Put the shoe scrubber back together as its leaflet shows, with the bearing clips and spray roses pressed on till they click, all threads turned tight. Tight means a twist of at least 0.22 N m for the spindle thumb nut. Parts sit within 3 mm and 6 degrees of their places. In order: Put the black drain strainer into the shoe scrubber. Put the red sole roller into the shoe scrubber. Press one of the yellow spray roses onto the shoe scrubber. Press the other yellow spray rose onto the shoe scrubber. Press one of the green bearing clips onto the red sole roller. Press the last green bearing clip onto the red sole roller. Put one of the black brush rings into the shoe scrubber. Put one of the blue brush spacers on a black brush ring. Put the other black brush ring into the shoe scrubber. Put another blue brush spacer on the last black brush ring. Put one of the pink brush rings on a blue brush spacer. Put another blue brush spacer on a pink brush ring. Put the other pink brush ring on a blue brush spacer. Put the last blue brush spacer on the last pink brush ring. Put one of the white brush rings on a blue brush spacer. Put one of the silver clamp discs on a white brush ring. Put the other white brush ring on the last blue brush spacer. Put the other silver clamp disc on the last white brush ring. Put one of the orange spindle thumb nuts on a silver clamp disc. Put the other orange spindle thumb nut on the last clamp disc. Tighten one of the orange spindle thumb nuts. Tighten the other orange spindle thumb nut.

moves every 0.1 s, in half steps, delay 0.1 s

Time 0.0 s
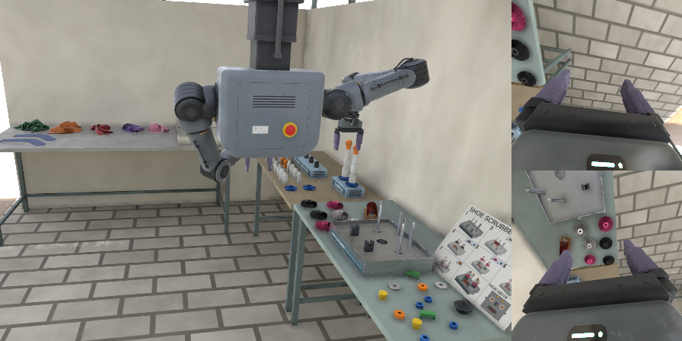C518 R605616697500600500402500480094e644525639 L508647706500600500402500480094e464622633

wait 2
R500502503501498502500
R500506507502496503500
R501510512504492505500
R501512514506490508500
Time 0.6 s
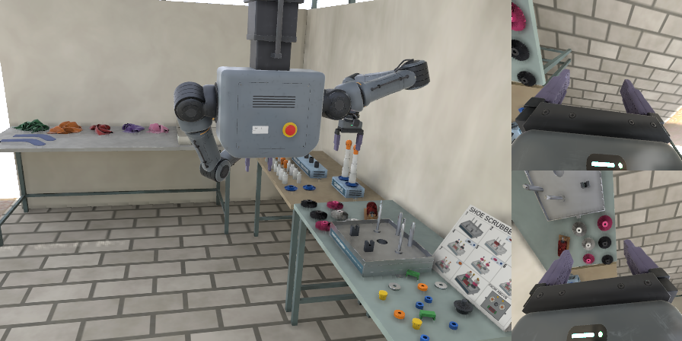C518 R606617698498600501403499478094e644526638 L508647706500600500402500480094e464622633

R500516520509488508500
R498522524510484510500
R497526527513480510500e511540492
R495530534514478509500e514548492
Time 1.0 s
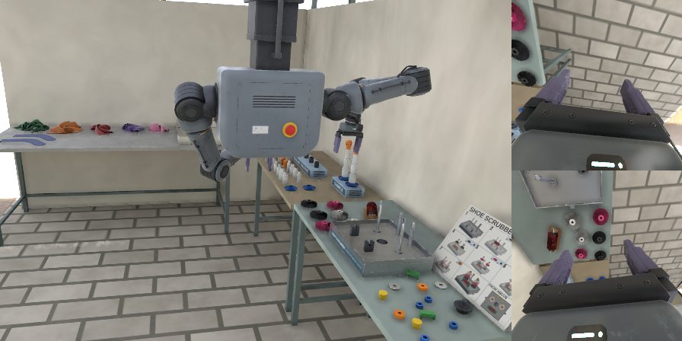C518 R605621703490599507406493466094e647532637 L508647706500600500402500480094e464622633

R493534538516474511500e510556497
R487538540518470511500e509562496
R481542544522470509500e506562501
R474546549523468508500
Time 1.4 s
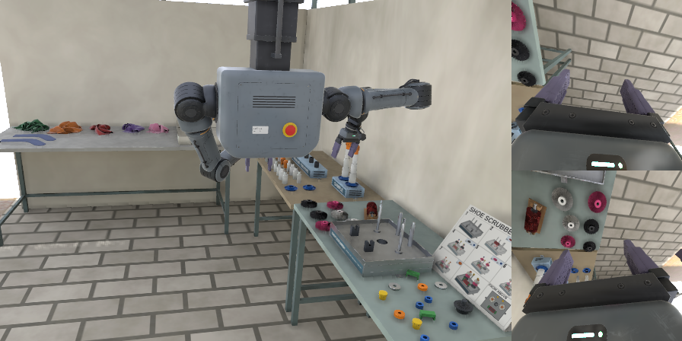C518 R603629712480596517416492446094e649545636 L508648706500600500402500480094e464622633

R500500500500500500500
hold
hold
hold
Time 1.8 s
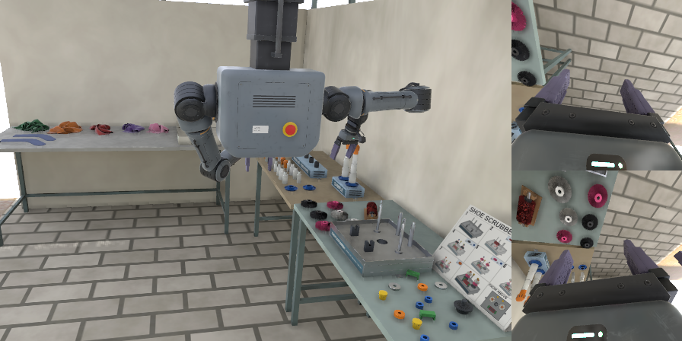C518 R603630713479596518418492443094e649548636 L508647706500600500402500480094e464622633

hold
hold
L500500503
L491504512505504504500
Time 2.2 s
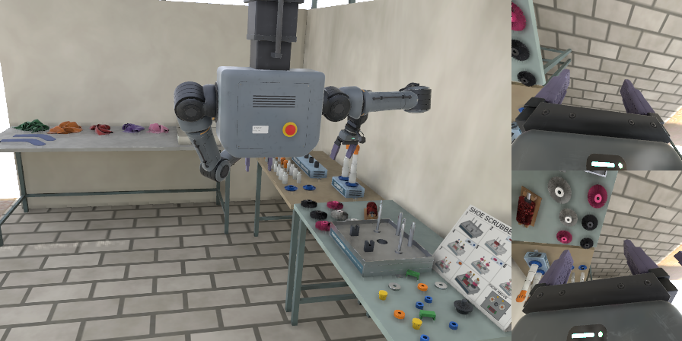C518 R602630713478596518418492444094e649548636 L508647706500600500402500480094e464622633

L479510526512510509500
L467516542516516515500
L456518558523522520500
L445518573526528525500
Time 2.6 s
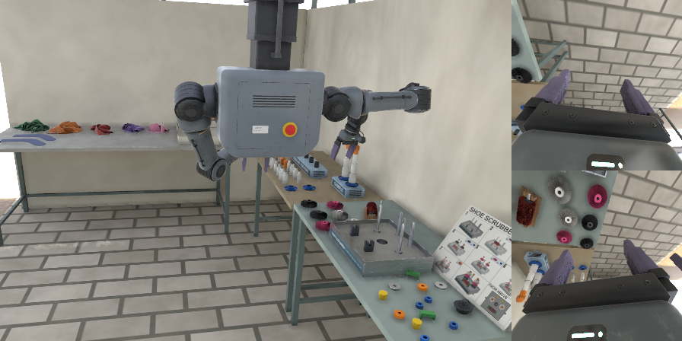C518 R602630713478596518418492444094e649548636 L502650713492599510401493489094e460621635

L432520586530536530500
L422520596531542535500
L412518603530548537500
L405516603527554540500
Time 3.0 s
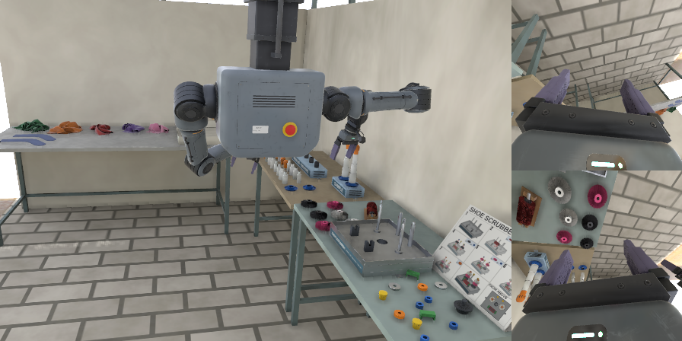C518 R602630713478596518418492444094e649548636 L486655733475590537406468513094e448619640

L394518599521560542500e408468524
L384522592514562542500e402458523
L368524578505562541500e402452518
L355526560497560537500e401446511
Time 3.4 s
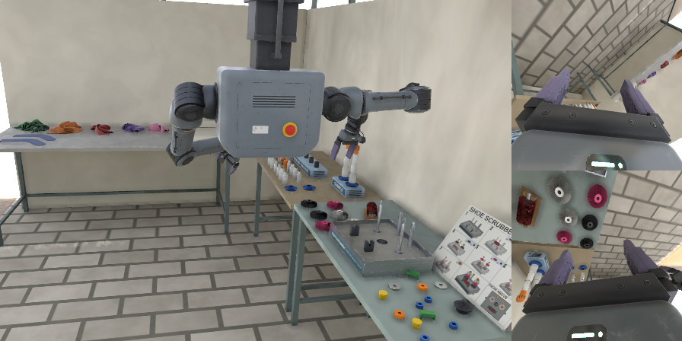C518 R602630713478596518418492444094e649548636 L461659754471574561436438545094e429611646

L340530539489556533500e402442503
L326530515483552530500e405436496
L314526488475546524500e408434491
L309518465470536517500e415434483
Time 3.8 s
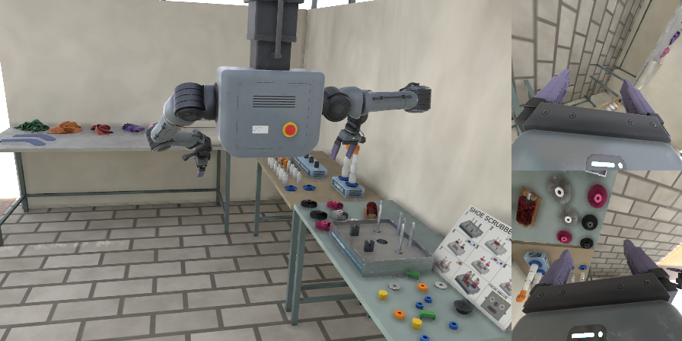C518 R602630713478596518418492444094e649548636 L425665761479574564477432570094e408598647

L311508444468528511500e423436477
L321498426468522504500e431436474
L336490413470516497500e439442471
L354484407472510493500e449450468
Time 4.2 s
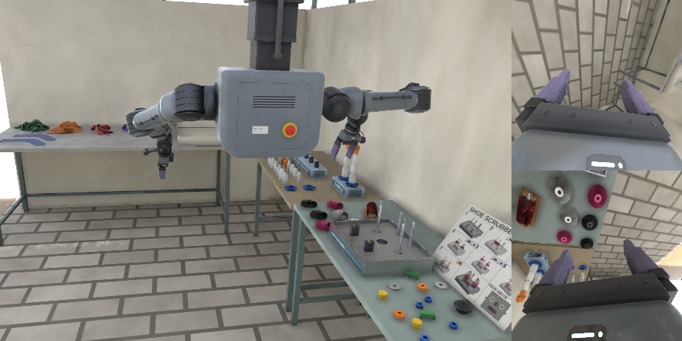C518 R602630713478596518418492444094e649548636 L384666747485586549497450587094e390584642

L376480408476504491500e459454471
L400476415480500490500e466462475
L419476425484498489500e473470477
L441482437489498488500e479474478
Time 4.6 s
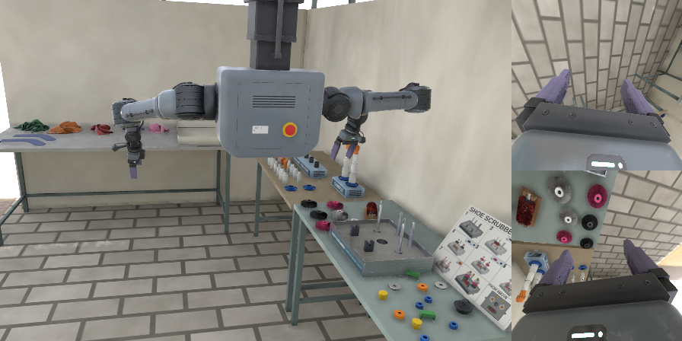C518 R602630713478596518418492444094e649548636 L358662726493594534497465594094e380574635

L458486454492498493500
L477490472495500496500
L492496489
hold
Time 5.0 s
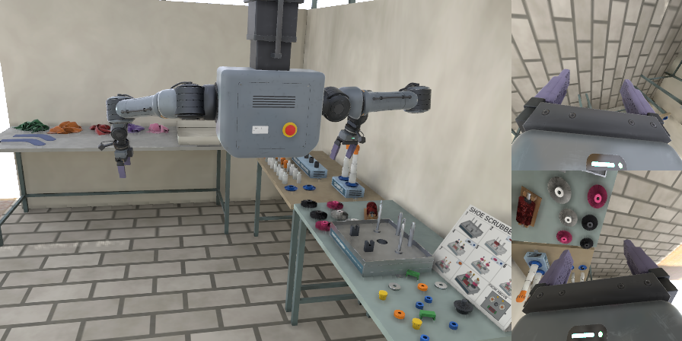C518 R602630713478596518418492444094e649548636 L350659717498595530494470595094e376570631

hold
hold
R498502501
R500506503501496502500
R499512506503492500500
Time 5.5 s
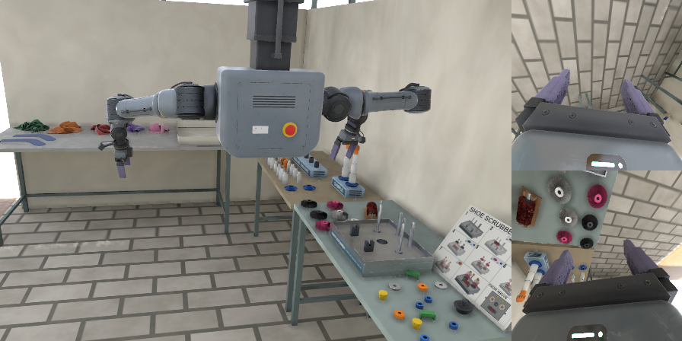C518 R602630713478596518418492444094e649549636 L350659717498596530494470595094e376570631

R500516507503490500500
R496524511503488500500
R494530515506484501500e498542507
R486534515506480501500e495532514
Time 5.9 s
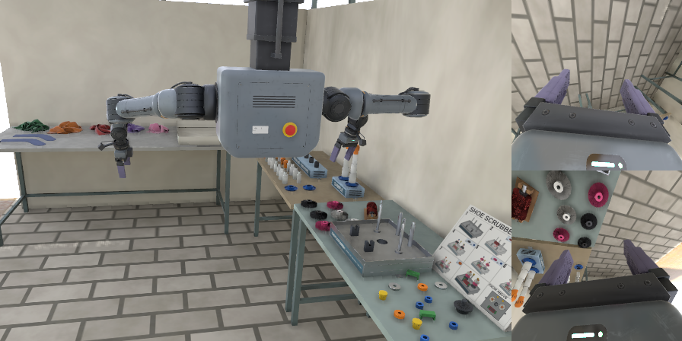C518 R602634715477595519422493437094e649555637 L350659717498596530494470595094e376570631

R482536519507476500500e490542520
R472542523507470500500e487552520
R465548523507466500500e481552529
R456546528510460497500e476550538
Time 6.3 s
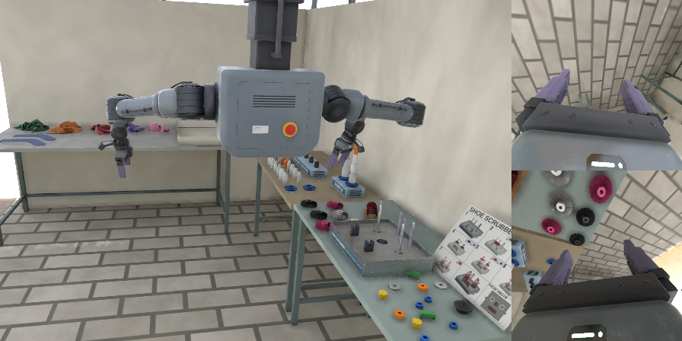C518 R598643719472594518436496423094e647564641 L350659718498595530494470595094e376569631

R445546531511456494500e469548545
R435544533512452493500e461546554
R429540538513446490500e454538562
R424534542513440488500e447530569
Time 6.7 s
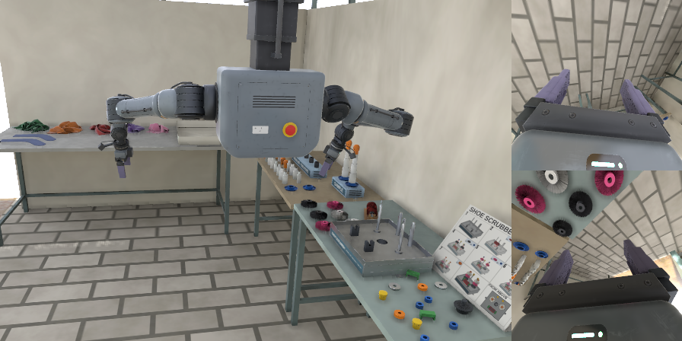C518 R586653726470594516466505406094e640575651 L350659717498596530494470595094e376569631

R421524544516436485500e443520570
R422516546518434481500e437510572
R425508551519432478500e432494576
R429498555520432473500e427480577
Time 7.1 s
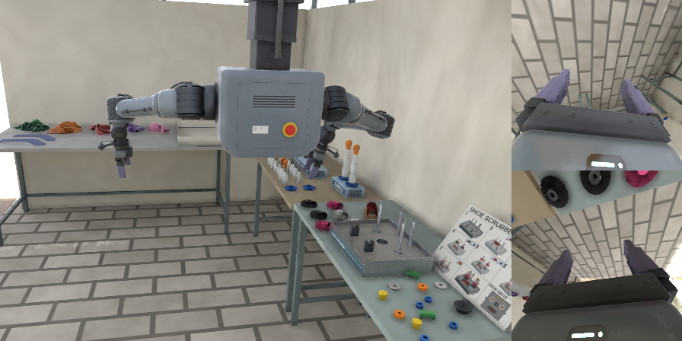C518 R568659735474596513515517403094e627580667 L350659717498596530494470595094e376569631

R436488558520432470500e425472571
R438486561520434470500e422470563
R438492564519440471500e416468558
R442502563518450474500e417462552
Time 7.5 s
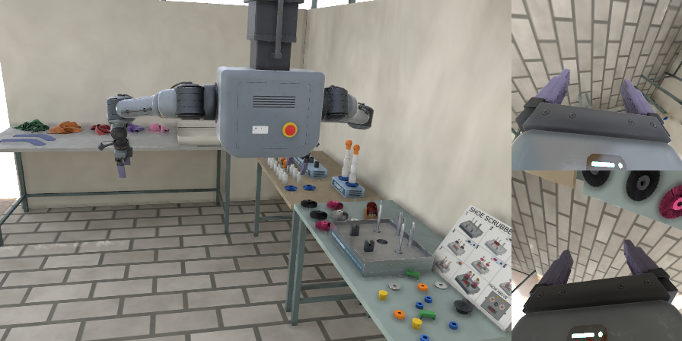C518 R553657748487598517566521428094e609575683 L350659717498596530494470595094e376569631

R449504563517460480500e423468540
R459500563517466482500e428472531
R465492563518470481500e430470527
R471484564518472481500e436468521
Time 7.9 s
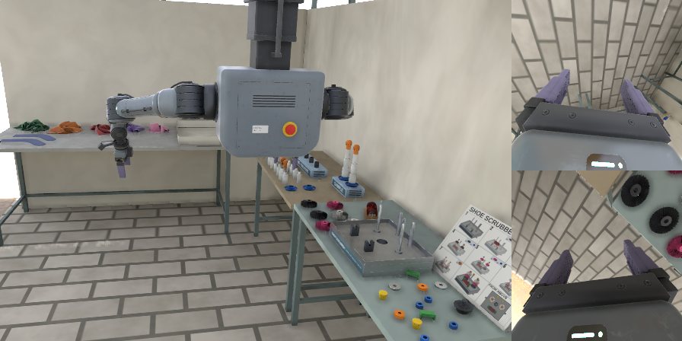C518 R542658763496596527589515457094e591567692 L350659717498595530494470595094e377569631

R478476564520474483500e445468516
R483470560518478484500e453472510
R487468552516482485500e459478508
R488468544515484486500e471482504
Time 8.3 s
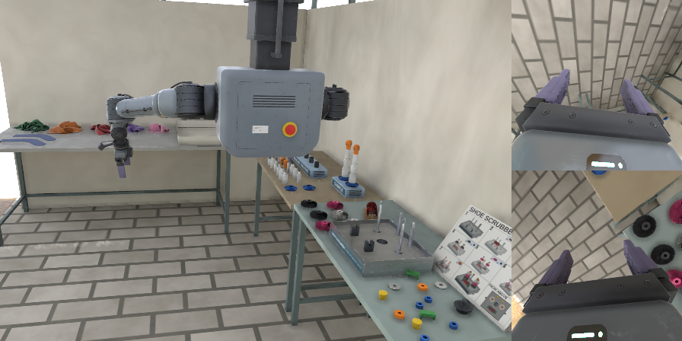C518 R536653777503592540597507478094e578560696 L350659717498596530494470595094e377569631

R492474533512488489500e475484504
R495480524508492494500
R495488514505496496500
hold
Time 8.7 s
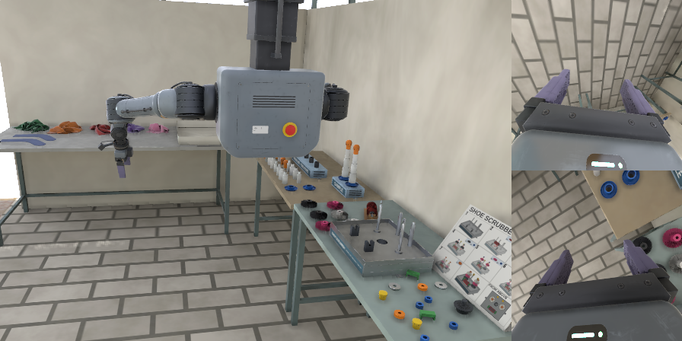C518 R534646785505587549599501488094e572557697 L350659717498595530494470595094e376569631

R500500500
hold
hold
R500516500503500500460
R500534500506500501460
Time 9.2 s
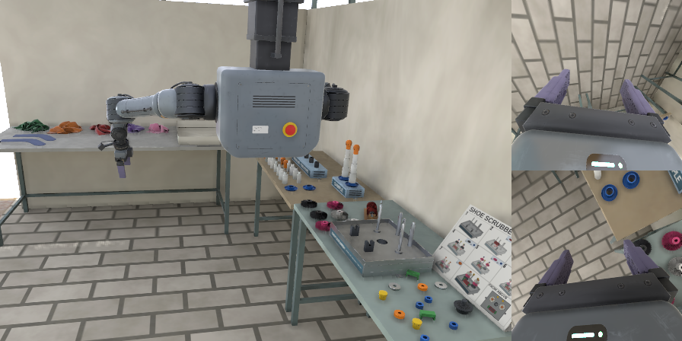C518 R534646785506587549599500488094e572557697 L350659717498596530494470595094e376569631

R502550499507500500460
R500558500509498498500
R499552498507498500500
R499538498507500500465
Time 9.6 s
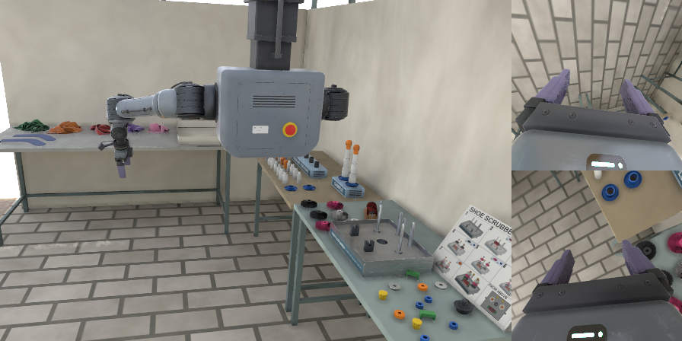C518 R534656785506584554599500489081e571563696 L350659717498596530494470595094e376569631

R501520502
hold
hold
hold
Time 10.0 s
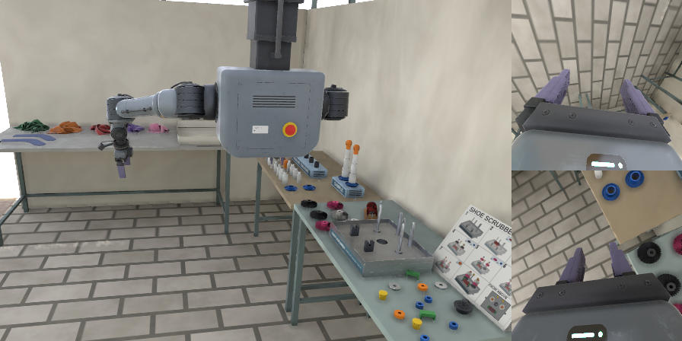C518 R534662785506582556599500489046e571567696 L350659717498596530494470595094e376569631

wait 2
B500500499
B500501494
B501501488
R500500500 B502502482
B503503476
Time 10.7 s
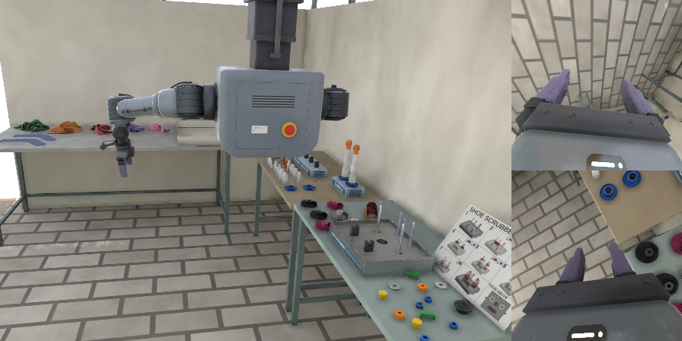C518 R537662785507582556599500487046e573567695 L352659720499596530496470595094e377569634

B503504470
B503504464
B504504459
B504505454
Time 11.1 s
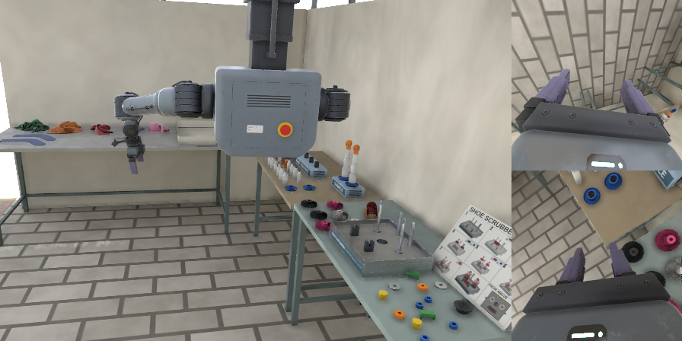C518 R553661783512582555598500478046e580567689 L362659735501596530505470595094e380569647

B505506449
B505506444
B506507439
B506507435
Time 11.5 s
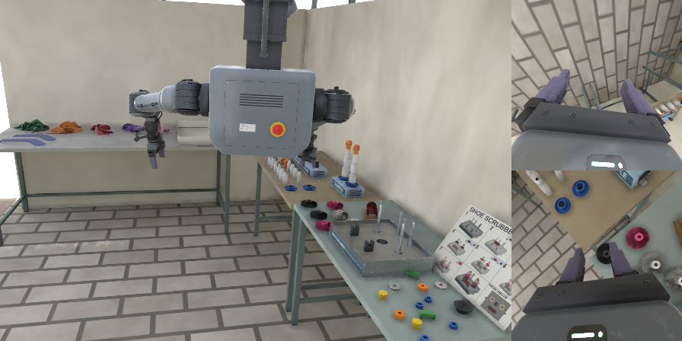C518 R580662775521582553593500463046e592567679 L384659758506596529520470593094e388569668

B506507432
B507508429
B508509426
B508508423
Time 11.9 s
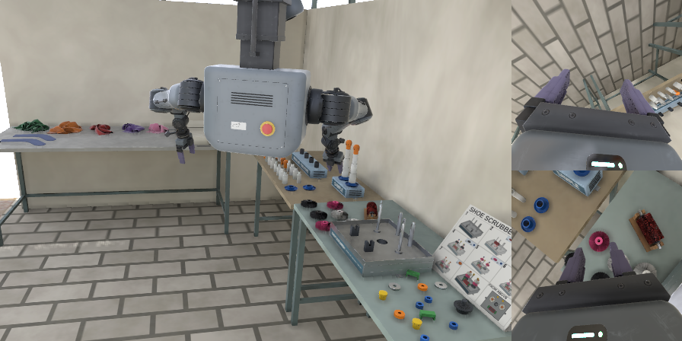C518 R614662758531582547583500444046e605567662 L419659783512596527539471587094e403569694

B507508421
B507509420
B508509419
B508509418
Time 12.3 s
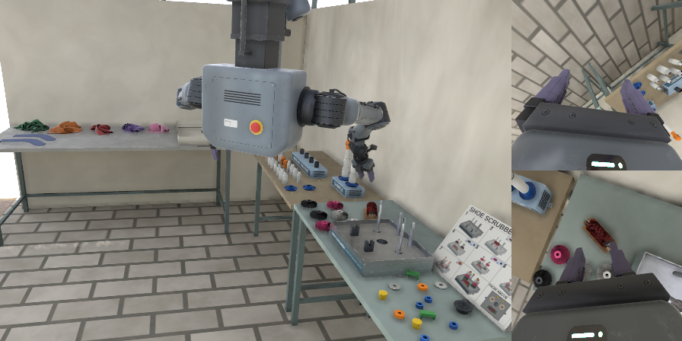C518 R648661730542582538567500426046e616567639 L465659802518596523559471575094e428569720

B508509417
B508509417
B508509419
B508509420
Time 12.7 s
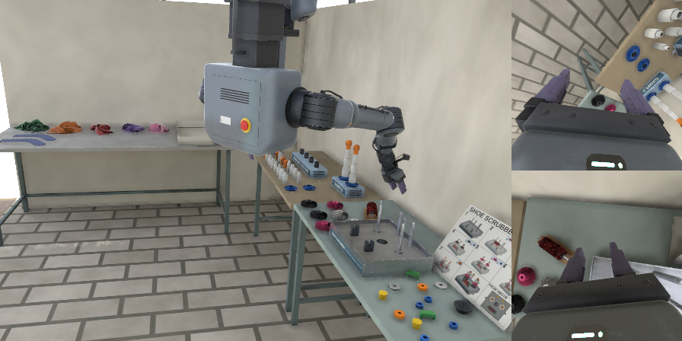C518 R675661693550582526546500411046e620567613 L517659809524596518577471557094e459569740

B508508422
B508508423
B507508426
B506508429
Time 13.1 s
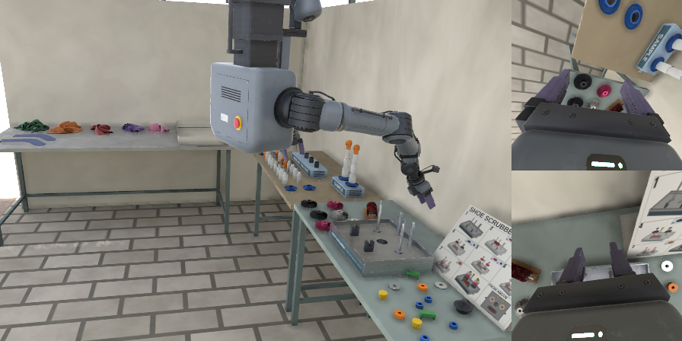C518 R691661652555582513522500403046e618567588 L566659804527596511588471537094e494569750

B506508432
B506507435
B506506440
B506506445
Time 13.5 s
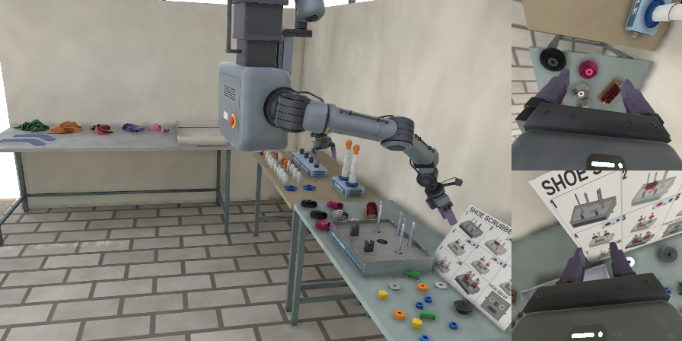C518 R696661614557582501501500400046e611567567 L607659789529596505594471517094e524569752

B505506449
B504505454
B504505459
B503504465
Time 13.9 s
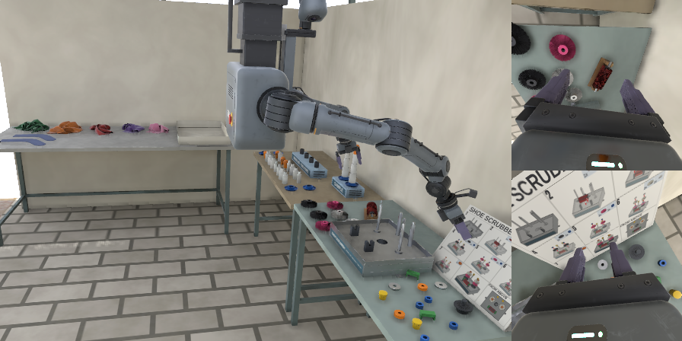C518 R695661586556582492485500401046e603567553 L635659773529596501596471502094e547569750

B503503471
B502503477
B501502482
B501501488
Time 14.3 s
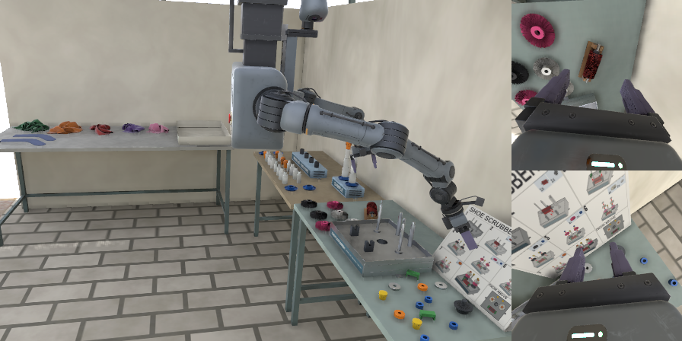C518 R692661569555582486476500403046e598567545 L650659761529596498595470493094e561569746

B501501495
hold
hold
hold
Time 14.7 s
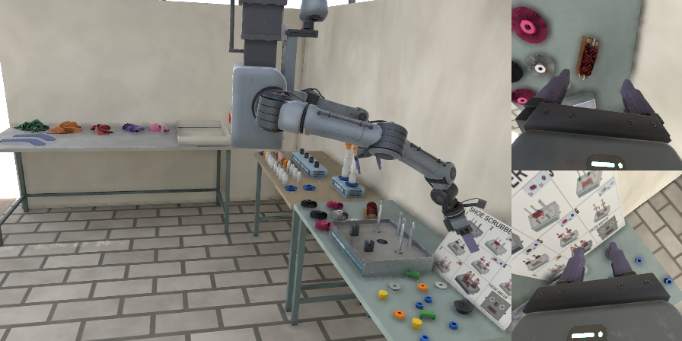C518 R691661566555582485473500404046e597567543 L653659758529596497595470490094e564569746

hold
hold
hold
R500504500 L500506500
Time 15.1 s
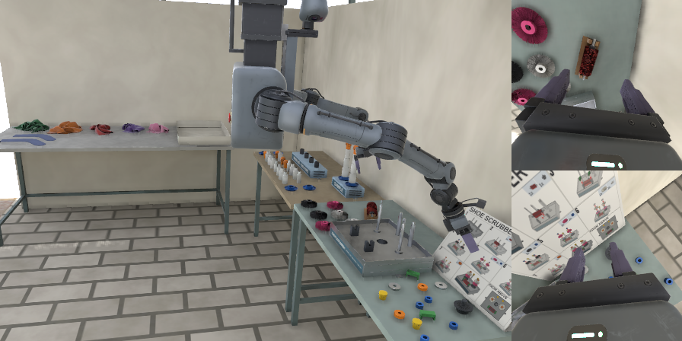C518 R691661566555582485473500404046e597567543 L653659758530596497595470491094e563569746

R500516500e500516500 L500516500e500516500
R500532500e500532500 L500530500e498532501
R497544500e500542500 L499542498e500542500
R500550500e500546503 L500550500e502544496
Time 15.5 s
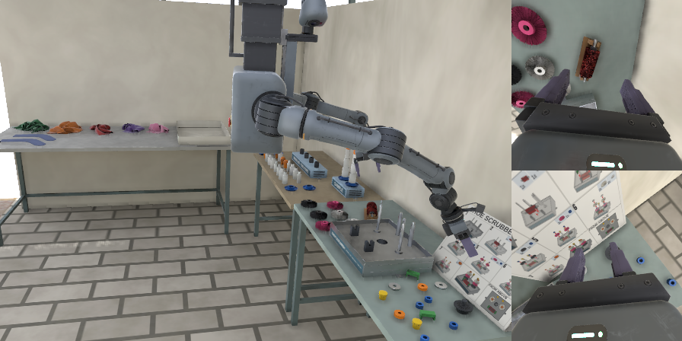C518 R691667565555582485473500404046e597571544 L653664758529596497595470491094e564573746

R501546502e500544503 L500546500e502542499
R501542502e500542500 L500542500e500542500
R500542500e500542500 L501542502e500544500
R500542500e499542498 L500542500e500542500
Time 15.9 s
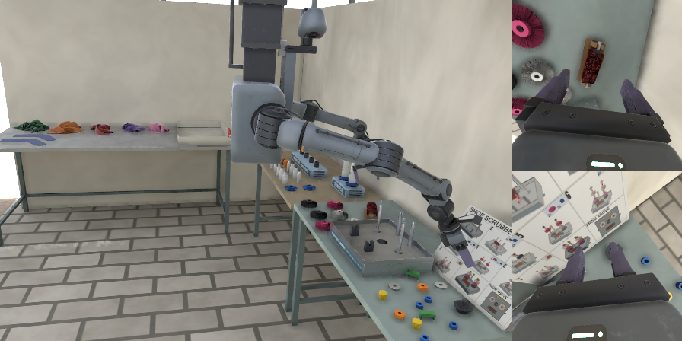C518 R691677566555582485473500404046e597581544 L653674758529596497595470491094e564583745

R500540500e500540500 L500540500e500540500
R500540500e499540498 L501538502e500540500
R500538500e499540498 L500540500e500540500
R499536498e499536498 L500536500e498536501
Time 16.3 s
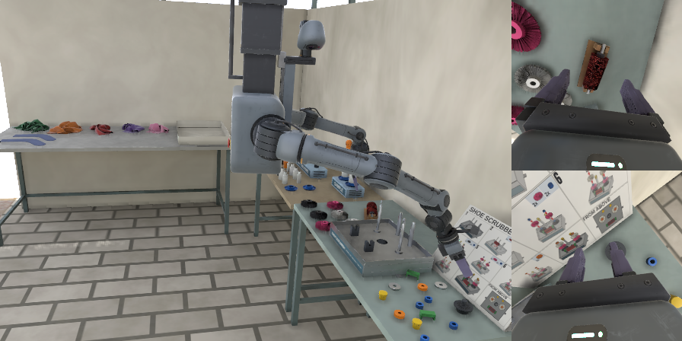C518 R691686566555582485473500404046e596590544 L653684758530596497595470491094e564592745

R500532500e500532497 L500532500e500534503
R500522500e501526494 L500522500e496530505
R500510500 L500510500
hold
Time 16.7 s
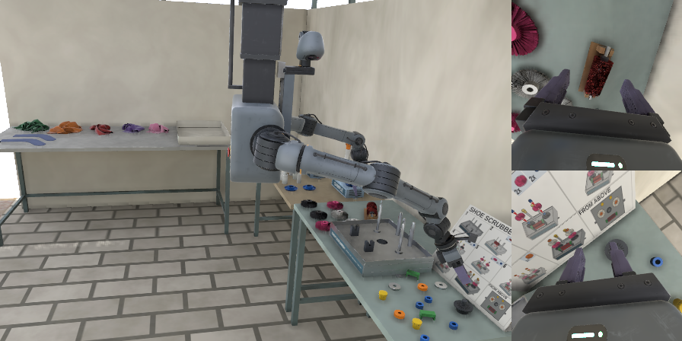C518 R691693566555582485473500404046e596597543 L653690758530595497595470491094e563600746

hold
R500502500
hold
hold
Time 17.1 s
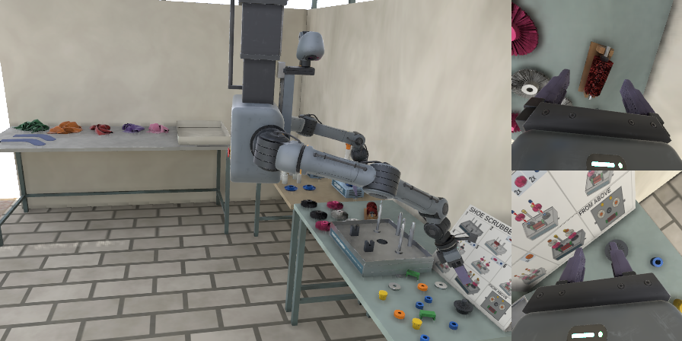C518 R691692565555582485473500404046e597598543 L653690758530596497595470491094e564600746

R498500491501494502500
R496502478501486504500
R494502465500482507500
R491502464502478509500
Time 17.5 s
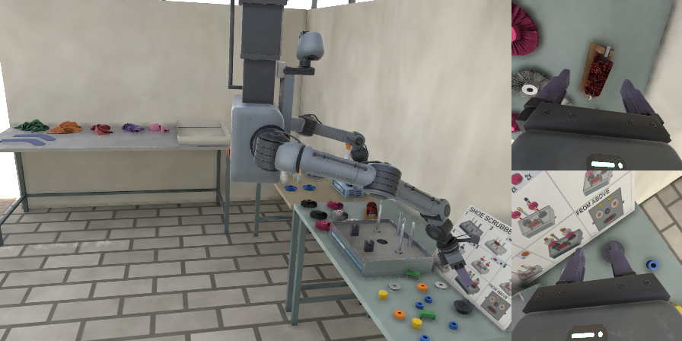C518 R690693562554584489480500402046e596597540 L653690758530596497595470491094e564600746

R495502469502480509500
R495502476502486506500
R499500488501492502500
R500500493
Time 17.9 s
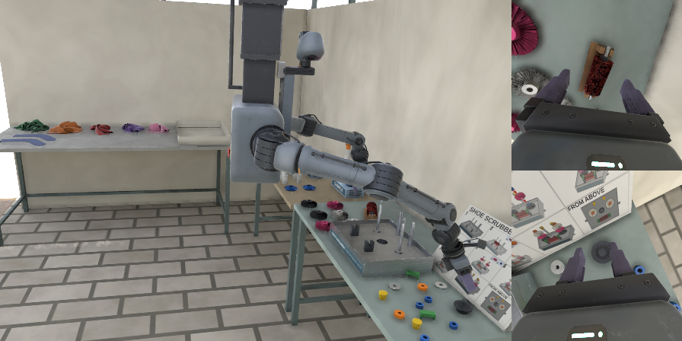C518 R689693556550586497493500400046e594595534 L653690758530596497595470491094e564600746

hold
hold
hold
R500518497500498503500
R501536494
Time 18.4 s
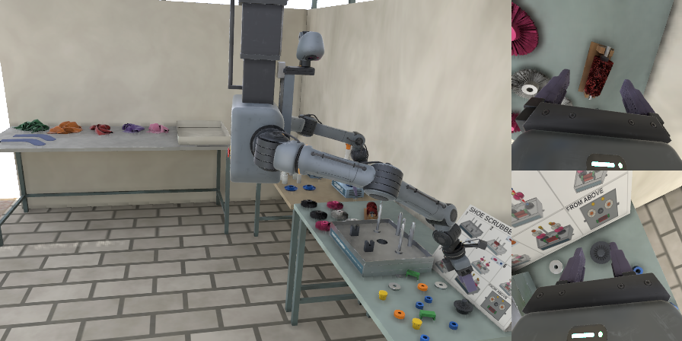C518 R689693556550586497494500400046e594595533 L653690758530596497595470491094e564600746

R499550496500500500500
R499554496
R500550497
R502540499500500500460
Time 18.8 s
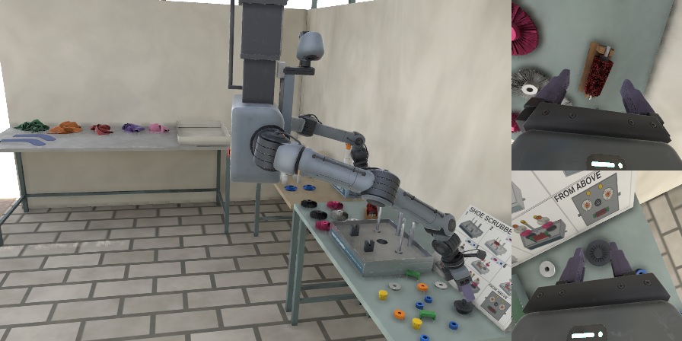C518 R689703555549587497494500400046e594602538 L653690758529596497595470491094e564600746

R501524502500500500460
R500512500500500500460
hold
R499502498500500500460
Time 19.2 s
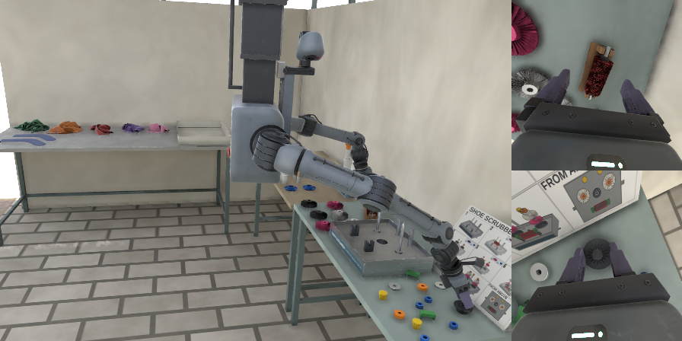C518 R689709555549587497494500400040e594607542 L653690758530596497595470491094e564600746

R500500500
hold
hold
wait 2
R500480500 L508506491507504500481
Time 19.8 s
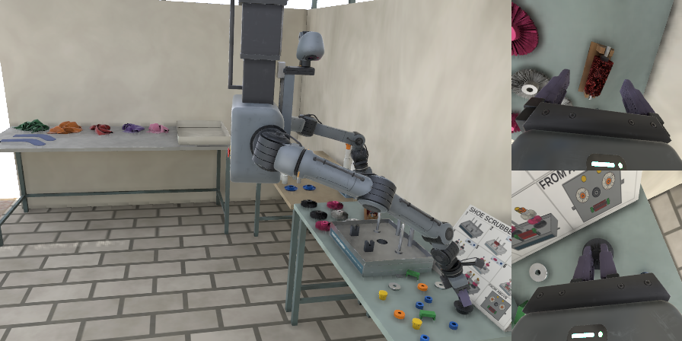C518 R689709554549587497494500400016e594607542 L653690758530596497595470491094e564600746

R500458503 L518514481516508498500
R495436514500498500500 L527522473524512495500
R487428532500494500500 L529524471526514495500
R476434558500492500500 L525520474524514495500
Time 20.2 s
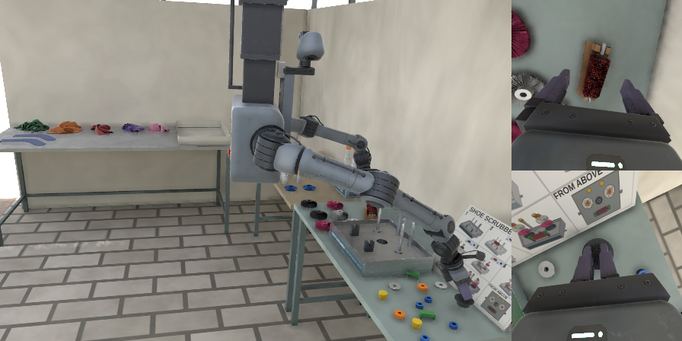C518 R689701556549587497495500400016e594600536 L657693755531595506594470482094e565602744

R469442575500490500500e504450489 L521514482519510496500
R465446583500488500500e507450502 L511508492
R466448582500486503500e505462506 L505502496504502499500
R468446581501486502500e504466509
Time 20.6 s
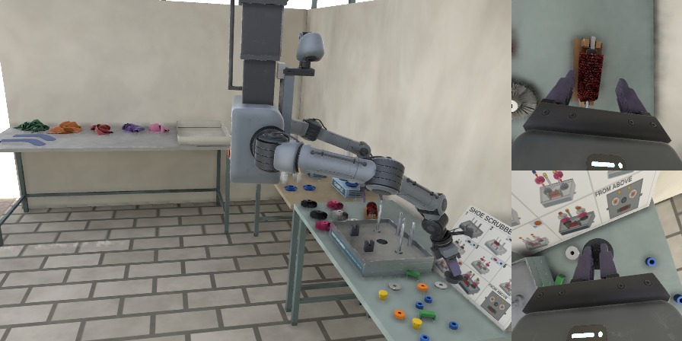C518 R682687571550587501502500400016e595589533 L661696750534593516591472471075e568604740

R465448583500488500500
R465448581500488500500
R466448582500488500500
R467448579500488500500
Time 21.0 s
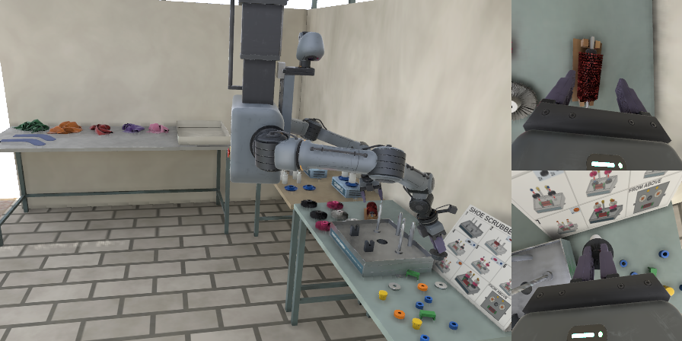C518 R674675590549587506513500401016e596581535 L661696750534592517591472470075e568604740

R466448582501488502500
R466448582500488503500
R466446582500488500500
R465452583500488500500e505470544
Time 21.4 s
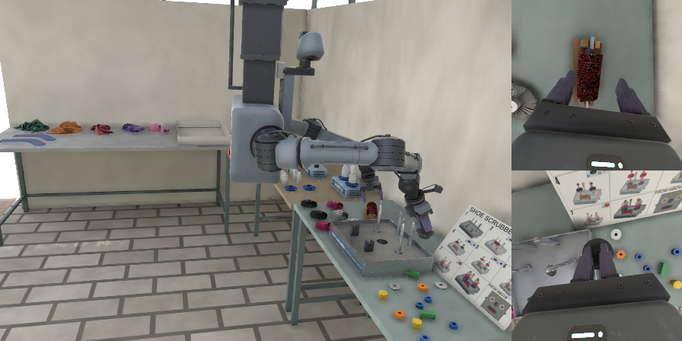C518 R667663608548587511522500402016e597575542 L661696750534592517591472470075e568604740

R465460583500488500500e504470549
R462474590500486500500
R460488594500486500500
R460510590500486500500 L500500500
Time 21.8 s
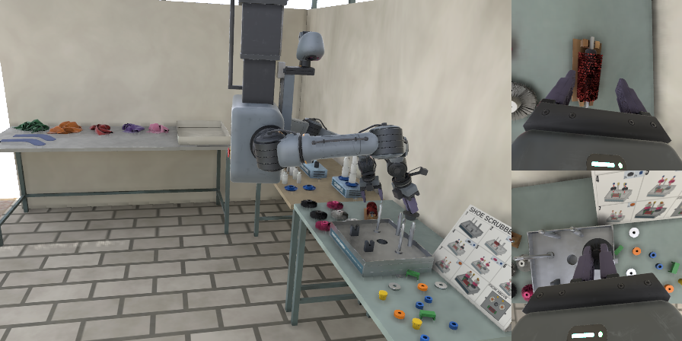C518 R658654627547587516531500405016e598569552 L661696750534592517591472470075e568604740

R464532582500488500500
R473560565500490500500
R481582544500492500500
R487594532
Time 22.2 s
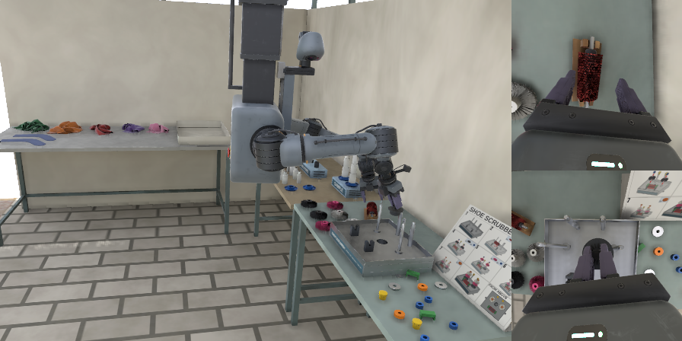C518 R650661645545587519540500408016e599574565 L661696750534592517591472470075e568604740

R489596528502496499500
R487594527e495552534
R488586524500496500500e492550536
R492566519500496500500
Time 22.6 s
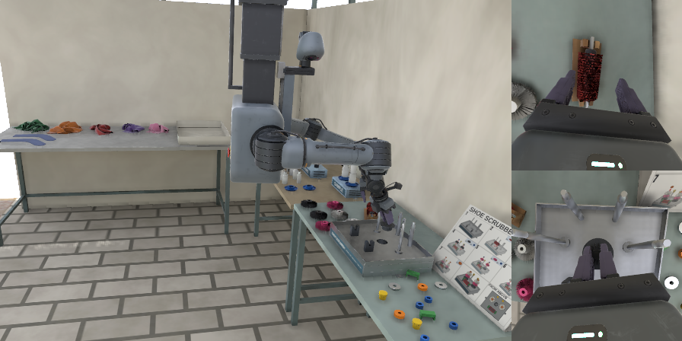C518 R647682652545587521543500410016e598587573 L661696750534592517591472470075e568604740

R494546512
R496524505
R498510501
R500502500
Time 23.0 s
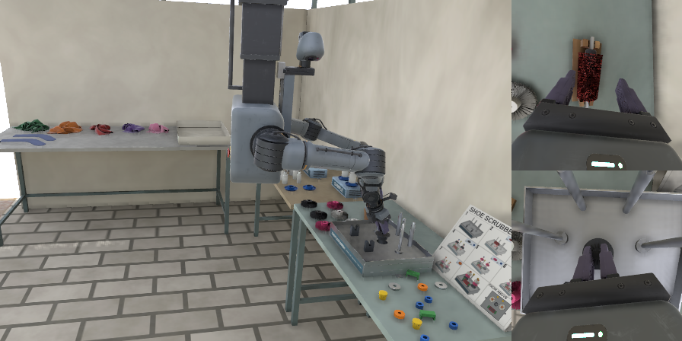C518 R646693655544587522545500410016e597594578 L661696750534592517591472470075e568604740

hold
hold
R500500500
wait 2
R502510499 L502516496
R502522499 L503532490
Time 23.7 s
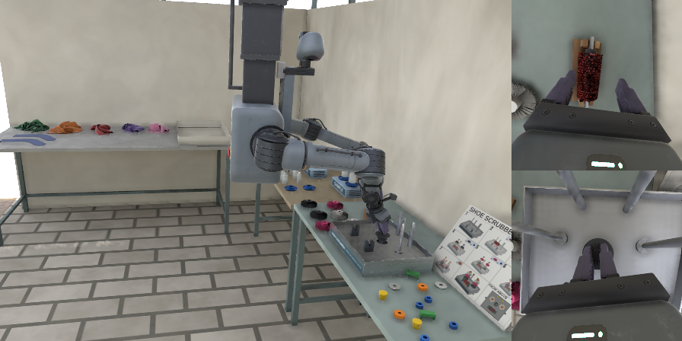C518 R646694655544587522545500410016e597595578 L661696750534592517591472470075e568604740

R500526497 L501546492
R500524497 L499552498
R500524500 L500550500
R501522502502500499518 L500544500499502498460
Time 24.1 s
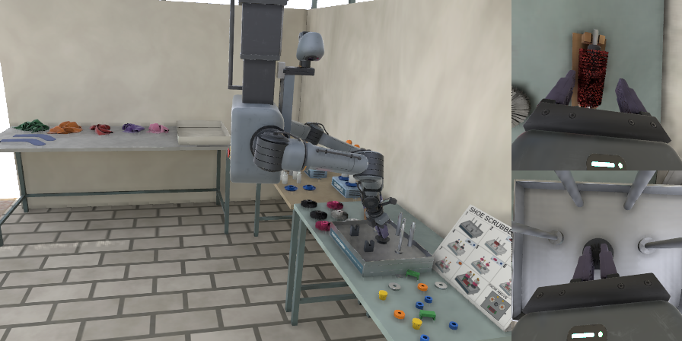C518 R646699654544587522545500410016e596598579 L662705749534592517591472470075e570609736

R500512500 L500528500499500498460
L498514501502500499460
hold
hold
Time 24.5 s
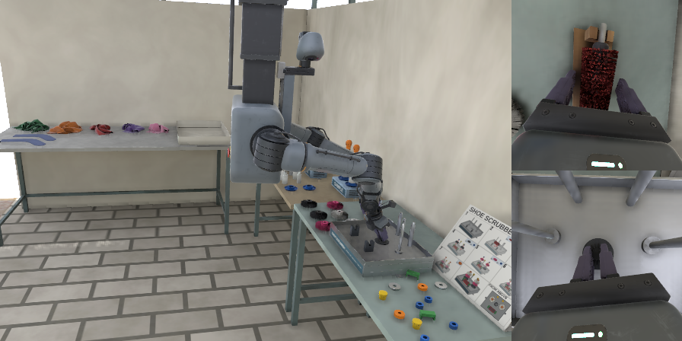C518 R646702655544587522545500411022e595600579 L662712749535592517591471470075e571613732

L501500502500500500460
L500500500498500501490
L500500500500500500490
L500500500500500500490
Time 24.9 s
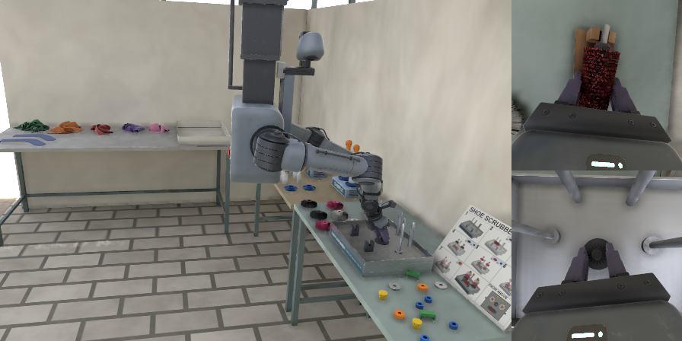C518 R646702655544587522545500410034e595600579 L661712749535592517591471470052e571613732

L500500500500500500490
hold
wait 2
R500480500500500500518 L500478500
R502456499 L500454500
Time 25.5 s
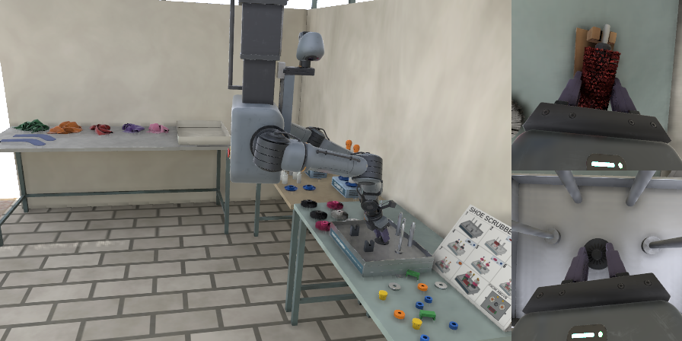C518 R646701654544587522545500410034e595600579 L661712749535592517591471470052e571613732

R504430495498500501500 L500430497500504500500
R500414487 L497420490501508502500
R499408471498500504500e511432464 L491430474501518502500
R497408460496500505500 L486448458500530503500
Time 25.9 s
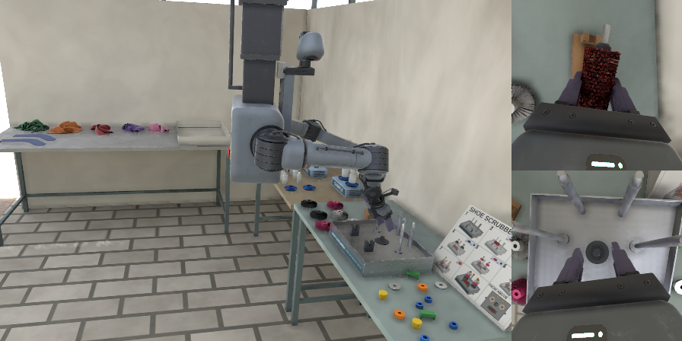C518 R646685652544587522545500411052e598591574 L661697747535592516589472465052e568605740

R497412452496500505500 L483462453501534504500
R497422452498500507500 L483468453501534504500
R498446457498500507500 L483472453501534504500e491476514
R499470461 L484472455502534503500e496476511
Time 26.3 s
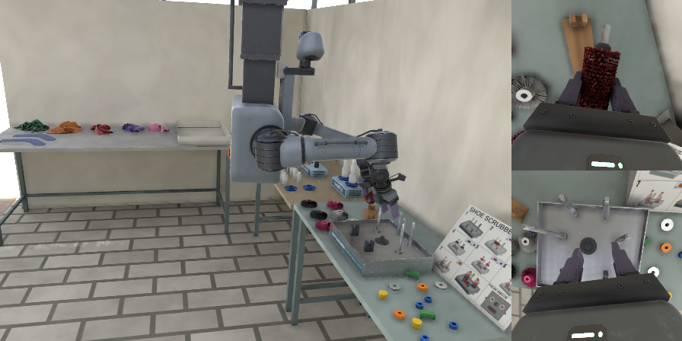C518 R646666642540589520545500411052e599577563 L657688737536593507578474443052e564600746

R498488464498500504500 L484472455502534503500
R497500462496500505500 L481472454502534503500
R497512445498500507500 L483470453502534503500
R495522426496500508500 L482470456502534503500
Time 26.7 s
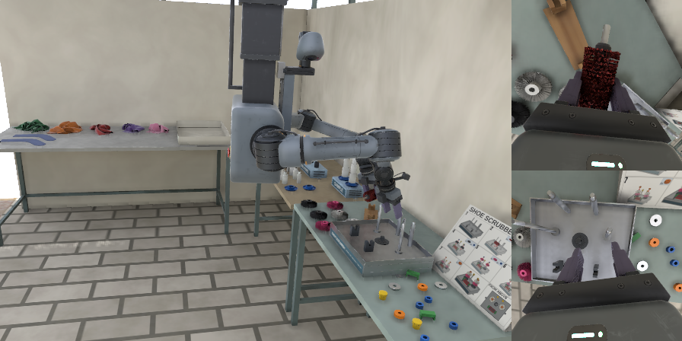C518 R645664633537591519545500411052e599573556 L653682727535594500561478424052e562595748

R493530410494500509500 L483472453501534502500
R494534405496500511500e488502434 L481472454502532503500
R494534402494500512500 L483470453504532502500
R495534399494500512500 L483470453504534502500
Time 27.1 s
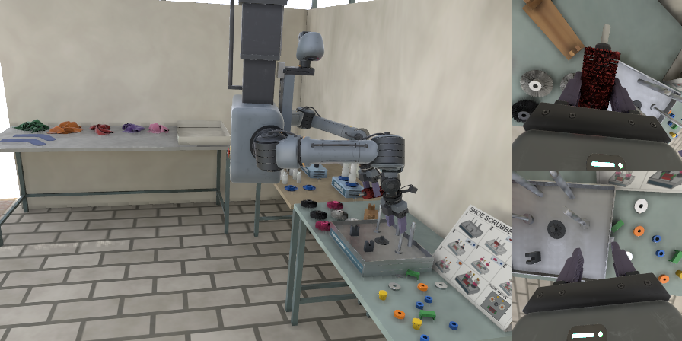C518 R644671613530594515545500410052e597574542 L649676716532595493540480410052e561592749

R493536400496500511500 L482472456503534500500
R492536402496500511500 L482472456503534500500
R492534402494500512500 L482470456504534502500
R493534400494500512500e481502457 L484470455504534502500
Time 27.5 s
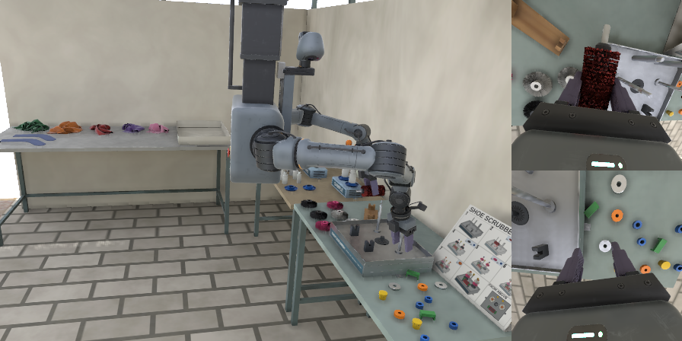C518 R642679591522597511545500411052e593577528 L645669706529595488515483402052e561589749

R495534399494500512500 L483472453503532500500e508482494
R493534400493500510500 L481472454503532500500e508478494
R494534402494500509500 L482472456503534500500
R493536400496500511500 L481474457503534500500
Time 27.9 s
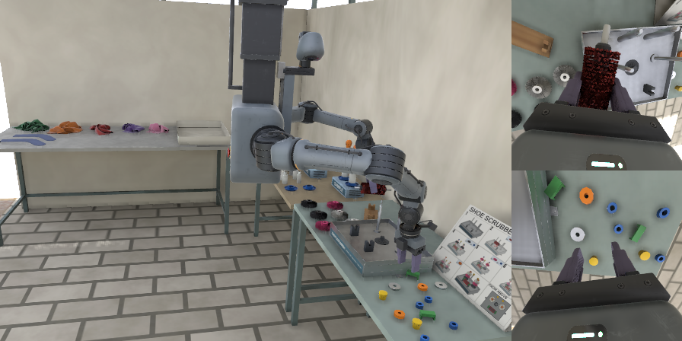C518 R641687568514599507545500411052e589578519 L641663696525596484489486402052e563585748

R495532399496500511500e479524466 L482478456503534500500
R493534400494500512500e483530470 L482486456504534499500
R492534406493500510500e487520482 L482492456503534498500
R493532413494500509500 L479498456503534500500
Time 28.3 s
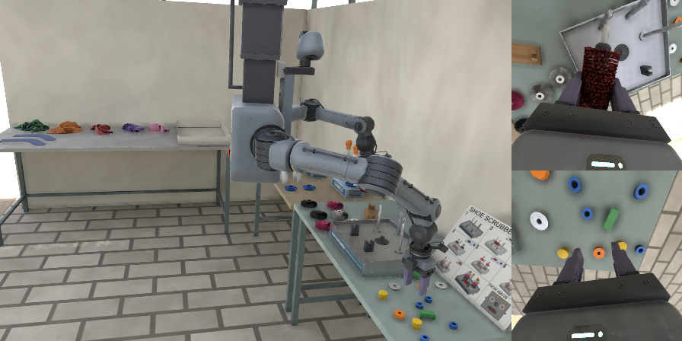C518 R640695546505600503545500411052e584583511 L637659686521596481463489408052e566582746

R496522431498500507500e489520486 L482504456503532500500
R499514451496500505500e490522490 L484514455503532498500
R498508474 L481524457503534498500
R498504491 L482530459503534498500
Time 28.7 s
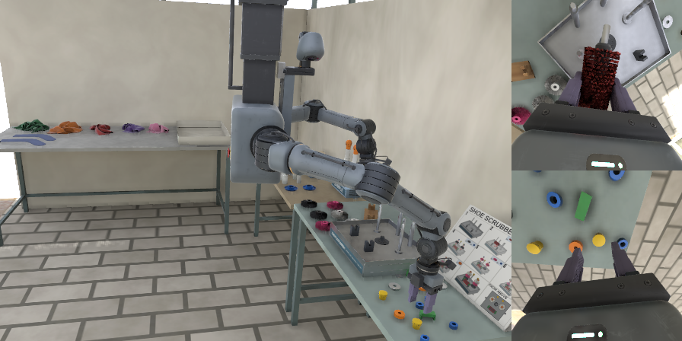C518 R639699532500600500545500411052e582587509 L632661675516596479440492420052e570582742

L482536456502534496500
L481540454500534497500
L479542456500532497500
L482542456502532496500
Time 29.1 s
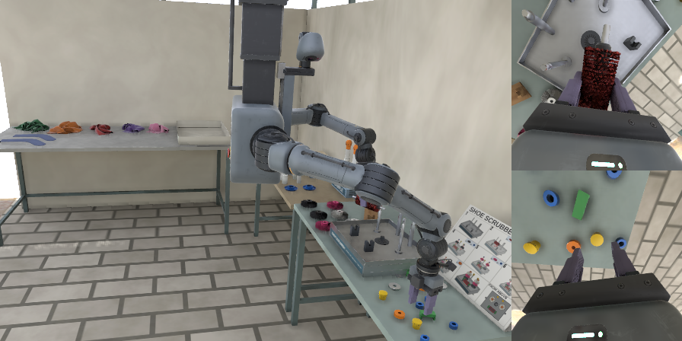C518 R638700531500600500545500411052e582588508 L628670666512596476421495439052e574586738

L482542459502534496500
L483540458502534496500
L482542456500532497500
L482540459500532497500
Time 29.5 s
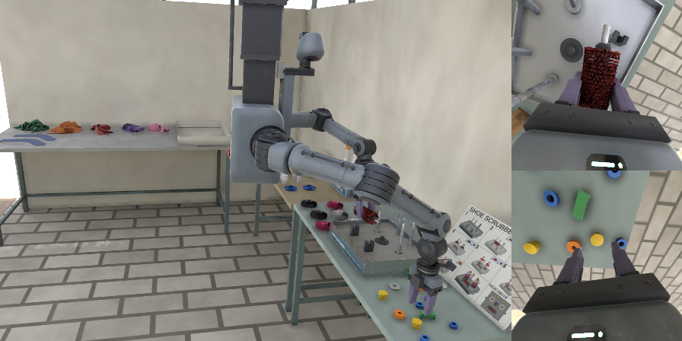C518 R638699531500600500545500411052e582588508 L624680656508597475408498461052e578590732

L485532466500528497500
L488524474500520497500
L494512485500510497500
L498504494500504500500
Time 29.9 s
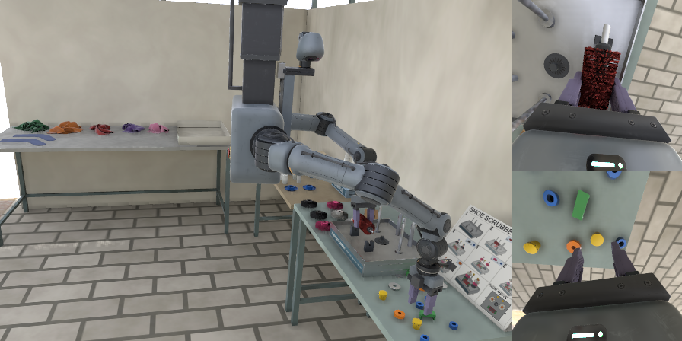C518 R638699531500600500545500411052e582588508 L621687649506597475402500479052e581594726

L500502500500502500500
hold
hold
hold
L500498500
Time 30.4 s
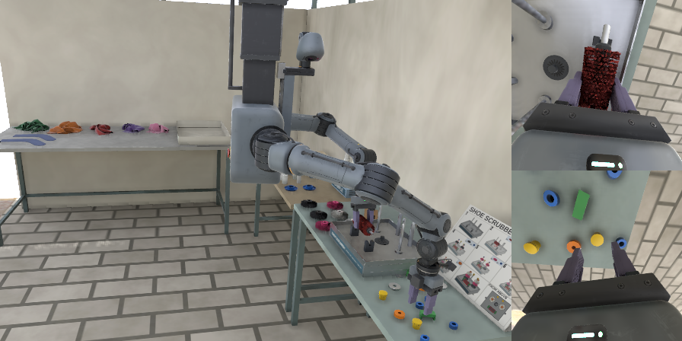C518 R638699531500600500545500411052e582588508 L621687648506597475402500480052e582594726

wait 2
R502518499 L500514500
R502536499 L500528500
R500548500 L498534501
R503552500 L500532500500500500500
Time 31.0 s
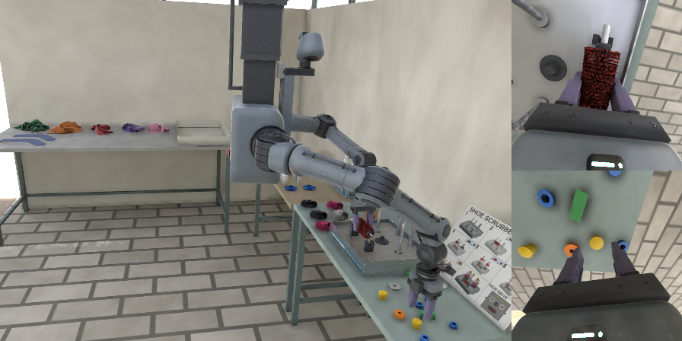C518 R639705531500600500545500411052e583590510 L621691648505597475402500480052e582596725

R503548500500502500500 L500528500
R500538500500502500460 L503524500
R500524500502500499460 L503522500
R500512500500500500460 L500522500500500500517
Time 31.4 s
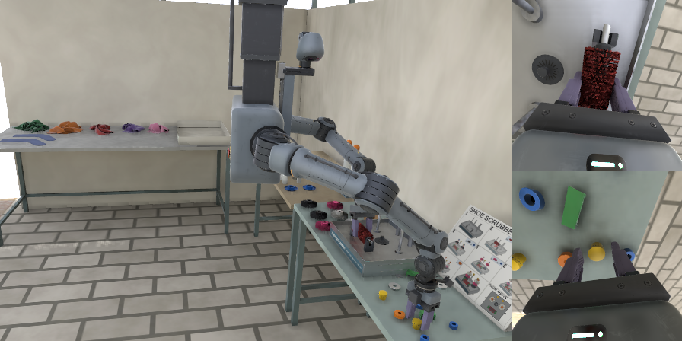C518 R639715531500600500544500410052e584597513 L621698648505597475402500480052e582599724

R502504499500500500500 L500514500
R500502500500500500460
R498500501500500500470
hold
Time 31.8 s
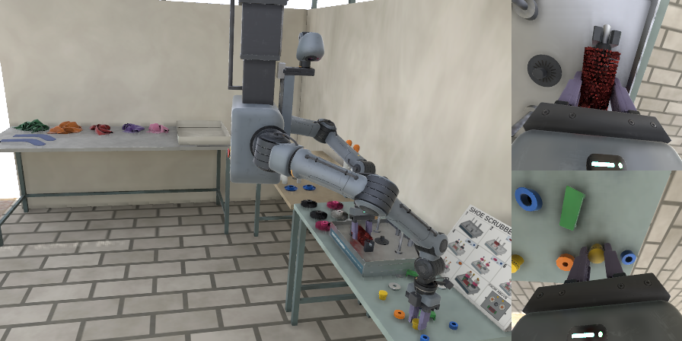C518 R639716531500600500544500410029e584598514 L621700648505597475402500480052e582601723

R500500500
hold
hold
R500480500 L500482500
R502458503500498500500 L500460500
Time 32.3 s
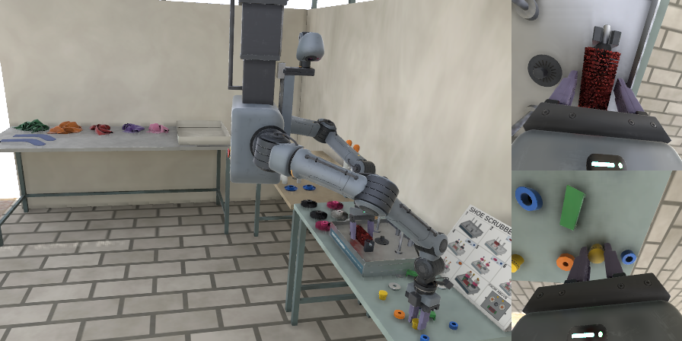C518 R639716531500600500544500410028e584598514 L621700648505597475402500480069e582601723

R511440514500492500500 L501438502
R520430530500484500500 L500428507500498500500e498456517
R530436550500476500500 L505440534497490500500
R538446564500468500500 L508462564494480499500
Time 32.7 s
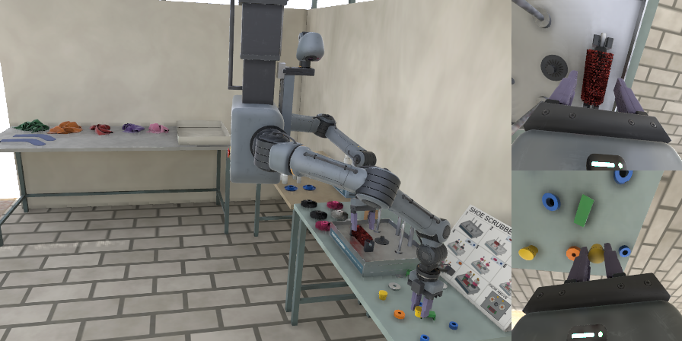C518 R641703534500600500550500413028e584590512 L621687649506597475402500479069e581594726

R538454571498466501500 L507490587492474499500
R540454570500466500500 L510508594489472496500
R540454567500466500500 L512518593489470496500
R540454567500466500500 L512518593489470496500
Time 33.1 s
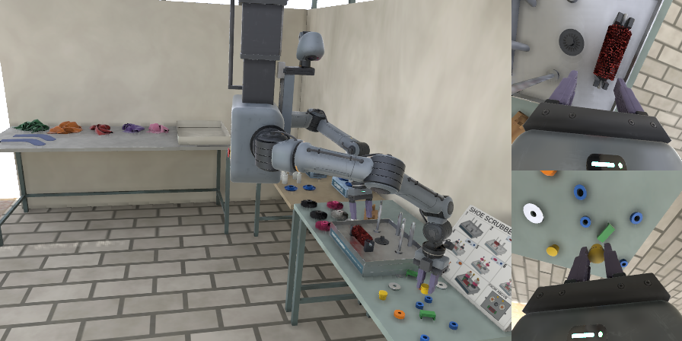C518 R650692550500600500570500429028e591584523 L623684666513595470408501462069e570593741

R540452567500464500500 L512516596491470494500
R539454569500464500500 L512516596491470494500
R541454569500466500500 L513518595491472494500
R540454567500466500500 L513518595492472493500
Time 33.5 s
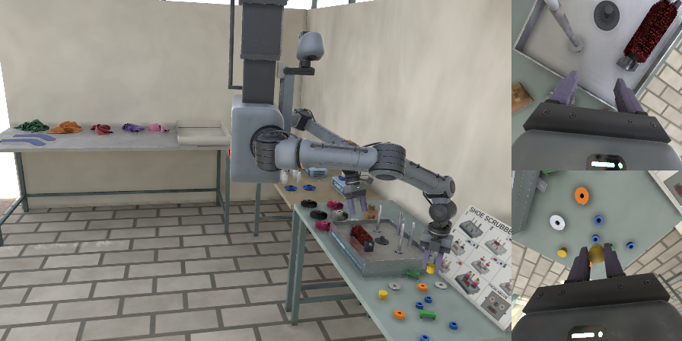C518 R658681565500600500587500451028e596579538 L626687688524592468419500441069e555595753

R539454566500466500500 L512516596494470492500e445494531
R537456563500468500500 L511516599493470490500
R530466550500476500500 L513516598493470490500
R522476536500482500500 L512516596494470492500
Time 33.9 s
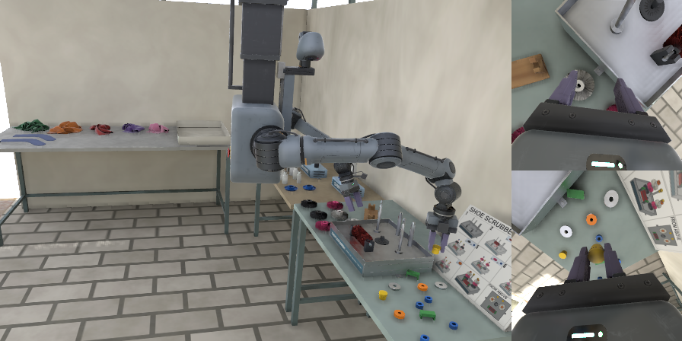C518 R667671580500600500597500475028e599577557 L628691709536588469434500425069e543595760

R512488519 L512514590494472492500
L510514584494474492500
L507512567497480492500
L506508548498486494500
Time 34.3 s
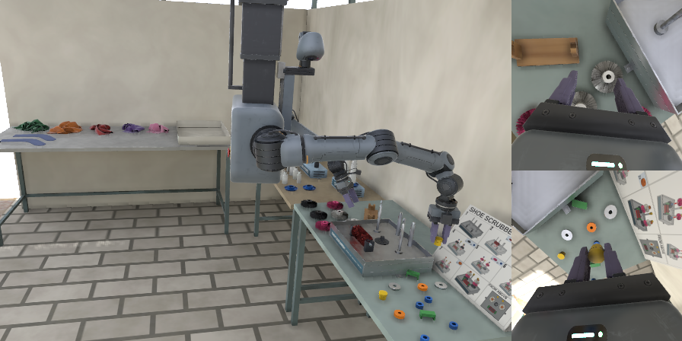C518 R670668585500600500599500483028e599577565 L631695730547584474452500412069e535595763

R500500500500498500500 L505504526
hold
L499500498500498500500
L499500498
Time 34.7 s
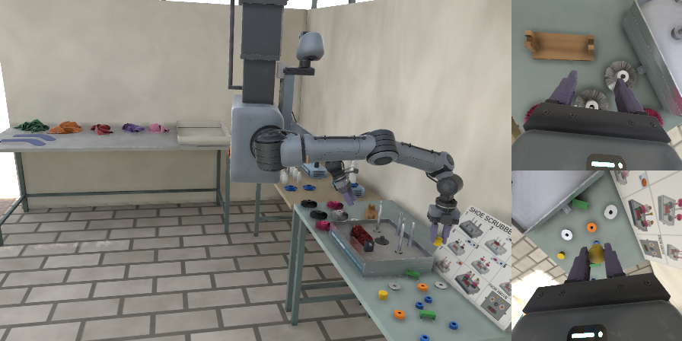C518 R670668585500600500599500484028e599577565 L632696737551583476458500409069e534596763

hold
B500500501
B500500509
B501499524
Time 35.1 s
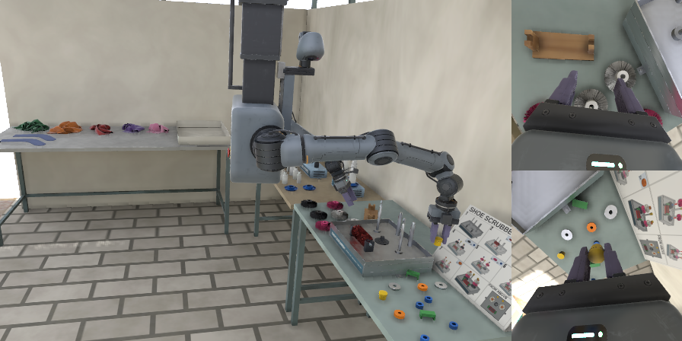C518 R670668585500600500599500484028e599577565 L631696737551583477459500409069e533596763

B501499540
B501499553
B501499562
B502499566
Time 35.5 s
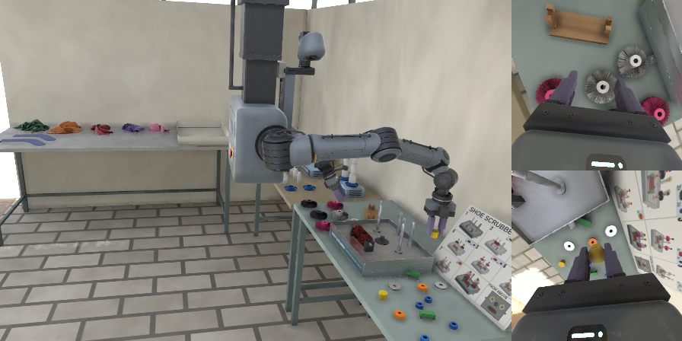C518 R673668604500600500600500495028e605577576 L618696750554583483470500405069e518596765

B502499563
B501499557
B501499546
R500500497 B501499532
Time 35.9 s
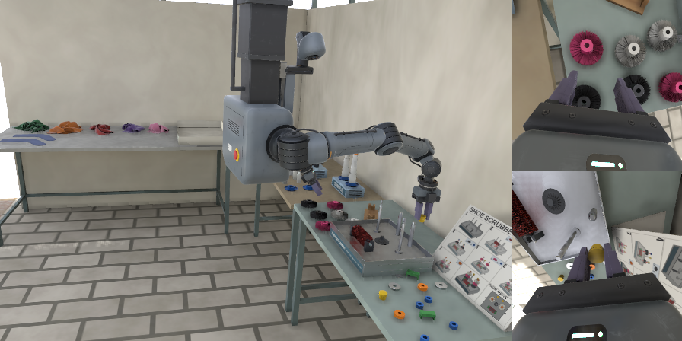C518 R674668638500600500599500515028e612577597 L591696770556583493489500401069e490596765

B500500515
hold
hold
hold
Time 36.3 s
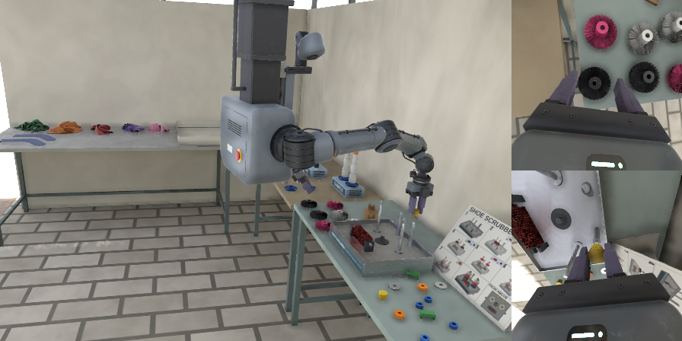C518 R673668648500600500598500521028e614577603 L582696775556583497495500400069e481596764

hold
hold
hold
R500510497
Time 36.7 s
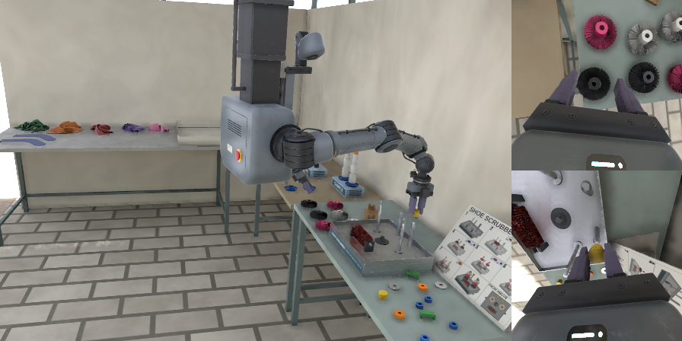C518 R673668647500600500598500520028e614577603 L582696775556583497494500400069e481596764

R502520496
R500516497e498516501
R500506500e500514503
Re500508503
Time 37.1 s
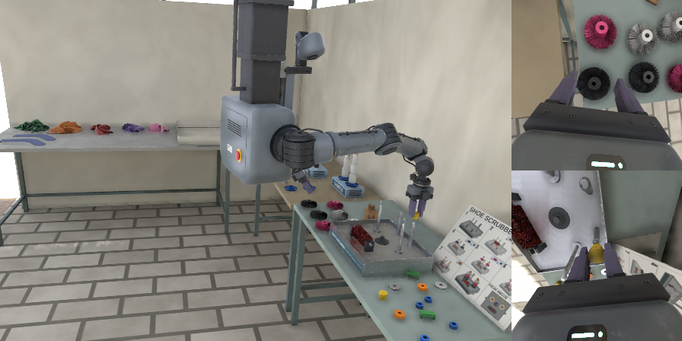C518 R673671647500600500598500521028e614579603 L582696775556583497495500400069e481596764

hold
hold
hold
hold
R498508501
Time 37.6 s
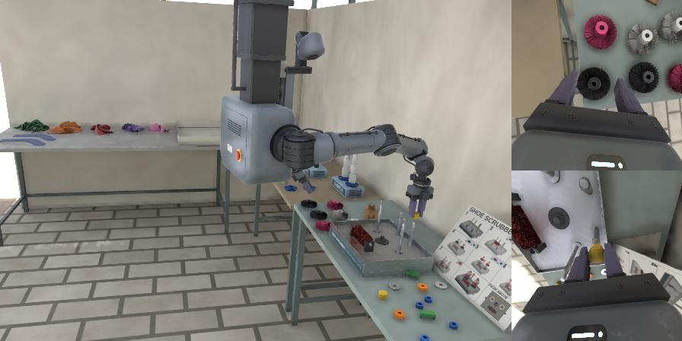C518 R673671647500600500598500521028e614581603 L582696775556583497495500400069e481596764

R497518502499502498500
R497520502
R500518503500500500500
R501516502
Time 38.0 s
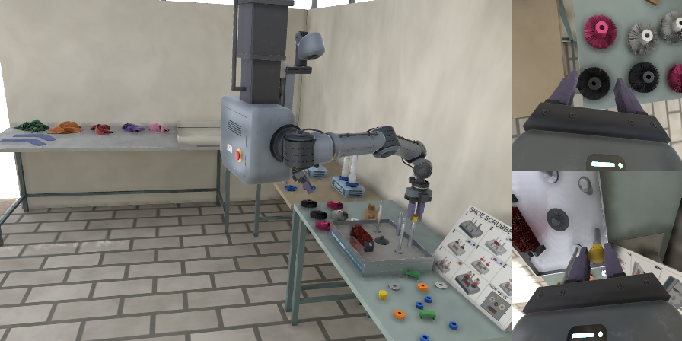C518 R673674647500600500598500520028e614582604 L582696775556583497495500400069e481596764

R500518500
R500518500
R498520501
R498524501
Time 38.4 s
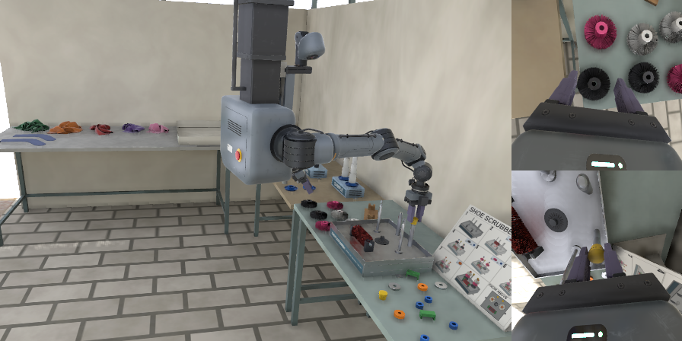C518 R673677647500600500598500520028e613585605 L582696775556583497495500400069e481596764

R498528501
R498522501
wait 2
R500512500
R500502500
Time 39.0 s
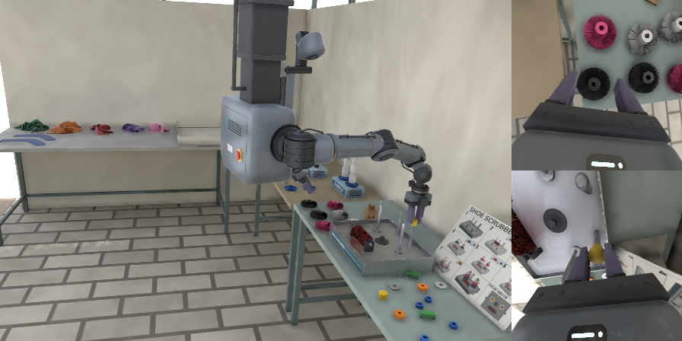C518 R673678647500600500598500520028e613586606 L582696775556583497495500400069e481596764

R500500500
R500498500
hold
hold
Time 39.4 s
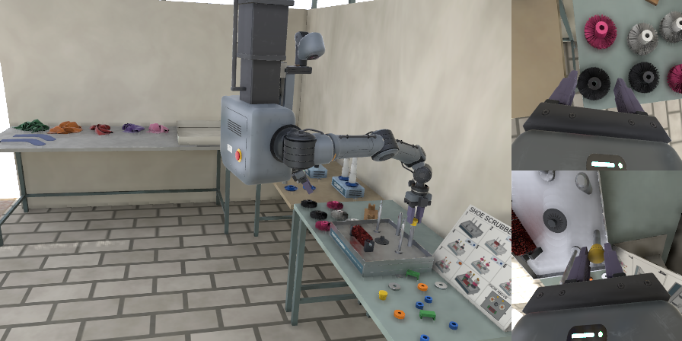C518 R673678647500600500598500520028e613586605 L582696775556583497495500400069e481596764

R500498500500500500515
hold
hold
hold
hold
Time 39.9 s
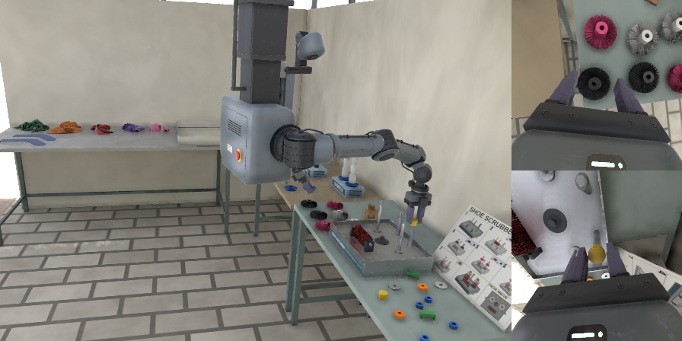C518 R673678647500600500598500520043e613585605 L582696775556583497495500400069e481596764

hold
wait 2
R500480500500500500508
R499458498
R497442492
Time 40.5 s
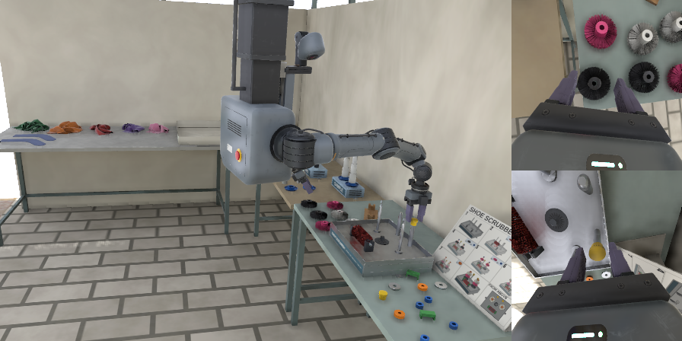C518 R673675647500600500598500520043e614584604 L582696775556583497495500400069e481596764

R492440486501498502500
R488458481
R484480479501498502500
R477490470503498500500
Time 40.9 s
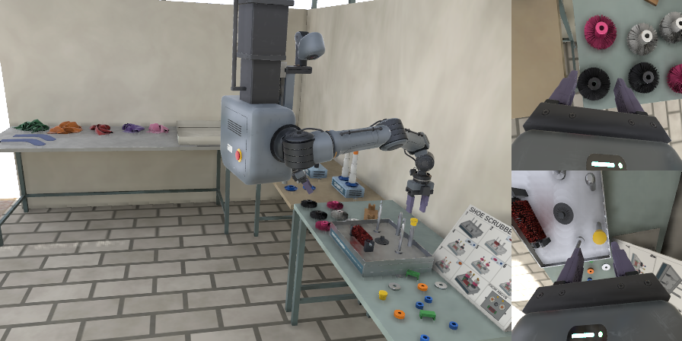C518 R671664644500600501598500521051e616574597 L582696775556583497494500400069e481596764

R473490460504496502500
R472492456504496502500
R472496459506496501500
R474500465504496502500
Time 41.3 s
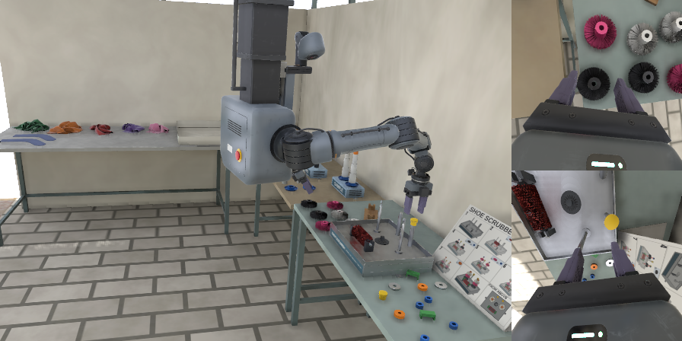C518 R665662635499600504597500524051e620569581 L582696775556583497494500400069e481596764

R477502470501496502500
R473510460504496502500
R464520445507496502500
R454532432507494502500
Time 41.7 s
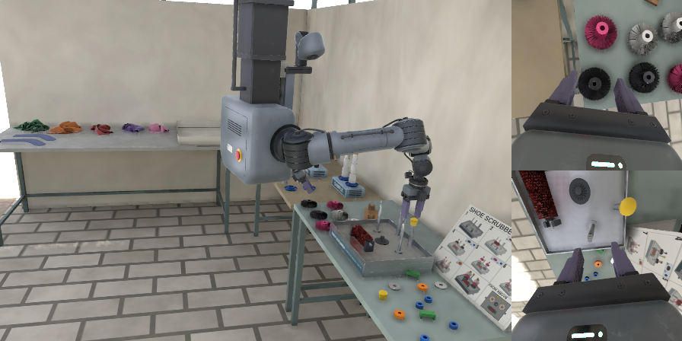C518 R659664626498600507596500527051e620567567 L582696776556583497495500400069e481596764

R451540427507492502500
R448546427507492502500
R448548427507492502500
R449548425505494504500
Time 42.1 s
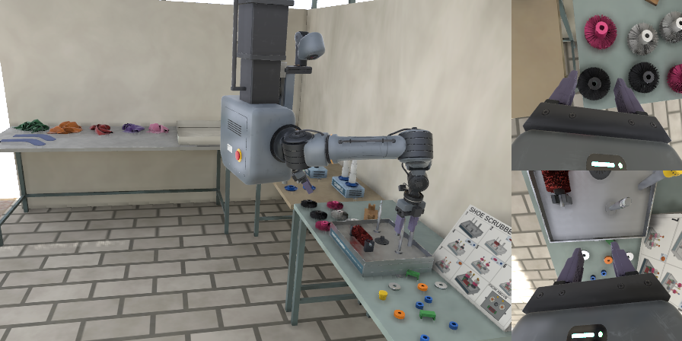C518 R648673610496599512595499532051e618571546 L582696775556583497495500400069e481596764

R451548427505494504500
R451548427508492504500e464540417
R449548425508492504500e458538417
R448548424507492502500e453532427
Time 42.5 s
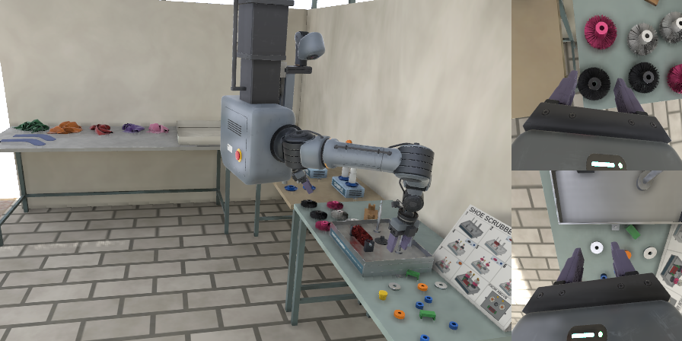C518 R637684593493598517593500537051e612578527 L582696775556583497495500400069e481596764

R449546428507494502500e450532430
R451546431507494502500e448532437
R455542436505494504500
R466532448504494502500
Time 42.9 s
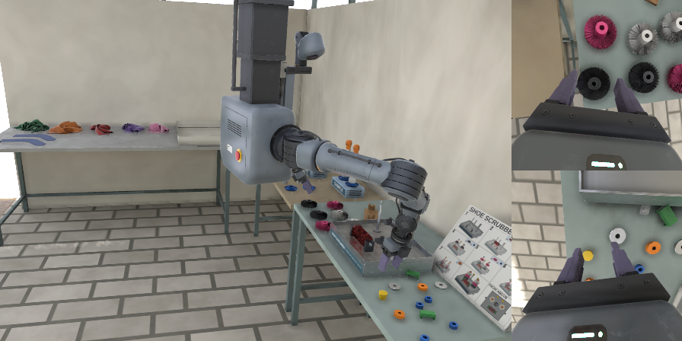C518 R625694577490597521591500542051e601585511 L582696775556583497495500400069e481596764

R477522465504496502500
R486512481
R497504492
hold
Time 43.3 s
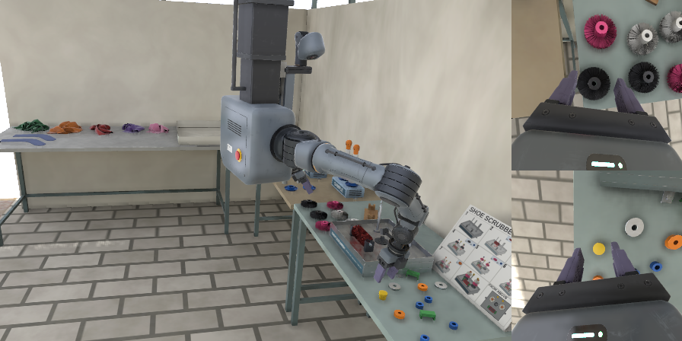C518 R621698570488597523590500544051e595587505 L582696775556583497495500400069e481596764

R500500500
hold
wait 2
R502518499
R502536499
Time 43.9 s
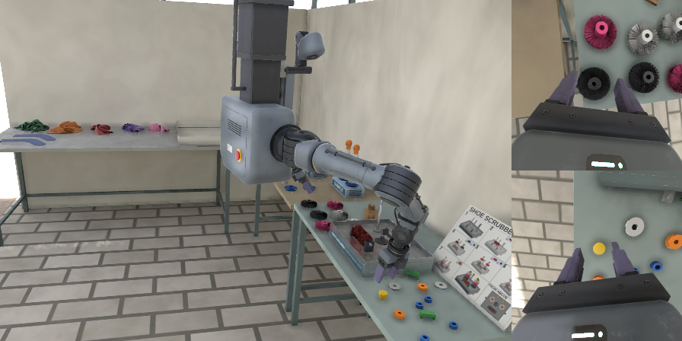C518 R621699570489597523590500544051e594587505 L582696775556583497495500400069e481596764

R502548499
R502554499
R500550497
R499540498502500499460
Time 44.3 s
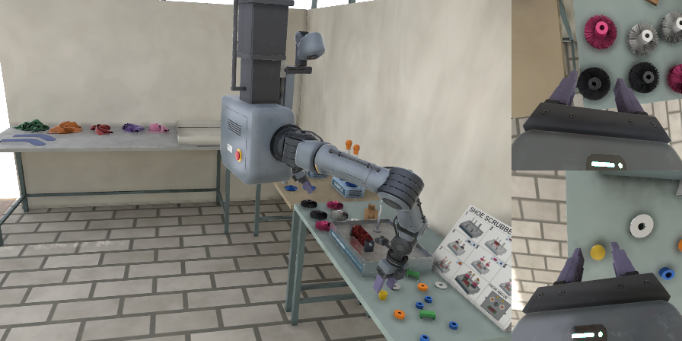C518 R621710570488597523590500545051e598591509 L582696775556583497495500400069e481596764

R500524500502500499460
R500512500499500498460
hold
R500502500500500500460
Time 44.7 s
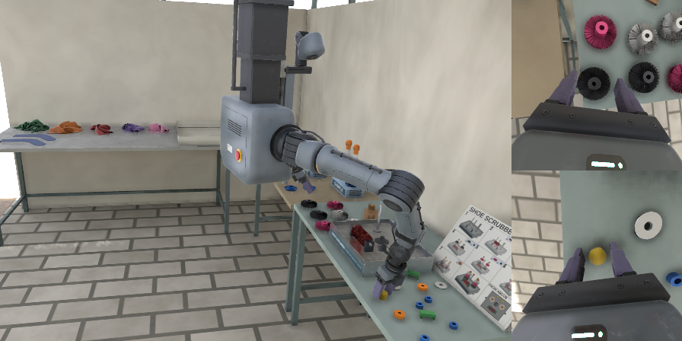C518 R621715570489597523590500545040e600593511 L582696775556583497495500400069e481596764

R500500500500500500467
hold
hold
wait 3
R500480500
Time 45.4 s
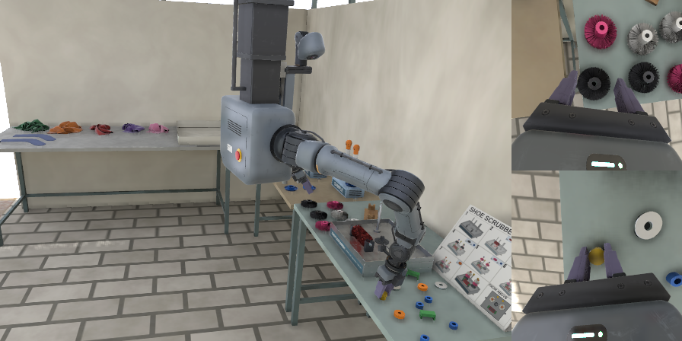C518 R621715570489597523590500545028e600593511 L582696775556583497495500400069e481596764

R501458502
R508440514500504500500
R514428532501510502500
R523430555500514503500e515476514
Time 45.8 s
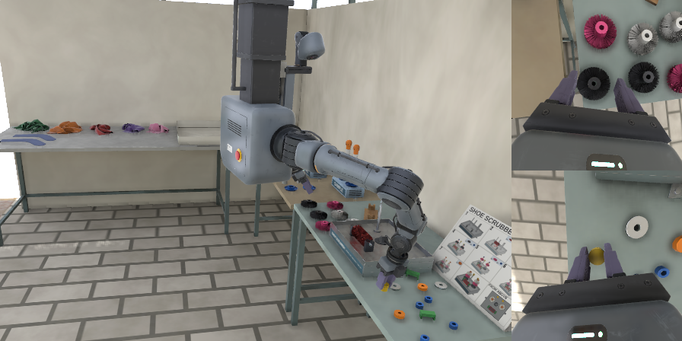C518 R622704572490597523591499542028e598590509 L582696775556583497494500400069e481596764

R533440571498520501500e531476532
R537444580500522500500
R534444577500522500500
R534444577500522500500
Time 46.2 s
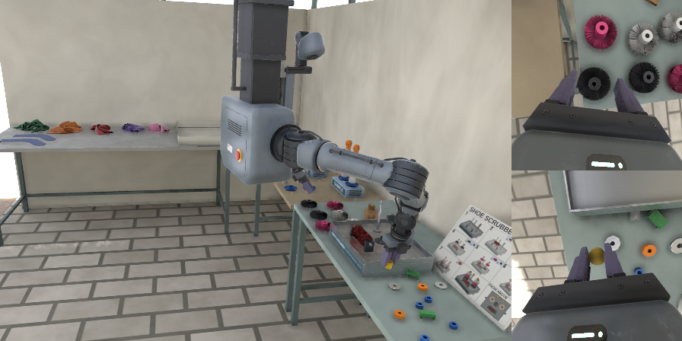C518 R629691588493597525596500528028e603586514 L582696775556583497495500400069e481596764

R537444577500522500500
R537444577500522500500
R534444577500522500500
R534444577500522500500
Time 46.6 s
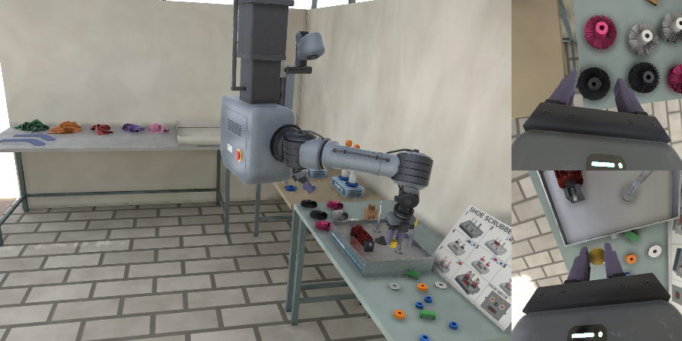C518 R637678605497597525599500511028e610582524 L582696775556583497495500400069e481596764

R536444575500522500500
R537444577502522499500
R536446575502522499500e522470566
R531456569499520498500e520474570
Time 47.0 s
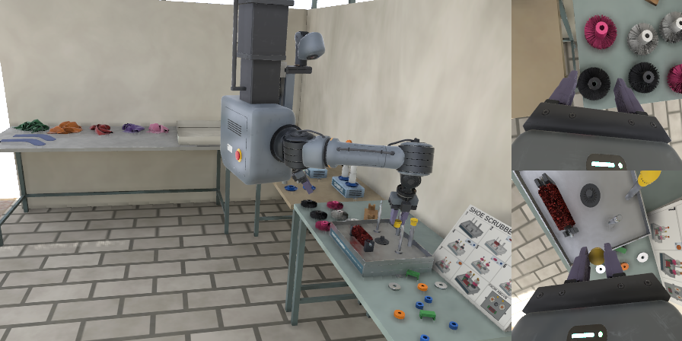C518 R645665622502597526600500493028e616577537 L582696775556583497495500400069e481596764

R529466563499518498500
R521480549500514500500
R516492535500510500500
R517502532502510499500
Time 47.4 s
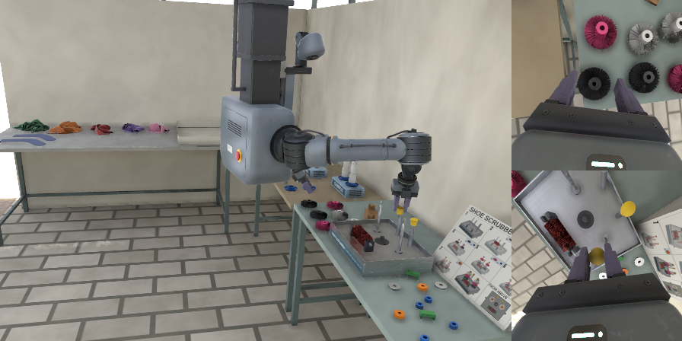C518 R651659635505597525598500481028e620573551 L582696775556583497495500400069e481596764

R520506540502512499500
R526512558500518500500
R533520575500522500500
R538526584500524500500
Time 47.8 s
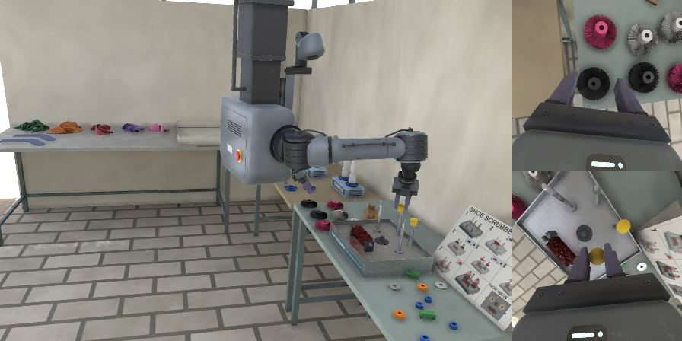C518 R656661646508597524595500469028e621575561 L582696775556583497495500400069e481596764

R540528585500524497500
R539528583500524497500
R537526577500524500500
R530520560499518498500
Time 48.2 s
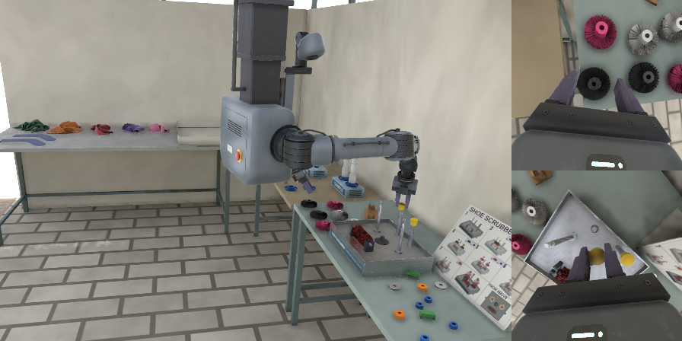C518 R665667665512597523588500452028e620580585 L582696775556583497495500400069e481596764

R520514540500512497500
R512508519
R505504506500504500500
R502500503500502500500
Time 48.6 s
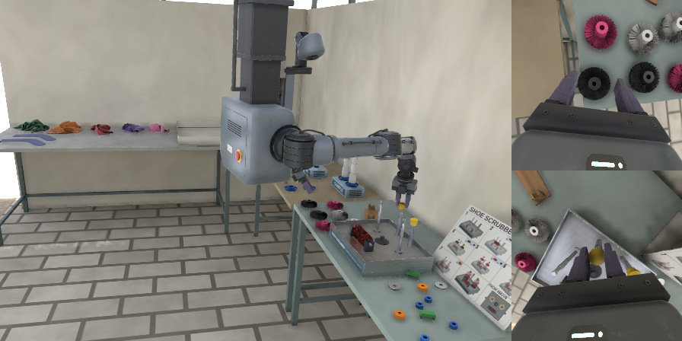C518 R668670672514597522584500445028e616584599 L582696775556583497495500400069e481596764

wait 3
R500500500
hold
hold
R502510499
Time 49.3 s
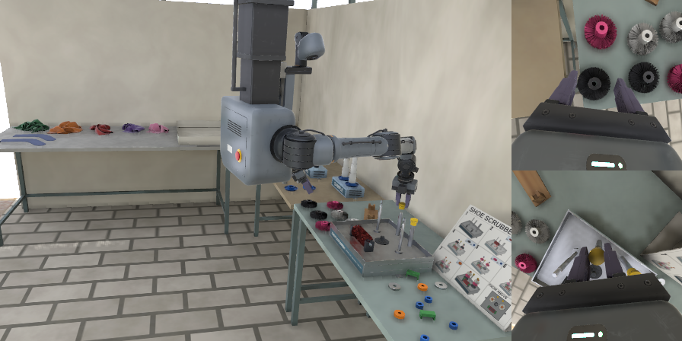C518 R668670673514597521583500445028e615585600 L582696775556583497495500400069e481596764

R502518499
R502518499
R500516500
R500518500
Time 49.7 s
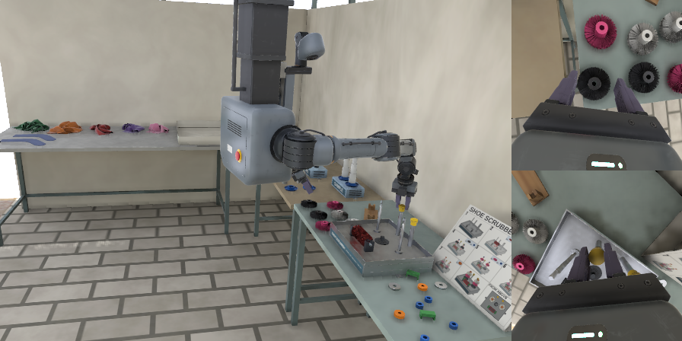C518 R669673673514597521583500445028e615586601 L582696775556583497495500400069e481596764

R500518500
R500516500
R500518500
R500522500
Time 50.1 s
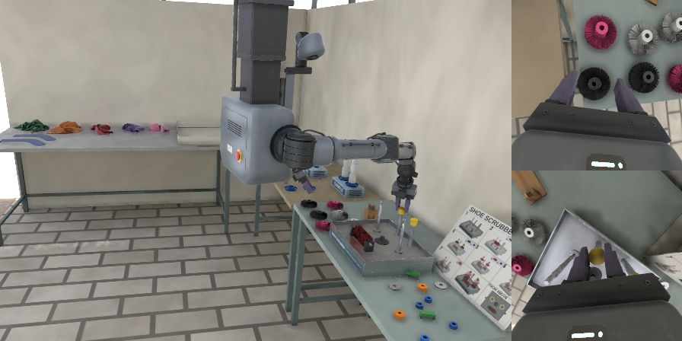C518 R669676673514597522583500445028e615588601 L582696775556583497495500400069e481596764

R500526500
R499524498
hold
hold
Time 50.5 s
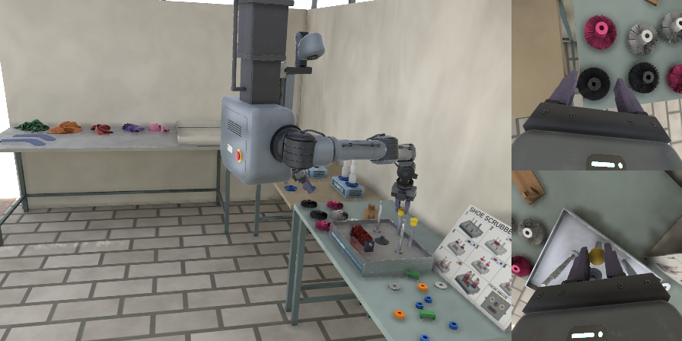C518 R669677673514597522583500445029e615589602 L582696775556583497495500400069e481596764

R500510500
R500502500
R500500500
R500498500
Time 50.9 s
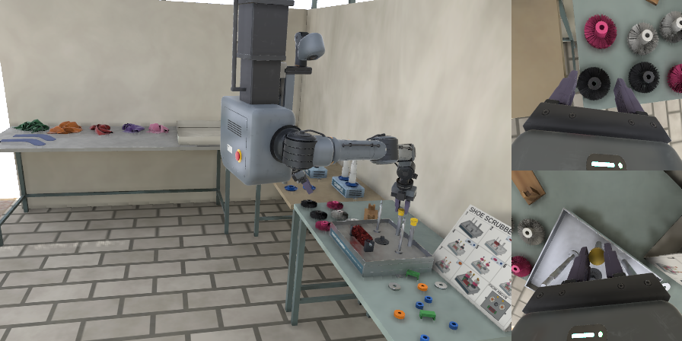C518 R669677673514597522583500445028e615589602 L582696775556583497495500400069e481596764

hold
hold
R500498500500500500515
hold
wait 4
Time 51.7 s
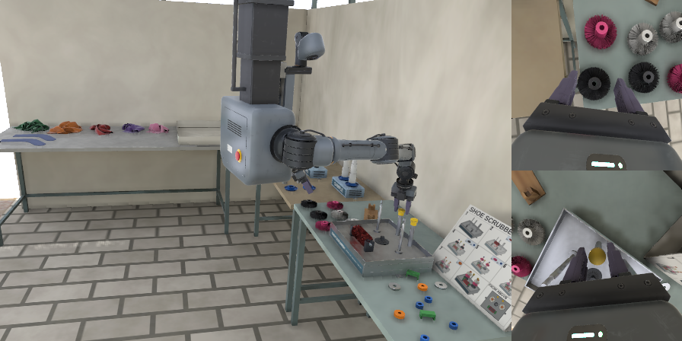C518 R669677673515597522583500445043e615589602 L582696775556583497495500400069e481596764

hold
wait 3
R500480500500500500493
R500458497498502501500
R501444484498510501500
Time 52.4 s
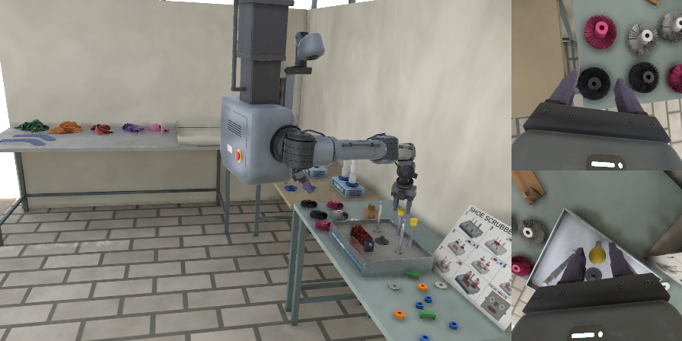C518 R669675673514597522583500445043e615588601 L582696775556583497495500400069e481596764

R499444471498518501500
R501468454497526502500
R499494446496534505500
R498506444495536506500
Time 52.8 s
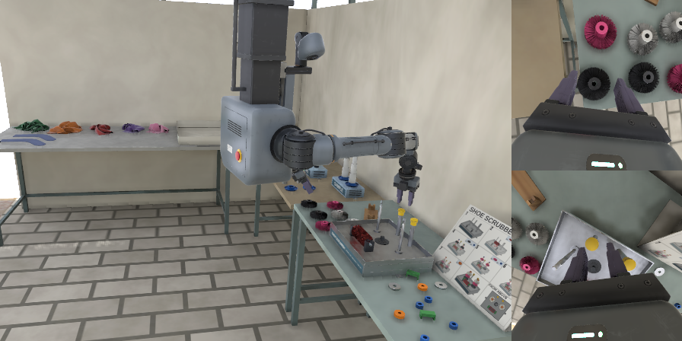C518 R669665667516597518575500434036e618582594 L582696775556583497494500400069e481596764

R500508443495534506500
R500510443496536505500
R498508444496536505500
R498508444496534505500e506494468
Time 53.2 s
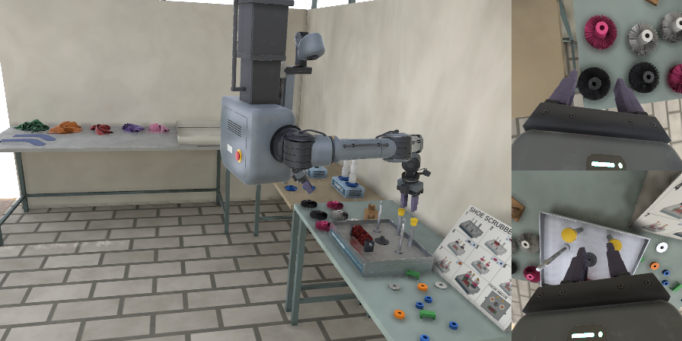C518 R669666654516598511554500416036e620583586 L582696775556583497495500400069e481596764

R498508444496534505500e506486468
R498508444498536507500e505490469
R498510444499536506500e502490469
R500512443499536506500e504492465
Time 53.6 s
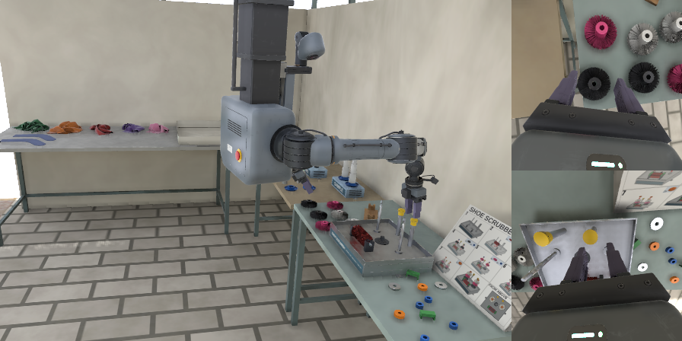C518 R668668641514599504529500404036e621581579 L582696775556583497494500400069e481596764

R498518444499536506500e502496469
R497528445498534507500e503502473
R497536445499534506500e502514469
R497546445500536507500e502528469
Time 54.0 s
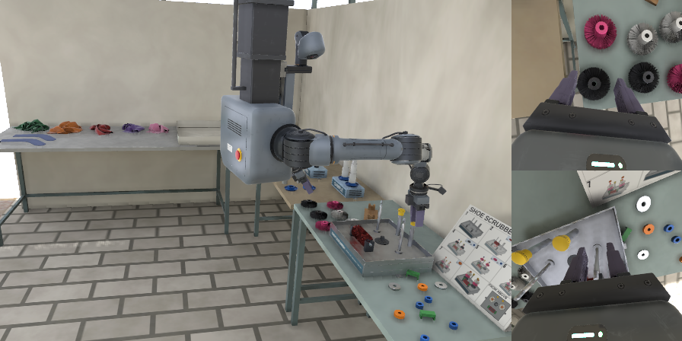C518 R668673629510599500502500400036e622580571 L582696775556583497494500400069e481596764

R497550445500536507500e497530470
R498550447502534506500
R497552445502534506500
R498552444501536504500
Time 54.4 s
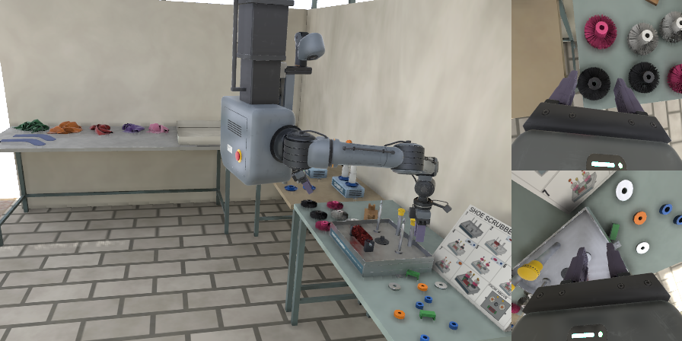C518 R667683616505600499475500403036e622586564 L582696775556583497495500400069e481596764

R499552448501534504500
R498542457502528503500
R499532468502522503500
R500518480501512502500
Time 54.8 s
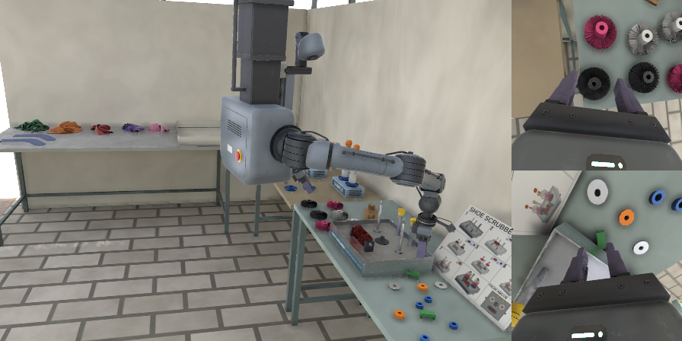C518 R667694605501600499451500413036e621593558 L582696775556583497495500400069e481596764

R501506494500504500500
hold
hold
hold
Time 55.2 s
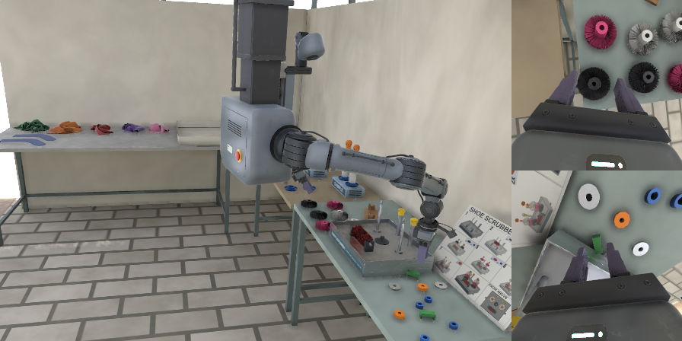C518 R667697603500600500446500416036e620595556 L582696775556583497495500400069e481596764

R500516500
R500532500502502499500
R498542501
R501544502
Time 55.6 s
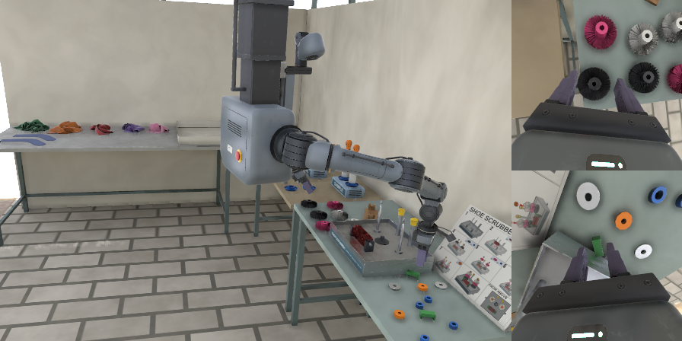C518 R667701602500600500445500416036e620597557 L582696775556583497495500400069e481596764

R501546502
R500542500
R500538500
R500534500500500500464
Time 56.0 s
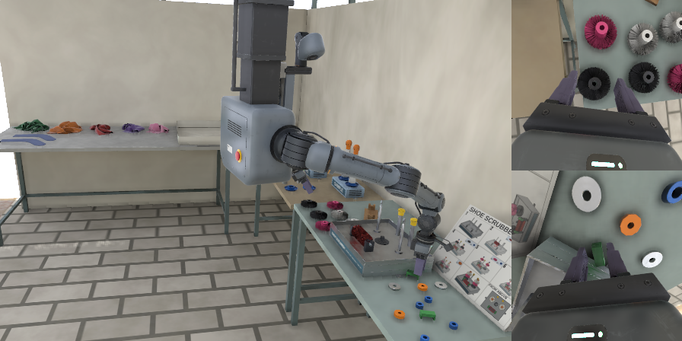C518 R667711603500600500445500416036e619603561 L582696775556583497495500400069e481596764

R500522500
R499512498
hold
hold
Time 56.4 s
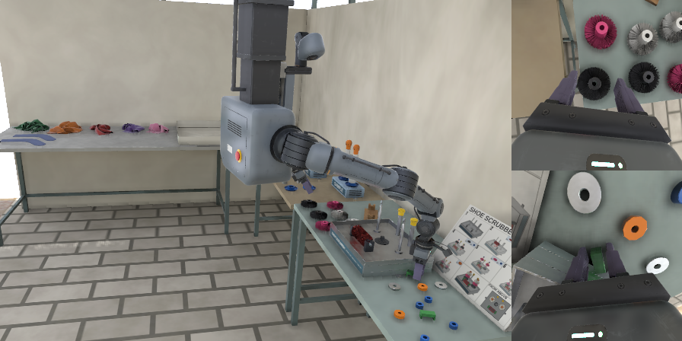C518 R667716603500600500445500416027e619606563 L582696775556583497495500400069e481596764

hold
hold
hold
R502496499500492500500
R502494496500482500500
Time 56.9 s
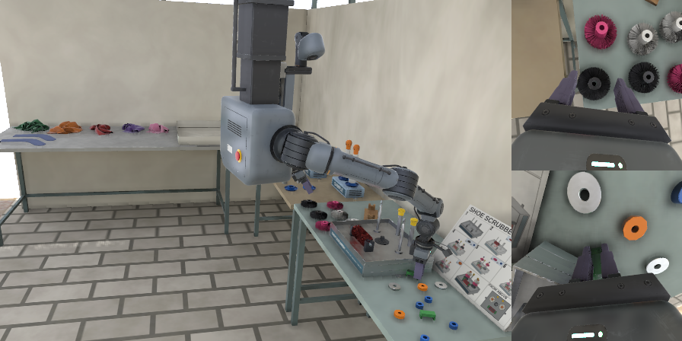C518 R667716603500600500445500416019e619606563 L582696775556583497495500400069e481596764

R501494494500476500500
R499494496500470500500
R498496497500468500500
R499500498500468500500
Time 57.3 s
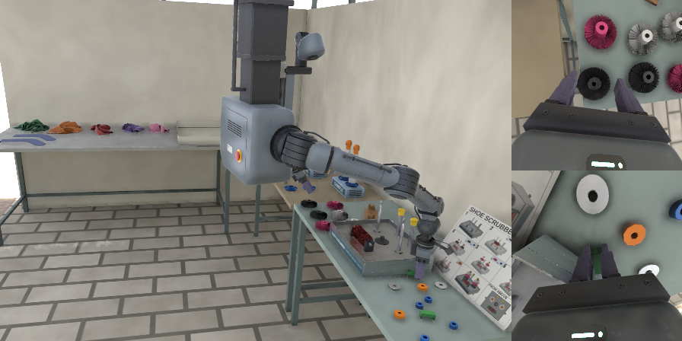C518 R667714602500600500461500408019e619604562 L582696775556583497495500400069e481596764

R499500498500468500500e504486505
R499500498500468500500
R498500497500468500500
R498500497500468500500
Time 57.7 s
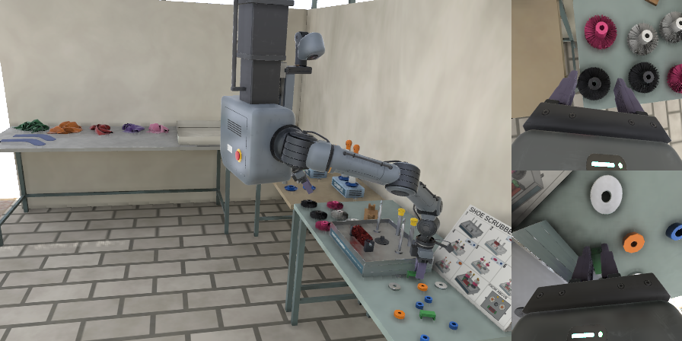C518 R667714601500600500486500401019e620602562 L582696775556583497495500400069e481596764

R498500497500468500500
R499502498500470500500
R499506498500474500500
R499508498500480500517
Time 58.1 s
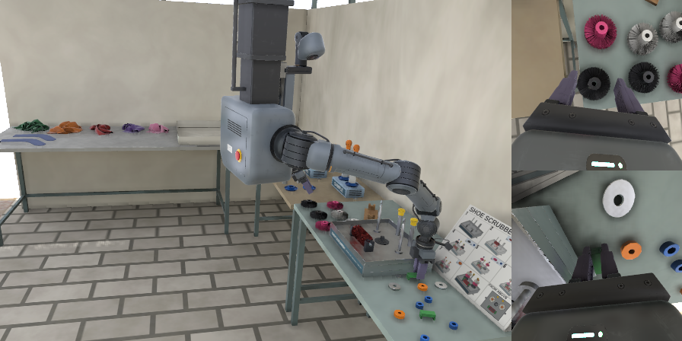C518 R666714601500600500510500401019e620600562 L582696775556583497495500400069e481596764

R500504500500488500500
hold
hold
R500500500
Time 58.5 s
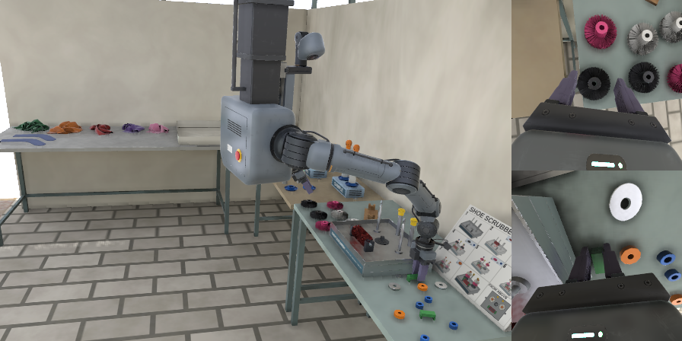C518 R666715601500600500520500402033e620600563 L582696775556583497495500400069e481596764

hold
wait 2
R500478500
R499454498500502500500
R492440496500514500500
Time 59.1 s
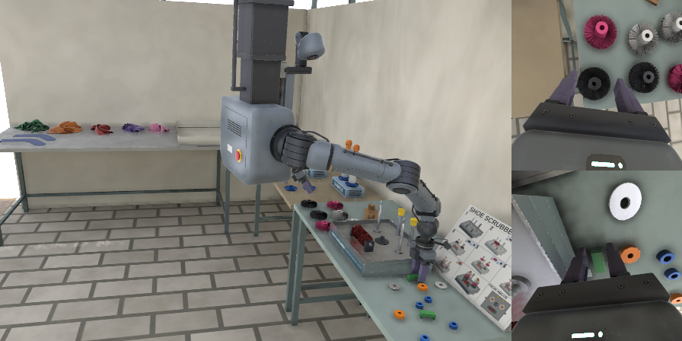C518 R666714601500600500520500402036e620599562 L582696775556583497495500400069e481596764

R482438496500526500500
R476446495500534500500
R479460496500538503500
R488478497500554503500
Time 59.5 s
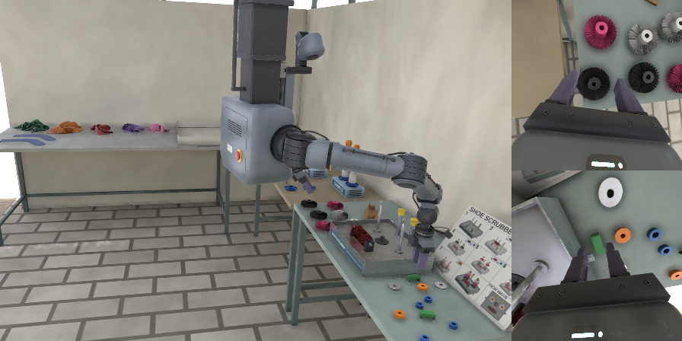C518 R663701600501600500503500400036e620592553 L582696775556583497494500400069e481596764

R496492498500572500532
R498500501500586500500e498512494
R500502500501598502500
R500500500500598500500
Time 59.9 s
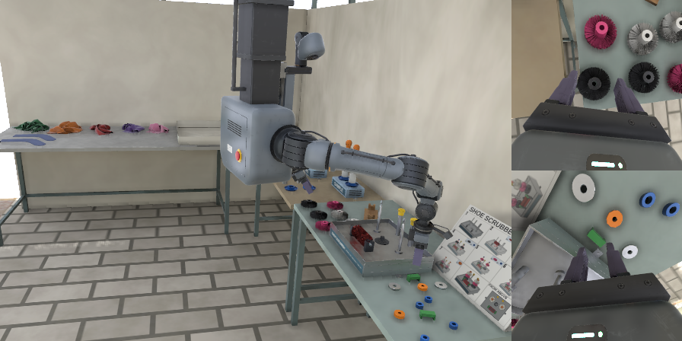C518 R661698599500600500452501413038e620593550 L582696775556583497495500400069e481596764

R502500499500592500500
R500500500500574500500
R500500500498556501500
R500500500500534500500
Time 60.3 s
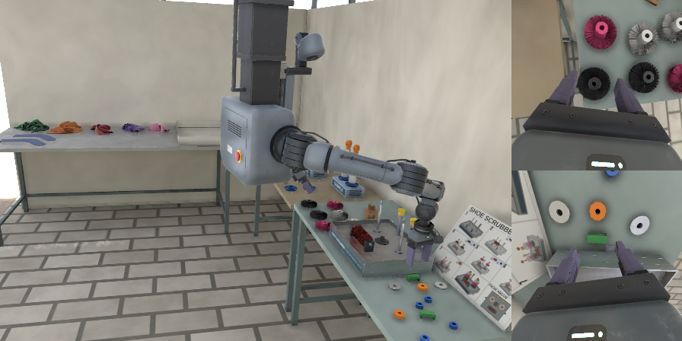C518 R661698599501600500407501463068e619597548 L582696775556583497495500400069e481596764

R501500502500516500500
R500502500501506502500
R498500501
R499500498500500500500
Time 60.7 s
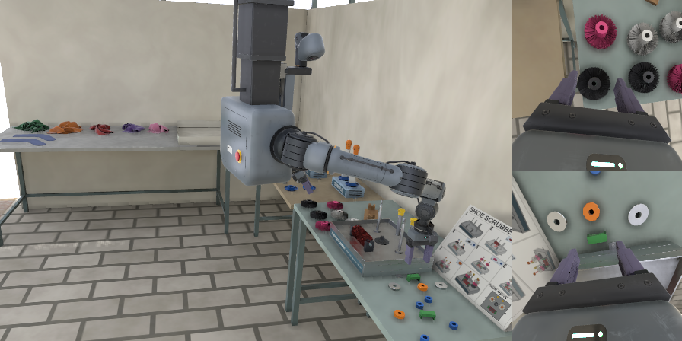C518 R662698599500600500402500480068e619598548 L582696775556583497495500400069e481596764

R500500500
R500504500
R500520500e502500509
R498538501e501512514
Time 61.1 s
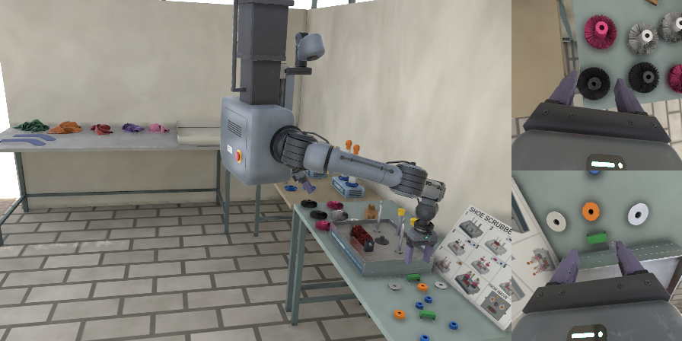C518 R661698599500600501402500480068e618598548 L582696775556583497495500400069e481596764

R498552501
R497560500499502498500
R500554500
R500544500500500500460
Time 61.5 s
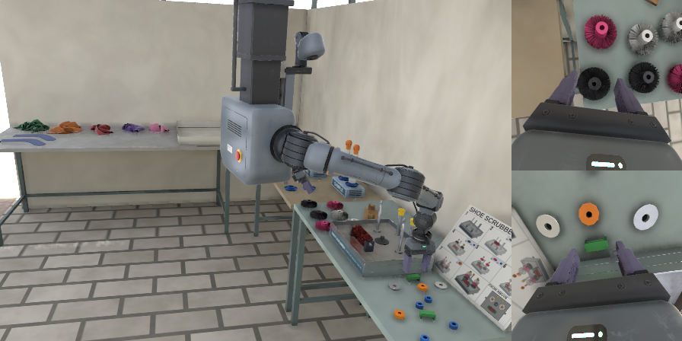C518 R661709599500600500402500480068e618603552 L582696775556583497495500400069e481596764

R500528500500500500460
R500514500500500500460
hold
R500500500500500500460
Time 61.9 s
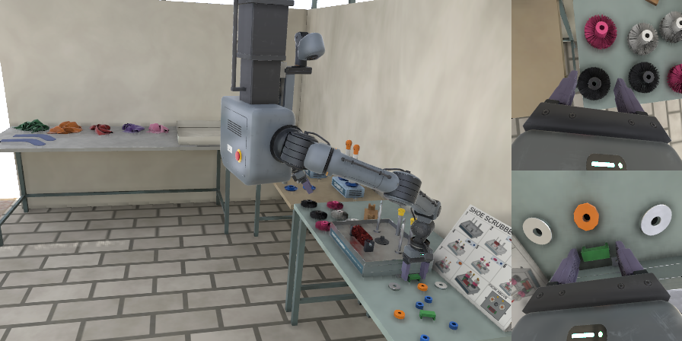C518 R661716599500600500402500481060e618607555 L582696775556583497495500400069e481596764

R500500500500500500460
R500500500500500500490
R500498500500500500490
R500498500500500500490
hold
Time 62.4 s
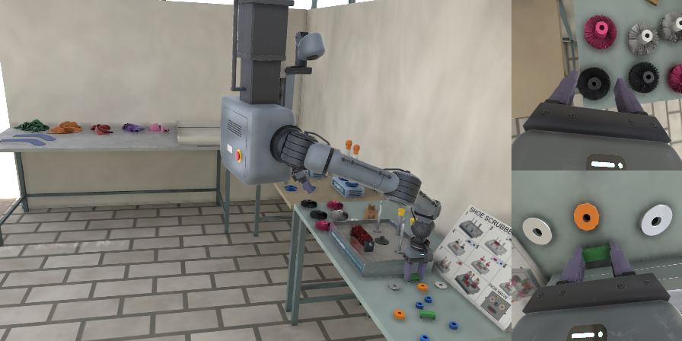C518 R661716599500600500402500480046e618607555 L582696775556583497495500400069e481596764

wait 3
R500480500
R500460500
R500444500
R498438504500500500500
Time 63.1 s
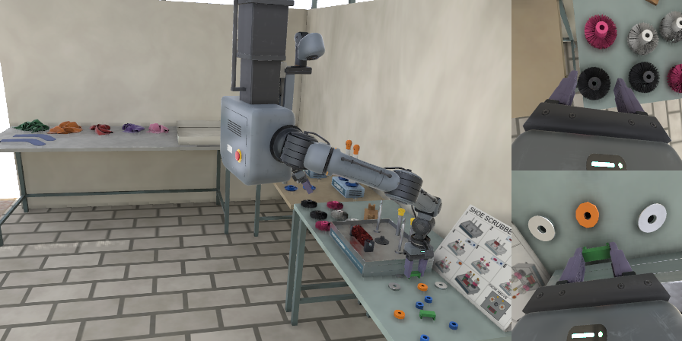C518 R661711599500600500402500481046e618604553 L582696775556583497495500400069e481596764

R496448505
R495464506
R493466510
R490456517e504474499
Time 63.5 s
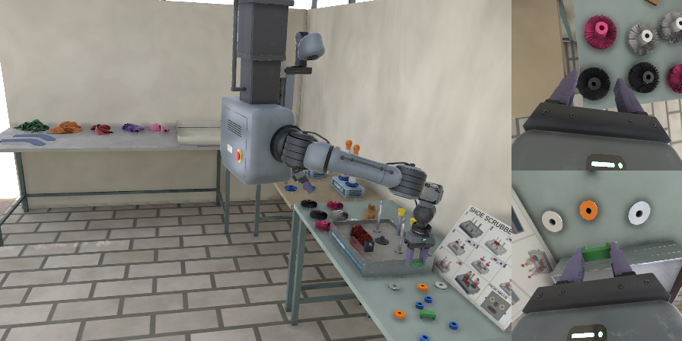C518 R660700600500600500402500481046e618599549 L582696775556583497495500400069e481596764

R485440526
R476428538
R471422544e507446512
R469420548e510426523
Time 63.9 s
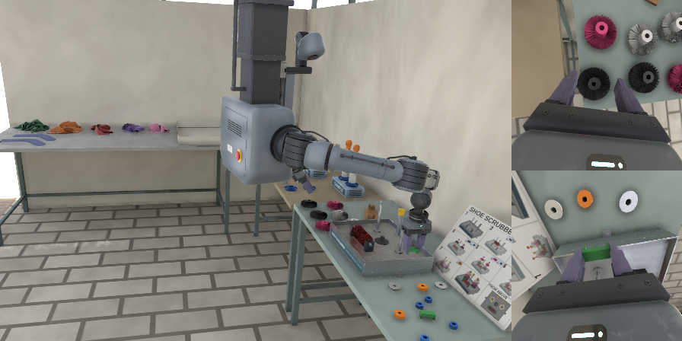C518 R657687606501600500402501481046e619593549 L582696775556583497495500400069e481596764

R470418550e507418527
R467424547e502422533
R470436547e499428536
R473454540e498454531
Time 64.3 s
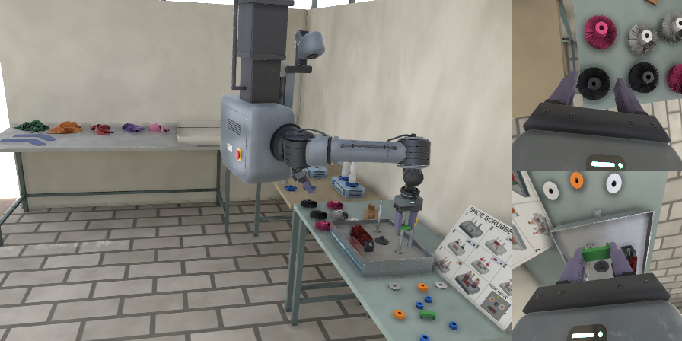C518 R650669617501600500402501481046e621575554 L582696775556583497494500400069e481596764

R479472533e498468524
R484492525e499482518
R480504530e500490527
R474514542e502498536
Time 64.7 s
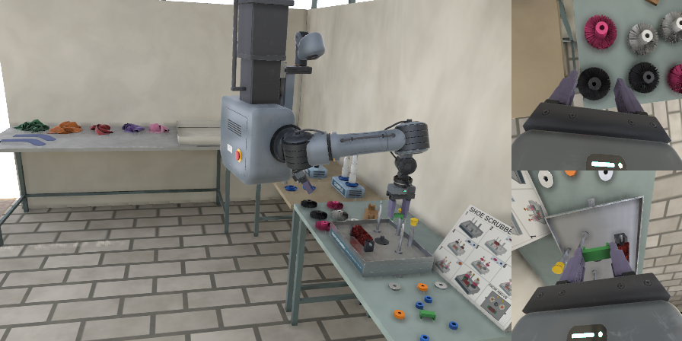C518 R644662625500600500402500481046e620567560 L582696775556583497495500400069e481596764

R463526557e504512549
R456538568e504522559
R452544573
R453544575
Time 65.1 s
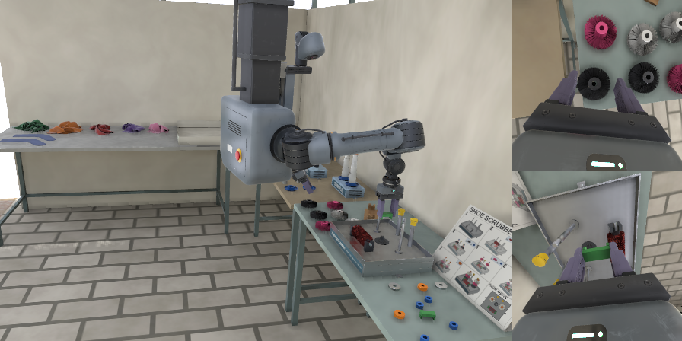C518 R637668637500600500402500481046e621569571 L582696775556583497495500400069e481596764

R453544575
R452544576
R454542572
R457540567e481528569
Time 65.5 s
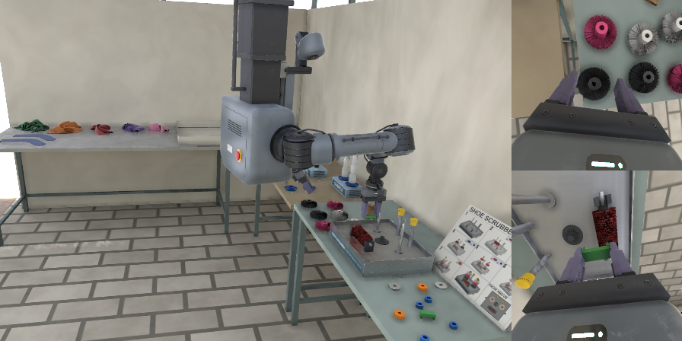C518 R626678653500600500402500481046e619577587 L582696775556583497495500400069e481596764

R467530552e485518554
R476520535
R488512517
R496504505
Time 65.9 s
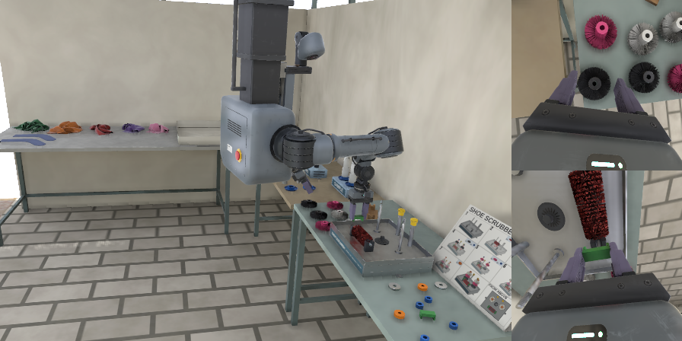C518 R618685665500600500402500481046e616582600 L582696775556583497495500400069e481596764

hold
R500500500
hold
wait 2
R500516500500498500500
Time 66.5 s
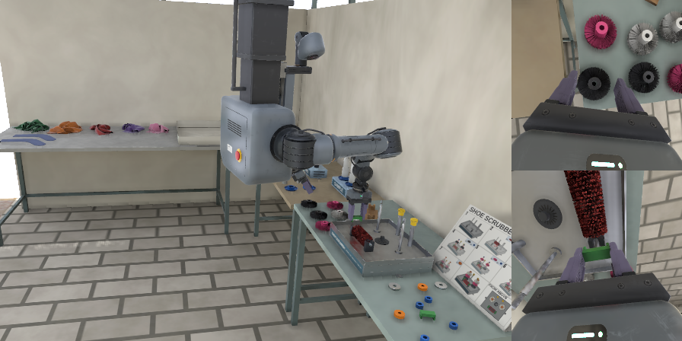C518 R617686666500600500402500481046e615583600 L582696775556583497495500400069e481596764

R500530500
R498530501
R498520501
R500518500
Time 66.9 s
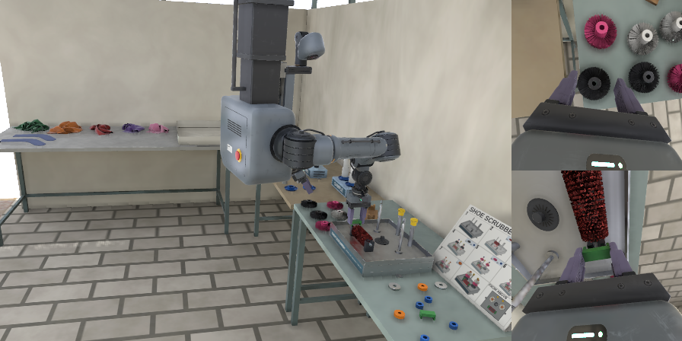C518 R617691666500600500402500480046e615586601 L582696775556583497495500400069e481596764

R502518499
R500520500
R500520500
R500524500
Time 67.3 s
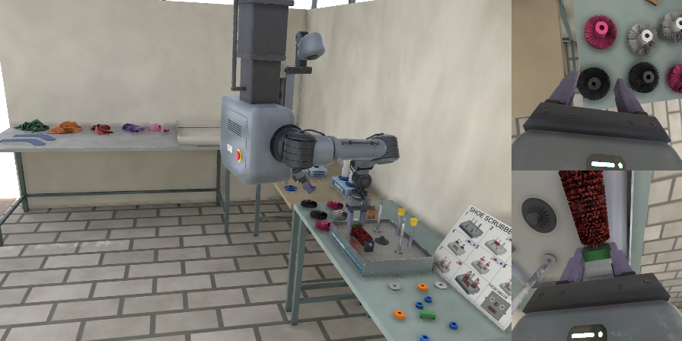C518 R617694666500600500402500480046e614588602 L582696775556583497495500400069e481596764

R499530498
R500530500
hold
hold
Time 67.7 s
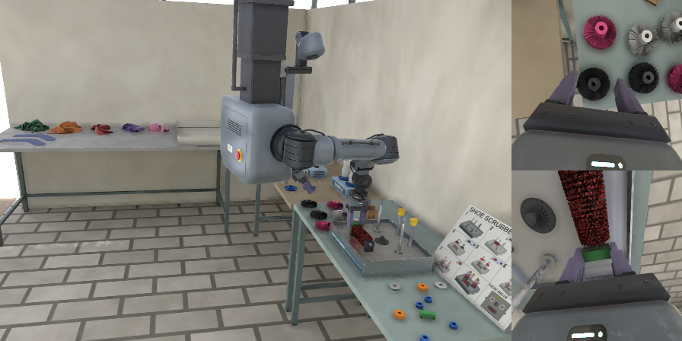C518 R617695666500600500402499480047e614589602 L582696775556583497494500400069e481596764

hold
R500514500
R500504500
R500500500
R501498502
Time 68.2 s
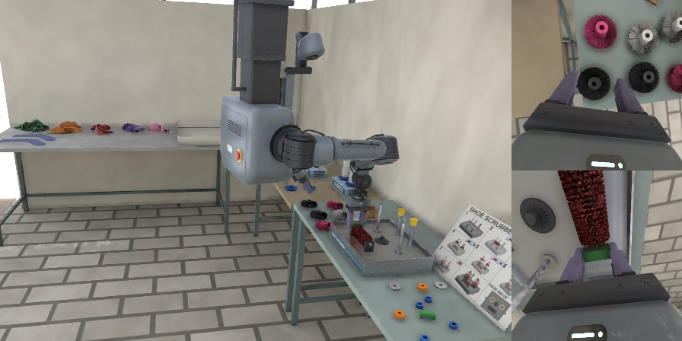C518 R617695666500600500402500480046e614589602 L582696775556583497495500400069e481596764

hold
hold
R501498502502500499514
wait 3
R502498499
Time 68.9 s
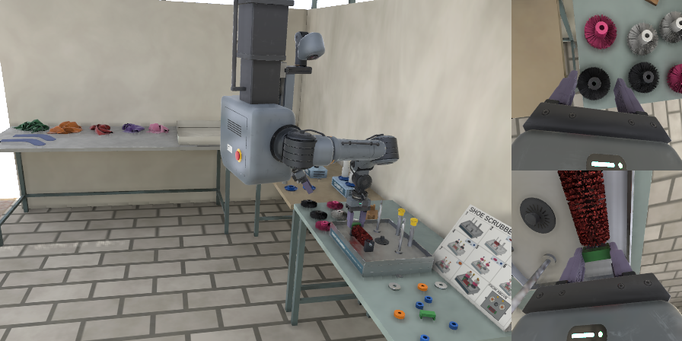C518 R617695666500600500402500480052e614589602 L582696775556583497495500400069e481596764

hold
hold
hold
R498480501500500500508e502482503
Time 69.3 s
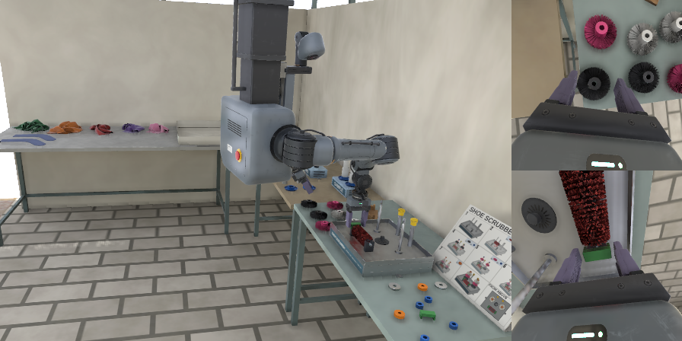C518 R618694666500600500402500480060e615589602 L582696775556583497495500400069e481596764

R499458496
R508446474500502500500
R516450448498504501500
R523474423500504500500
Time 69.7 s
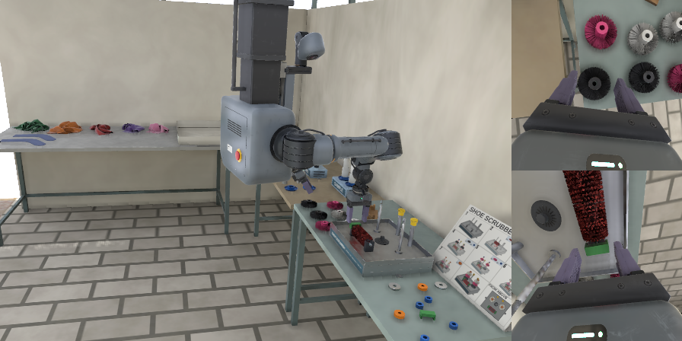C518 R618686664500600501402500480068e616583598 L582696775556583497495500400069e481596764

R525500406500506500500e521486414
R526512398498506501500
R529512399498506501500
R529514401500506500500
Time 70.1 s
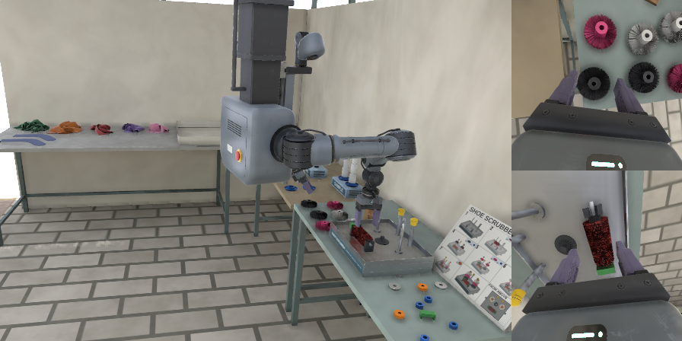C518 R624684644500600500401500484068e621580580 L582696775556583497494500400069e481596764

R528514400500506500500
R528514400500506500500e496494414
R529514401500506500500
R529516401500506500500
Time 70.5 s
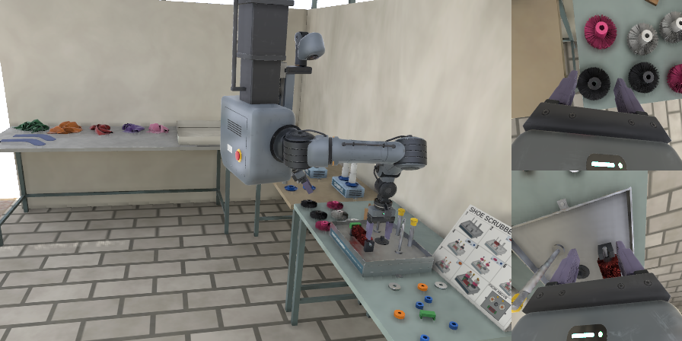C518 R630687622500600500401500489068e621580559 L582696775556583497495500400069e481596764

R528516400500506500500
R528516400500506500500
R528516400500506500500e472518421
R528516400498506501500
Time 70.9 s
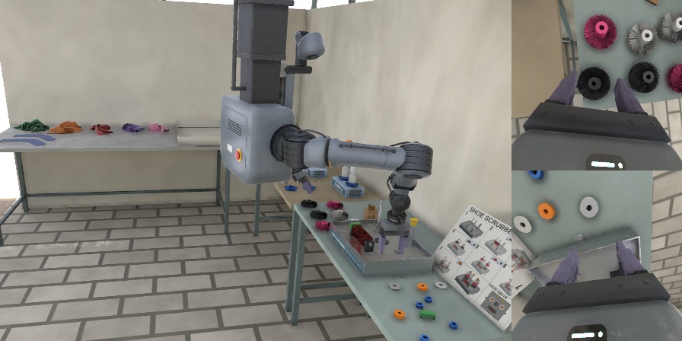C518 R637691600500600501400500494068e617581540 L582696775556583497495500400069e481596764

R528516400498506501500
R529516401499506498500e464518435 Le500498500
R530516400499506498500
R528516400500506500500
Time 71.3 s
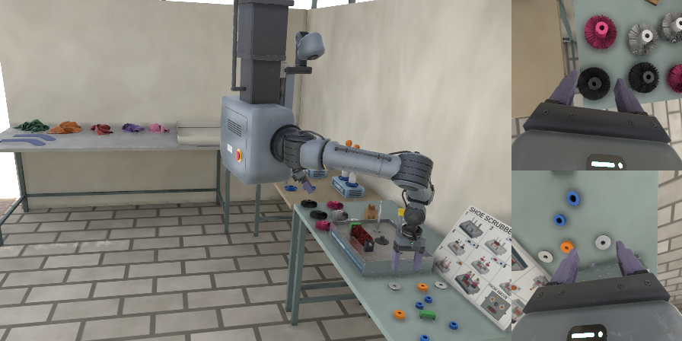C518 R643694577500600500400500498068e610585525 L582696775556583497495500400069e481596764

R529514401500506500500
R526514404500506500500
R526514411500506500500
R520512430500506500500
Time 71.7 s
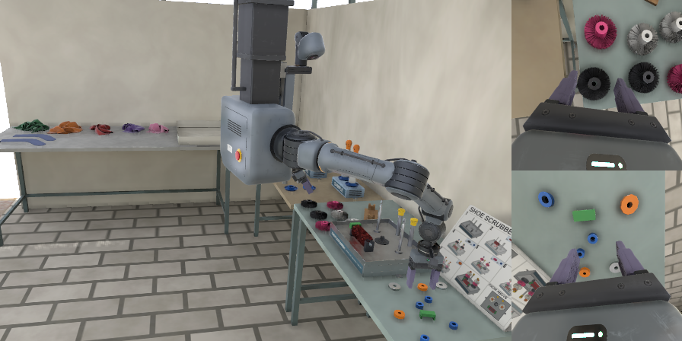C518 R650698555500600500400500503068e603587515 L582696775556583497495500400069e481596764

R514508452
R508504477
R504500492
R500500497
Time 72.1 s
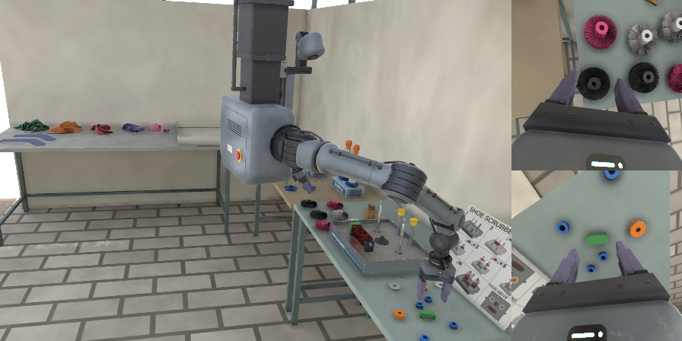C518 R653699543500600500400500505068e601588512 L582696775556583497495500400069e481596764

hold
R500500500
hold
hold
R500518503499506498500e506498508
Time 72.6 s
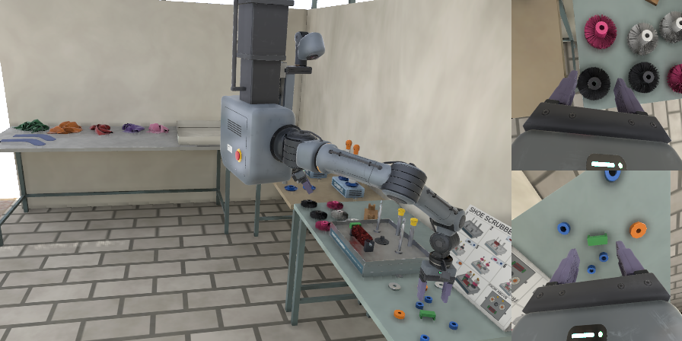C518 R653699543500600500400500506068e601588512 L582696775556583497495500400069e481596764

R500536503499510498500
R498548504500510500500
R497554502502508499500
R498550501
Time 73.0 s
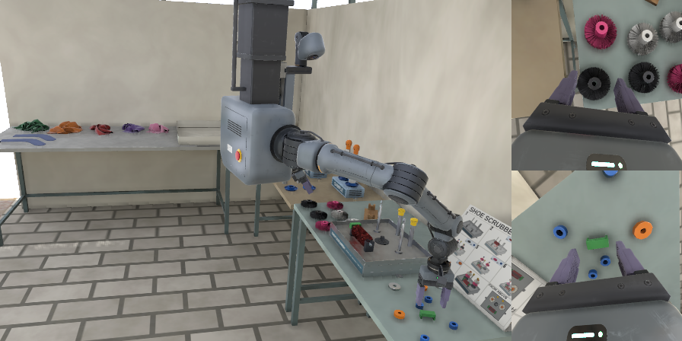C518 R653706544500600500401500511068e603590515 L582696775556583497495500400069e481596764

R500540500500500500460
R500524500500500500460
R500512500500500500460
hold
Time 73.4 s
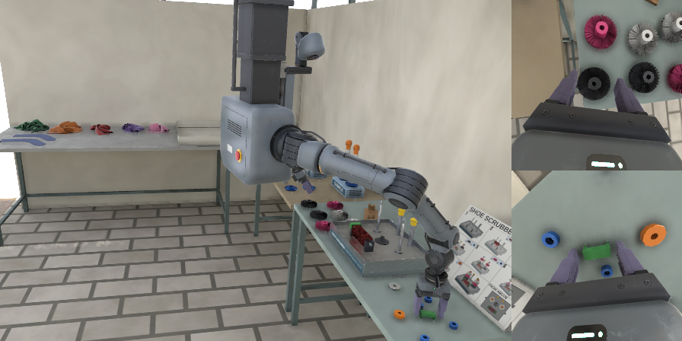C518 R653715544501600500401501513068e605594518 L582696775556583497495500400069e481596764

R500500500500500500460
R500500500500500500460
R500500500500500500490
R500500500500500500490
R500500500500500500490
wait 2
R500480500
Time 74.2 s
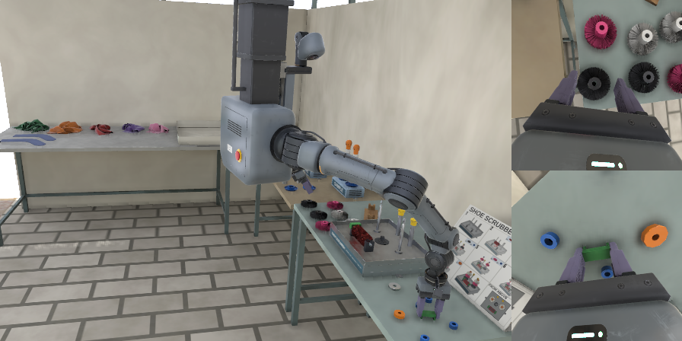C518 R653716544501600500401501513046e605594518 L582696775556583497495500400069e481596764

R500460503
R494446519500498500500
R487442540500496500500
R481454564500494500500
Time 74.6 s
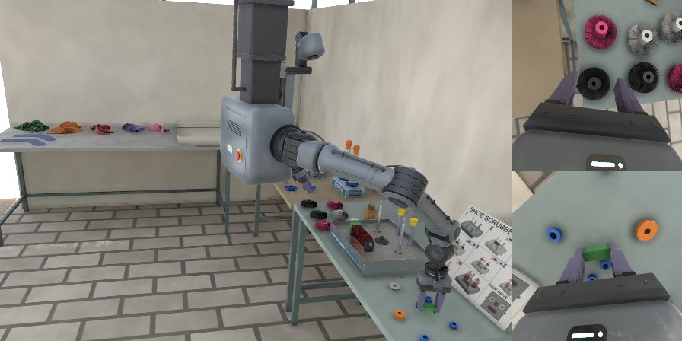C518 R652708546501600500401501512046e603591515 L582696775556583497494500400069e481596764

R475470584498492501500e518486521
R471478591498490501500e527490533
R471478591501490502500e525492534
R472478590501490502500e526494538
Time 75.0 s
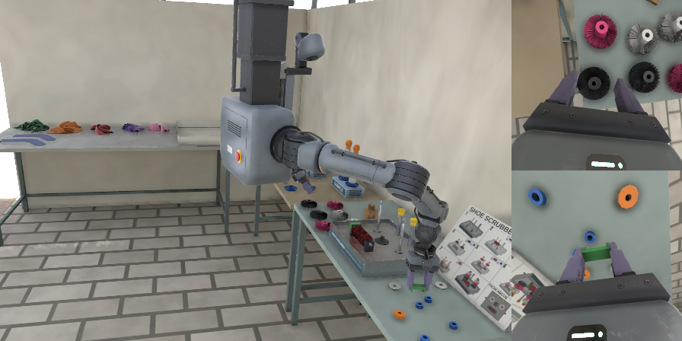C518 R647700562501600499400501506046e606588518 L582696775556583497495500400069e481596764

R472480590500490500500e527496543
R471480591500490500500e529496549
R471480589500490500500e528494551
R472480590501490502500e527494557
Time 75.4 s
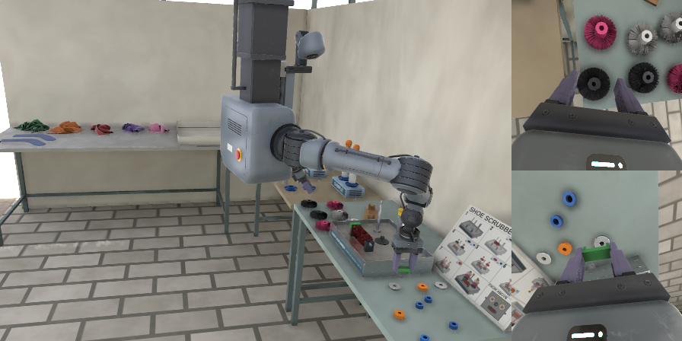C518 R640695583501600500400501499046e612586528 L582696775556583497494500400069e482595764

R472478590501490502500e527494560 Le497502500
R474478592500490500500e527496567
R470480590500490500500e524498569
R470476590500490500500e521494572
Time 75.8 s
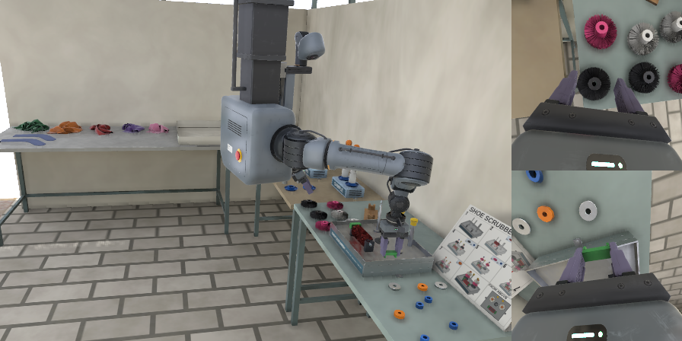C518 R634691603501600500400500491046e618585541 L582696775556583497495500400069e481597764

R474480589500490500500e516494575
R475486584500492500500e512496573
R476488575500492500500
R481496554500494500500
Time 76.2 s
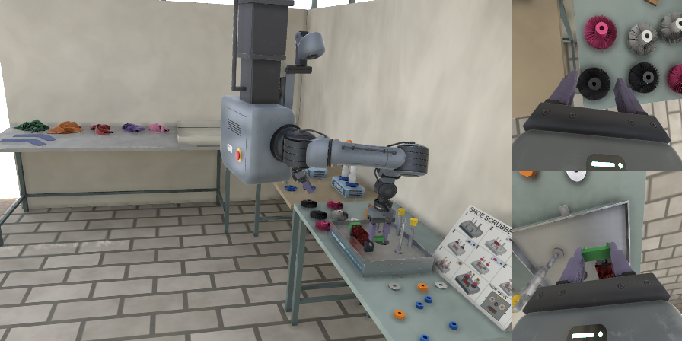C518 R628686623501600500401501484046e621584558 L582696775556583497495500400069e481596764

R489500536
R496500518
R499500508500498500500
hold
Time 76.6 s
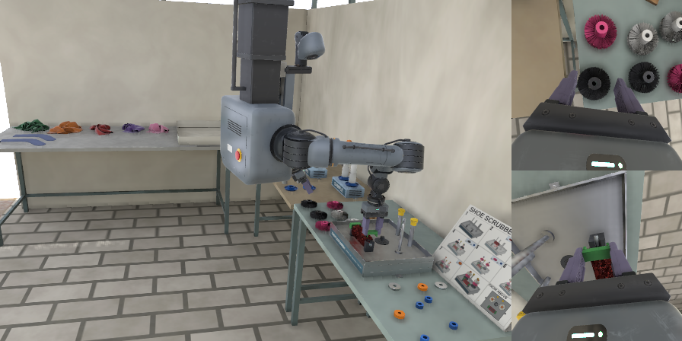C518 R625686632501600500402501481046e622585566 L582696775556583497495500400069e481596764

hold
hold
hold
hold
R499514498 L502516499500500500486
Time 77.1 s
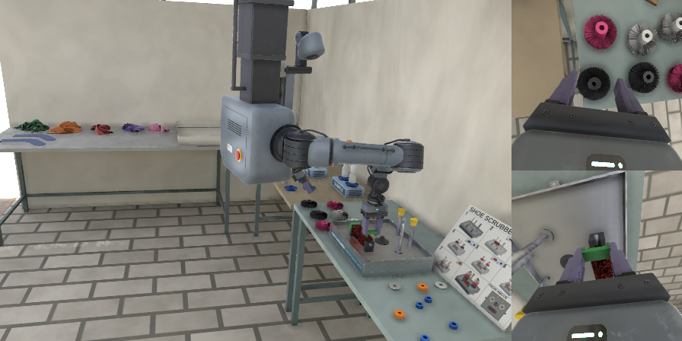C518 R624686632501600500402501480046e622585566 L582696775556583497495500400069e481596764

R500528497501500502500 L503536498
R500530497 L503548498
R500522500 L504554499500502500500
R498518501 L503548500
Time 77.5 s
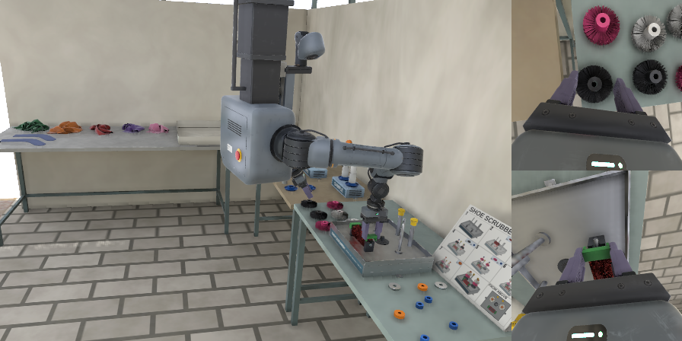C518 R625691632500600500402500480046e622587567 L583704775556583496494500400059e484599764

R500518500 L500538500502500499460
R500520500 L499526498500500500460
R500518500 L500512500500500500460
R500522500 L498506501
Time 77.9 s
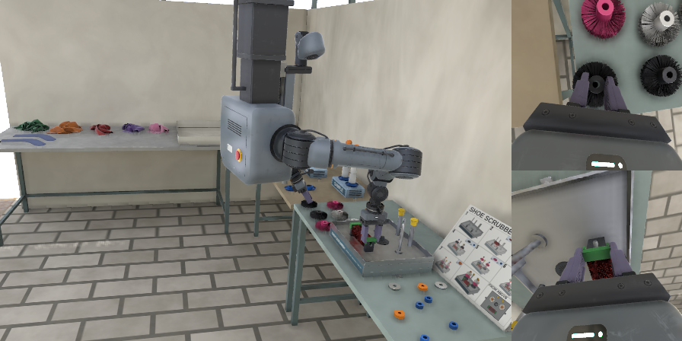C518 R624694632500600500402500480046e622590567 L583711775557582496494500400029e488603763

R500530500
hold
R502528499
hold
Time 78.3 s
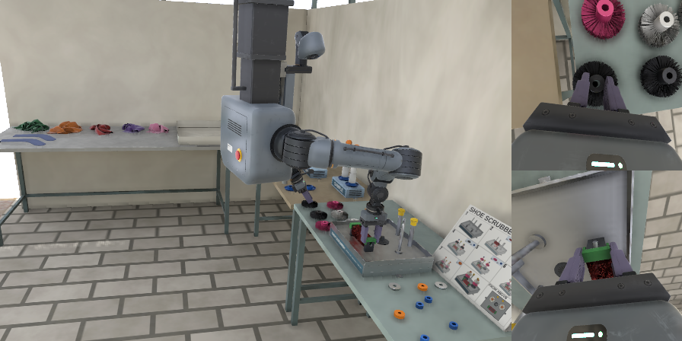C518 R624695632499600500402499480047e622590568 L583711775557582496493500400029e488603763

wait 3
R502512499
R502502499
R503500500e501492504
R503498500
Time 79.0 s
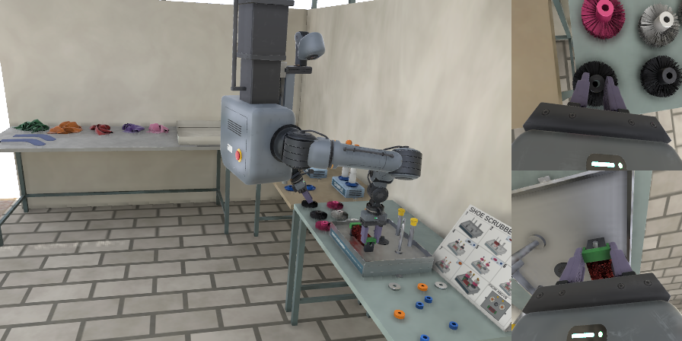C518 R624695632499600500402499480046e622591568 L583711775557582496493500400029e488604763

hold
hold
R503496500500500497514
hold
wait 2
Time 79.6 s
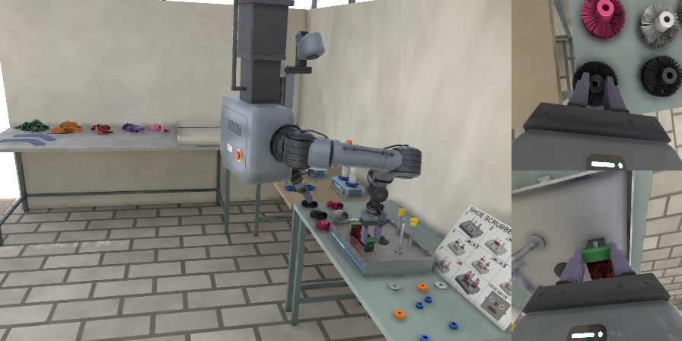C518 R624695632499600500402499480046e622590568 L583711775557582496494500400029e488604763

hold
hold
hold
R497502500
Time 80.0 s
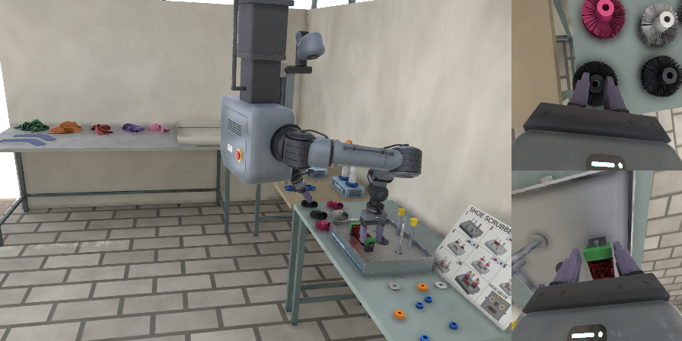C518 R625694632500600500402500480060e622589568 L583711775557582496494500400029e488604763

hold
hold
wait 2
R499482498500500500488 L497484500
R501462494 L499462496
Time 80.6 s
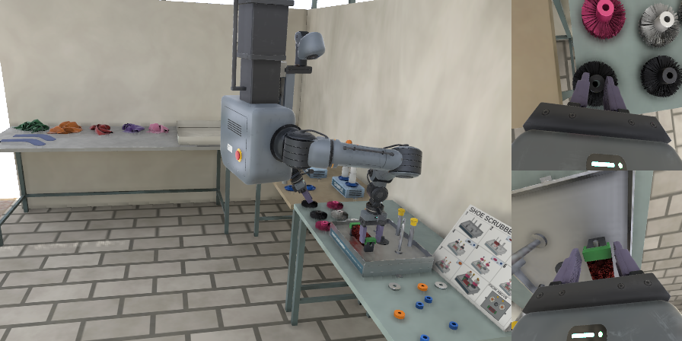C518 R624694632500600500402500480060e622589568 L583711775556582496494500400029e488604763

R508448481497500500500 L514440482
R519448461494500499500 L528432464
R529472436489500498500 L540440443
R538502414483500498500 L548452427
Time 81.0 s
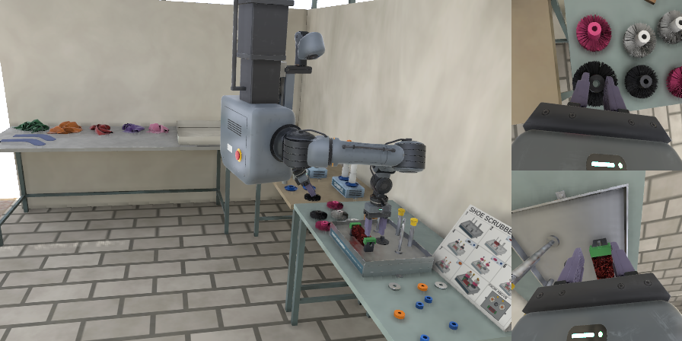C518 R627683626501600498402501480048e622583563 L587698769556582497494500400029e485599764

R541516407483500498500e496492468 L552456422
R542518409485500496500 L553458421
R542518409485500496500 L554458422
R541518407483500498500 L552460422e550494497
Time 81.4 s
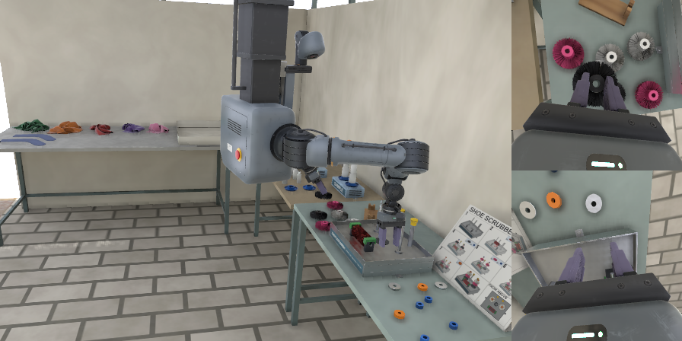C518 R637687606504599485402500480048e621582555 L599688752556582496494500400029e491597764

R539516409485500496500 L552458422
R540516410485500496500e495498474 L553458423
R541518407485500496500 L554458422
R542516409485500496500 L554458422
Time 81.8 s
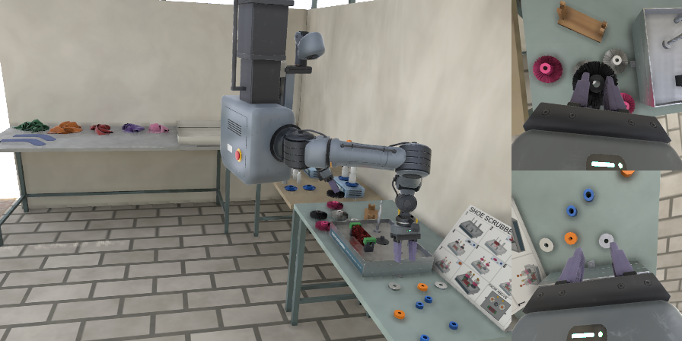C518 R646690585506596474402500480048e620582548 L610679734556582496494500400029e503596763

R541516407483500498500 L552458422
R540516410483500498500 L552460422
R540516410485500496500e498504491 L553458423
R542516409484500495500 L553458423e580484463
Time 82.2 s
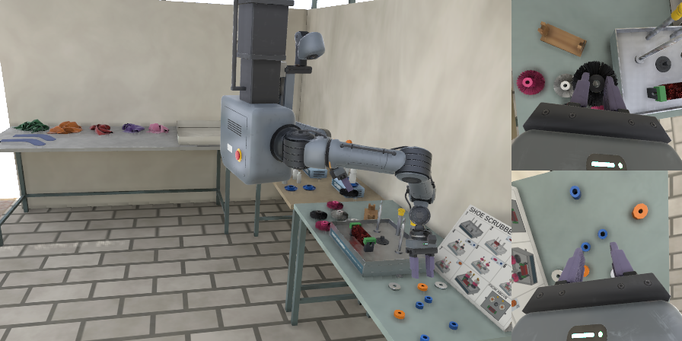C518 R655694564507592462402499480048e619584544 L622669717556582496494500400029e518596759

R542514409484500495500e495520486 L553456421e579480459
R540516410485500496500e494530482 L553458423e575480454
R537516413485500496500 L553462421
R534512422488500497500 L553468421
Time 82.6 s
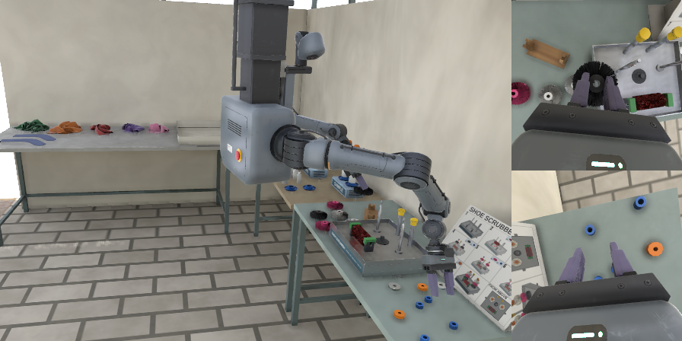C518 R664698544510587451402500480048e618588542 L634660699556582496494500400029e536592750

R530508440490500497500e495522494 L553480421
R521508457493500498500e496520495 L551492425
R509506478496500498500e498510497 L539500441
R504502495 L526504461
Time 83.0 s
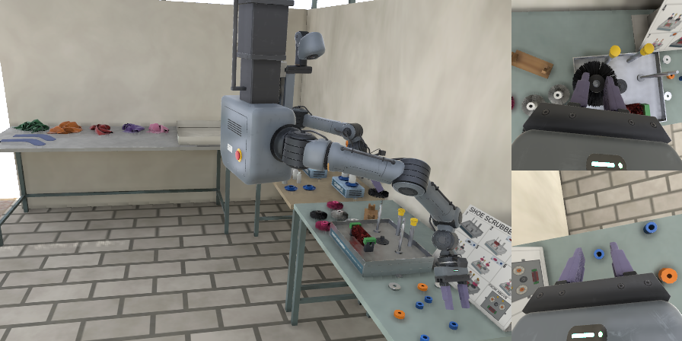C518 R670700532511583445402500480048e617593541 L646656682556583496494500400029e551590736

R500500500 L513502480
L504502492
hold
L500500500
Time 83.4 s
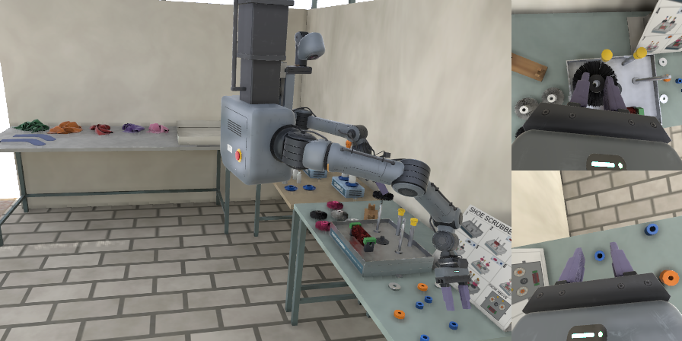C518 R670700531511583445402500480048e617593540 L648657678556582496494500400029e555590731

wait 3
R501516502 L497512500
R501534502 L496526501
R498548501498500501500e496544515 L496534501
R498554501 L498534501
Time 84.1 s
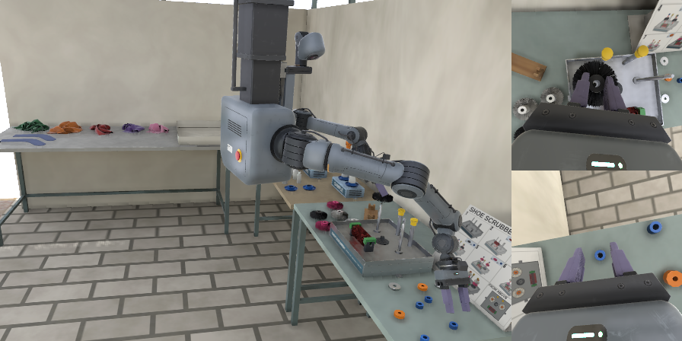C518 R670703531511583445402500480048e617596542 L648660678556583496494500400029e555592731

R497550500 L500536500
R500538500499498498460 L500540500
R502524499500498500460 L500554500
R500512500500500500460 L500572500
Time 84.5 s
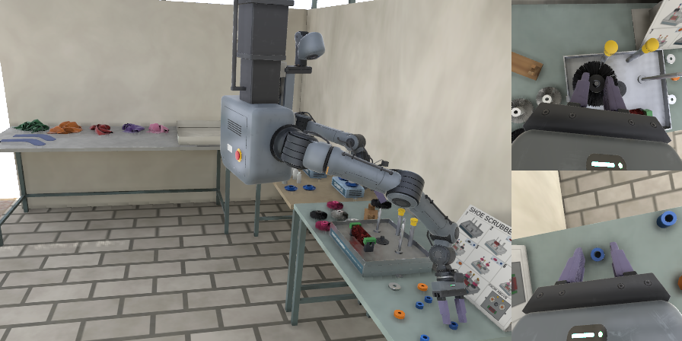C518 R670714532511582444402500480048e616605546 L648668678556582496494500400029e555596731

L500580500
L500580500
R500500500500500500466 L500570500
L498560501
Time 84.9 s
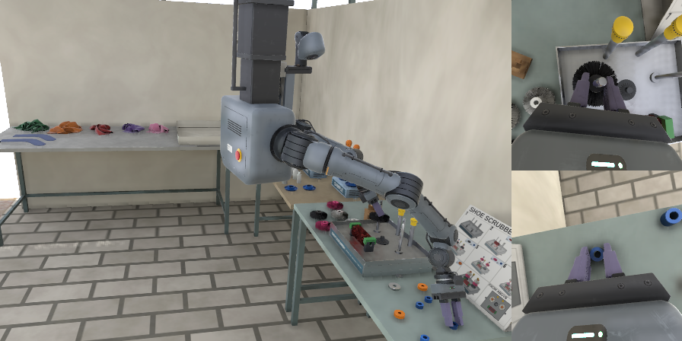C518 R670716532511582444402500480023e616606547 L648685678556583496494500400029e554605728

L500544500
L500532500500498500517
L498516501
L498504501500500500500
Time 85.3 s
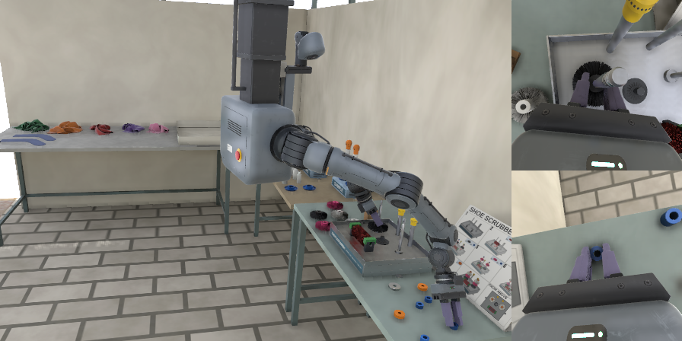C518 R670716532511582444402500480023e616606547 L648696678556583497494500400029e554610726

L500498500
hold
hold
hold
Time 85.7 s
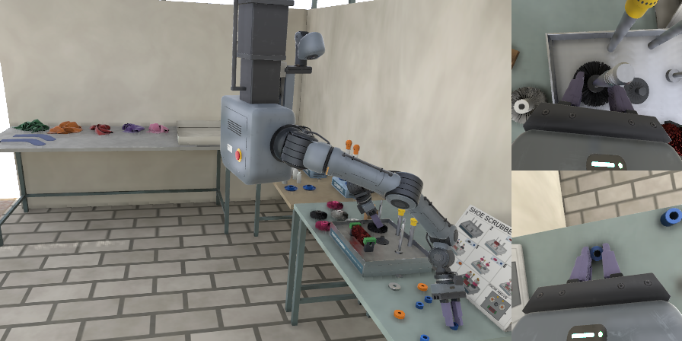C518 R670716532511582444402500480023e616606547 L648696678556583497494500400046e554611726

hold
R500480500 L500478500
R498456504500498500500 L500454500
R500436523500490500500 L503434500
R498430544500480500500 L500422500500500500508
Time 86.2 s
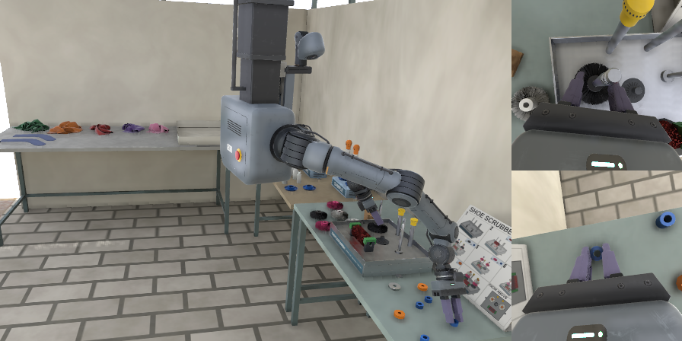C518 R670711532512582445402500479023e616602544 L648691678557582497494500400046e554608727

R495440564500472500500 L498416501
R492454573500466500500e504460495 L496418505e504452512
R491460579500462500500e505462504 L495432506
R493462578498462501500 L493450510501502502500
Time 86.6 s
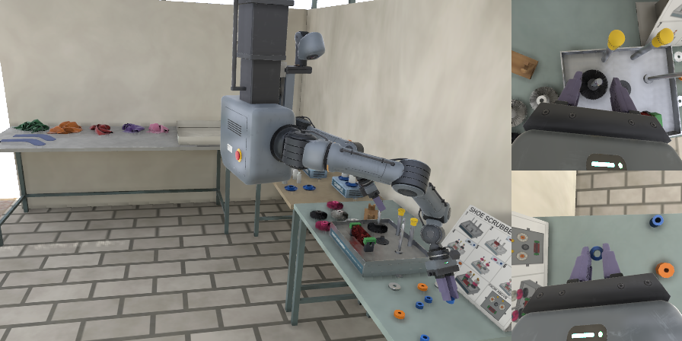C518 R669697545524582448409501459023e617592540 L647673679557582497494500400054e554599731

R493462578498464501500 L488466514
R492462580501464502500 L482476519500502500500
R491462582501464502500 L466490535500506500500
R490462580500464500500 L449508555500508500500
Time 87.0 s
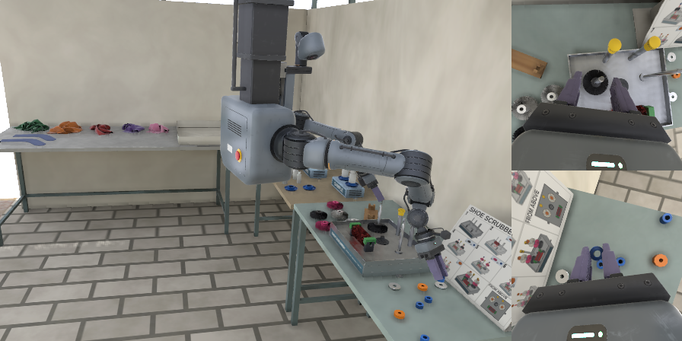C518 R667689563537582457424500435023e618585541 L645664682557582496493500400054e552594735

R491462582500464500500 L439526565500508500500
R490462580500464500500 L436538568498508501500
R491460579500464500500e504472519 L436542568498508501500
R490460580500464500500e503472518 L434542569500508500500
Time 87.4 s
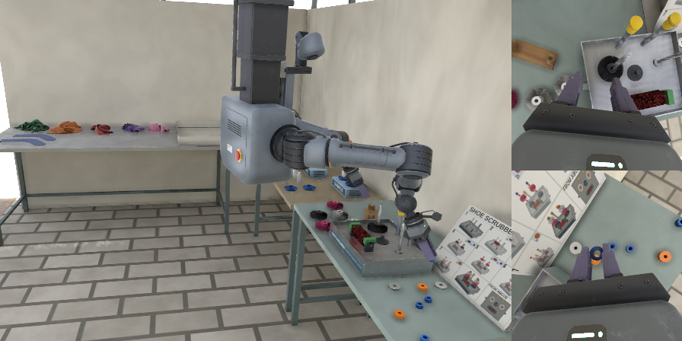C518 R665680581548582469446500416023e618581544 L632669695556583493487500401054e537596748

R491462582500462500500e503476518 L435542571500510500500
R491462582500462500500e503474520 L435544571500510500500
R490462580500464500500 L434544569500508500500
R488460581500464500500 L436542568500508500500
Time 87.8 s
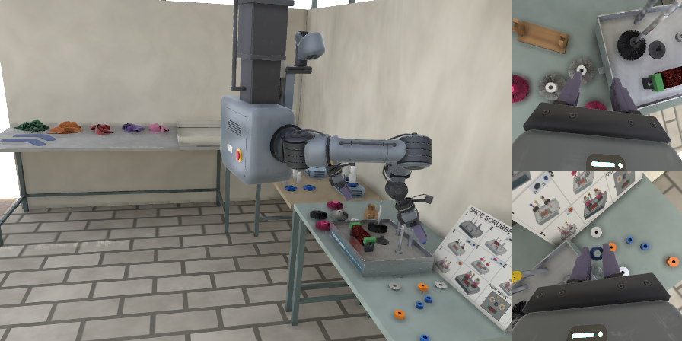C518 R662671599555582484472500404023e619575548 L617679711555583489480500402054e518598758

R488464581500464500500 L436542568500510500500
R488466581501464502500 L437542569500510500500
R488474578501464502500 L437542569500508500500
R489482573500468500500 L441536561499506498500
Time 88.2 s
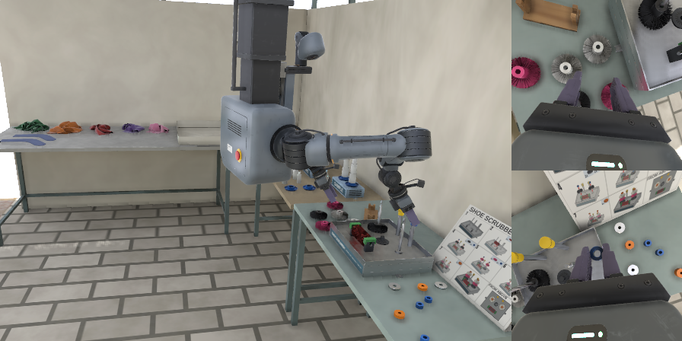C518 R660663617557582500500500400023e620570553 L602688726554583485473500404054e501599763

R491490554500476500500e502490519 L453528547499506498500
R493494540502482499500 L468522534500504500500
R495498546502478499500 L486512518
R491500559500472500500 L495504506
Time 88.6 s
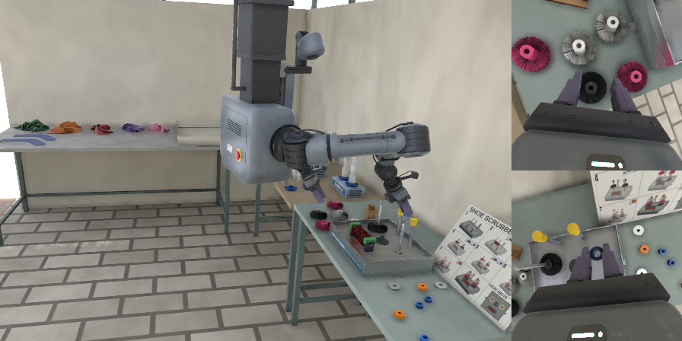C518 R657660630556582511520500402023e620569557 L592695738554582483469500405054e491599764

R488500571500468500500
R486502578501466502500
R484504579501464502500e502500533
R485502581500462500500
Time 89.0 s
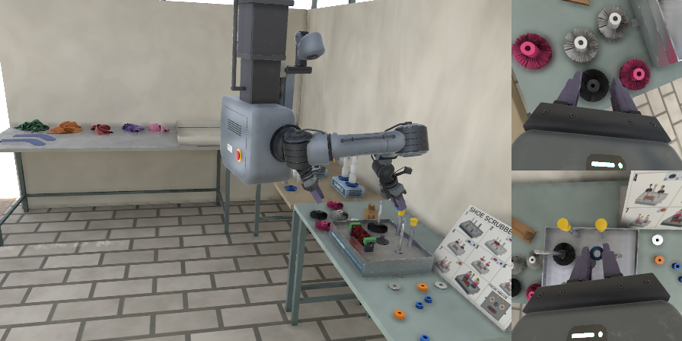C518 R655660646551583524543500410023e621570562 L591695738554582483469500405054e490599764

R485502581500462500500
R482504580501464502500
R484504579502464499500
R484502576502464499500
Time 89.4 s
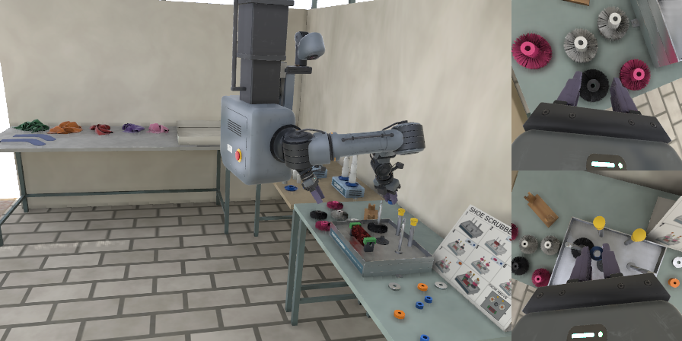C518 R651661664542583537567500425023e621571571 L591695738554582483469500405054e490599764

R485502564501470502500
R489502548500478500500
R494500529500486500500e497496520
hold
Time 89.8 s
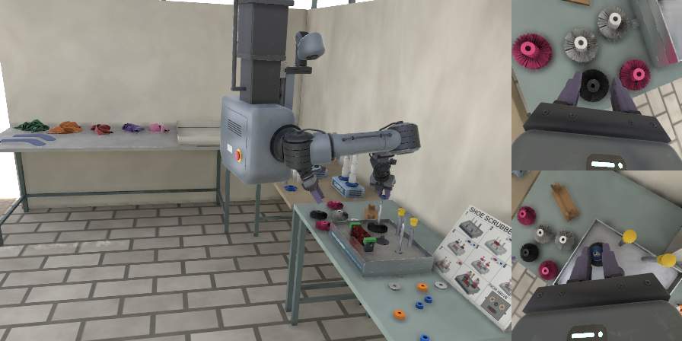C518 R648661678533583546582500443023e621573578 L591695738554582483469500405054e490599764

R501498502
R500500500500500500500
hold
hold
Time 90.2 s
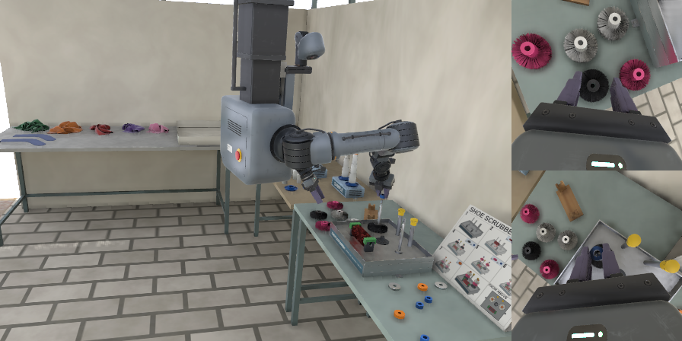C518 R648661680531583547583500445023e620572580 L591695738554582483469500405054e490599764

hold
R498514497 L498518501500502500500
R495528496 L498536501
R496534498 L497550500e519516496
R499536498 L500556500
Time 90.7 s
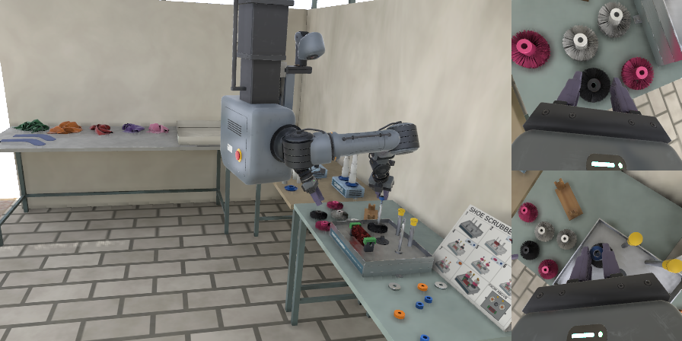C518 R647664679531583547583500445023e621574580 L591699739554583482468500405054e491601764

R500538500 L500550503500500500500
R500544500 L497540500500500500460
R500560500 L500524500500500500460
R498574501 L500512500500500500460
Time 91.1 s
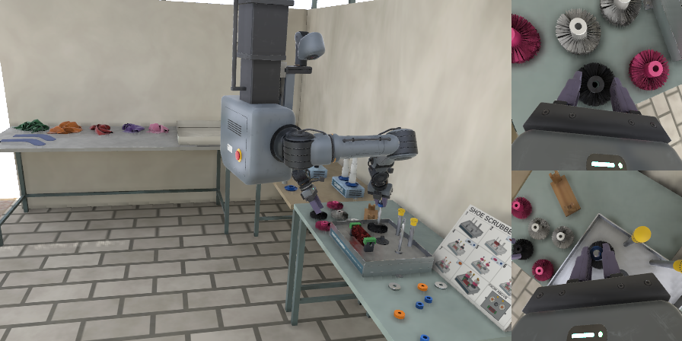C518 R647673679531583547583500445023e621579581 L591710739554582482468500405054e495605762

R500574503502500499500 L498504501500500500460
R500566500 L498502501500500500463
R500552500e496528511
R500534500500500500517
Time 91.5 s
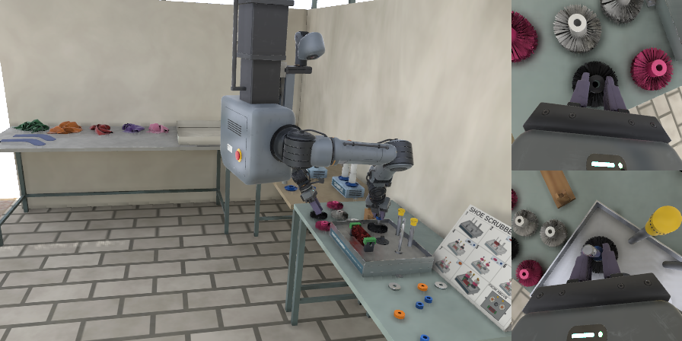C518 R647689679531582547584500445023e620590584 L591711739554582482468500405029e496606762

R500516500
hold
hold
hold
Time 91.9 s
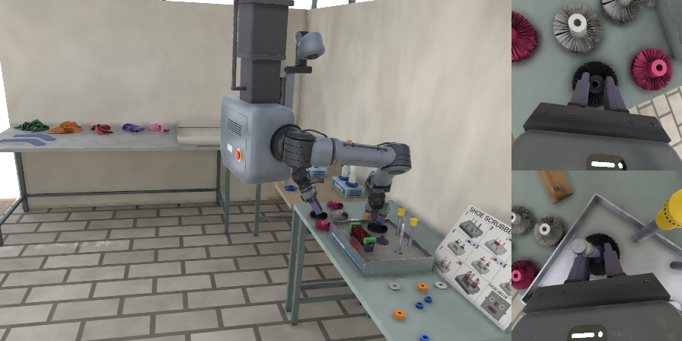C518 R647694679531582547584500445036e620592585 L591711739554582482468500405029e496606762

R500500500
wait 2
R500478500 L500482500
R500452500 L502460496
R501432502 L512440483
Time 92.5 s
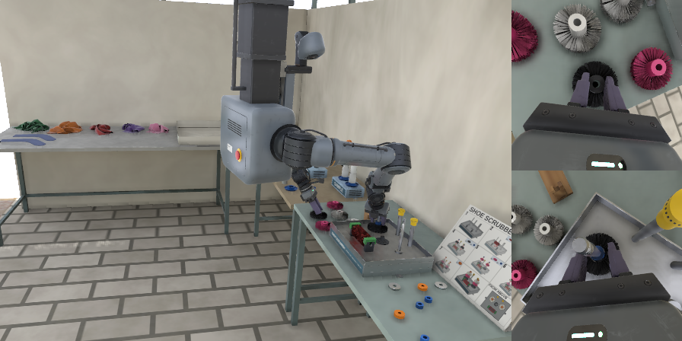C518 R647692679531582547584500445040e620591585 L591710739554582482468500405029e495605762

R502420499 L524434465500502500500
R502412499 L534444442500504500500
R500410497500500500508e500440487 L547454425500506500500
R501412492498502501500 L550460420500506500500
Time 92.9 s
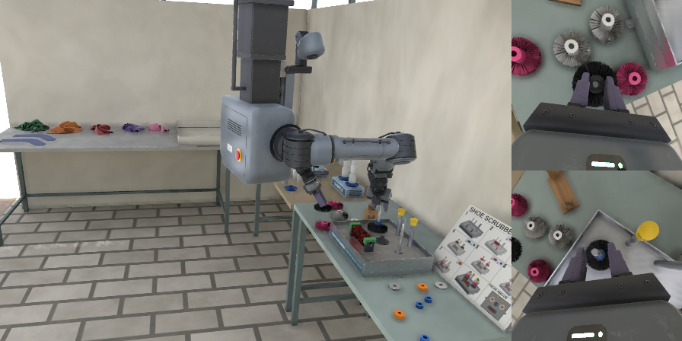C518 R647675679531582548584500445040e621580581 L595697731553582481467500406029e496601763

R501418482498508501500 L549462419498506501500e562496489
R500448450500520500500 L548462420498506501500e566492485
R498484417498530501500 L549462419500506500500
R499508401498536501500 L549464419500506500500
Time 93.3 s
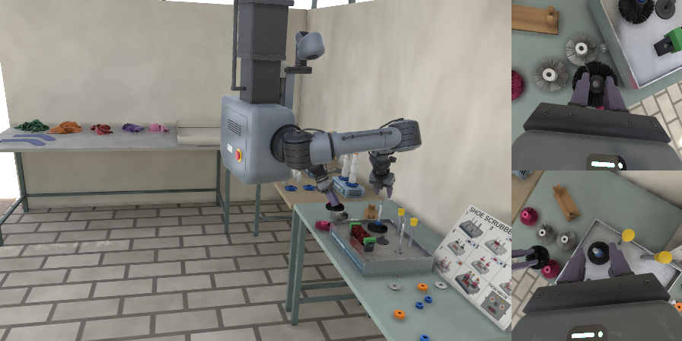C518 R647658674535582545579500439048e620569574 L607688713552583478462499407029e509600761

R500518400498536501500 L548464420500506500500
R499520398498536501500 L549460421500506500500
R499520398498538501500e496500451 L550460420500506500500
R498520400498538501500e495502456 L550462420500504500500
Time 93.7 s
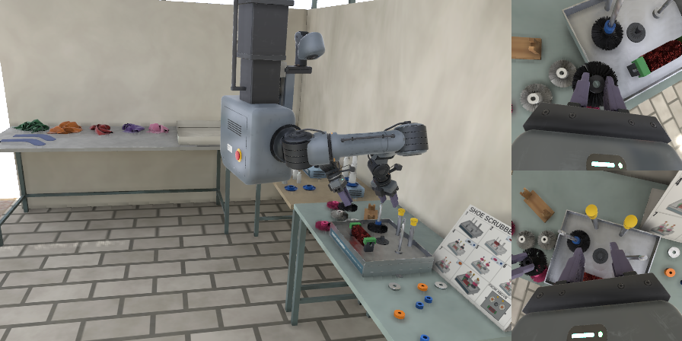C518 R647661651545583533559500419048e621570561 L617680695551583476458500409029e525600755

R498520400498536501500e494506455 L549462421500504500500
R496526398498536501500e493508453 L548462420500506500500
R498528400498536501500e492512456 L548462420502506499500
R498530400498538501500e491514457 L549462421502506499500
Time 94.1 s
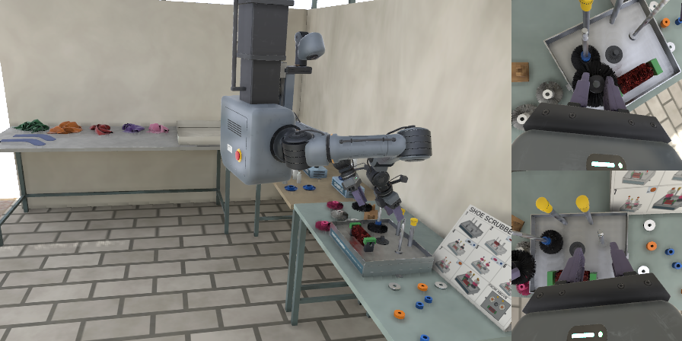C518 R646666628551584519534500406048e619571551 L629671677550583474454499411029e540597745

R496530398498538501500e490512460 L549462421500506500500
R496530398498536501500e489514458 L548462420500506500500
R495530399500536503500e487516455 L548462420500506500500
R495532399500538503500e484518455 L549466419500504500500
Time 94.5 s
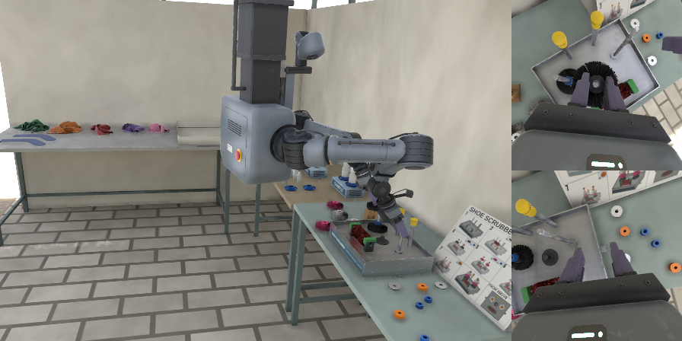C518 R646672606554584503506500400048e617574541 L640663659549583472450500413029e554594732

R495530399500536500500e481528447 L549472419500504500500
R494530398500536500500e475536439 L550482420500506500500
R494532398500538503500 L546494424500506500500
R495530399500538503500 L534500442500504497500
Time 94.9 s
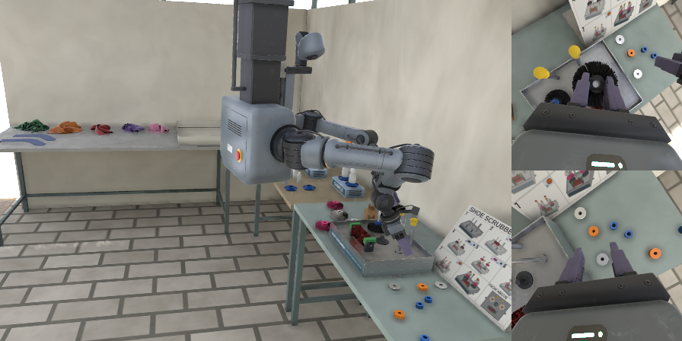C518 R645679583552585488477500403048e612580528 L651657641547583470447499415029e565590714

R493530400500536500500 L524502462
R492532402500536500500 L513502480
R492532402501536502500 L504502492500502500500
R493530400501536502500 L502500499
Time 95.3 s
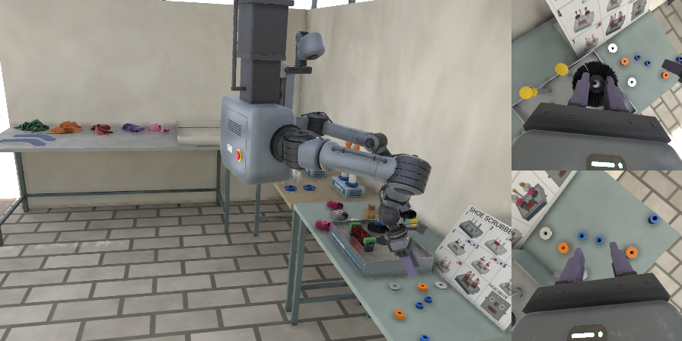C518 R643686560545586474450500413048e605584517 L657657631547583469445500416029e569590702

R493530400501536502500
R490530400501536502500
R492530402500536500500e463518463
R493528403500536500500e464520472
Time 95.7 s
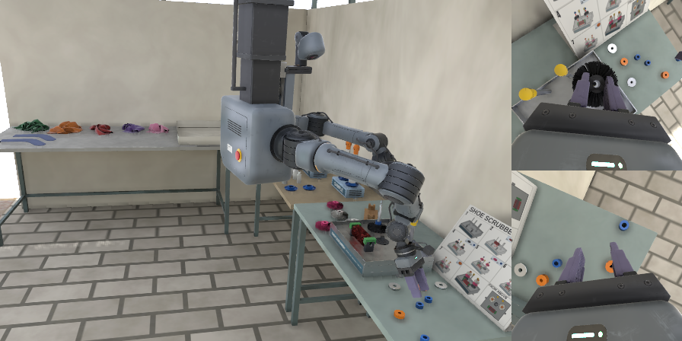C518 R642693537535586464428500431048e597587507 L657657631547583469444500417029e569590702

R492526409501534502500e472510479 L500500500
R495520429501526502500e484500485
R496514451500518500500
R498508474500510500500
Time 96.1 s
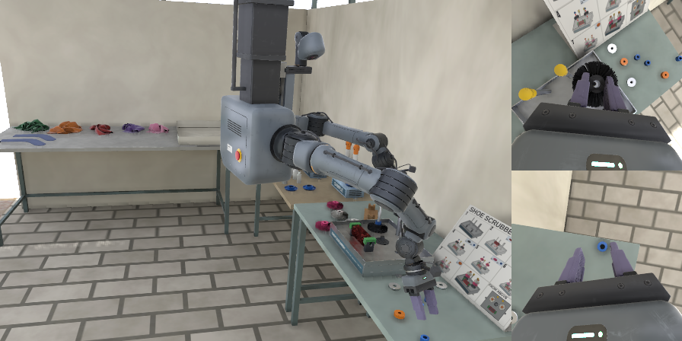C518 R640699518524587457413500451048e591589502 L657657631547583469444500417029e569590702

R498504491500504500500
hold
R500500500
hold
hold
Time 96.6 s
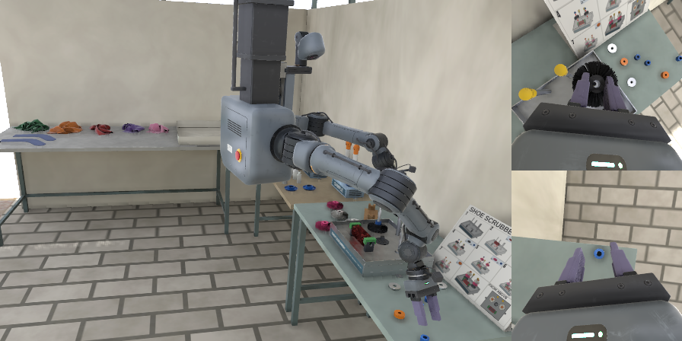C518 R640700514522587456411500455048e590590502 L657657631547583469444500417029e569590702

hold
R500518500 L503514500
R500536500 L503526500498498501500
R500546500 L500532500
R501552502 L500534500
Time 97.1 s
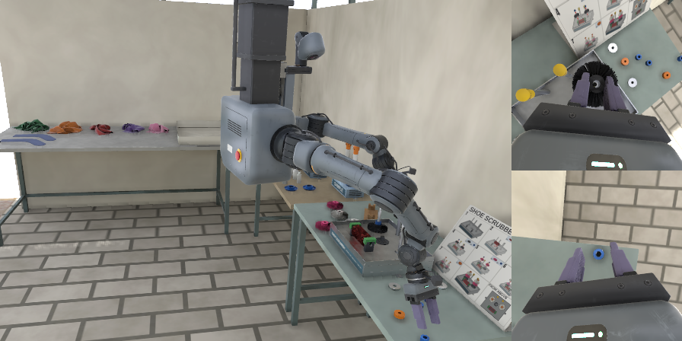C518 R640704514522587456411500455048e592591503 L657660631547583469445499417029e569592701

R501548502e512528516 L500536500
R500538500502500499460e507524512 L498542501
R499524498500500500460 L500556500
R500510500500500500460 L500572500
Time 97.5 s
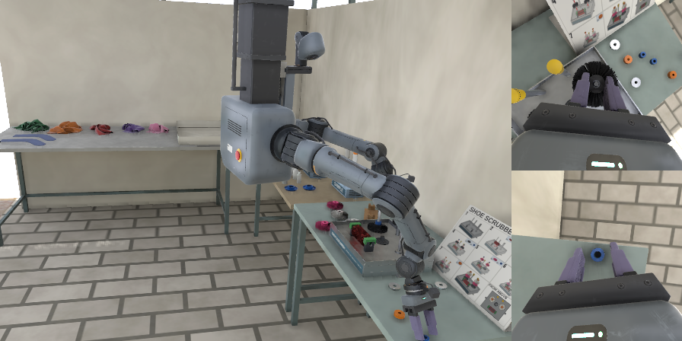C518 R640714514522587456411500455048e595596507 L657669631547583469445499416029e569596700

R500504500500500500460 L499578498
R500502500500500500470 L497578500
L498572501
L499562498
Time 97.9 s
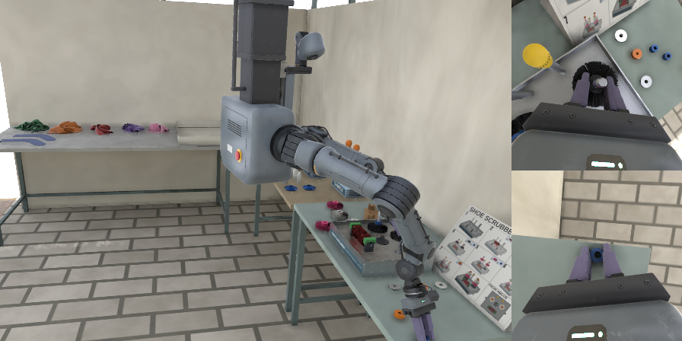C518 R640716514522587455411500455025e596596508 L657685631547583469445500416029e568605696

L499546498
L499530498500500500517
L497516500
hold
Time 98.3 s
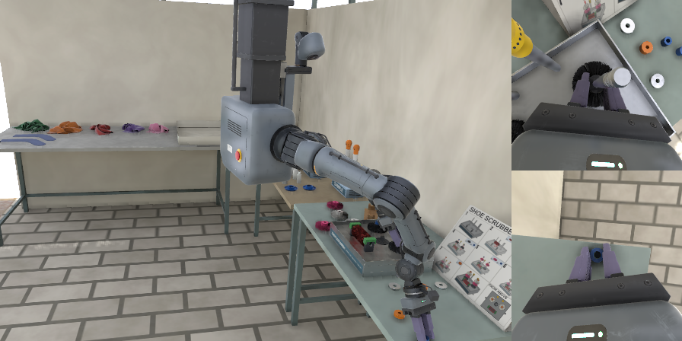C518 R640716514522587455411500455025e596596508 L657696631547583469445500416029e567611692

L498500501500500500500
hold
hold
hold
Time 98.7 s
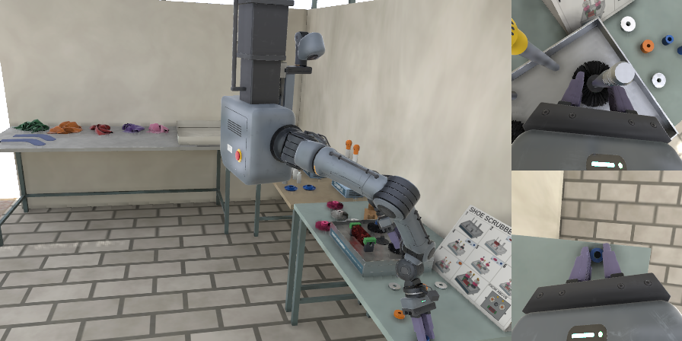C518 R640716514522587455411500455025e596596508 L657697631547583469445500416046e567611692

hold
R500480500 L500478500
R501458504500498500500 L500452500
R506440521500490500500 L502432499
R509434543500482500500 L502420499
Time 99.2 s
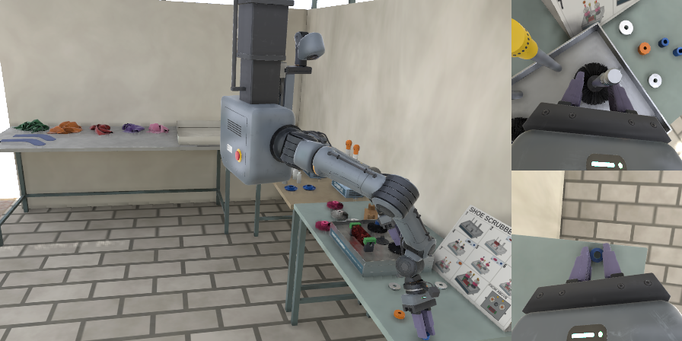C518 R640711515523587456411500454025e594594506 L657692631547583469445500416046e567608695

R513446560500474500500 L500414500
R515462574500466500500 L501412504500500500508
R515468581500464500500 L496412515
R515470581500464500500 L491420532500498500500
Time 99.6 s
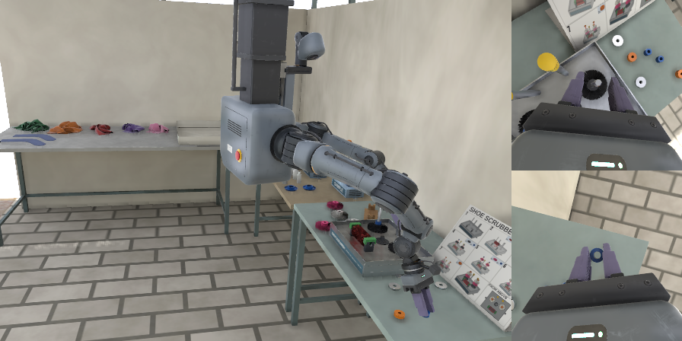C518 R643699527531587461422500438025e592591504 L657673631547582469445500416046e569599700

R515470581500464500500 L485448564500496500500
R512470580500464500500e519490516 L477480590498496501500
R512468580500464500500 L472496603500496503500
R515468581500464500500 L470498604501496502500
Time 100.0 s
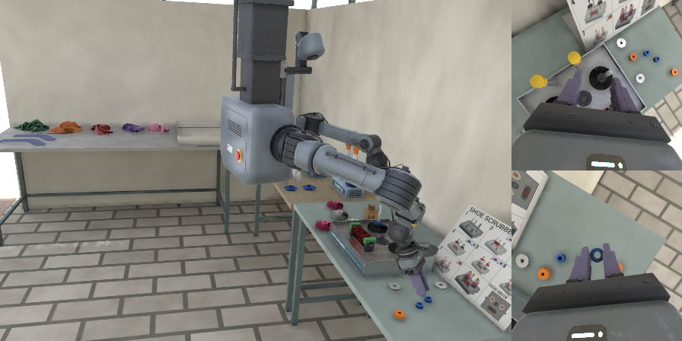C518 R646692545541587471442500419025e596590507 L654661644548582470447500415054e565592714

R514468579500466500500 L472498603500494500500
R512468580500466500500 L472502603500494500500
R512470580500464500500 L472508603500496500500e449494568
R514470579500464500500 L472516600500496500500
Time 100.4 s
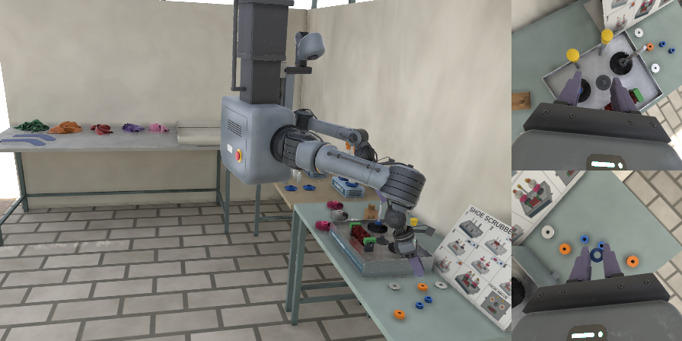C518 R649685564547587483466500406025e601588511 L647660668549583472451500413054e554592732

R514468579500464500500 L474526599500494500500
R511468582500464500500e524486525 L474534596498494501500
R511468582502466499500e523480528 L473536597500496500500
R512468580502466499500e521486524 L474536599500496500500
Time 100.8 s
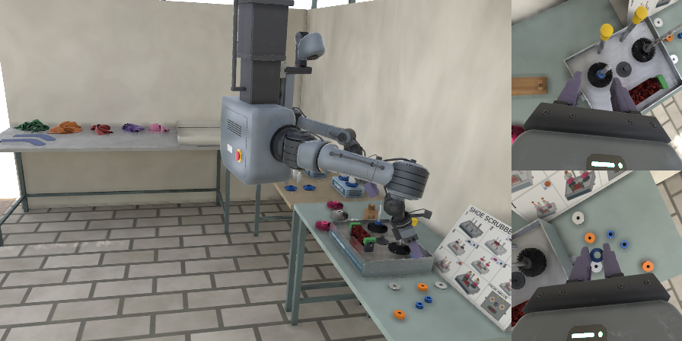C518 R651678582550587497494500400025e605586517 L641666690550582474455500411054e542593745

R512468580501464502500e517488527 L474536599500494500500
R511470582501464502500 L474534596500494500500
R510468580500464500500 L473536597500494500500
R510468580500464500500 L474536599500494500500
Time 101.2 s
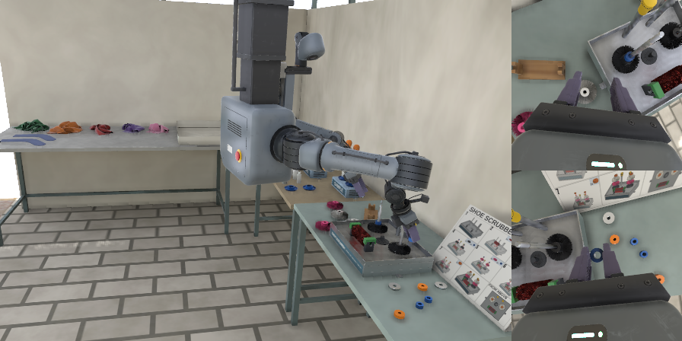C518 R654671600549587511521500402025e610583524 L635674712551582476458500409054e531596752

R511468579500464500500 L474536599
R511470579500466500500 L473534597500496500500
R510476580502466499500 L473534597500494500500
R507484577502466499500 L474534596500494500500
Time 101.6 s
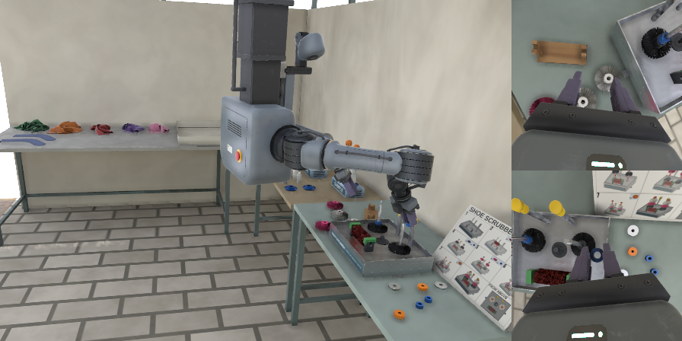C518 R656664618544587523547500412025e614581532 L629682734552582478461499408054e522598757

R505492561500472500500 L474536596500494500500
R505498541500480500500e511490529 L474534596502494499500
R504500522500490500500e508494517 L473534595500494500500
R502500509500496500500e503498508 L476532588500496500500
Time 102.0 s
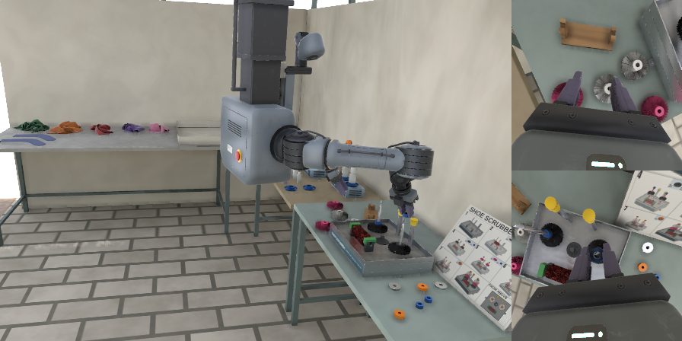C518 R658662632538587532565500424025e617579540 L623689756553582480465500406054e518600758

L483526568502496499500
L486520545
L494508525
L498504511
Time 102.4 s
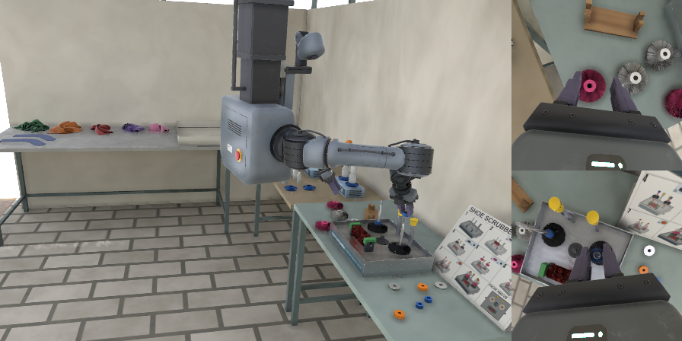C518 R658662633538587533566500425025e617579540 L618695772554582482468500405054e518603757

hold
L498500501
hold
hold
hold
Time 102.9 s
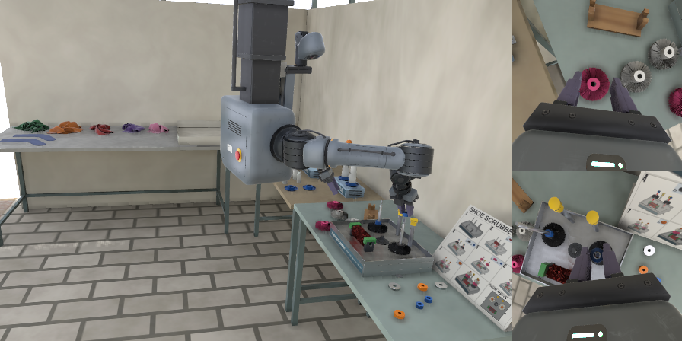C518 R658662633538587533566500425025e617579540 L618696773554582482468500405054e519603757

R498514501 L500518500
R496528501 L502536499
R497534500 L500550497500500503500
R499534498 L502554499
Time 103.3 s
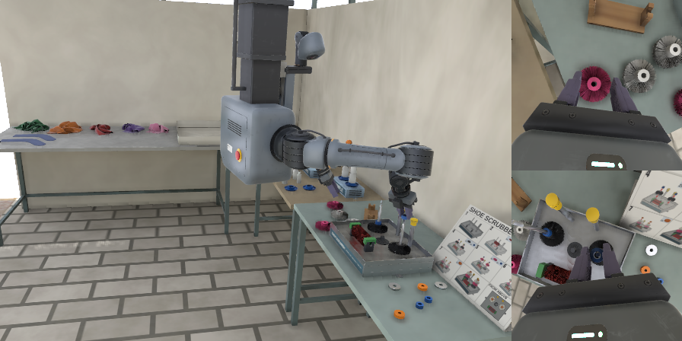C518 R657666633537587533566500425025e618581541 L618701773554582482468500405054e520605756

R500538500 L503550500
R498544501 L501538502502500499460
R498560501 L498524501502500499460
R500574500 L498512501500500500460
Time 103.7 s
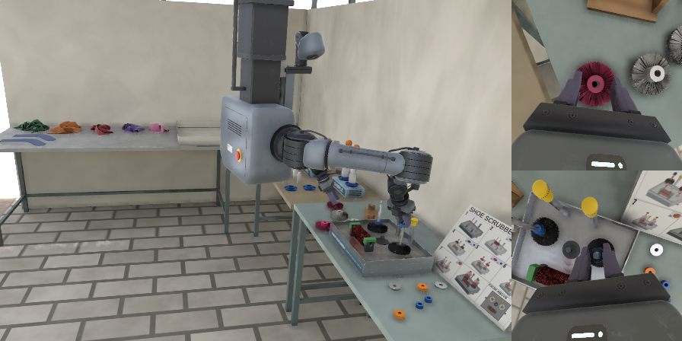C518 R657675633538587533566500425025e618585542 L618711773553583482468500405054e525612751

R500574500
R500564500 L500502500
R500550500 L500502497500500500460
R499534498500500500515 L499502498500500500470
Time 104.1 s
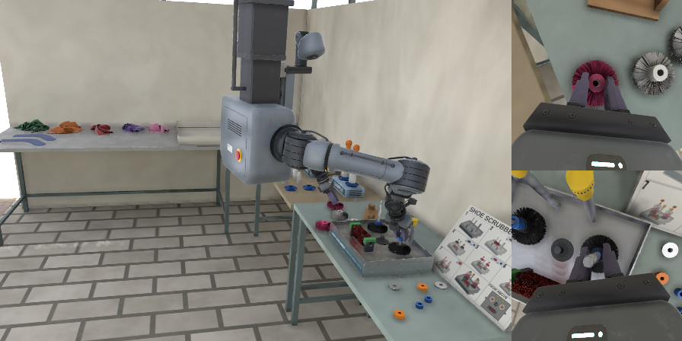C518 R657691633537587533566500425025e618593545 L618712773553583482468500405030e526613750

R499518498
hold
hold
hold
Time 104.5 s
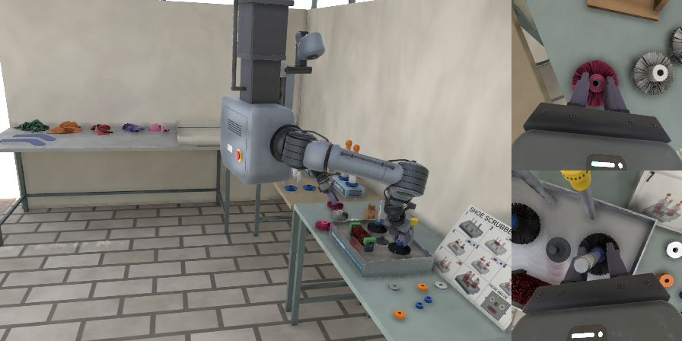C518 R657694633538587533566500425040e618596546 L618712773553583482468500405030e526613750

hold
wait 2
R500480500e502486499 L499482498
R500456500e502470493 L499460496
R501436502 L506440485
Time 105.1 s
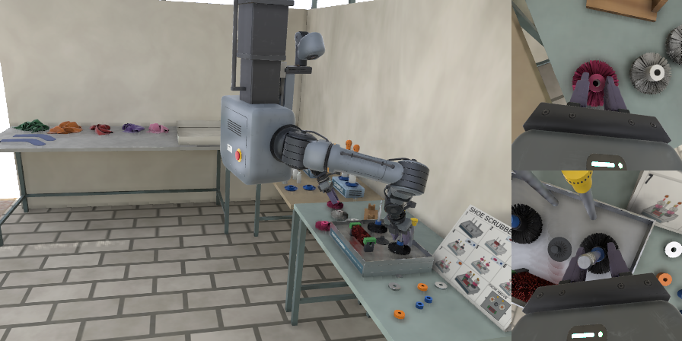C518 R657691633538587533566500425040e618595545 L618709773553583482468500405030e525612751

R501424502 L514430465500502500500
R502418499 L520436440500506500500
R502416499500500500508 L524448422500508500500
R500418497 L527452415498506501500
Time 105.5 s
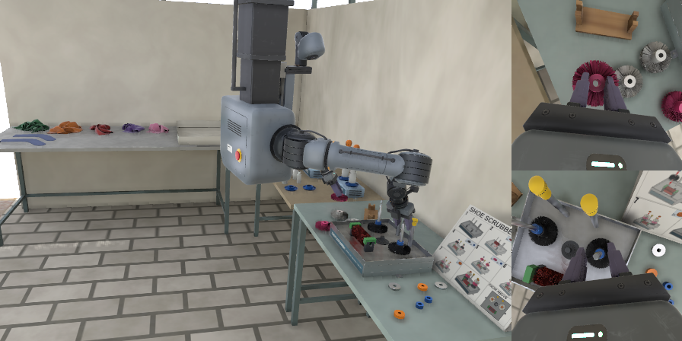C518 R657674633538587533566500425040e618586542 L621695763553583481466500406030e520603756

R501422494498500501500 L527452415497506500500
R502446479498500504500 L525454416500508500500e514476499
R504474462496500505500 L527452415500508500500
R504496462 L526454414500506500500
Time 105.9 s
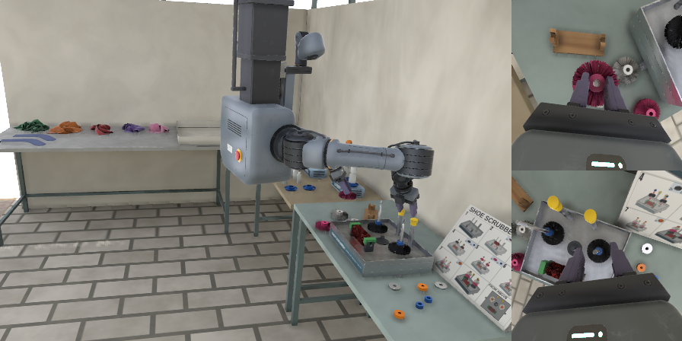C518 R657659630536587532566500425048e616579538 L627684744552583478461500408030e521599757

R503510468497500502500e492494483 L527454415500506500500
R503524460495500504500 L525452416498508501500
R507532445496500505500 L527452415498508501500
R506546428495500506500 L527452415500506500500
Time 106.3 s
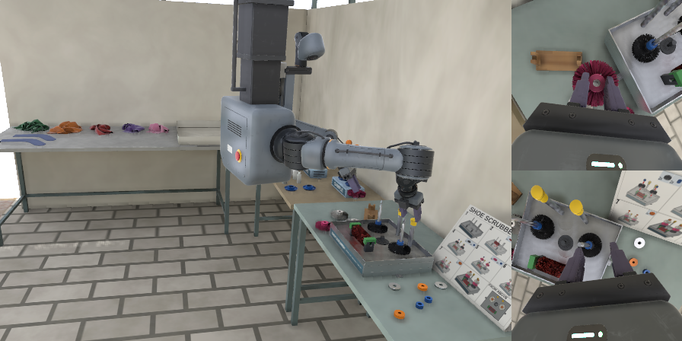C518 R658662621534589530566500425048e614579533 L633674725550583475456500410030e527595755

R508554420495500506500 L526456414500506500500
R509558418495500506500 L527454415500508500500
R508562417493500508500 L527454415500508500500
R508560417493500508500 L527456413500506500500
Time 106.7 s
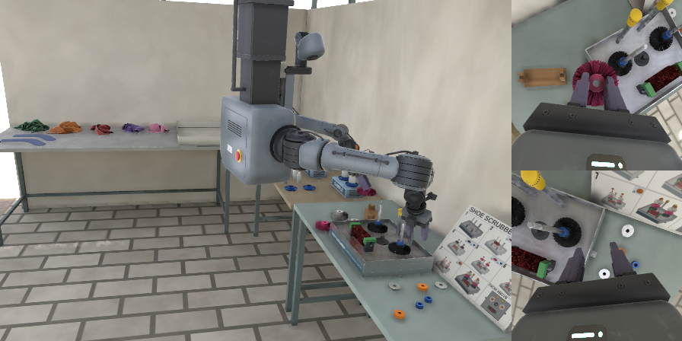C518 R660675603529592526566500425048e610583524 L639663706549583473451500413030e535591750

R509560418495500506500 L527464413500506500500e547482463
R508562417493500508500 L527478413500508500500e545484459
R508560420495500506500 L526492418500506500500
R507558422495502506500 L519500436499504498500
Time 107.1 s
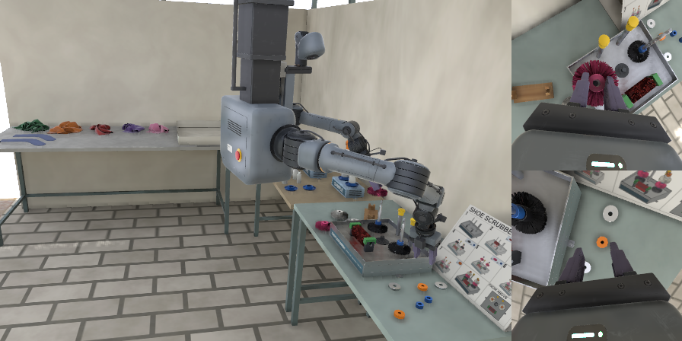C518 R662689584524595521566500425048e606587518 L645657686547583470447500415030e546587742

R506552428494500505500 L513502453499504498500
R507542445495500504500 L506504478
R504528462497500502500e500504500 L502502493
R502514479498500501500e501496502 L502500499
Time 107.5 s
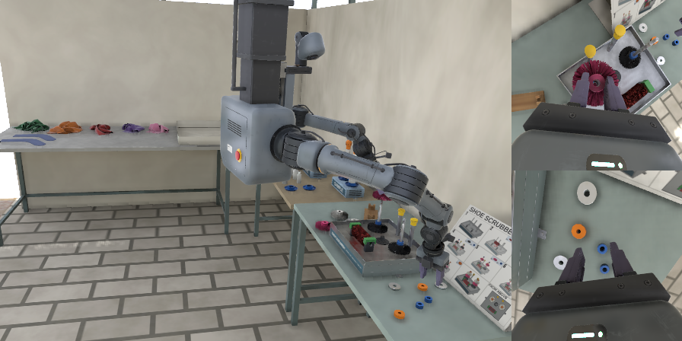C518 R664699570520596518566500425048e604590516 L648657678547583469445500416030e551588736

R502506493e501496502
Re501500502 L500500500
R500500500
hold
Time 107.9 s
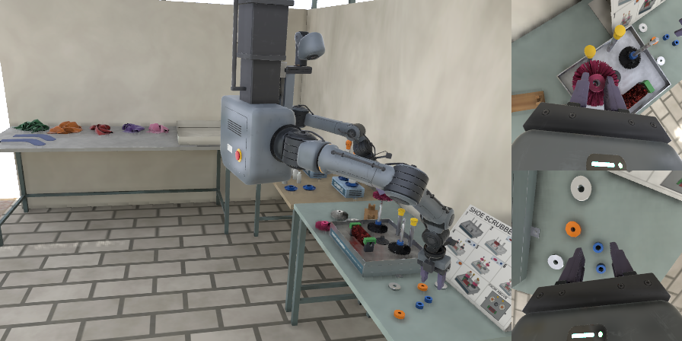C518 R664701568520596517566500425048e604590516 L648657678547583469445500416030e552588736

hold
hold
R500516500 L498512501
R500534500500500503500 L497526502
R498548501 L497532502
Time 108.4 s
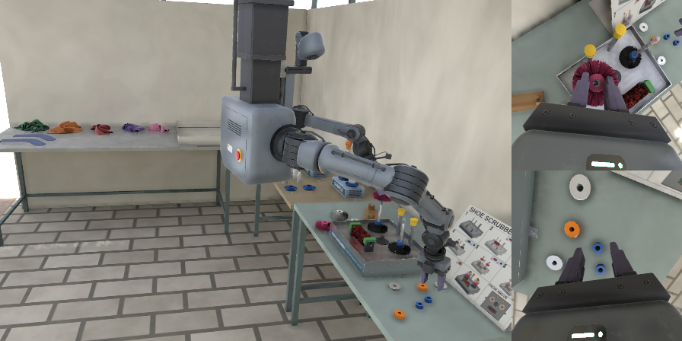C518 R664703568520597517566500425048e604591517 L648659678547583469445500417030e551589736

R501554502 L501530502
R500550500 L500534500
R500538500499500498460 L499540498
R500524500499500498460 L499552498
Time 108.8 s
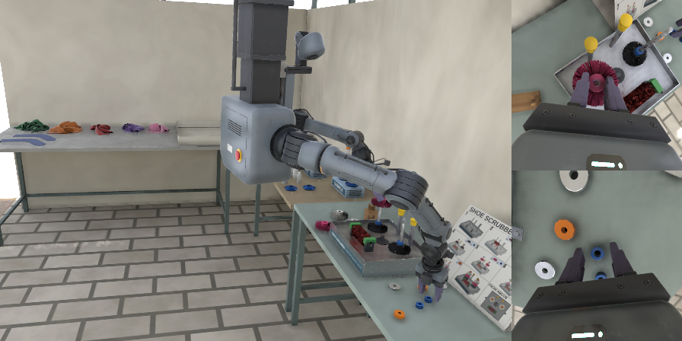C518 R664714568518597517566500425048e607596521 L648667678547583469445500416030e551593736

R500512500500500500460 L500564500
L500562500
R502500499500500500460 L500556500
R503498500502500499471 L500544500
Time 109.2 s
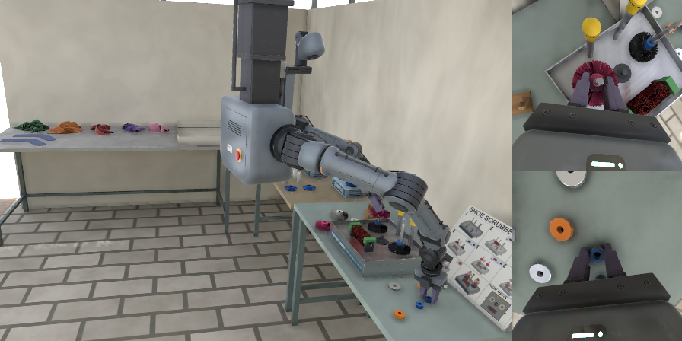C518 R664717568519597517566500425025e608598523 L647680678547583469445500417029e552599734

L500530500500500500517
R500500500 L500514500
L500504500
hold
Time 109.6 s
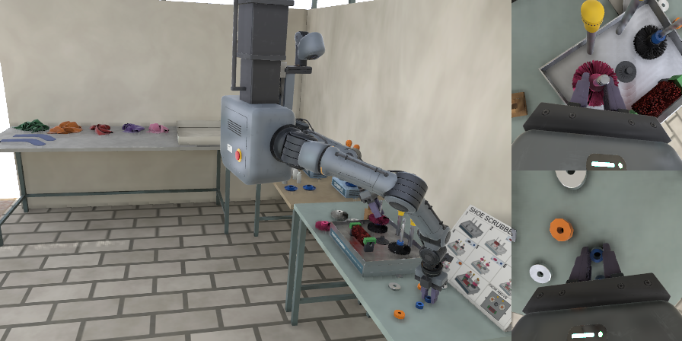C518 R664716568519597517566500425024e607598523 L647686678547583469445500417029e552603732

hold
hold
hold
hold
R500480500 L502480499500500500508
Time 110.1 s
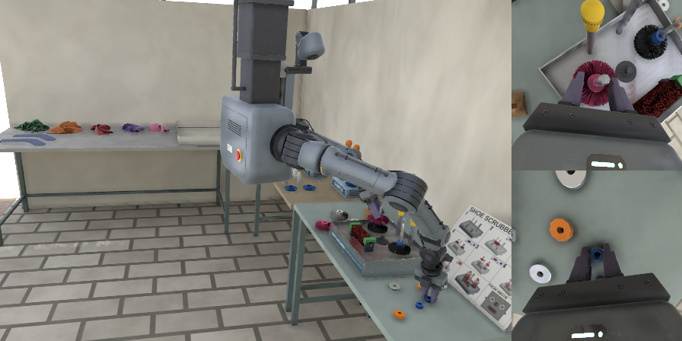C518 R664716568519597517566500425024e607598523 L647686678547583469445500417046e552603732

R500456503 L498460501
R499436516 L481454512
R495426534 L458462524
R490428557 L437488537
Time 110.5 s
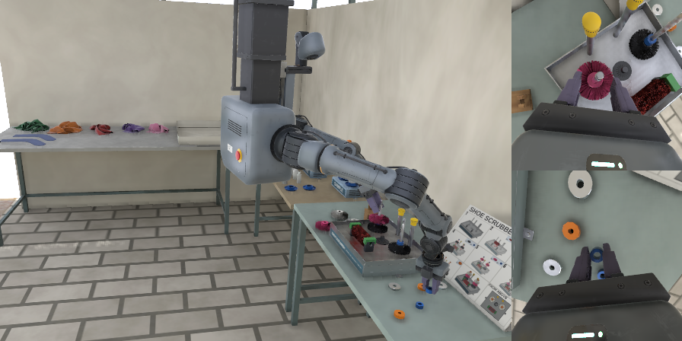C518 R664705571520597517566500425024e606594519 L644678679547583469445500416054e550600735

R489434573 L424520542
R490436580e520472527 L417534542
R488436578498500501500 L419532542
R491436579 L421534544
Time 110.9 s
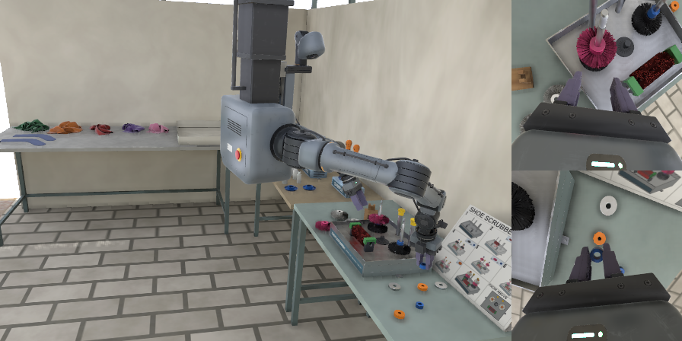C518 R661690586519597517566500425024e608588522 L627681689547583469445500416054e537600747

R491438579 L418534544
R488438578 L418532544
R488436578 L419532542
R490436580 L423532540
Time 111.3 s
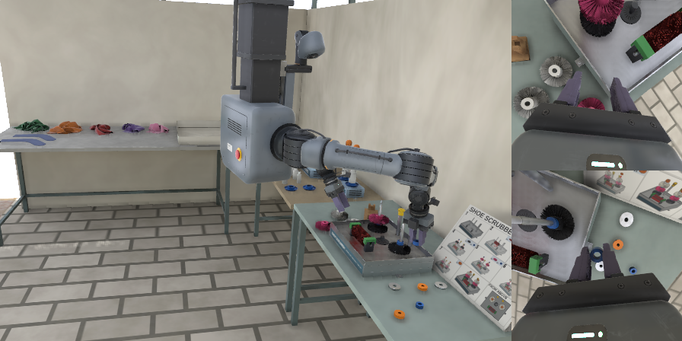C518 R659676604519597517566500425024e613583530 L609689698547583469445500416054e520601756

R490440577e521468554 L430528537
R490452567 L445522531e452496516
R492462556 L463514520
R495476541 L483506510
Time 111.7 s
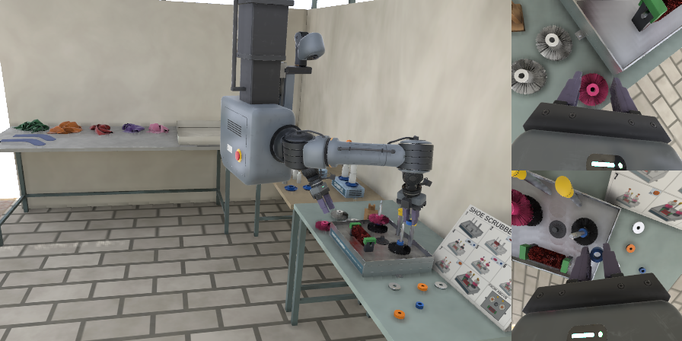C518 R657664620519597517566500425024e618577542 L595694706547583469445500416054e506602761

R498488531 L492504503
R496494538
R492496556
R490498577
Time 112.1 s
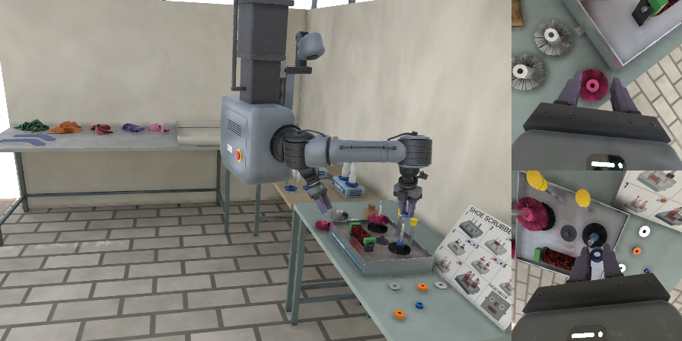C518 R656661629519597517566500425024e619575549 L593695706547583469445500417054e503601762

R488498591
R487500600
R485500601
R485502601e494498596
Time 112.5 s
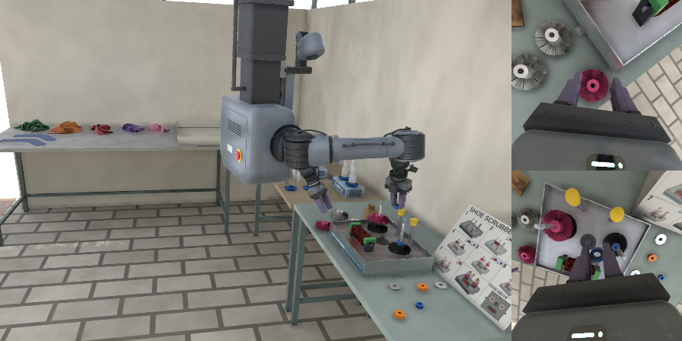C518 R653661650519597517566500425024e622576567 L593695707547583469445500417054e503601762

R485502601
R486502595
R489504586
R491506564
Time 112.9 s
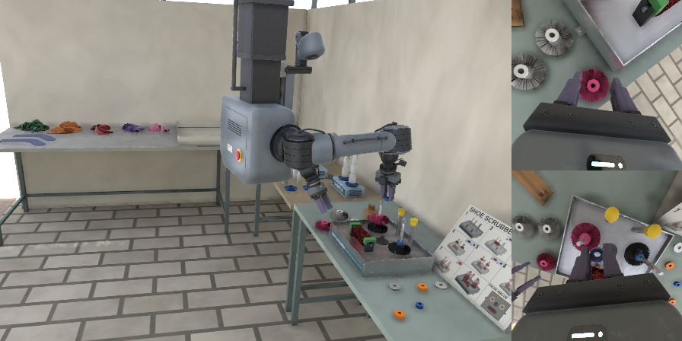C518 R649661672519597517566500425024e619576589 L593695707547583469445500417054e504601762

R494506542 L500500500
R497502520
R500500507
R501500502
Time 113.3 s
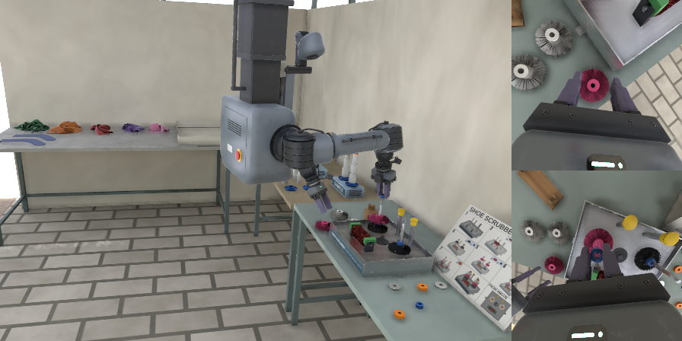C518 R648662680519597517566500425024e616578599 L593695707547583469445500417054e503601762

hold
hold
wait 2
R497512500 L500518503
R496526498 L500536503
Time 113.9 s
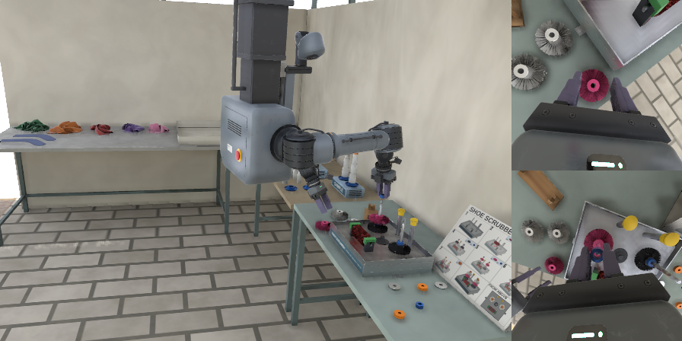C518 R648663680519597517566500425024e616578600 L594695707547583469445500417054e503601762

R496534498 L497550500
R499534498 L498556501
R500536500 L498552501
R500540500 L500540500500500500460
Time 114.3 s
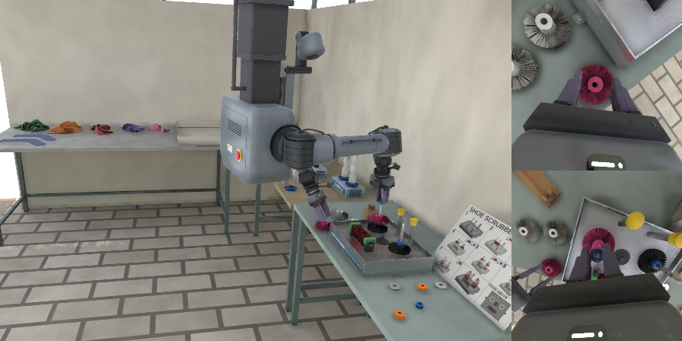C518 R648670679519597517566500425024e616581600 L593707707547583469445500417054e506606760

R500548500 L501524502500500500460
R500552500 L500512500500500500460
R498544501 L500504500500500500460
R500532500502500499516 L498502501500500500468
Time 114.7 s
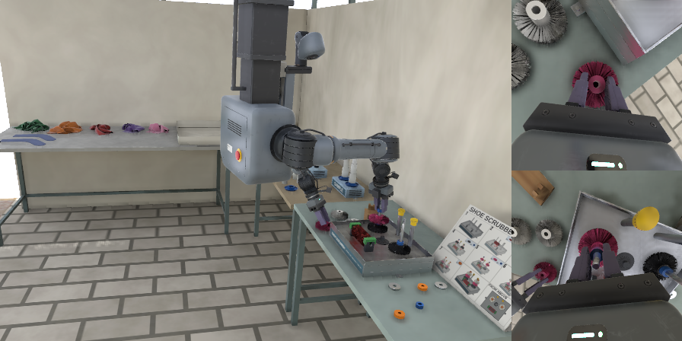C518 R648681679519597517566500425024e615588601 L593712707547583469445500417029e507609759

R500516500
hold
L500500500
hold
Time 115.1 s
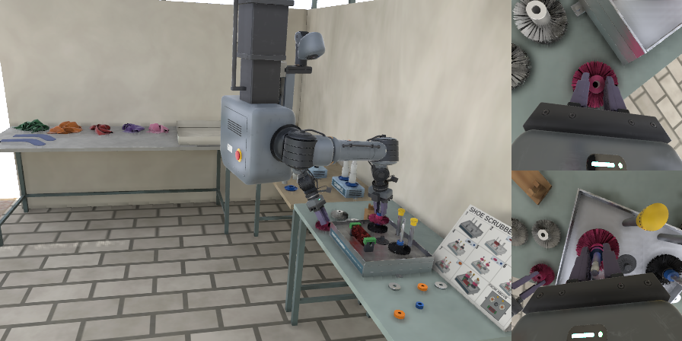C518 R648684679519597517566500425030e615590601 L593712707547583469445500417029e507609759

hold
hold
R500500500
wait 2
R500478500 L500480500
R500454500 L502456499
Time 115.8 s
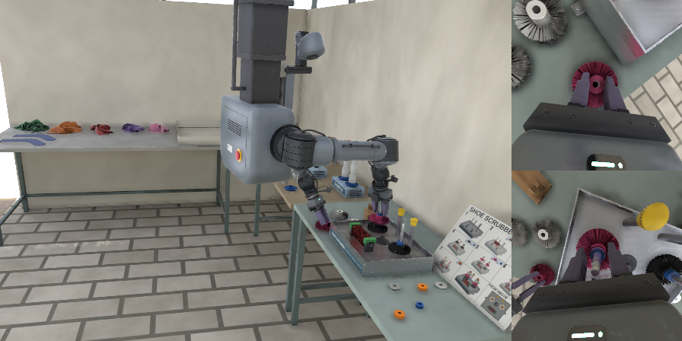C518 R647683679519597517566500425040e615590601 L593711707547583469445499417029e507609759

R503434500 L505438496
R502422499498500501508 L505436494
R501412492 L508450491
R500418477 L512464489
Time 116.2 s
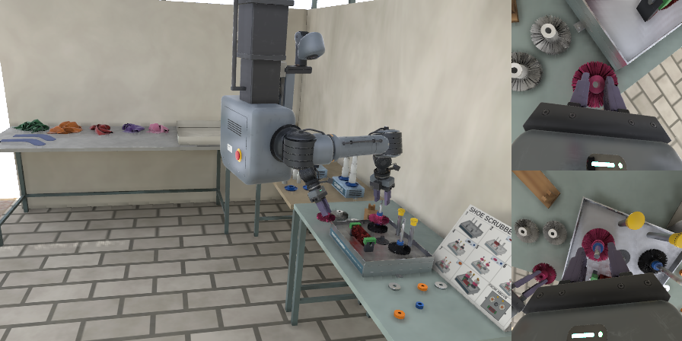C518 R648667679519597517566500425040e616582599 L594698706547583469445500417029e505604761

R503448443e517464440 L516466478
R503484410e522476409 L525460466
R504504395e521492397 L540456450e548486491
R504510395 L552454436
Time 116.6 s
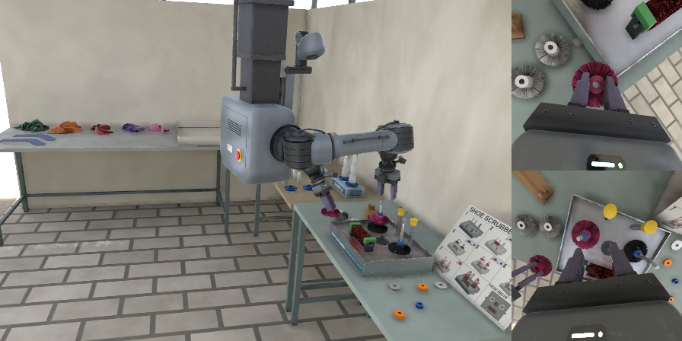C518 R648658664519597517566500425048e619574586 L599690701547583469445500417029e508602761

R505510396 L560454430
R505512399 L562456426
R503512413 L561458425
R502510429 L561458427
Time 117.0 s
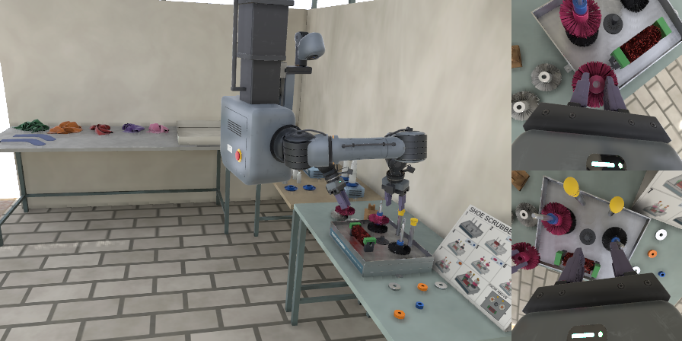C518 R649661642519597517566500425048e621575563 L612680685547583469445499417029e524599755

R501508452 L562458429
R502510466 L562458426e578478444
R503516460 L561456425
R502522446 L562456426
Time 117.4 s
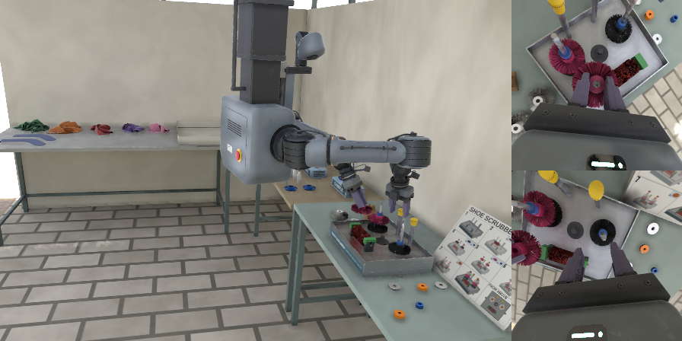C518 R650663631519597517566500425048e620576551 L626670668547583469445500417029e542596745

R501534427 L559460426
R503544413 L561458425
R504548408e472518426 L563460423
R504550408e468516427 L563464423
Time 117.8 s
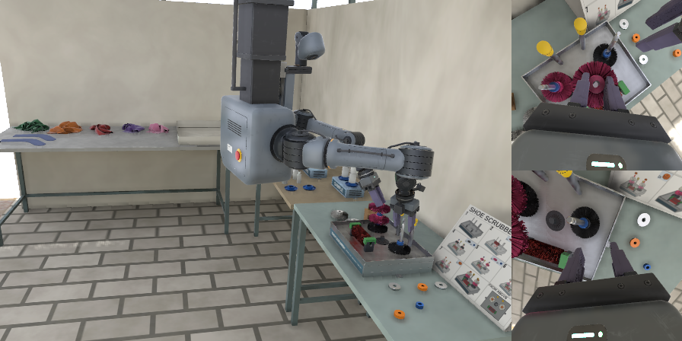C518 R650671614519597517566500425048e617580538 L640661651546583469445499417029e556592730

R504548408e466518431 L561480425502500499500
R501550407e463518433 L559492429
R502550406e460520440 L547500443
R505548406e460514443 L533502463
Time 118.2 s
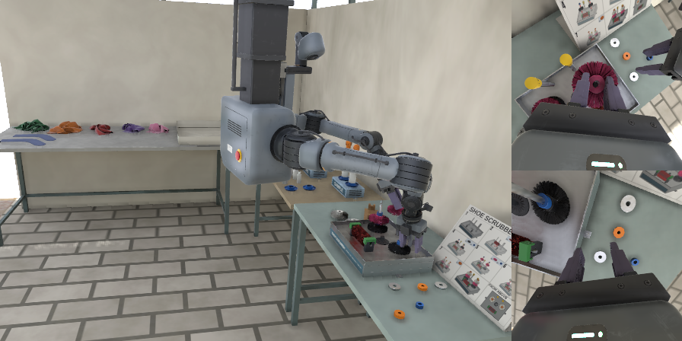C518 R651682593519597517566500425048e609584523 L654657635546583469445500417029e567589710

R505548409 L517504482
R503548410 L505502494
R502548412 L502500499
R502544416
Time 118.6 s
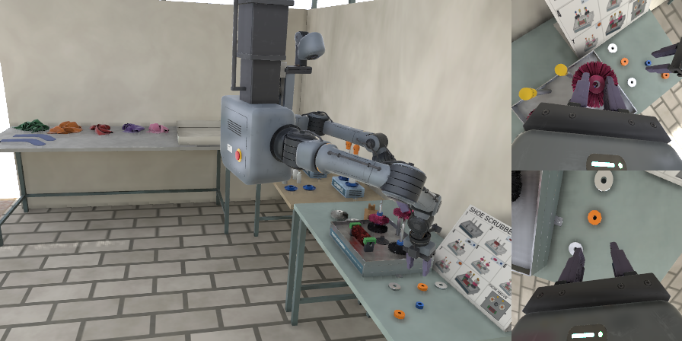C518 R652693572519597517566500425048e601587511 L657657631547583469445500417029e569589702

R503534433
R502524456
R502512479
R500506490
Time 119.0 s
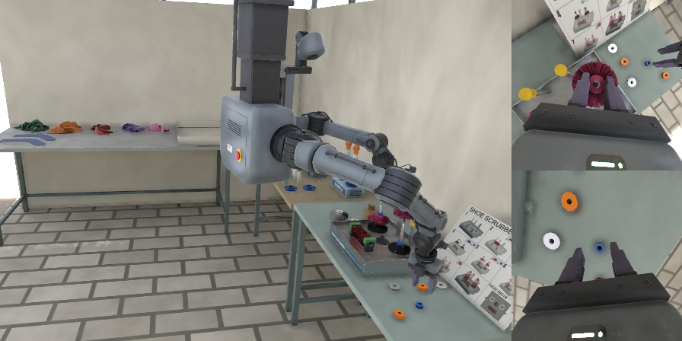C518 R653700559519597517566500425048e595589506 L657657631547583469445500417029e569589702

hold
hold
hold
R501516502 L502512499
R501534502 L502526499
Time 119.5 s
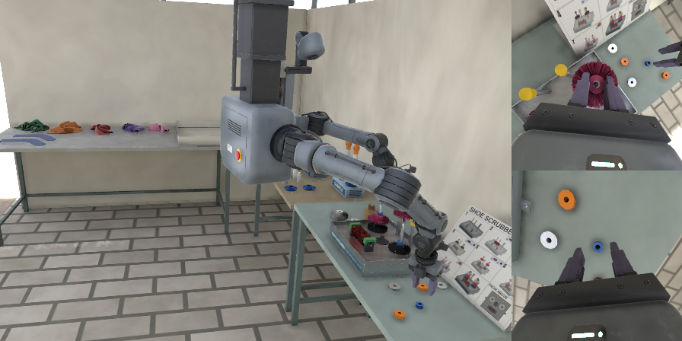C518 R653700559519597517566500425048e595590506 L657657631547583469445500417029e569589702

R500548500 L500532500
R498554501502498499500 L501532502
R500548500e517514520 L501536502
R500538500499500498460 L500538500
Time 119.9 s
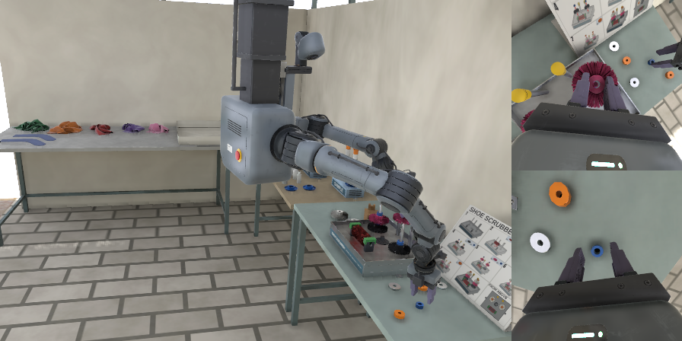C518 R653710559519597517567500425048e598593509 L657664631547583469445500417029e569593701

R503524500499502498460 L500552500
R499514498500500500460 L500564500
L500564500
R500500500500500500467 L500554500
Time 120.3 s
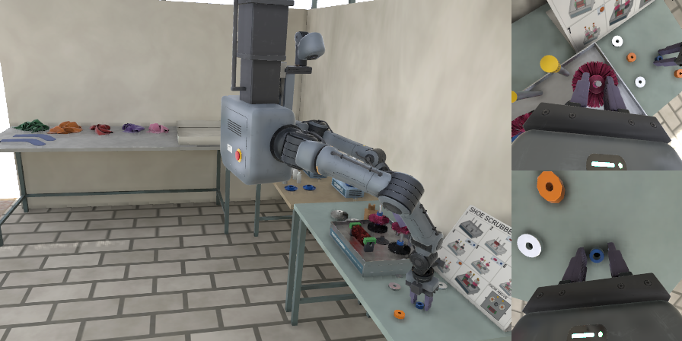C518 R653716559519597517567500425033e600595512 L657676631547583469445500417029e569599699

L500542500
L500530500499500498517
L500514500
hold
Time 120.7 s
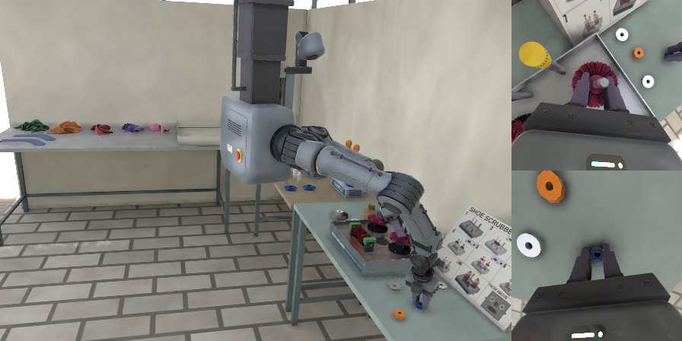C518 R653716559519597517567500425024e600595512 L657686631547582469445500417029e568605696

R500500500 L500500500
hold
hold
R500480500 L500480500500500500508
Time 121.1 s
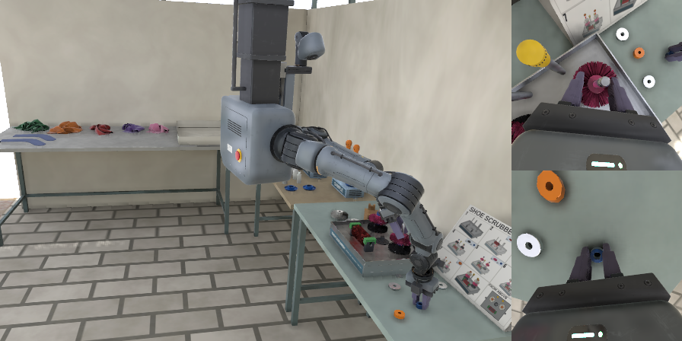C518 R653716559519597517567500425024e600595512 L657686631547582469445500417046e568605696

R500456503 L500456500
R503436520500498500500 L501438502
R504426539500496500500 L501432504501500502500
R504430562500494500500 L499442506
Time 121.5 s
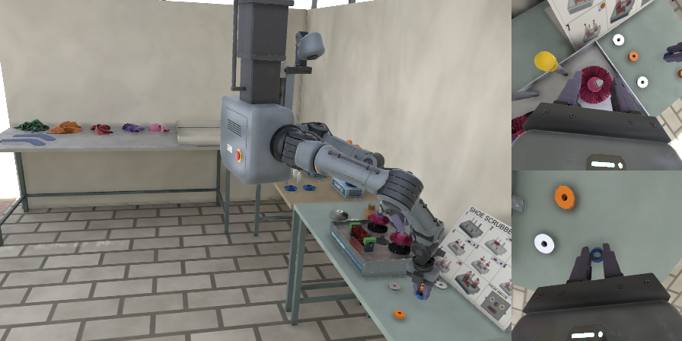C518 R653706562520597517567500426024e598592509 L657676631547582469445500417054e569600699

R504436579500492500500 L498458507
R504440586498492501500 L494464515
R507442587498492501500 L492462526501500502500
R507442587501490502500 L484468552502500506500
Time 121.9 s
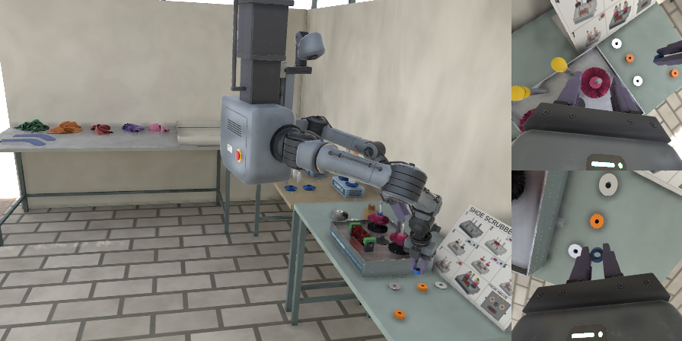C518 R654691579519597518571499430024e602588513 L656665634547583469445500417054e569594703

R504442586501490502500e537472547 L474476576503500508500
R504442586500492500500 L468486591505500506500
R506442585500492500500 L466494598505500506500
R506442585500492500500 L467498599504500509500
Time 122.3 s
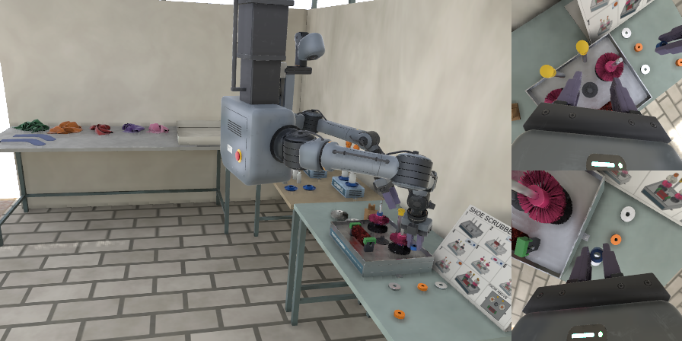C518 R655678598517597520576500435024e609583523 L650661651543586472445500417054e565590716

R506444585500492500500 L466502598504500509500
R505446584500492500500 L466508598506500508500
R504454576500492500500 L466518598505500506500
R504468559500494500500 L468530594505500506500
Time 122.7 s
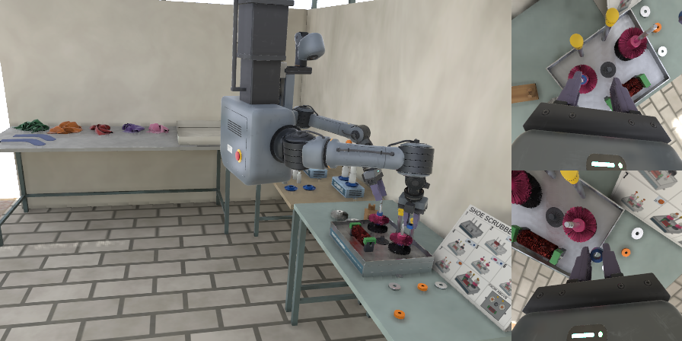C518 R656666617516596521580500440024e616578537 L643662674538589475445500417054e556588730

R502480543500496500500 L468542591506500508500
R502490536500496500500 L468546588503500508500
R503496538500496500500 L468548588503500508500
R501500539500496500500 L468548588505500506500
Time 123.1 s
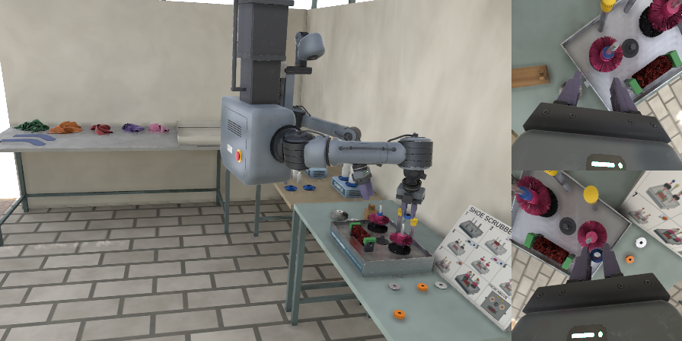C518 R657662627515597521582500443024e619576546 L635671694533592478445500416054e548590740

R502502536500496500500 L470546587505500506500
R502502523 L470548590505500506500
L470548590505500506500e474504519
R500500500 L468548588505500506500
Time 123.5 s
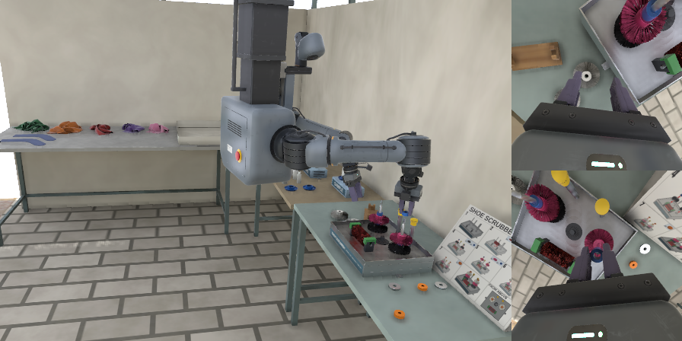C518 R657662634514597522583500445024e620576553 L628682714528594481445500417054e541593746

L470546587505500506500
L470546584505500506500
L473542577505500506500
L478532561504500505500
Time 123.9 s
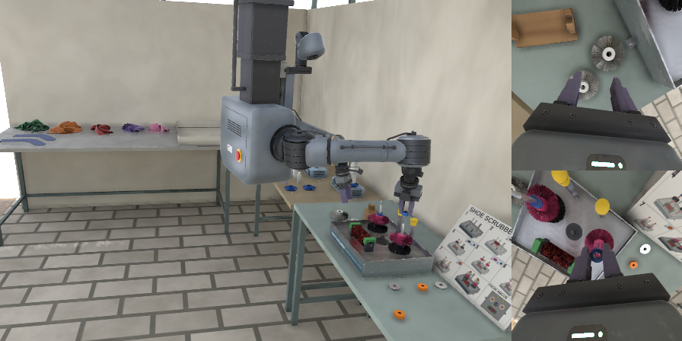C518 R657662634514597522583500445024e620576553 L621692733523596484445500417054e537594748

L485522544
R501500502 L492512523501500502500
L497504510
hold
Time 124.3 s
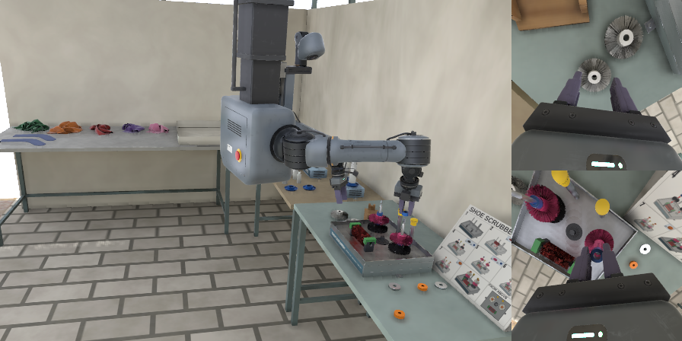C518 R657662634514597522583500445024e620576553 L618696741521597485445500417054e536596749

hold
hold
R499514498 L498518501
R499528496 L500536503
R499534496 L500550500
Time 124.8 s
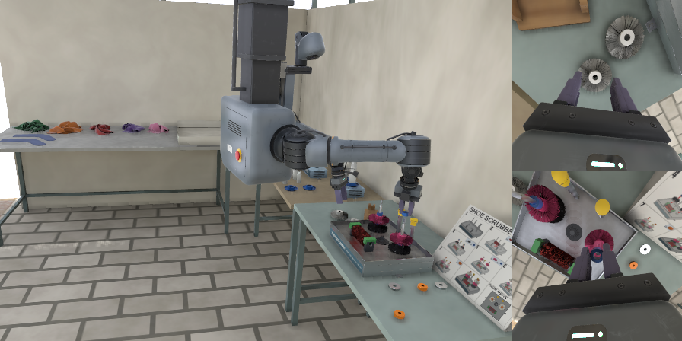C518 R657663634514597522583500445024e620576553 L618698742521597486445500417054e537597748

R499532498 L502554499
R500534500 L500550500
R500540500e502512509 L500540500502500499460
R500548500 L500526503502500499460
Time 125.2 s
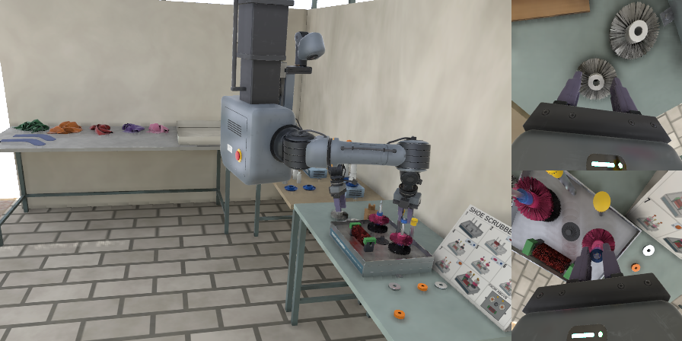C518 R657671633514597522583500445024e621580554 L618709742521597485445499417054e539604745

R500552500 L498512501500500500460
R498546501
R500532500500498500516 L502502499500498500460
R502516499 L502502499500498500468
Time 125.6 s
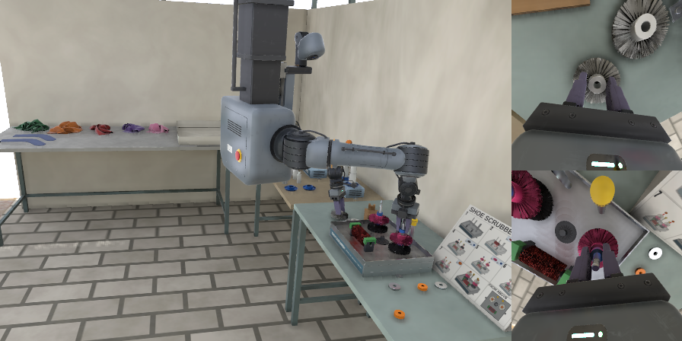C518 R657682633514597521583500445024e621585556 L618713742521597486445500417032e540606743

L500502500500500500500
hold
hold
hold
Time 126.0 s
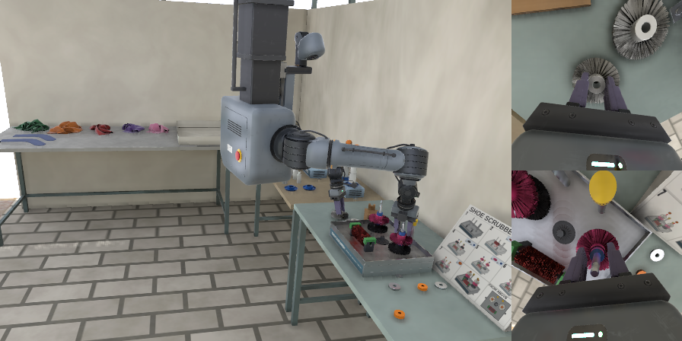C518 R657684633514597521584500445040e621586556 L618713742522597486445500416031e540606743

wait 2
R500480500500500500526 L500482500
R496462495 L500462497
R489462476497494502500 L508440487
R481476452494484505500 L513428473
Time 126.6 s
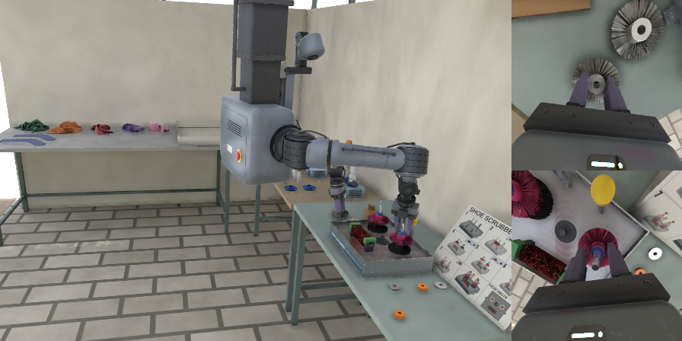C518 R657679633514597521584500446040e621584555 L619708742522597486445500416031e539603745

R476508431489478506500 L521428452
R472540421488474507500 L529436436
R466554418488474507500 L532440429
R468554417488474504500 L532440429
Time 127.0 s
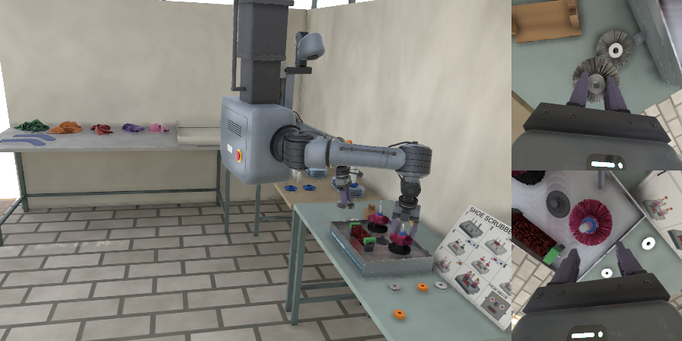C518 R652681619507598516591500459066e619582546 L623693732522597486445500416031e540596746

R470554415488474504500 L532440429
R470552415488474504500 L533440428
R470550420487474502500e492508476 L532442429
R473548427487476502500e491502482 L533440431
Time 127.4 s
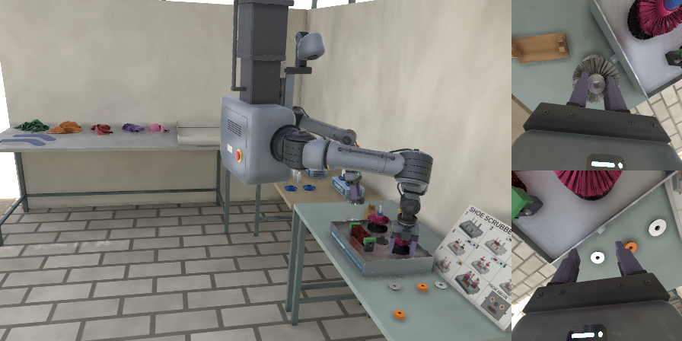C518 R645693600502600508598500479066e616585537 L630680716522597486445500416031e546590741

R481536444491482502500e494508485 L533440431
R487524460494488502500e490512480 L535440429
R493512478e493518488 L533446428
R496504491497498500500e494512489 L532448426
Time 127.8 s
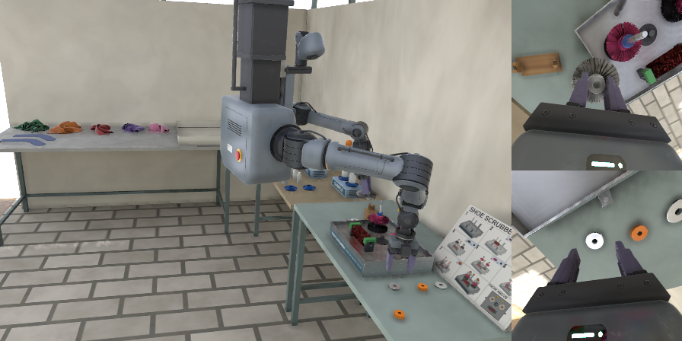C518 R640701587500600501600500493066e614587533 L638666700522597486445500416031e554584733

L536464424
R500500500500500500500 L532482426
L527492440
L520502460
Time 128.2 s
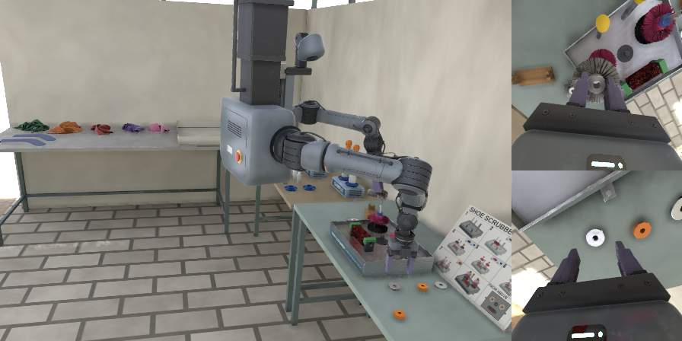C518 R639702586500600500600500494066e614589532 L645658684521597486445500416031e563580720

L510504480
L502502493
hold
hold
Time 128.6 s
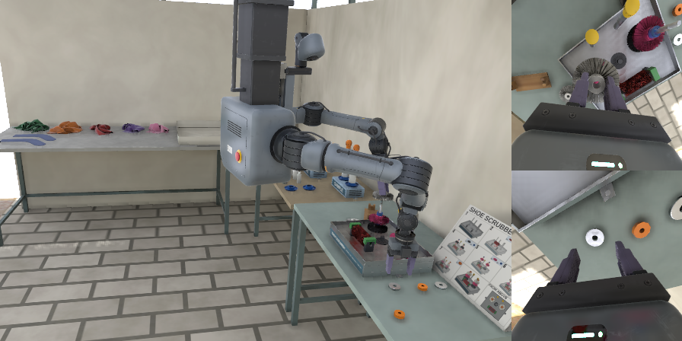C518 R640702586500600500600500494066e614589532 L648659678521597486445500416031e565580714

hold
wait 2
R498518501 L500512500
R495536504 L500524500
R494548505 L500530500
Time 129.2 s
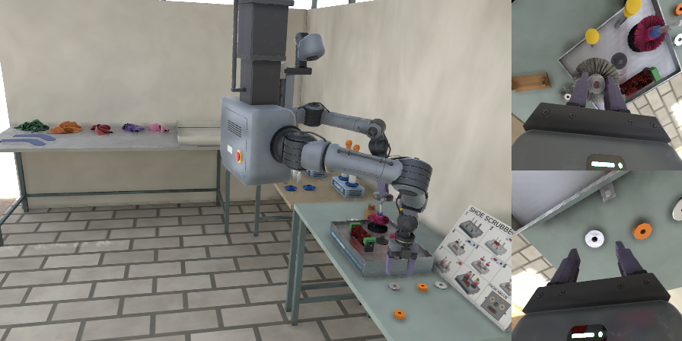C518 R640704586500600500600500494066e614590532 L648660678521597486445500416031e565581714

R495554504 L500530500
R498550501 L499530498
R500540500500500500460 L499530498
R500524500500500500460 L500534500
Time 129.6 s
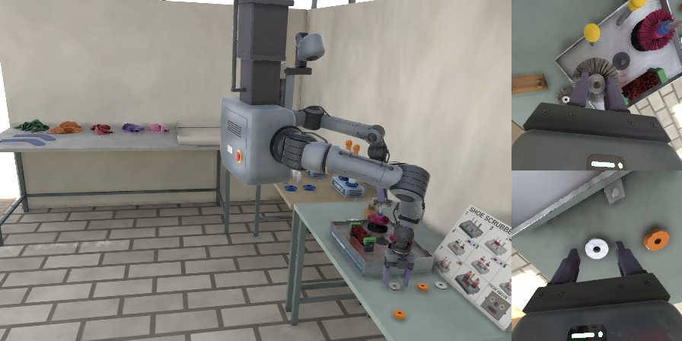C518 R639715587500600500600500494066e615596536 L648667678521597486445500416031e566585713

R500512500502500499460 L500538500
L502534499
L502526499500502500515
R501500502500500500460 L502514499
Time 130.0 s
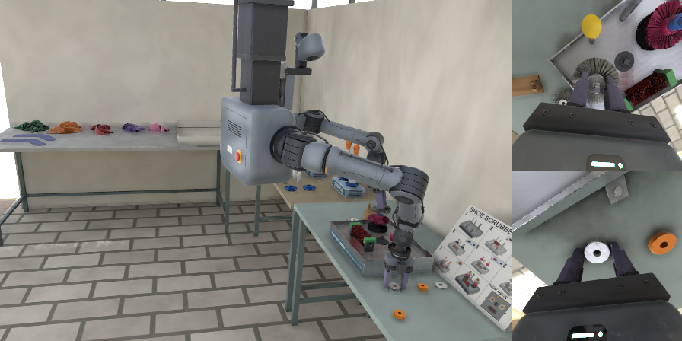C518 R639718586500600500600500494045e615598537 L648675678521597486445500416031e566589713

R503500500500500500490
R502500499500500500490
R500500500500500500490 L500500500
hold
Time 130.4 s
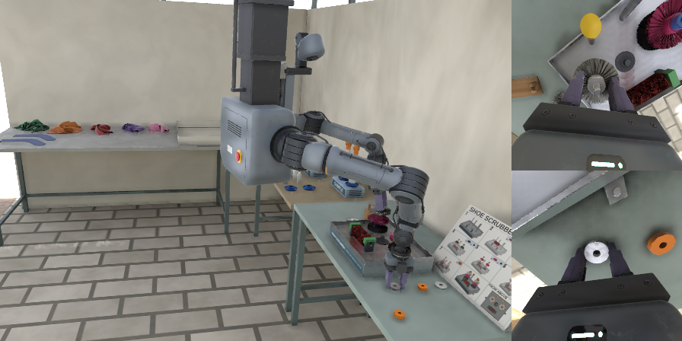C518 R639718586500600500600500494042e615598537 L648676677521597486444500417046e566590712

hold
R500500500
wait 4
R500480500 L500480500500500500508
R500458503 L500460503
R504436512500496500500 L498448511499500498500
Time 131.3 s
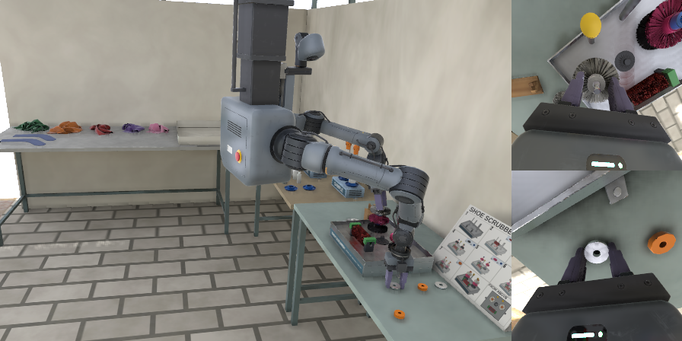C518 R639716587500600500600500494042e615597536 L648674678521597486444500417046e566589712

R503424528500490500500 L493448518498500497500
R503422548498486501500e512460523 L491462524498500497500
R505426564498480501500e518460541 L489484526498500497500
R508428571500478500500e519462546 L488498531496500495500
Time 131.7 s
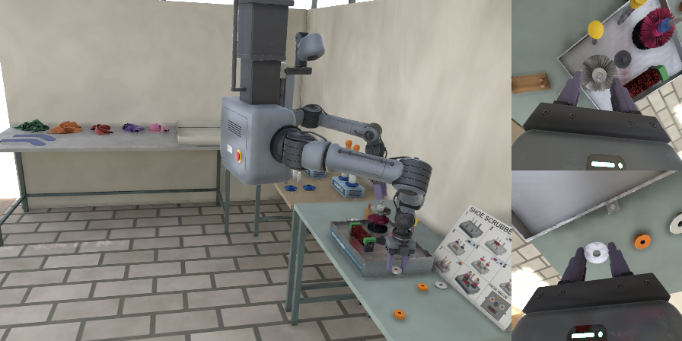C518 R639701592500600500600500501042e616589536 L646664681523596485444500417054e563583719

R506430568498478501500 L483510540495500494500
R504428569498476501500 L478524551494500492500
R507428570500476500500 L475540561494500492500
R507430570500478500500 L474556562493500490500
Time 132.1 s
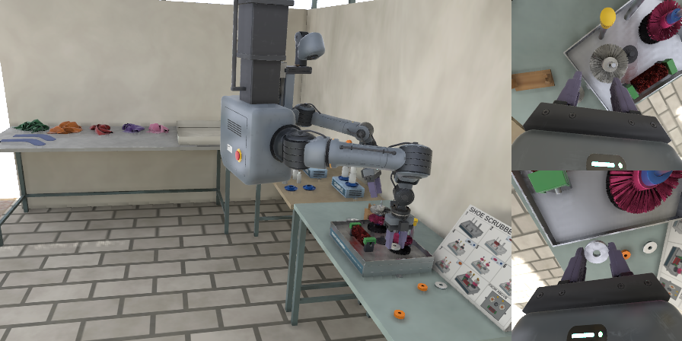C518 R641684608500600500598500519042e619581547 L643666690528594482445500417054e556586730

R505430571500478500500 L474568559493500490500
R505434574500476500500 L474570559493500490500
R508440578500474500500e501452574 L477568560493500490500
R509456586500472500500e496450588 L477566557493500490500
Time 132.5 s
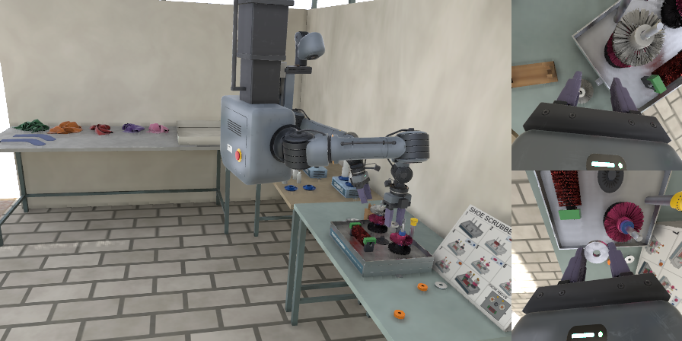C518 R642669624500600500593500536042e621573559 L637680704535591477445500417054e545594741

R509474593500470500500 L479560553494500492500
R508490598500468500500 L483546540497500492500
R508498598500468500500 L489530528498500494500
R510500600500468500500 L495518516
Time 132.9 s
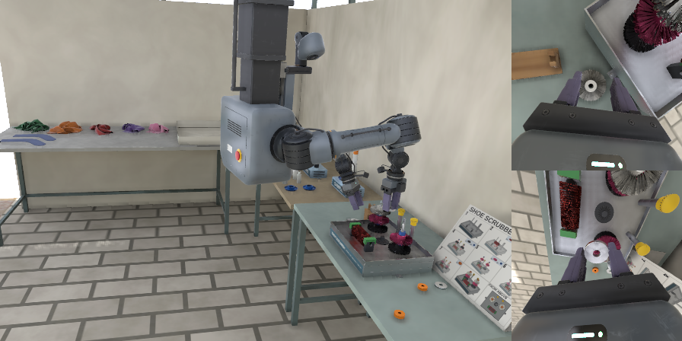C518 R644662645500600500582500557042e619566580 L633693715540588473444500417054e537602747

R511502599500468500500 L498508507
R510504594502468499500
R507506587502472499500
R506508568499478498500
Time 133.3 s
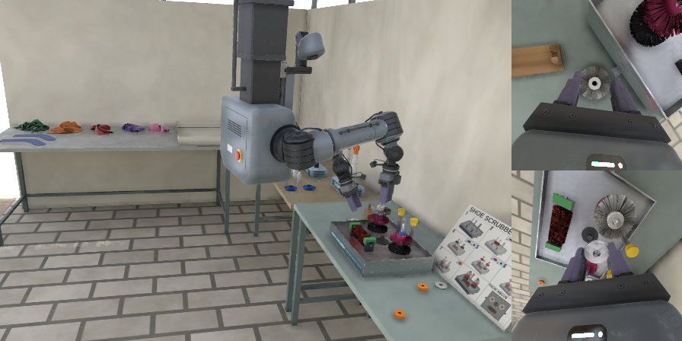C518 R646662667500600500565500576042e612569605 L632696717541587473444500417054e536603747

R505506546499484498500
R504504525502492499500
R503500508
R503500500
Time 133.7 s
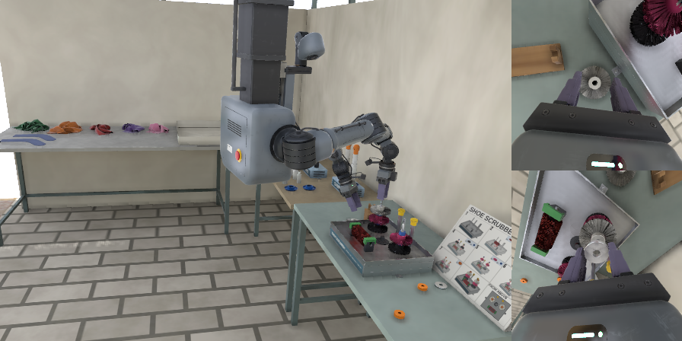C518 R646664678500600500555500583042e604574619 L632695717541587473444500417054e536603747

hold
R498500501
hold
hold
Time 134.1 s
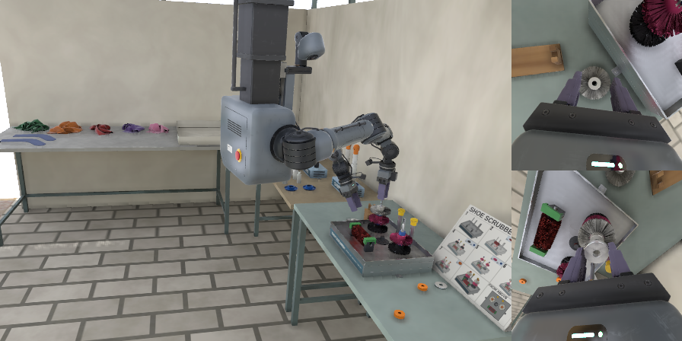C518 R647664678500600500555500583042e604574619 L632695717541587473444500417054e536603747

R500510500 L500518500
R500520500 L498536501
R499524498 L496550498497498500500
R500524500 L497556500
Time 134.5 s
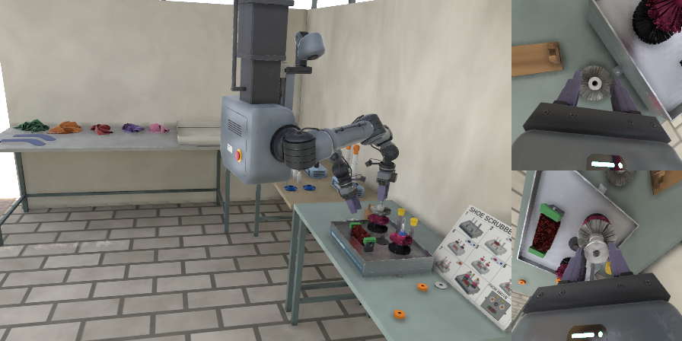C518 R647666678500600500555500583042e604575619 L632699717541587473444500417054e536605746

R501524502 L498552501
R500522503500498500500 L500540500502500499460
R498522501 L500526503502500499460
R500522500500500500516 L500512500500500500460
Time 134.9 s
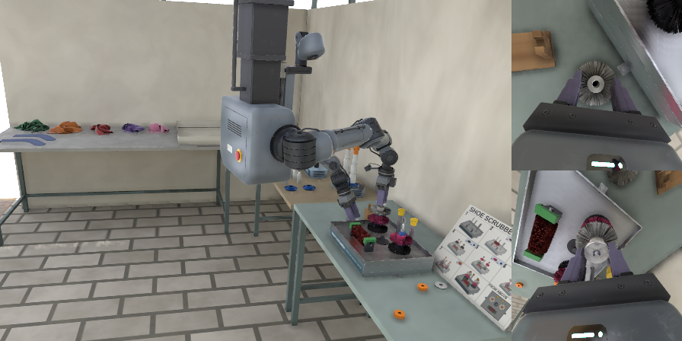C518 R647671679500600500555500584042e604579620 L631710717542587472445500416054e538612743

R500514500 L500504500500500500460
L499504498500500500466
hold
hold
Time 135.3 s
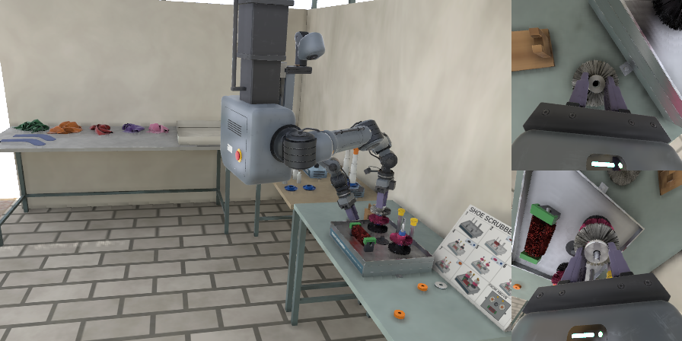C518 R647674679500600500555500584044e603581621 L632712717542586472445500416031e538612742

hold
hold
hold
R500478500500500500508
R502458496500502500500 L497500500
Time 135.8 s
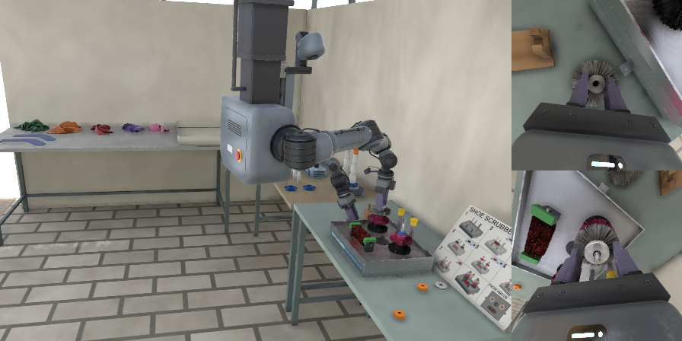C518 R646674679500600500555500584058e603581621 L632712717542586472445500416031e538612742

R508450484501512502500 L497484500
R513452468501522502500 L499460498
R518468457502528503500 L505434494
R520488453502534503500 L506418485e500450520
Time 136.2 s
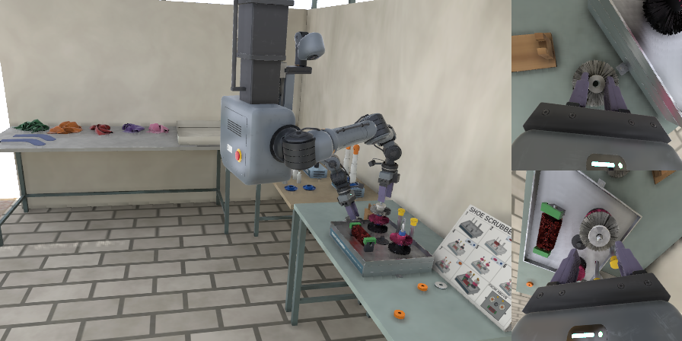C518 R649663674500600501564500577066e607573615 L631706717542587473445500416031e537610744

R522498449502536503500 L510412470e505450514
R520500450504534505500 L511412462
R520500450504534502500 L512414456
R522498449504536502500 L514412455
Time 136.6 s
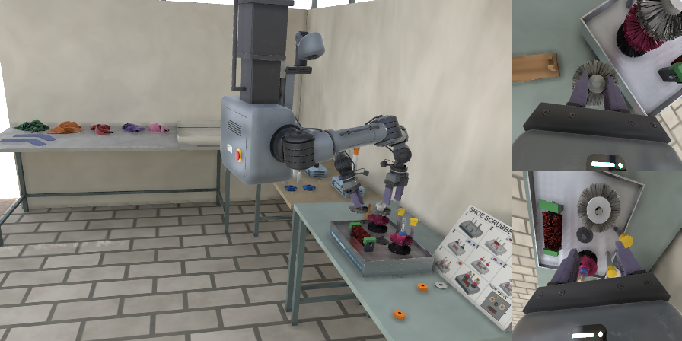C518 R653663663497600504582500557066e614572603 L634686710542586473445500416031e537600748

R523498450504536502500 L515414454
R523498450504534502500 L515416454
R520500450504534502500 L513430458
R520500450504534502500 L511448464
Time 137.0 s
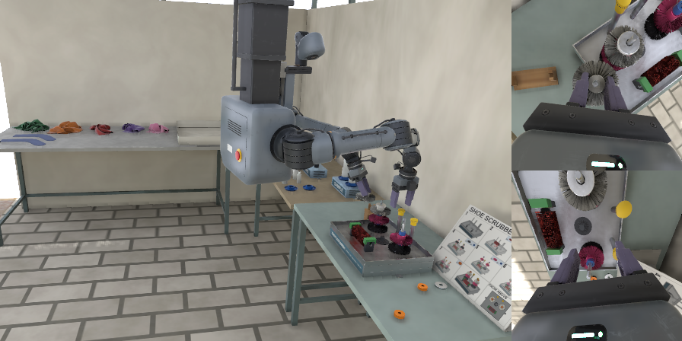C518 R658662651498600508595500532066e618572589 L637667700542586472445500416031e540591747

R522500449504536502500 L509464471
R523498450504536502500 L508474477
R523498450504534499500 L511476467
R523498450504534499500 L516474451
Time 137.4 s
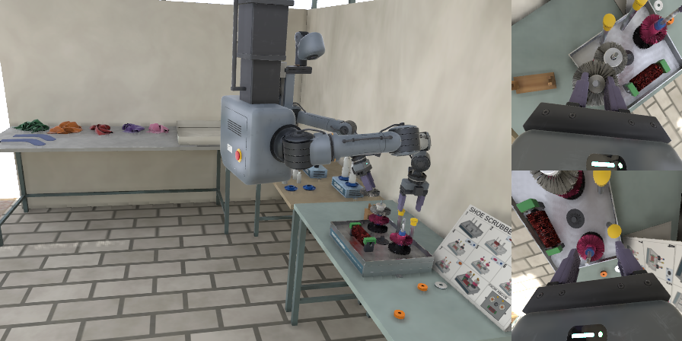C518 R663662640499599511600500505066e621574577 L639660694542587472445500416031e543587745

R523500450504534499500 L522480429
R523500453504532499500 L526488414
R517502460503528500500 L528494407
R513504470503520500500 L530498406
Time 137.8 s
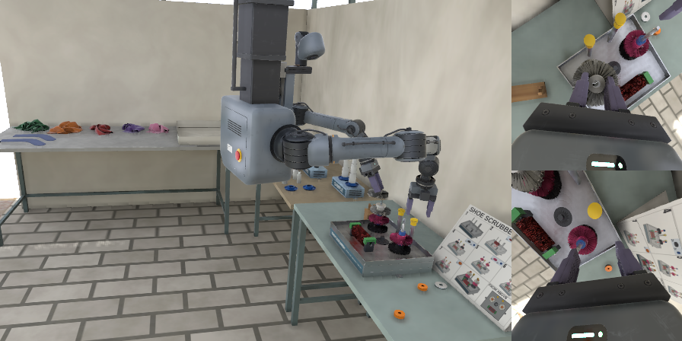C518 R668662629503599514598500479066e621575565 L644656677542587472445500417031e551586737

R512508476502516499500 L530500406
R513516473502518499500 L527500405
R517532465503524498500 L527500405
R519546456503530498500 L527500405
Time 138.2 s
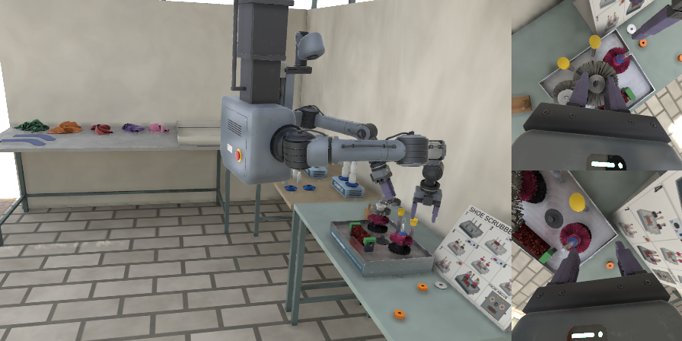C518 R671665623506599515593500464066e621577559 L650656655542587472445500416031e562586721

R522556449503534498500 L526504408
R525560449505536496500 L525506416
R525560449505536496500 L519506436
R525560449503534498500 L513504458
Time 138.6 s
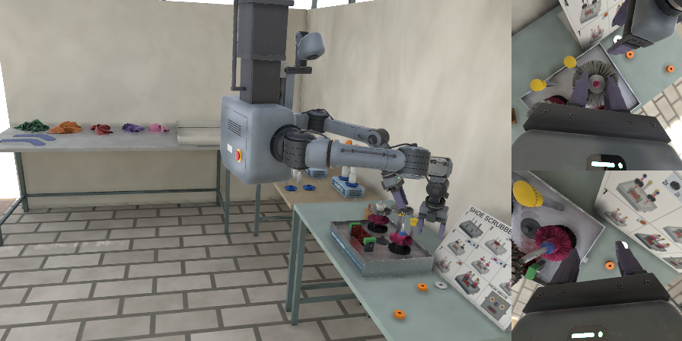C518 R677677612512598516581500441066e620584551 L656657636541587472445500417031e569587703

R525560449503534498500 L507502480
R523560450505536496500 L504500492
R523560448504536495500
R522558449502532496500
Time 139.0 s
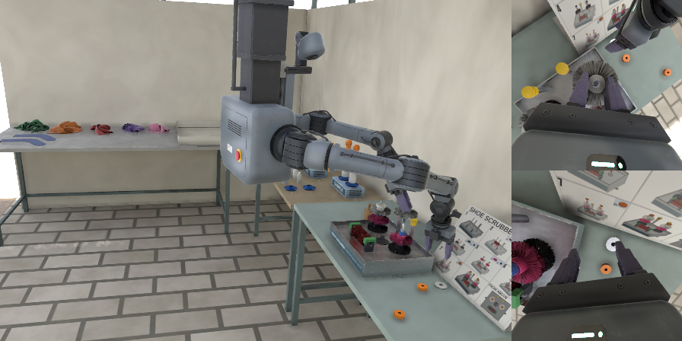C518 R682691601518597515562500421066e619592547 L658657631542587472445500416031e571587696

R517546460500526497500
R514532472500520497500
R508518484500512497500 L500500500
R502508493
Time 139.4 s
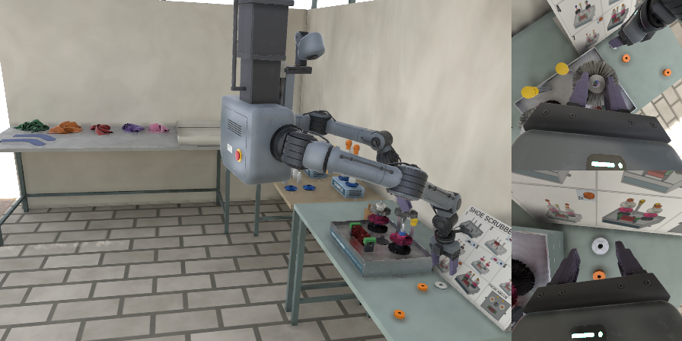C518 R686700593523597511546500411066e617599545 L658657631542587472445500416031e571587696

hold
R500502500500500500500
R500500500
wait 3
R502518499 L500512500
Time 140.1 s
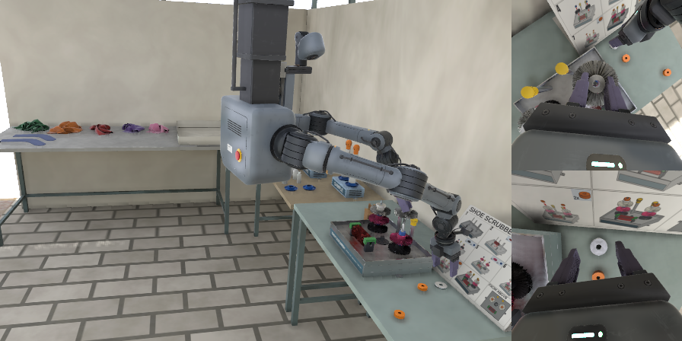C518 R686701592523597511545500411066e617599545 L658657631542587472445500416031e571587696

R500536497 L500524500
R499548498 L497530500
R499552498 L497530500501500502500
R500550500502502499500 L500530500
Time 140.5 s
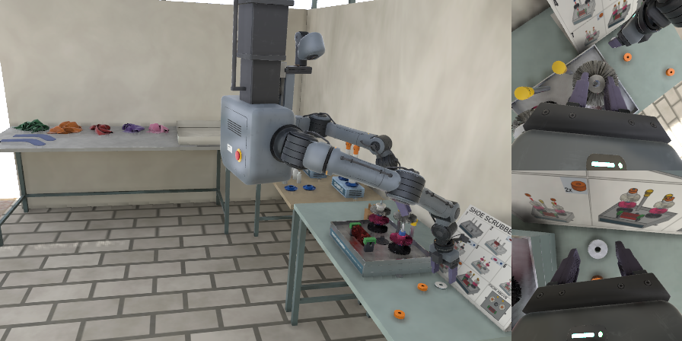C518 R686709592523597511545500411066e617603547 L657663631542587472445500416031e571589696

R500540500502502499460 L502530499
R500524500500500500460 L500536500
R501512502500500500460 L500540500
L500534500
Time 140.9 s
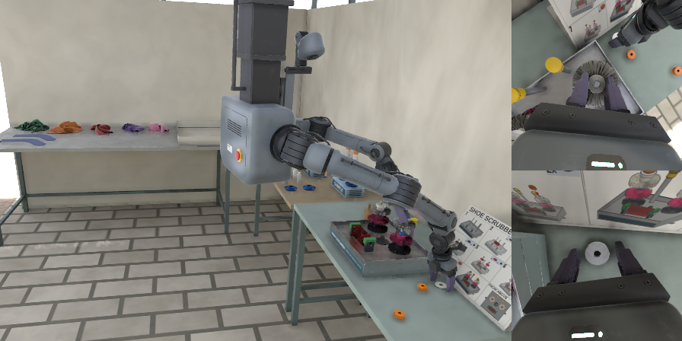C518 R686717592523597512545500411066e616608551 L657670631541587473445500416031e571593694

R500500497500500500460 L500526500500500500515
R499500498500500500460 L500514500
R500500500500500500490
R500500500500500500490
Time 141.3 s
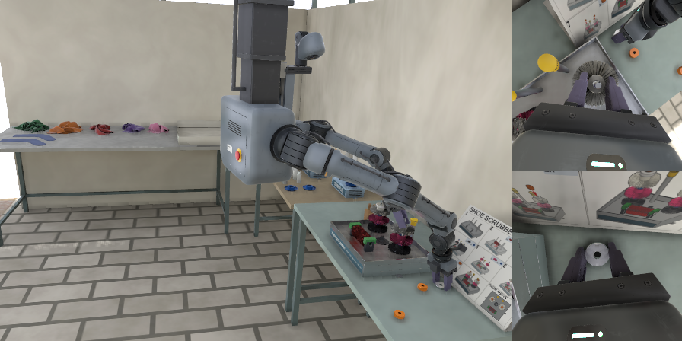C518 R686717591523597512544500410042e616609551 L657675631541587473445500417042e570596693

R500500500500500500490
hold
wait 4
R500480500 L500480500
R498456501 L500458500
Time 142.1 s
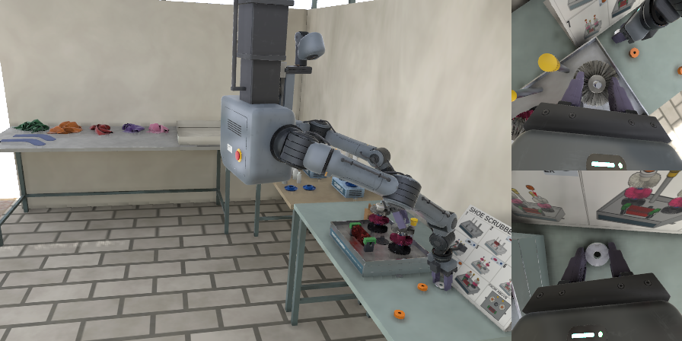C518 R686717591523597512544500410042e616609551 L657675631541587473445500417046e570596693

R497434510500498500500 L502438499
R489422518500496500500 L493430498
R478418534500494500500e505450476 L464446492500504500500
R469420545498492501500 L432472486500508500500
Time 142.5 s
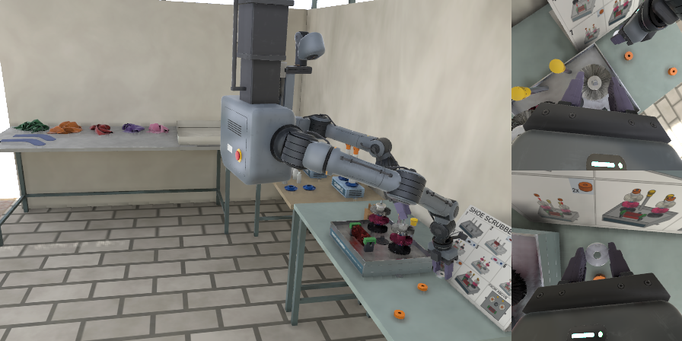C518 R685704594524596512546500411042e617601545 L657662631541587473445500417046e571590696

R464422552500490503500 L414502484500508500500e488496551
R464422552501490502500 L408522481500508500500e486510545
R464422549500490500500 L407530479500510500500
R465422551500492500500 L407530479498510501500
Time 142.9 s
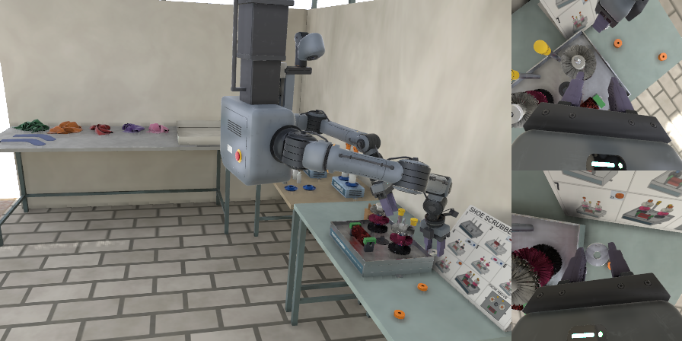C518 R677686604522597514552500415042e618592542 L639661628540587471440500420046e568589707

R467432549498492501500 L410528482500510503500
R471440544498492501500 L417526482501508502500
R479456533500494503500 L435520486500506500500
R485470524501496502500 L454514489500506500500
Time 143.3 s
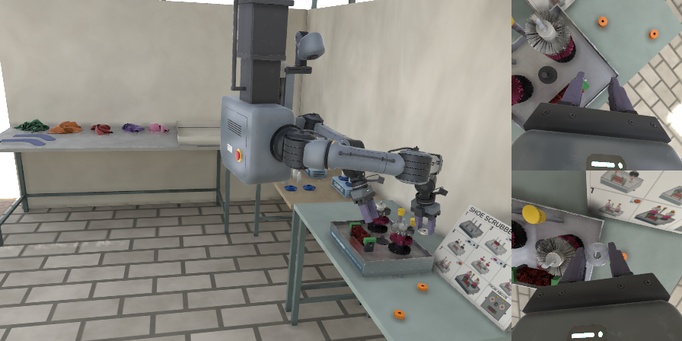C518 R670670615522597515557499418042e618585544 L619667623538587468435500424046e565594713

R484476525500496500500 L476508495
R478476531500494500500
R470482547500492500500
R461488559500490500500
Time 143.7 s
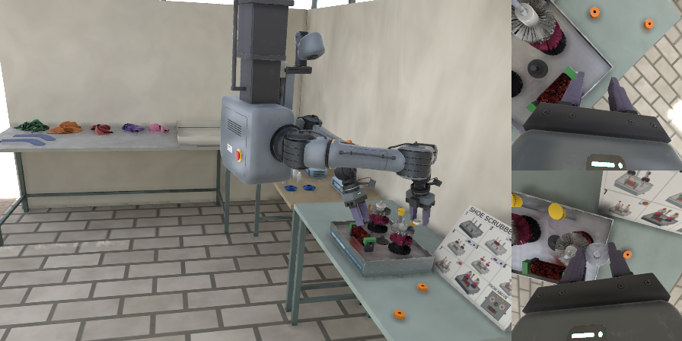C518 R666664621521597516560500420042e619582546 L613669622537587467433500426046e564595714

R464496552500490500500
R473502537500492500500 L500500500
R487504520
R496502508
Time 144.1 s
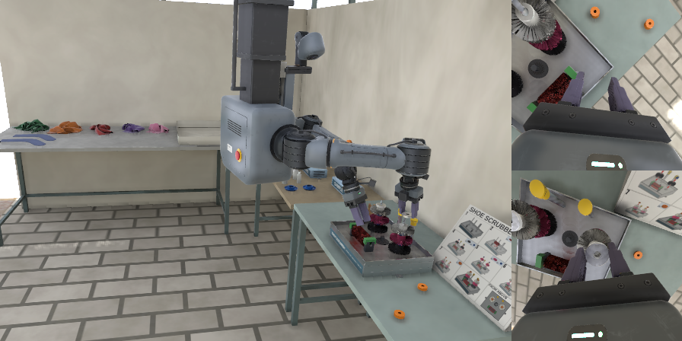C518 R658663632520597517566500425042e621582552 L613669622537587467433500426046e564595714

R498500501
hold
hold
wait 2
R500514500500498500500e500498500
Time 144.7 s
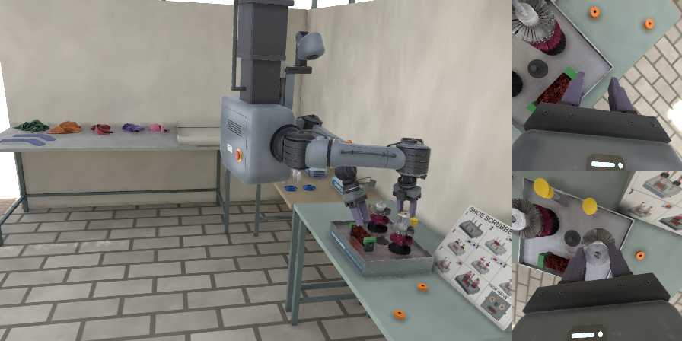C518 R657663633519597517566500425042e621582553 L613669622537587467433500426046e564595714

R500526500
R498530501
R498532501
R501530502
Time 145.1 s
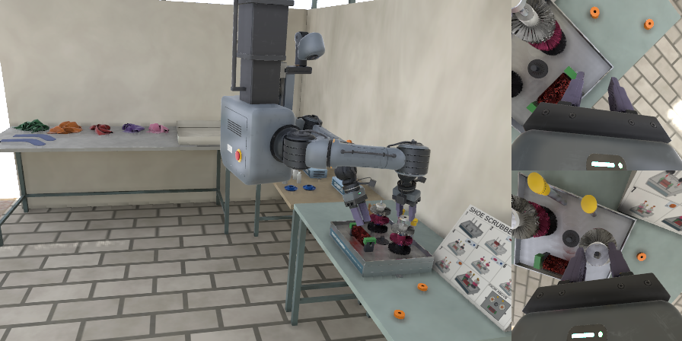C518 R657667633519597517567500425042e621583554 L613669622537587467433500426046e564595714

R500528500500500500516
R500518500
hold
hold
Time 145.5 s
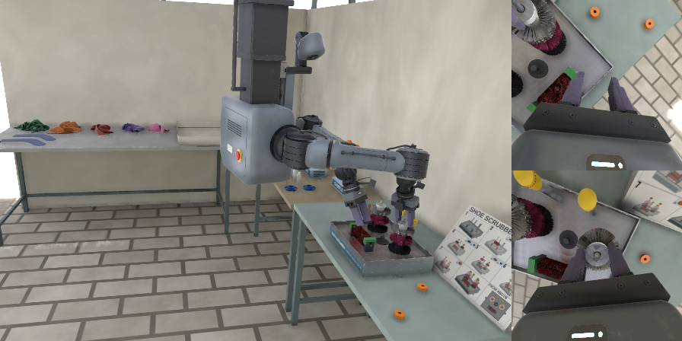C518 R657673633519597517567500425042e621586554 L613669622537587467433500426046e564595714

hold
hold
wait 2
R500478500
R498458497
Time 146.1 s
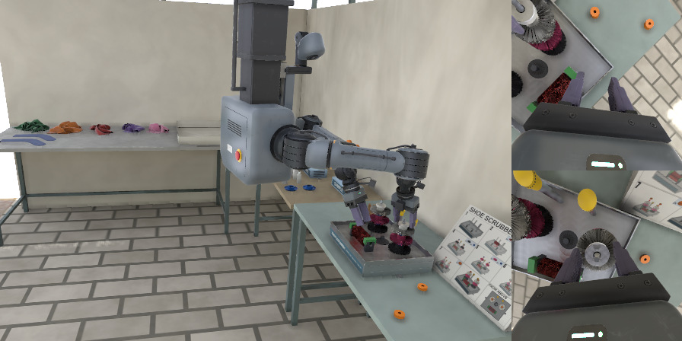C518 R657673633519597517567500425058e621586554 L613669622537587467433500426046e564595714

R496450485500498500500
R493456473500496500500
R490474470500494500500
R490494470498494501500
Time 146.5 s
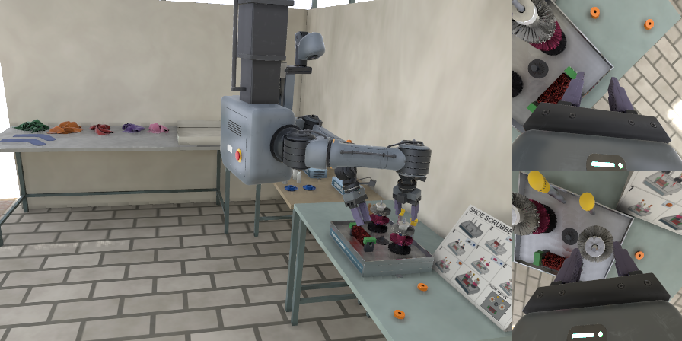C518 R656663630519597518568500426058e620582550 L613669622537587467433500426046e564595714

R487506460500492500500
R481514444500490500500
R477528425500488500500
R472538416500486500500
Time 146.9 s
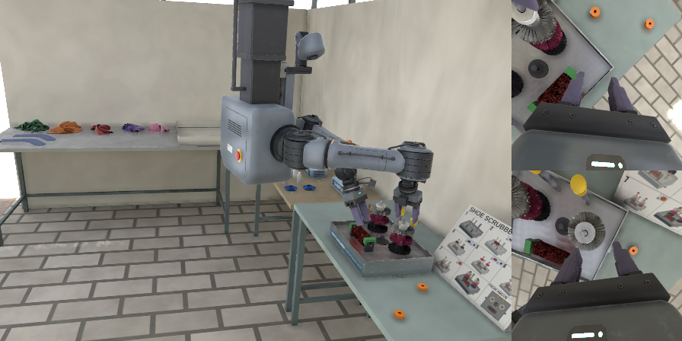C518 R653664620518597518572500431058e617582540 L613669622537587467433500426046e564595714

R470542410501484502500
R472542411501484502500
R472544411500486500500
R472544411500486500500
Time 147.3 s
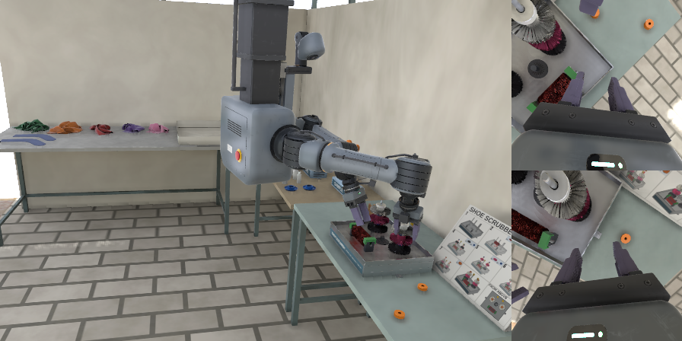C518 R647673601515597521580500440058e608586521 L613669622537587467433500426046e564595714

R472544411500484500500
R470542410500484500500
R470542410500484500500
R472544411500484500500
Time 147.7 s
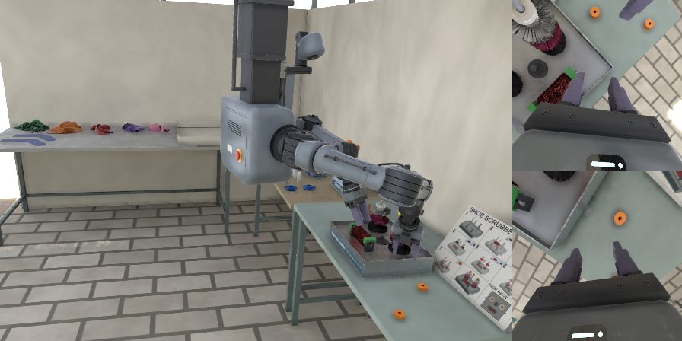C518 R641683580513597522586500450058e596588506 L613669622537587467433500426046e564595714

R472544411500486500500
R472542411500486500500
R474542415500486500500
R474540422500486500500
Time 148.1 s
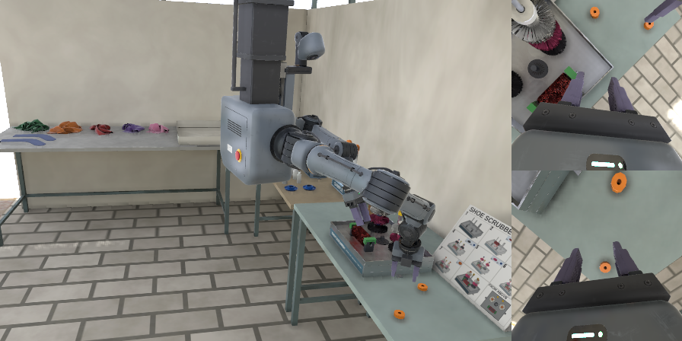C518 R634692560511597524592500460058e583588497 L613669622537587467433500426046e564595714

R479530438500490500500
R486520458500494500500
R493510478500496500500
R498504491
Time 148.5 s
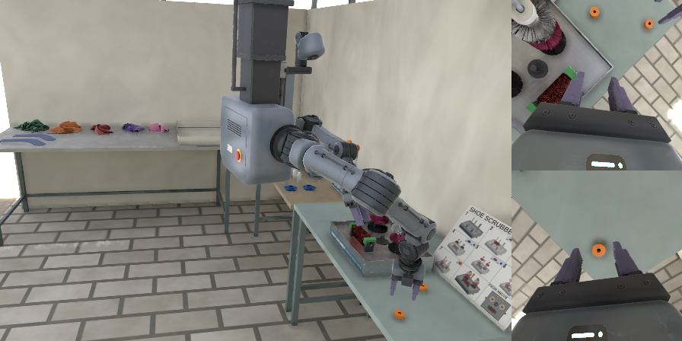C518 R630699546509597524595500468058e576588493 L613669622537587467433500426046e564595714

hold
hold
R500500500
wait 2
R499516498
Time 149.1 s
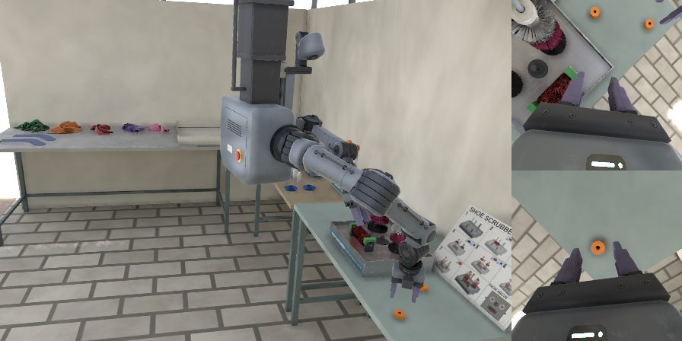C518 R630700545508597524595500468058e576588492 L613669622537587467433500426046e564595714

R499536498
R498548501
R500554500
R500550500
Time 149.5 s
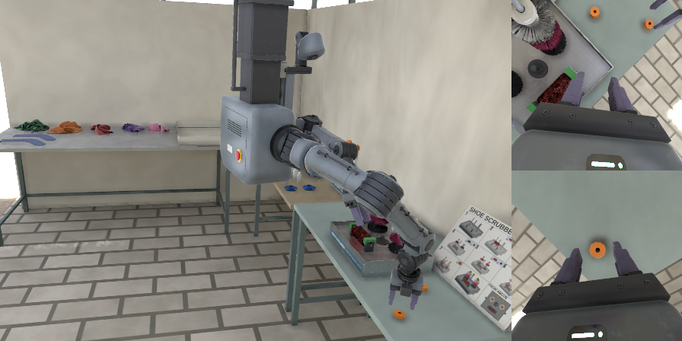C518 R629708545508597524595500469058e579589494 L613669622537587467433500426046e564595714

R499540498500500500460e524510515
R499524498500500500460
R501510502500500500460
R497504500500500500460
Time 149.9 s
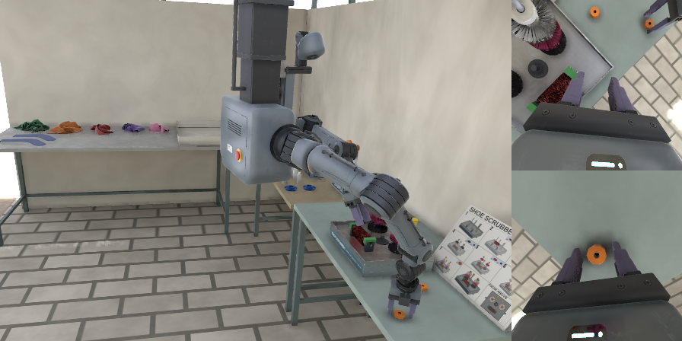C518 R629716545508597524595500469048e584592497 L613669622537587467433500426046e564595714

R500500500500500500460
hold
hold
hold
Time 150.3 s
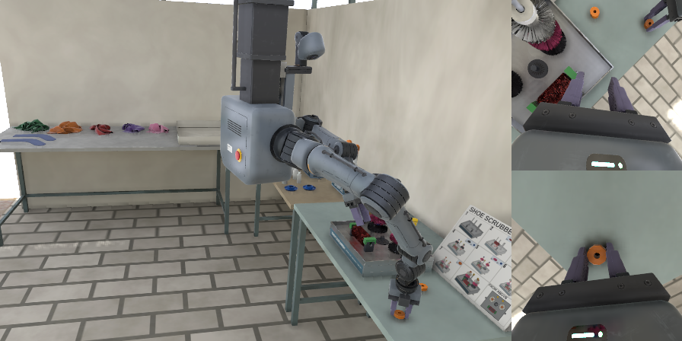C518 R629716545508597524595500468035e584592498 L613669622537587467433500426046e564595714

hold
R500480500
R501456504
R507438520
R513432540
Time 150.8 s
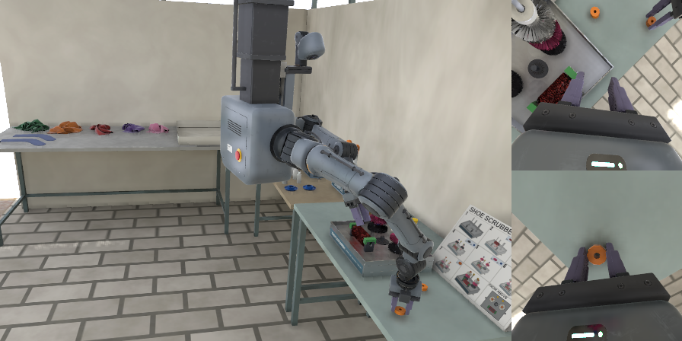C518 R629711545508597524595500468035e582591496 L613669622537587467433500426046e564595714

R521436564
R525446581
R528452589
R528452589
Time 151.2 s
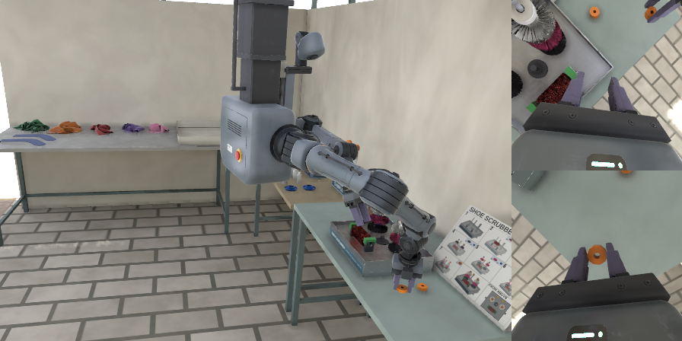C518 R633697559508597524595500468035e584589497 L613669622537587467433500426046e564595714

R528452589
R528454589e553492545
R527452587e557486553
R527452587
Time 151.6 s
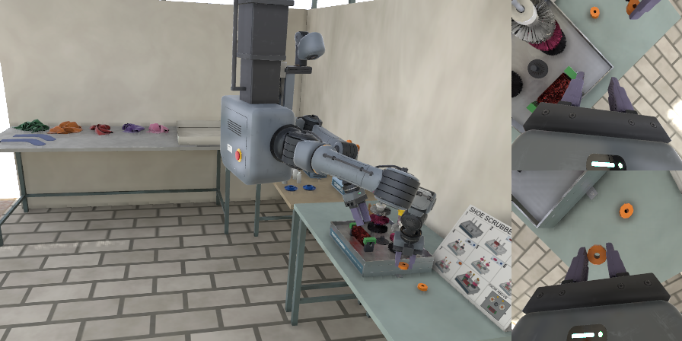C518 R640687578508597524595500468035e596589506 L613669622537587467433500426046e564595714

R528452589
R528452589
R528452589
R527452587
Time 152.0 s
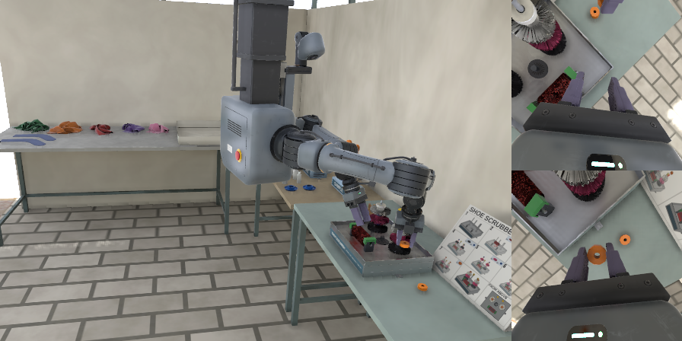C518 R646676598508597524595500468035e607586520 L613669622537587467433500426046e564595714

R527452587
R527454587
R526464585
R525476581e526482578
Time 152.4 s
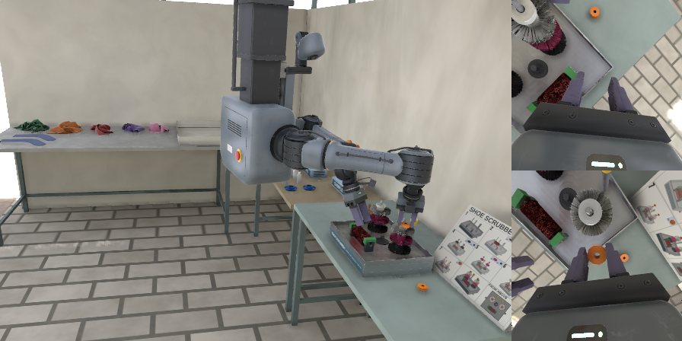C518 R652665618508597524595500469035e616582536 L613669622537587467433500426046e564595714

R519488563
R513496540
R506502521
hold
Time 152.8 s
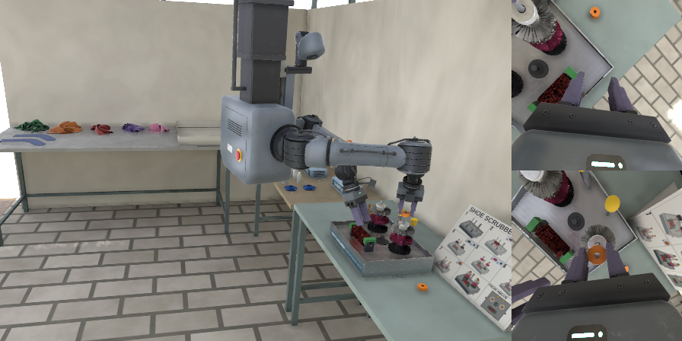C518 R656662632508597524595500469035e620580550 L613669622537587467433500426046e564595714

R501502502
hold
R500500500
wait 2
R500510500
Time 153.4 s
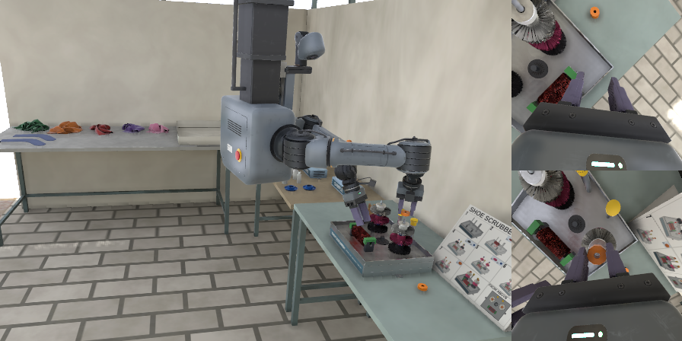C518 R656662633508597524595500469035e620580551 L613669622537587467433500426046e564595714

R500518500
R500522500
R500520500
R500520500
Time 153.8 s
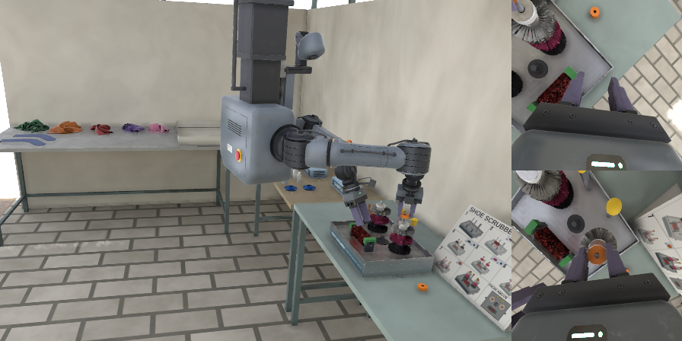C518 R656665633508597524595500469035e620582552 L613669622537587467433500426046e564595714

R500520500500500500511
R500512500
R500504500
hold
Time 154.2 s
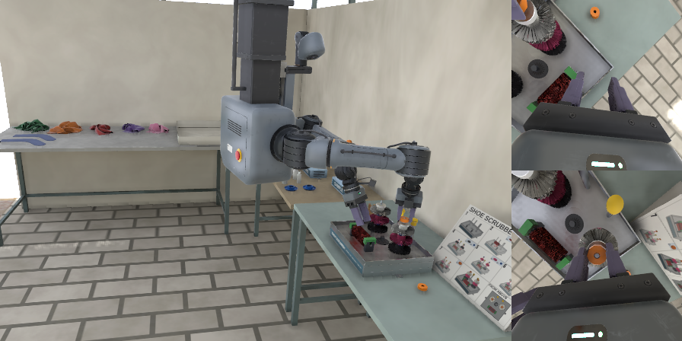C518 R657669633508597524595500468035e620583552 L613669622537587467433500426046e564595714

hold
hold
hold
hold
R500480500500500500512
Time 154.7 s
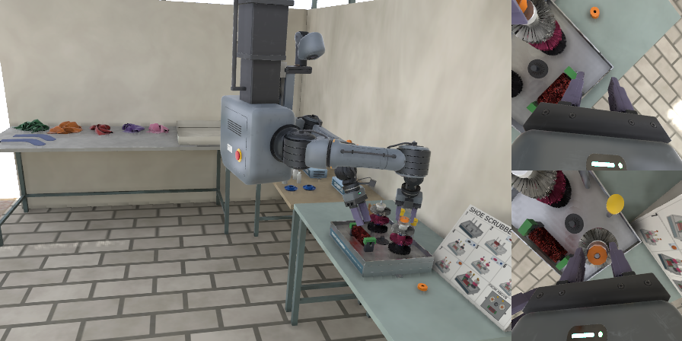C518 R657669633508597524595500468046e620584552 L613669622537587467433500426046e564595714

R500460497
R504456482
R507468465
R507486465
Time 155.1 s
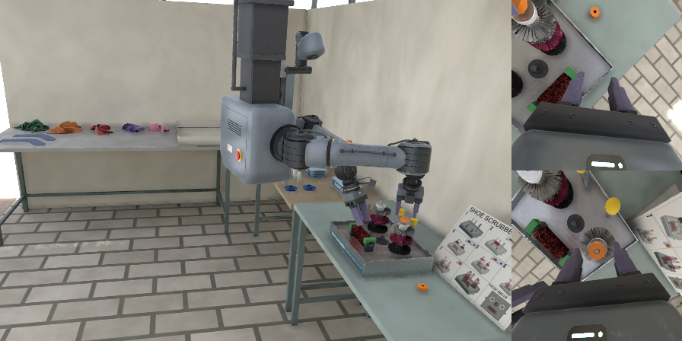C518 R657662632508597524595500468058e620580550 L613669622537587467433500426046e564595714

R505504469
R505520464
R509530451
R512546439
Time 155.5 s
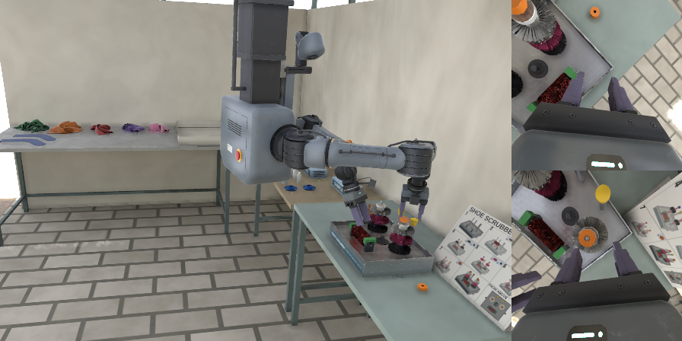C518 R658662624508597524595500468058e618580544 L613669622537587467433500426046e564595714

R515560429
R513570428
R511572432
R513574433
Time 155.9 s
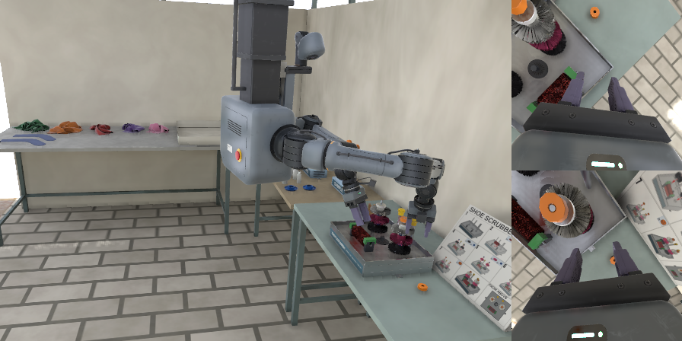C518 R661675609508597524595500469058e615586535 L613669622537587467433500426046e564595714

R513572433e488520477
R513570433
R513564440
R508550454
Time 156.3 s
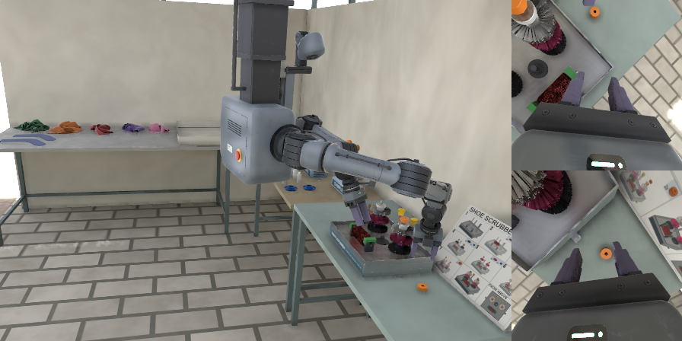C518 R664691594508597524595500469058e612591529 L613669622537587467433500426046e564595714

R505534469
R502518483
R502508493
hold
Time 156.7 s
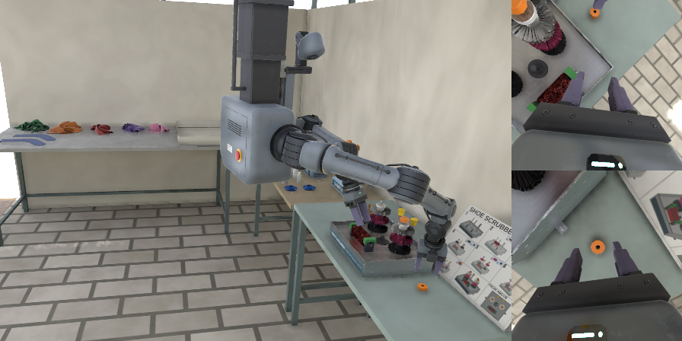C518 R665700586508597524595500469058e611595528 L613669622537587467433500426046e564595714

R500500500
hold
hold
hold
Le503482498
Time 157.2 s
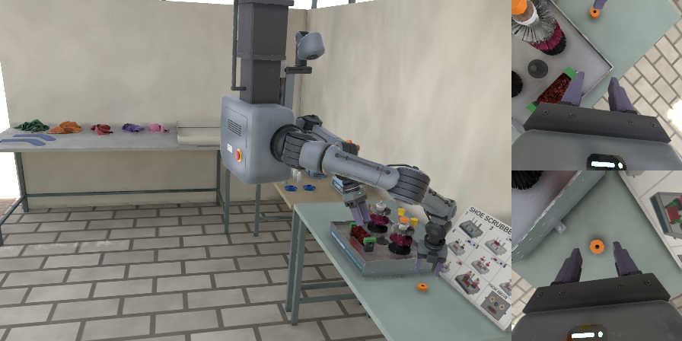C518 R666700586508597524595500468058e611595528 L613669622537587467433500426046e564595714

Le510444490
Le514422485
L500500500e511416474
Le507416470
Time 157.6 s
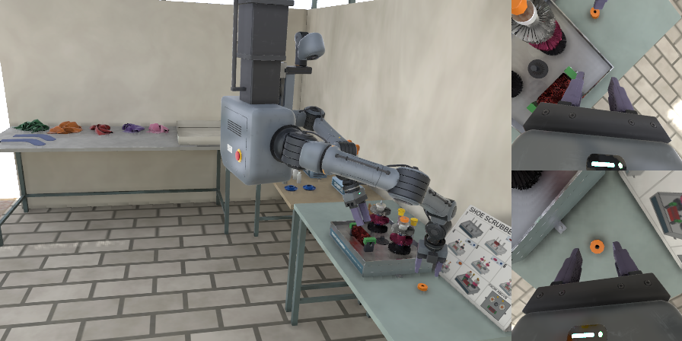C518 R666700586508597524595500469058e611595528 L613669622537587467433500426046e566585712

Le504418465
Le502422459
Le499426451
Le495430444
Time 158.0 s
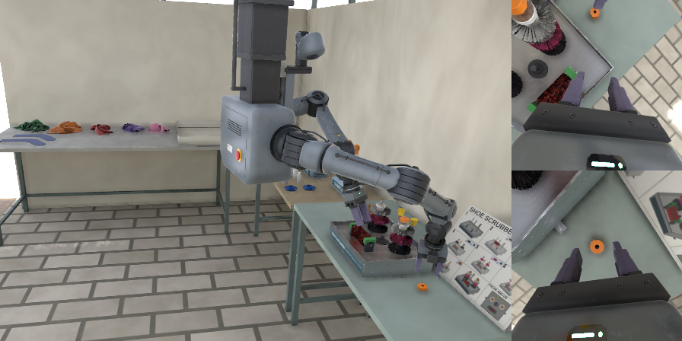C518 R666700586508597524595500468058e611595528 L613669622537587467433500426046e568567704

Le492434439
Le488438434
Le486446431
Le488462447
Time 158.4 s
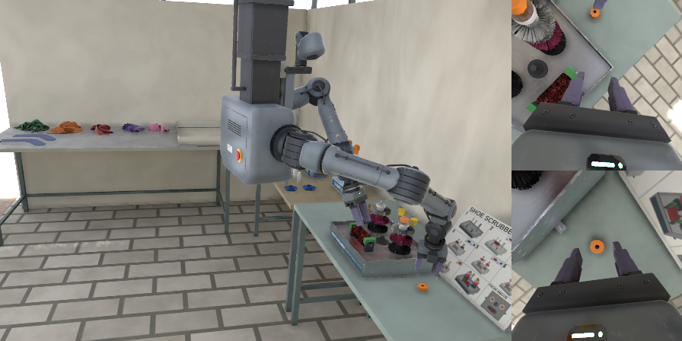C518 R666700586508597524595500468058e611595528 L613669622537587467433500426046e566552690

hold
L501500502
hold
hold
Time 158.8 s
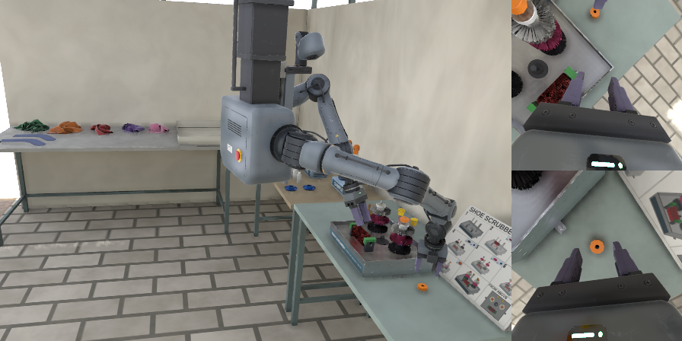C518 R666700586508597524595500468058e611595528 L613669622537587467433500426046e565548683

R498516501
R498536504
R498550504 L498500501
R500554503
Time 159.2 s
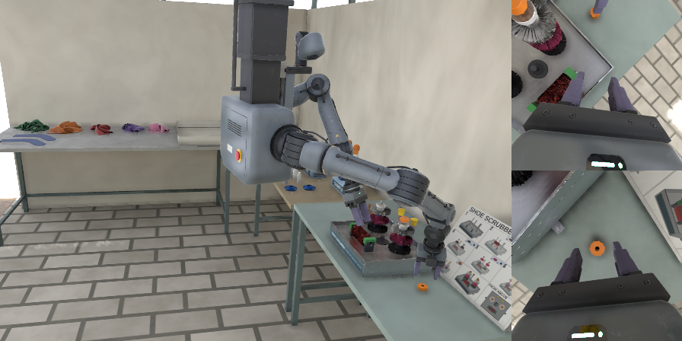C518 R665705586508597524595500469058e611597529 L613669622537587467433500426046e565548683

R498550501
R498540501500500497460
R500524500500500497460
R500512497500500500460
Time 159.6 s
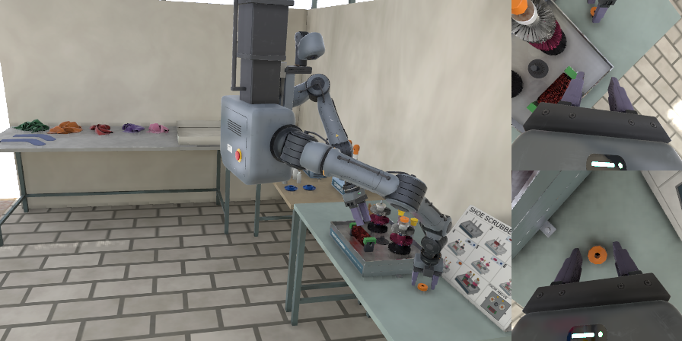C518 R665715587508597524595500469058e612602533 L613669622537587467433500426046e565548683

R502504499
hold
R500500500500500500460
R500500500500500500465
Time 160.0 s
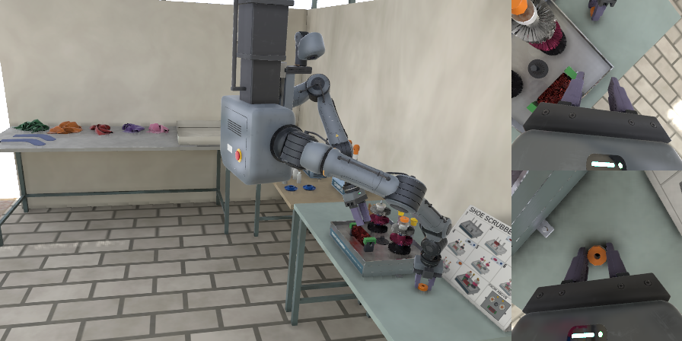C518 R665716587508597525595500469034e612603533 L613669622537587467433500426046e565548683

hold
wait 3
R500480500
R500456503
R497432512
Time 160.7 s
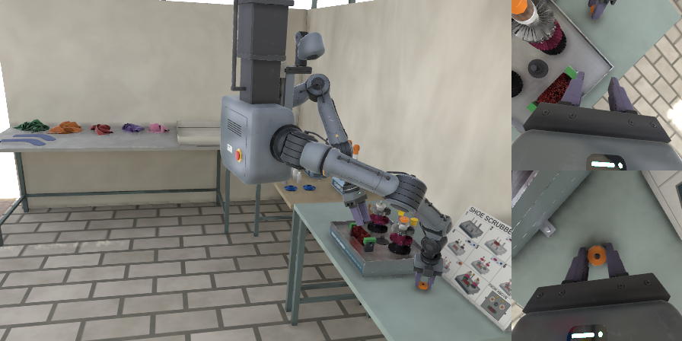C518 R665713587508597525595500468034e612602533 L613669622537587467433500426046e565548683

R495418526500498500500
R492416546500496500500
R489420558498494501500e512462513
R486422565498494501500e517464522
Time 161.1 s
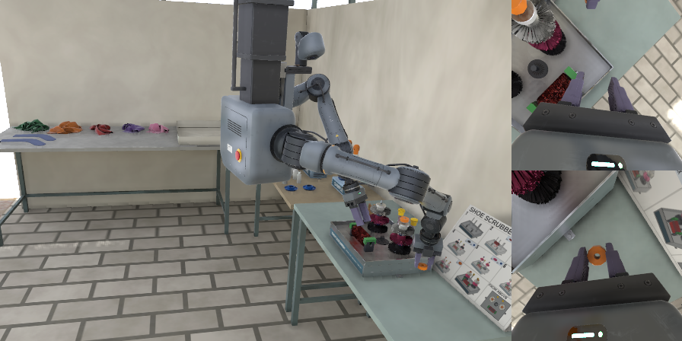C518 R664695594508597525596499470034e612595529 L613669622537587467433500426046e565548683

R487422567500496500500e514466522
R488420564500496500500
R488420564501494502500
R489424566501494502500
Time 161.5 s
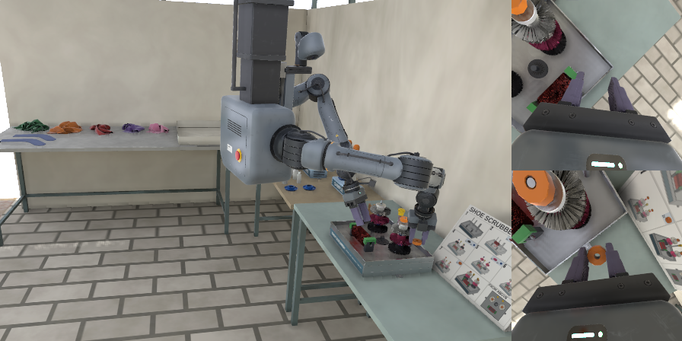C518 R661677609508597525597499474034e615587534 L613669622537587467433500426046e565548683

R488428564498494501500
R488440554
R491458544500496500500
R492478533
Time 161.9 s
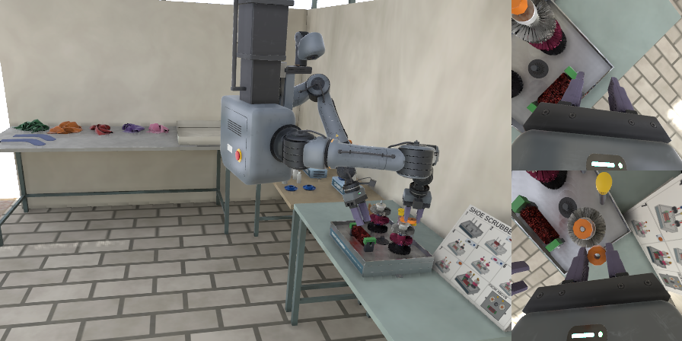C518 R658663622506597525597499478034e618580542 L613669622537587467433500426046e565548683

R494488529500498500500
R494494539500496500500
R491496549500496500500
R491500544
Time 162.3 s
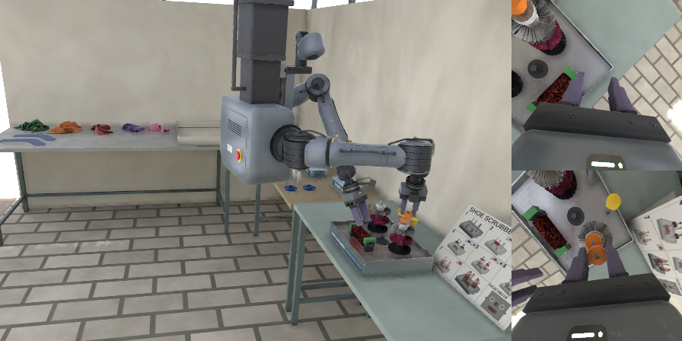C518 R656660630505597525598500480034e619579548 L613669622537587467433500426046e565548683

R493500538500498500500
R492500543500496500500
R489500558500494500500
R484502579502494499500
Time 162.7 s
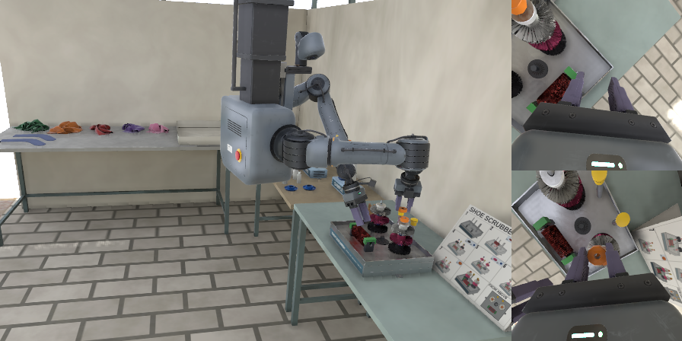C518 R654660640505597525599500483034e621579556 L613669622537587467433500426046e565548683

R482502593502492499500
R480502600500492500500
R481502602500492500500
R482502596500492500500
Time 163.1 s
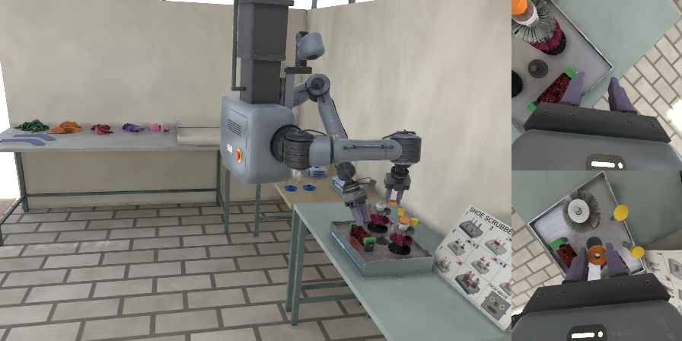C518 R650661661503597525599500489034e622580574 L613669622537587467433500426046e565548683

R483504585500494500500
R488506564502496499500
R492506543502496499500
R497502522
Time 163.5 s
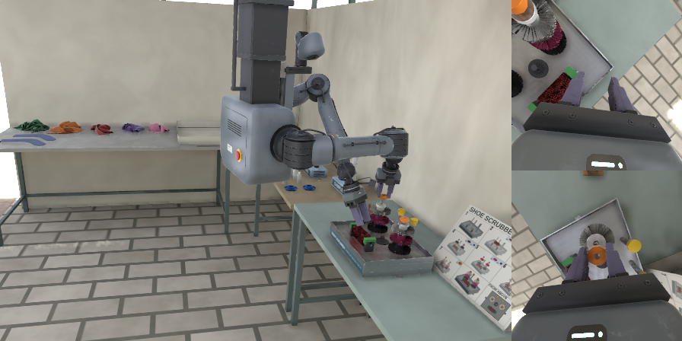C518 R647662678502597526600500493034e618581592 L613669622537587467433500426046e565548683

R499500508
hold
hold
hold
hold
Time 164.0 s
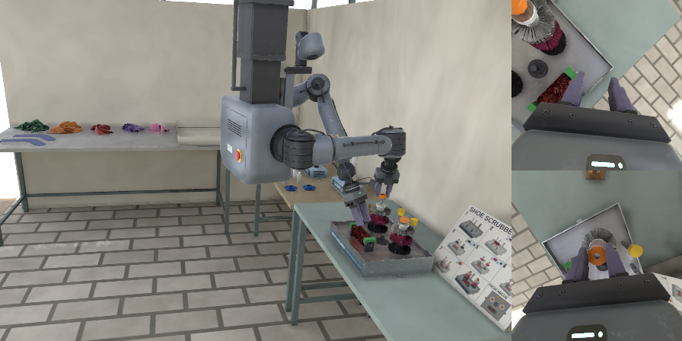C518 R646662680502597526600500494034e617581595 L613669622537587467433500426046e565548683

hold
R501510502
R501520502498500501500
R501522502
R500520500
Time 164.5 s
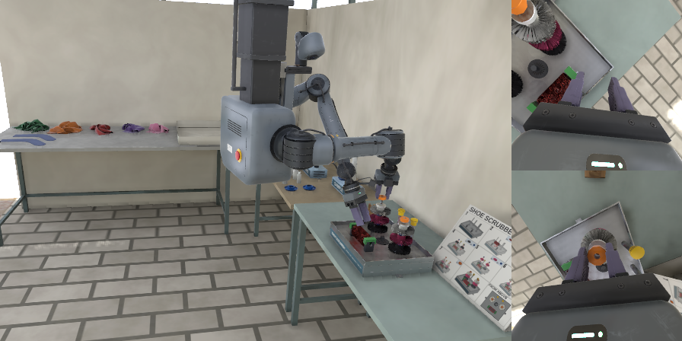C518 R647665680501597525600500494034e617582596 L613669622537587467433500426046e565548683

R500520500
R502518499500500500512
R500512500
hold
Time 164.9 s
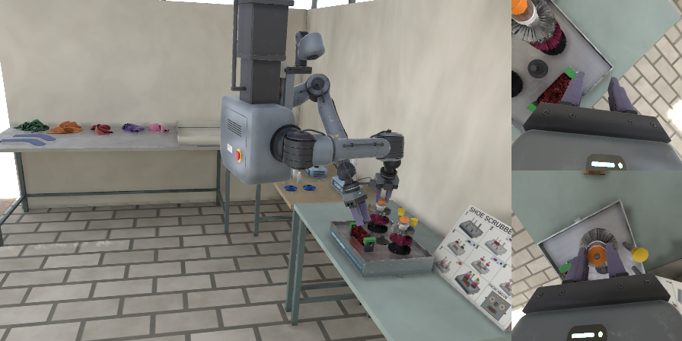C518 R647669680501597525600500494034e617584597 L613669622537587467433500426046e565548683

hold
hold
hold
R500478500 L506498508501490502512e502504509
R502456496 L510498517502480503500e504512522
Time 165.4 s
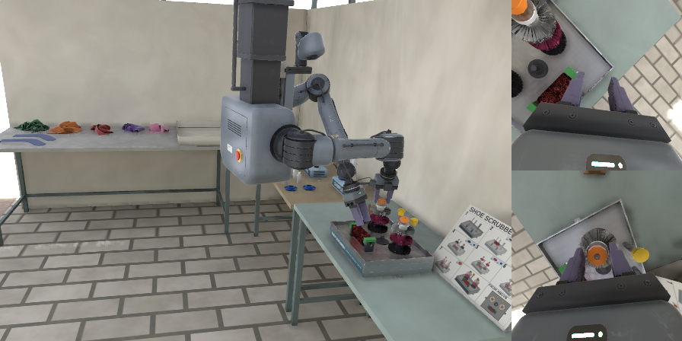C518 R647669680501597525600500494046e617585597 L613669622537587467433500426046e565548683

R516448475 L516496525504472505500e507522532
R529454451e514464455 L519496528504466505500e509528536
R542478426 L520496530504464505500e509532536
R550502413 L519498528503466508500e509538533
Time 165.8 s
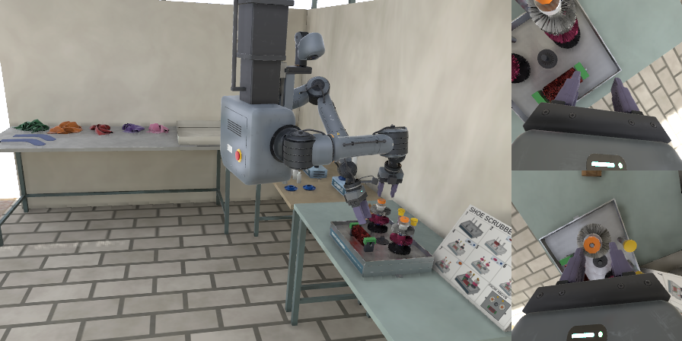C518 R650659675502597525600500494046e619578591 L616669627540589477449500414058e566552690

R552514409500500500500 L517498530503466508500e509542528
R550514410 L518496531503464508500e506530515
R549516411 L518496531503464508500
R548514417 L517496530502464506500
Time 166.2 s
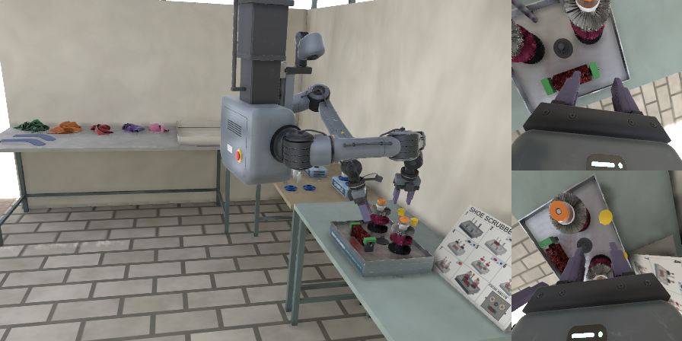C518 R661661655502597526600500494046e621578576 L620668634539591489474500403058e568560696

R538510434 L516496528502466506500
R525506454 L515496531500466507500
R514504475 L515498531500464507500
L517498530500464507500
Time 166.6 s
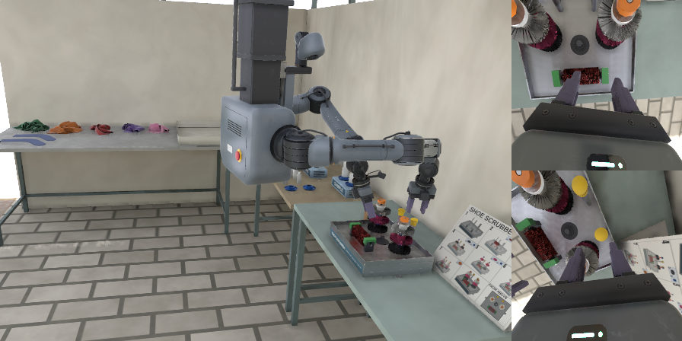C518 R670663640502597525600500494046e622579567 L624667641536593500501500400058e568561695

L516496528500466507500
L516494528499466508500
L516496528498464507500
L514496529498464507500
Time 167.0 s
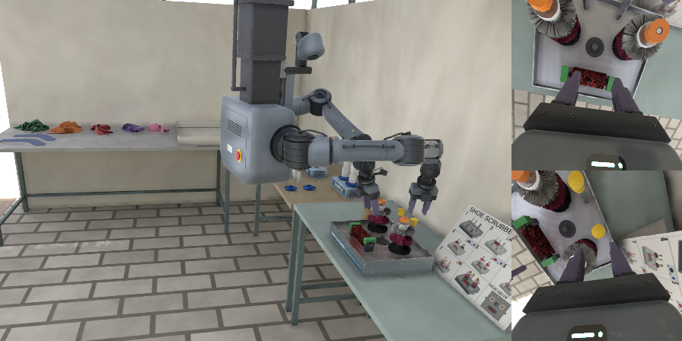C518 R670663639502597525600500494046e622579567 L627666647529595508529500404058e569564693

L514496529498466507500
L516496528498466507500
L515496526498466507500
L516496525496466505500
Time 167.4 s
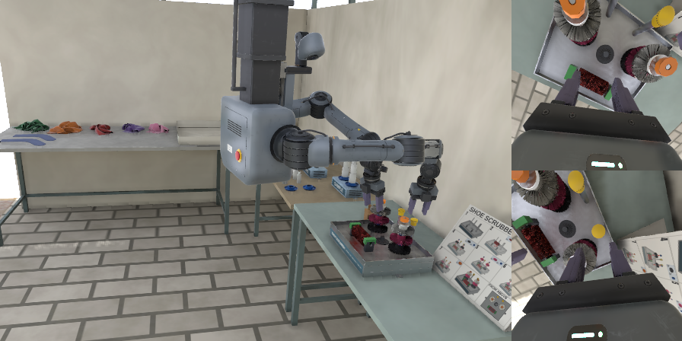C518 R670663639502597525600500494046e622579567 L631665654520597513554500416058e570567692

L516496525496464505500
L515496526496464505500
L515496526495466504500e501502494
L516496528494466505500e501500492
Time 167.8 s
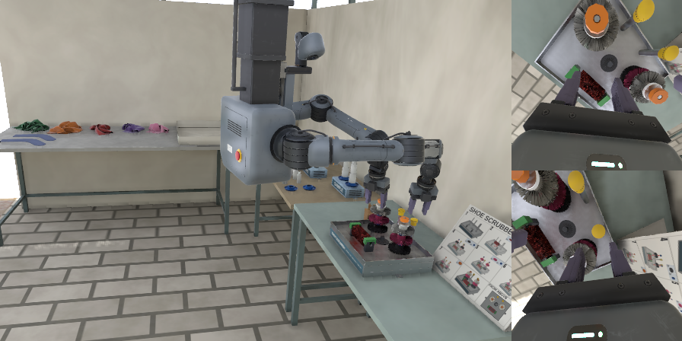C518 R670663639502597525600500494046e622579567 L634664659512598515575500434058e571570691

L517494527494464505500
L516496525495464504500
L515496524494466502500
L515496524494466502500
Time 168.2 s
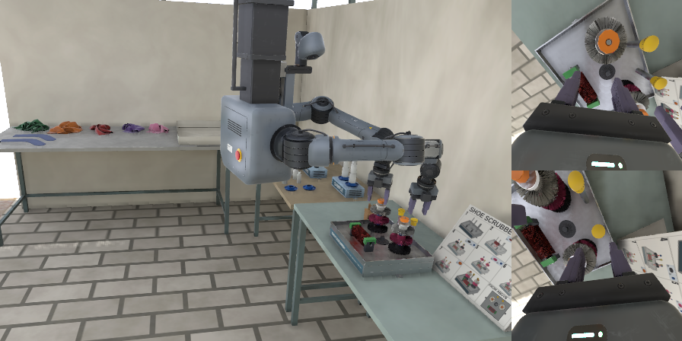C518 R670663639502597525600500494046e622579567 L638663665505599512590500457058e571572689

L516496525494466502500
L518498524494466502500
L516498525493464500500
L516498525493464500500e502506493
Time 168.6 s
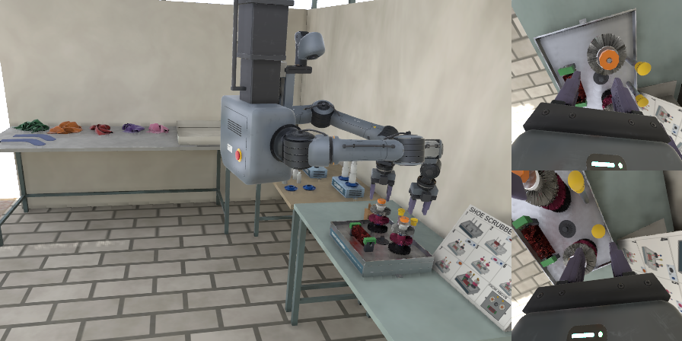C518 R670663639502597525600500494046e622579567 L641663671501600508598500482058e572576686

L517498527493466500500e500506487
R500500500 L517498522493468500500e500510487
L516500518494472499500e501508492
L511500514497478500500e501504494
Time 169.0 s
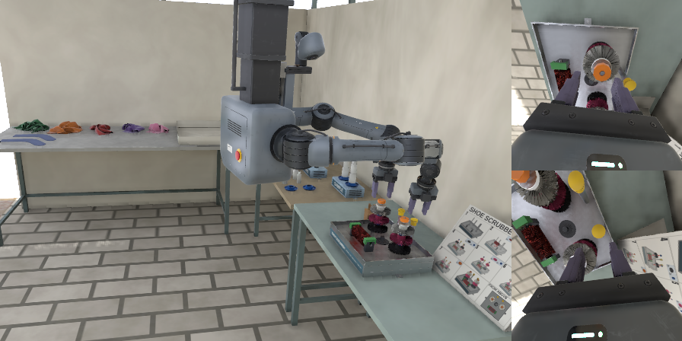C518 R670663639502597525600500494046e622579567 L645662676499600502600500509058e572578684

L506500508497488500500
L502500503499496498500
hold
hold
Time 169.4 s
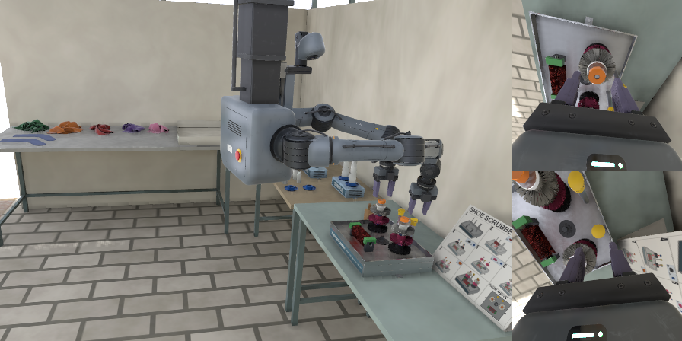C518 R670663639502597525600500494046e622579567 L646662679500600500598500520058e572578684

hold
R496498498497490500512 L503512500
R492496496496482501500 L504524499500498500500
R488494494494476499500 L503530498
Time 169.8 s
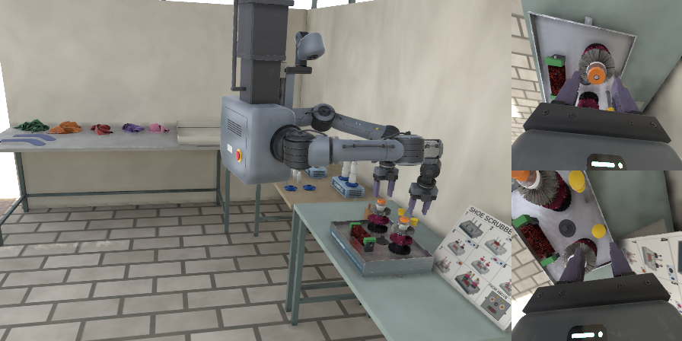C518 R670663639501597525600500497046e622579567 L647663679500600500598500520058e572579684

R484494492492470499500 L502530499
R482494493492466499500 L500524500
R485494494492466499500 L501512502
R484498492492468499500 L500504500
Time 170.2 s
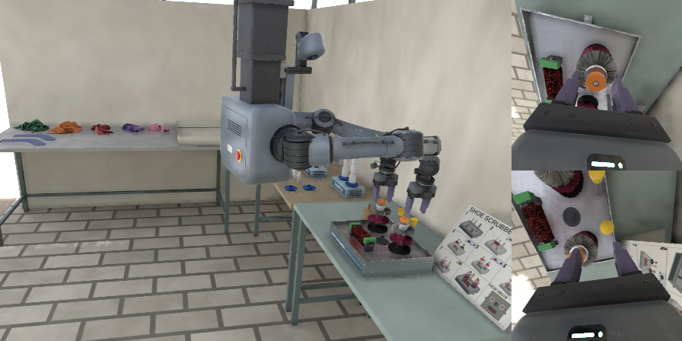C518 R667662637497598519598499519058e622576570 L647669678500600500598500521058e572584682

R484498492492468499500
R486500491492468499500
R487502492493466498500
R485502494492466496500
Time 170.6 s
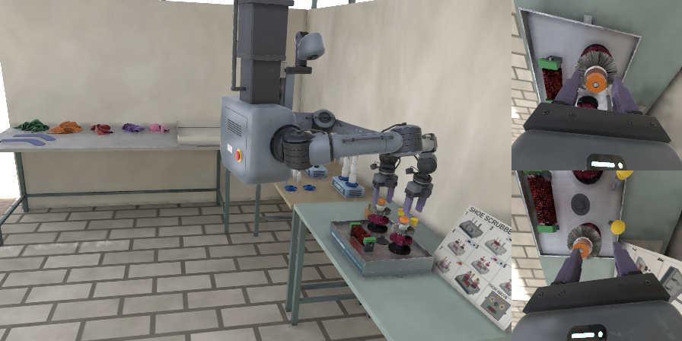C518 R664662635494599512590500543058e621573573 L647670678500600500598500521058e572584682

R484502492492468496500
R487502492494468495500
R487500492494468495500
R487500492494468495500
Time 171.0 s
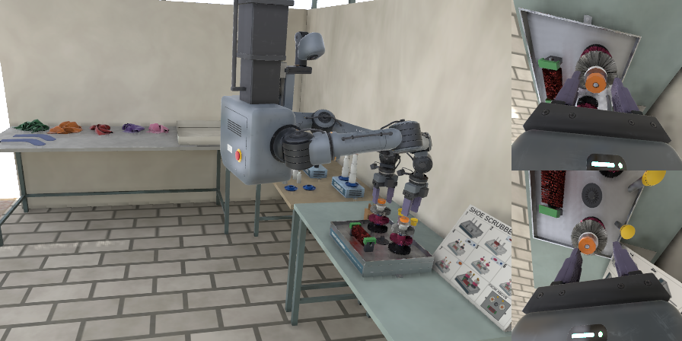C518 R660662634496600505576500565058e621570574 L647670679500600500598500521058e572584682

R487502492494468495500
R488502494496474495500
R492500496498482497500
R498500497499490498500
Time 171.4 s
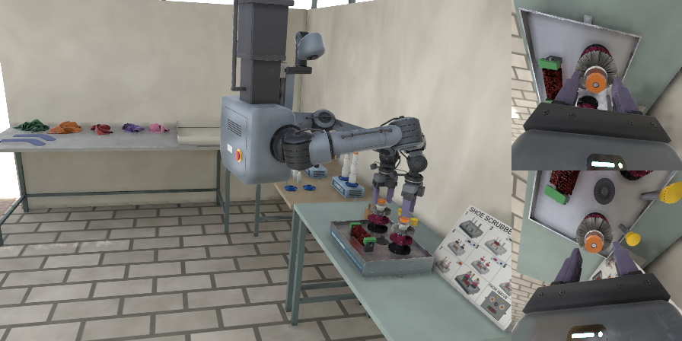C518 R658662632499600500560500580058e620567574 L647670678500600500598500521058e572584682

R500500500500494500500
R500500500500498500500
hold
hold
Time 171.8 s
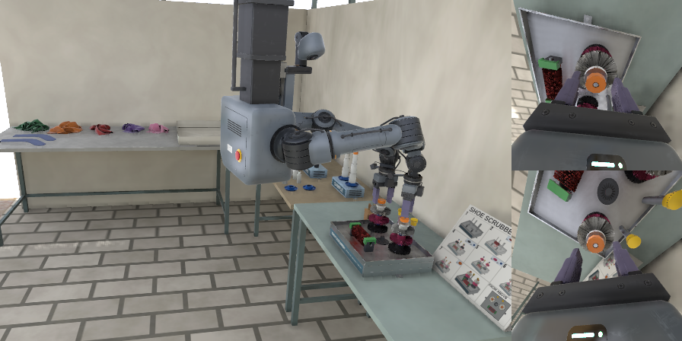C518 R657662632500600500554500584058e620567573 L647670678500600500598500521058e572584682

R497512500
R493522500500502500500
R496530501
R498530501
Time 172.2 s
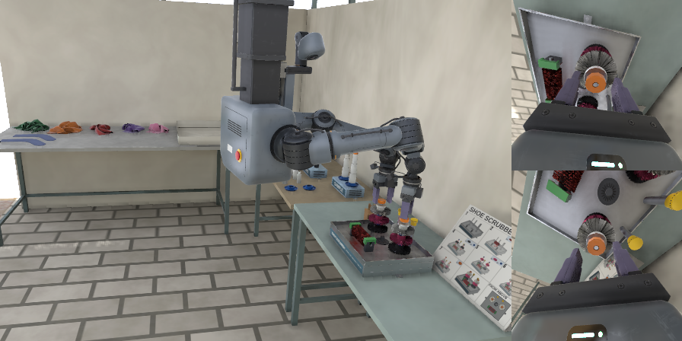C518 R656665632500600500555500584058e620568573 L647670678500600500598500521058e572584682

R500522500
R500512500
hold
hold
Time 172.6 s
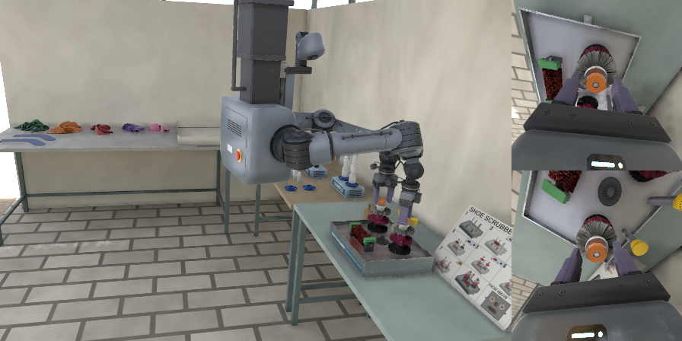C518 R656670632500600500555500584058e621571574 L647670678500600500598500521058e572584682

R500500500
hold
R500500500500500500472 L500500500500496500500
L500500500500472500500e500500500
L500500500500446500500e500500500
L501500502500426500500e500502497
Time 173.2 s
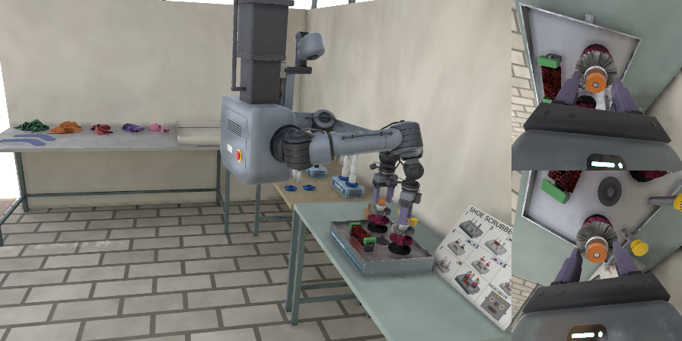C518 R656670632500600500555500584058e621571574 L647670678500600500595500530058e572584682

L500500500500414500500e499502498
L500500500500412500500e500500500
L500500500500410500500e500500500
L500500500500410500500e500500500
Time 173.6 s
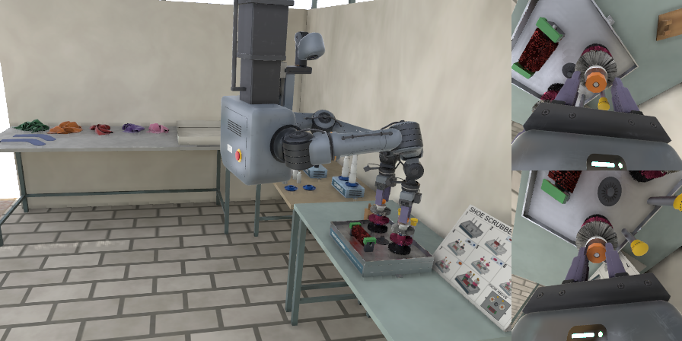C518 R656670632500600500555500584033e621571574 L647670679500600500560500580058e572584682

R500500500500500500496 L500500500500410500500e500500500
L500500500500410500500e500500500
L500500500500414500500e500500500
L500500500500426500500e500504497
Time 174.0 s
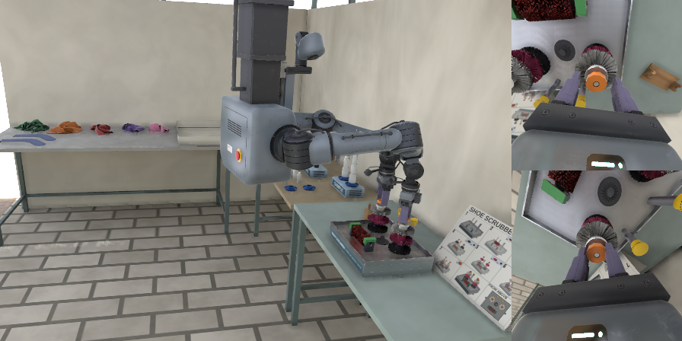C518 R656670632500600500555500583033e621571574 L647670679500600500494500600058e572584681

L502500499500440500471e501504494
L502500499500464500500
L500500500500484500500
hold
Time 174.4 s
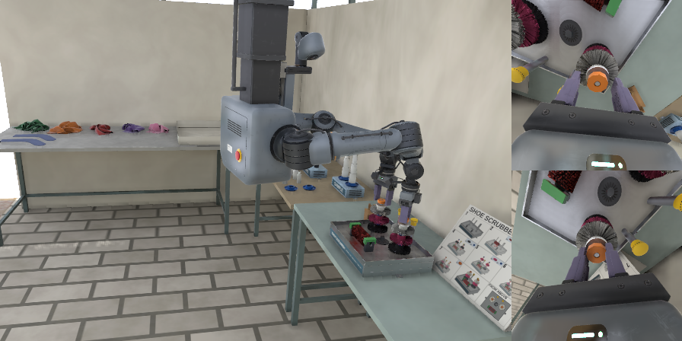C518 R656670632500600500555500583033e621571574 L647670678500600500451500587058e572585680

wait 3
L500500500500500500493
L500500500500500500504
hold
hold
R500500500500532500500 L500500500500532500500
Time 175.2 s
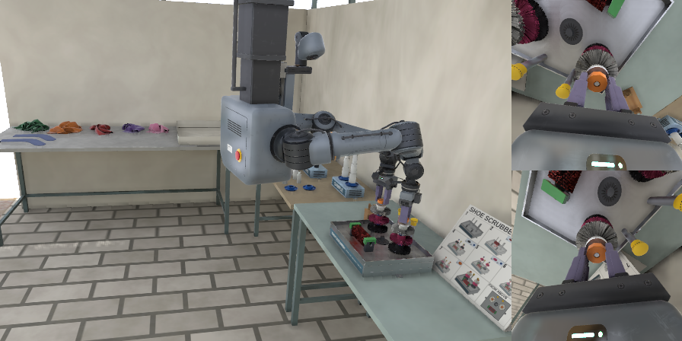C518 R656670632500600500555500583033e621571574 L647670679500600500449500586035e572585680

R500500500500566500500 L500500500500566500500
R500500500500586500500 L500500500500586500500
R500502500500598500500 L500500500500598500500
R500502500500602500500e502516496 L498500501500602500500
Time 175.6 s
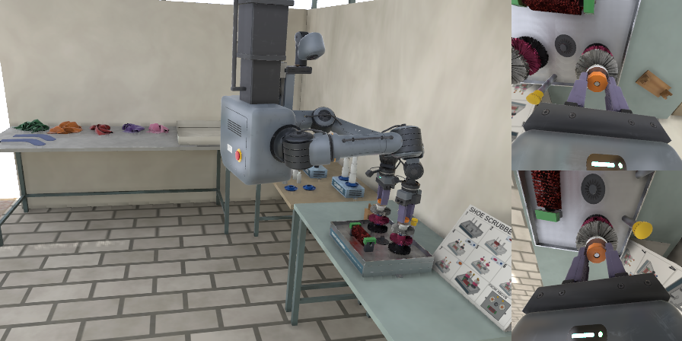C518 R656670632500600500590500544033e621574573 L647670678500600500499500600035e572582683

R500502500499604498500e502502499 L498500501500602500500e499486508
R500502500499604498500 L500500503498602501500e500502500
R500502500499604498500e499500498 L500500503500602500500e500504500
R500502500502604499500e499496498 L501500504500604500500e503500500
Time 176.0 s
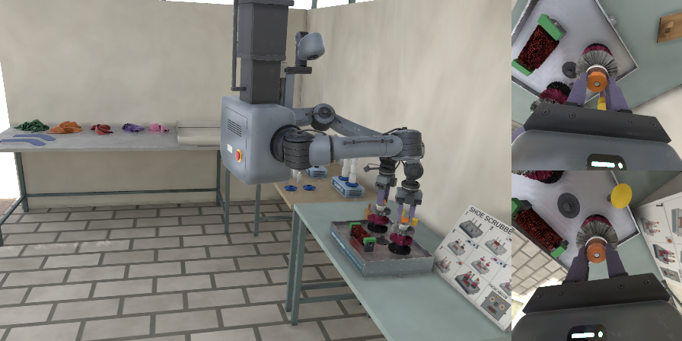C518 R656670632500600500594500466033e621576572 L647670678500600500571500570035e572578685

R500502500500602497500e499498498 L501500504500604500500e499500498
R500502500499604498500e501498502 L501500504500602500500e500500500
R500502500500604500500e501500502 L502500506500602500500e502504499
R500502500500604500500e497500500 L502500506500604497500e501504504
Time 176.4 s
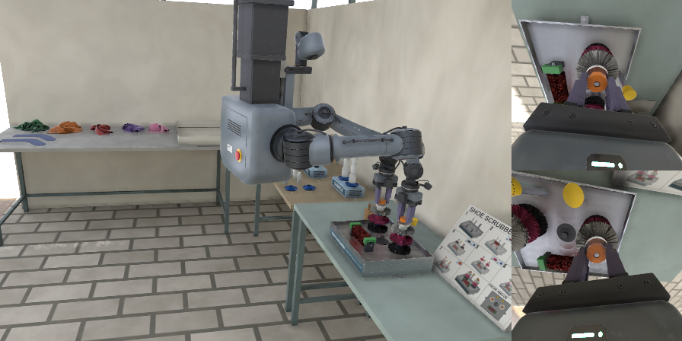C518 R656670632500600500541500409033e621576572 L647670678499600499600501498035e572578685

R500502500500604500500e500502500 L504500505500604497500
R500502500500602500500e500502500 L505502506502602499500e500500497
R500502500500602500500e501504502 L506502505500602497500e500508500
R500502500500604500500e501502502 L506502505500602497500e500502503
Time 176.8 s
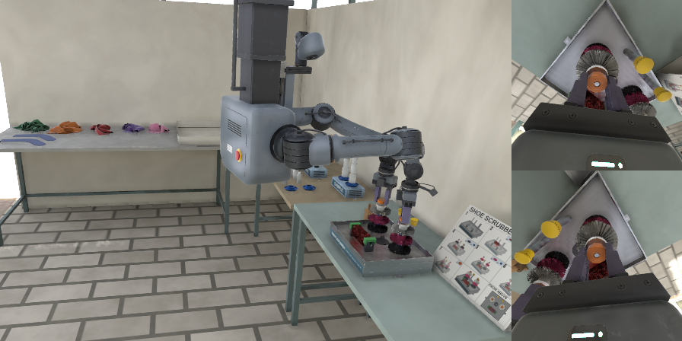C518 R656670632500600500464500407033e621576572 L646670678499600500568500426035e572578685

R500502500500604500500e500502500 L506502505500604497500e498502501
R500502500500604500500e500498503 L507502502499604498500e502504499
R500502500500604500500 L507502502499602498500e500500500
R500502500500604500500e498500501 L507502502499604496500e499504506
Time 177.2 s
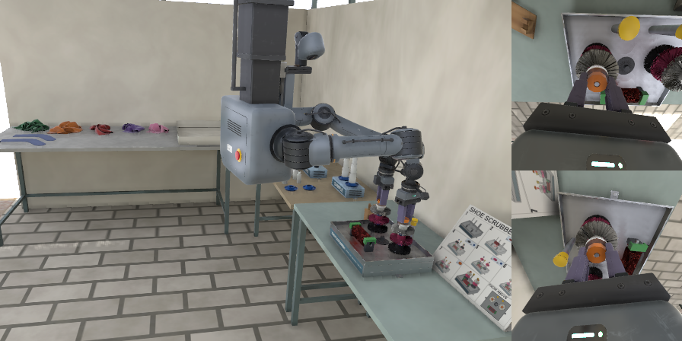C518 R656670632500600500408500462033e621575572 L646670678499600500494500400035e572578685

R500502500500604500500 L508502501498604497500e500504503
R500502500500602500500e500500500 L507502500499602498500e502502499
R500502500500604500500e500498503 L507502500500604497500e502506499
R500502500500604500500e500498503 L506502498499604498500e500504497
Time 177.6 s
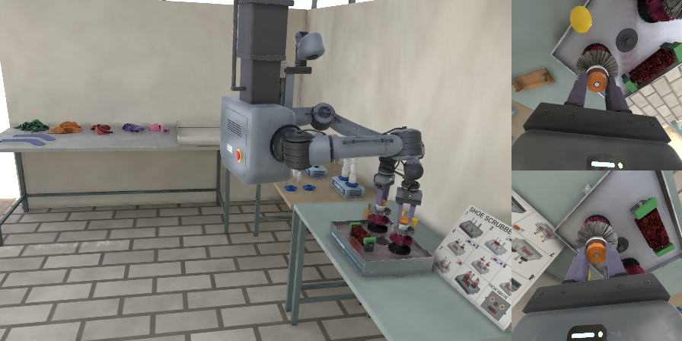C518 R656670632500600500408500540033e621576572 L646670679499600500424499435035e572578685

R500502500499604498500e500504500 L506502498499604498500e502502499
R500502500499604498500e503502500 L506502498499604498500e500500500
R500502500502600499500 L503502498499600498500
R500502500500586500500 L503502498499586498500
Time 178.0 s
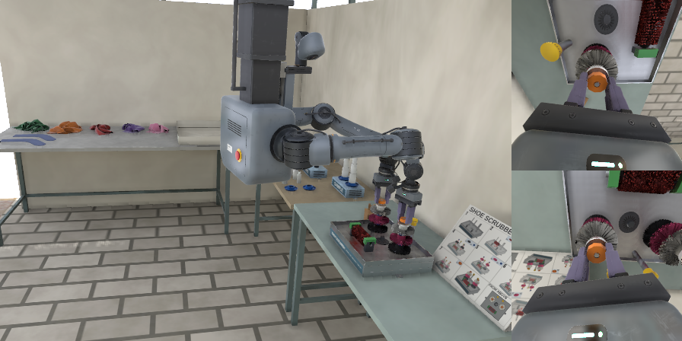C518 R656670632500600500465501594033e621576573 L647670679499600500400499509035e572578685

R500502500500568500511e502512496 L503502498499568498510
R500502500502542499500 L503502498499542498509
R500502500500520500500 L502502499499520498500
hold
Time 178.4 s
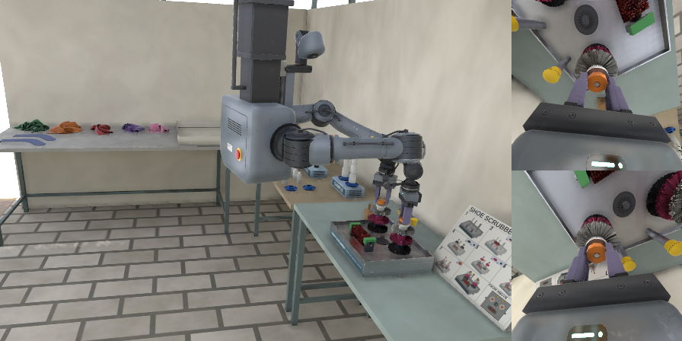C518 R656670632500600500508500600033e622578572 L647670679500600500414499551039e572574685

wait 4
L500500500
hold
hold
R500500500500468500500 L500500500500468500500e500516500
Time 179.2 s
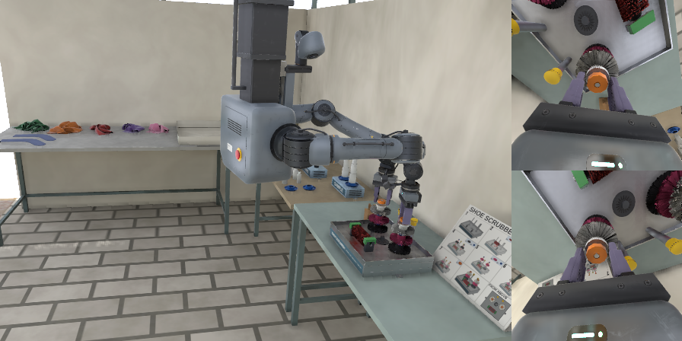C518 R656670632500600500510500600044e622579572 L647670679500600500415500552044e572574685

R500500500500434500500e498482504 L500500500500432500500
R500500500500412500500 L500500500500412500500
R500500500500400500500 L500498500500400500500
R500502500500396500500 L500500500500396500500
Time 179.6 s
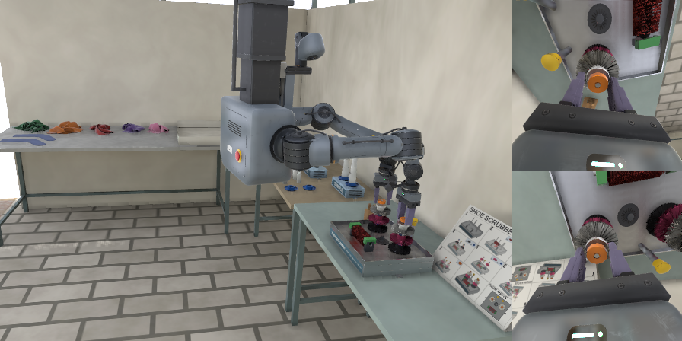C518 R656670632500600500467500594044e621576572 L647670679500600500401500511044e572578685

R500500500500394500500e497474512 L500502500501396502500
R500500500498394501500 L499502498501396502500e502526476
R500498500500396500500 L499500498500396500500e500510493
R498500501500396500500e498486504 L501500502500396500500e499504498
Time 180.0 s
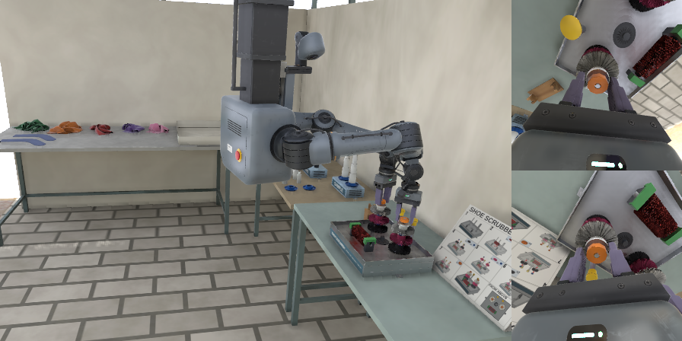C518 R656670632500600500408500540044e621571575 L647671678500600500424500435044e572584681

R500500500500394500500 L500500500500394500500e500498503
R500500500500394500500e500500500 L499500498500396500500e500498503
R500498500500396500500 L501498502500396500500e500500500
R500502497498396501500e500502500 L500500500500394500500e498502501
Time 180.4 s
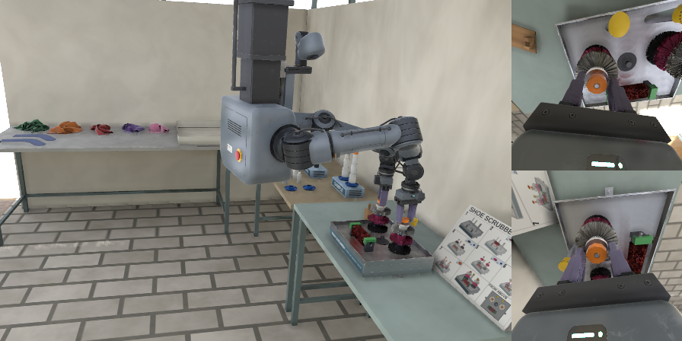C518 R656670632500600500408500460044e620568575 L647670678500600500495500400044e572585682

R500500500500394500500e500506500 L500500500500394500500e500502500
R500502500500394500500e500504497 L500500500501396502500e499496498
R502498499500396500500e502502499 L500500500501396502500e499496498
R500500500500396500500e502502499 L500500500500394500500e497504500
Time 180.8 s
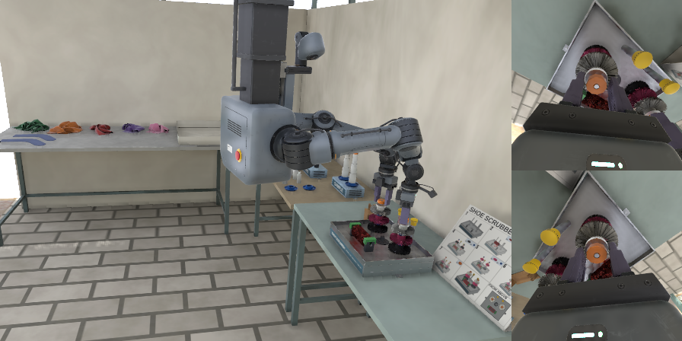C518 R656671632500600500466500406044e620569575 L647670679500600500570500428044e572585682

R500500500500394500500 L500500500500394500500e501500502
R500500500500394500500e500500500 L500500500500396500500e501500502
R500498500500394500500 L500500500500394500500e500502500
R499502498500396500500e500502500 L500502500500394500500e501500502
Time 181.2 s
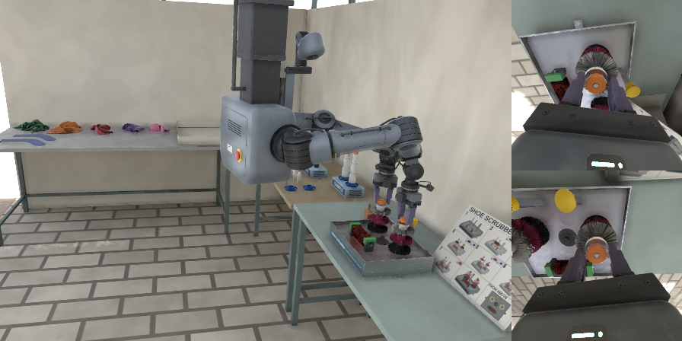C518 R656670632500600500545500411044e620568575 L647670679500600500600500501044e572585682

R501500502500394500500e502506499 L500500500501394502500e502498496
R500502500498396501500e500502500 L500500500501396502500e499498496
R500498500500396500500e500500500 L502500499500396500500e503498500
R500500500500394500500e500504497 L500500500500394500500e498500501
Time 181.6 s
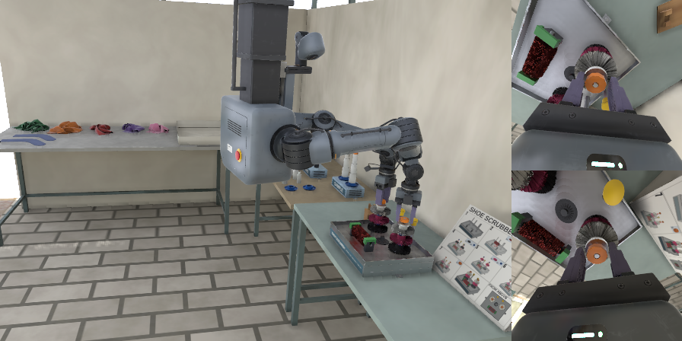C518 R656670632500600500596500471044e620568576 L647670678500600500567500574044e572585681

R500500500500396500500 L500500500500396500500e500498503
R500500500500412500500e500500500 L500500500500412500500e498500501
R500500500500432500485e502508496 L500498500500432500485e498500501
R499502498498458501500 L499500498500458500500
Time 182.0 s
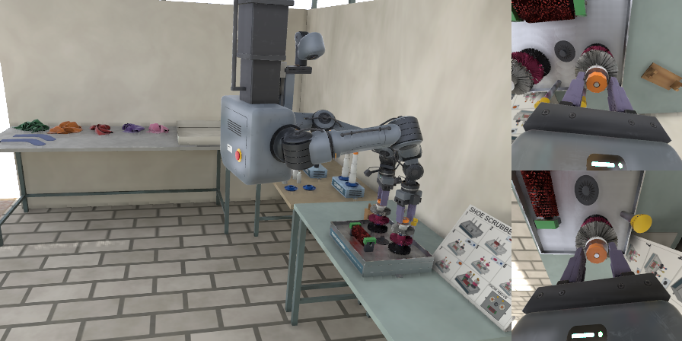C518 R656670632501600500589499546044e620568575 L647670679500600500498500600044e572585681

R500498500500480500500 L500500500500480500500
R501498502500492500500 L501500502500492500500
hold
hold
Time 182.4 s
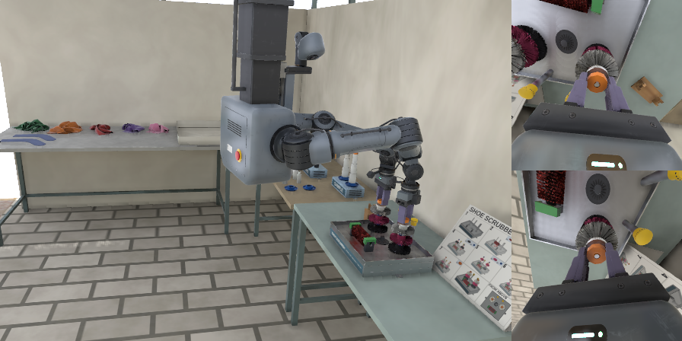C518 R656670632500600500577500563033e620568576 L647670678500600500476500597035e572585681

L500500500500500500493
L500500500500500500504
hold
hold
R502500499500534500500 L500500500500534500500
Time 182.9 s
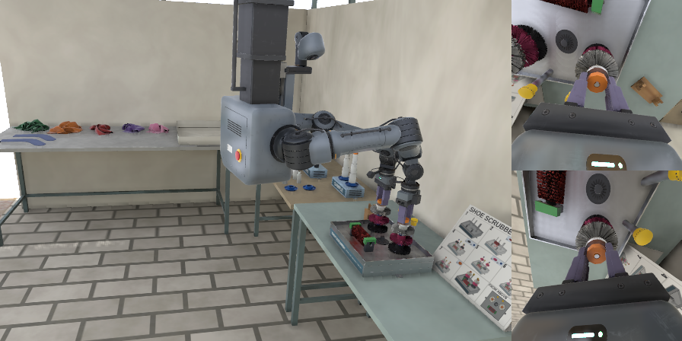C518 R656670632500600500577500564033e620568576 L647670678500600500476500597035e572585681

R502500499500568500500 L500500500500568500500
R502500499500588500500 L501500502500588500500
R500500500500600500500 L501500502500600500500
R500500500500604500500 L500500503500604500500
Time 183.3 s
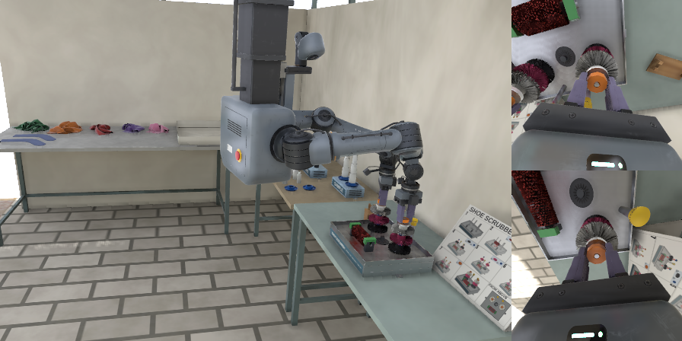C518 R656670632500600500599500515033e621571574 L647670678500600500530500595035e572582683

R500500500500604500500 L500500503500604500500e502490506
R499500498500606500500e502512493 L500500503500606500500e501502502
R499500498502606499500e501504494 L501500504500606500500e501500502
R499500498499606498500e500500497 L501500504500606500500e500502500
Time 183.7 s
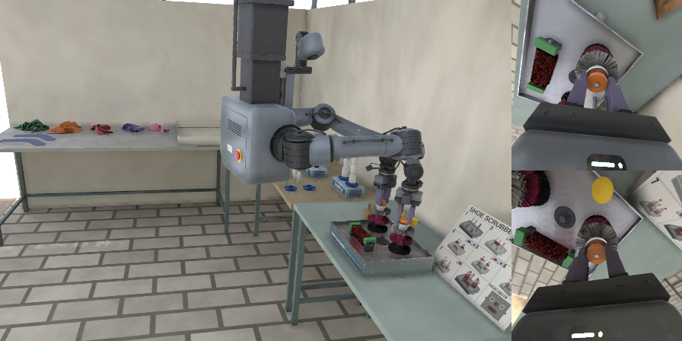C518 R656670632500600500578500438033e621576573 L647670678500600500590500544035e572578685

R499500498500606500500e501502502 L504500505500606500500e500504497
R499500498500604500500e500496500 L504500505500604500500e500504497
R497500500500604500500 L504500505499604498500e500502503
R498500501500606500500e501500502 L504500505499606498500e501502504
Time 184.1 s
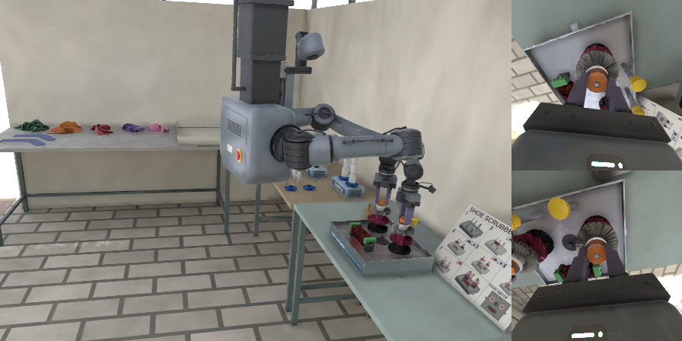C518 R656671632501600500508500400033e621576572 L647671678499600500593501464035e572578685

R498500501500606500500 L505500504500606497500e501502502
R498500501500604500500e500498500 L505500504500606497500e500502500
R498500501500604500500e500496503 L505500504500606497500e498500501
R498500501500606500500e500496503 L507500502500606497500e501498502
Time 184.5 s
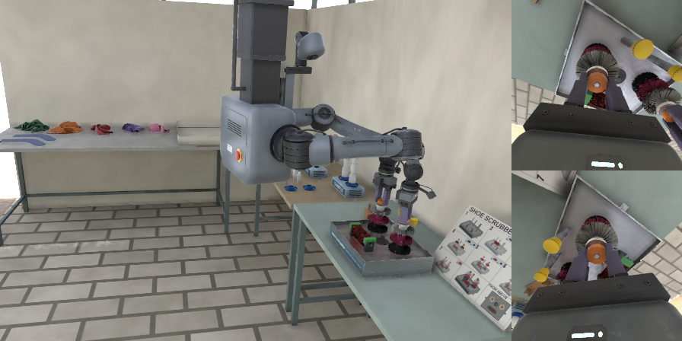C518 R656671632500600500433500426033e621576572 L646671678499600500538500407035e572579684

R498500501500606500500e500502500 L507500502499606498500e500500500
R498500501500604500500e500500500 L507500502499606498500e501500502
R500500503502604499500e499496498 L506500501498606497500e499504506
R500500503502606499500e499500498 L506500501498606497500e499504506
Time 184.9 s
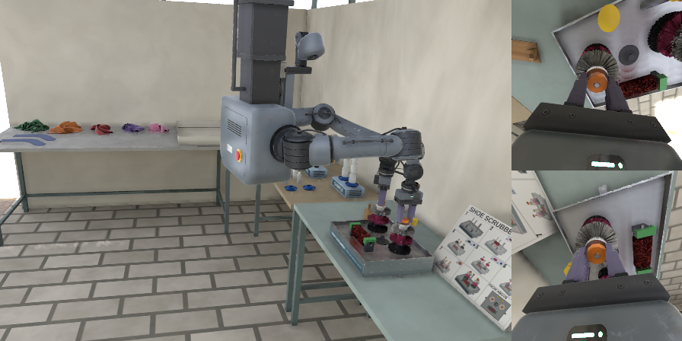C518 R656671632500600500400500498033e621576572 L646671679499600500458500409035e572578684

R500500503500606500500e500502500 L506500501499606498500e501500502
R501500502500606500500e498502501 L504500499499606498500e500500500
R501500502500606500500e500500500 L504500499499606498500e498502501
R501500502500606500500e499502498 L504500499499606498500e498500501
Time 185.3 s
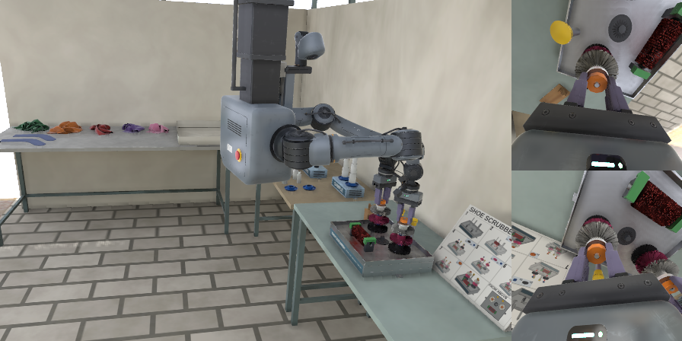C518 R656671632500600500431500572033e621576572 L647671679500600500405500469035e572578685

R501500502500602497500 L504500499500602500500
R501500502499588498500 L503500498500588500500
R501500502500570500511 L503500498497570500510
R501500502500544500500 L502500499498544501509
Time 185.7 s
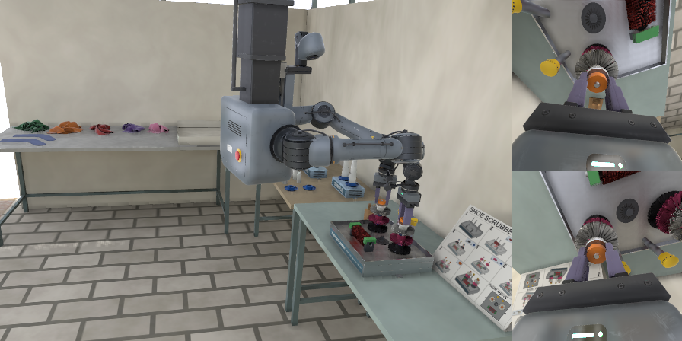C518 R656671632500600499495501600033e622579572 L647671679500600500408500539035e572576685

R501500502500520500500 L502500499500520500500
hold
hold
R500500497 L500500500500500500500
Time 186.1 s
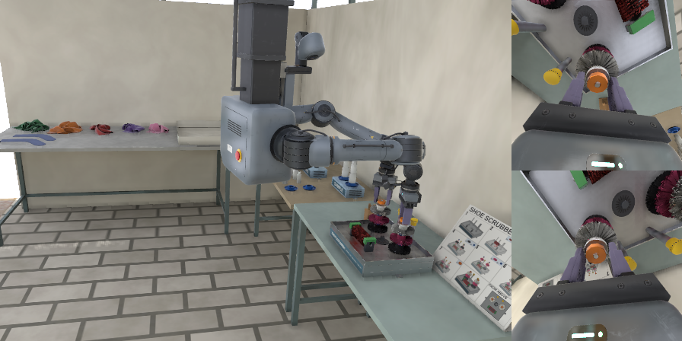C518 R656671632500600500510500599044e622580572 L647671679500600500415500552044e572575685

hold
hold
hold
R500500500500468500500e500486500 L500500500500468500500
R500500500500432500500 L500500500500432500500
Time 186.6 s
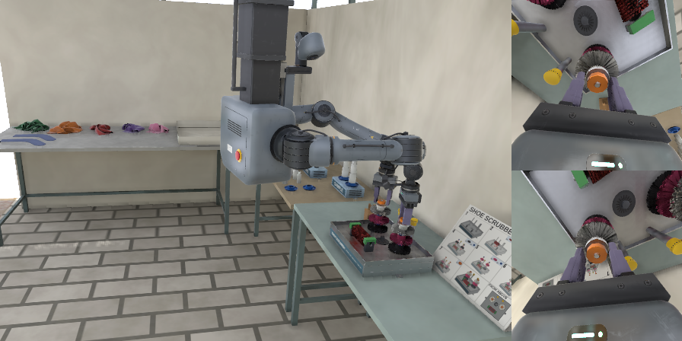C518 R656671632500600499510500600044e622580572 L647671679500600500415500552044e572575685

R500500500500412500500 L500500500500412500500e502530496
R498500501500400500500 L500500500500400500500
R500500500500396500500e498476507 L500502500500396500500
R500500500500396500500 L500500500501396502500
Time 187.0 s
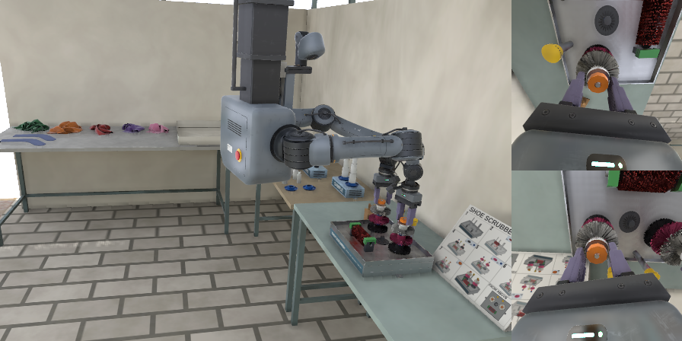C518 R656671632501600500448500586044e621576572 L647671679500600499400500491044e572580685

R500498500498396501500 L499500498501396502500e500522480
R500500500498394501500 L500500497500396500500e499506496
R501500502500394500500 L501500502500396500500e500498503
R500500500500396500500e498486504 L501500502500396500500e502498503
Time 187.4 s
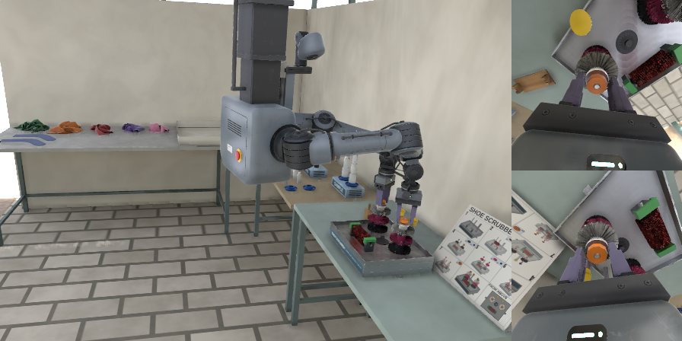C518 R656671632500600500402500521044e621571575 L647671678500600500439500421044e572585681

R499500498500396500500 L500500500500394500500e498502501
R500500500500394500500e500498500 L500500500501394502500e499498498
R500498500500394500500e502510496 L500500500501396502500e499500496
R500500500498396501500 L500500500500396500500e501500502
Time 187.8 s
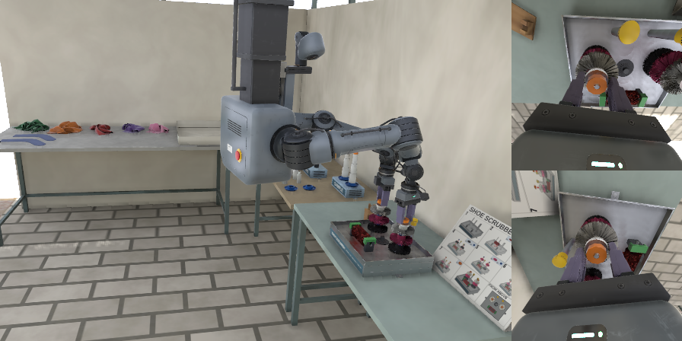C518 R656671632501600500418500443044e620568575 L647671679500600500516500401044e572585682

R500500500500396500500e500498503 L500500500500394500500e500500503
R501500502500394500500e502506496 L500500500500394500500e500504500
R500502497500394500500 L499500498500394500500e501500502
R500500500500394500500e500500500 L500500500501394502500e502494499
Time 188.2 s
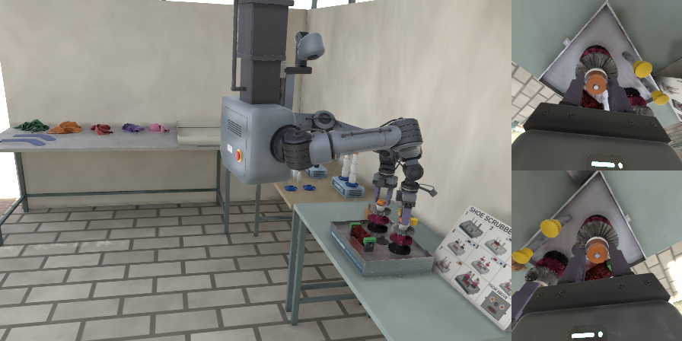C518 R656671632500600500485500401044e620569575 L647671679500600499582500443044e572585682

R500500500500394500500 L501500502501396502500e499500496
R499500498498394501500e500502500 L500500500500394500500e500502500
R500498500500396500500e502504499 L499500498500394500500e501500502
R500500500500396500500e500502497 L498500501500396500500e501502502
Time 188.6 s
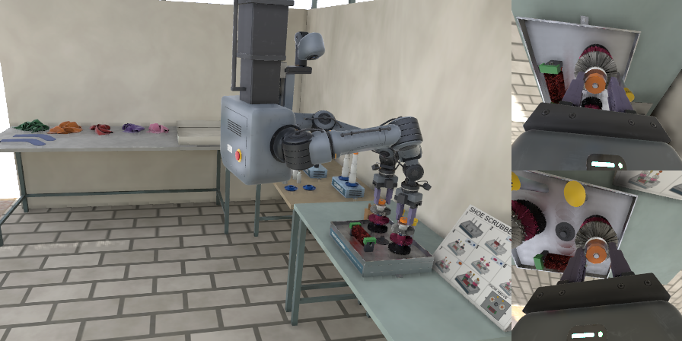C518 R656671632500600500562499422044e620568576 L647671678500600500598500522044e572585681

R502500499500394500500e500502500 L500500500500396500500e500502500
R500500500500394500500e500502500 L500500500500394500500e502502499
R500500500500396500500e500498503 L500500500501394502500e499494498
R500500500498398501500e500502500 L500500500500398500500e500496503
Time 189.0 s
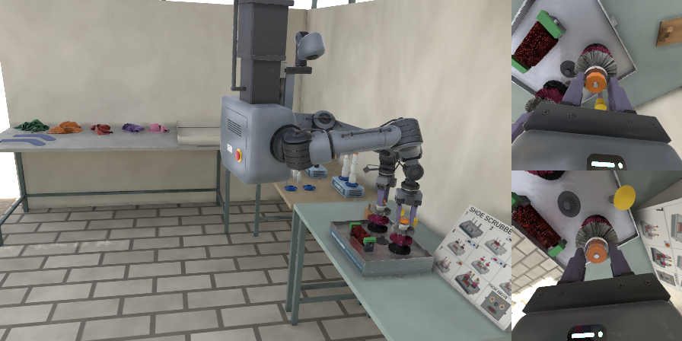C518 R656671632501600500600499492044e620569575 L647671679500600500551500586044e572585681

R500500500498412501500 L500500500500412500500e502502499
R500500500500430500485 L500500500500430500485e500500500
R500500500500456500500 L500500500500456500500
R500500500500480500500 L500500500500480500500
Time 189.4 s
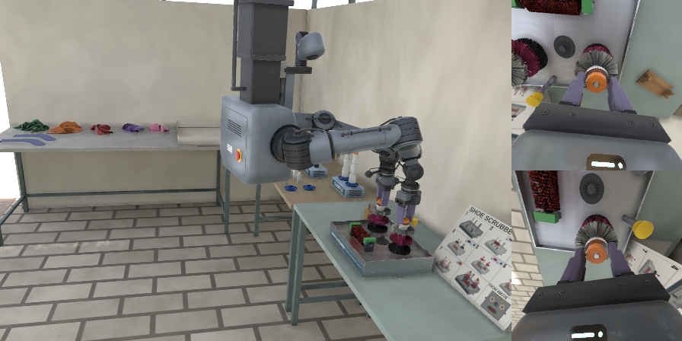C518 R656671632501600500583500556044e620567576 L647671678500600500486500599044e572585681

L500500500500494500500
hold
hold
hold
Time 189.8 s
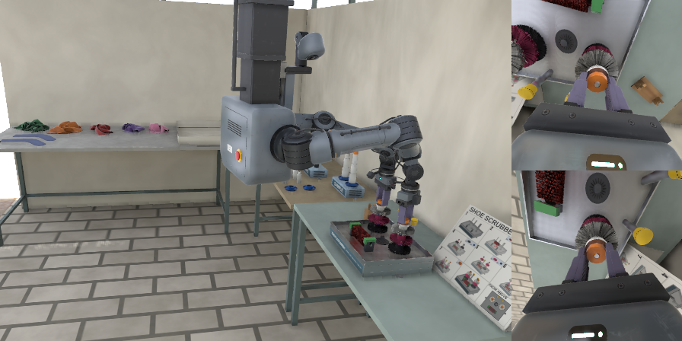C518 R656671632501600500578500563033e620567576 L647671678500600500477500597035e572585681

L500500500500500500493
L500500500500500500504
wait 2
R500500500500532500500 L500500500500532500500
R500500500500568500500 L500500500500568500500
R500500500500588500500 L500500500500588500500
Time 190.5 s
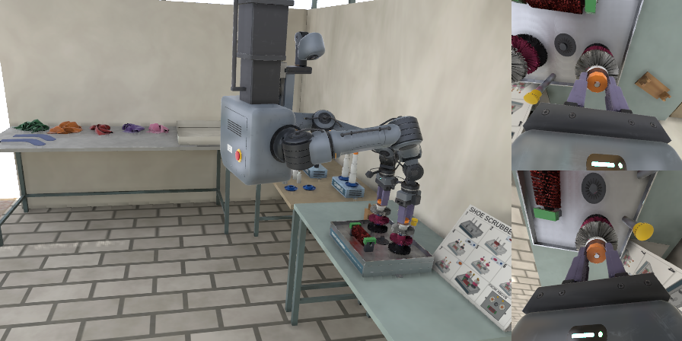C518 R656671632501600499588500548033e620568576 L647671678500600500494500600035e572585682

R500500500502600499500 L498500501500600500500
R500500500502604499500 L500500503500604500500
R500500500500604500500 L500500503500604500500e501492504
R500500500500606500500 L500500503500604500500e500504500
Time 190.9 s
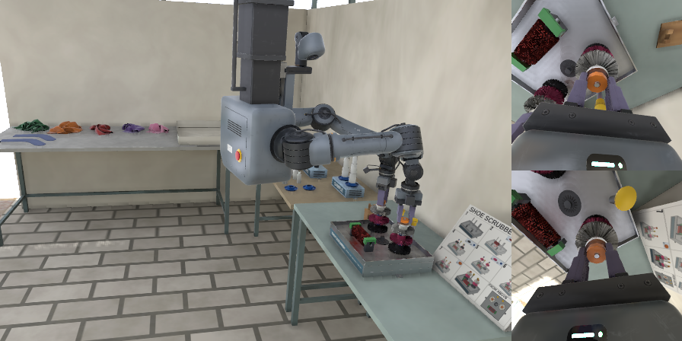C518 R656671632500600500597499474033e621573573 L647671678500600500566500575035e572578685

R500500500500606500500e502512496 L501500504500606500500e500504500
R500500500500604500500e502504499 L501500504500606500500e501502502
R500500500500606500500e500502500 L502500506500604500500e500500500
R500500500500606500500e500502500 L502500506500604500500e499500498
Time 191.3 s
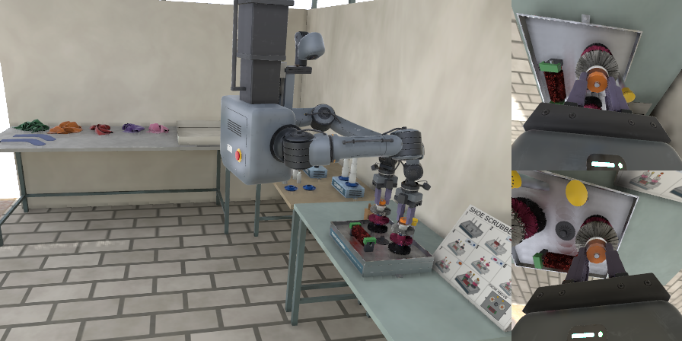C518 R656671632500600500547500412033e621576573 L647671678500600500600500503035e572579685

R500500500500606500500e500496500 L504500505502604499500e500504497
R500500500500606500500 L505500506502604499500e500502497
R500500500499604498500e500500497 L505500506502606499500e502502499
R500500500499604498500 L506500505500606497500e501504502
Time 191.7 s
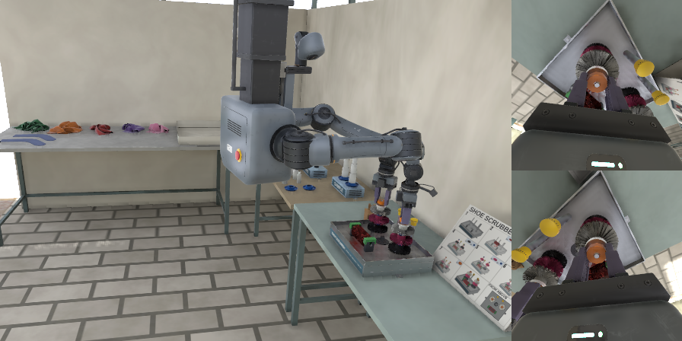C518 R656671632500600500467500405033e622577573 L646671678499600500571500430035e572578685

R500500500502606499500e499498498 L506500505500604497500e500506500
R500500500502606499500e499496498 L508500504500604497500e500500500
R500500500500604500500e500498500 L507500502499604498500e500500500
R500500500500606500500e500502500 L507500502499606498500e500502500
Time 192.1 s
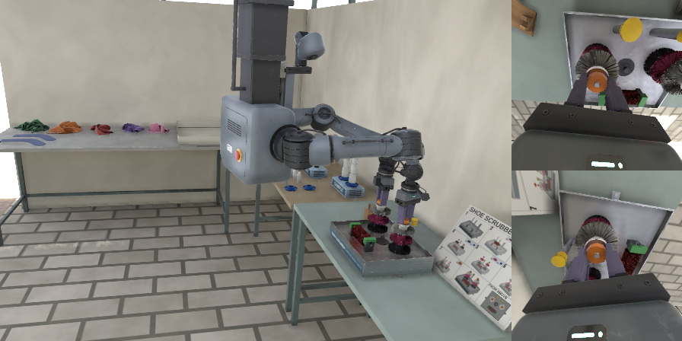C518 R656671632500600500409500459033e621576572 L646671678499600500497500400035e572579685

R500500500500606500500e503500500 L508500501499606498500e500500500
R500500500500606500500e499496498 L507500500498606497500e501502504
R500500500500604500500e500500500 L507500500498604497500e501504504
R500500500500604500500e500502500 L506500498499604498500e502504499
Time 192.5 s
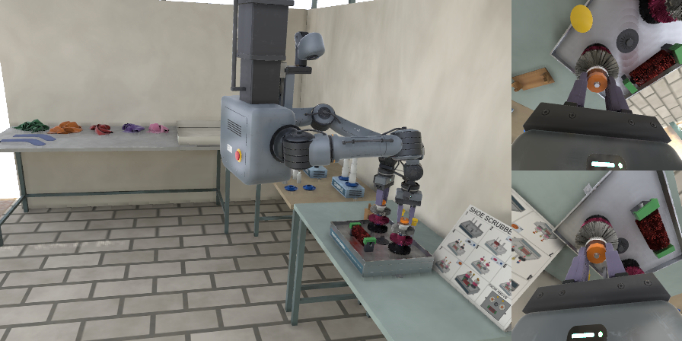C518 R656671632500600500408500539033e621576573 L646671679499600500425500434035e572578685

R500500500500606500500e500502500 L506500498499606498500e499502498
R500500500500606500500 L506500498499606498500e500498500
R500500500500602500500e500502500 L503500498499602498500
R500500500500588500500 L503500498499588498500
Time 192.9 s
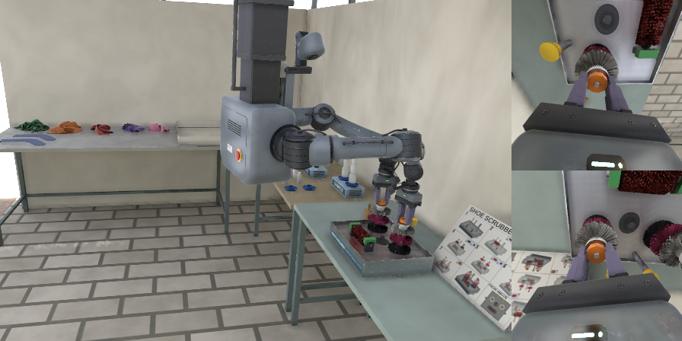C518 R656671632500600500464500593033e622577572 L647671679500600500400500509035e572578685

R500500500499570498511 L503500498499570498510
R500500500499544498500 L503500498499542498509
R500500500500520500500 L502500499500520500500
R500500500500506500500
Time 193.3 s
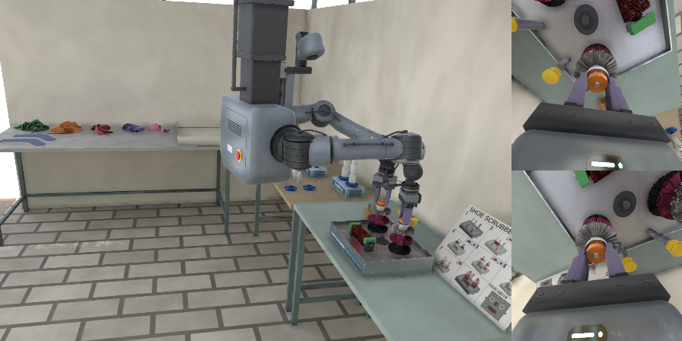C518 R656671632500600499509501600038e622579572 L647671679500600500414500551035e572575685

R500500500500502500500
R500500500
L500500500
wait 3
R500500500500468500500e500490500 L500500500500468500500
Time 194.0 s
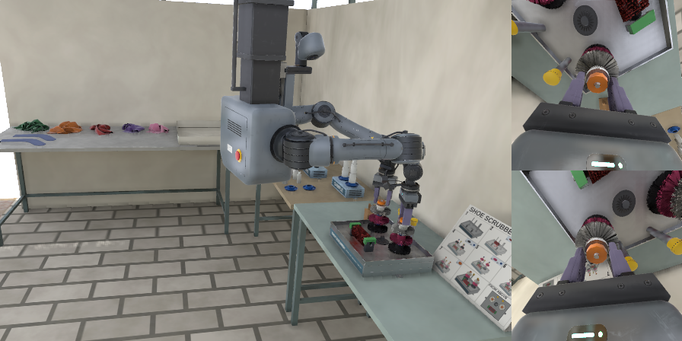C518 R656671632500600499510501599044e622579572 L647671678500600500415500552044e572575685

R500500500500432500500 L500500500500434500500
R500500500500412500500e498476504 L500500500500412500500
R500500500500400500500 L500500500500400500500
R500498500500396500500 L500500500500396500500e501538484
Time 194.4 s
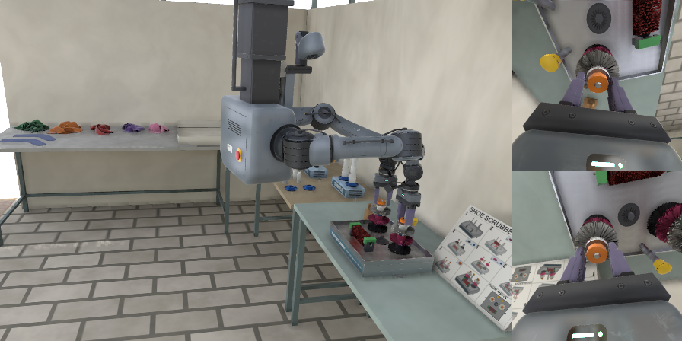C518 R656671632500600500467500594044e621576573 L647671679500600500401500511044e572578685

R500500500498396501500 L500500500500396500500
R500502500498394501500e497476512 L499502498500396500500e500522487
R501500502500394500500 L500500500500396500500e501508494
R500500500500394500500e498486504 L500500500500394500500e501500502
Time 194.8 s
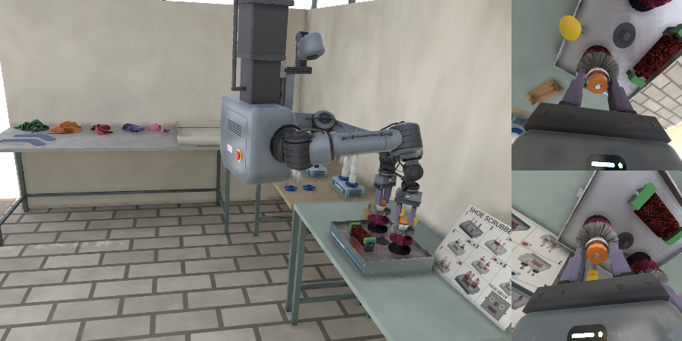C518 R656671632500600499409501541044e621571575 L647671678500600500424500436044e572585682

R500500500500394500500 L500500500501394502500e499496498
R500500500500396500500e500498500 L500500500501396502500e501500494
R500498500498396501500e502510496 L500500500500396500500e500502500
R499500498498394501500 L500500500500394500500e501500502
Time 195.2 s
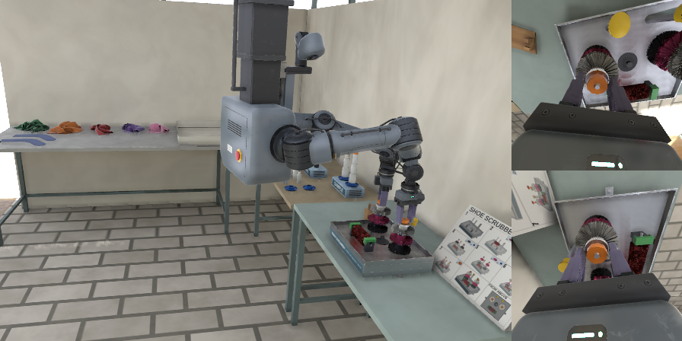C518 R656671632501600500408501461044e620568576 L647671678500600500494500400044e572585681

R500500500500394500500e500498500 L500500500500394500500e501500502
R500500500500394500500e502504496 L500500500500394500500e501500502
R502500499500396500500 L500500500500396500500e501500502
R501500502500396500500e500500500 L500500500501396502500e500498497
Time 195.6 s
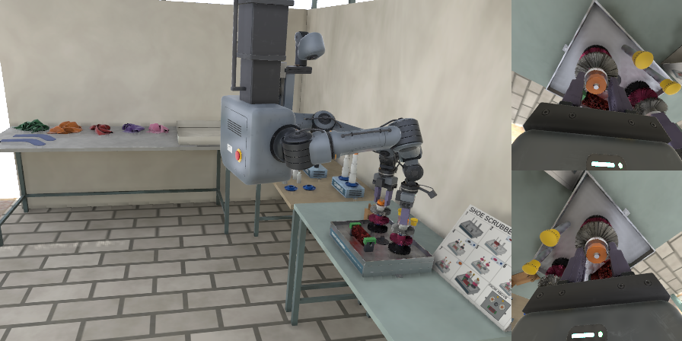C518 R656671632500600500466500406044e620569575 L647671679500600499570500428044e572585681

R500500500500394500500 L500500500501394502500e499496498
R499500498498394501500e500502500 L500500500500394500500e500502500
R500498500500396500500e502510496 L500500500500394500500e501500502
R500502500500396500500 L500500500500396500500e500502500
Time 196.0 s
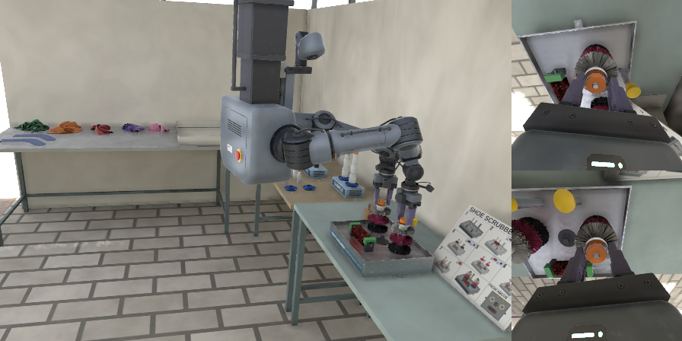C518 R656671632501600499545499411044e620568576 L647671678500600500600500501044e572585681

R500500500500394500500e498498501 L500500500500396500500e500500500
R500500500498394501500e502506499 L500500500500394500500e501500502
R500500500498394501500 L500500500500394500500e500502500
R500500500500394500500e500500500 L500500500500396500500e500498503
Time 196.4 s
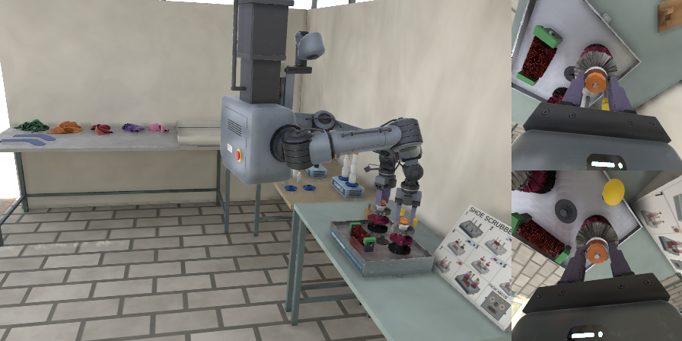C518 R656671632500600499596499471044e620569575 L647671679500600500567500574044e572585681

R500500500501398502500 L500500500501398502500e500496497
R499502498498414501500e500504497 L500500500500412500500e502502499
R501498502500432500485 L499500498500430500485e500500500
R500500500500456500500 L500500503500456500500
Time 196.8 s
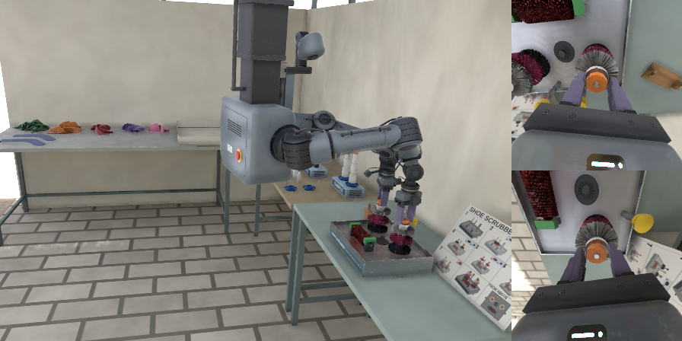C518 R656671632501600499589500545044e620569576 L647671678500600500498500600044e572585681

R500498500500480500500 L500500500500482500500
R500500500500494500500 L500500500500494500500
hold
hold
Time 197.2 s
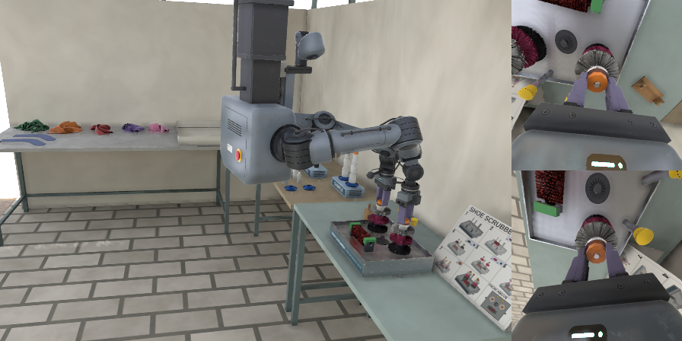C518 R656671632501600500578500563033e620568576 L647671678500600500477500597035e572586681

L500500500500500500500
L500500500500500500493
L500500500500500500504
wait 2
R500500500500532500500 L500500500500532500500
R500500500500568500500 L500500500500568500500
R500500500500588500500 L500500500500588500500
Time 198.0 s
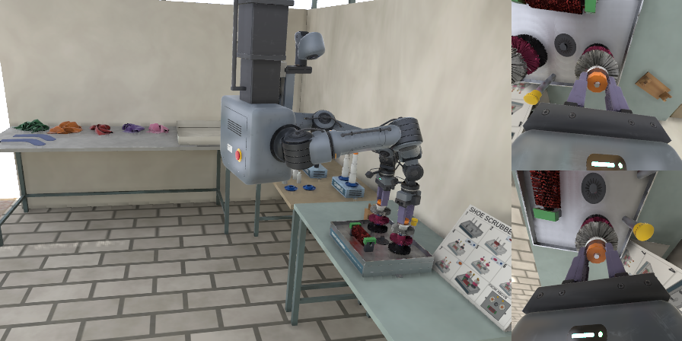C518 R656671632501600499588500548033e620568576 L647671678500600500495500600035e572585682

R500500500502600499500 L500500503500600500500
R500500500502604499500 L500500503500604500500
R500500500500606500500 L500500503500604500500e499488506
R500500500500606500500 L500500503500606500500e500504500
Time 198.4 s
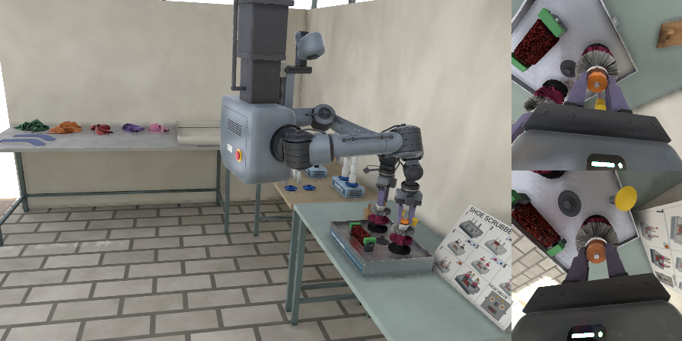C518 R656671632500600500596499474033e621574573 L647671678500600500566500575035e572579685

R500500500500604500500e500508497 L501500504500606500500e499502498
R500500500500606500500e500500500 L501500504500604500500e503502500
R500500500500606500500e500498500 L502500506500604500500e503502500
R500500500500606500500e500500500 L502500506500604500500e500500500
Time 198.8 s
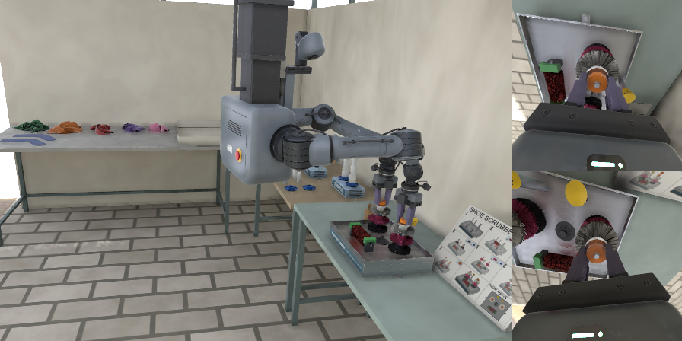C518 R656671632500600500546500411033e621577573 L647671678500600500600500504035e572579685

R500500500500604500500e503500500 L504500505500604500500e500504497
R500500500500604500500e497496500 L504500505500606497500e500502503
R500500500500606500500e500500500 L505500506500606497500e500504503
R500500500499606498500e499500498 L506500505500606497500e500502500
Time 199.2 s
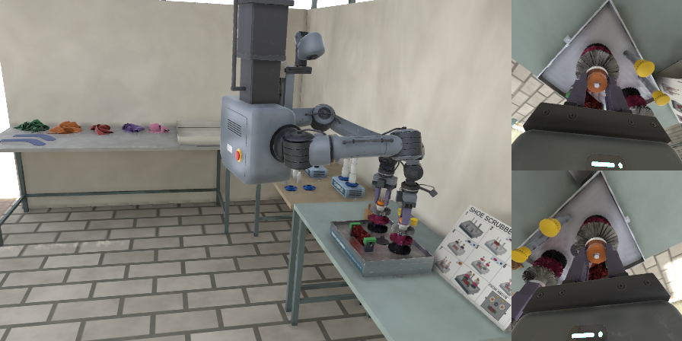C518 R656671632500600500468500405033e621576573 L646671678499600500571500429035e572579685

R500500500499606498500e500502497 L506500505500606497500e498502501
R500500500500606500500e500500497 L507500502499604498500e500500500
R500500500502606499500e500500497 L507500502499604498500e500500500
R500500500500604500500e500496500 L507500502500606497500e501502502
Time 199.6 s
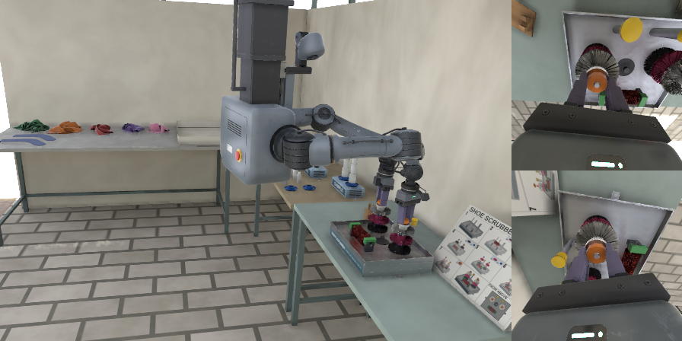C518 R656671632500600500409500459033e621577573 L646671678499600500497500400035e572579685

R500500500500604500500 L507500502498606497500e499500506
R500500500500606500500e503500500 L507498500499604498500e500502500
R500500500500606500500e500498500 L507498500499604498500e502500499
R500500500500606500500e500498500 L506498498499606498500e500500500
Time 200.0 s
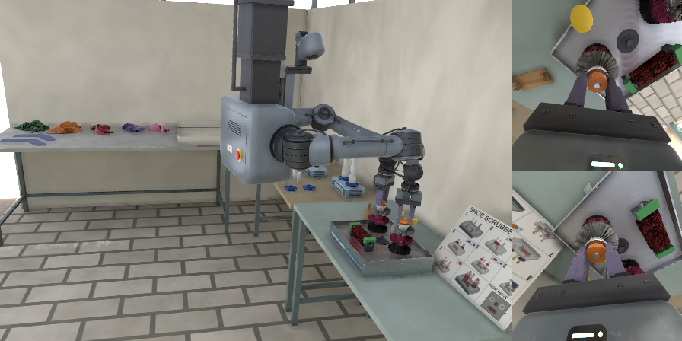C518 R656671632500600500408500539033e622577573 L646671679499600500425500433035e572579685

R500500500500606500500e500502500 L506498498499606498500e503502500
R500500500500604500500e500500500 L504498499499606498500e500500503
R500500500500602500500 L503498498497604500500
R500498500500588500500 L503498498497588500500
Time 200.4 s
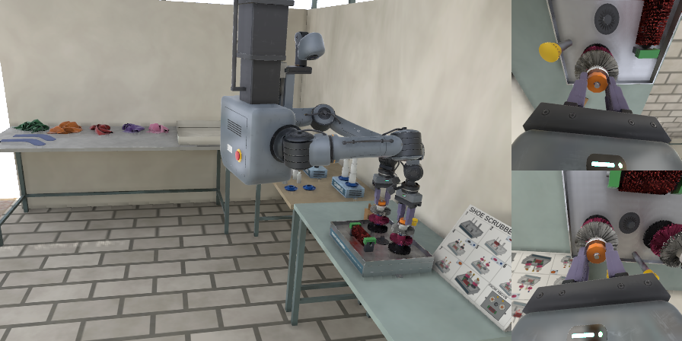C518 R656671632500600500456500590033e621577573 L647671679500600501400500499035e572579685

R500498500500570500511 L503498498499568498510
R500498500500544500500 L502498499499542498509
R500498500500520500500e500496500 L502498499500520500500
hold
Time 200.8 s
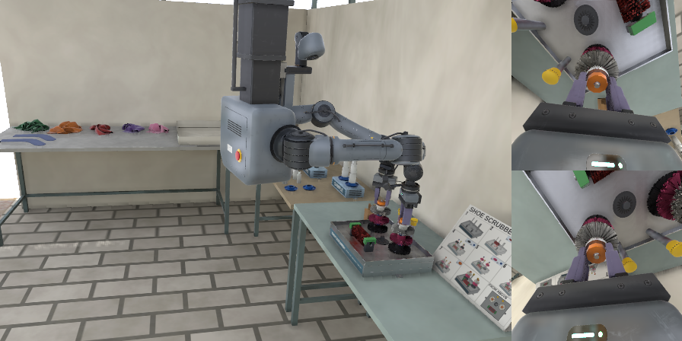C518 R656671632500600500509500600037e622580572 L647671679500600500414500551044e572575685

R500500500500502500500
L500500500499500498500
hold
L501500502500500500500
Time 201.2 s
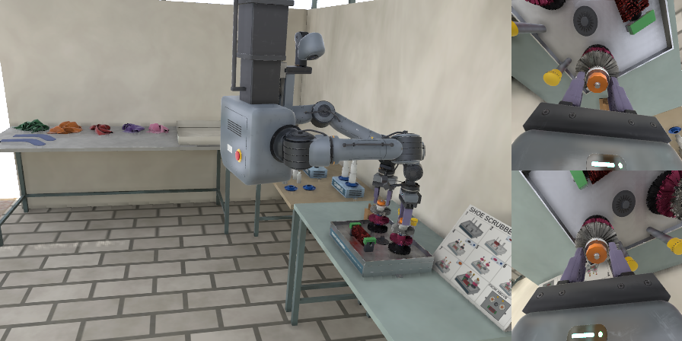C518 R656671632500600500511500599044e622579572 L647671678500600500415500553044e572575685

hold
hold
hold
R500500500500466500500 L500500500500466500500
R500500500500432500500 L500500500500432500500
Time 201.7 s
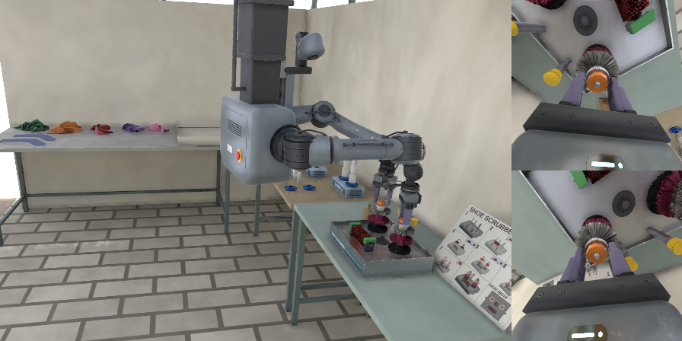C518 R656671632500600500511500599044e622579572 L647671679500600500415500553044e572575685

R500500500500412500500 L500500500500412500500
R500500500500400500500e498476507 L500500500500400500500e503536490
R500500500500394500500 L500500500500396500500
R500498500500394500500 L499502498501394502500
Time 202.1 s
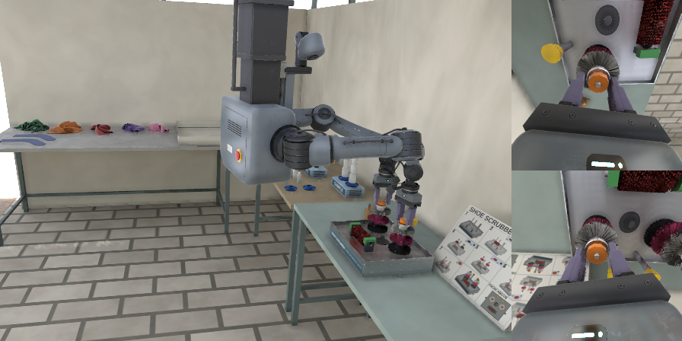C518 R656671632500600500449500586044e621576573 L647671679501600500400500491044e572581685

R500500500500394500500e496474511 L499500498501394502500e499522478
R500500500500394500500 L499500498500396500500e502502499
R500498500500394500500e496484508 L501500502500396500500e498498501
R500500500500394500500 L501500502500394500500e497502500
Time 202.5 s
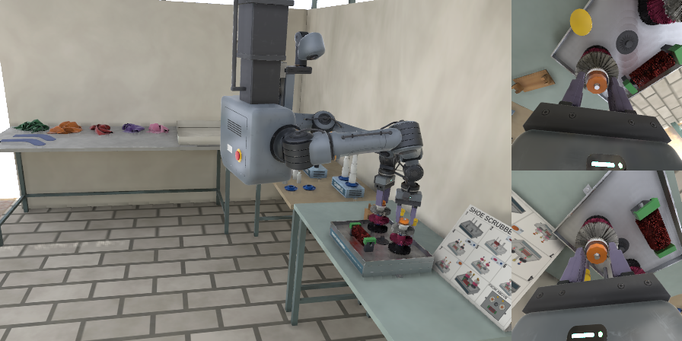C518 R656671632500600500402500520044e621570575 L647671678500600500439500421044e572585681

R499502498500394500500e500500503 L499500498500394500500e501500502
R500498500500394500500e500504500 L500500500500394500500e500500500
R500500500500396500500e501502502 L501500502500394500500e500502500
R500500500500394500500e500500503 L500500500500394500500e501500502
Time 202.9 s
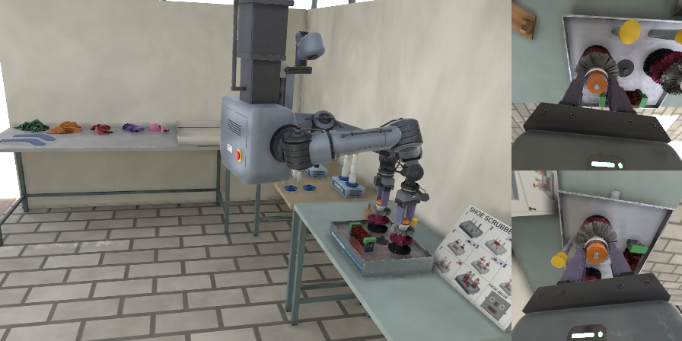C518 R656671632500600500418500442044e620569575 L647671679500600500516500401044e572585681

R500500500500394500500e500498503 L500500500501394502500e501500494
R500500500500394500500e500500500 L500500500501394502500e499494498
R502500499499394498500e502504499 L500500497500394500500e500498503
R502500499500394500500 L500500500500394500500e499504498
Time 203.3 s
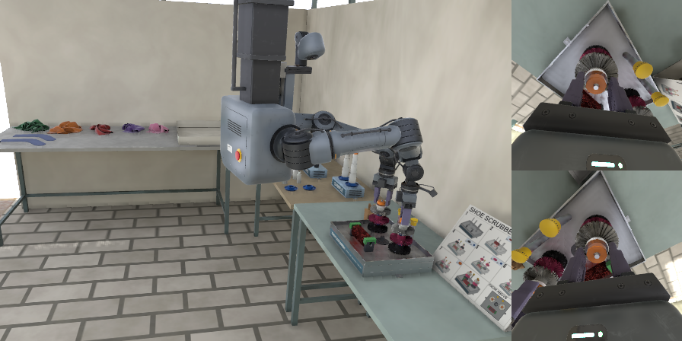C518 R656671632500600500487500401044e620569575 L647671678500600500584500445044e572585681

R500500500500394500500e500500500 L498500501500394500500e500502500
R500498500500394500500e502504499 L500500500500394500500e500502500
R500500500498394501500e500502500 L500500500500394500500e500500500
R500500500500396500500e500500500 L499500498500398500500e501500502
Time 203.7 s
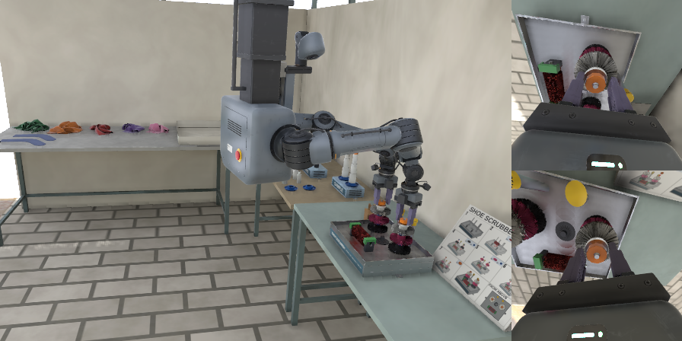C518 R656671632500600500564500423044e620569575 L647671679500600500597500524044e572586681

R500500500500412500500e499500498 L500500500500412500500e501498502
R500500500500430500485 L500500500500430500485e499502498
R500500500500456500500 L500498500500456500500e500498500
R500500500500480500500e502504499 L500500500498480501500e498496504
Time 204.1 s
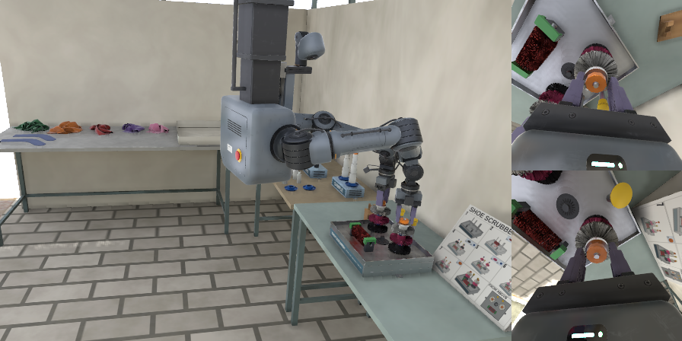C518 R656671632500600500598499481044e620568576 L647671678501600500560500580044e572586681

hold
L501500504502498499500
hold
L501500502500500500493
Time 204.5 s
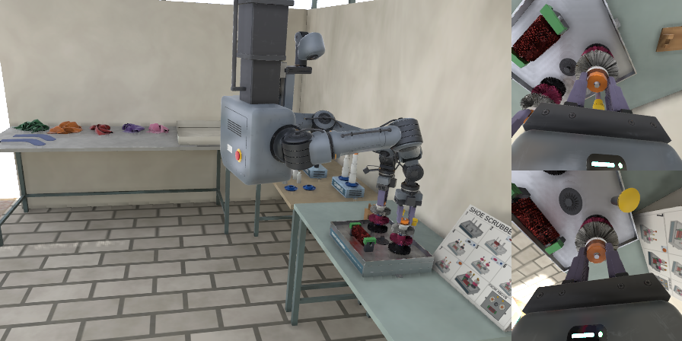C518 R656671632500600500599500489033e620569575 L647671678500600499553500585035e572585682

L501500502500500500504
hold
hold
R501498502500530500500 L501500504500532500500
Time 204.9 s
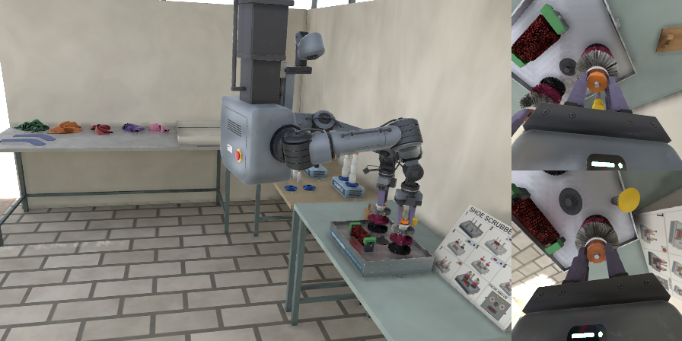C518 R656671632500600500599500489033e620569575 L647671678500600499552501585035e572585682

R501498502500562500500 L501500504500564500500
R501498502500582500500 L502500503502582499500
R501498502500592500500 L501500504502592499500
R501498502500596500500 L501500504500598500500
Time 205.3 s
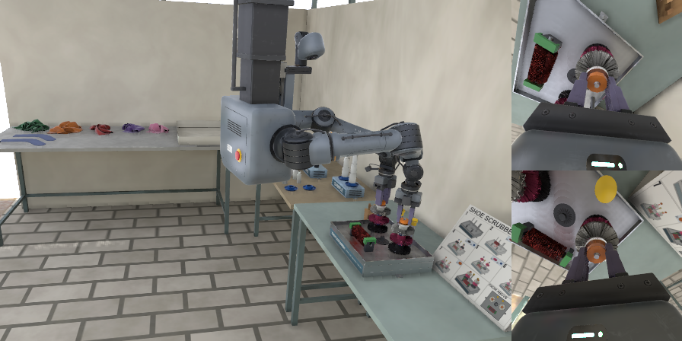C518 R656671632500600500582500443033e621572574 L647671678500600499587500550035e572582684

R501498502500598500500 L502500503500598500500e500492500
R501498502500596500500 L504500505502598499500e500504497
R501498502500596497500e500502497 L504500505502600499500e502502499
R501498502500598497500 L504500505500600497500e499500506
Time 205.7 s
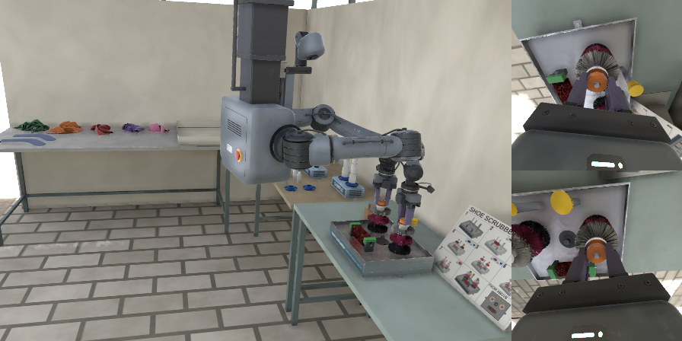C518 R656671632500600500521500402033e622577573 L647671678499600500597501477035e572579684

R501498502500598500500e500496500 L504500505499598498500
R500498500501598502500 L505500504499598498500e501504502
R500498500500596500500e500498500 L505500504500600497500e501508502
R500498500500596500500 L505500504500600497500e498502501
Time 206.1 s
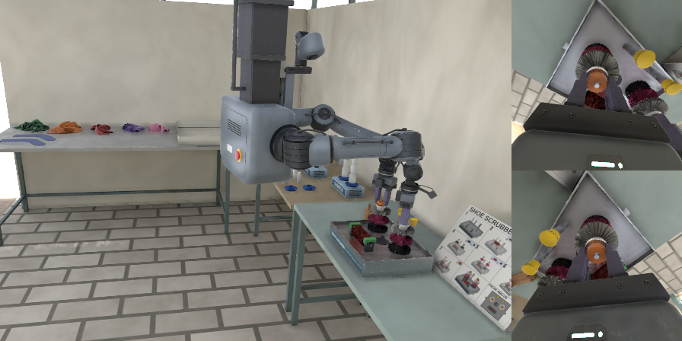C518 R656671632500600500448500415033e622577572 L646671678499600500555500417035e572579685

R500498500500598500500e500494500 L505500504500598497500e501498504
R500498500500598500500 L507500502499598498500e500498500
R500498500500594500500e500496500 L507500502499596498500e501498502
R500498500500576500500 L506500501500580497500e498500501
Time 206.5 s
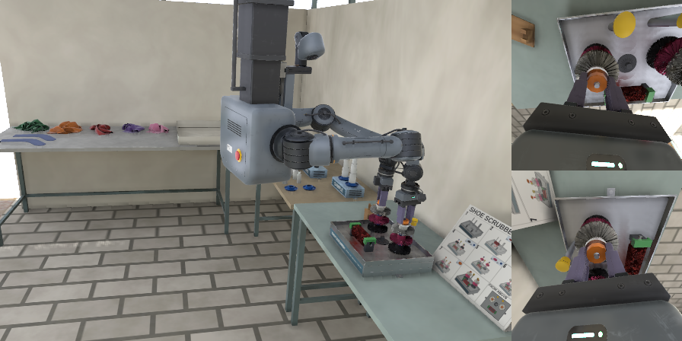C518 R656671632500600500404500473033e622577573 L646671678499600500484500401035e572579684

R500498500500558500500 L506498501500560497500e501504502
R500498500499550498500e500500497 L506498501499552498500
R500498500499548498500e498488501 L506498501499552498500e501500502
R500498500500548500500 L506498501499550498500
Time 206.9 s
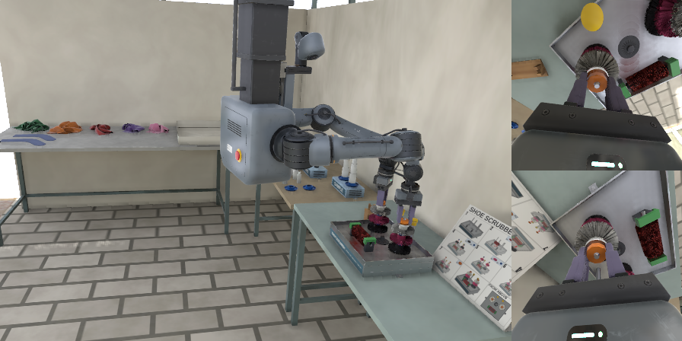C518 R656671632500600500402500519033e622577573 L646671679499600500441500419035e572579685

R500498500500548500500 L506498501499550498500e501500502
R500498500500550500500e500500497 L504498499499552498500
R500498500500550500500e498490501 L504498499499550498500e498500501
R500498500500548500500 L504498499499550498500
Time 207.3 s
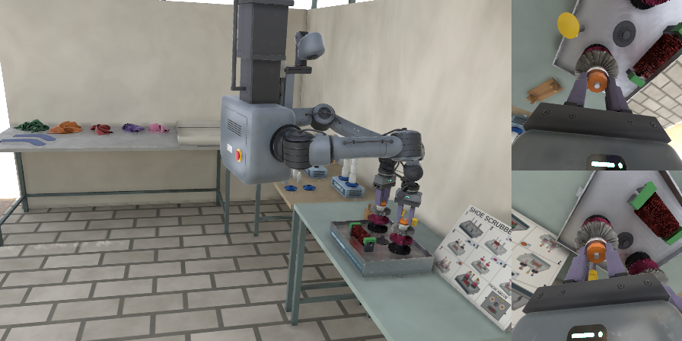C518 R656672632500600500416500554033e622577573 L647671679499600500415500447035e572578685

R500498500500548500500 L504498499499550498500e498500501
R500498500500550500500e500502497 L504498499499550498500
R500498500500548500500e500492500 L503498500500550500500e500502497
R501498502500536500492 L502498503500534500500
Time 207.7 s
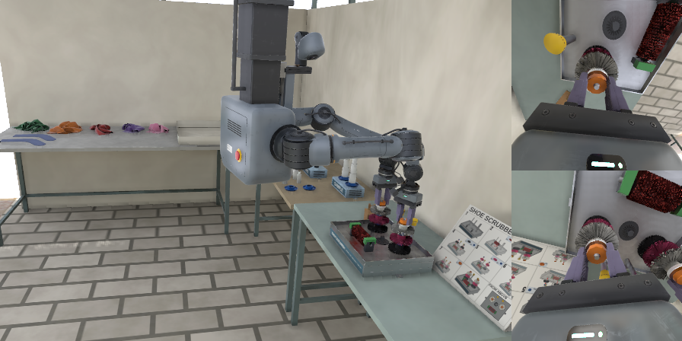C518 R656671632500600500441500580036e622577572 L647671678500600500402500482035e572578685

R501498502500520500500 L504498502500518500504
hold
hold
R501498502500502500504
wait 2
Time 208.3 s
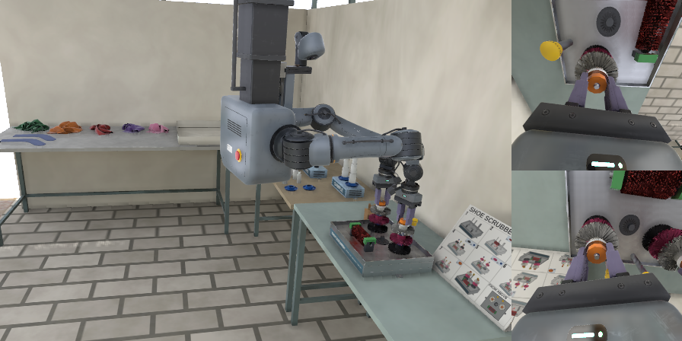C518 R656671632500600500451500587035e622577573 L647671678499600500400499493033e572579685

hold
hold
R502498503
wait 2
L502498503500522500500
L502498503499542498500e499498506
L504498502500548497500
R502496503 L503498500500542500500
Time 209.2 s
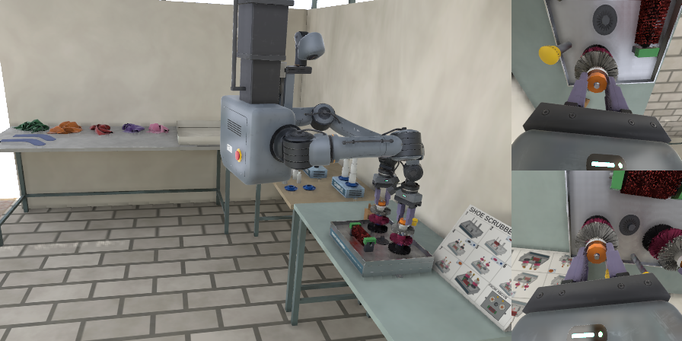C518 R656671632500600499451500587035e622577573 L647671678500600499400500508035e572578685

L503498500500530500500
L503498500500516500500
hold
L504498502502504499504
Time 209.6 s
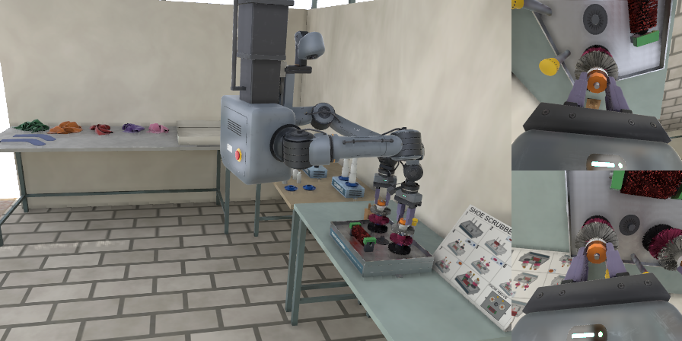C518 R656671632500600499452500587035e621576573 L647671678500600500404500528035e572577685

hold
hold
hold
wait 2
R502496503502500499511 L503498500500502500511
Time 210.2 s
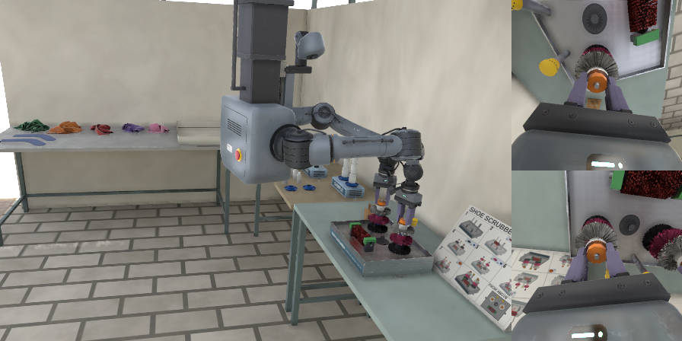C518 R656671632500600499452500588035e621576573 L647671678500600500404500529035e572577685

hold
hold
hold
hold
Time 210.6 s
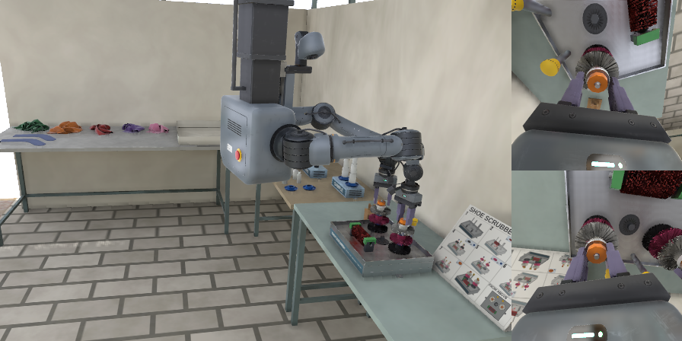C518 R656671632500600500452500587043e622576573 L647671678500600500405500530046e572577685

L500502500
hold
hold
hold
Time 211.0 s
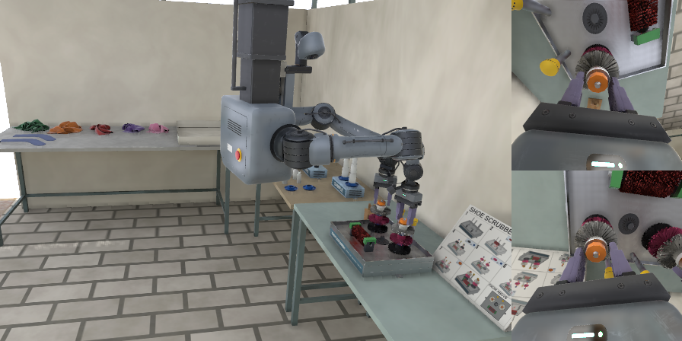C518 R656671632500600500452500587046e622576573 L647671679500600500405500530046e572577685

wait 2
R500502497
hold
R499502498
hold
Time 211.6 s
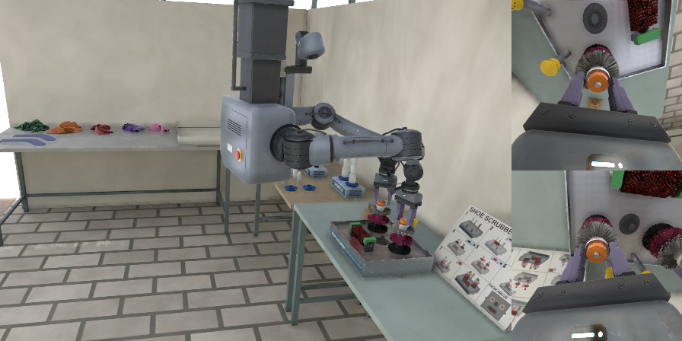C518 R656671632500600500452500587046e622576572 L647671679500600500405500530046e572577685

hold
R500480500500500500540 L500478500500500500540
R499458498500500500540 L497456500500500500540
R490438487500500500540e494452479 L486438501500500500540
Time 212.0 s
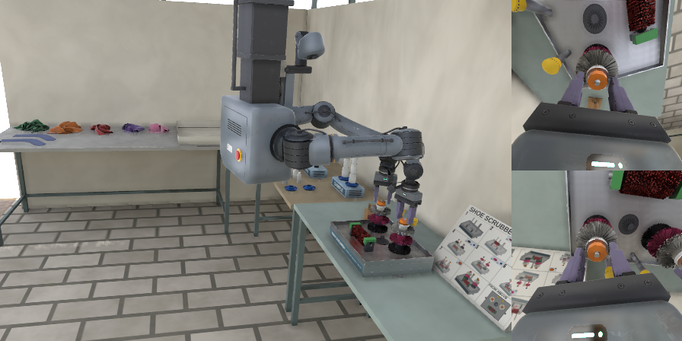C518 R656668632500600500452500587046e622576572 L647668678500600500405500530046e572576685

R475432469500500500540e490436460 L465430503500498500540
R457444449500500500537e488448434 L436442505500500500537
R444460435498500501500e483454420 L412460506
R439468431e479462418 L405468503498500501500
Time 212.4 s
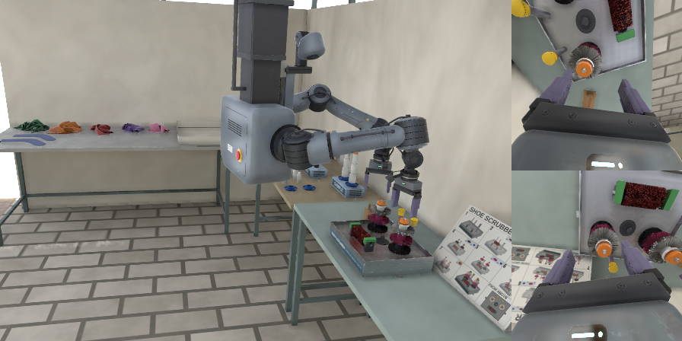C518 R649655623501600500452500588086e620564562 L637655679501600500405500530086e568560695

R443472433e479478421 L411472504
R456478448e482490439 L428480504
R470484463e485494456 L450486503
R483492480 L474494502
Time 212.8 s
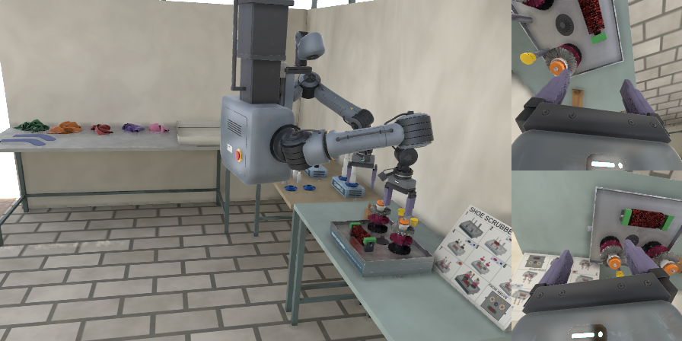C518 R638649610501600500451500587094e615559545 L619649680501600500405501530094e558548712

L491498502
hold
hold
R500500500
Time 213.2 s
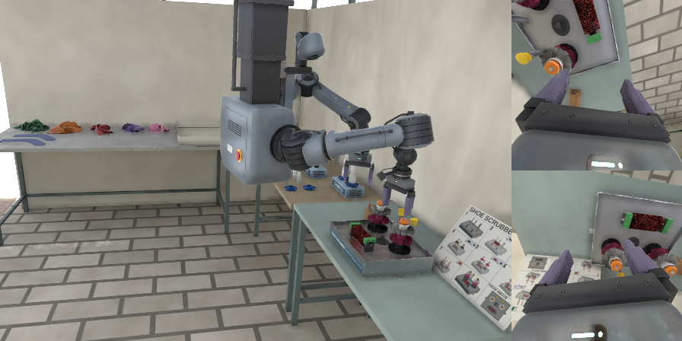C518 R637649609500600500451501587094e614558542 L617649680500600500405500530094e556547714

hold
hold
hold
hold
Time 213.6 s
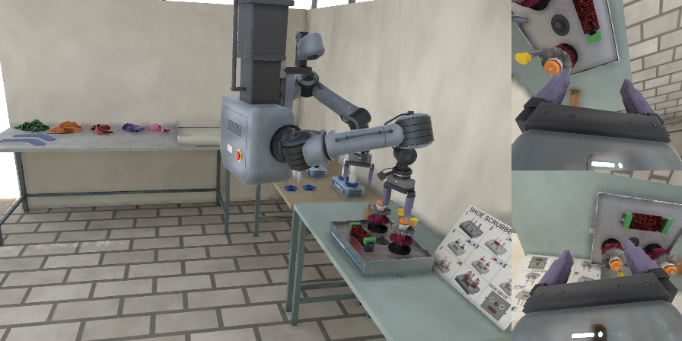C518 R637649609500600500451501587094e614558543 L617649680500600500405500530094e557547714

hold
hold
hold
hold
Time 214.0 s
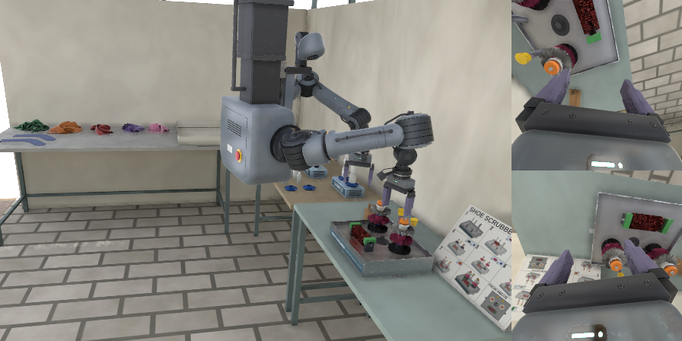C518 R637649609500600500451501587094e614558543 L617649680500600500405500530094e557547714

done
